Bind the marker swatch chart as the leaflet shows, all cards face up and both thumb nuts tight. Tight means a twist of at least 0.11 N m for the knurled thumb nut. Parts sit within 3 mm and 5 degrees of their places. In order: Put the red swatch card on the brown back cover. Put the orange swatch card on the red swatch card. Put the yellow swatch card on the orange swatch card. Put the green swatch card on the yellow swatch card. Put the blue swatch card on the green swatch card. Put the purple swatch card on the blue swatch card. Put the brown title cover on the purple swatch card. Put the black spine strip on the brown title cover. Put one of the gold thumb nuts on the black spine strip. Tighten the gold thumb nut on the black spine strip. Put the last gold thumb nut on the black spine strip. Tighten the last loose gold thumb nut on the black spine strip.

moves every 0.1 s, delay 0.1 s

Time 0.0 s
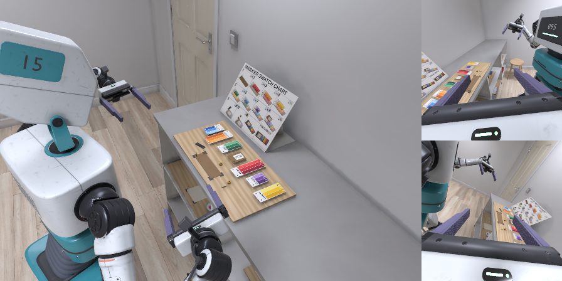C538 R479675398474529592587466535128e450711314 L420677515569530435432496426128e322695519

hold
B503500494
B511500479
B520499461
R502501500 L503501501 B526499449
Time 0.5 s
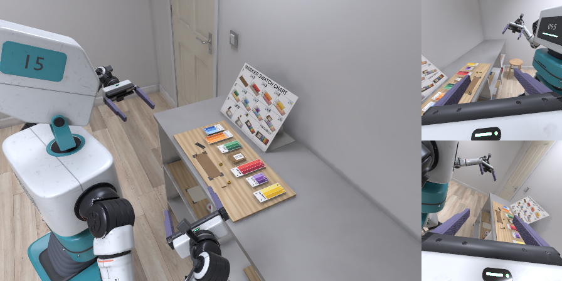C538 R481675395480529594589466530128e448711313 L429677515566530431428496431128e332695526

B526499448
B521499458
B512499476
hold
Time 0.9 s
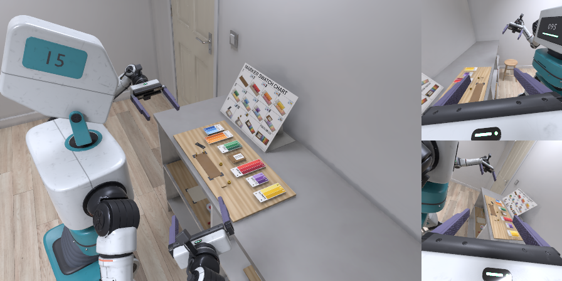C538 R487675389491529595592466519128e443711312 L450677515556530423420496440128e352695536

R498499501 L497499500
R499499501
hold
hold
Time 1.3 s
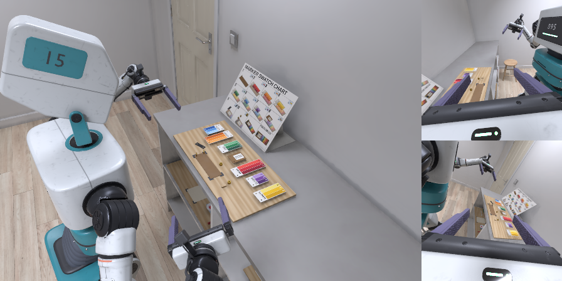C538 R486675389492529595592466518128e443711311 L449677515556530423420496440128e354695537

hold
hold
R500502500 L500502500
R500508500e500508500 L500508500e500508500
R500516500e500517500 L500516500e500517500
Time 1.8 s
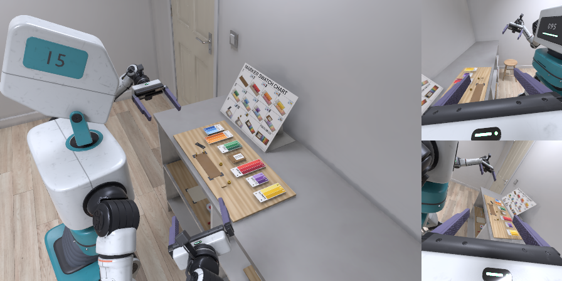C538 R486676389492529595592466518128e443711311 L450678514556530423420496440128e354695537

R500523500e499522501 L500523500e500522500
R500525500e497523502 L500525500e499522499
R500523500e498522501 L500524500e499521499
R500521500e500520500 L500521500e500520500
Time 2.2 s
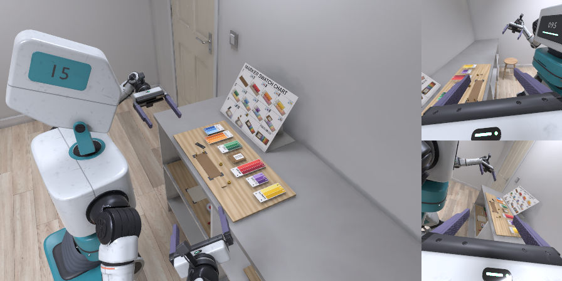C538 R486687389492529595592466518128e442722312 L450689515556530423420496440128e354706536

R500520500e501520499 L500519500e500520500
R500520500e501520499 L500519500e501520501
R500516500e504518498 L500516500e502519501
R500508500e504511498 L500509500e502512501
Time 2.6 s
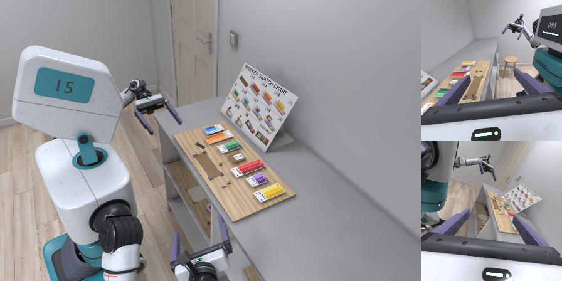C538 R486695389491529595592466518128e442731312 L450697515556530423420496440128e354715537

hold
R500500500
hold
hold
L505499498499497502460
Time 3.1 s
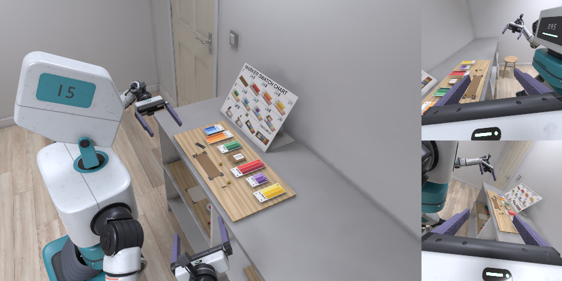C538 R486695389492529595592466518128e443731311 L450698515556530423420496440128e354716537

L511498495498494505460
L516497492497491507460
L521496490496488509500
L524497490496487510460
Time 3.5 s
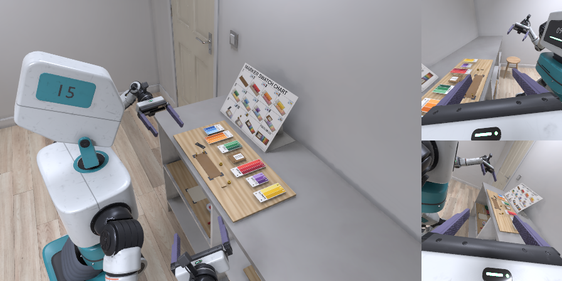C538 R486695389492529595592466518128e443731311 L455697512561532428427488432098e354714538

L525498491496486510476
L527499491497486510500
L528500491497485510500
L529502491498485510500
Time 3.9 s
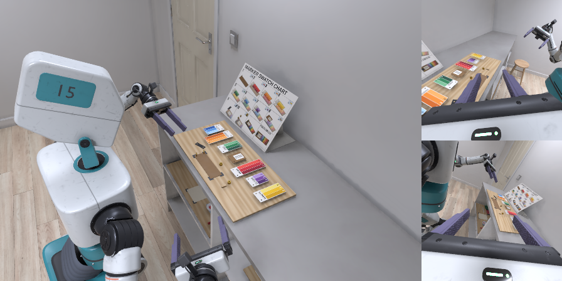C538 R486695389492529595592466518128e443731311 L466696507569539440446474420064e358710540

L530504491499485509500
L532506491501485509500
L534508491502484509500
L535509492503484508500
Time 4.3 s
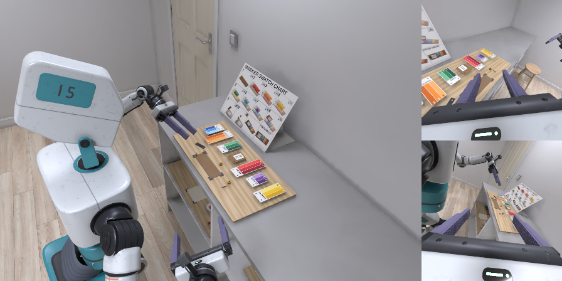C538 R486696389492529595592466518128e443731311 L480698503574550456469467411064e370706542

L536511493505484506500
L537513493507484505500
L537515493508484505500
L536516494509484504500
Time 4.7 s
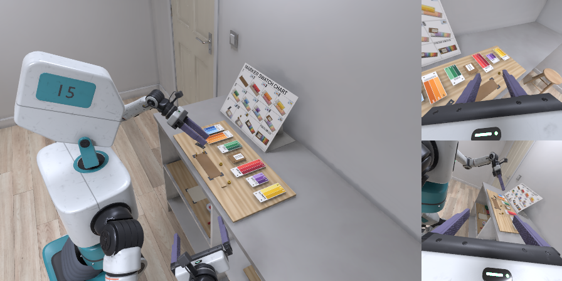C538 R486696389492529595592466518128e443731311 L496703500577560478494472404064e388703540

L536518494509484502500
L535519494509485501500
L534520494510485501500
L534521494510484501500
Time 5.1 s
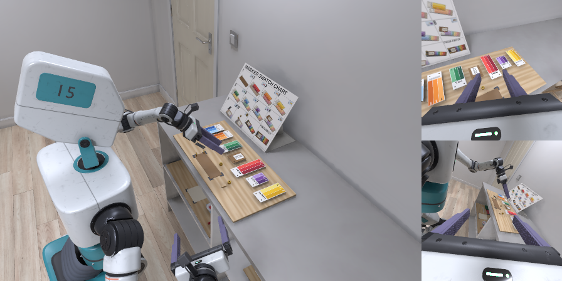C538 R486696389492529595592466518128e443731311 L509710497577563500514483402064e402702534

L533522493509484501500
L529524494507484501500
L525525495506485502500e531498470
L518522496504490501500e521491481
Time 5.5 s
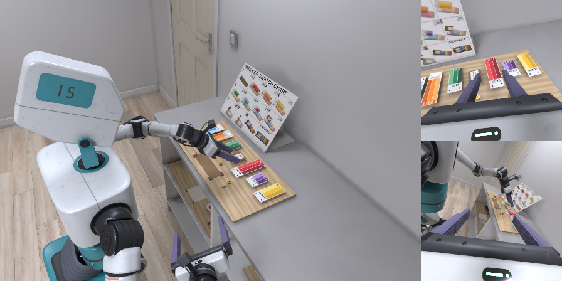C538 R487696389492529595592466518128e443732311 L525721494572563528539497408064e422701518

L511518497502495500500e511491491
L505511500501498500500e504495497
Le502499498
hold
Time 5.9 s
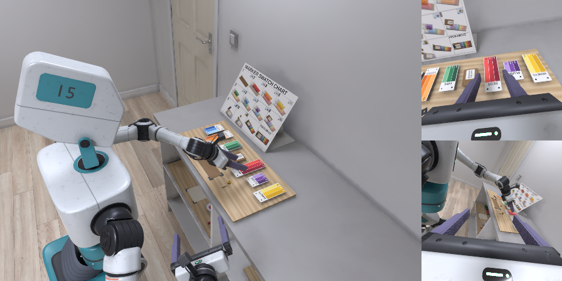C538 R486695389492529595592466518128e443732311 L529727493569563536546500411064e425699516

hold
hold
L503508503e500495502
L505515505e500495502
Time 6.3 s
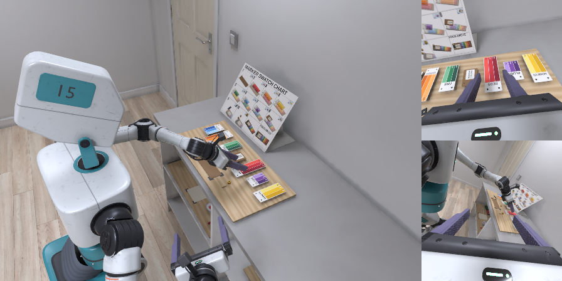C538 R486696389492529595592466518128e443732311 L529728493569563536546500411064e425698516

L506518505e499500501
L504518503
L502515501
L500510500
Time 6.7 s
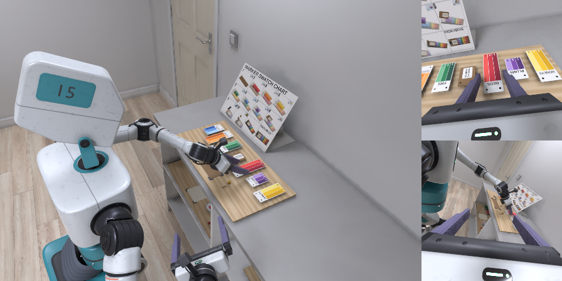C538 R486696389492529595592466518128e443732311 L531735495569563536546500411064e425699516

hold
L500501500
hold
L500500500499500500482
hold
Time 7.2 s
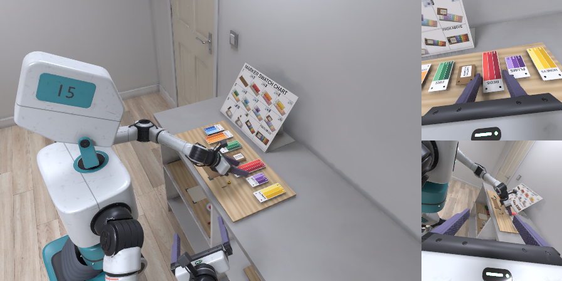C538 R486696389492529595592466518128e443732311 L531736495569563535546500411064e424700516

hold
hold
hold
hold
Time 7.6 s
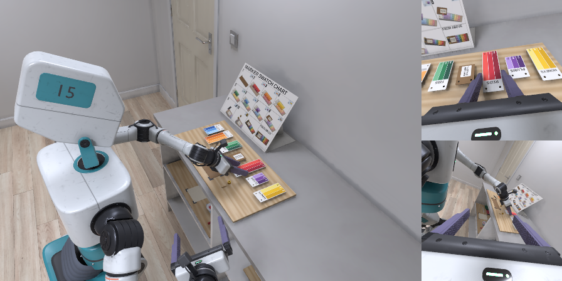C538 R486696389492529595592466518128e443732311 L531737495569563535546499411055e424700516

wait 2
L500490500500501500500
L499481501500504500500
L496480502500510501500
L492484503500515500500
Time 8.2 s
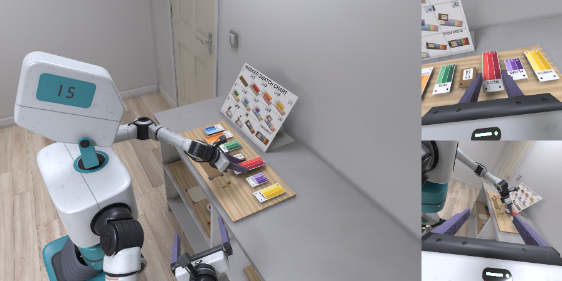C538 R487696389492529595592466518128e443732311 L530731495571563530539500408055e422697519

L488487504500517500500
L485490505500518500500
L484493505500519500500
L483496505500519500500
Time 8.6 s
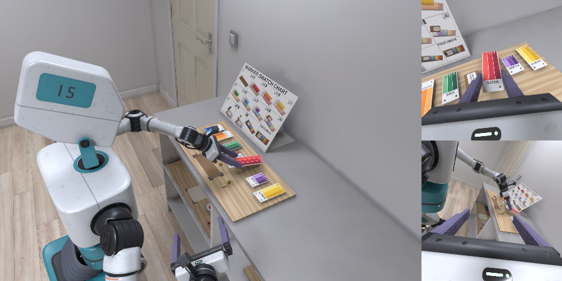C538 R486696389491529595592466518128e443732311 L525726497577563513517500401055e413696528

L482498505500519500500
L482499505500519501500
L482500506499519501500
L482500506499519500500
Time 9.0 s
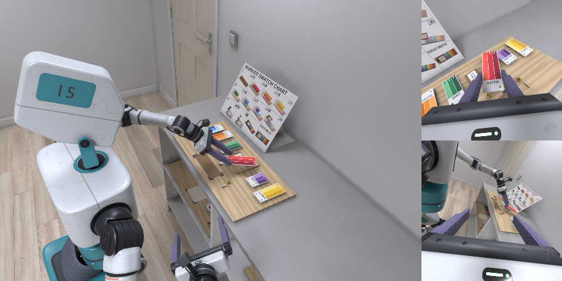C538 R486696389492529595592466518128e443732311 L516725500576563488485500401055e397694538

L482501505500519500500
L482502505500519500500
L482503506500519500500
L482502506500519500500
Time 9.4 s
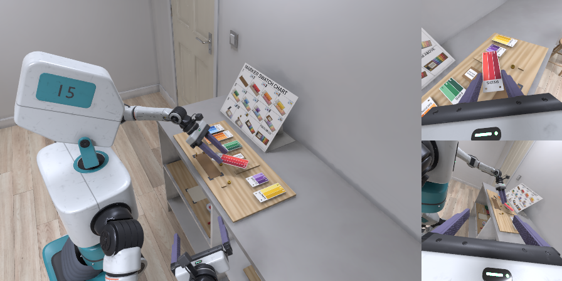C538 R486696389492529595592466518128e443732311 L509726502572563469461500408055e390695541

L482502505500519500500
L482503505500519500500
L482503505500519500500
L482502505500519500500
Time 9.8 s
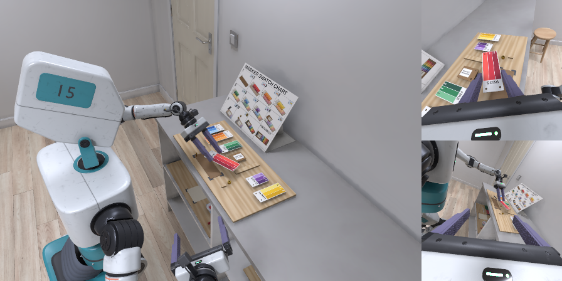C538 R486696389492529595592466518128e443732311 L502727505560563450437499423055e387697541

L482503506500519500500
L483505507500519500500
L485505507501517500500
L486505507501515500500
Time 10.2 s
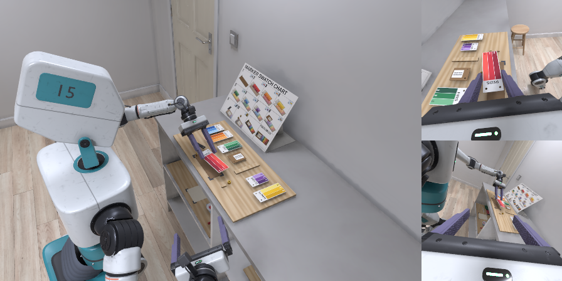C538 R487696389492529595592466518128e443732311 L493728508542562434416500446055e391699540

L489506508500510500500
L492507508500505500500
L496505505
hold
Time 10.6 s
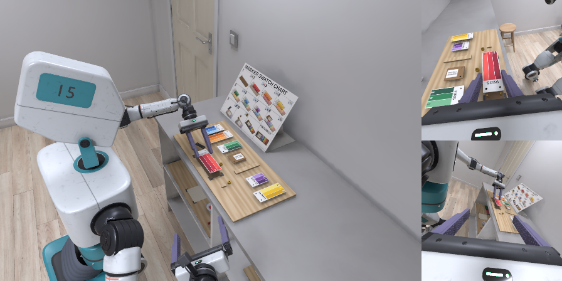C538 R486696389492529595592466518128e443732311 L490731511536562430411500454055e393699539

L500501500
hold
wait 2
L498500504500500501500
L497501507500499502500
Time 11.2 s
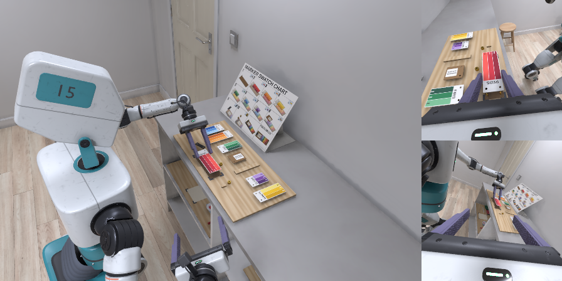C538 R486696389492529595592466518128e443732311 L490731511536562431411500454055e393699539

L498501506
L499501504
L499501502
L499503501
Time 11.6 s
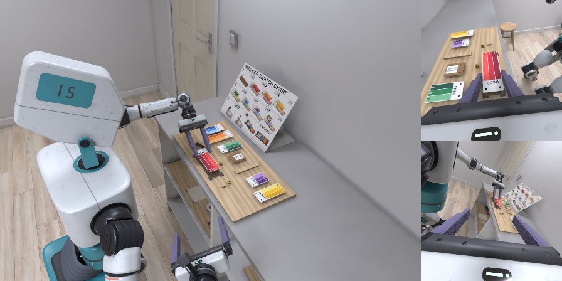C538 R486696389492529595592466518128e443732311 L489731513535563431412499453055e393698539

L500506500
L500507500
L500508500
L500508500
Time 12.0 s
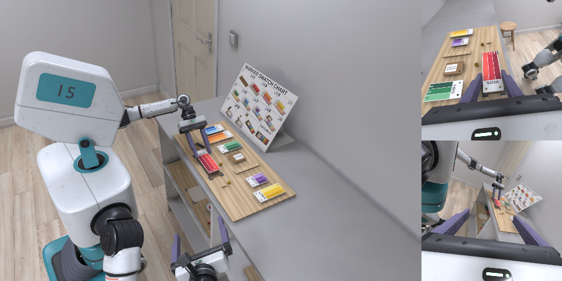C538 R487696389492529595592466518128e443732311 L488734513535563431411499453055e393700539

L500507500
L500506500
L500504500
hold
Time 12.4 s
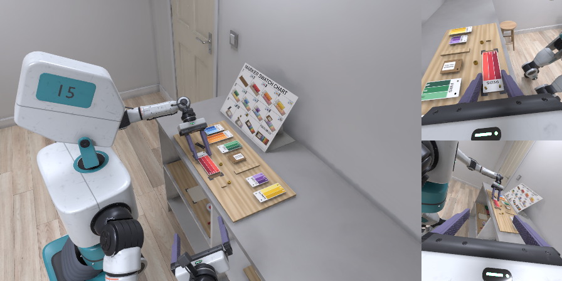C538 R486696389492529595592466518128e443732311 L488737513535563431412499453055e393701539

hold
L500500500500500500514
L500500500500500500509
hold
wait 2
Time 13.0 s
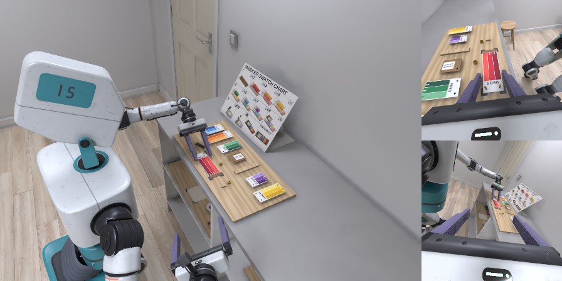C538 R486696389492529595592466518128e443732311 L488737513535563431412499453064e393701539

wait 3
L500493500
L500486500
L500479500
L500476500
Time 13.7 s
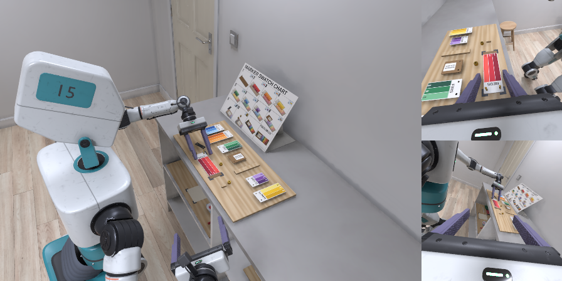C538 R486696389492529595592466518128e443732311 L488733513535563431412499453064e393699539

L500479500
L501485500
L500493499
hold
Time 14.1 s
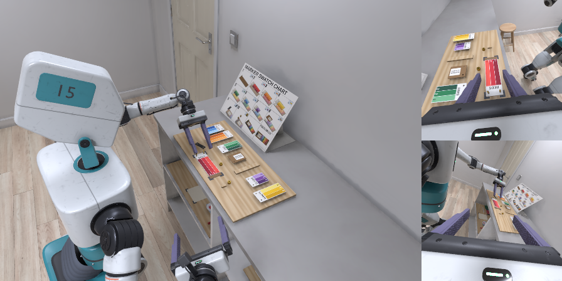C538 R486696389492529595592466518128e443732311 L489725513535563431412499453064e393696539

L500500500
hold
B500500501
B500500509
B500500524
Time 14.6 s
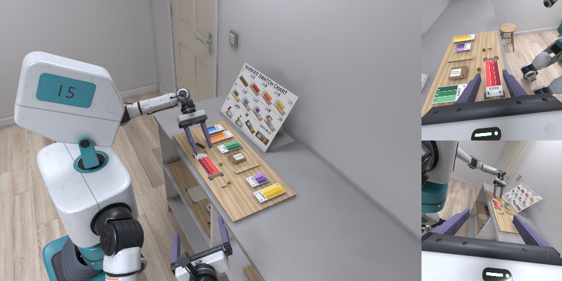C538 R487696389491529595592466519128e444732312 L488725514536563431412499453064e392696539

L499500501 B500500540
R500500501 L499500502 B500500554
R500500501 L499500501 B500500563
B500500567
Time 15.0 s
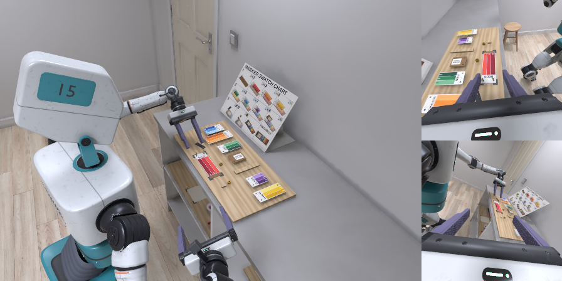C538 R489696402479529593589466531128e459732321 L474725526544563436419499442064e373696538

L499500500 B500500566
B500500561
B500500551
L501500499 B500500538
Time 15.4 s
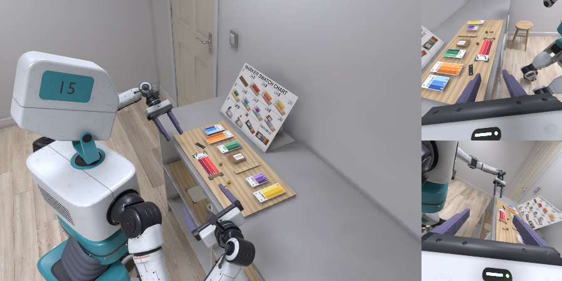C538 R489696419463529588582466546128e471731332 L452725539555563445430499429064e354696534

B500500522
hold
R500500499 L502500499
hold
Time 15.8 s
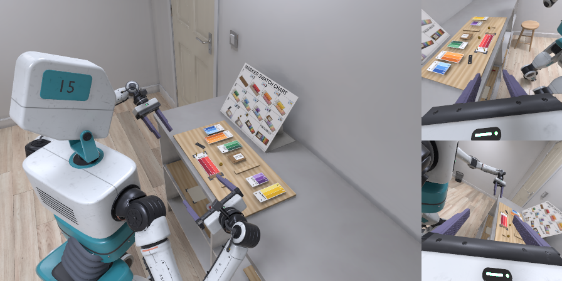C538 R488696427456529585578466552128e477732338 L443725543559563449436499423064e345696531

hold
R500500500
hold
hold
R506500510501500503460 L494499503500496500500
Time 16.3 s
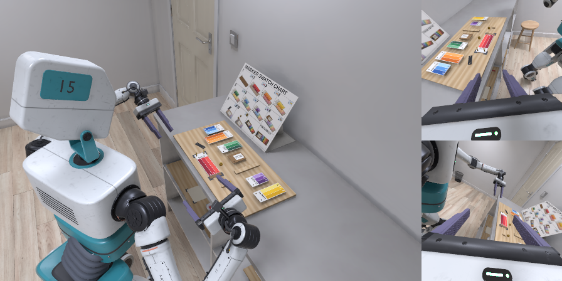C538 R488696426456529585579466552128e477732338 L443725542559563449435499424064e345696531

R512499521501500506460 L488497507500492500500
R518497532502501510460 L482496512500487499500
R523496540502501512500 L479496513500483499500
R525495545501502514460e530485509 L476495513499482499500
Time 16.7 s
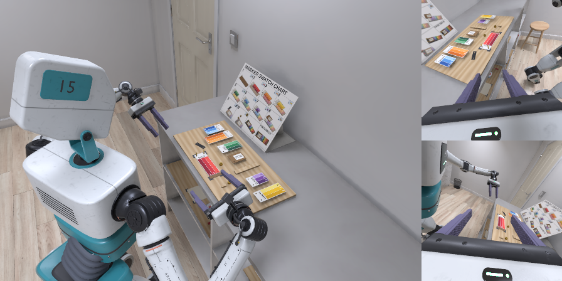C538 R495695439453520586582476551094e486729341 L436723547568563461451499413064e331696529

R526494548500503515468e531482509 L476495514499482499500
R526494549499504515500e532480512 L476495514500482499500
R525493549498505515500e531478514 L477495514500481499500
R524492549497506515500e531474515 L477495514500481499500
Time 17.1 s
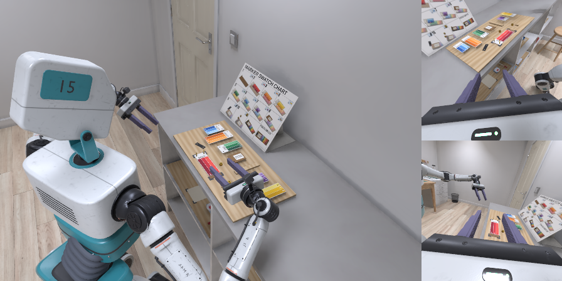C538 R506692460452511587587496548062e500719347 L426721553577562482477499403064e313695524

R522492549496506514500 L477495514500482499500
R519493546494507513500 L478495512500484499500
R517494542493507512500 L480496511500485499500
R514495537493507510500 L483496510500486499500
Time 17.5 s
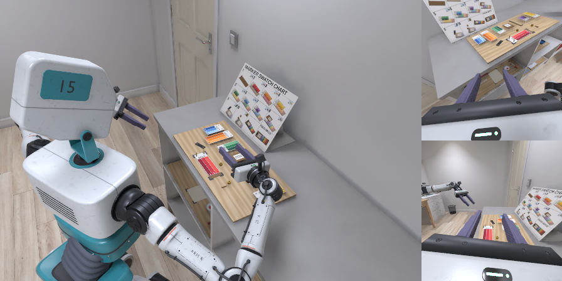C538 R514689478456510590590515542062e511709352 L417719558579561500500500400064e303692518

R513496532494507508500e515476515 L485497510500488499500
R512496529494507507500e511493519 L485497509500489499500
R510497530493507507500e510505526 L485497509500488500500
R508498534490509507500e510506531 L482496511500485500500
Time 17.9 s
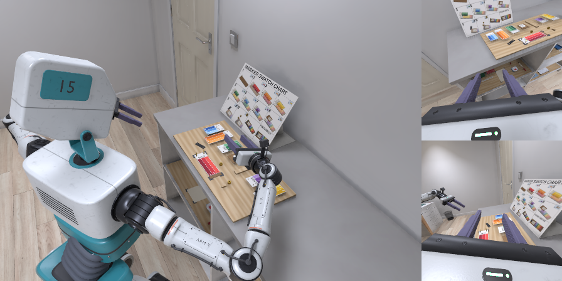C538 R519688493464515592590531530062e519700363 L410718563578560517522500402064e294688511

R506499538488511506500 L478495513500483499500
R505499538487512505500 L476495514500482499500
R503502536487513503500 L476496514501481499500
R500505533487513501500 L477495514501481499500
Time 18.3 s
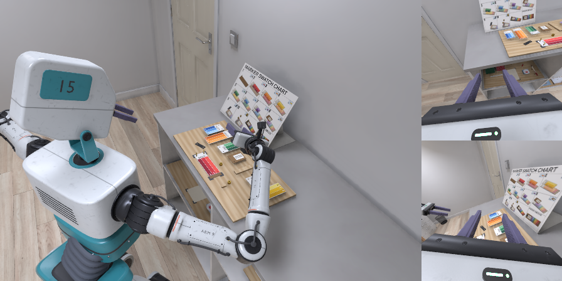C538 R522689509478530593590542508062e524698379 L400716569572559538547500412064e287683505

R498507529488514500500 L477495513500481499500
R497509527488514499500 L477495514500482500500
R495510525489514497500 L478496513501484500500
R495512524489515496500 L482496511501488499500
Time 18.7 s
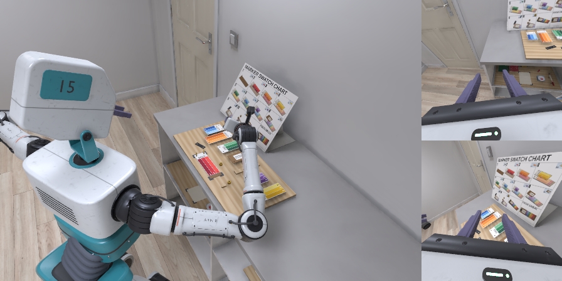C538 R520693521497547588590539482062e525695394 L390713574559558556569500427064e284681501

R494513522490515495500 L486497509500492500500
R494514521491515494500 L492498505500496500500
R493516520491515494500
R492517519492515494500e489489541
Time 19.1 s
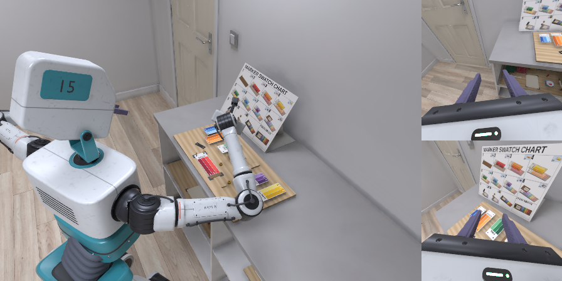C538 R518699530520559578586528457062e522692412 L386712577555557561574500433064e283680499

R493517519493515494500
R494518519493515493500
R493521520493516493500
R493522521494516494500
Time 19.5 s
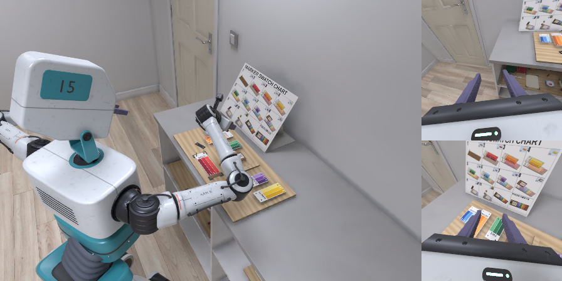C538 R515706538540563567577516439062e518689425 L386713577555557561574500433064e283680499

R493523522495516494500
R495525523496516494500e464497543
R495527525496516495500e460490541
R497528525497516497500e456487538
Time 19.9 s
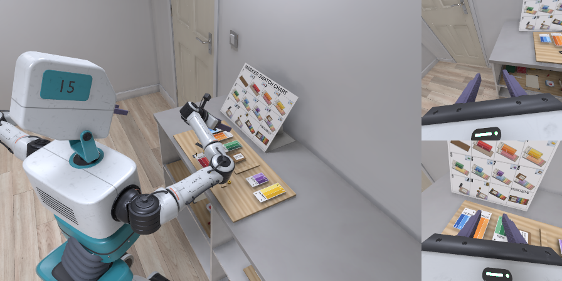C538 R513718549562563547558503419062e499687449 L386713577555557561574500433064e283680499

R499528523497514498500e452492534
R500525517499509499500e463497523
R500521511500503500500e480500511
R501512506e493500504
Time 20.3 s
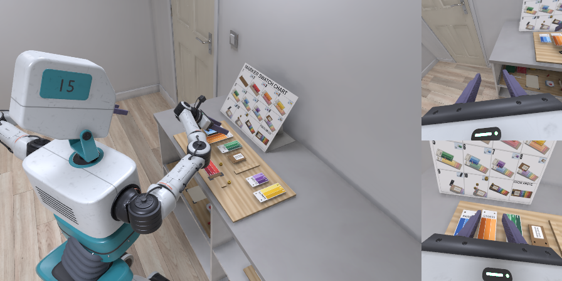C538 R512728557570563535546500411062e483685460 L386713577555557561574500433064e283680499

hold
hold
hold
hold
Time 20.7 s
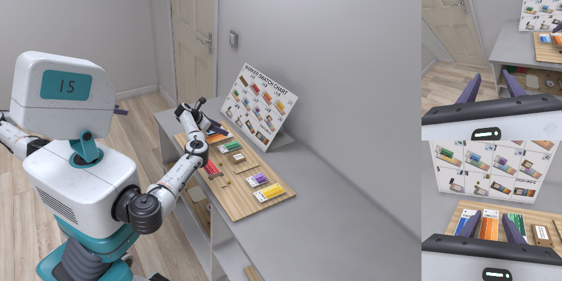C538 R513729557569563536546500411062e483684460 L386713577555557561574500433064e283680499

R504505502
R507510504
R506514503
R503514502
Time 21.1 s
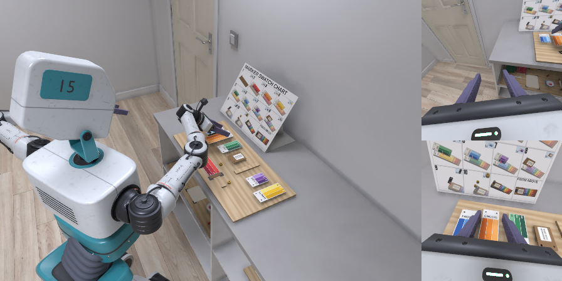C538 R514732558569563536546500411062e482685460 L386713577555557561574500433064e283680499

R501511501
R500507500
R500504500
hold
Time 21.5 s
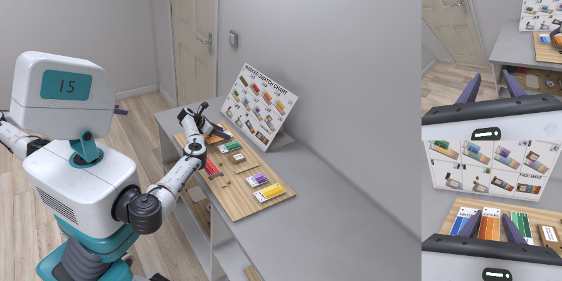C538 R515736559569563536546500411062e481688460 L386713577555557561574500433064e283680499

hold
R499500500500500500484
hold
hold
hold
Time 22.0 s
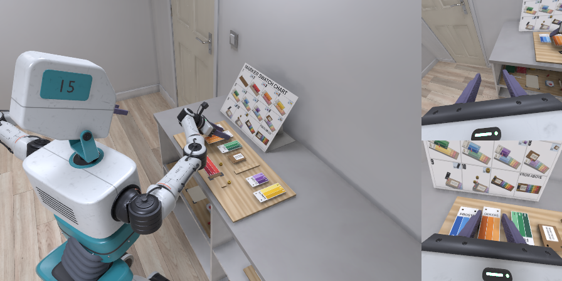C538 R515736559569563536546500411055e481688460 L386713577555557561574500433064e283680499

hold
hold
R500491500500499500500
R500481499500497500500
R498478494500491501500
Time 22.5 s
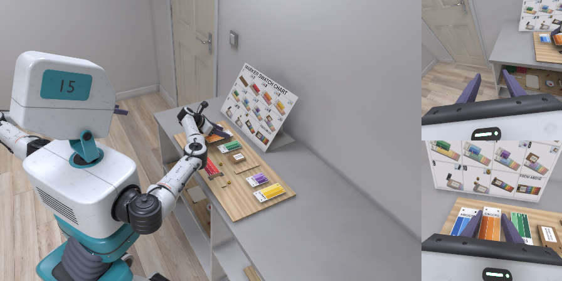C538 R515732559568563538548500412055e484686460 L386713577555557561574500433064e283680499

R496481489500486500500
R495486484500483500500
R492490482500482500500
R491494480499481501500 L500500500
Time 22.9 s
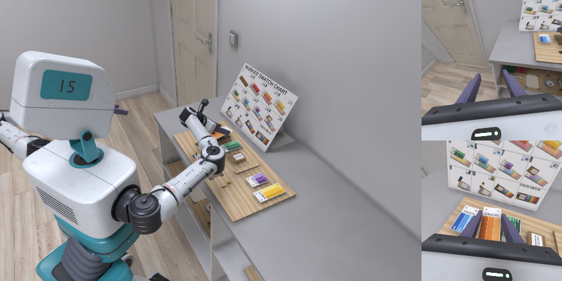C538 R512726552557562553568500426055e502683447 L386713577555557561574500432064e283680499

R490496479499481501500
R490498479500481500500
R490500479500481500500
R490502478499481500500
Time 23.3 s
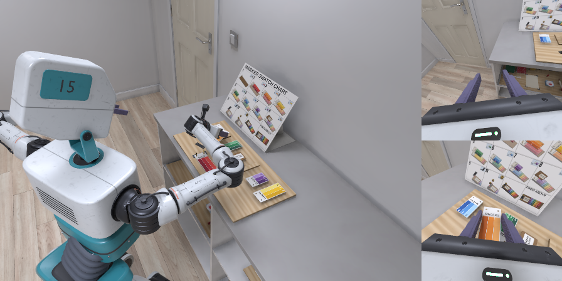C538 R508724543540562567586500448055e515683431 L386713577555557561574500432064e283680499

R490502478499481501500
R490502479500481501500
R490502479500481500500
R490502479500482500500e512497465
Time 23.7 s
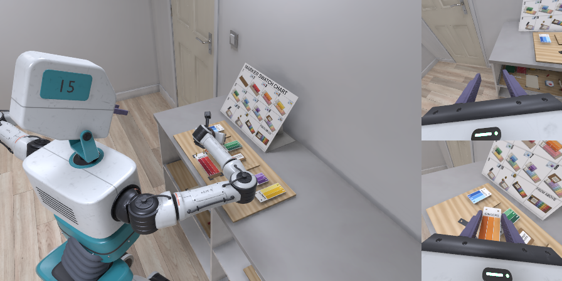C538 R504725535522563575596500471055e521684419 L386713577555557561574500432064e283680499

R490502479500482501500e509496468
R490502479500481500500e508496468
R491502479499481500500
R490502479499481500500
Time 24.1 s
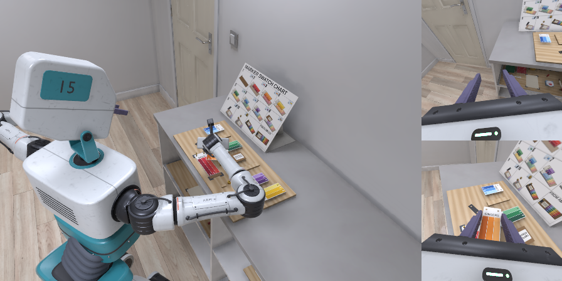C538 R499726524498563578600500502055e526682401 L386713577555557561574500433064e283681499

R490502479500481500500
R490503479500481500500
R489504480500481500500
R488504482500482500500
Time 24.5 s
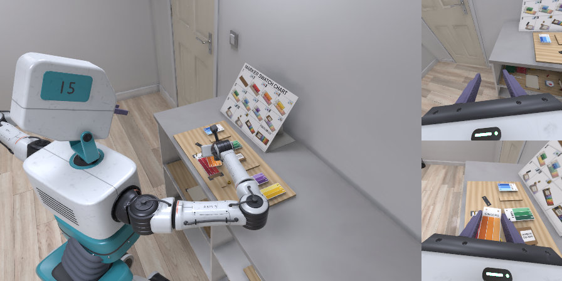C538 R494727515477563574595500530055e526683392 L386712577555557561574500433064e283681499

R488506484500484500500
R489508492500489500500
R491509499500494500500
R495506501
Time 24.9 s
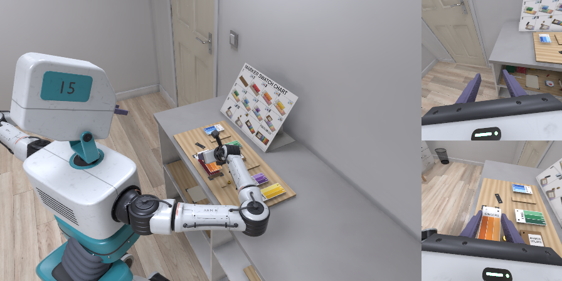C538 R490730511465563570589500546055e526686390 L386713577555557561574500433064e283681499

hold
hold
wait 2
R496500506499500501500
R493501512
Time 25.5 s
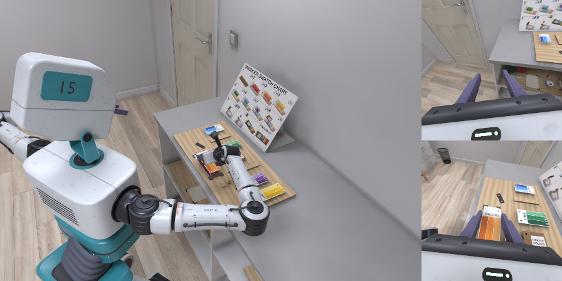C538 R489731512464563569589500546055e526686392 L386713577555557561574500433064e283681500

R493502513499499501500
R495502511
R497502506
R499504502
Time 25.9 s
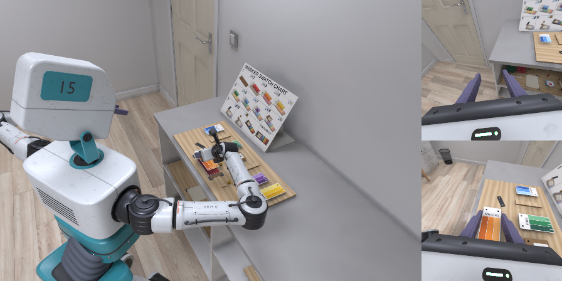C538 R487731516462563568588502547055e526686397 L386713577555557561574500433064e283681500

R500505500
R500506500
R500507500
R500507500
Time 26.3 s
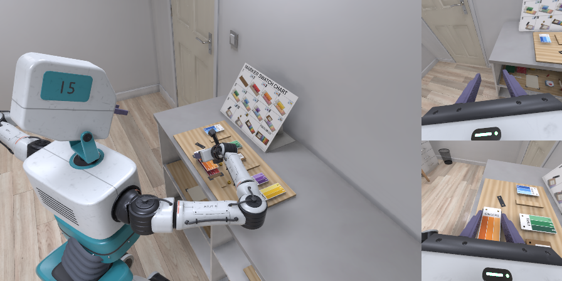C538 R486734517463563568588502547055e526687397 L386713577555557561574500433064e283681500

R500507500
R500506500
R500504500
hold
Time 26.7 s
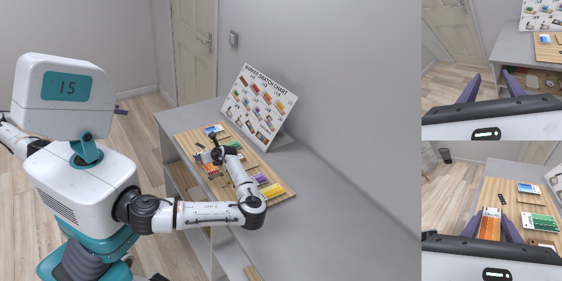C538 R486737517463563568588502547055e526688397 L386713577555557561574500433064e283681500

hold
R500500500499500500515
R500500500499500500509
hold
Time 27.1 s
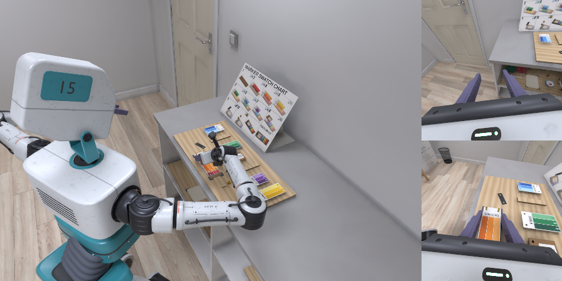C538 R486737517463563568588502547055e526688398 L386713577555557561574500433064e283681499

hold
hold
hold
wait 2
R500493500
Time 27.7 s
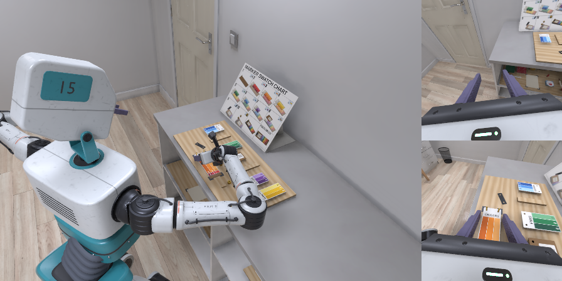C538 R487737517463563568588502547064e526688398 L386713577555557561574500433064e283681499

R500486500e501490498
R500479500e501488498
R500476500
R500479500
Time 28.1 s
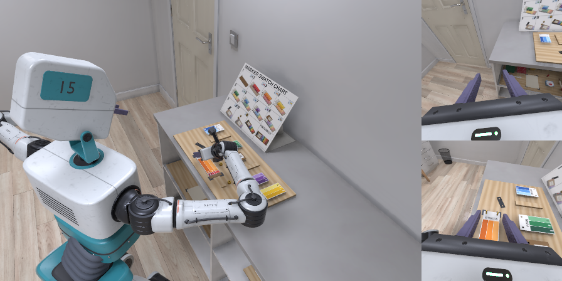C538 R486729517463563568588502547064e526684397 L386713577555557561574500433064e283681499

R500486500
R500493500
hold
hold
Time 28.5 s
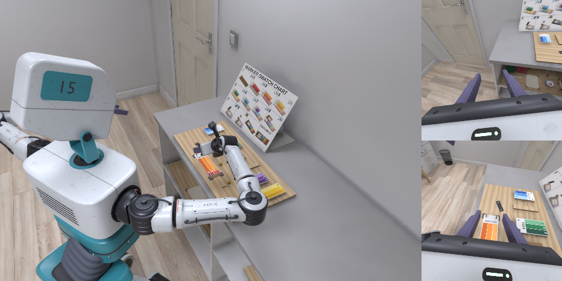C538 R486725517463564568588502547064e526683397 L386713577555557561574500433064e283681499

hold
B500500497
B500500489
B500500477
L501500500 B500500464
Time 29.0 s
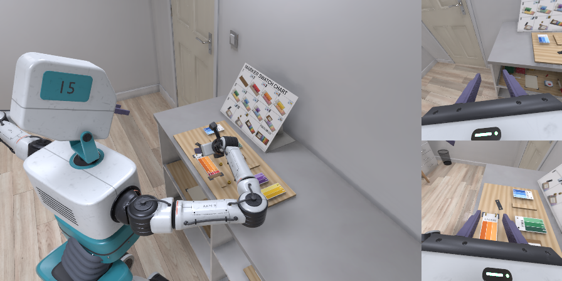C538 R490725514465564569590502544064e525683393 L392713577557557559571500430064e286681503

R501500499 L502500500 B500500453
B500500443
B500500436
R500500499 B500500430
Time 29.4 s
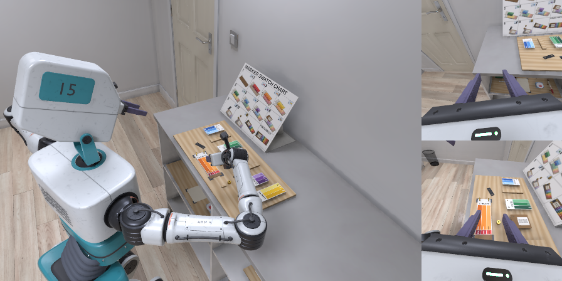C538 R506725496477563574596502528064e520683371 L419713575566557548559500419064e303681519

L501500499 B500500426
B500500423
R501500500 B500500423
B500500426
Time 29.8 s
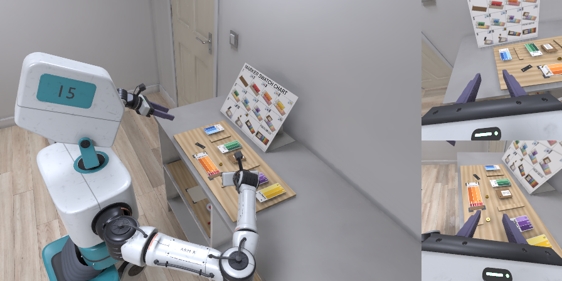C538 R520725471492563577600502508064e511683349 L452713565575557534542500409064e323681533

R500500500 B500500430
B500500436
B500500444
B500500454
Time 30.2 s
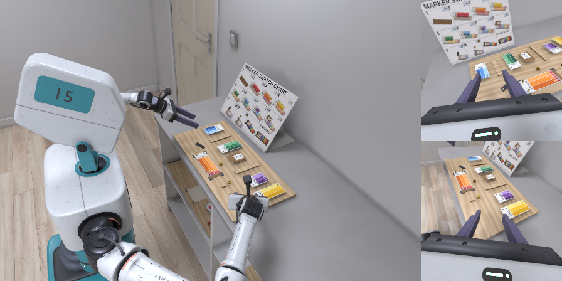C538 R530725440510563577599502486064e491683320 L485713548580557517520500402064e356681546

R500500501 L499500501 B500500464
B500500476
R500500501 L499500501 B500500489
R499500502 L498500501
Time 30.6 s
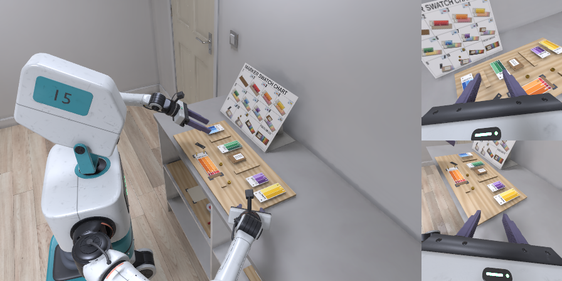C538 R532725429516563576598502478064e484683313 L495713540581557510512500401064e366681549

L499500501
hold
hold
R502498491500503500500 L506501491500499500500
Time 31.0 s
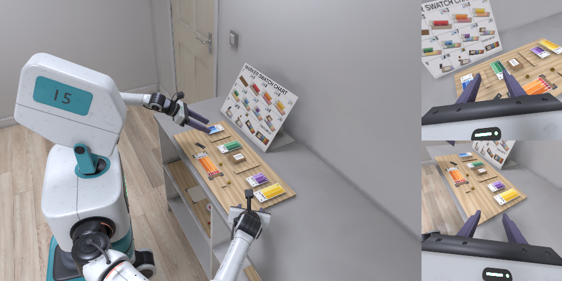C538 R532725430516563576598502478064e484683313 L494713541581557510512500401064e366681548

R505496480501507500500 L514502481500498501500
R509494468501512499500 L522503469500497502500
R511493461501515499500 L527504462500495502500
R511492458501517499500 L529504459500494502500
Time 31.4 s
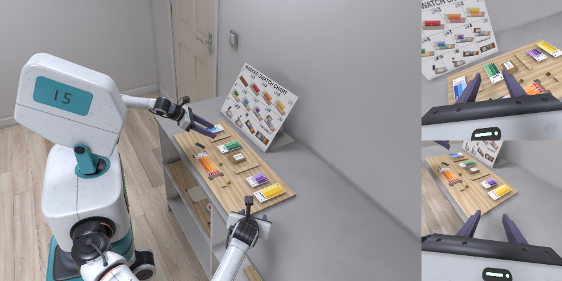C538 R535722417529562573593501463064e477682304 L503714528579559514517500401064e382688551

R512493456501517499500 L530504458499494502500
R512493456501517499500 L530505457499494502500e568515486
R512492456501518499500 L530505457500495502500e566510480
R512492456501518499500 L531504458500495502500e563507475
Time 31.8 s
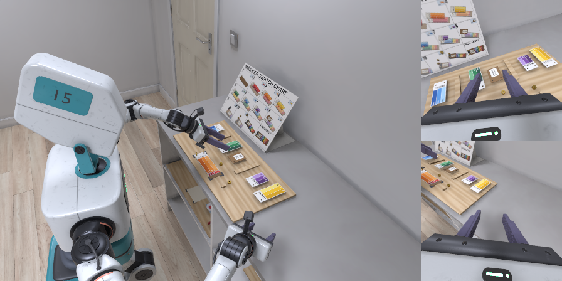C538 R540719398548560564579501439064e464681294 L516716510576562520525500403064e411695545

R512492456501517499500 L530505457499495502500
R512492456501517499500 L530505456499495502500
R512492456500517499500 L530505456499495502500
R511492458500517499500 L530506457499494502500
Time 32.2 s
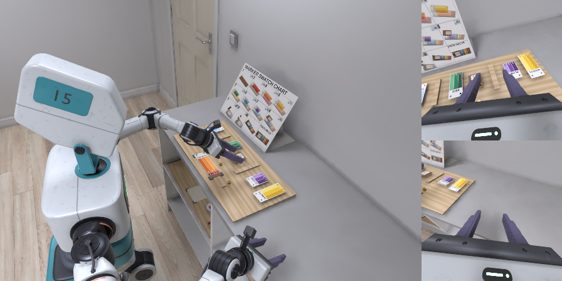C538 R544716381562559552564501423064e456681289 L527718493572565525532500405064e431697534

R510493462500516499500 L530506457499494502500
R508495470500511499500 L530508457499495502500e536490456
R506497479500506499500 L529510458499496502500e531485456
R504498488500503500500 L528514461499496501500e526488456
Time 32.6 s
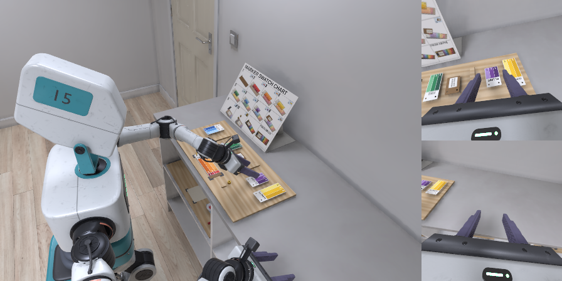C538 R549713365572557538547500412064e448681285 L542722472567568531541500409064e453693510

R501499496500501500500 L525518464499496501500e520490459
L519517474499497501500e513495468
L512513484e507499480
R500500501 L505509493499500500500
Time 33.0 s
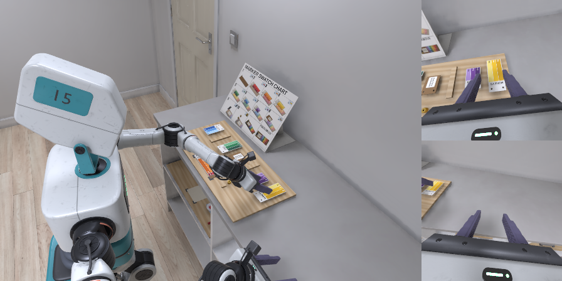C538 R549712364573557538546500411064e448681285 L550729460564569534546501411064e459691495

hold
hold
hold
hold
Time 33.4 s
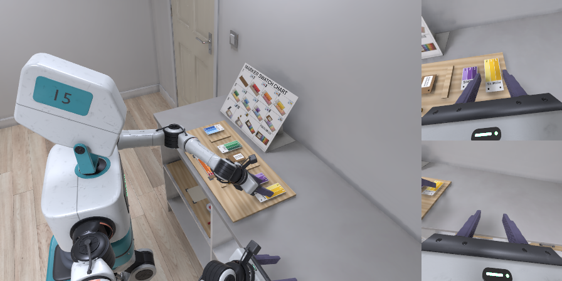C538 R549713364573557538546500411064e448681285 L551729460564569533546500411064e459691495

L504505500
L506511501
L505514501
L502514500
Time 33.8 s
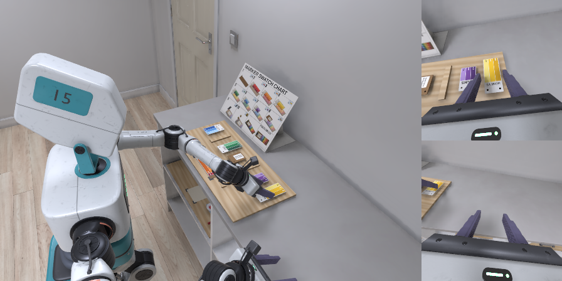C538 R549713364573557538546500411064e448681285 L553733460564570533546500411064e459693494

L501511500
L500507500
L500504500
hold
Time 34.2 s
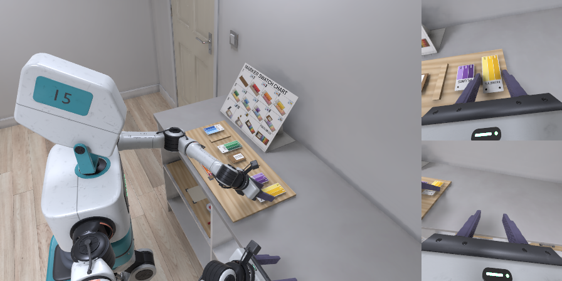C538 R549713364573557538546500411064e448681285 L553737460564569533546500411064e459695494

hold
L500499500500501500482
hold
hold
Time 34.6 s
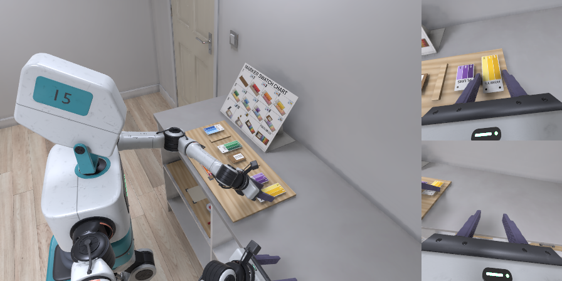C538 R549713364573557538546500411064e448681285 L553737460564569532545500411064e459695494

hold
hold
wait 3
L500490500500501500500
L498480501500503500500
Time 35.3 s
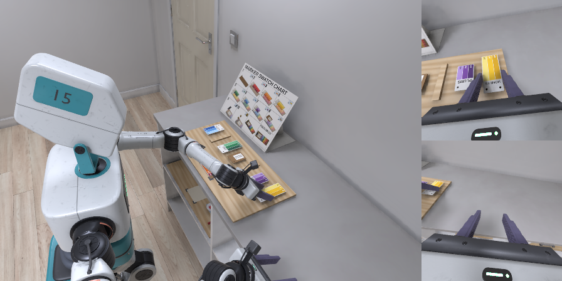C538 R549713364573557538546500411064e448681285 L553735460565569532544500410055e459694494

L492476506500509500500
L485478512500514500500
L480483517499517500500
L476490520500519500500
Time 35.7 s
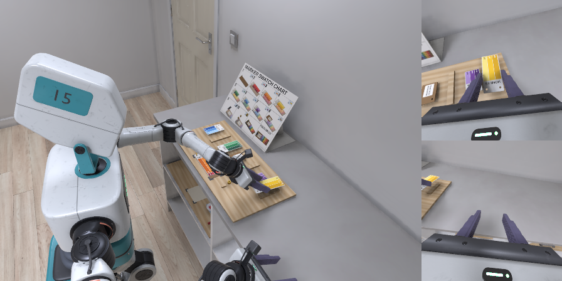C538 R549713364573557538546500411064e448681285 L548726463569569522530500405055e456691504

L474496520500519500500
L473499520500519501500
L473501521500519501500
L473502521500519501500
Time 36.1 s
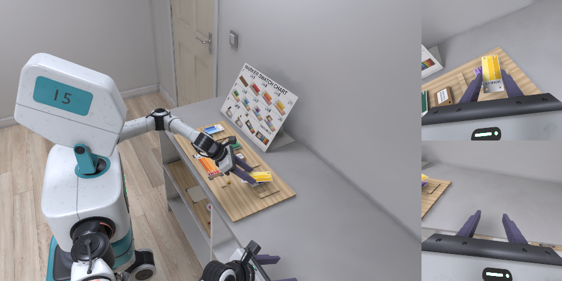C538 R549713364573557538546500411064e448681285 L535724474573569499499500400055e438692530

L473503520500519501500
L473503520500519501500
L473503521500519500500
L473502521500519500500
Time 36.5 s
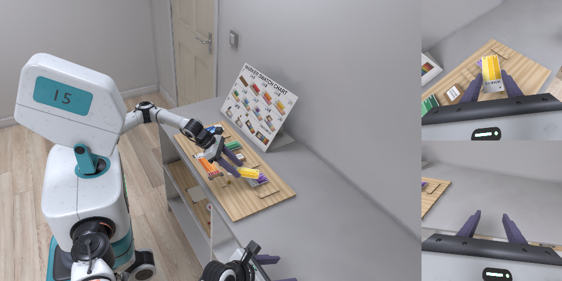C538 R549713364573557538546500411064e448681285 L524725483569569479471500404055e419692542

L473503520500519501500
L474502520500519501500
L474502520500519500500
L473502520500519500500
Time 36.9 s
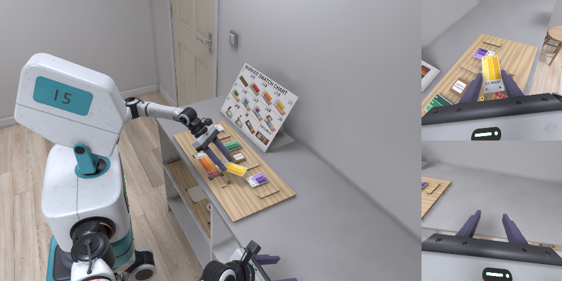C538 R549713364573557538546500411064e448681285 L512726492561569461445500416055e403691548

L473503520500519501500
L473503520500519500500
L473504520500519500500
L474504521500519500500
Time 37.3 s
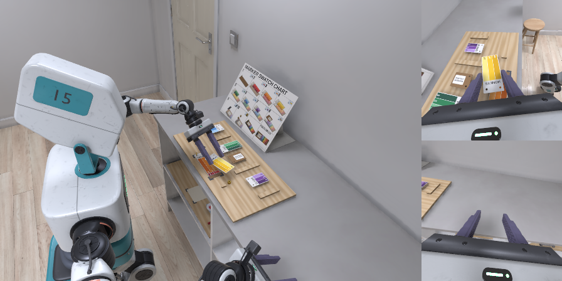C538 R549713364573557538546500411064e448681285 L500728501547569445424500435055e395691550

L476504520500518500500
L479506518500516500500
L485508515501510500500
L491508511501505501500
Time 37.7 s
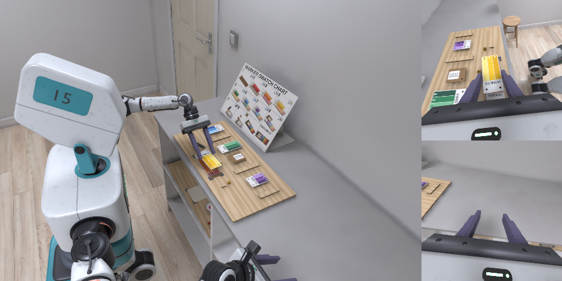C538 R549713364573557538546500411064e448681285 L491730509535569436412501453055e393692550

L495505506
hold
hold
hold
hold
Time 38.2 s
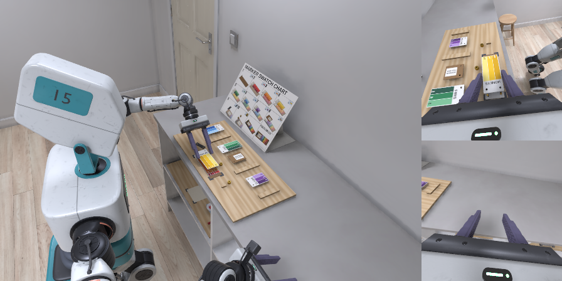C538 R549713364573557538546500411064e448681285 L490731510533569436411500454055e393692550

L498501504500501499500
L496501508500501498500
L496501508500501498500
L497501505
L499502502
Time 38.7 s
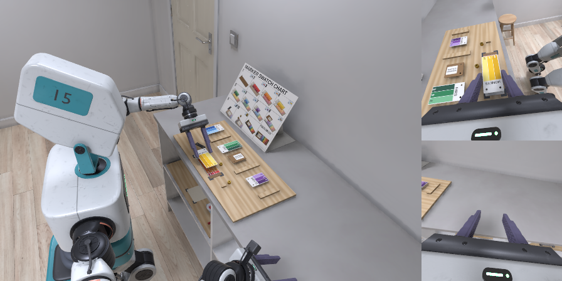C538 R549712364573557538546500411064e448681285 L489732513534569436410502455055e391692550

L500504500
L500507499
L500508500
L500509500
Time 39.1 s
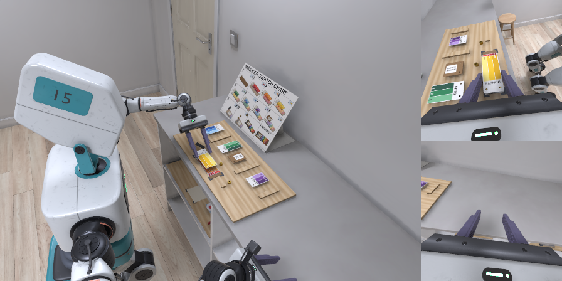C538 R549713364573557538546500411064e448681285 L489734513534569436410502456055e391693550

L500508500
L500505500
hold
hold
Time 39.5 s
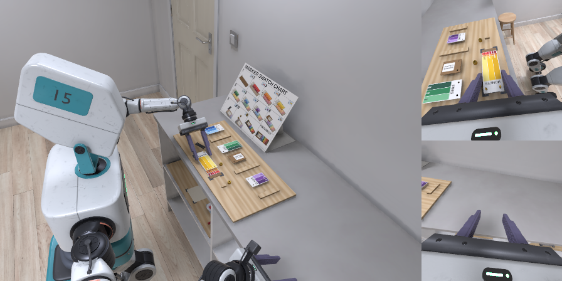C538 R549713364573557538546500411064e448681285 L489736513534569435410502455055e391693550

L500501500500500500514
L500501500500500500509
hold
hold
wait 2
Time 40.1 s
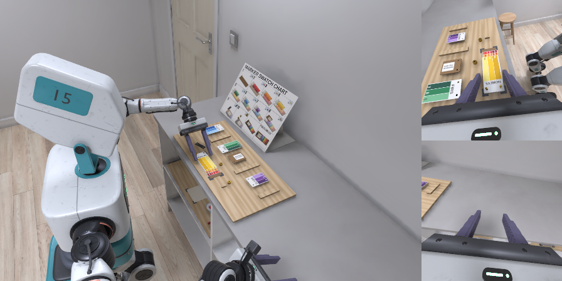C538 R549713364573557538546500411064e448681285 L489737513534569435410502456064e391694550

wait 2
L500491500500498500500
L500483500500495500500
L500481500500490500500
L501482501499485500500
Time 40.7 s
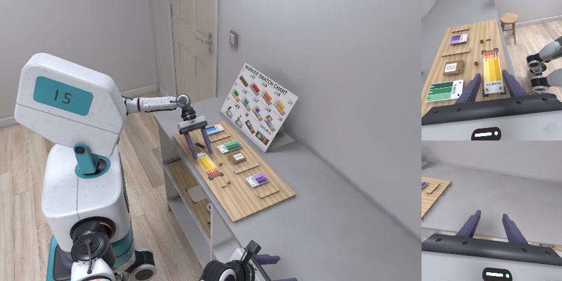C538 R549713364573557538546500411064e448681285 L489732513537569437413502451064e388691550

L503483503499482499500
L505485504499482499500
L508488506499482500500
L510490507499482500500
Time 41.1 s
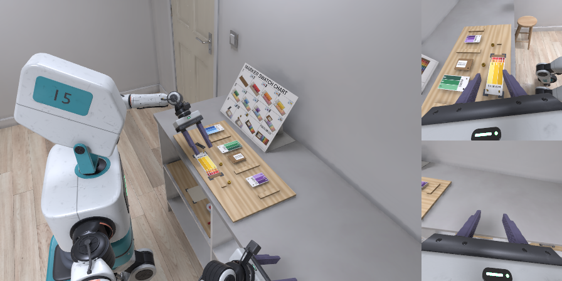C538 R549713364573557538546500411064e448681285 L490725514553568449429502430064e379687551

L511492508499482499500
L512494509499482499500
L513496510499482499500
L513498510499482499500
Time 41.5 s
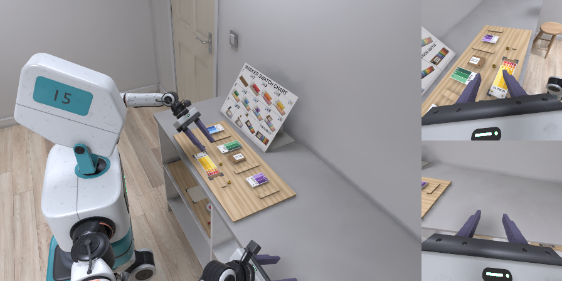C538 R549713364573557538546500411064e448681285 L495722518565567464451501413064e377686550

L513499510500482499500
L513500510500481499500
L513501510499481499500
L513502509499482499500e511501501
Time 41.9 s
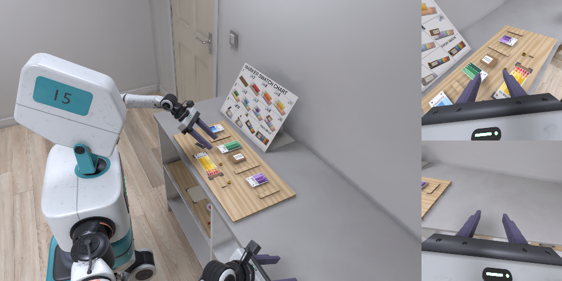C538 R549713364573557538546500411064e448681285 L501722523573566483477501403064e379687551

L513503510500482499500e513500501
L513503510500481499500e518505500
L513504510500481499500e520508500
L513505510500482499500
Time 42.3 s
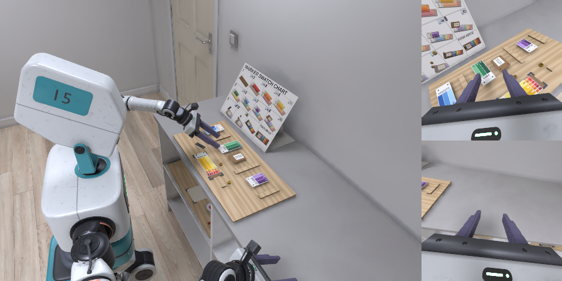C538 R549712364573557538546500411064e448681285 L507723527576565503504500400064e386688551

L513506510500482499500
L511508509500481499500
L510508508500482499500
L510508507500484499500
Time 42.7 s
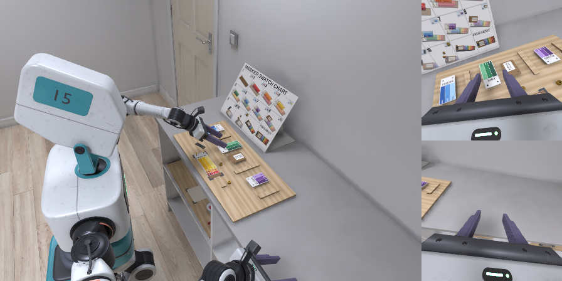C538 R549713364573557538546500411064e448681285 L512726531573564524531500405064e398693549

L509509506500488499500
L507508505500492499500
L503505503
L501502501501499500500
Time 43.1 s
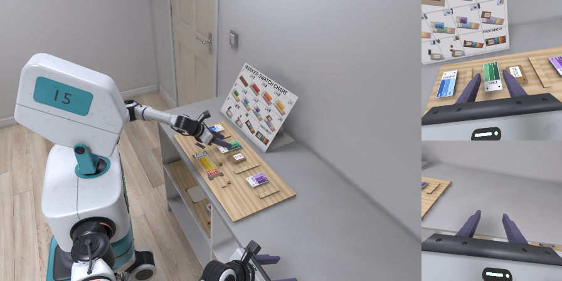C538 R549713364573557538546500411064e448681285 L515729533570563535545499411064e404695547

hold
L500500500500500500500
hold
hold
hold
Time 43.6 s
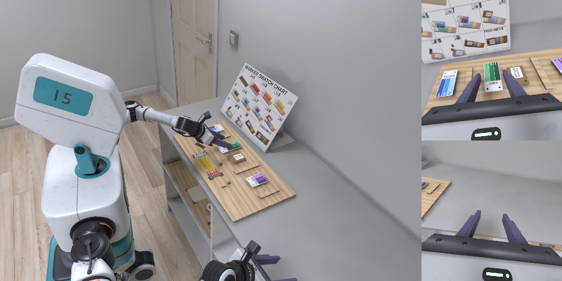C538 R549713364573557538546500411064e448681285 L516730533569563536546500411064e404696547

L504508502
L507516504
L505517503
L502512501
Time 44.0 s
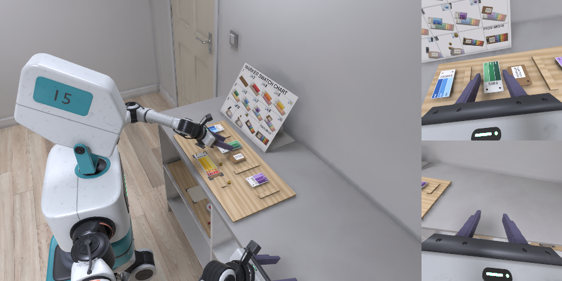C538 R549713364573557538546500411064e448682285 L517735534569563536546500411064e405698547

L500506500
L500502500
hold
L500500500500500500482
hold
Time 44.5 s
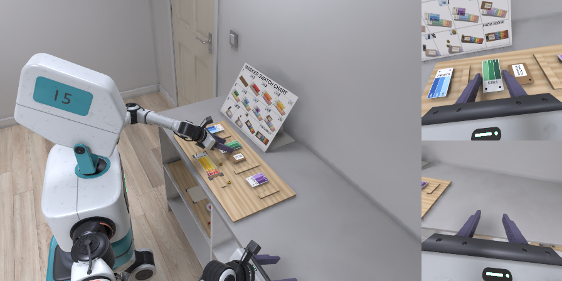C538 R549713364573557538546500411064e448681285 L518736534569563536546500411064e405698547

hold
hold
hold
hold
L500491500500501500500
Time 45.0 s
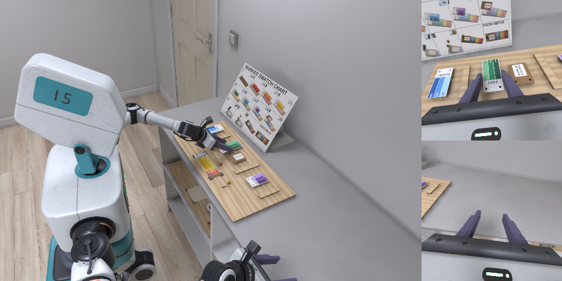C538 R549713364573557538546500411064e448681285 L518736534569563536546500411055e405698547

L499482499500504500500
L498480498500509501500
L496484495500515501500
L493487493499518500500
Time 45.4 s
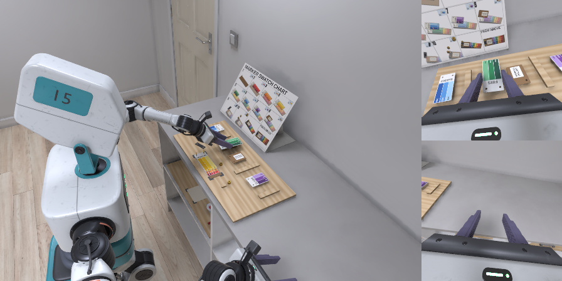C538 R549713364573557538546500411064e448681285 L517729533573563526534501406055e400694548

L491490491499518499500
L490493490500519500500
L490496488500519500500
L489497488500519500500
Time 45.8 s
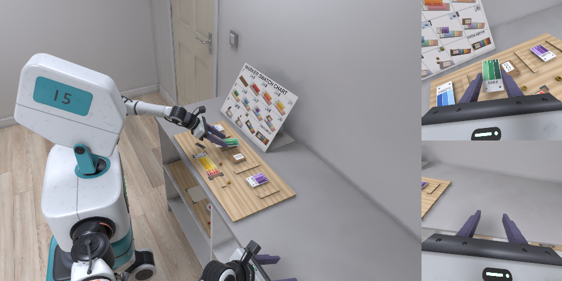C538 R549713364573557538546500411064e448681285 L512726529578563505506500400055e389690550

L489499488500519500500
L489499489500519500500
L489500488500519500500
L489501488500519500500
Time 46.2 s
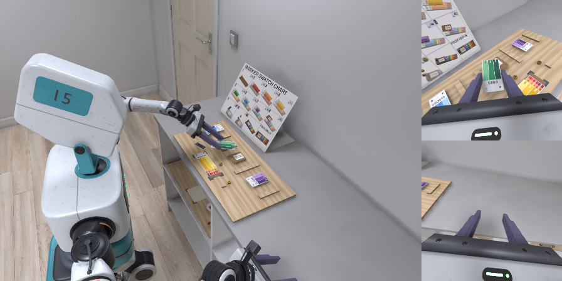C538 R549713364573557538546500411064e448681285 L507725524576563483478500402055e383688551

L489501488500519501500
L488502487500519501500
L489502487500519500500
L489502488499519500500
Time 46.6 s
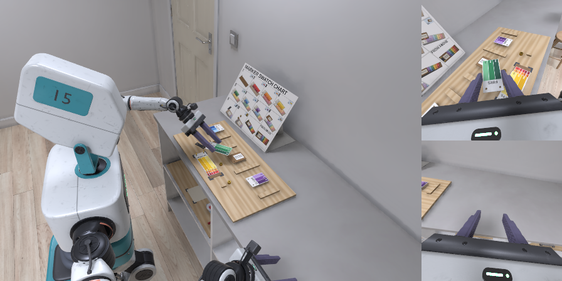C538 R549713364573557538546500411064e448681285 L503726519568563463452500412055e382689551

L488502488499520500500e508501500
L488502488500519500500
L488503488501519500500
L488504488500519500500
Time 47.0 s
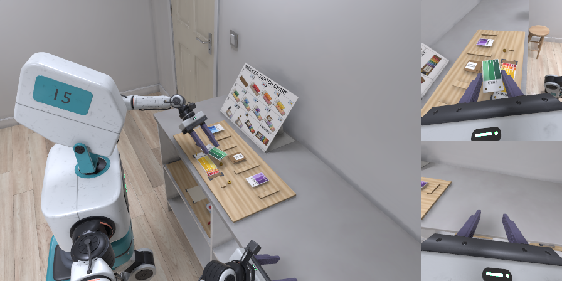C538 R549713364573557538546500411064e448681285 L497727514555563445429500430055e385690550

L488504490500519500500
L488505491500518500500
L488505493500515500500
L490507499500510500500
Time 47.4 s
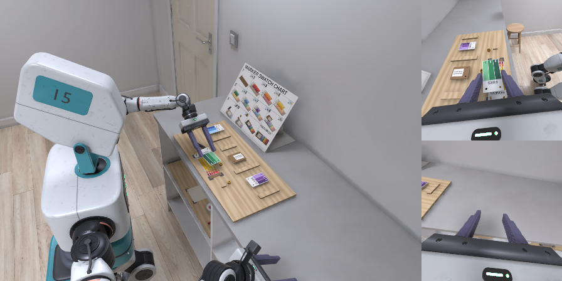C538 R549713364573557538546500411064e448681285 L493728510540562433414500449055e390692550

L492508503
L495505503500501500500
hold
hold
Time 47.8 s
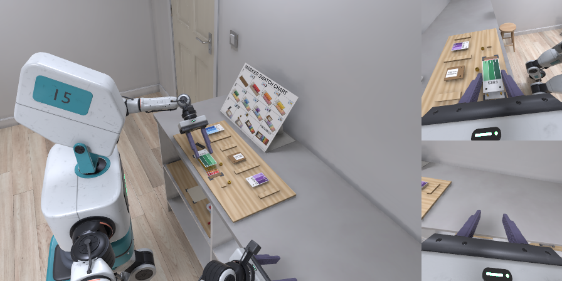C538 R549712364573557538546500411064e448681285 L490731511536562431411500454055e391693550

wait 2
L498501504
L496501508
L496501507
L498501504
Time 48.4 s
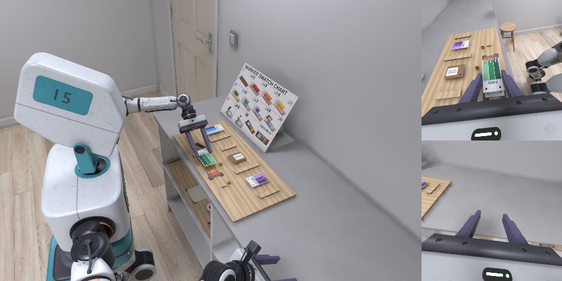C538 R549713364573557538546500411064e448681285 L489731513536562431411500454055e390693550

L499502502
L500504501
L500506500
L500508500
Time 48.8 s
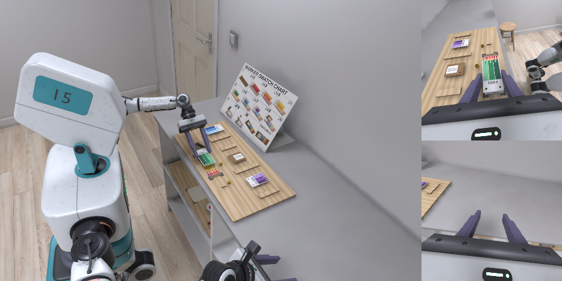C538 R549713364573557538546500411064e448681285 L488732514536562431411500454055e390693550

L500509500
L500508500
L500505500
hold
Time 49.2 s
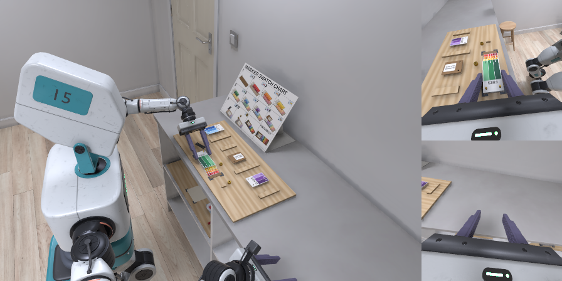C538 R549713364573557538546500411064e448681285 L488736514536562431411500454055e390694550

hold
L500500500500500500514
L500500500500500500509
hold
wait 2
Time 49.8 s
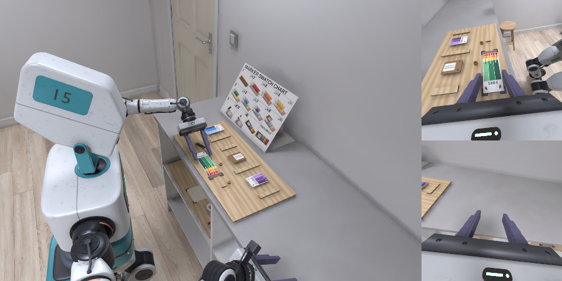C538 R549713364573557538546500411064e448681285 L488736513536562431411500454064e390694550

hold
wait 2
L500493500
L500485500
L500479500
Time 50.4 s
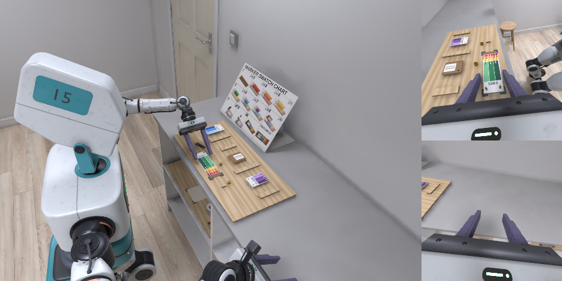C538 R549713364573557538546500411064e448681285 L488733514536562431411500454064e390693550

L500477500
L500480500
L500486500
L500493500
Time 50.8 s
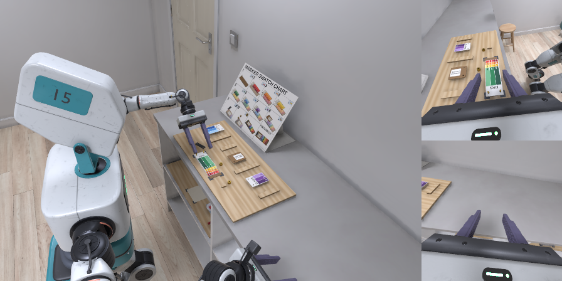C538 R549713364573557538546500411064e448681285 L488724514536563431411500454064e390691550

L500498500
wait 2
B500500501
B500500506
B500500515
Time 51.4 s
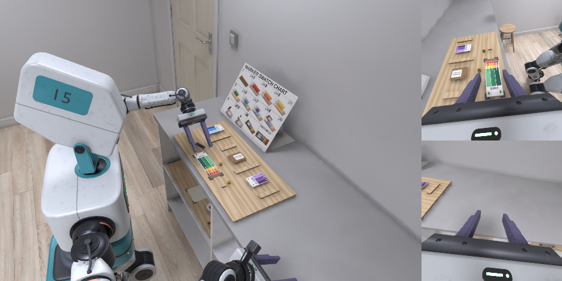C538 R549713365573557538546500411064e449681286 L488724514536562431411500454064e389691550

B500500526
R500500501 L499500501 B500500537
B500500546
R500500501 B500500555
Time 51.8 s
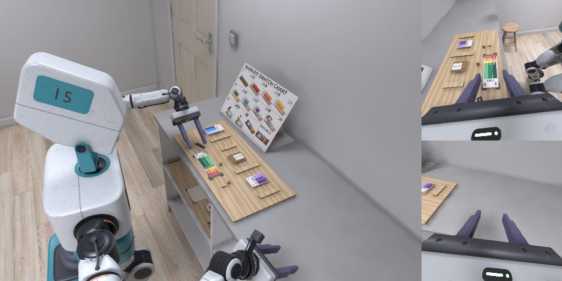C538 R553713379569557544554500416064e462681292 L478724522542562434416500446064e375691549

R500500501 B500500562
L499500500 B500500568
R500500501 B500500573
B500500577
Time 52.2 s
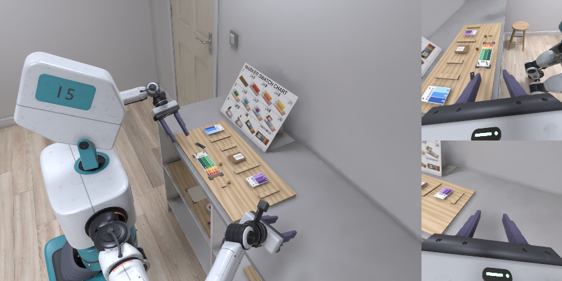C538 R556713411559557557569500428064e485681310 L455724537554562444428500431064e347691543

B500500579
B500500579
B500500578
B500500575
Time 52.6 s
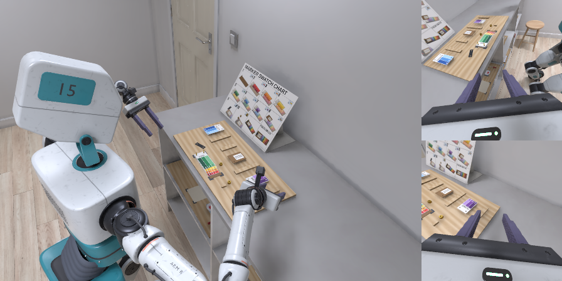C538 R551713451544558569584500446064e507681335 L424724549566562458446500416064e317691529

B500500570
B500500564
B500500558
B500500550
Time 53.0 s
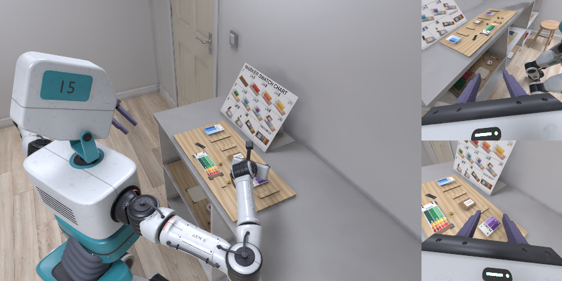C538 R540713483529558577594500465064e520681359 L395724552573562473465500406064e295691512

R500500499 B500500541
L501500500 B500500530
R501500499 B500500520
R501500499 B500500509
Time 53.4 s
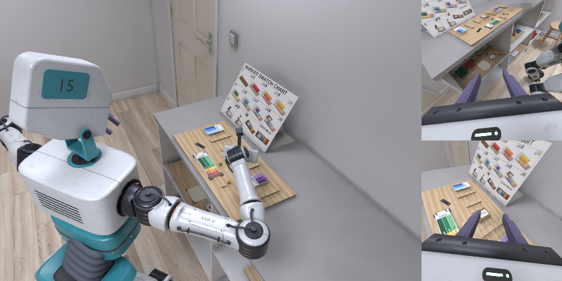C538 R531713500520557579597500476064e524681372 L379724552576562481476500403064e286691502

R501500499 L501500500
hold
hold
hold
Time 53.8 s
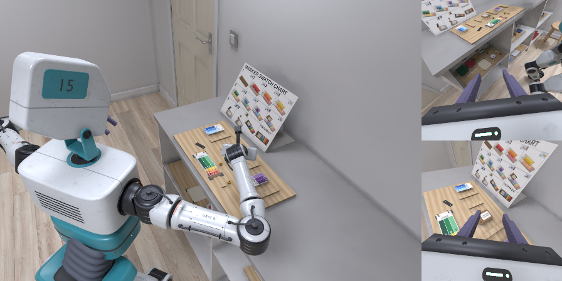C538 R530713500519557580597500477064e524681372 L378724552576562482477500403064e286691502

R496501509500503500500 L498499503500496500500
R492503519500506500500 L496497505500492500500
R487505530500510500500 L493496508500487499500
R485505538500513500500 L493495510500484499500
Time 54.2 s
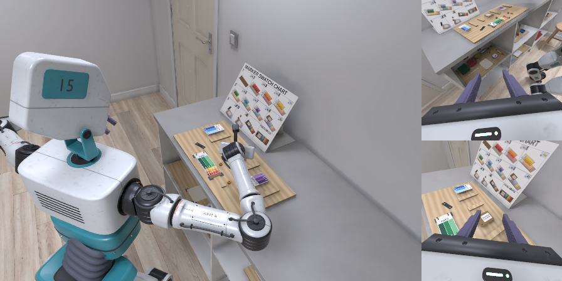C538 R528714506524558578596500471064e527681383 L377723553577562488485500401064e282690498

R483504543501515499500 L492494511500482499500
R483505543501515499500 L492495511500482499500
R482505543500515500500 L491495511500482499500
R482505543500515500500e485499574 L491494511500481499500
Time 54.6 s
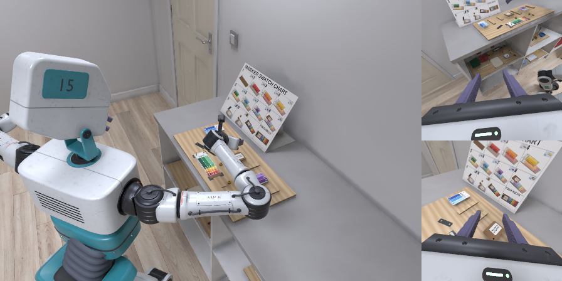C538 R521716524540557572587500451064e528682414 L373721558578561509512500401064e276685490

R482506543501515500500e477498571 L492494511500481498500
R483506543501515499500 L492494511500482498500
R483507543500515499500 L492494511501482499500
R483508543500515500500 L492495511501481500500
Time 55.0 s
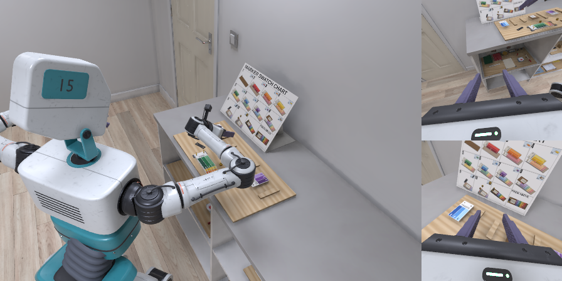C538 R513718544556557561574500432064e515682444 L369718563574560531539500408064e272681483

R483509543500515500500 L491495511500481499500
R483512541500515499500 L491494511500482499500
R484515536500513499500e442500542 L492495510501483499500
R487515531501511499500e442499534 L494495509501484499500
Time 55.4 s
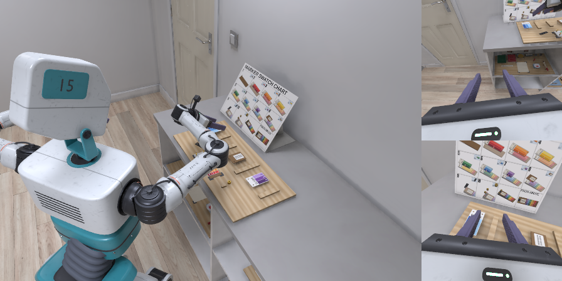C538 R506722560567557548558500419064e497684462 L366716567564559548560500420064e270680480

R491513524501508500500e450501524 L494495509500484499500
R494514517500505500500e459503516 L493495510500484499500
R498509510501502500500e477502509 L492494510501486499500
R500504505 L493494510501490500500
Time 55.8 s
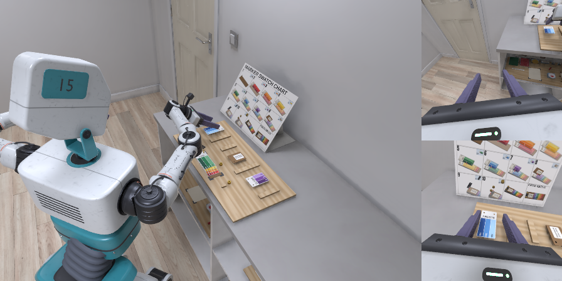C538 R501729571574556537546499411064e472684474 L363714572550558564579500439064e271680481

L495496507500494500500
hold
hold
hold
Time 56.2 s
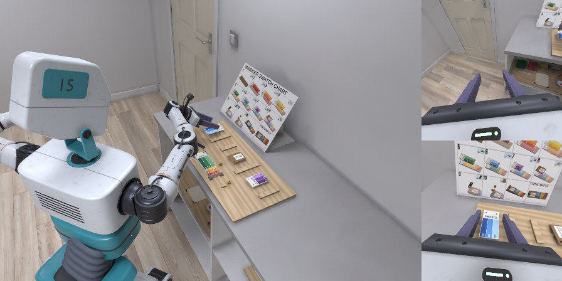C538 R502729572574556538546500411064e473684474 L361712574545558568584500445064e271680482

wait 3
L501501499
hold
L500501500
hold
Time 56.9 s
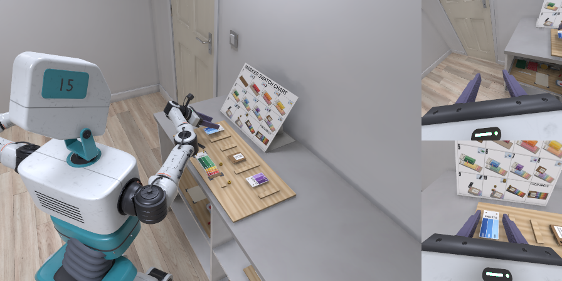C538 R502729572574556538546500411064e473684474 L361713574545558568583500445064e271680482

hold
R502503501
R505508502499501500500
R506512503
R504513502
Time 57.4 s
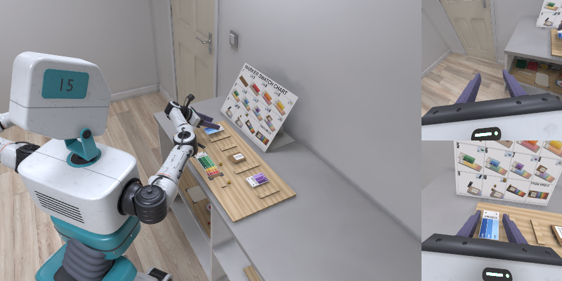C538 R503732572574556537545500411064e470686474 L361713574545558568584500445064e271680482

R502511501
R500509500
R500505500
hold
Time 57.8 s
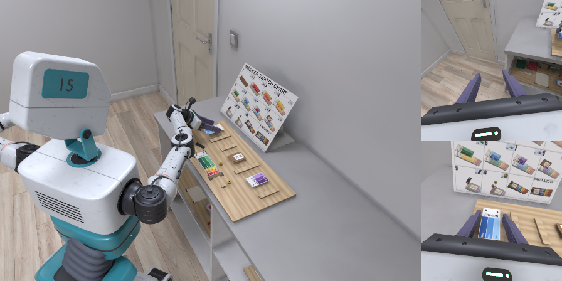C538 R504736573574556537545500411064e469688475 L361713574545558568584500445064e271680482

hold
R500500500500500500482
hold
hold
hold
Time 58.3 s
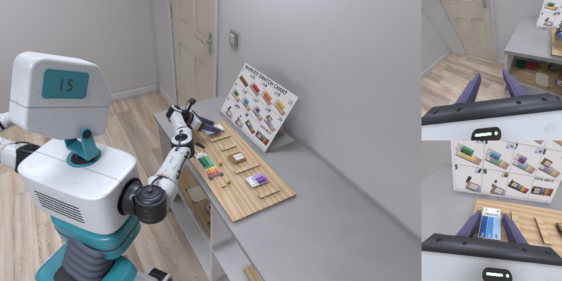C538 R504736573574556537545500411055e469688475 L361713574545558568583500445064e271680482

hold
hold
R500490500500498500500
R500480498500496500500
R499478493500492500500
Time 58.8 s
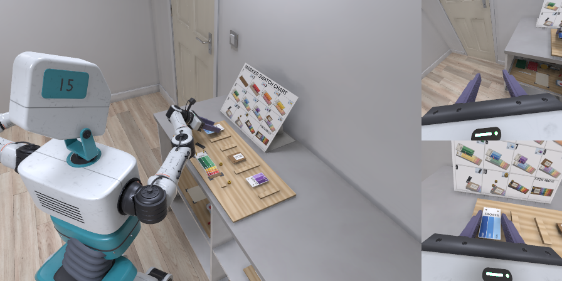C538 R504733573573556539547500412055e474686473 L361713574545558568583500445064e271680482

R498482488500488500500
R498486483500485501500
R496490478500483501500
R495494475500482500500
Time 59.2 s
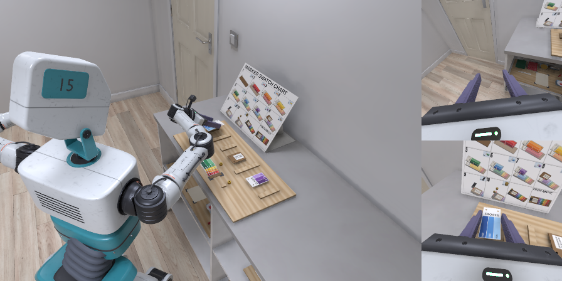C538 R503726567564556553563500423055e496680463 L361713574545557568583500445064e271680482

R495496474499482500500
R495499473499482500500
R495500473499481500500
R495502473499481501500e531496458
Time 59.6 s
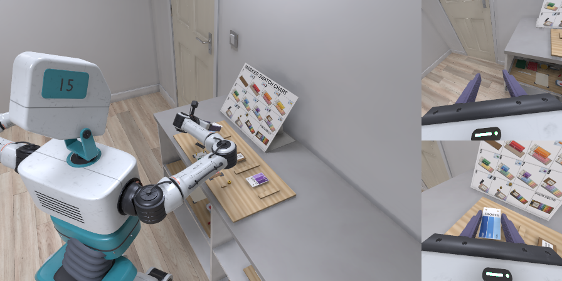C538 R500724555548556568582500443055e513679446 L361713574545557568583499445064e271680482

R495502473500481501500e527497457
R495502473500481500500
R495502473500481500500
R494503474499481501500
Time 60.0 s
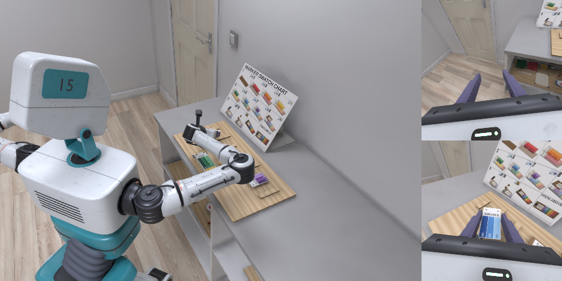C538 R498725545529556578594500465055e522678431 L361713574545557568583500445064e271680482

R494503474499481501500
R495502473500481500500
R495502473500481500500
R494502473499481500500
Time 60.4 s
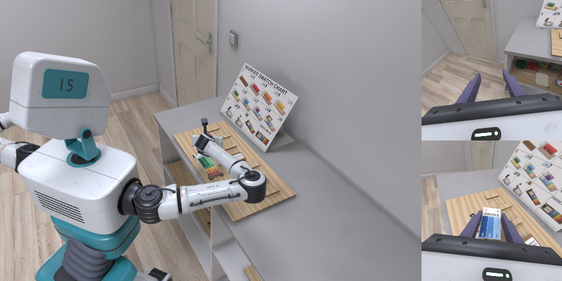C538 R496726531503556583600500496055e528679407 L361713574545557568583500445064e271680482

R494502474499482500500
R494502474500482500500
R494503474500482500500
R494504476500482500500
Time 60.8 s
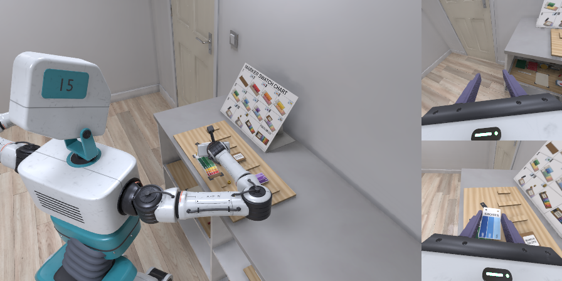C538 R493727520481556580597500523055e529678393 L361713574545558568583500445064e271680482

R493505477500483500500
R492507483500486500500
R492508493500491500500
R494508500
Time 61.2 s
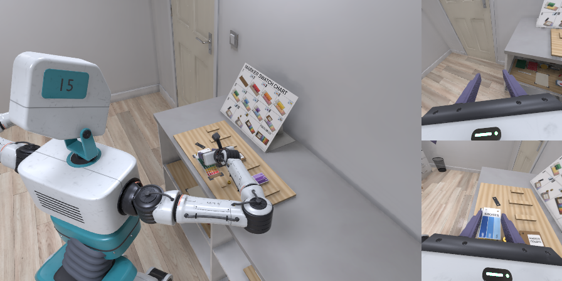C538 R490729511464556575590500544055e528680388 L361713574545558568583500445064e271680482

R497505501
hold
hold
hold
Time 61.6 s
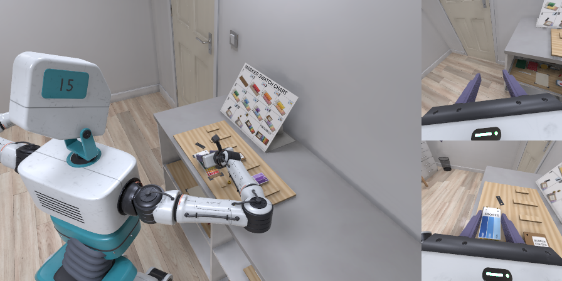C538 R489731512463556574589500545055e528680389 L361713574545558568583500445064e271680482

hold
R497500505500500501500e500496507
R494501511499499502500e501494515
R494501513
R496501510
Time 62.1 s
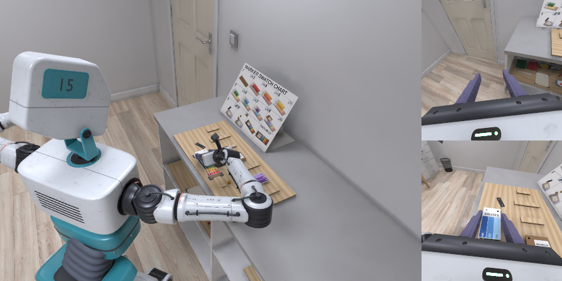C538 R487731515461556573589502546055e529679394 L361713574545558568584500445064e271681482

R497502505500501500500
R499504502
R500505500
R500507500
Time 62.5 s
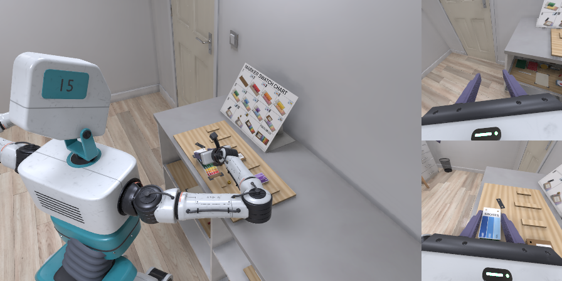C538 R486732517461556573589502545055e529678396 L361713574545558568584500445064e271681482

R500508500
R500507500
R500504499
hold
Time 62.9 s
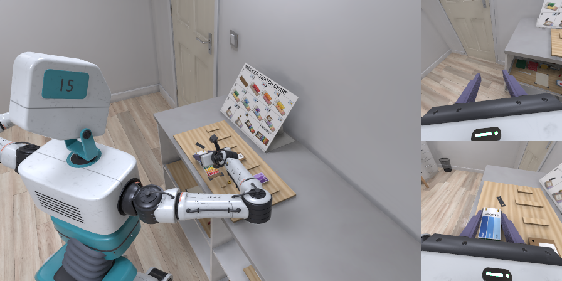C538 R486735517461556573589502545055e529679396 L361713574545558568583500445064e271681482

hold
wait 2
R500500500500500501514
R500500500500500501509
hold
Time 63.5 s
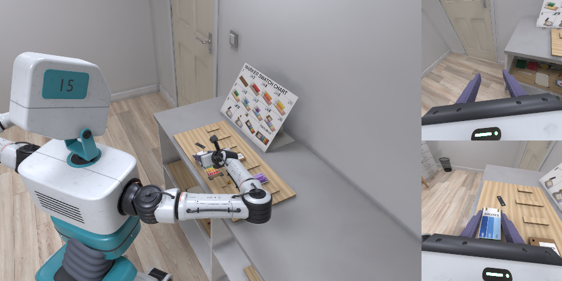C538 R486735517461556573589503545055e529680396 L361713574545558568583500445064e271681482

hold
hold
hold
hold
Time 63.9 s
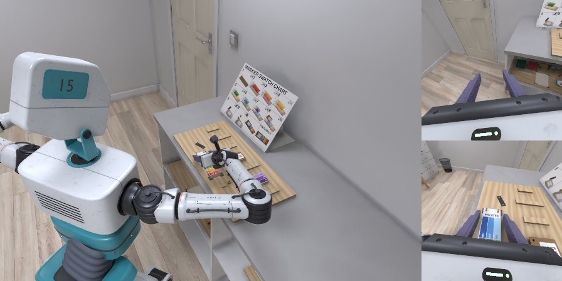C538 R486735516461556573589503545064e529680396 L361713574545558568583500445064e271681482

hold
R500493500
R500486500
R500479500
R500476500
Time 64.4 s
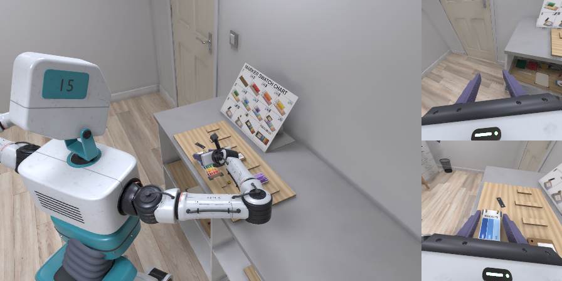C538 R487731516461556573589503545064e529678395 L361713574545558568583500445064e271681482

R500479500
R499486500
R499493500
hold
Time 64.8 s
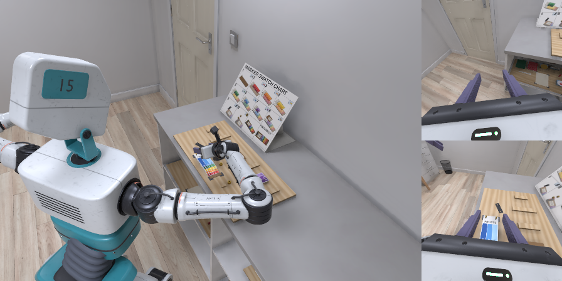C538 R486723516461556573589503545064e529677394 L361713574545558568583500445064e271681482

hold
hold
B500500496
B500500486
B500500472
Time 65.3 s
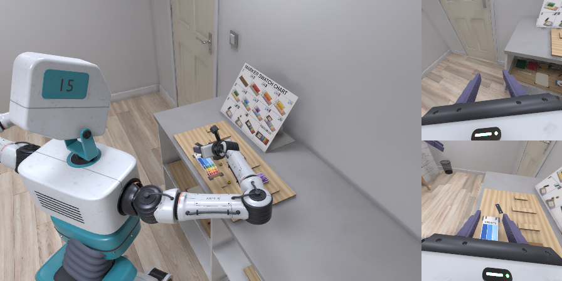C538 R487723516462556574590503544064e528677392 L363713574546558568583500444064e273681484

R501500500 L502500500 B500500457
B500500445
R501500499 B500500436
L501499500 B500500431
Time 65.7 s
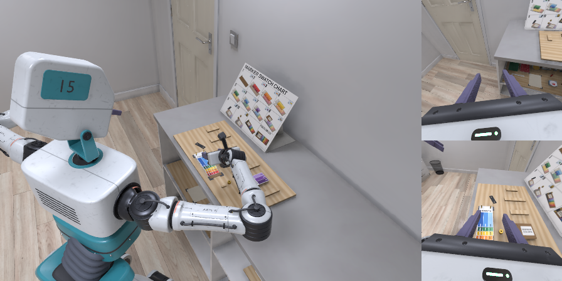C538 R499723504471556577594503534064e525677377 L382713577553558562576500435064e281681497

L501499500500501500500 B500500429
R500500500 B500500430
L500500500 B500500434
B500500441
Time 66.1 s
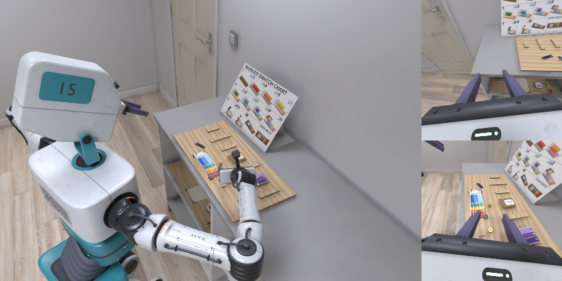C538 R518723475490556582599503510064e512677343 L421713574567558547558500418064e307681523

B500500452
L499500500 B500500466
R499500501 L498500500 B500500480
hold
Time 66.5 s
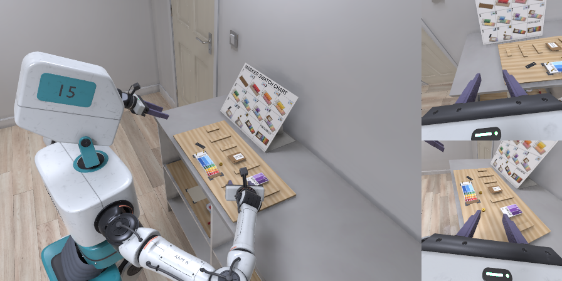C538 R525723459500556583600503498064e504677331 L441713569572558538547500412064e319681531

R499500502 L498500501
L499500501
L500501500500499500500
hold
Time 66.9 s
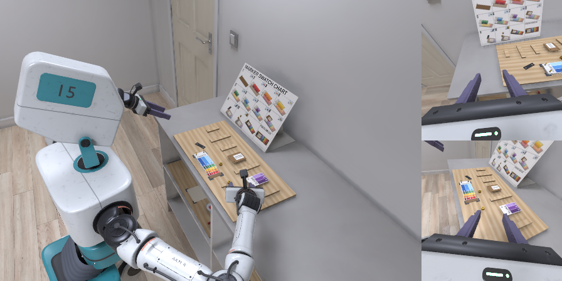C538 R525723458501556583600503497064e503677331 L442713569573558538546500411064e320681531

L500500500
hold
hold
R505498494500503500500 L508501493
R511496487500507500500 L518502484
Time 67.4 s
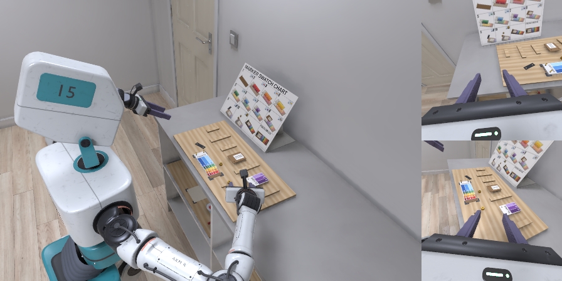C538 R525723458501556583600503496064e503677330 L443713568572558538547500412064e321681532

R517494481500511499500 L529502475
R521493476499514499500 L536502470500500501500
R524492474499516500500 L540503467
R525492473500517500500 L541503466
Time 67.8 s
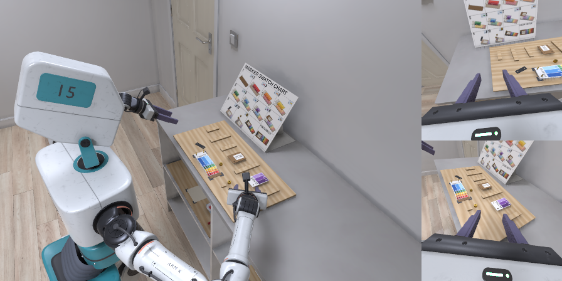C538 R533720449517556581598502479064e497678322 L456714557572558538547500412064e337690540

R525492472500517499500 L540504465499500501500e554517513
R525492472499517499500 L540504465
R525492472499517500500 L541503466
R525492472499517500500 L541504466
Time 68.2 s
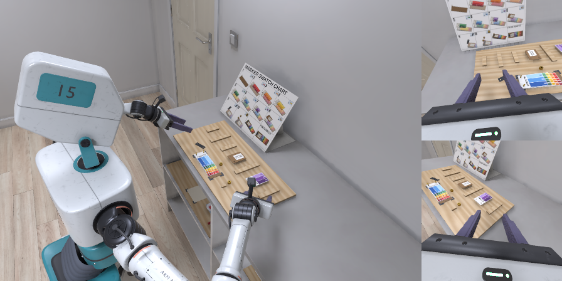C538 R544717437537557574589501454064e492680316 L474716542571560537547500412064e362697543

R523492474499516500500 L541503465
R521493476499514500500 L540503465500501501500
R517494481499510500500 L540504465
R512496486500506500500 L541503465e552500483
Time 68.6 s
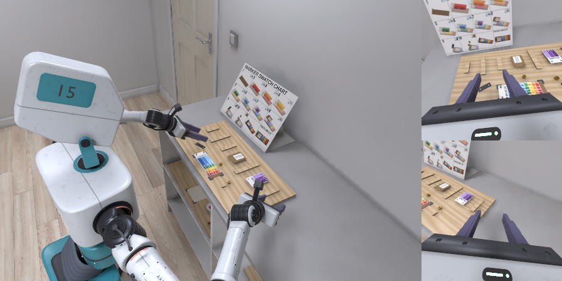C538 R553713426552557563577501436064e489681314 L492717527571560537546500411064e387701539

R507498493500503500500 L540504465499500500500
L540503466
L540503465500500501500
L540503465
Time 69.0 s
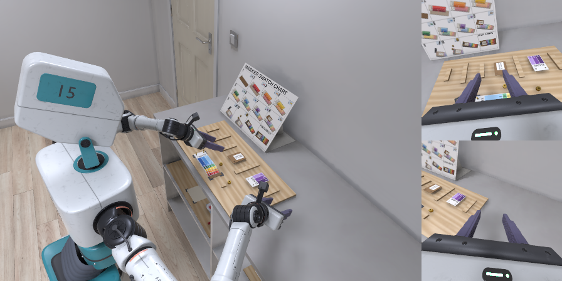C538 R556713423555558561574500433064e489681313 L509719511570561537547500411064e408700528

L540504465
L541504465499501500500e535488469
L541506465e532481469
L540509466e530479467
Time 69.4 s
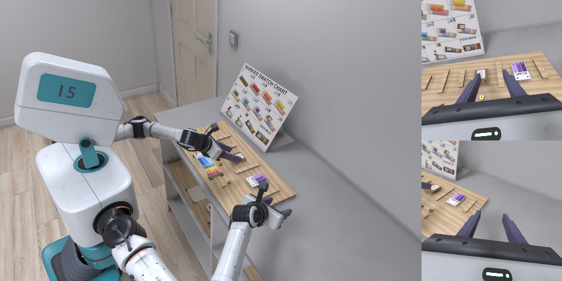C538 R556713423555558561574500433064e489681313 L527721496569562536547500411064e424695514

L537513469e527484465
L533516472499501500500e522487466
L524516479e515493473
L515513487e510495482
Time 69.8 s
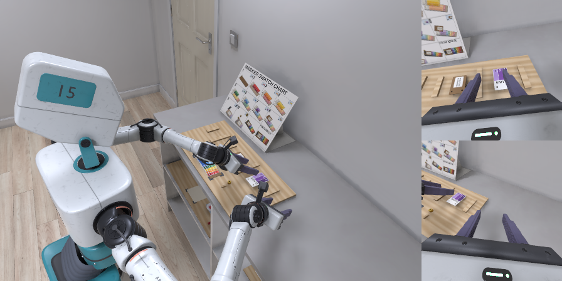C538 R556713423555558561574500433064e489681313 L542726483569563536546500411064e434689499

L507509495
hold
L500500501500500500500
hold
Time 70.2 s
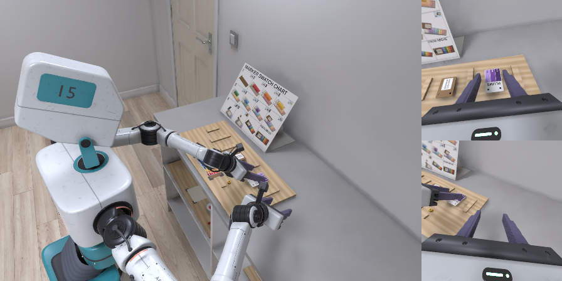C538 R556713423555558561574500433064e489681313 L545729480569563536546500411064e435689497

hold
hold
hold
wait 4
L503508501
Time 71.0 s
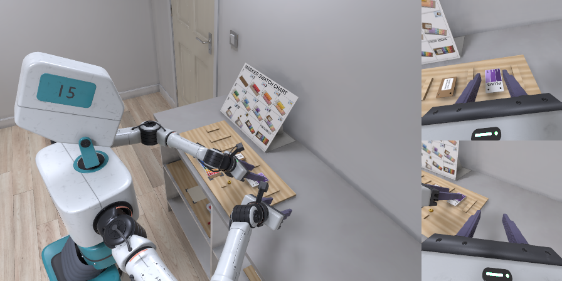C538 R556713423555558561574500433064e489681313 L545729480569563536546500411064e435689497

L506517502500501500500
L505518501
L502513500
L500506499
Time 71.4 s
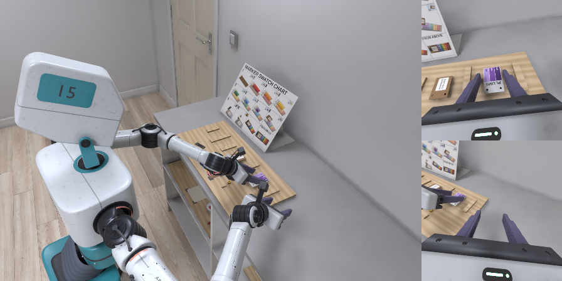C538 R556713423555558561574500433064e489681313 L547736481569563535545500411064e435692496

hold
hold
L500500500500500500482
hold
hold
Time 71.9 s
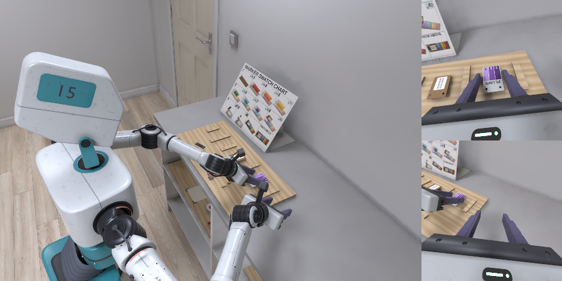C538 R556713423555558561574500433064e489681313 L547736481569563535545500411056e435692496

hold
hold
hold
L499490500500501500500
L498480501500504500500
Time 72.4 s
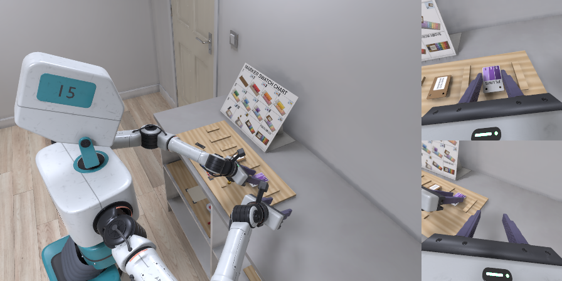C538 R556713423555558561574500433064e489681313 L547736481569563535545500411055e435692496

L493477505500509500500
L487480507499515500500
L482485509499518500500
L479490511500519500500
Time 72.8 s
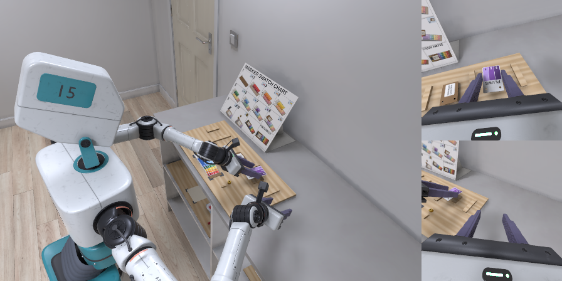C538 R556713423555557561574500433064e489682313 L541726483575563520527500404055e428689511

L477495511500519500500
L476497511500519501500
L476499511500519501500
L476501512500519501500
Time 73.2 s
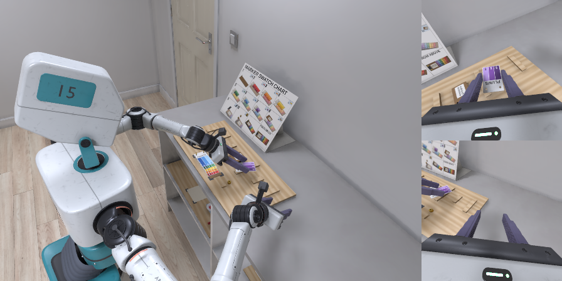C538 R556713423555557561574501433064e489682313 L531724488578563499499500400055e414689526

L475502512499519500500
L475502511499519500500
L476503511500519500500
L476503512500519501500
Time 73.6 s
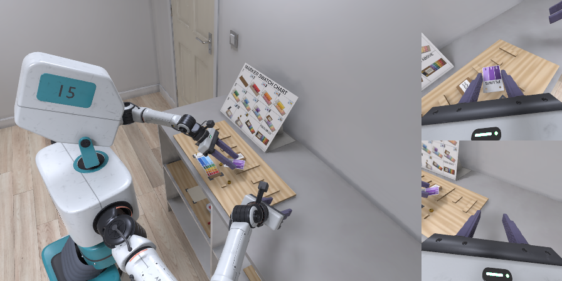C538 R556713423555557561574501433064e489682313 L520725493575563477471500404055e400690535

L476502512500519501500
L476502511500519500500
L476503511500519500500
L476502511500519500500
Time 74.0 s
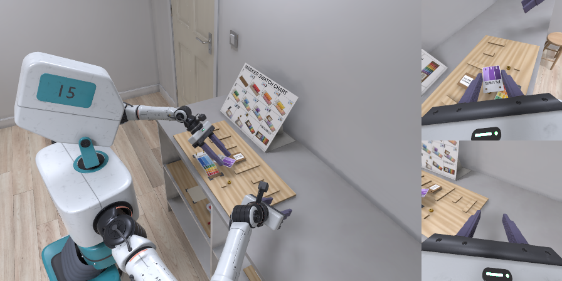C538 R556713423555557561574501433064e489681313 L511726498567563460448500414055e394693538

L476502511500519500500
L476503511500519500500
L476503512500519500500
L477504512500519500500
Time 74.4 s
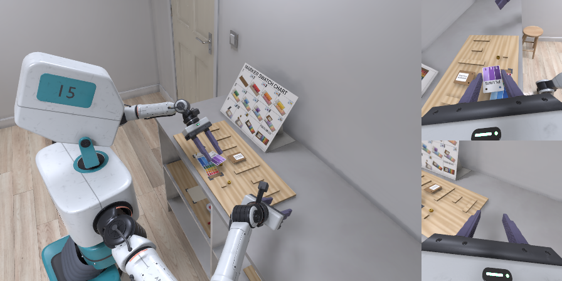C538 R556713423555558561574500433064e489681313 L499727504551562441424500435055e391696539

L478505512501518500500
L481506512501515501500
L485507512500510501500
L490508510500505500500
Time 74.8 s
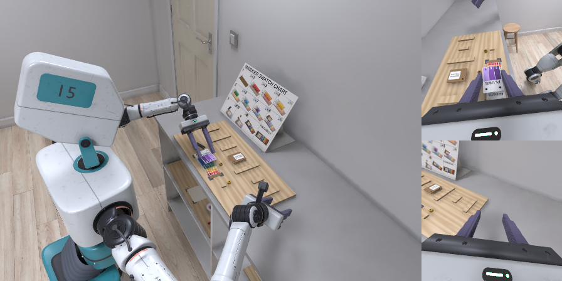C538 R556713423555558561574500433064e489681313 L491729509537562431412500453055e394696537

L495505506501502500500
hold
hold
hold
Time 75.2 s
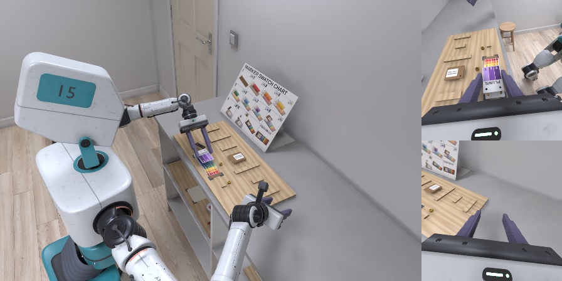C538 R556713423555558561574500433064e489681313 L490730511535563431411500455055e394697537

hold
L498501503
L497501506
L497501506
L498501504
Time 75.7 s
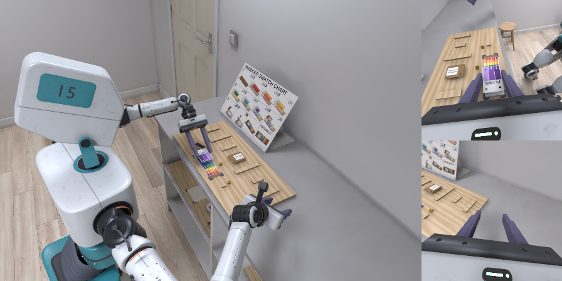C538 R556713423555558561574500433064e489681313 L489731513536563431411500454055e393697538

L499502502
L499504500
L500506500
L500507500
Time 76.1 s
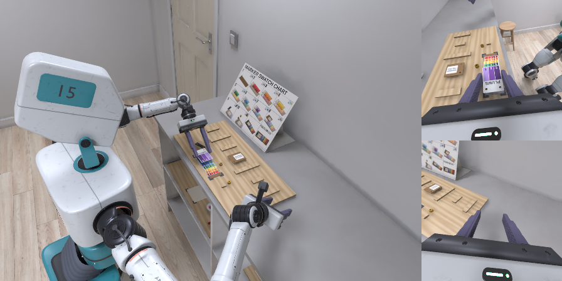C538 R556713423555558561574500433064e489681313 L488732513535563431411500455055e393697538

L500507500
L500506500
hold
hold
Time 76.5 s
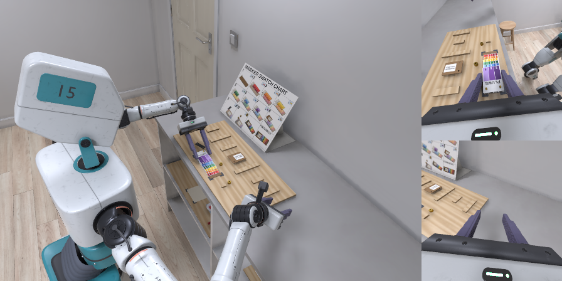C538 R556713423555558561574500433064e489681313 L488735513535563431411500455055e393698537

hold
L500500499500500501515
L500500500500500500509
L500500500500500500500
hold
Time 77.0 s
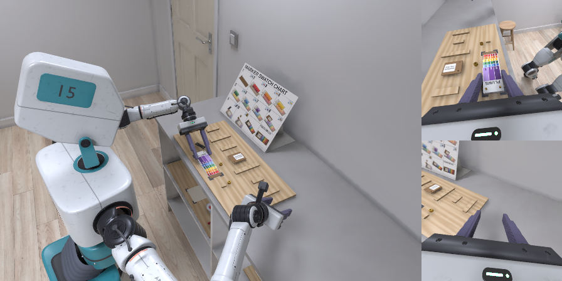C538 R556713423555558561574500433064e489681313 L488735513535563431411500454055e393698537

hold
hold
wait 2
L500492500500498500500
L500483500500495500500
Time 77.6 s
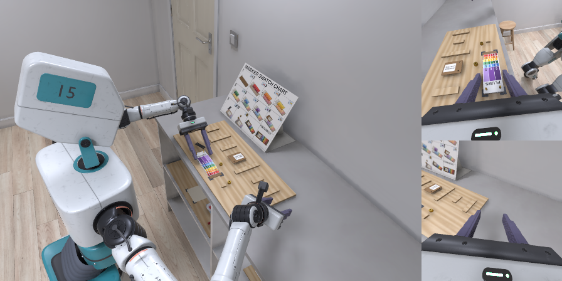C538 R556713423555558561574500433064e489681313 L488735513535563431411500454064e393698537

L502480501500490500500
L504482501500485500500
L507484501500483500500
L509485501500482500500
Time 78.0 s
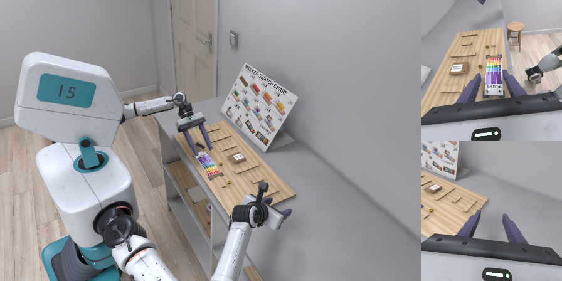C538 R556713423555558561574500433064e489681313 L489727513545564437419500442064e387696540

L513489501500482500500
L515492502500482499500e489491504
L517494502499482499500
L517495502499482500500
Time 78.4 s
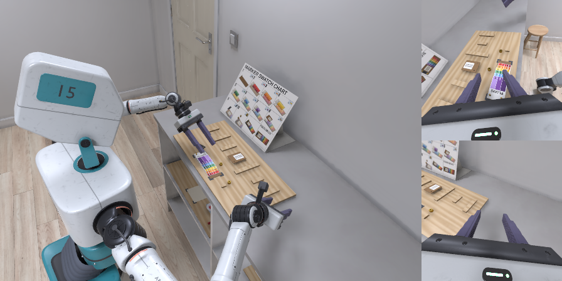C538 R556713423555558561574500433064e489681313 L495722514560564451437500422064e380693542

L518498501500482500500
L518498502500482500500
L518500502500482500500
L518500502500482500500
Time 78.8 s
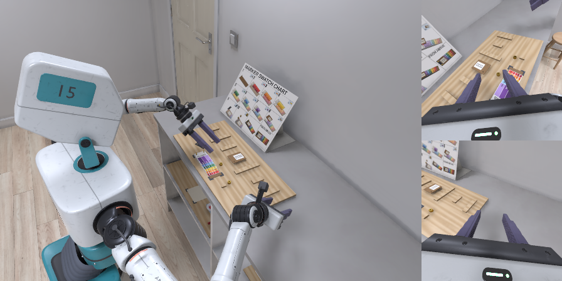C538 R556713423555558561574500433064e489681313 L503721515572563471464499407064e382689543

L518501501500481500500
L518502501500481500500
L518503502500482500500
L517504502500482500500
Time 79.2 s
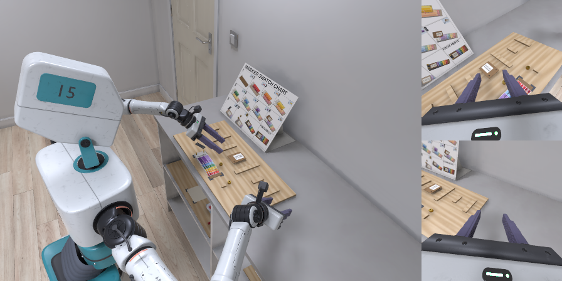C538 R556713423555558561574500433064e489681313 L511722515577564492490500400064e389686541

L517504502500481499500
L517504502500481499500
L517507502500482500500
L516508502500482500500
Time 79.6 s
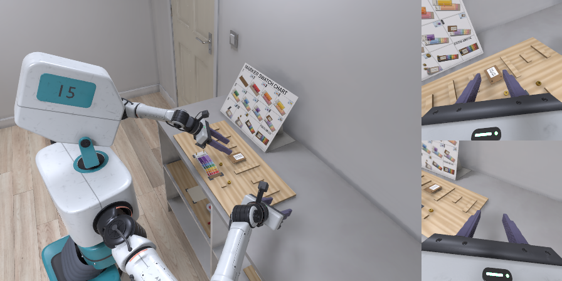C538 R556713423555558561574500433064e489681313 L519724516576563513517500402064e400687536

L514509502500482500500
L513510502500484500500
L511510501500488499500
L508508501501492499500
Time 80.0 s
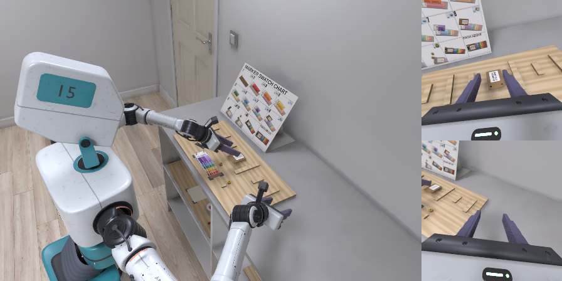C538 R556713423555558561574500433064e489681313 L525727517571564530539499408064e409689530

L504505500501496500500
L502502500
hold
hold
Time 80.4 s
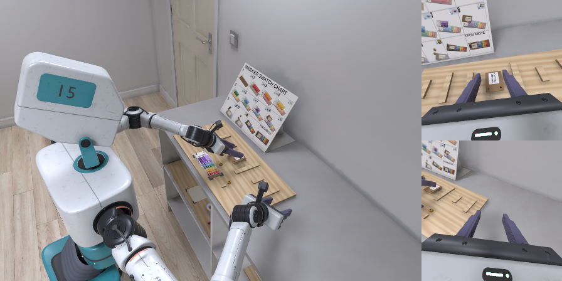C538 R556713423555558561574500433064e489681313 L527730517569563536546500411064e413690527

hold
L504505500
L507510501
L506513501
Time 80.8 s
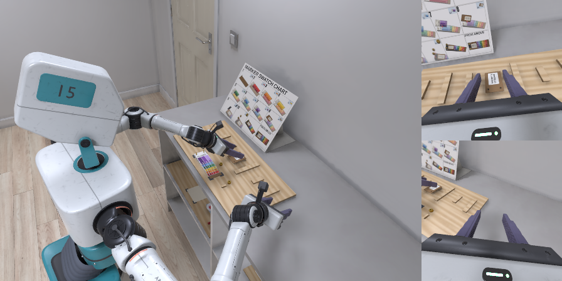C538 R556713423555558561574500433064e489681313 L528732517569563535546500411064e414691526

L503513500e502502498
L501510500e501501499
L500507500
hold
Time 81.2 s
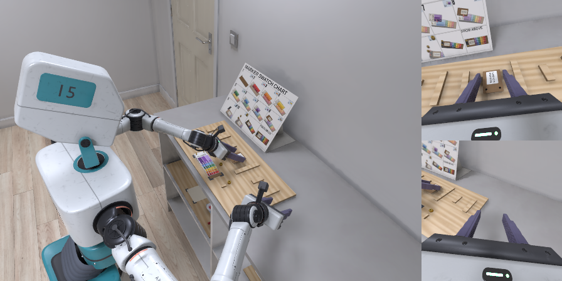C538 R556713423555558561574500433064e489681313 L529736517569563536546500411064e415692525

hold
hold
L500500500500500500482
hold
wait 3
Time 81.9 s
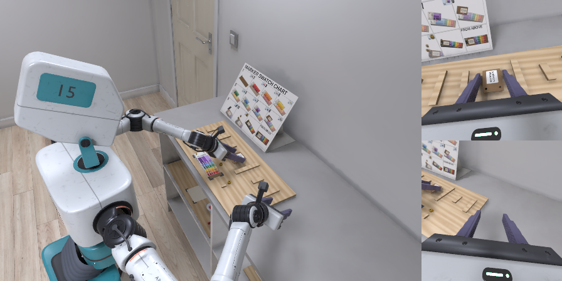C538 R556713423555558561574500433064e489681313 L529737517569563535546500411055e414693525

hold
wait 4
L500490500500501500500
L499481500500504500500
L497480499500510500500
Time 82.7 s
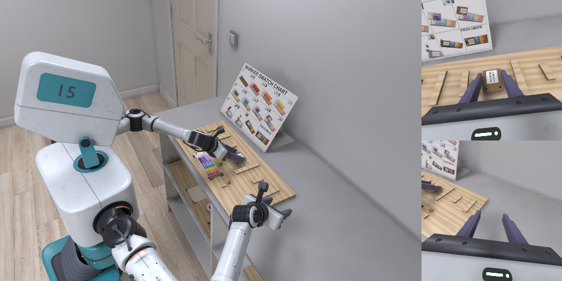C538 R556713423555558561574500433064e489681313 L529734517570563534544500410055e414691526

L494483499500515500500
L490486498499518500500
L488488497499519500500
L486492496500519500500
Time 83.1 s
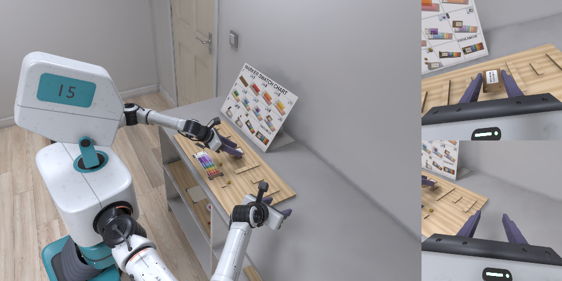C538 R556713423555557561574500433064e489681313 L526727516576563518523500403055e404688534

L484495495500518500500
L483497495500519500500
L483499495500519500500
L483500496499519500500
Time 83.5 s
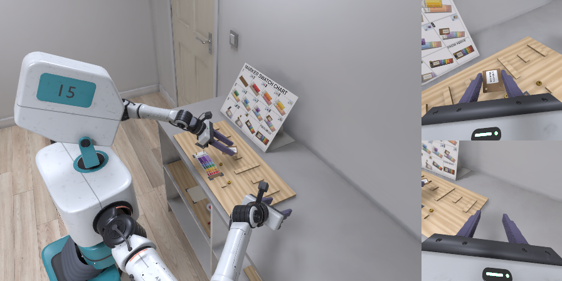C538 R556713423555557561574500433064e489681313 L519724514578563496495500400055e393687539

L483501496500519500500
L483501496500519500500
L483502494500519501500
L483502495500519500500
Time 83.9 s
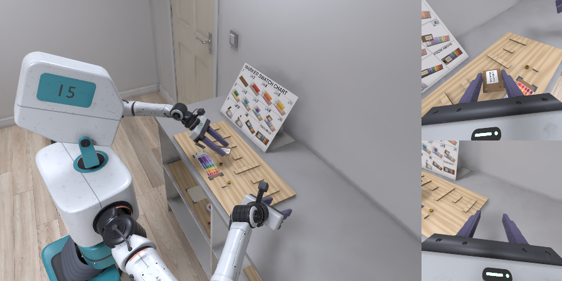C538 R556713423555557561574500433064e489681313 L512725513575562477471500404055e388689541

L483502494500520500500
L483502495500520500500
L483502495500519500500
L483503496500519500500
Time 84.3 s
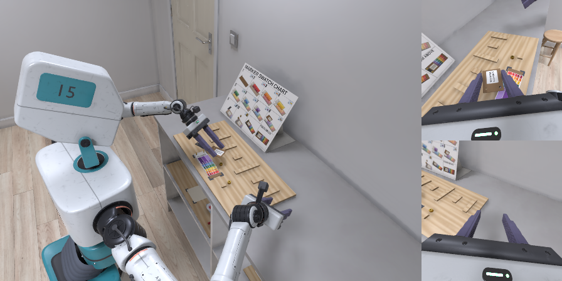C538 R556713423555558561574500433064e489681313 L505725511565562457445500417055e386693541

L483504496500519500500
L483504497500519500500
L483504498501518500500
L484504498501517500500
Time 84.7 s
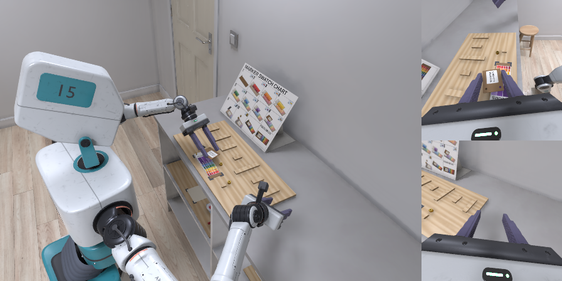C538 R556713423555558561574500433064e489681313 L496727509548562438421500438055e391695539

L485505500500515500500
L488507503500510500500
L491508506500505500500
L495505504
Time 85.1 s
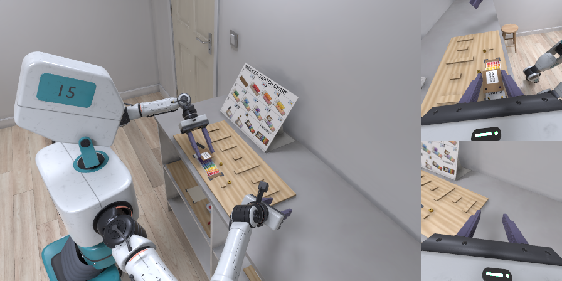C538 R556713423555558561574500433064e489681313 L490730510536562431411501454055e393696538

hold
L500500500501500501500
hold
hold
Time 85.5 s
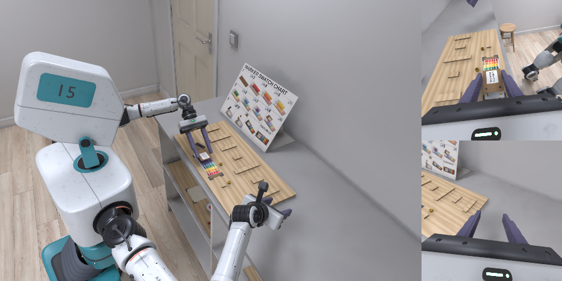C538 R556713423555558561574500433064e489681313 L490730511536563431411500455055e394696538

hold
L499501504500500499500
L497502507500499499500
L497502507500499499500
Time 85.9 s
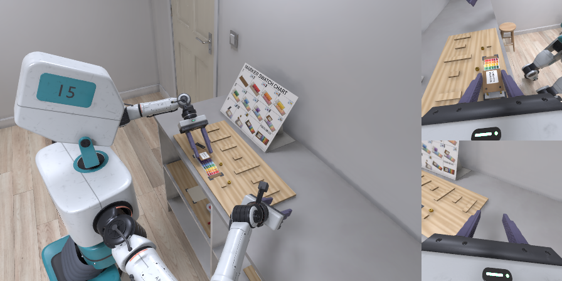C538 R556713423555558561574500433064e489681313 L489731512536563431411501454055e393696538

L498501504
L499502502
L500504501
L500505501
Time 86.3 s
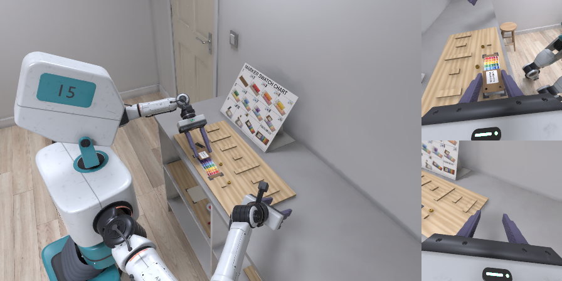C538 R556713423555558561574500433064e489681313 L489732513537562431411501454055e392697538

L500505500
L500505500
L500505500
hold
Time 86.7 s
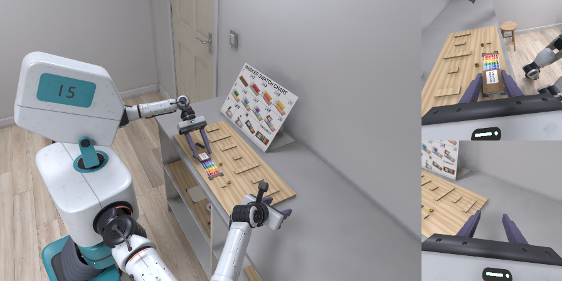C538 R556713423555558561574500433064e489681313 L489734513537562431411501454055e392697538

hold
hold
L500500500500500500514
L500500500500500500509
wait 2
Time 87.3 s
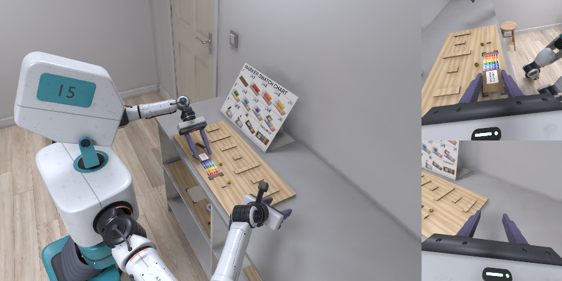C538 R556713423555558561574500433064e489681313 L489734513537562431411501454066e392698538

hold
hold
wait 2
R494501509 L500490500500498500500
R487502520 L499480502500495500500
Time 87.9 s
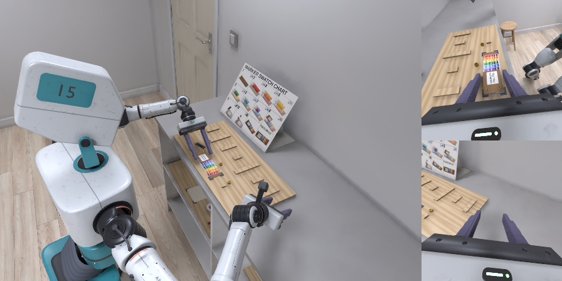C538 R555713424555558561574501433064e490681314 L489733513538562431412501453064e391697538

R479502532 L494476507500490500500
R475503540499500500500e524485527 L490478511499485500500
R472504545 L486481516499483499500e458493511
R472502546499499500500 L484485519499482499500e457492509
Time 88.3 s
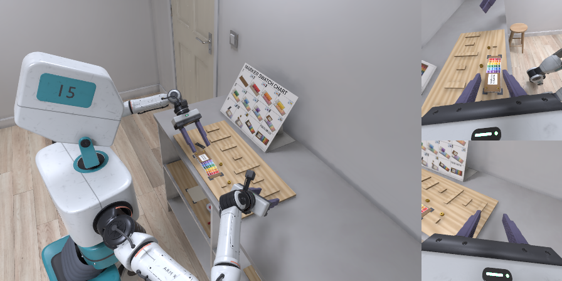C538 R545714441555558560574500433064e500675325 L485723518551562440423501436064e378694543

R470504546499499501500 L482489521499482500500
R471504546 L481492522499482500500
R471504546500500501500 L481493523499483499500
R471504545e516487556 L481494523499483499500
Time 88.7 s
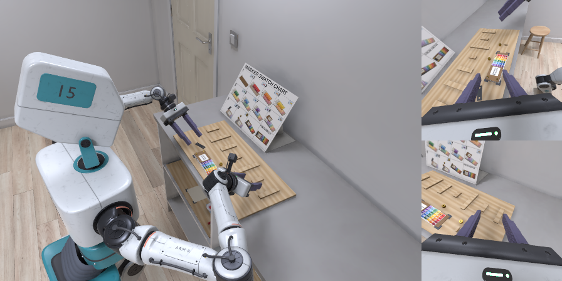C538 R532716461554559560575500433064e510670347 L477719527566561456444501417064e359691544

R471503546e512489557 L482495523499482499500
R472503546499499500500e507491558 L481497522499482500500
R471504545499499501500e502494558 L481498523499482500500
R471504545e498497557 L481497523500482499500
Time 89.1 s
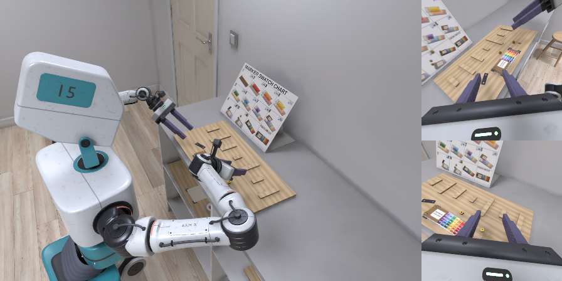C538 R520717481553560560575500434064e514665373 L469717538576560475468500405064e344688542

R471504546e494499556 L481497523500483499500
R471503546500499501500e489498554 L481497523499483500500
R471503545499499501500e485499552 L481497523499482500500
R471503545e482501550 L481497523500482499500
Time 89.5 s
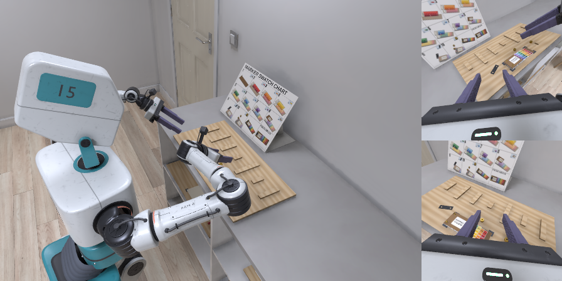C538 R507719501552562559575500434064e509665397 L460716548580559496495500400064e332685538

R471504545e479504548 L481497523500482499500
R471505546500499500500e476506546 L480497523500482499500
R472508545e472508545 L481497523500482499500
R472510544500499501500 L481497523500482500500
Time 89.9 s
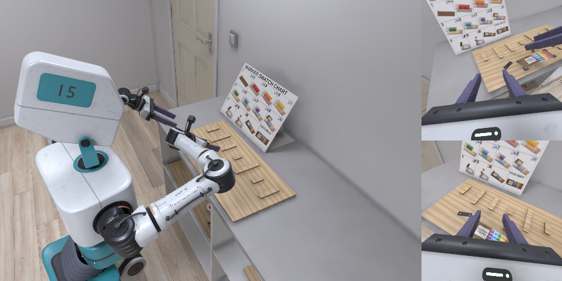C538 R496721519552562559575500434064e502666413 L453715557580558515519500402064e326683535

R474515541 L482498522500483500500
R477519537 L483497521500484499500
R484519527 L485498517500488499500
R491516515 L488498514500492500500
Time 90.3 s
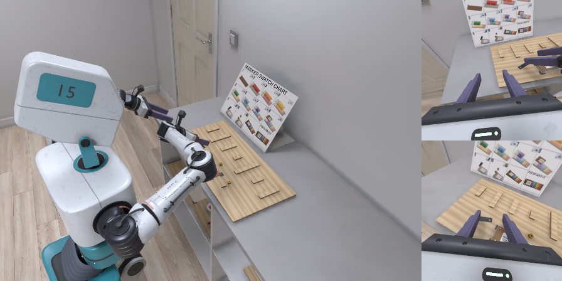C538 R485728536551563559576500435064e488672430 L445714566575557534542499409064e321681532

R497509506500499500500 L494498508
R500503502 L498499503500499500500
hold
hold
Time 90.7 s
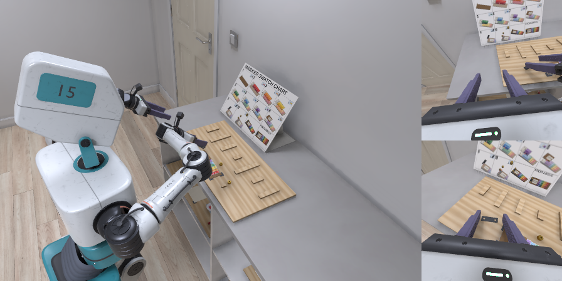C538 R484731539550563559576500435064e485675434 L443713569573557538546499411064e320681531

hold
R500500502
R500500504
R499500504
hold
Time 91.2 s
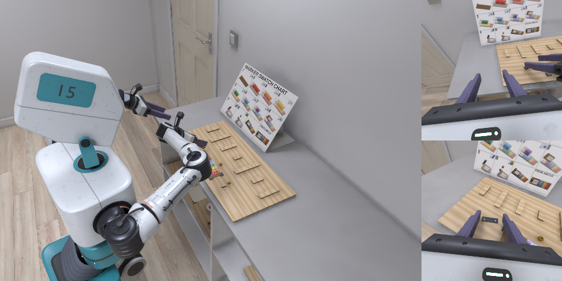C538 R484731540550563559576500435064e484675434 L443713569573557538546499411064e320681531

hold
hold
hold
R503508503501501500500
R505516505
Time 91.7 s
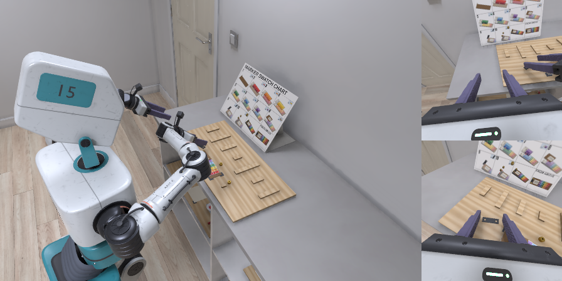C538 R484732540551563559576500435064e484676435 L443713569573557538546499411064e320681531

R503517504
R501512501
R500506500
R500502500
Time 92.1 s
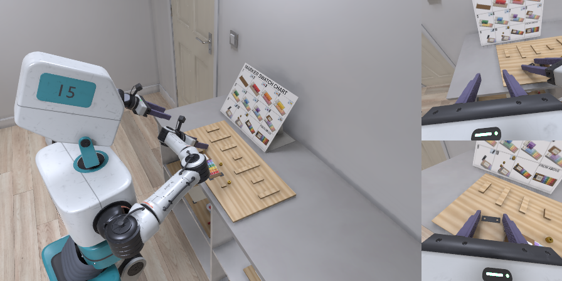C538 R485738541551562559576501434064e483680435 L443713569573557538546499411064e320681531

R500502500500500500482
hold
hold
hold
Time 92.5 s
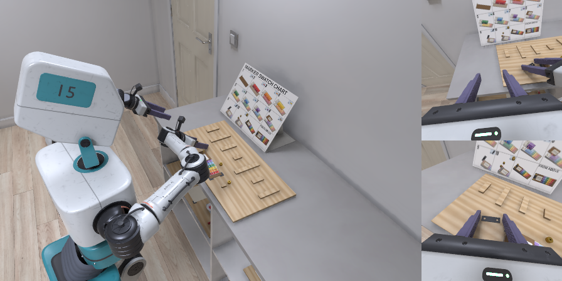C538 R485738541551562559576500434056e483680435 L443713569573557538546499411064e320681531

hold
hold
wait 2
R500493501
R500484500499497501500
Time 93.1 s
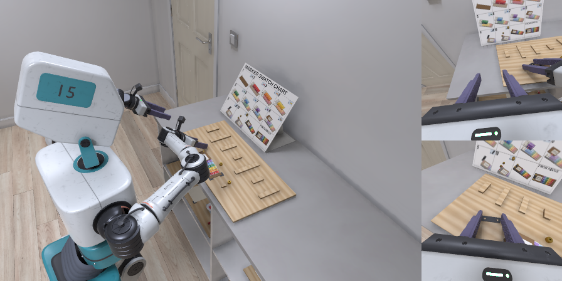C538 R485737541551562559576500434055e483679435 L443713569573557538546499411064e320681531

R501480499500492500500
R500483498500487500500
R501485497500484500500e522487480
R500486494500482500500
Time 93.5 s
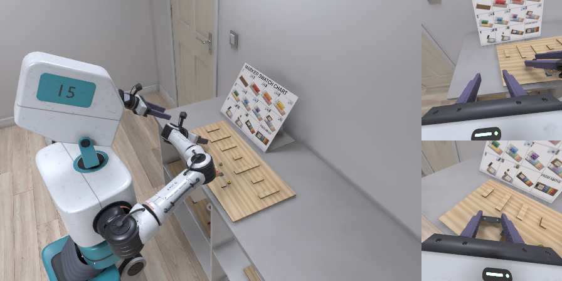C538 R485729541540563567586500448055e490674429 L443713569573557538546499411064e320681531

R501489490500482500500
R501491488500482500500
R501494487500482500500
R501497485500482500500
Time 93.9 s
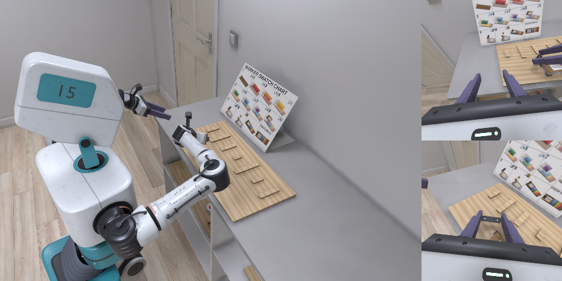C538 R485725536521562575596500474055e501671416 L443713569573557538546499411064e320681531

R502499484499482500500
R502501484499483500500
R501502485500483501500e512497476
R501502485500482501500
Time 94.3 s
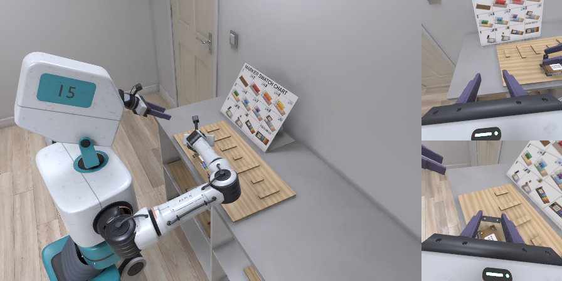C538 R486725529500563578600500499055e507670405 L443713569573557538546499411064e320681531

R502502485500482500500
R502503485500482499500
R501504485500482499500
R500505485500482500500
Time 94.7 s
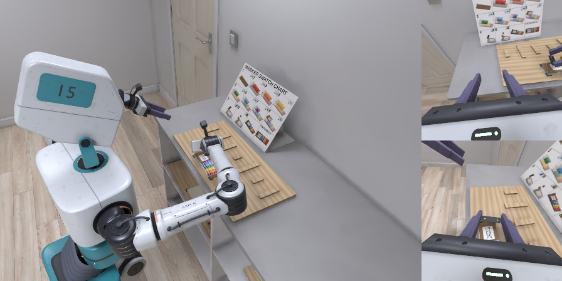C538 R487726522480563575597499526055e511676397 L443713569573557538546499411064e320681531

R499506486500484500500
R499507489500486500500
R497508496500491500500
R496509502500496500500
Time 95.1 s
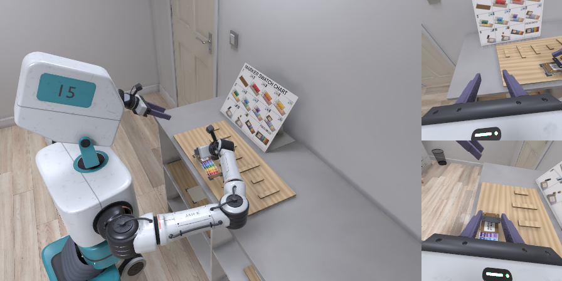C538 R486729518465562570590500544055e512685395 L443713569573557538546499411064e320681531

R497506503
hold
hold
hold
hold
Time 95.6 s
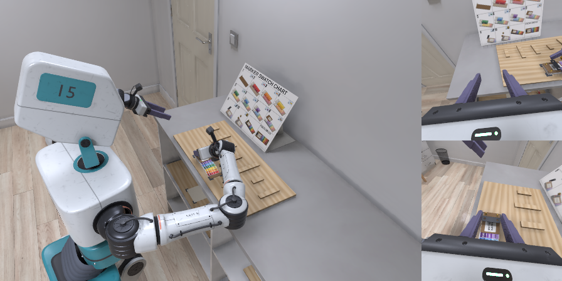C538 R486731518465562570589500545055e512686396 L443713569573557538546499411064e320681531

R497500506
R495500512
R494500513499500500500
R495500511
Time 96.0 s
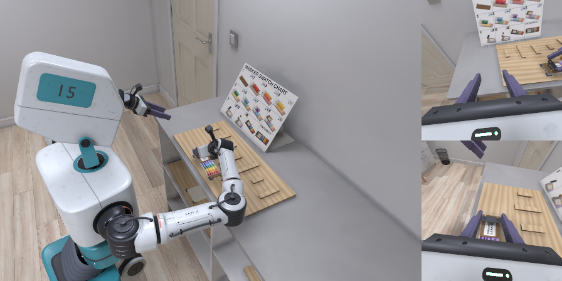C538 R484731522465563569589500545055e510686400 L443713569573557538546499411064e320681531

R497502506
R499504502
R501505500
R501506500
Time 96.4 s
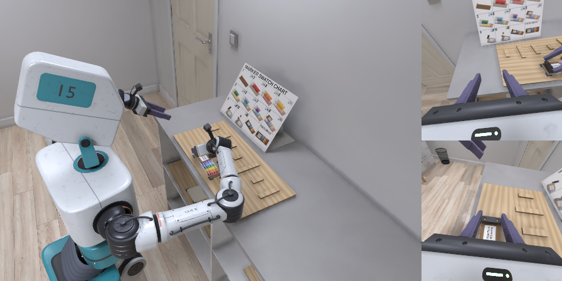C538 R483732524465563569589500545055e509686402 L443713569573557538546499411064e320681531

R500507500
R500509500
hold
R500509500
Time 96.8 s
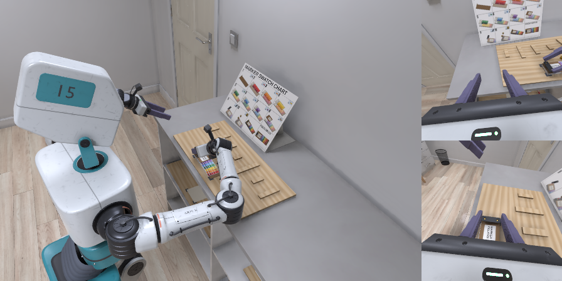C538 R483734524465563569589500545055e509687402 L443713569573557538546499411064e320681531

hold
hold
R500500500500500500514
R500500500500500500509
hold
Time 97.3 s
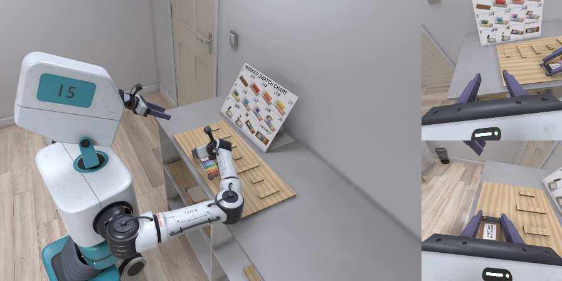C538 R483734524465563569589500545055e509688402 L443713569573557538546499411064e320681531

hold
hold
hold
R500493500
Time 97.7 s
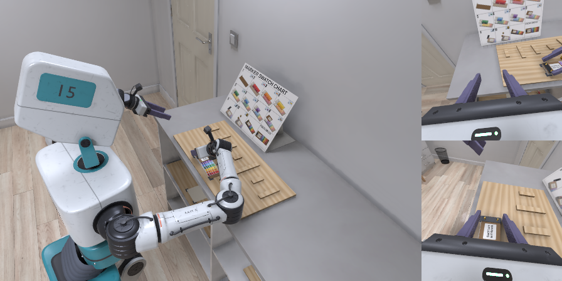C538 R483734524465563569589500545064e509688402 L443713569573557538546499411064e320681531

R500486500
R500479500
R500476500
R500479500
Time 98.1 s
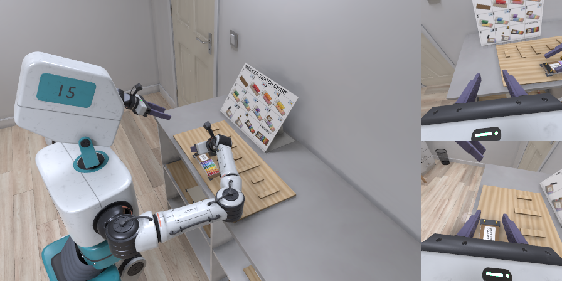C538 R483727524465563569589500545064e509685402 L443713569573557538546499411064e320681531

R500486500
R500493500
hold
hold
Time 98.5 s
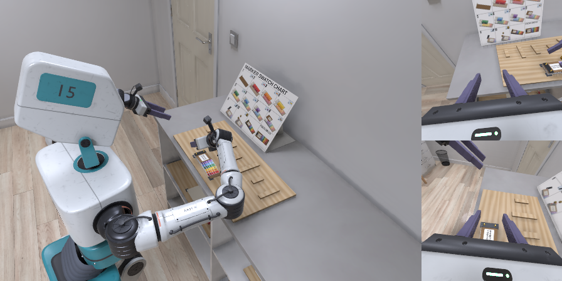C538 R483722524465563569589500545064e510681402 L443713569573557538546499411064e320681531

B500500499
B500500489
B500500472
R502500499 L502500499 B500500455
B500500448
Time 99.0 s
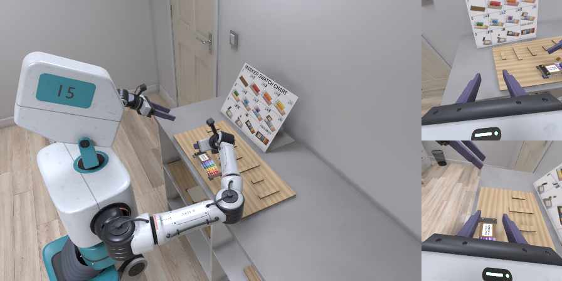C538 R491722517470563572592500538064e508681393 L455713564576557532539499408064e329681536

B500500451
L500500500 B500500464
B500500483
R498500501 L498500501
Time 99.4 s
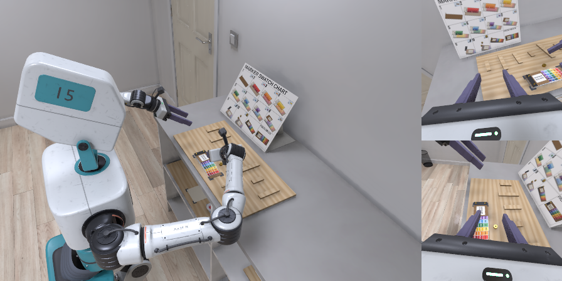C538 R503722505478563575596500528064e506682380 L471713556578557524529500404064e344681542

hold
hold
hold
R504499490500502500500 L506502492499500504463
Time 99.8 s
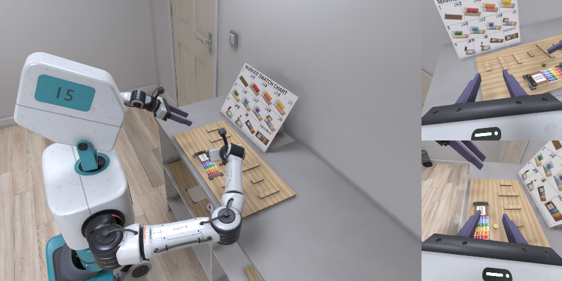C538 R502722505478563575596500528064e506681380 L470713557578557524529499404064e343681542

R509498480500505500500 L512503483498500508500
R516497468501509500500 L520504473496499512500
R520497460501513500500 L523506467495499516500
R522497455501514501500 L525506464495499518500
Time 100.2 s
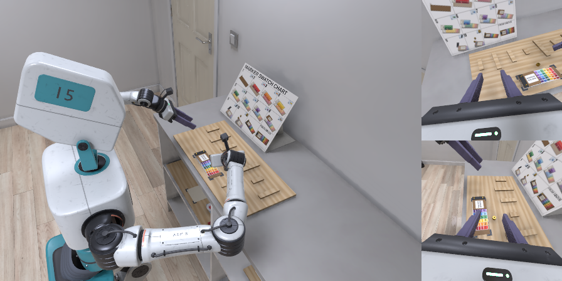C538 R508721492489562577599499515064e507678365 L478715546567571521530499405030e361684548

R522496454501514501500 L526506463495499518500
R522496453500515500500 L526507463494499518500e574493497
R522496453500515500500e490489455 L525508463494499519500
R522497453501514500500e487492456 L525508463495499518500
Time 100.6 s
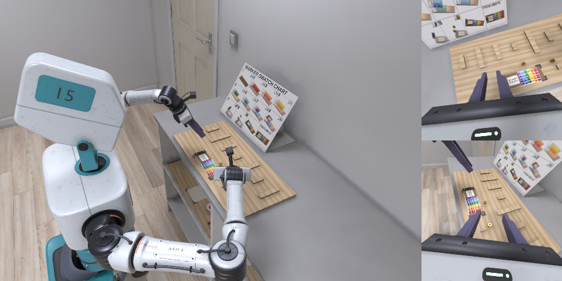C538 R516720474504561579600500495064e506675349 L488718532548587515531499405027e385684548

R522497453501514500500 L526509462494499518500
R522497452500515501500 L525512463494499518500
R523496452500515500500 L524514465494499517500
R523497452500515500500 L522520468494499516500
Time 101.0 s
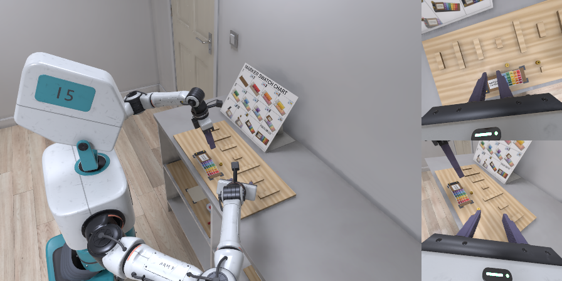C538 R527718451524560576595500470064e497674325 L500723514518598506533500406027e420679534

R523496453500515500500 L520523473495499515500
R523496452500515500500 L514522481497500511500
R523496452501515500500 L508518489498500506500
R523496452501515500500 L503510496499500502500
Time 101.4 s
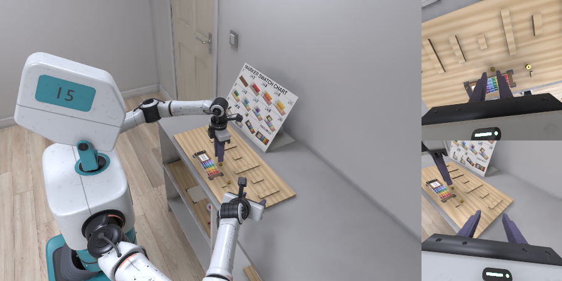C538 R537716429541559570586501449064e486677311 L506732505500600501533500406027e434680521

R523497452500516499500
R523496452500516499500
R524496451500515499500
R523497453500515500500
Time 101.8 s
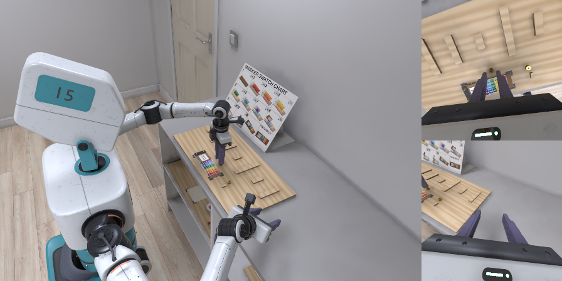C538 R547714408557558559572500431064e475680301 L506733505500600500533500406027e434680521

R521497457500514500500
R516498468500510499500
R510499478500505499500
R505499489500502500500
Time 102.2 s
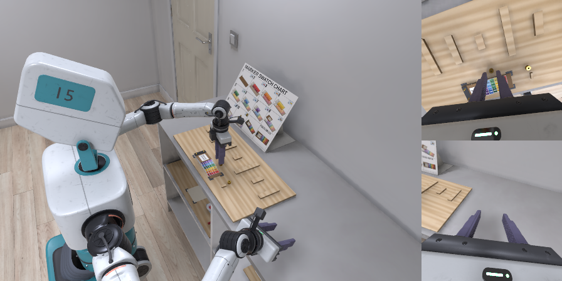C538 R554713393565557550561500421064e469681297 L506733505500600500533500406027e434680521

R502499497
hold
hold
L503506501
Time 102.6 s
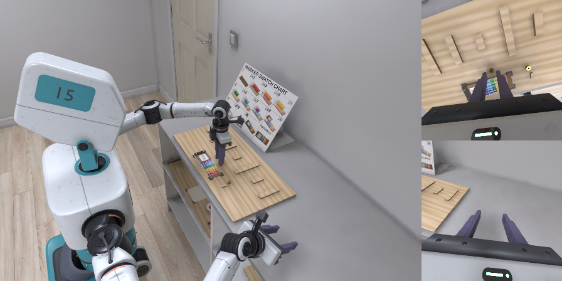C538 R555713393565557550561500420064e469681297 L506733505500600500533500406027e434680521

L505512502499499501500
L504515501
L501514501
L500511500
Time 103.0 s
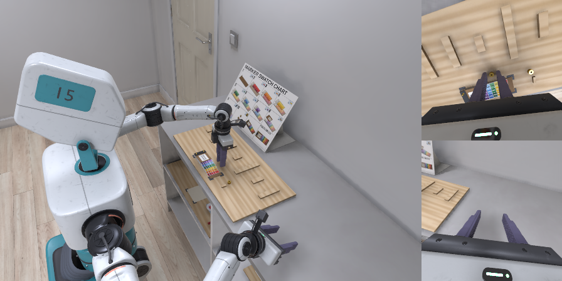C538 R555713393565557550561500420064e469681297 L508739505499600499534500406027e435683520

L500508500
hold
hold
L500503500500500500500
L500503500500500500480
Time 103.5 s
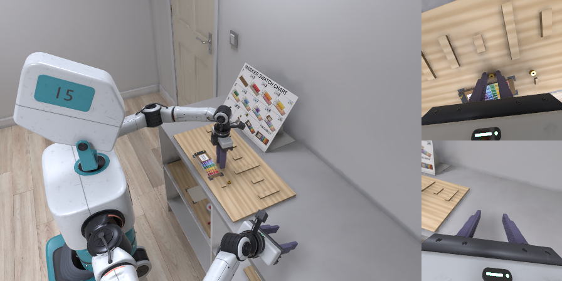C538 R555713393565557550561500420064e469681297 L508740505500600500534500406027e435683520

hold
hold
hold
hold
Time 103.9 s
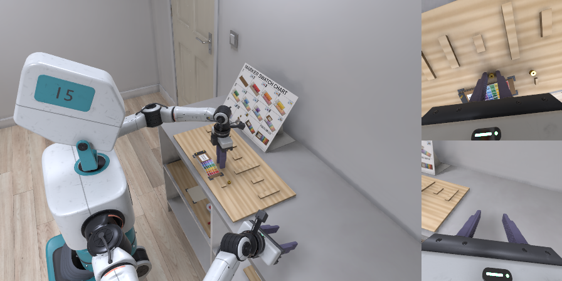C538 R555713393565557550561500420064e469681297 L508740505500600500534500406014e435683520

hold
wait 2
L500494500
L499484500
L493471502500498500500
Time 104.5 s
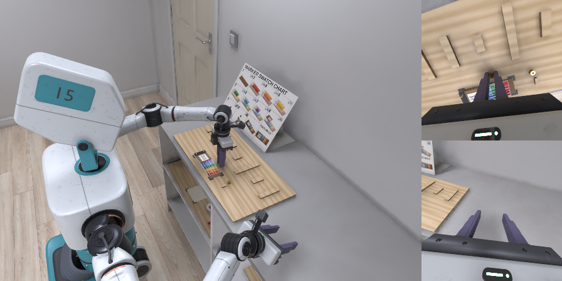C538 R555713393565557550561500420064e469681297 L508737505500600500534500406013e435682520

L484466505500496500500
L471474510500496500500e477485524
L459487514500496500500e465485533
L452498515499495501500e459491534
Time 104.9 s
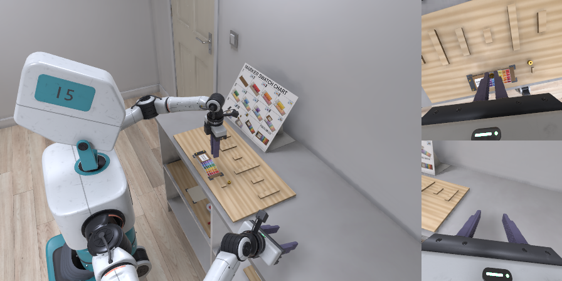C538 R555713393565557550561500421064e469681297 L496726509501600501539500408013e425675530

L451504515499495501500e459501530
L457508515499496501500e460505525
L465511515499497501500
L482512512500498502500
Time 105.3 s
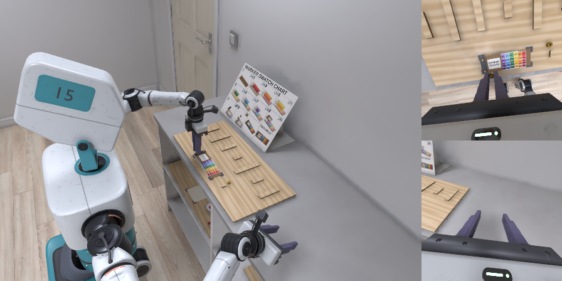C538 R555713393565557550561500421064e469681297 L478729516501600500545499411013e408677541

L496510508
L502506503
hold
hold
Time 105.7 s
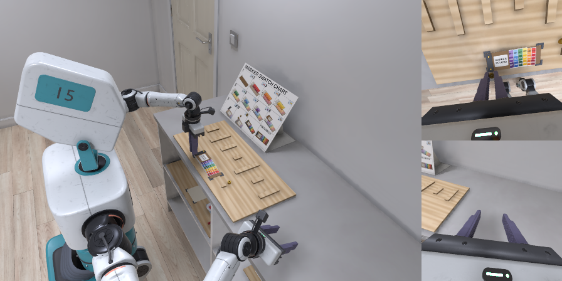C538 R555713393565557550561500420064e469681297 L477732518499600500546500411013e407678542

hold
hold
L504501503500500499500
L507502505501500499500
L508503504
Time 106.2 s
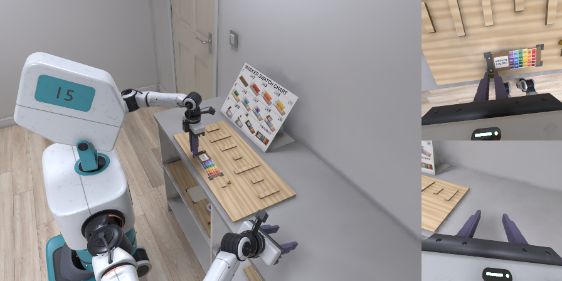C538 R555713393565557550561500420064e469681297 L478732519500600500546500411013e408678541

L506503503
L503503502501500499500
L501504501
L500505500
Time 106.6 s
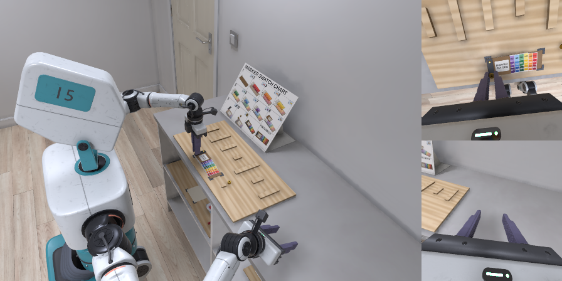C538 R555713393565557550561500420064e469681297 L480734520501600502546501411013e409678541

L500505500
L500505500
L500506500
hold
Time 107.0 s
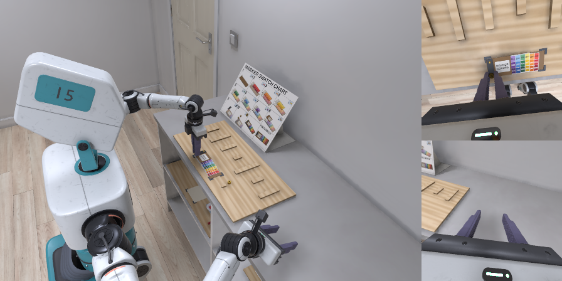C538 R555713393565557550561500420064e469681297 L480735520501600502546501411014e408679541

hold
hold
L501502500500481500500
L501502500500463500500
L500502500500457499500
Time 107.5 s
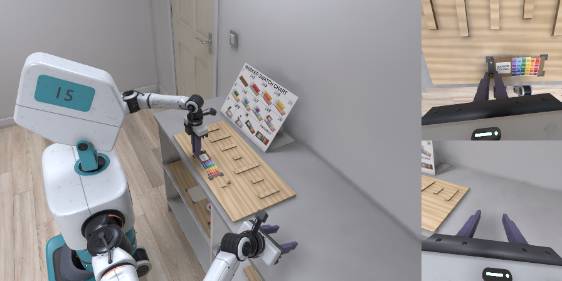C538 R555713393565557550561500420064e469681297 L480735520501600502568501426013e409679541

L500502499500456499500
L500502499499455499500
L501501499499455500500
L501501500499455500500
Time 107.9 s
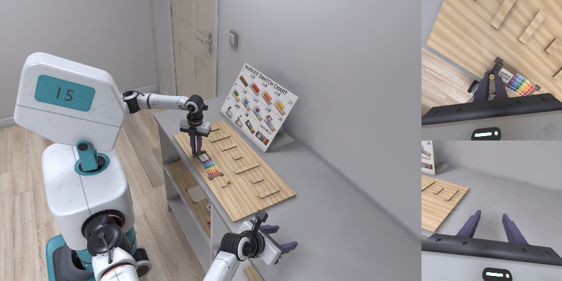C538 R555713393565557550561500420064e469681297 L480736520501600501598500482014e409680541

L501501500500462499500
L500500500500497500500
L500500500500534500500
L500500500500552501500e500498500
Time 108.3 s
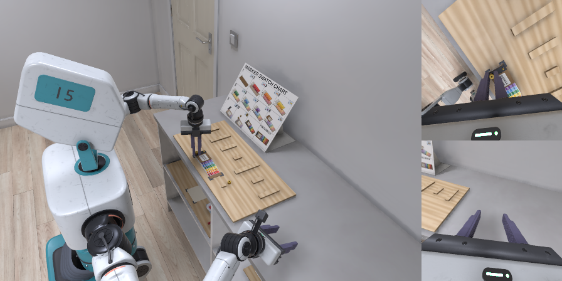C538 R555713393565557550561500420064e469681297 L480736520501600501599500489013e409680541

L500500500501555501500
L500500500500555501500
L500500500500555501500
L500500500500555501500
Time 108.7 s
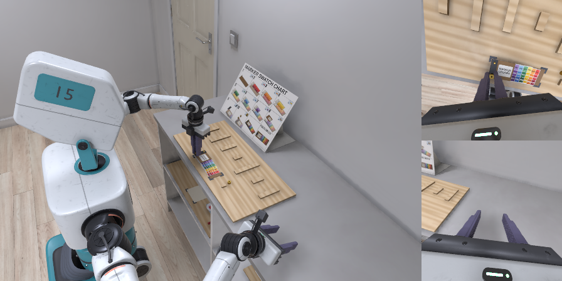C538 R555713393565557550561500420064e469681297 L480735520500600501559501419013e409680541

L499500500500556501500
L499500500501556501500
L500501501501556501500
L500501501500555501500
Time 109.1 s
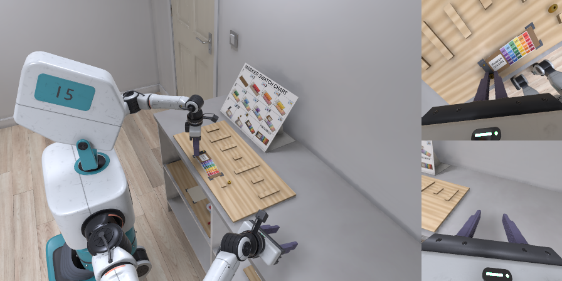C538 R555713393565557550561500420064e469681297 L480736520501600501479501402013e409680541

L500500500500555501500
L500500500501556501500e499497500
L500500500501556501500
L500500501501555501500
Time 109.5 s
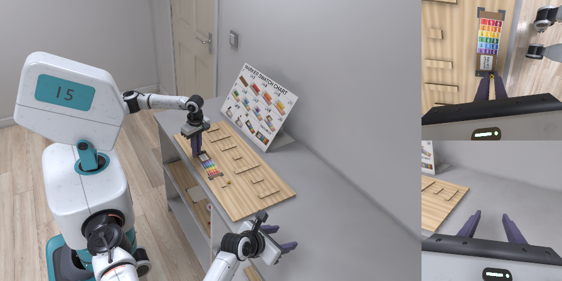C538 R555713393565557550561500420064e469681297 L480736520501600501413501450013e409680541

L500500501500555501500
L501500501500556501500
L501500500501556501500
L501500500501555501500
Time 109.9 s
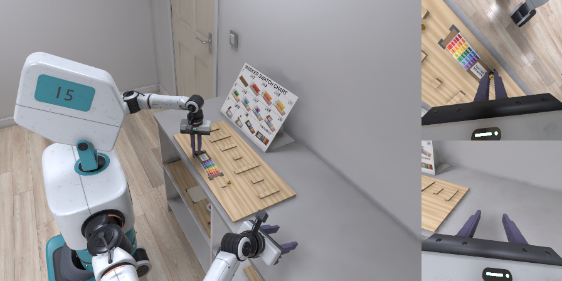C538 R555713393565557550561500420064e469681297 L480736520500600501402500521013e409680541

L501500500501555501500
L501500500500556501500
L501501500500556501500
L501501500501556501500
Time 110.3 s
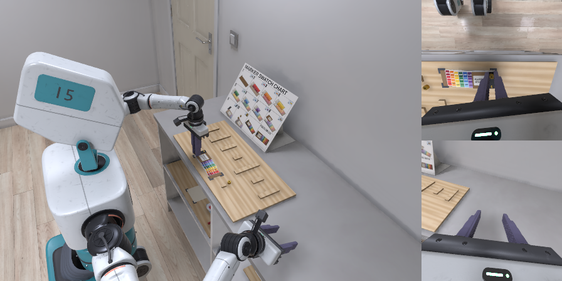C538 R555713393565557550561500420064e469681297 L480735520500600501450499587013e409680541

L501501500501552500515
L501501500500533500509
hold
hold
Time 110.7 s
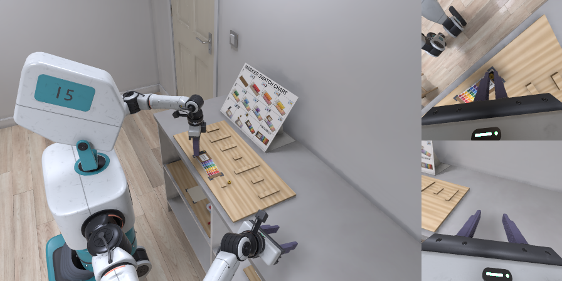C538 R555713393565557550561500420064e469681297 L480736520501600501509499600027e409680541

L500500500501496500500
L500500500500477500500e499495500
L500499500500456500500
L500498500500446499500
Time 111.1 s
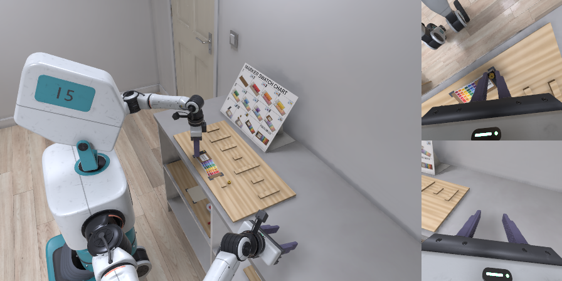C538 R555713393565557550561500420064e469682297 L480736520500600501475499597022e409679541

L500499500500445499500
L499500500499444499500
L500499500499444499500
L500499500500444499500
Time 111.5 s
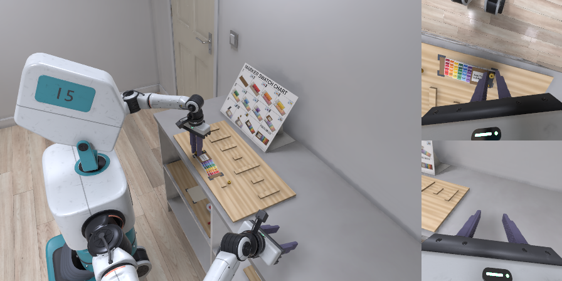C538 R555713393565557550561500420064e469682297 L480735520501600501417500555022e409679541

L500499500500445499500
L500499500499445499500
L500499500499444499500
L500500500500444500500
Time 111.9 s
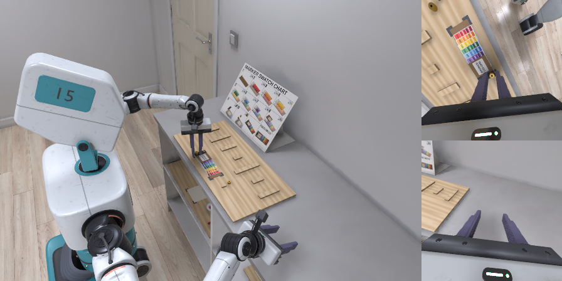C538 R555713393565557550561500420064e469682297 L480735520501600501406501465022e409680541

L500500500500445500500
L500500500500445499500e500497500
L500500500500444498500
L500499500500444499500
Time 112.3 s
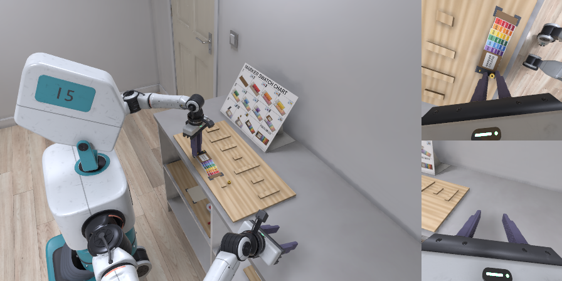C538 R555713393565557550561500420064e469681297 L480735520501600502463502407022e409679541

L500500500500445499500
L500500500500445499500
L500500500499444499500
L500500500499444499500
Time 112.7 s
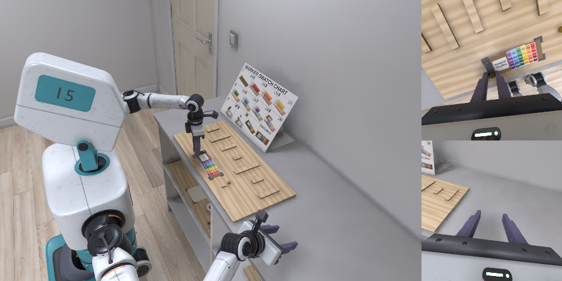C538 R555713393565557550561500420064e469682297 L480735520501600501535501406022e409679541

L500500500500445499500
L500500500500445499500e500497500
L500500500500444499500
L500500500500444500500
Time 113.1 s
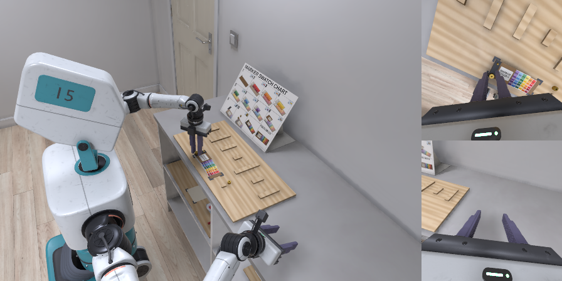C538 R555713393565557550561500420064e469681297 L480735520501600501596499473022e409679541

L500501500500445500500
L500500500500445499500
L499500500500448499500
L499500500499467500500
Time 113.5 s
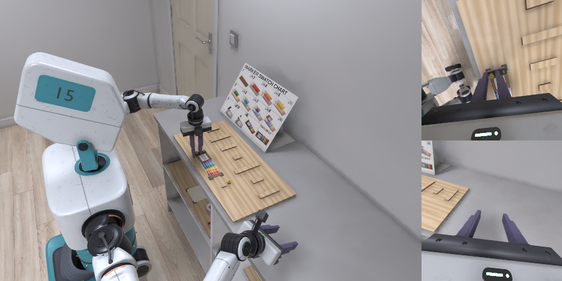C538 R555713393565557550561500420064e469681297 L480735520501600502585499552022e409679541

hold
L500500500500499500500
L500500500500500500478
hold
hold
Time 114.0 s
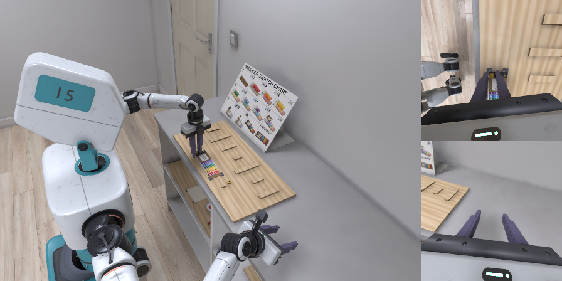C538 R555713393565557550561500420064e469681297 L480735520500600501579499561022e409679541

hold
hold
L501500500
hold
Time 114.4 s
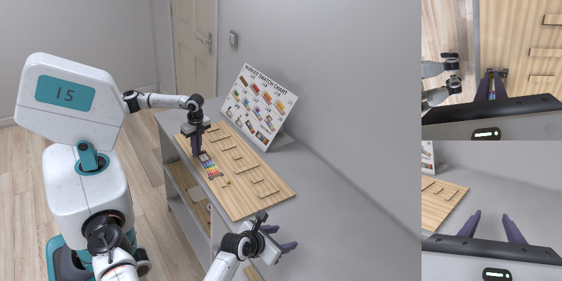C538 R555713393565557550561500420064e469681297 L480735520500600501580500561013e409679541

hold
L501500500501524500500
L501500500501547500500
L501500500500555500500
L500501500500555500500e498497501
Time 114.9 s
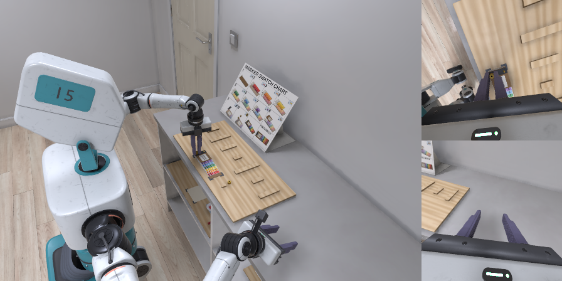C538 R555713393565557550561500420064e469681297 L480735520500600501600500510013e409679541

L500501500500555501500
L500501500501556501500
L500501500501556501500
L500500500500555501500
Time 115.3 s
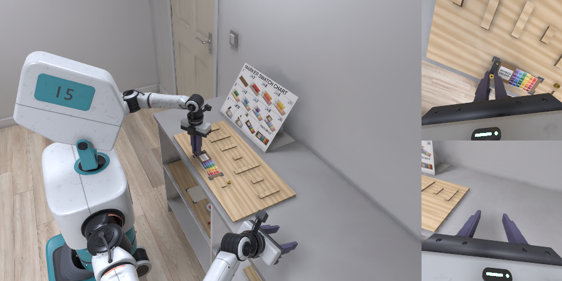C538 R555713393565557550561500420064e469681297 L480735520501600501574500432013e409679541

L499500500500555501500
L499501500500556501500
L500501500501556501500
L500500501501555501500
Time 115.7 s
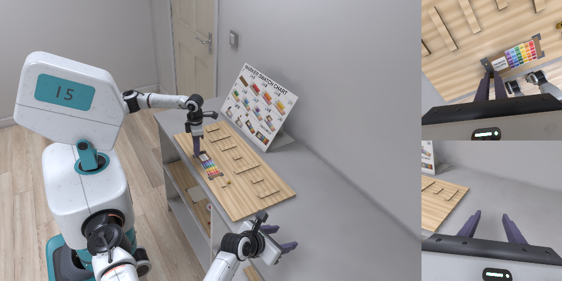C538 R555713393565557550561500420064e469681297 L480735520501600501499501400013e409679541

L500500501501555501500
L500500501501556501500
L500500501501556501500
L500500501501555501500
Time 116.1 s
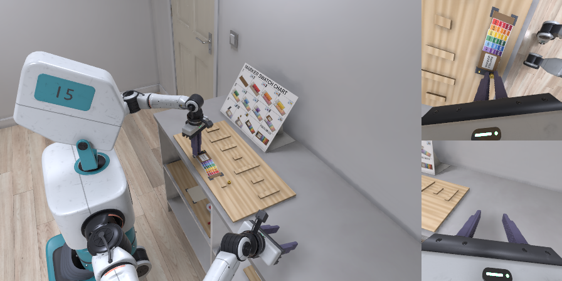C538 R555713393565557550561500420064e469681297 L480735520501600501425501434013e409680541

L500500501501555501500
L500500501501556501500
L500500501501556501500
L500500501501555501500
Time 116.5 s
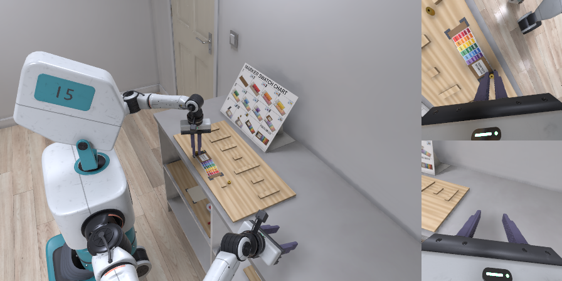C538 R555713393565557550561500420064e469681297 L480735519501600501401501511013e409680541

Re500501500 L501501501501555501500e500496500
L501501501501556501500
L501500501501556501500
L501500501501556501500
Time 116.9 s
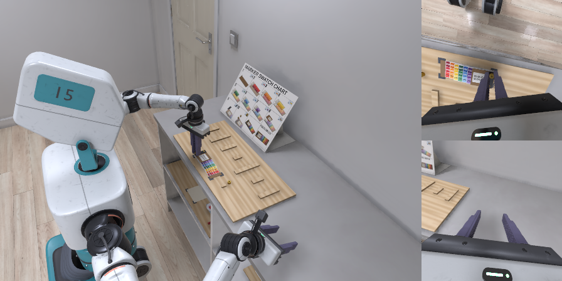C538 R555713393565557550561500420064e469681297 L480735520500600501442499581013e409679541

L501501501501555501500
L501501501501551500514
L501501500500532500509
L501500500500512500500
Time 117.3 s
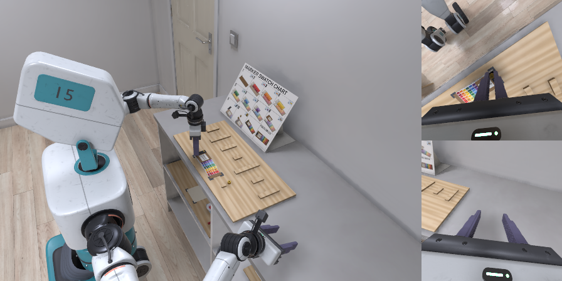C538 R555713393565557550561500420064e469681297 L480735520501600501507499600013e408679541

hold
hold
hold
L500500500500496500500
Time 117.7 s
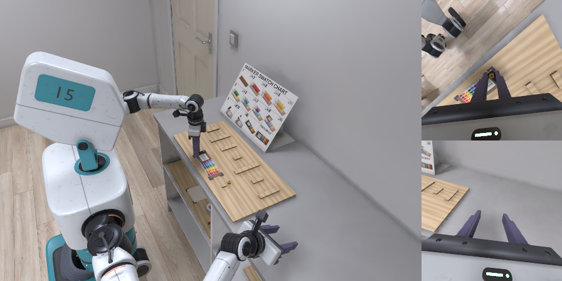C538 R555713393565557550561500420064e469681297 L480735520501600501509499600022e409679541

L500500500500477500500
L500500500500456500500
L500500500500446499500
L501500500500444499500
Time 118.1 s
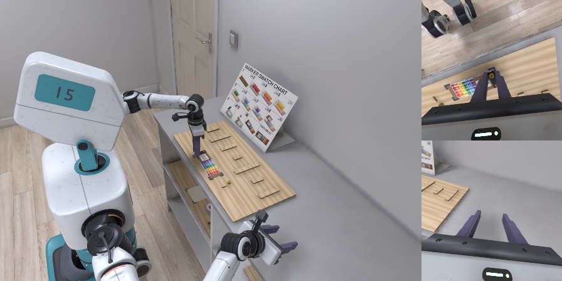C538 R555713393565557550561500420064e469681297 L480735520500600501465499594022e409679541

L500500500500444499500
L500500500500445499500e500498500
L500500500499445499500
L500500500499444499500
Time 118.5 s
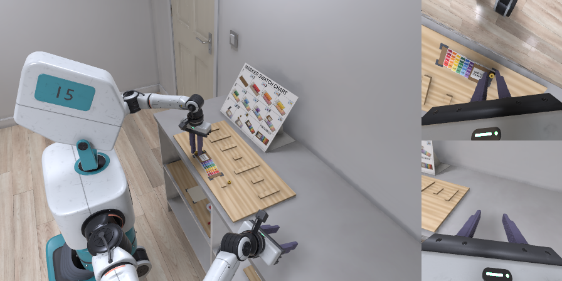C538 R555713393565557550561500420064e469681297 L480735520501600501404500527022e409679541

L500500500500444499500
L500500500500445499500
L500500500500445499500
L500500500500444499500e499496500
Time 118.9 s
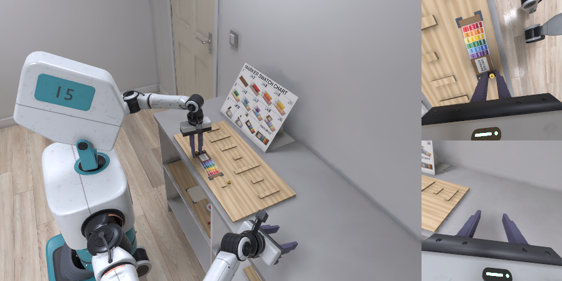C538 R555713393565557550561500420064e469681297 L480735520501600502416501446022e409680541

L500500500499444499500
L500499500499445499500
L500500500500445499500
L500501500500444499500
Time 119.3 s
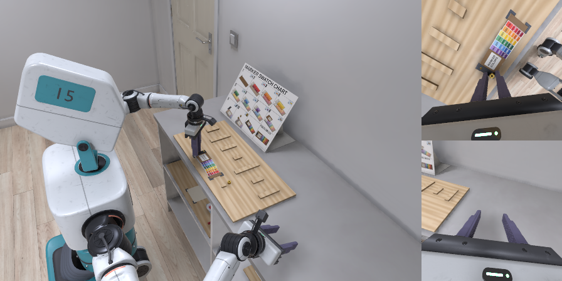C538 R555713393565557550561500420064e469682297 L480735520501600501473501404022e409679541

L500500500500444499500
L500500500500445499500
L500500500499445499500
L500500500499444499500
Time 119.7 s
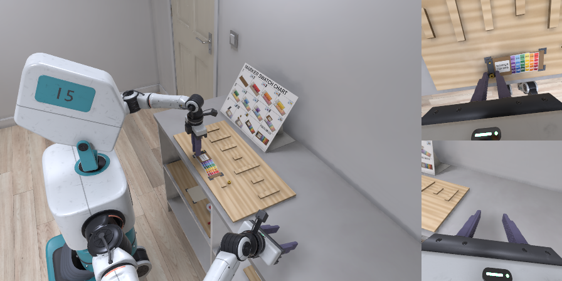C538 R555713393565557550561500420064e469682297 L480735520501600501562500422022e409679541

L500500500500444500500
L500500500500445500500
L500500500500445499500e500496500
L500500500500444499500
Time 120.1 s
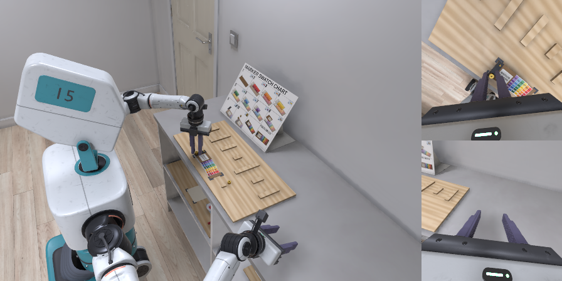C538 R555713393565557550561500420064e469682297 L480735520500600501600500494022e409679541

L500500500500444499500
L500500500500448499500
L500500500500468500500
L500500500500489500500
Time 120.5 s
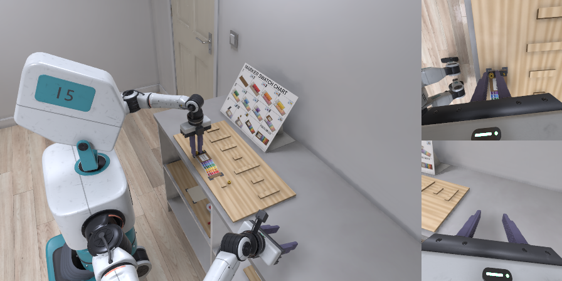C538 R555713393565557550561500420064e469681297 L480735520501600502581499559022e409679541

hold
L499500500500500500478
hold
hold
hold
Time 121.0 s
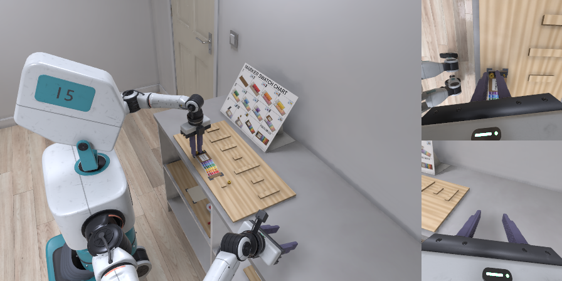C538 R555713393565557550561500420064e469681297 L480735520501600502580499561016e409679541

L501500500
hold
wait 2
L501500500500523500500
L501501500500547500500
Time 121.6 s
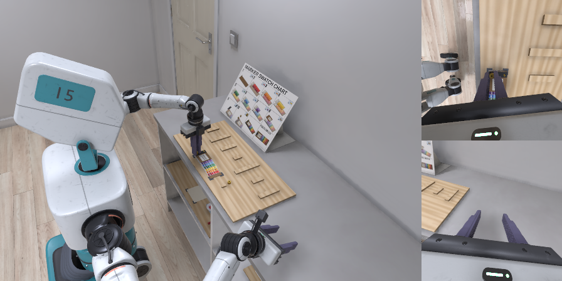C538 R555713393565557550561500420064e469681297 L480735520500600501582499557013e409679541

L500501500500555501500
L500501500500555501500
L500501500500556501500
L500501500500556501500
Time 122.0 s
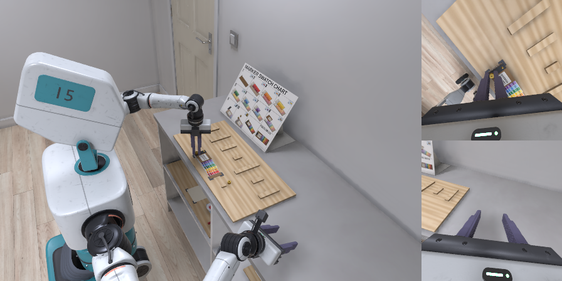C538 R555713393565557550561500420064e469681297 L480735520500600501598500479013e409679541

L500501500500555501500
L500501500501555501500
L500501500501556501500e499496500
L500501500500556501500
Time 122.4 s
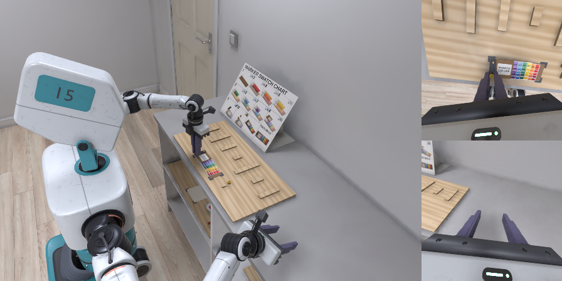C538 R555713393565557550561500420064e469682297 L480735520501600501550501413013e409679541

L500501500500556501500
L500501501500555501500
L500501501500555501500
L500501501501556501500
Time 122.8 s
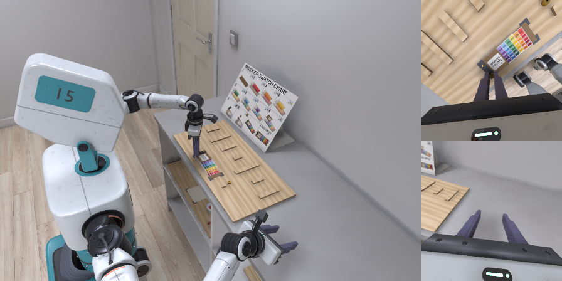C538 R555713393565557550561500420064e469682297 L480735520501600501469501405013e409679541

L500501500501556501500
L500501500501555501500
L500501501500555501500
L500501501500556501500
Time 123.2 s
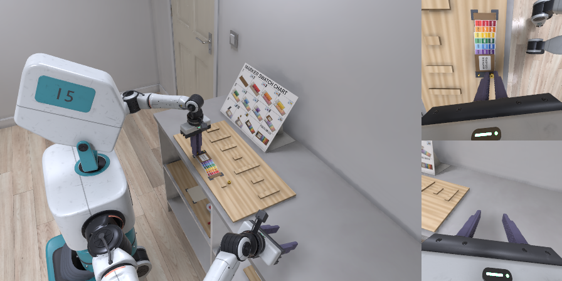C538 R555713393565557550561500420064e469682297 L480735520501600501409501460013e409680541

L500501501500556501500
L500501500501555501500e500498500
L501501500501555501500
L501501500501556501500
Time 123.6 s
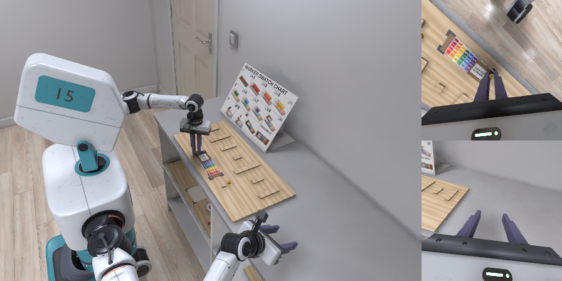C538 R555713393565557550561500420064e469681297 L480735520501600501409500541013e409679541

L501501501500556501500
L501500500500556501500
L501501500501555501500
L501501500501552501514
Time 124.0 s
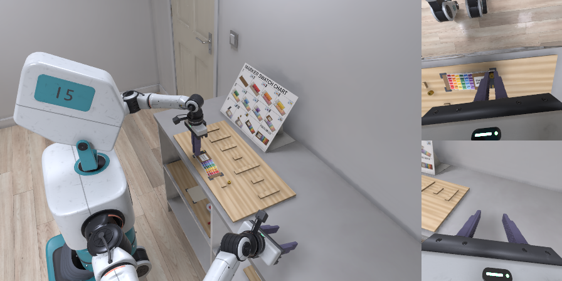C538 R555713393565557550561500420064e469681297 L480735520500600501460500592013e409680541

L501500500500533500509
hold
hold
L500500500501500500500
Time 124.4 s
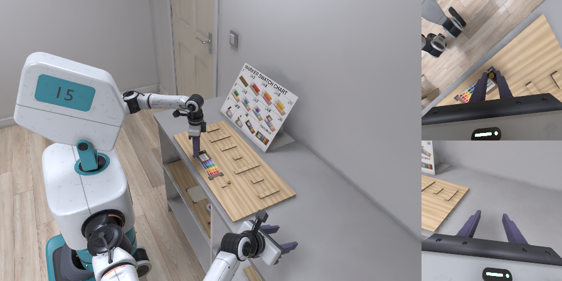C538 R555713393565557550561500420064e469681297 L480735520501600501509499600022e409680541

hold
L500500500500496500500
L500500500500476500500
L500500500500456500500
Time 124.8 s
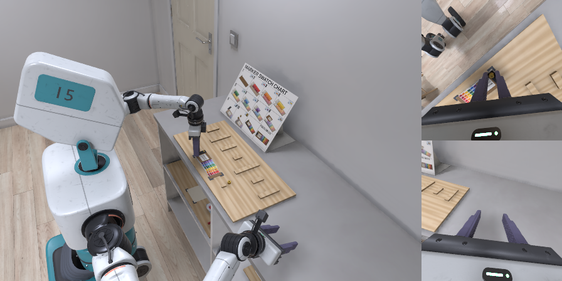C538 R555713393565557550561500420064e469681297 L480735520501600501507499600022e409680541

L500500500500447499500e500498500
L500500500500445499500
L500499500499444499500
L500500500499444499500
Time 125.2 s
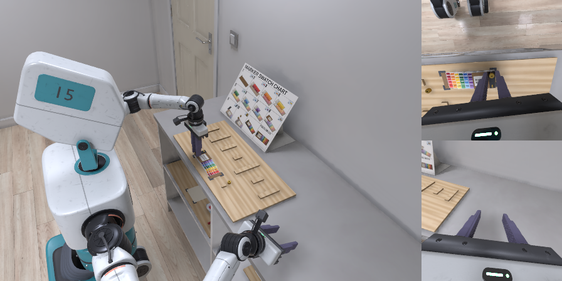C538 R555713393565557550561500420064e469681297 L480735520500600502438499578022e409679541

L500500500500444499500
L500500500500444499500e500498500
L500500500500445499500
L500500500500445499500
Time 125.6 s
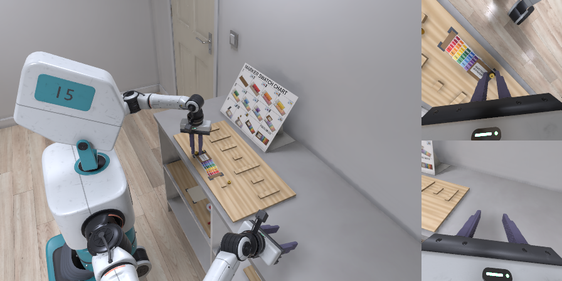C538 R555713393565557550561500420064e469681297 L480735520500600501400500506022e409679541

L500500500499444499500
L500500500499444499500
L500500500500445499500
L500500500500445499500e500498500
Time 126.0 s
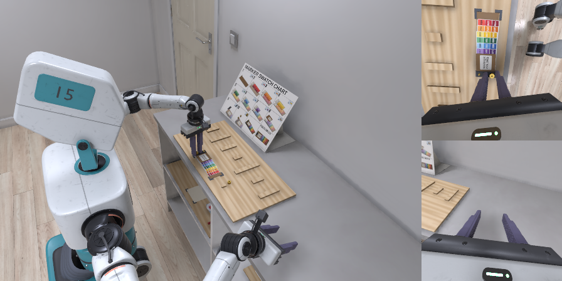C538 R555713393565557550561500420064e469681297 L480735520501600501437501423022e409680541

L500500500500444499500
L500500500500444499500
L500500500500445499500
L500500500500445499500
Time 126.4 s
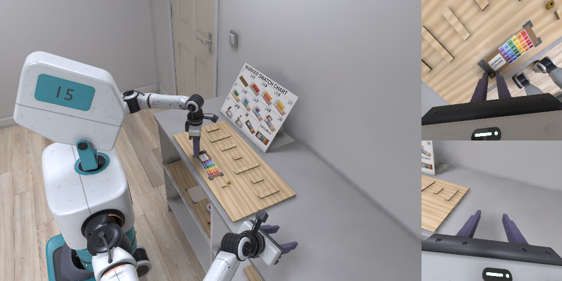C538 R555713393565557550561500420064e469681297 L480735520501600501515501401022e409679541

L500500500500444499500e499496500
L500500500499444499500
L500499500499445499500
L500500500500445499500
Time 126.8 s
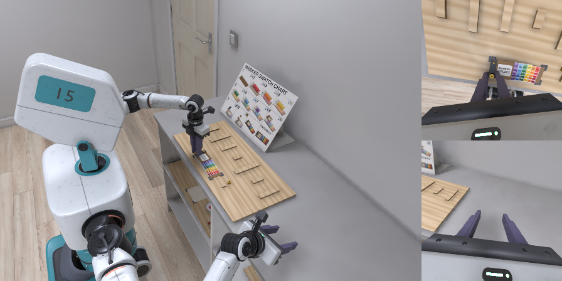C538 R555713393565557550561500420064e469682297 L480735520501600501583500445022e409679541

L500500500500444500500
L500500500500444500500
L500500500500445499500
L500500500500449499500
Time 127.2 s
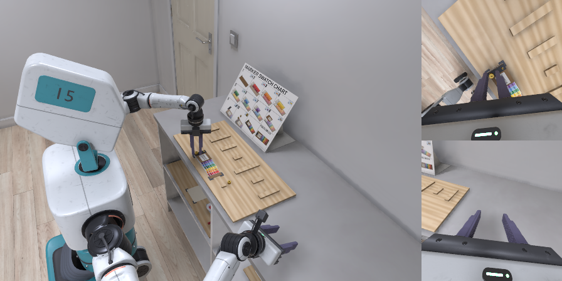C538 R555713393565557550561500420064e469682297 L480735520500600502597499525022e409679541

L500500500500468500500
L500501500500488500500
hold
L499500500500500500478
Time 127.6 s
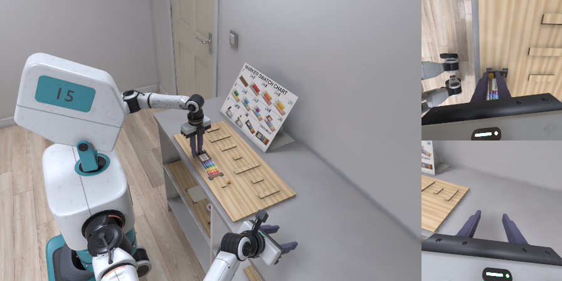C538 R555713393565557550561500420064e469682297 L480735520501600502579498561022e409679541

hold
hold
hold
hold
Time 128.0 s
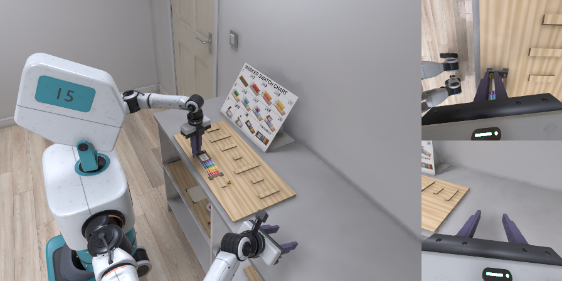C538 R555713393565557550561500420064e469682297 L480735520500600502580499561013e409679541

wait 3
L500500500500524500500
L500500500500547501500
L500500500500555501500
L500501500500555501500
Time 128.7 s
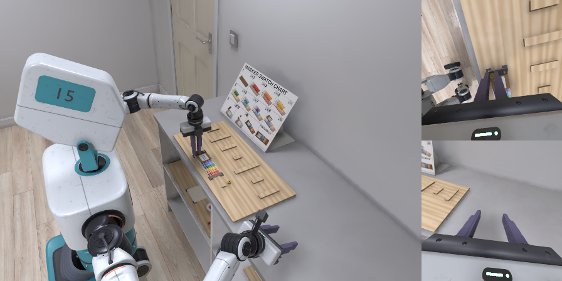C538 R555713393565557550561500420064e469682297 L480735520500600501598499520013e409679541

L500501500500555501500
L500501500500555501500e500498500
L500501500500556501500
L500501500500556501500
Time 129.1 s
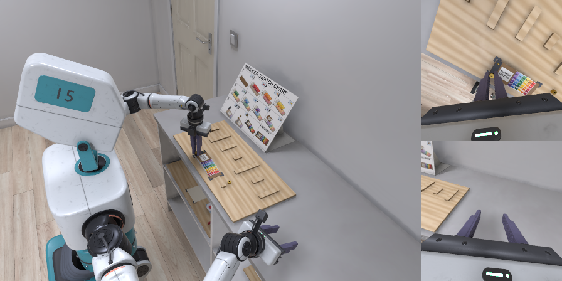C538 R555713393565557550561500420064e469681297 L480735520500600501587500450013e409679541

L500501500501556501500
L500501500501555501500
L500500500500555501500
L500500500500556501500
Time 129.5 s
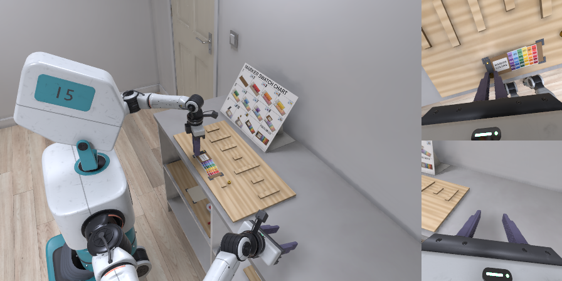C538 R555713393565557550561500420064e469681297 L480735520501600501510501401013e409679541

L500501500500556501500
L500501500501556501500
L500500501501555501500
L500500501500555501500
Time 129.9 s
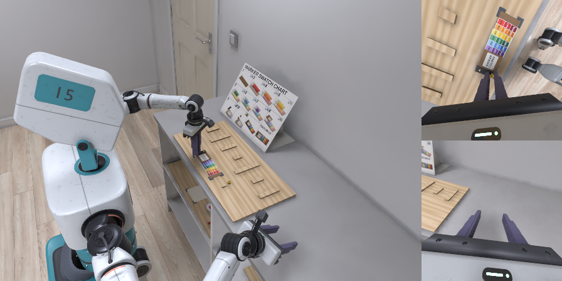C538 R555713393565557550561500420064e469681297 L480735520501600501433502426013e409680541

L500500500500556501500e499496500
L500501500501556501500
L500500500501555501500
L501500500500555501500
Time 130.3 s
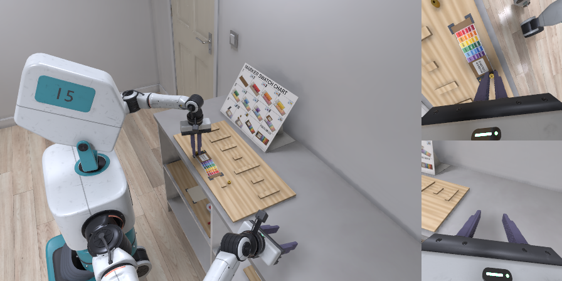C538 R555713393565557550561500420064e469682297 L480735520501600501400501501013e409679541

L501501500500556501500
L500501500501556501500
L500501500501556501500
L500500500500556501500
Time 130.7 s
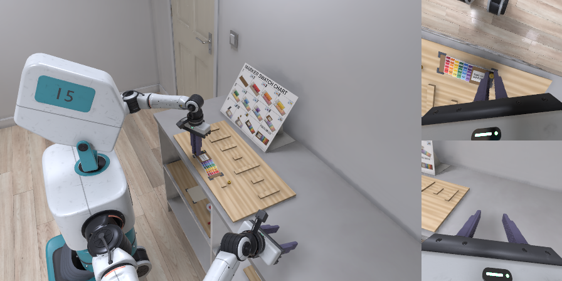C538 R555713393565557550561500420064e469682297 L480735520501600501434500575013e409680541

L500500500500555501500
L500501500501551501514
L500501500501532501509
L501500500500512500500
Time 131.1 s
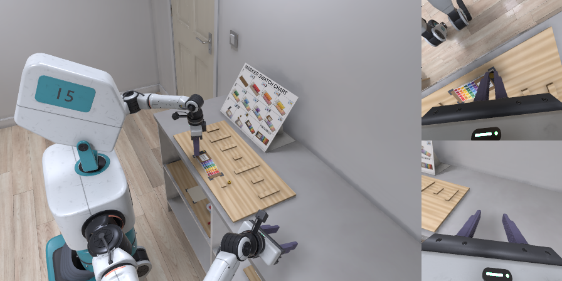C538 R555713393565557550561500420064e469682297 L480735520501600501504499600013e409680541

L501500500500502500500
hold
hold
L500500500500496500500
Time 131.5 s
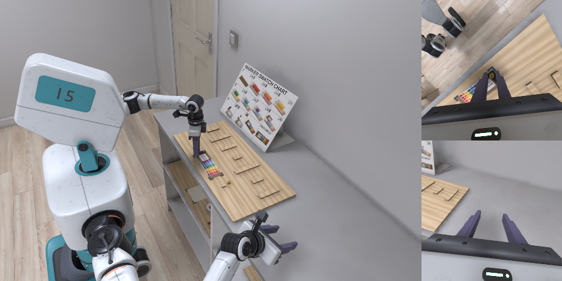C538 R555713393565557550561500420064e469682297 L480735520501600501509499600022e409680541

L500500500500477500500
L500499500500456499500e500495500
L500499500500446499500
L499500500500444499500
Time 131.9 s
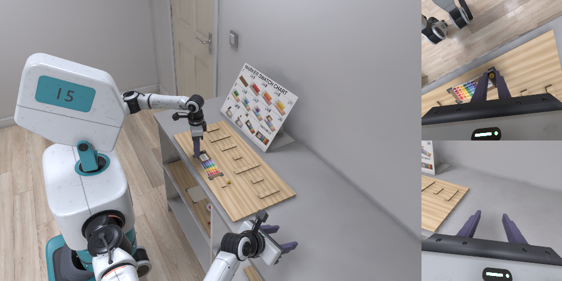C538 R555713393565557550561500420064e469682297 L480735520501600501465499594022e409679541

L499501500500444499500
L500500500499445499500
L500500500499445499500
L500500501500444499500
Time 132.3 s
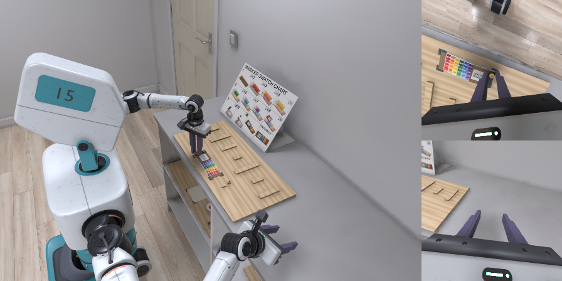C538 R555713393565557550561500420064e469682297 L480735520501600501407500537022e409679541

L500500500500444499500
L500500499499445499500
L500500500499445499500
L500500501500444499500
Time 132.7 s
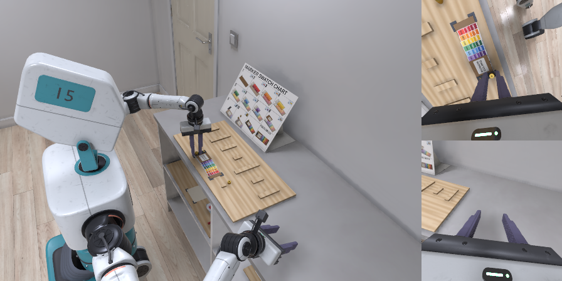C538 R555713393565557550561500420064e469682297 L480735520501600501410501456022e409680541

L500500500500444499500e500497500
L500500499500445499500
L500500500500445499500
L500500500499445499500
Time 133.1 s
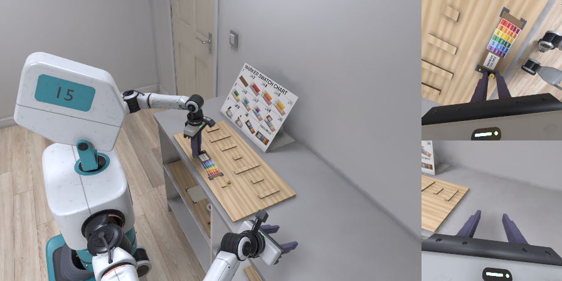C538 R555713393565557550561500420064e469681297 L480735520501600502473502404022e409679541

L500500500499444499500
L500500500500444499500
L500500500500444499500
L500500500500445499500
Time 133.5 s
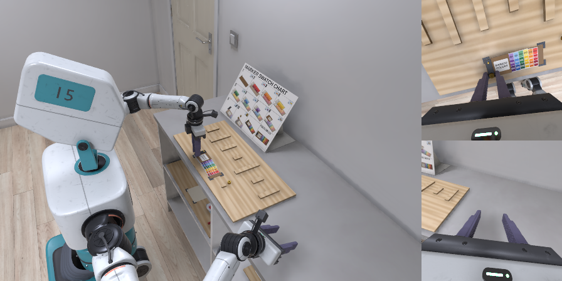C538 R555713393565557550561500420064e469681297 L480735520501600501554501416022e409680541

L500500501500445500500e499497500
L500500500500444500500
L501499500500444499500
L500500500500445499500
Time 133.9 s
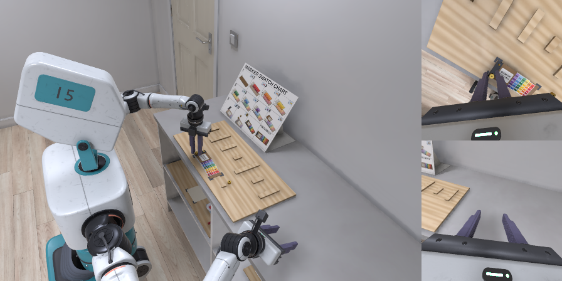C538 R555713393565557550561500420064e469681297 L480735520500600502596500474022e409679541

L500501500499445499500
L500501500499448499500
L500500500500467500500
hold
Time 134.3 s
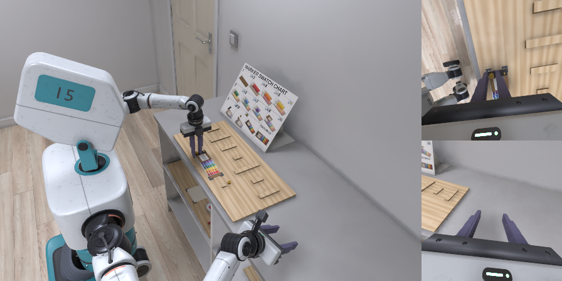C538 R555713393565557550561500420064e469681297 L480735520501600501582499557022e409679541

hold
L500500500500500500478
hold
hold
hold
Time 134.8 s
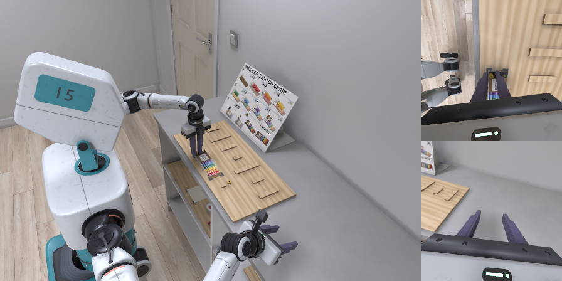C538 R555713393565557550561500420064e469681297 L480735520500600501580499561016e409679541

hold
hold
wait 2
L500500500500522500500
L500500500500544500500
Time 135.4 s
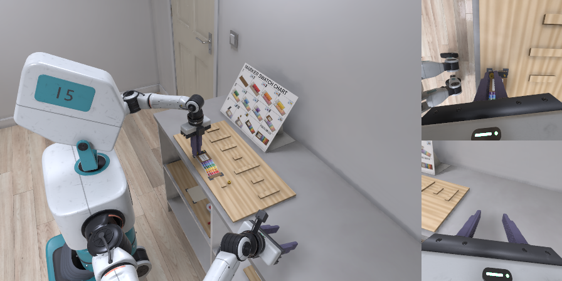C538 R555713393565557550561500420064e469681297 L480735520500600501587499550013e409679541

L500500500500552500500
L500500500500552501500e499496500
L500500500501552501500
L500501500501552500500
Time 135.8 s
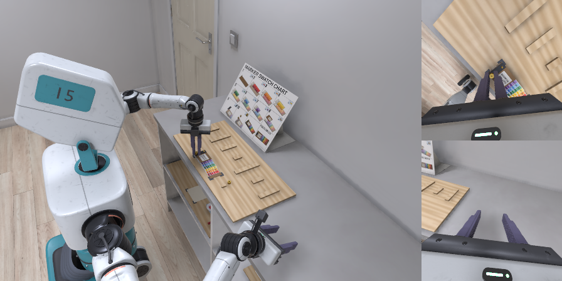C538 R555713393565557550561500420064e469682297 L480735520500600501597500474013e409679541

L500501500500553500500
L500500501500553501500
L500500501500552501500
L500501500501552501500
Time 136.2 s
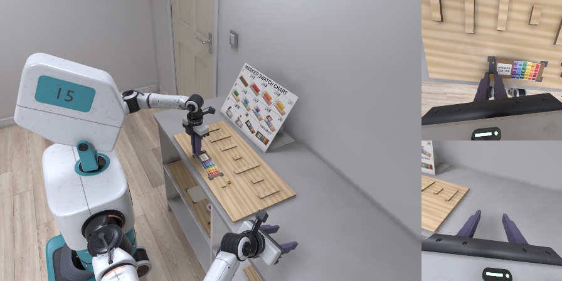C538 R555713393565557550561500420064e469682297 L480735520501600501549500413013e408679541

L500501500501552501500
L500500500501552501500
L500500500501552501500
L500500500500553501500
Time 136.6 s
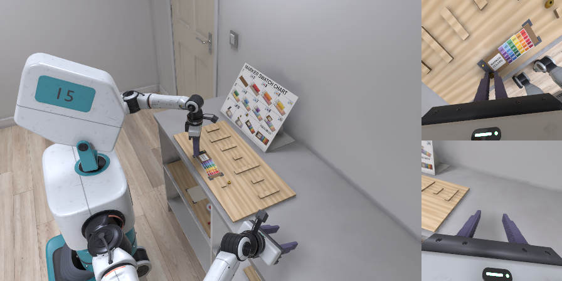C538 R555713393565557550561500420064e469682297 L480735520501600501474501404013e409680541

L500500500500553501500
L500500500500552501500e500498500
L500500500500552501500
L500500500501552501500
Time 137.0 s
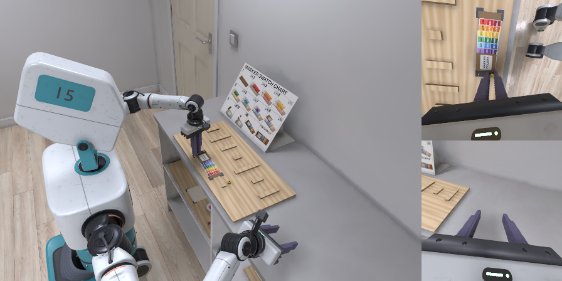C538 R555713393565557550561500420064e469681297 L480735520500600501413501451013e409679541

L500501500501553501500
L500500500500549501500
L500500500500531501500
hold
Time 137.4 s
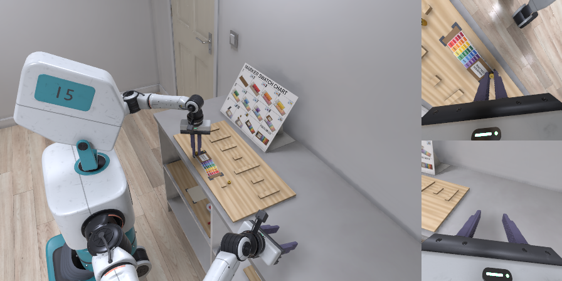C538 R555713393565557550561500420064e469681297 L480735520500600501401500514013e409680541

L500500500500502500500
hold
L500500500500503500500
L500500500500516500500
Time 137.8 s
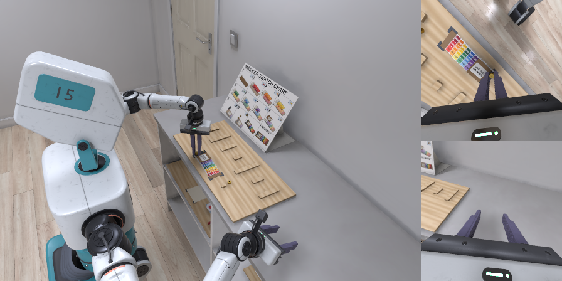C538 R555713393565557550561500420064e469681297 L480735520501600501401500517013e409680541

L500500500500527500500
L500500500500521500500
hold
hold
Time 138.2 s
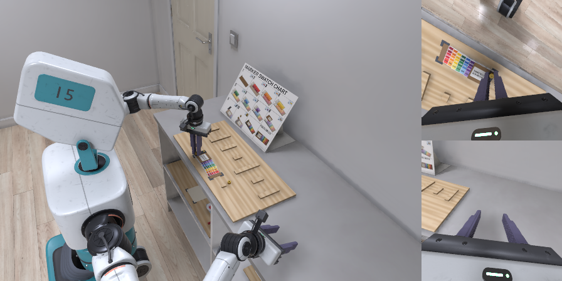C538 R555713393565557550561500420064e469681297 L480735520501600501409500542013e408680541

hold
L500500500500516501500
L500500500500529501500
L500500500500522500500
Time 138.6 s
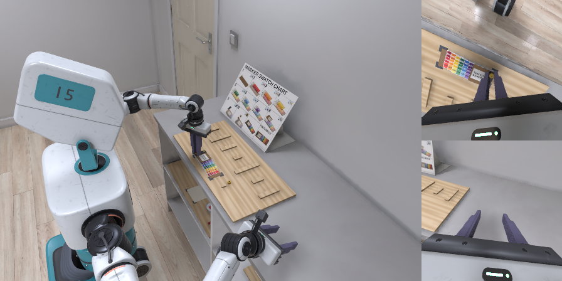C538 R555713393565557550561500420064e469681297 L480735520500600501420500560013e409680541

hold
hold
hold
L500500500501516501500
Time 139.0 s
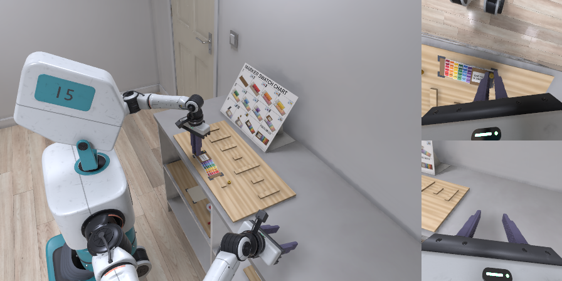C538 R555713393565557550561500420064e469681297 L480735520501600501424500565013e409680541

L500500500501529501500
L500500500500522500500
L500500500500509500500
hold
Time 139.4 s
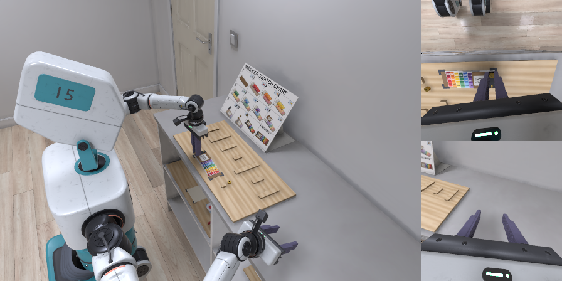C538 R555713393565557550561500420064e469681297 L480735520501600501445500583014e409680541

hold
L500500500500521500500
L500500500500543501500
L500500500500551501500e499495500
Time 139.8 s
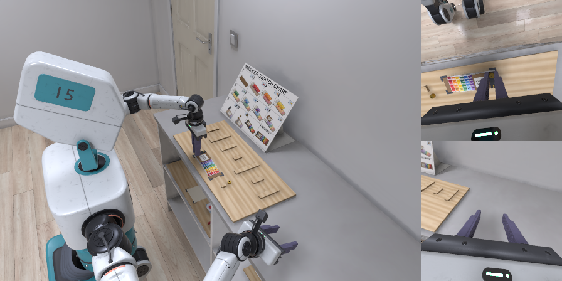C538 R555713393565557550561500420064e469681297 L480735520501600501474499596014e409680541

L500500500501547501514
L500500500501530500511
hold
hold
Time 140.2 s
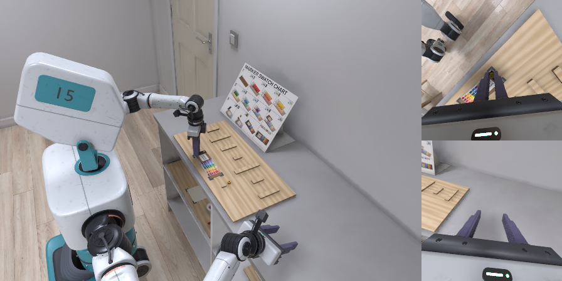C538 R555713393565557550561500420064e469681297 L480735520501600501518499598017e409679541

hold
hold
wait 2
L500489500500499500500
L502477498500497500500
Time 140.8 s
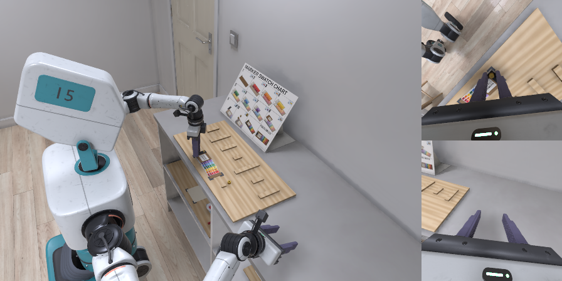C538 R555713393565557550561500420064e469681297 L480734520501600501518499598024e409678541

L511469488500491500500
L521469477499486500503
L530478467499484500500
L534489462500484500500
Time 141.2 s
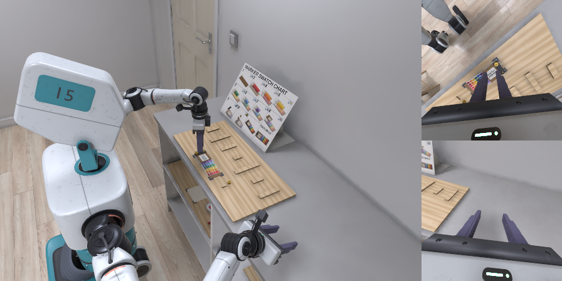C538 R555713393565557550561500420064e469681297 L488722511501600500500500600024e419672534

L536497459500484500500
L537501459500483500500
L537505460499483499500
L536509461499484499500
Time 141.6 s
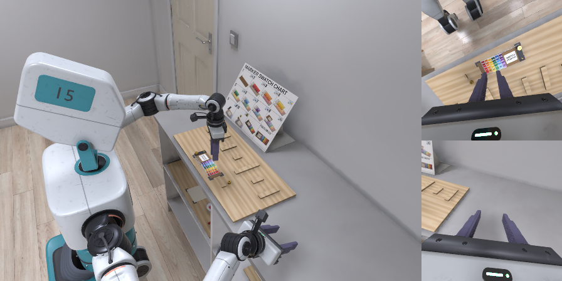C538 R555713393565557550560500420064e469681297 L504722493500600500475500597027e435670518

L533517464500484499500
L529522469500485499500
L520523479500490499500
L512519489500494498500
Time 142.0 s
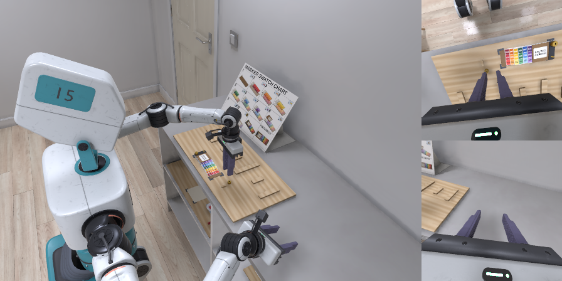C538 R555713393565557550560500420064e469681297 L516730479499600500455500590027e445673502

L505511496
hold
hold
L500500501500500500500
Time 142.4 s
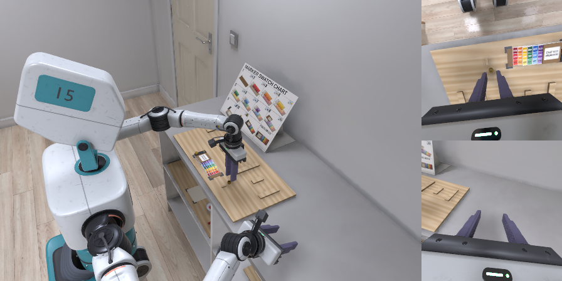C538 R555713393565557550561500420064e469681297 L517733478501600500453501588027e446675502

hold
hold
L498506498
L496512496
L496516497500501501500
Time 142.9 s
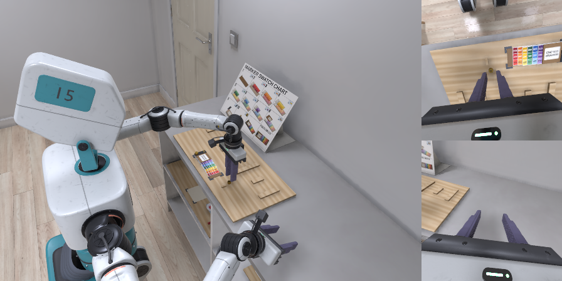C538 R555713393565557550561500420064e469681297 L517734478501600500453501588027e445675502

L498515499
L500512499
L500508500
hold
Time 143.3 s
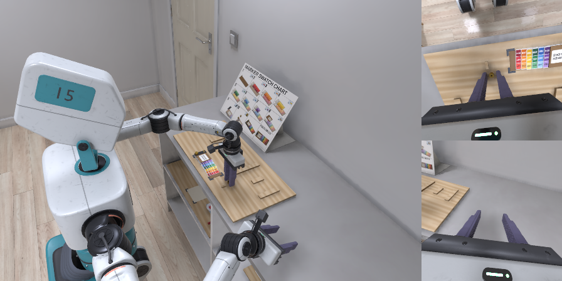C538 R555713393565557550561500420064e469681297 L516740477500600500454500589027e445679503

hold
L500503500500500501480
hold
hold
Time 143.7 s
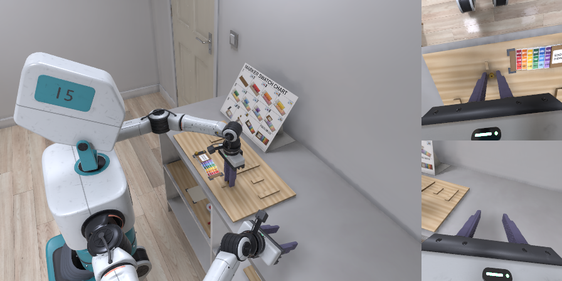C538 R555713393565557550561500420064e469681297 L516740477500600500454500589027e446679503

hold
hold
hold
hold
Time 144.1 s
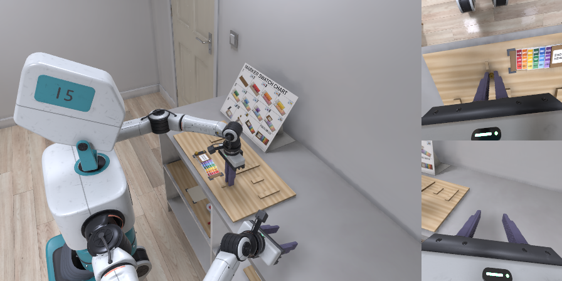C538 R555713393565557550561500420064e469681297 L516740477500600500454500589014e446679502

hold
L499493500500499500500
L499482502500497500500
L496470508500492500500
L491467517500487500500
L485475530500484500500
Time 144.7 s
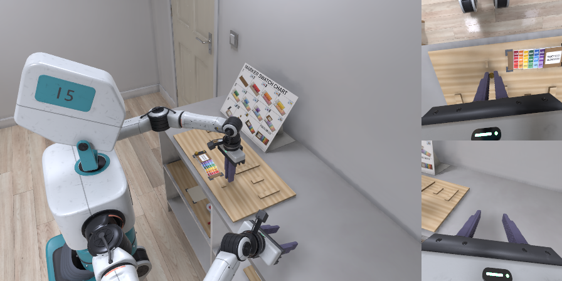C538 R555713393565557550561500420064e469681297 L515731479500600500447500585014e444673506

L481486540500483501500
L479495545500482501500
L479500545500482500500
L479503545500482500500
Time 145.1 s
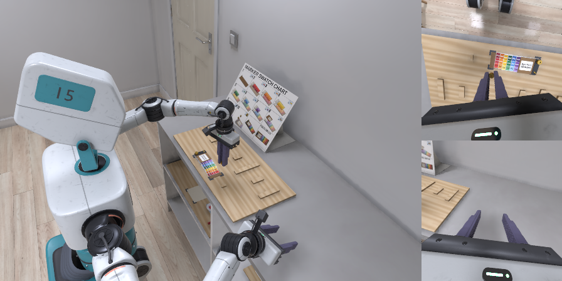C538 R555713393565557550561500420064e469681297 L507726497500600500426500568014e434672520

L478504545500483501500
L478504545500483501500
L478504544500483501500
L479506540500484500500
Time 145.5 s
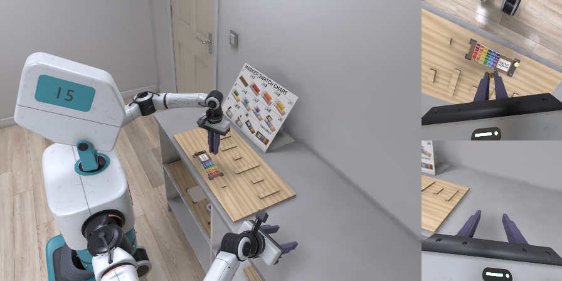C538 R555713393565557550561500420064e469681297 L497727517500600500411500546014e423674531

L480508533500486500500
L485509517501491500500
L491509503
L497506498
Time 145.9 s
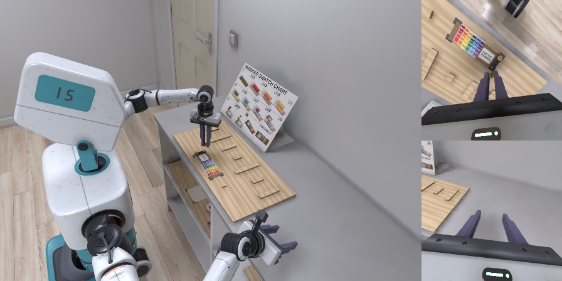C538 R555713393565557550561500420064e469681297 L490731528500600500405500530014e416676537

hold
L500500499499500501500
hold
L500500499500500500500
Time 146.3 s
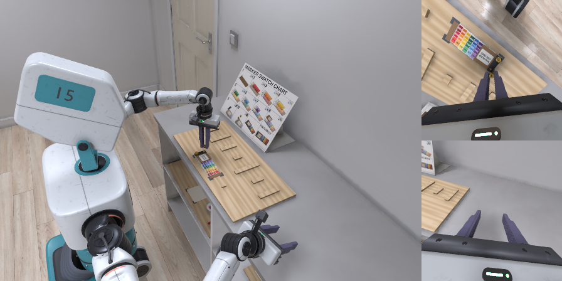C538 R555713393565557550561500420064e469681297 L489732527499600500405499530014e416676537

L500500500
hold
hold
L499501496501500500500
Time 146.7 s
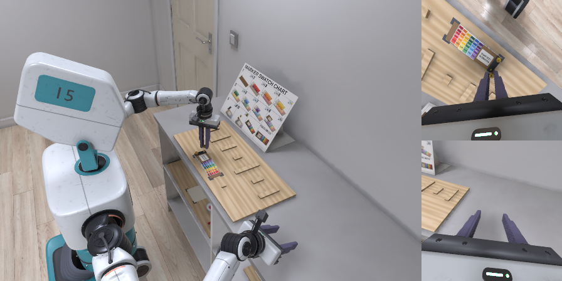C538 R555713393565557550561500420064e469681297 L489732527499600500405499530014e416676537

L498503492
L499503493501500500500
L499502496
L500503498
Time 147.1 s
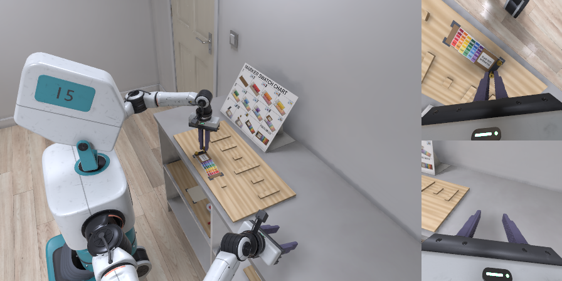C538 R555713393565557550561500420064e469681297 L489733525500600502405499530014e416677537

L500504499
L500504500
L500504500
L500505500
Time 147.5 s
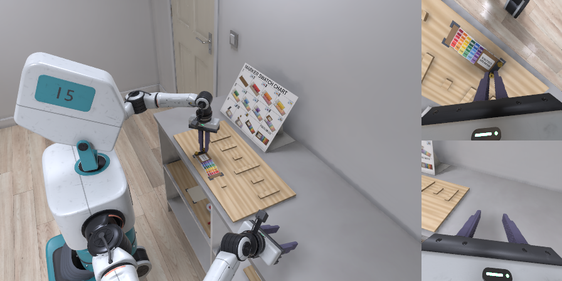C538 R555713393565557550561500420064e469681297 L489734524499600501405499530014e416678537

L500505500
hold
hold
hold
L500502501500479499500
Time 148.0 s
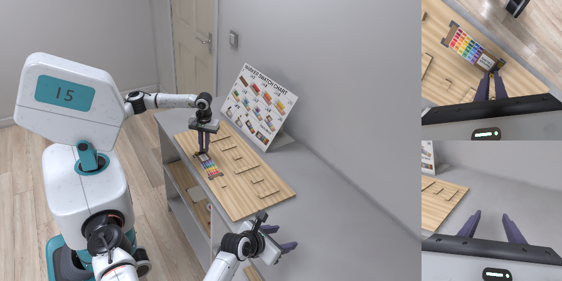C538 R555713393565557550561500420064e469681297 L489735524500600501405499530014e416678537

L500502501500458499500
L500502500500450499500
L500502499500449499500
L500501500500448499500
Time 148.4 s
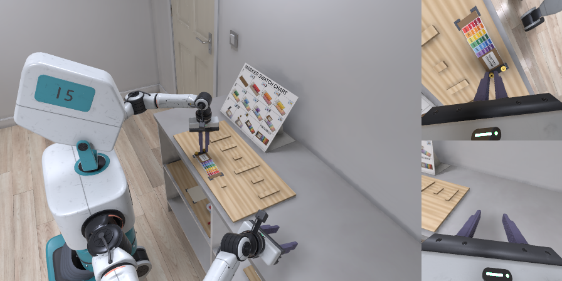C538 R555713393565557550561500420064e469681297 L488735524500600501402500482013e415678537

L500501500500448499500
L500501500500449499500
L500500500501450499500
L500500500501449499500
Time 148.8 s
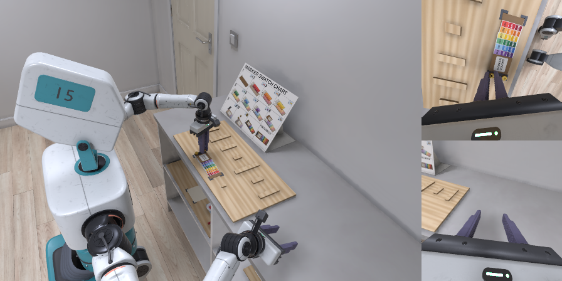C538 R555713393565557550561500420064e469681297 L488735524500600501449501414014e415679537

L500500500500449499500e500496500
L500500500500449499500
L500500500501449499500
L501500499501449499500
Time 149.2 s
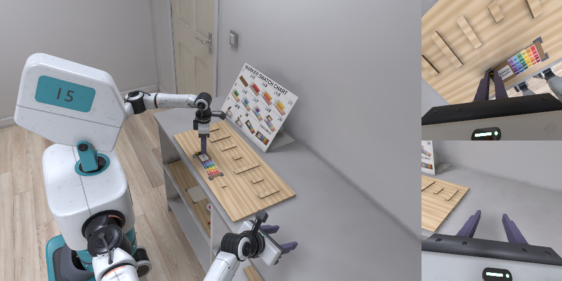C538 R555713393565557550561500420064e469682297 L488735524500600501522501403013e415678537

L501500500501449499500
L500500499500449499500
L500500499500449499500
L501500500501450499500
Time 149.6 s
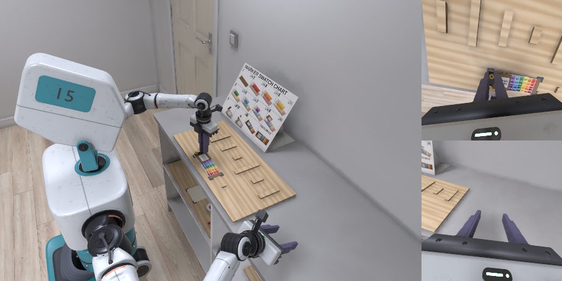C538 R555713393565557550561500420064e469682297 L488735524500600501583501445013e415678537

L501500500501449499500
L501500499500449499500
L501500500500456499500
L500500500500494500500
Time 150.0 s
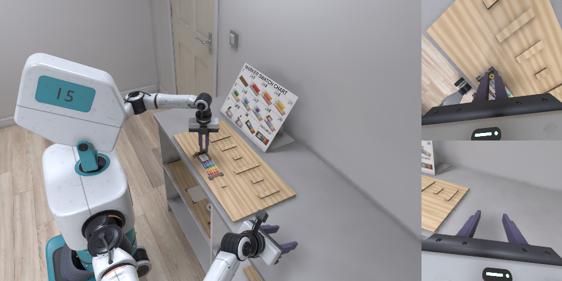C538 R555713393565557550561500420064e469682297 L488735524500600502599500516013e416678537

L500500500500533501500
L500500500499551501500
L499500500499555501500
L499500500500556501500
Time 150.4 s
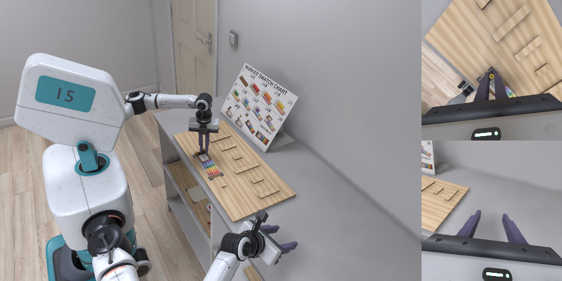C538 R555713393565557550561500420064e469682297 L489735524500600501595501470013e416679537

L499500500500556501500
L499500501500555501500
L499501501500555501500
L500501501500555502500
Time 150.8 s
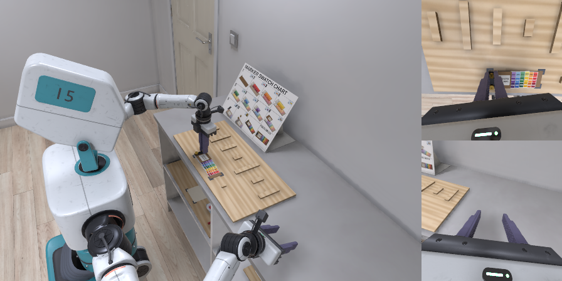C538 R555713393565557550561500420064e469682297 L488735524500600501541501409013e415679538

L500500501501556502500
L500500501501556502500e501496499
L500500501500556501500
L500500501500555501500
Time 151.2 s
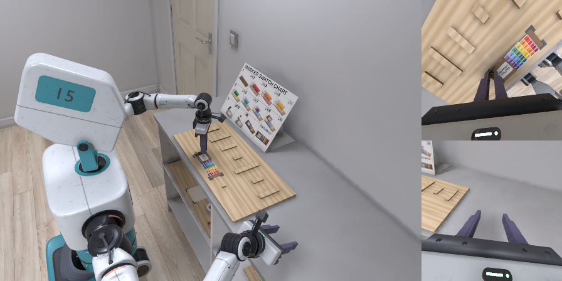C538 R555713393565557550561500420064e469682297 L488735524500600502460502408013e415678537

L500500501500555501500
L501500501500556501500
L501500501500556502500
L501500501500555502500
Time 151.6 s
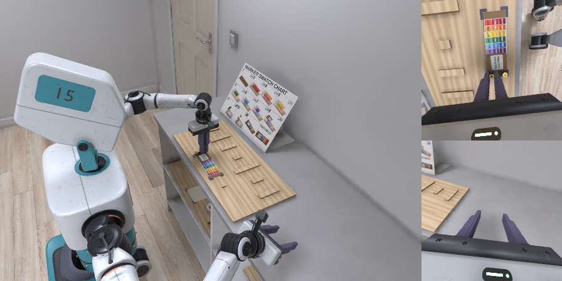C538 R555713393565557550561500420064e469682297 L488736524500600502405501469013e416678537

L501500501500555501500
L501500500500556501500
L501500500500556501500
L501500500500555501500
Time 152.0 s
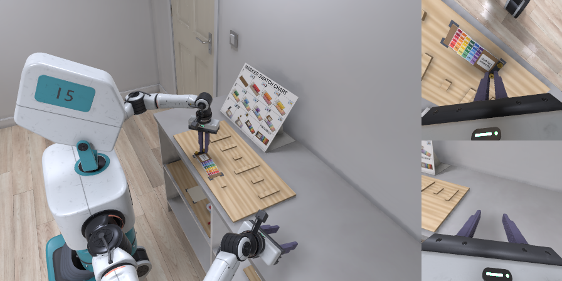C538 R555713393565557550561500420064e469682297 L489736524500600501408499540013e416678537

L501500500500555501500
L501500500501556501500
L501500499501552501500
L501501499501533500500
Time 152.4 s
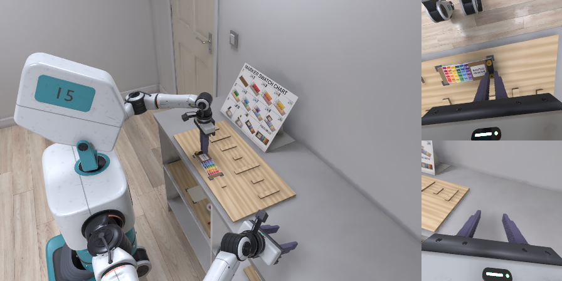C538 R555713393565557550561500420064e469682297 L489735524500600501478499597013e416679537

hold
L500501500
hold
L500501500500500500514
L500500500500500501509
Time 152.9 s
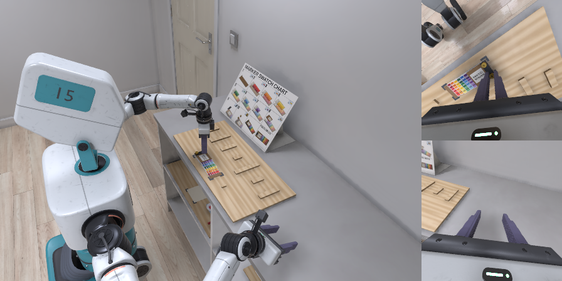C538 R555713393565557550561500420064e469682297 L489736524500600502497498600013e415679537

hold
hold
hold
hold
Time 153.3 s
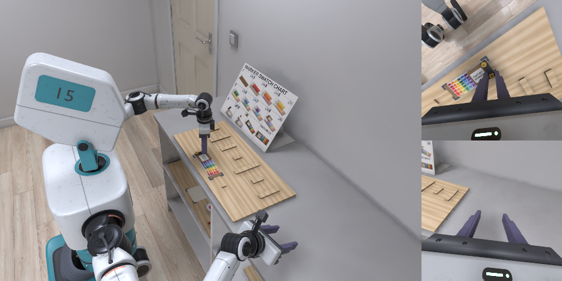C538 R555713393565557550561500420064e469682297 L489736524500600501497499600022e416679537

L500500500500497500500
L500500500500477499500
L500500500500456499500e500495500
L500499500500446499500
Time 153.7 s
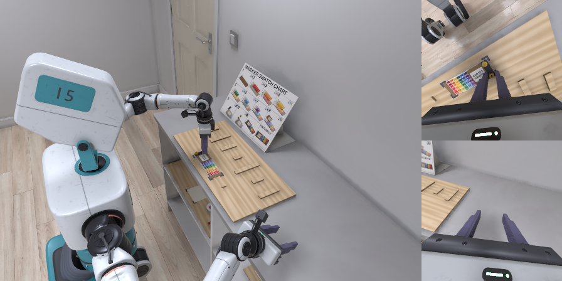C538 R555713393565557550561500420064e469682297 L489736524500600502482498598022e416679537

L500498500500445499500
L500499500500445499500
L500499500500444499500
L500499500500444499500
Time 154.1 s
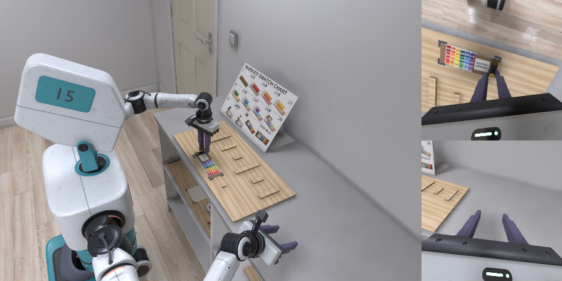C538 R555713393565557550561500420064e469682297 L489735524500600502411499545022e416677537

L500499500500445499500
L500499500500445499500
L500500500500444499500
L500500500500444499500
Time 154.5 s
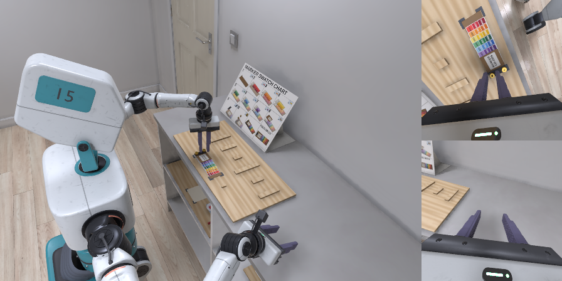C538 R555713393565557550561500420064e469682297 L489735524500600502407500464022e416677537

L500500500500444499500
L500500500500445499500
L499500500501445499500
L499500500501444499500
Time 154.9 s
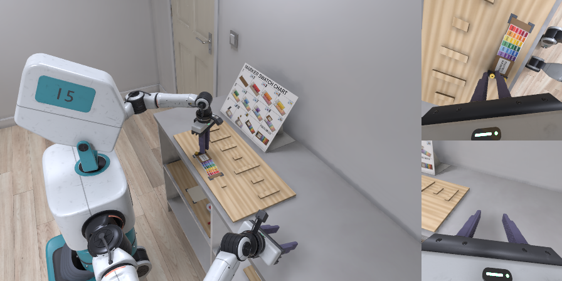C538 R555713393565557550561500420064e469682297 L489735524500600501464501407022e416678537

L500500500500444499500
L500500500500445499500
L500500500500445499500
L500500500500444499500
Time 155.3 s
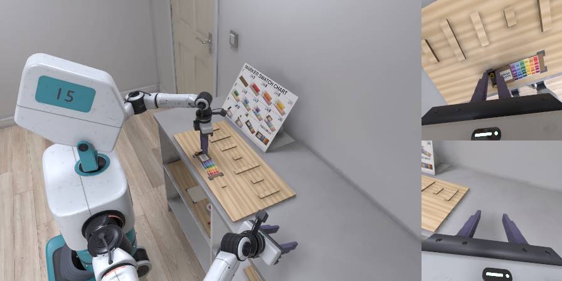C538 R555713393565557550561500420064e469682297 L489735524500600502545502411022e416678537

L500500500500444499500
L500500500501445499500
L500500500501445499500
L500500500500444499500
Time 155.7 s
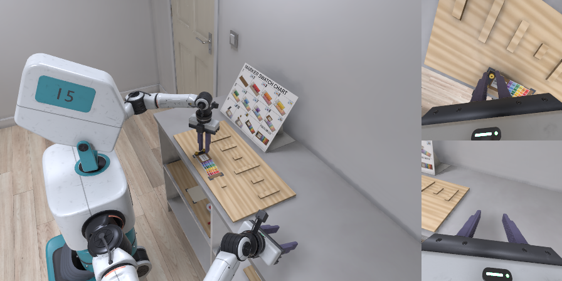C538 R555713393565557550561500420064e469682297 L489735524500600502597501474022e416678537

L500500500500444499500e500497500
L499500500500445499500
L500499500500449499500
L500500500500468499500
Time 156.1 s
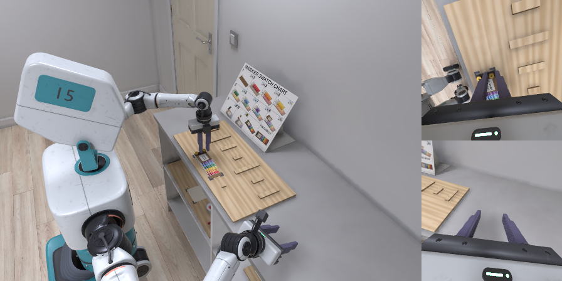C538 R555713393565557550561500420064e469681297 L489735524500600502589499545022e415678537

L500500500500488500500
hold
L500500500500500500478
hold
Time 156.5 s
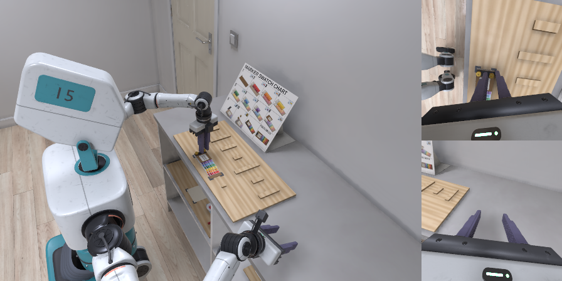C538 R555713393565557550561500420064e469682297 L489735524500600502572499569022e415678537

hold
hold
hold
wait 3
L501500500500524501500
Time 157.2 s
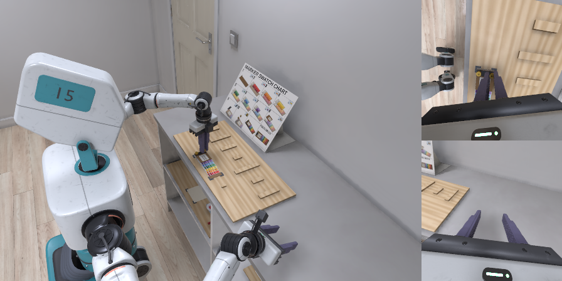C538 R555713393565557550561500420064e469682297 L488735524500600502572499569013e415678537

L501500500500547501500
L500501500500555501500
L500501500500555500500
L500501500500555501500
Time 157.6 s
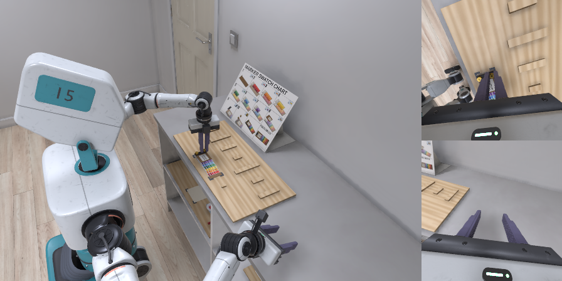C538 R555713393565557550561500420064e469682297 L489735524500600502599500511013e415678537

L500501500500556501500
L500501500500556501500
L500501500500555501500
L499501500500555502500
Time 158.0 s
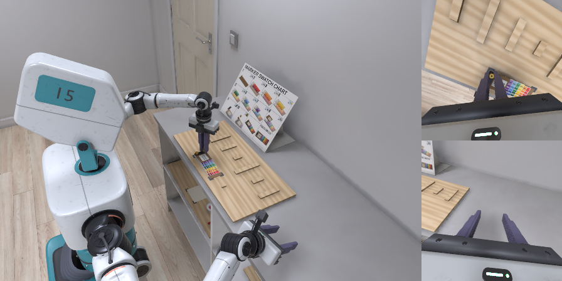C538 R555713393565557550561500420064e469682297 L489735524501600501575501433013e415678537

L499501500500556502500
L500501500501556501500
L500501501501556501500
L500501501500555502500
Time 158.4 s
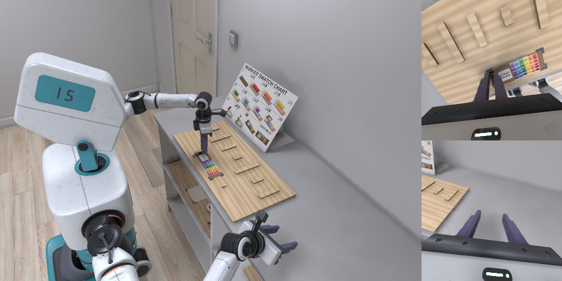C538 R555713393565557550561500420064e469682297 L489735524501600502500502400013e415678537

L500501501500555502500
L500501500500556501500e500496500
L500501500500556501500
L500501501500555501500
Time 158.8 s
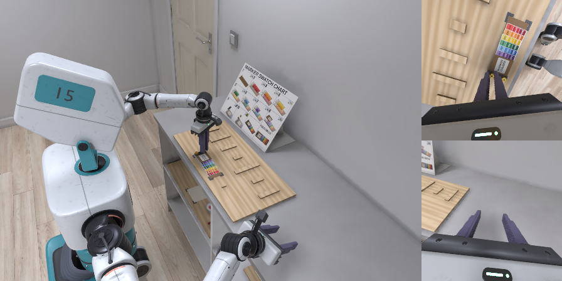C538 R555713393565557550561500420064e469681297 L489735524500600501426501433013e415677537

L500501501500555501500
L500501501500556501500
L500501501501556501500
L500501501501555501500
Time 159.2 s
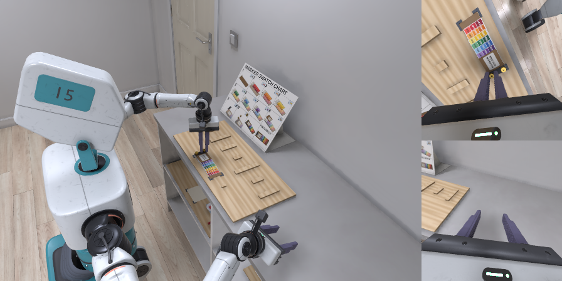C538 R555713393565557550561500420064e469681297 L489735524500600501400500500013e415678537

L500501501500555501500
L500501501500556502500
L500501501501556502500
L500501500501555501500
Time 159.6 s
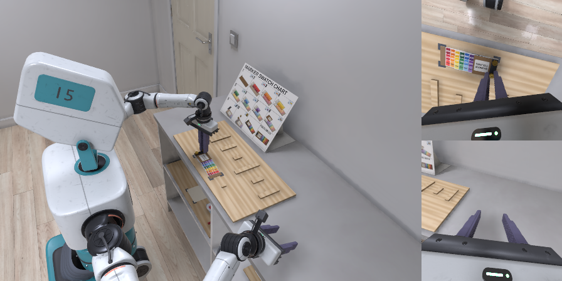C538 R555713393565557550561500420064e469681297 L488735524500600501441499581013e415678537

L500501500500551501514
L501501500500533501509
hold
hold
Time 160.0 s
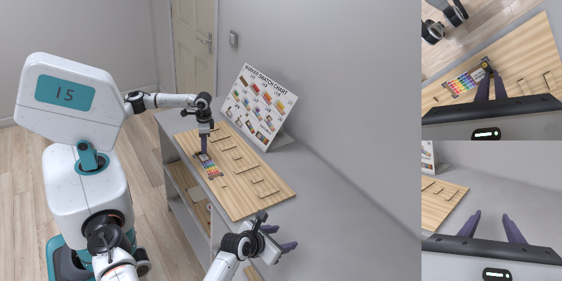C538 R555713393565557550561500420064e469681297 L488735524500600501496499600013e415678537

hold
L500500500
L500499500500496500500
L500499500500477500500
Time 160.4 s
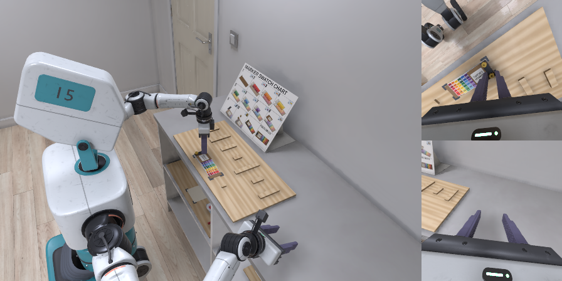C538 R555713393565557550561500420064e469681297 L489735524500600501496499600022e416678537

L500499500500456499500
L500499500501446499500
L500500500501445499500
L500500500500445499500
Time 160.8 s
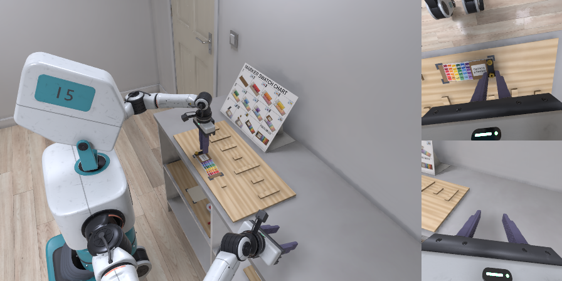C538 R555713393565557550561500420064e469681297 L489735524500600502437498578022e416678537

L500500500500444499500e499496500
L500500500500444499500
L500500500500444499500
L500500500500445498500
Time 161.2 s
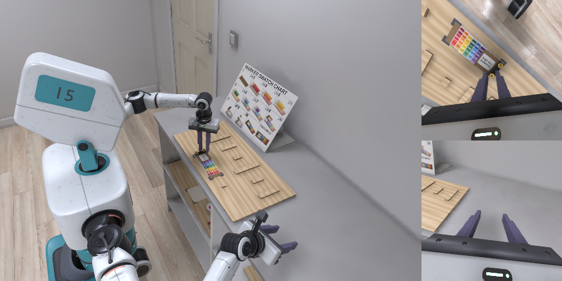C538 R555713393565557550561500420064e469681297 L489735524500600502400499505022e416677537

L500500500500445498500
L500500500500444499500
L500500500500444499500
L500500500500445499500
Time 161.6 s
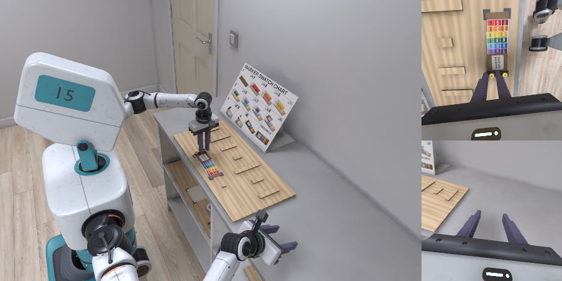C538 R555713393565557550561500420064e469681297 L489735524500600502430501429022e416678537

L500500500500445499500
L500500500500444499500
L500500500500444499500
L500500500501445499500
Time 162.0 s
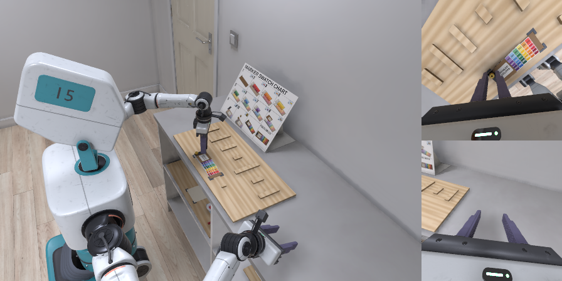C538 R555713393565557550561500420064e469681297 L489735524500600501495501400022e416678537

L500500500501445499500
L500500500500444499500
L500500500500444499500
L500500500500445499500e500496500
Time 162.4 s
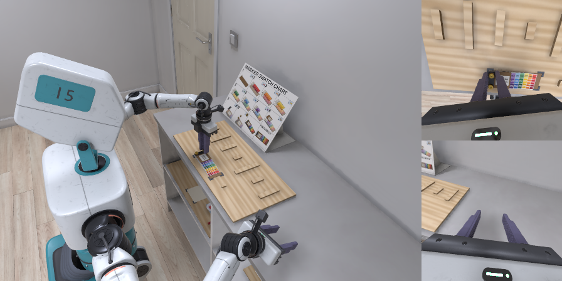C538 R555713393565557550561500420064e469681297 L489735524500600501578501438022e416678537

L500500500501445499500
L500500500501444499500
L500500500500444499500
L500500500500445499500
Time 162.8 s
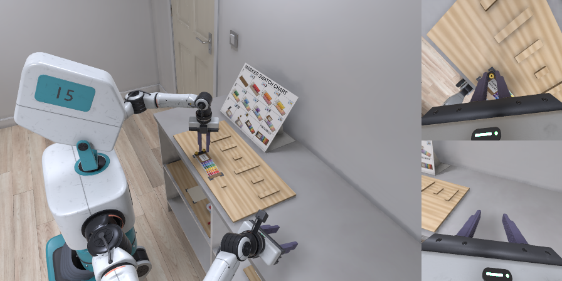C538 R555713393565557550561500420064e469681297 L489735524500600502599500516022e416677537

L500500500500449499500
L500500499500468499500
L500500500500488500500
hold
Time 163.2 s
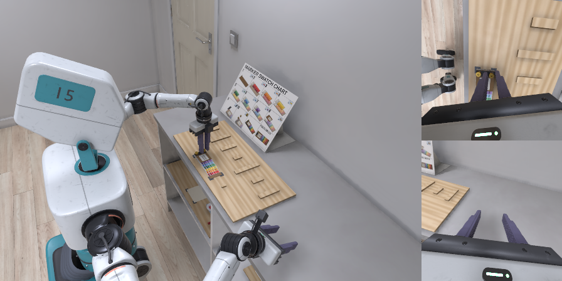C538 R555713393565557550561500420064e469681297 L489735524500600502574499568022e415678537

L500500500500500500478
hold
hold
hold
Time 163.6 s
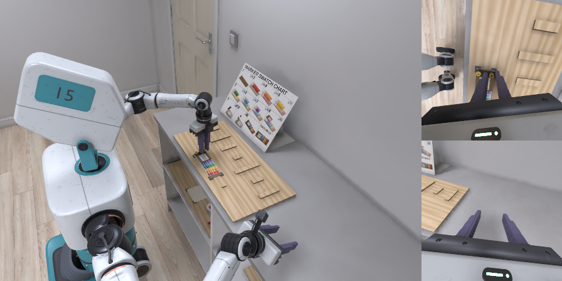C538 R555713393565557550561500420064e469681297 L489735524500600502572499569022e416678537

hold
hold
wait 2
L500500500500524500500
L500500500500547501500
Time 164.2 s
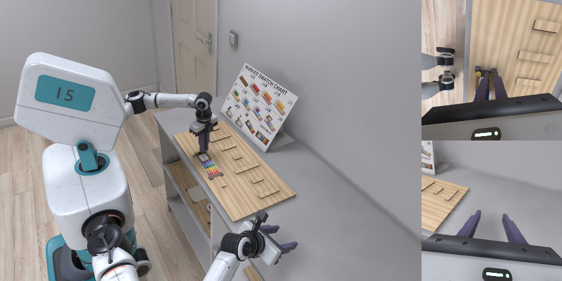C538 R555713393565557550561500420064e469681297 L489735524500600502581499558013e415678537

L500501500500555501500
L500501500500555501500
L500501500500555501500
L500501500500555501500
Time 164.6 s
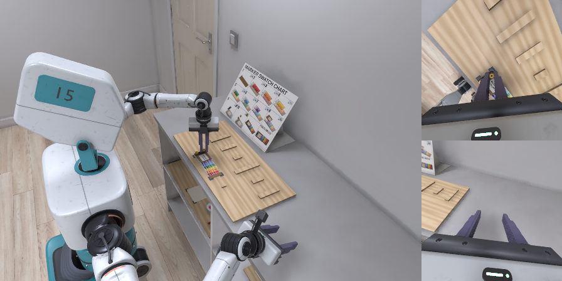C538 R555713393565557550561500420064e469681297 L489735524500600502598500480013e415678537

L500501500500556501500
L500501500500556501500
L500501500500556502500
L500501500500556502500
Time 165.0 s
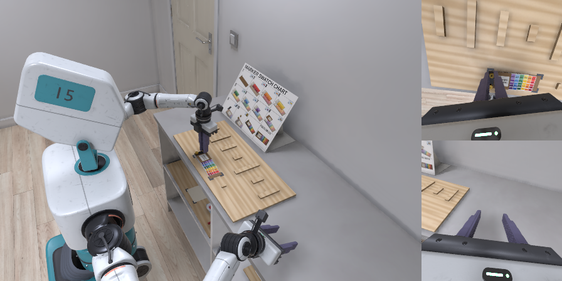C538 R555713393565557550561500420064e469681297 L489735524500600501550501414013e415678537

L500501500500555501500
L500501500500555501500
L500501500500556501500
L500501500500556501500
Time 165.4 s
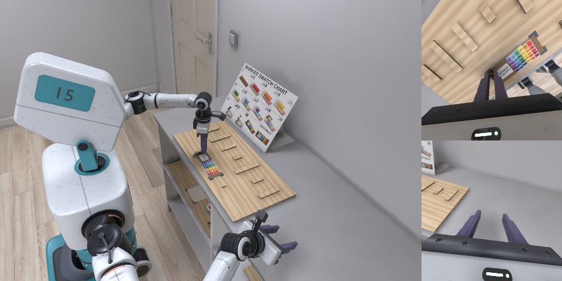C538 R555713393565557550561500420064e469681297 L488735524500600501480501402013e415678537

L500501500500555501500
L500501500500555501500
L500501500500556501500e500496500
L500501500500556501500
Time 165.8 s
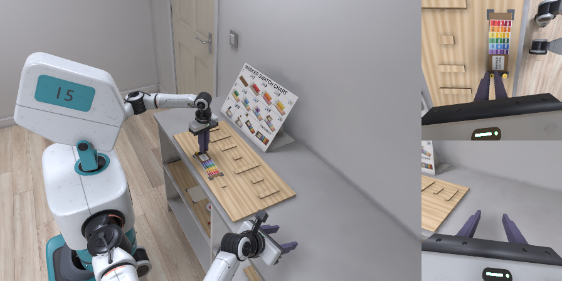C538 R555713393565557550561500420064e469681297 L488735524500600502409501459013e415678537

L500501500500556502500
L500501500500555502500
L500501500500555501500
L500501500500556501500
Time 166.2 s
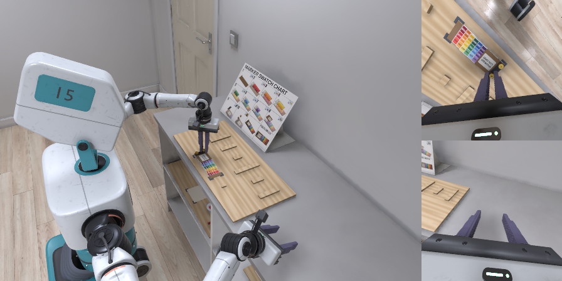C538 R555713393565557550561500420064e469681297 L489735524500600501408500540013e415678537

L500501500500556502500
L500501500500555502500
L500501500501555501500
L500501500501552501514
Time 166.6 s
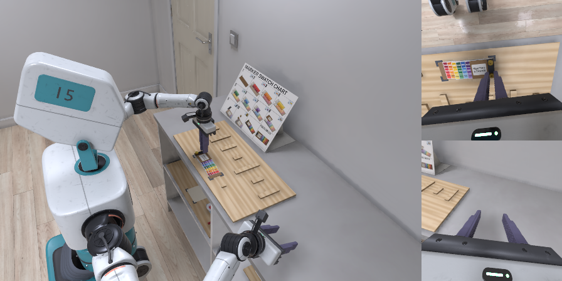C538 R555713393565557550561500420064e469681297 L489735524500600501468499595013e415678537

L500501500500533501509
hold
hold
hold
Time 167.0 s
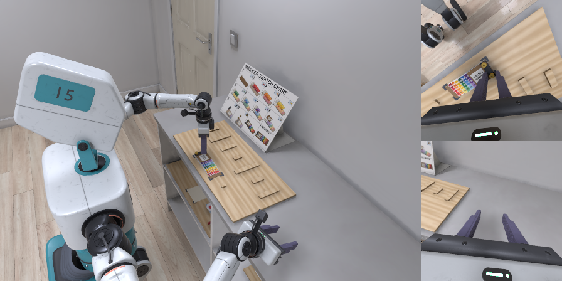C538 R555713393565557550561500420064e469681297 L488735524500600501497499600023e415678537

hold
L500499500500496500500
L500499500500477500500
L500499500500456499500
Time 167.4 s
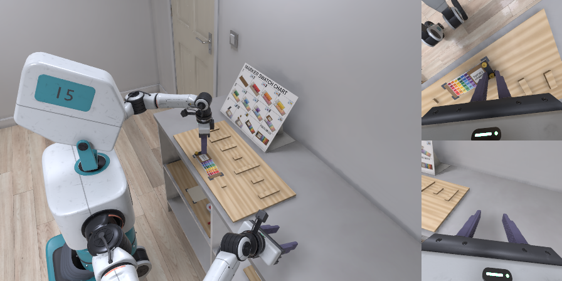C538 R555713393565557550561500420064e469681297 L488735524500600501482499598022e415678537

L500499500501447499500
L500500500501445499500
L501500500500444499500
L500500500500444499500e499497500
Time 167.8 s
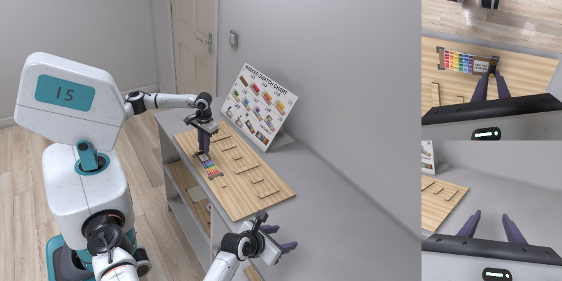C538 R555713393565557550561500420064e469681297 L489735524500600502416499554022e416678537

L500500500500444499500
L500500500500445499500
L500500500500445498500
L500500500500444498500
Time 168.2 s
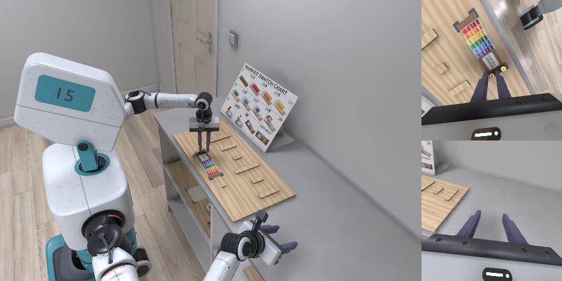C538 R555713393565557550561500420064e469682297 L489735524500600502403500474022e416678537

L500500500500444499500
L500500500500445499500
L500500500500445499500
L500500500500444499500
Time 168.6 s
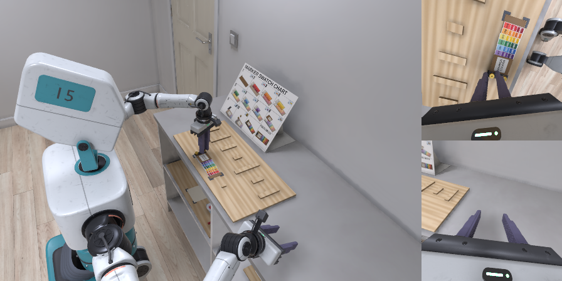C538 R555713393565557550561500420064e469682297 L489735524500600502455501411022e416678537

L500500500500444499500
L500500500500445499500
L500500500501445499500
L500500500501444499500
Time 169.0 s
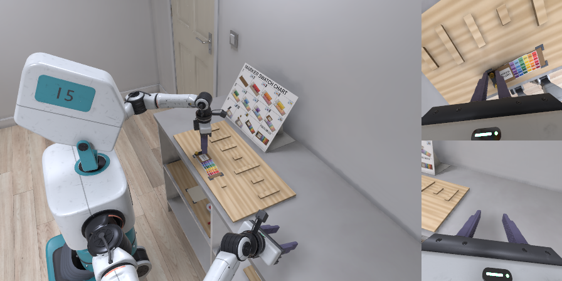C538 R555713393565557550561500420064e469682297 L489735524500600501526501403022e416678537

L500500500500444499500e500496500
L500500500500445499500
L500500500500445499500
L500500499500445499500
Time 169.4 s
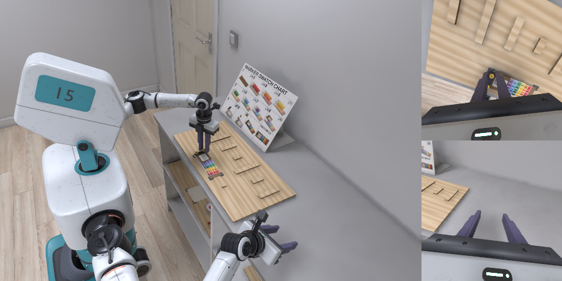C538 R555713393565557550561500420064e469681297 L489735524500600502593501464022e416677537

L500500500500444499500
L500500500501444499500
L500500500501444499500
L500500500500449499500
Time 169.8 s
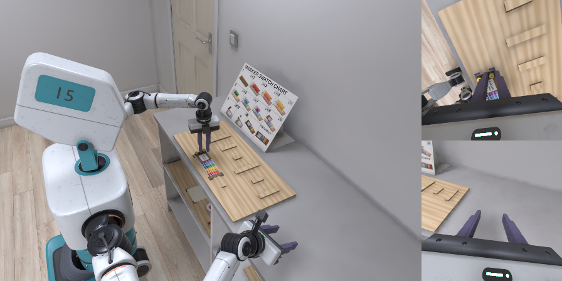C538 R555713393565557550561500420064e469681297 L489735524500600502589499546022e416678537

L500500500500468499500
L500500500500488500500
L500500500
L500500500500500500478
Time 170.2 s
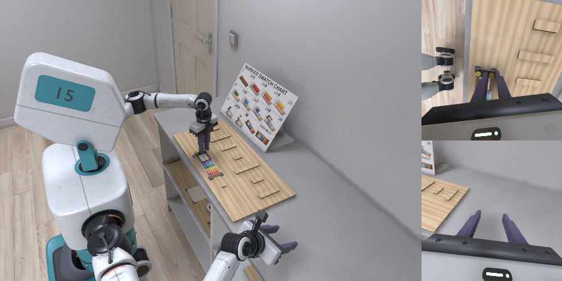C538 R555713393565557550561500420064e469681297 L489735524500600502572499569022e416678537

hold
hold
hold
hold
hold
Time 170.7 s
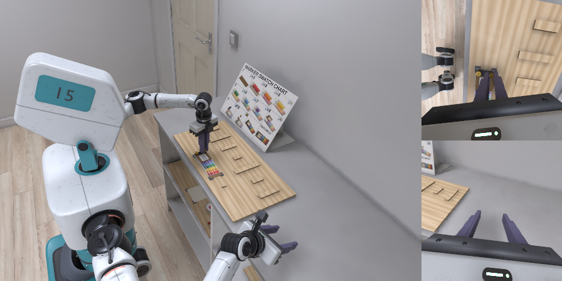C538 R555713393565557550561500420064e469681297 L489735524500600502572499569013e415678537

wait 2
L500500500500524501500
L500500500500547501500
L500501500500555501500
L500501500500555501500
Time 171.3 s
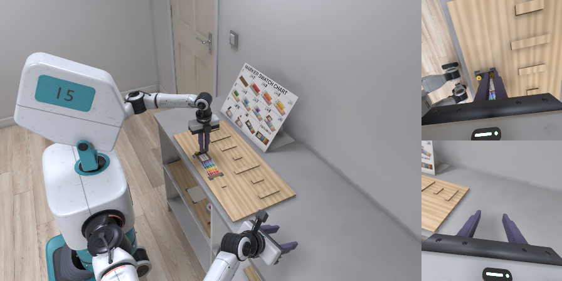C538 R555713393565557550561500420064e469681297 L489735524500600502598500521013e415678537

L500501501500555501500
L500501500500556501500
L500501500500556501500
L500501500500556501500
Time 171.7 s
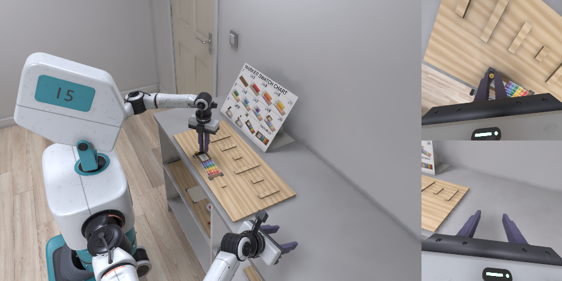C538 R555713393565557550561500420064e469681297 L488735524500600502581501441013e415678537

L500501500500555502500
L500501500500555502500
L500501500500556501500
L500501500500556501500
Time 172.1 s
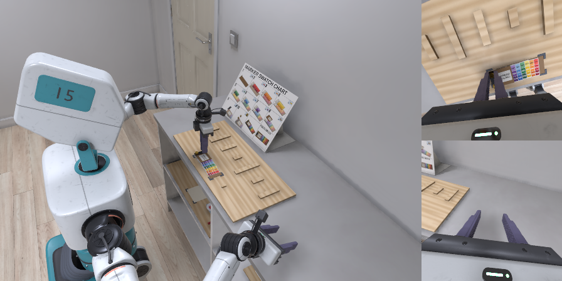C538 R555713393565557550561500420064e469681297 L488735524500600501511501401013e415678537

L500501500500556501500
L501501500500555501500e499495500
L501501500500555501500
L501501500500556501500
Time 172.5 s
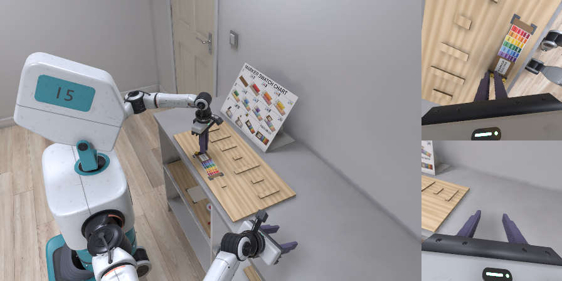C538 R555713393565557550561500420064e469681297 L488735524500600502442501419013e415678537

L500501500500556501500
L500501500500556501500
L500501500500555501500
L500501500500555502500
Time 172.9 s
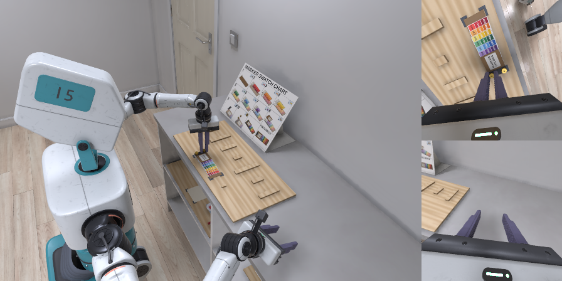C538 R555713393565557550561500420064e469681297 L489735524501600502400501499013e415678537

L500501500500556502500
L500501500500556501500
L500501500500556501500
L500501500500555502500
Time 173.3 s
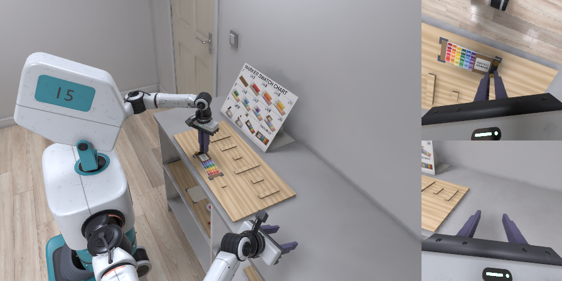C538 R555713393565557550561500420064e469681297 L489735524501600501425500567013e415678537

L500501500501555502500
L500501500501552501514
L500501500500533501509
hold
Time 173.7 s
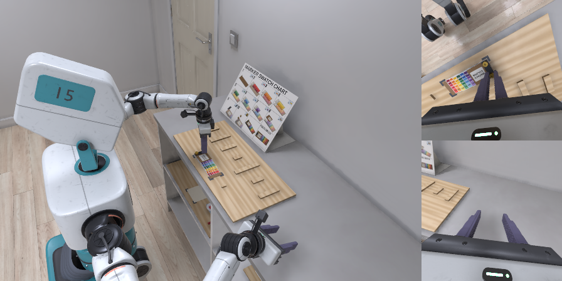C538 R555713393565557550561500420064e469681297 L489735524500600501496499600013e415678537

hold
L500499500501496500500
L500499500501477499500
L500499500500456499500
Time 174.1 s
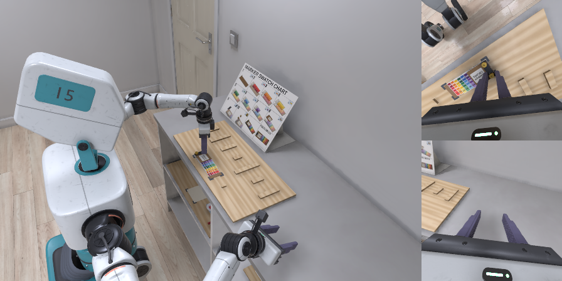C538 R555713393565557550561500420064e469681297 L489735524500600502483498598022e416678537

L500500500500446499500
L500500500500444499500
L500500500500444499500
L500500500500445499500
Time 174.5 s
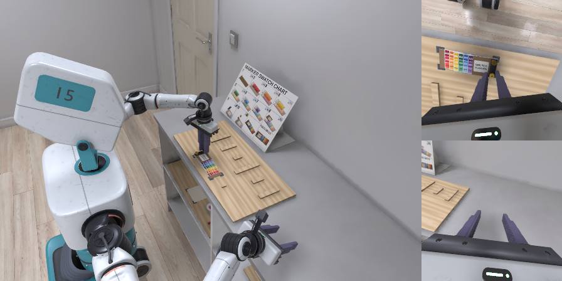C538 R555713393565557550561500420064e469681297 L489735524500600502416499554022e416678537

L500500500500445499500e500497500
L500500500500444499500
L500499500500444499500
L500500500500445499500
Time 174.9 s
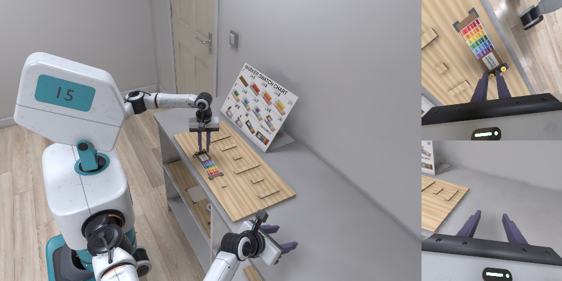C538 R555713393565557550561500420064e469681297 L489735524500600502404500474022e416678537

L500500500500445499500
L500500500501444499500
L500500500501444499500
L500500500500445498500
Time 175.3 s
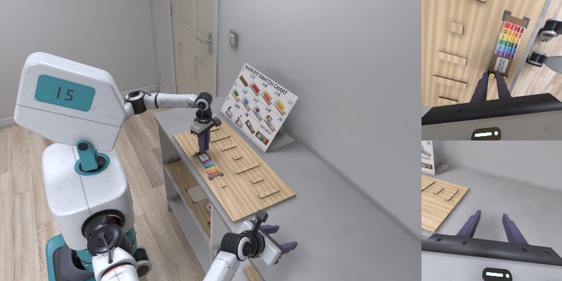C538 R555713393565557550561500420064e469681297 L489735524499600502455501411022e416678537

L500500500500445498500
L500500500500444499500
L500500500500444499500
L500500500500445499500e500497500
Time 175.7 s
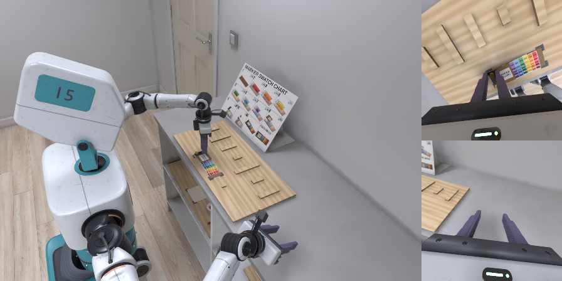C538 R555713393565557550561500420064e469681297 L489735524500600502536501407022e415678537

L500501500500445499500
L500500500500444499500
L500500500500444499500
L500500500500445499500
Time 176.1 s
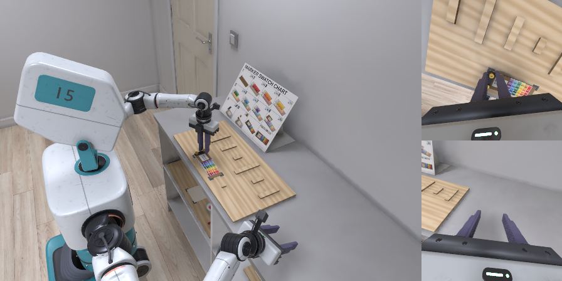C538 R555713393565557550561500420064e469681297 L489735524500600502594500465022e415678537

L500500500500445499500
L500500500500444499500
L500500500500444499500
L500500500500448500500
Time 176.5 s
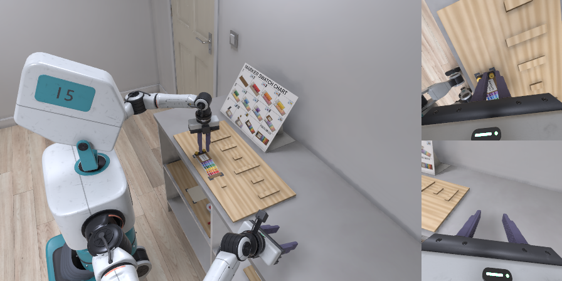C538 R555713393565557550561500420064e469681297 L489735524501600502589499546022e415678537

L500500500500468500500
L500500500500489500500
hold
L500500500500500500478
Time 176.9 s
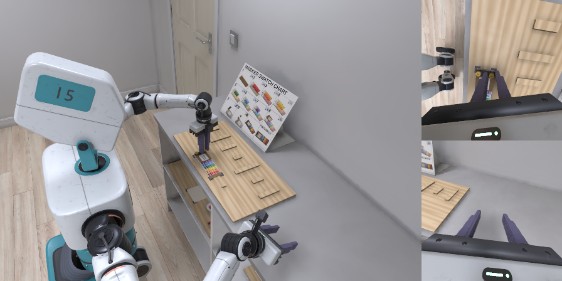C538 R555713393565557550561500420064e469681297 L489735524500600502572499569022e415678537

hold
hold
hold
hold
hold
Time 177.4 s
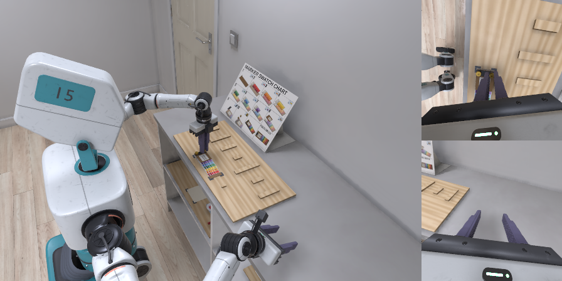C538 R555713393565557550561500420064e469681297 L489735524500600502572499569013e415678537

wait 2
L500500500500522501500
L500501500500544501500
L500501500500552501500
L500501500500552501500
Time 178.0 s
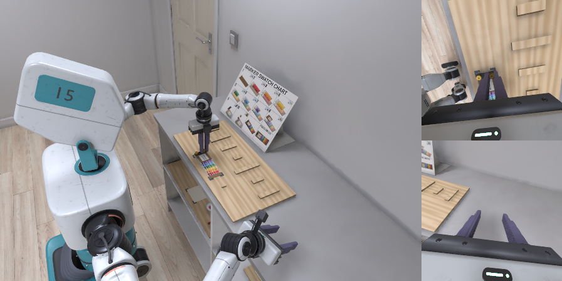C538 R555713393565557550561500420064e469681297 L489735524500600501597500524013e416679537

L500501500500552501500
L500501500500552501500e500497500
L500501500500552501500
L500501500500553501500
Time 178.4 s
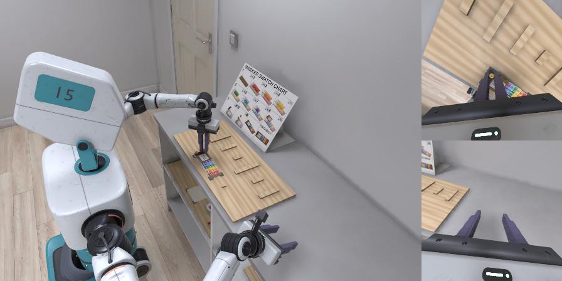C538 R555713393565557550561500420064e469681297 L489735524500600502586501449013e416678537

L500501500500553501500
L500501500500552501500
L500501500500552501500
L500501500500552501500
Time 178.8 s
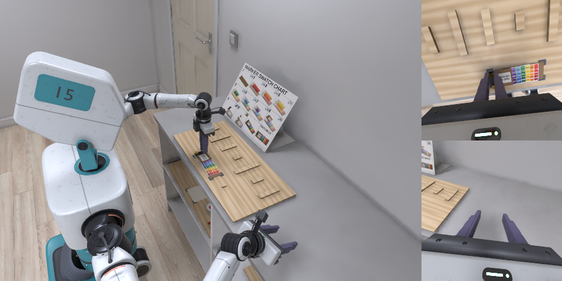C538 R555713393565557550561500420064e469681297 L488735524500600502524501403013e415678537

L500501500500552501500
L500501500500553501500
L501501500500553501500
L501501500500552502500
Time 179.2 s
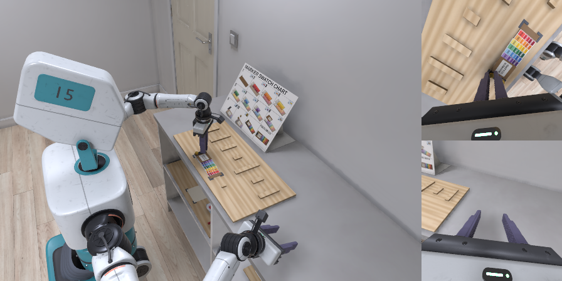C538 R555713393565557550561500420064e469681297 L488735524500600501447501415013e415678537

L501501500500552501500
L500501500500552501500
L500501500500552501500
L500501500500549501500
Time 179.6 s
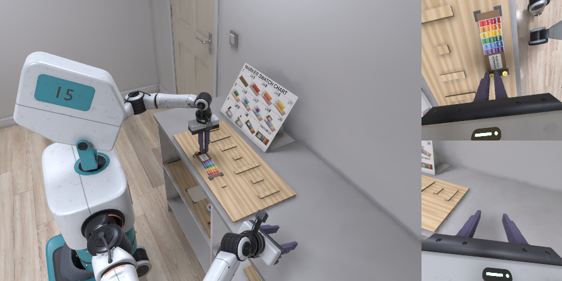C538 R555713393565557550561500420064e469681297 L488735524500600502406501467013e415678537

L500501500500531501500
hold
L500501500500502500500
hold
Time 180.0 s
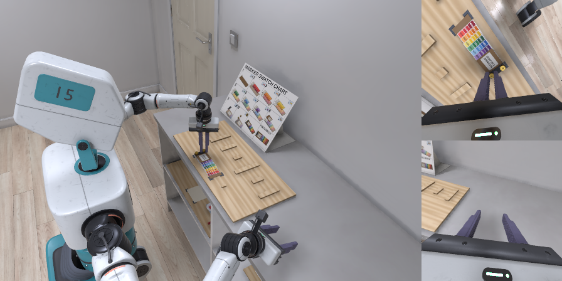C538 R555713393565557550561500420064e469681297 L489735524500600502400500504013e415678537

hold
L500501500500516501500
L500501500500528501500
L500501500500521501500
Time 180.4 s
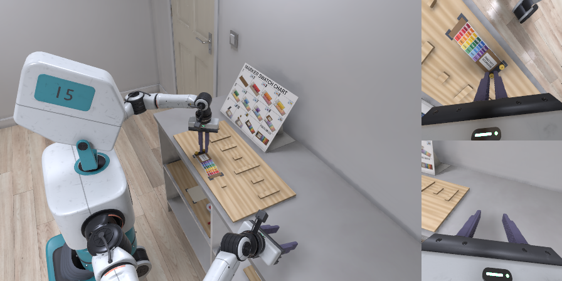C538 R555713393565557550561500420064e469681297 L489735524500600502403500524013e415678537

hold
L500501500500502500500
hold
hold
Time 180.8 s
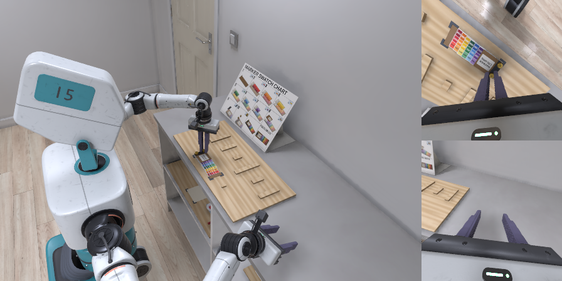C538 R555713393565557550561500420064e469681297 L489735524500600502405500531013e415678537

L500501500500516500500
L500501500500529501500
L500501500500521501500
hold
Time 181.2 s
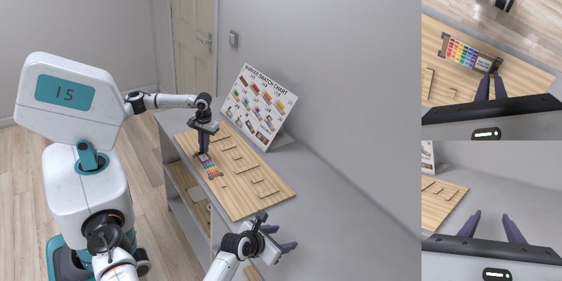C538 R555713393565557550561500420064e469681297 L488735524500600502416499555013e415678537

L500500500500502500500
hold
hold
L500500500500516500500
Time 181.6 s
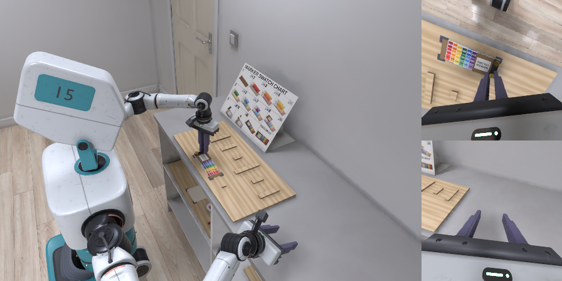C538 R555713393565557550561500420064e469681297 L488735524500600502417499556013e415678537

L500500500500529501500
L500500500500522501500
hold
hold
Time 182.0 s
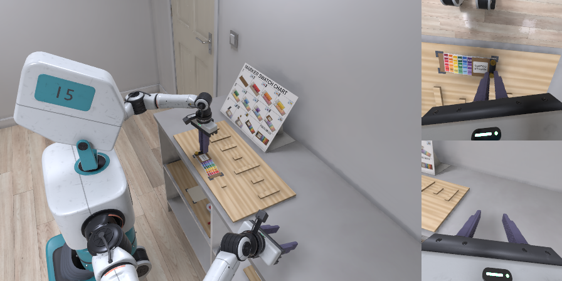C538 R555713393565557550561500420064e469681297 L489735524500600501435499576013e415678537

hold
L500500500500522500500
L500500500500544501500
L500500500500551501500
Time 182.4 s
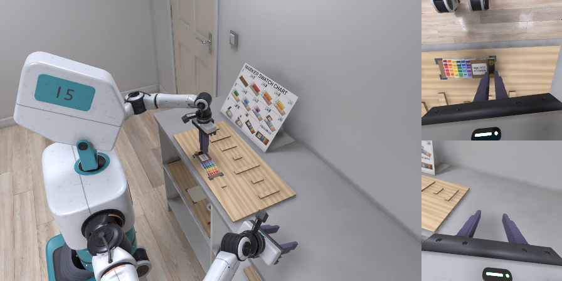C538 R555713393565557550561500420064e469681297 L489735524500600501463499593014e415679537

L500500500500548501515
L500500500500530500510
hold
L500500501501502500500
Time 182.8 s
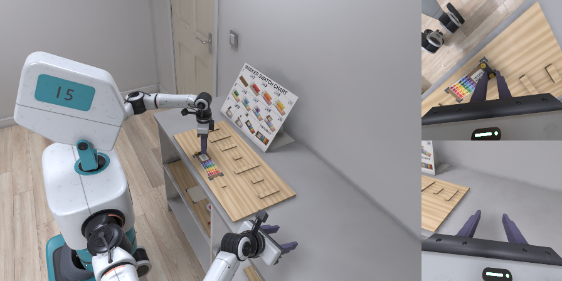C538 R555713393565557550561500420064e469681297 L489735524500600501507499600029e415679537

hold
hold
hold
hold
L500491500499498499500
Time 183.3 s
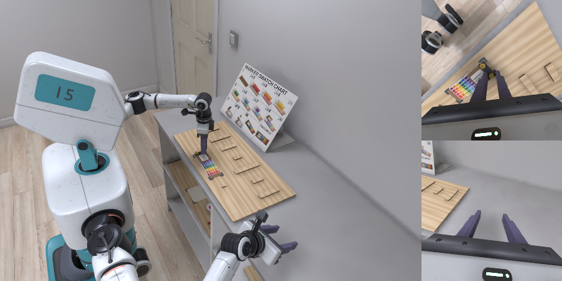C538 R555713393565557550561500420064e469681297 L489735524500600502508498600023e415678537

L500482500499496496500
L498478502498493492500e483490509
L497479506497489489500
L495482510496488487500
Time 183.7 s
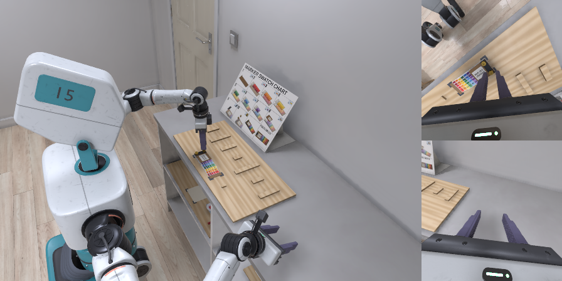C538 R555713393565557550561500420064e469682297 L488727525511599500497501600023e409675541

L493484513496488486500
L491487515497488486500
L491488516497488485500
L490490518497488485500
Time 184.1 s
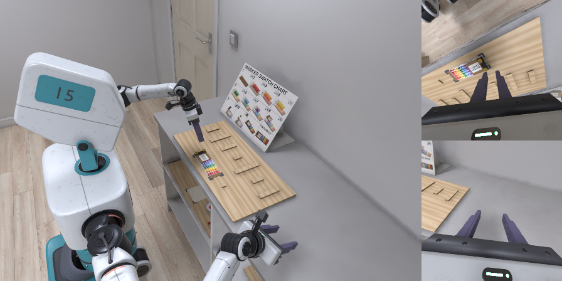C538 R555713393565557550561500420064e469681297 L484721532532595499480508598023e392677547

L489491519498488486500
L489492519499489486500
L489493519499489485500
L489494520499489485500
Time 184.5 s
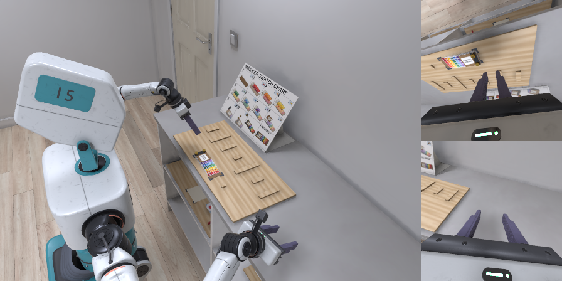C538 R555713393565557550561500421064e469681297 L480717540552585504466516592023e373680549

L489494520500489485500
L489495520500489485500
L489496521501489484500
L489496521502490484500
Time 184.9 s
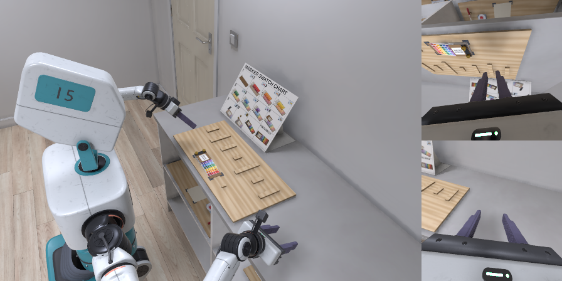C538 R555713393565557550561500420064e469681297 L475715549569571515455525586023e355682546

L489496519502491486500
L490496516501494490500
L492497512501496493500
L496498507
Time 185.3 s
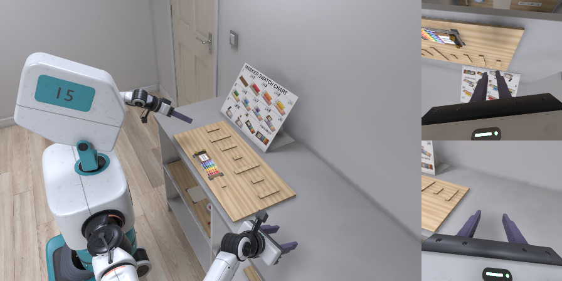C538 R555713393565557550561500420064e469681297 L471713556578558524451532582023e343681542

hold
L500500501
hold
hold
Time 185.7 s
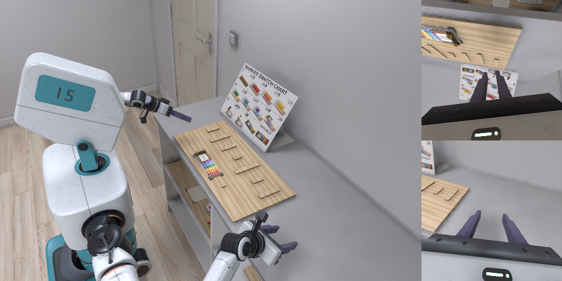C538 R555713393565557550561500420064e469681297 L470713557578557524451532581023e343681542

hold
hold
hold
hold
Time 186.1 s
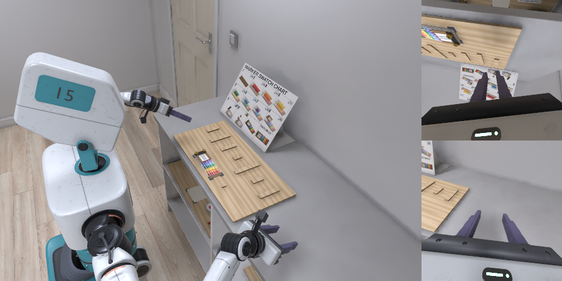C538 R555713393565557550561500420064e469681297 L470713557578557525451532581023e343681542

hold
hold
hold
hold
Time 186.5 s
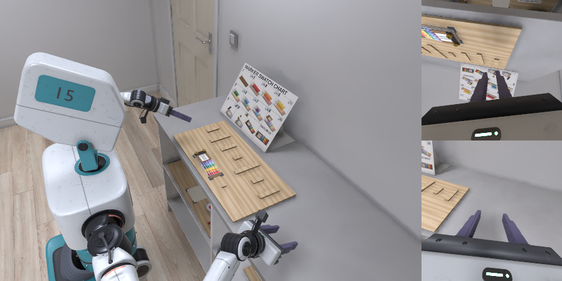C538 R555713393565557550561500420064e469681297 L470713557578557525451532581023e343681542

done
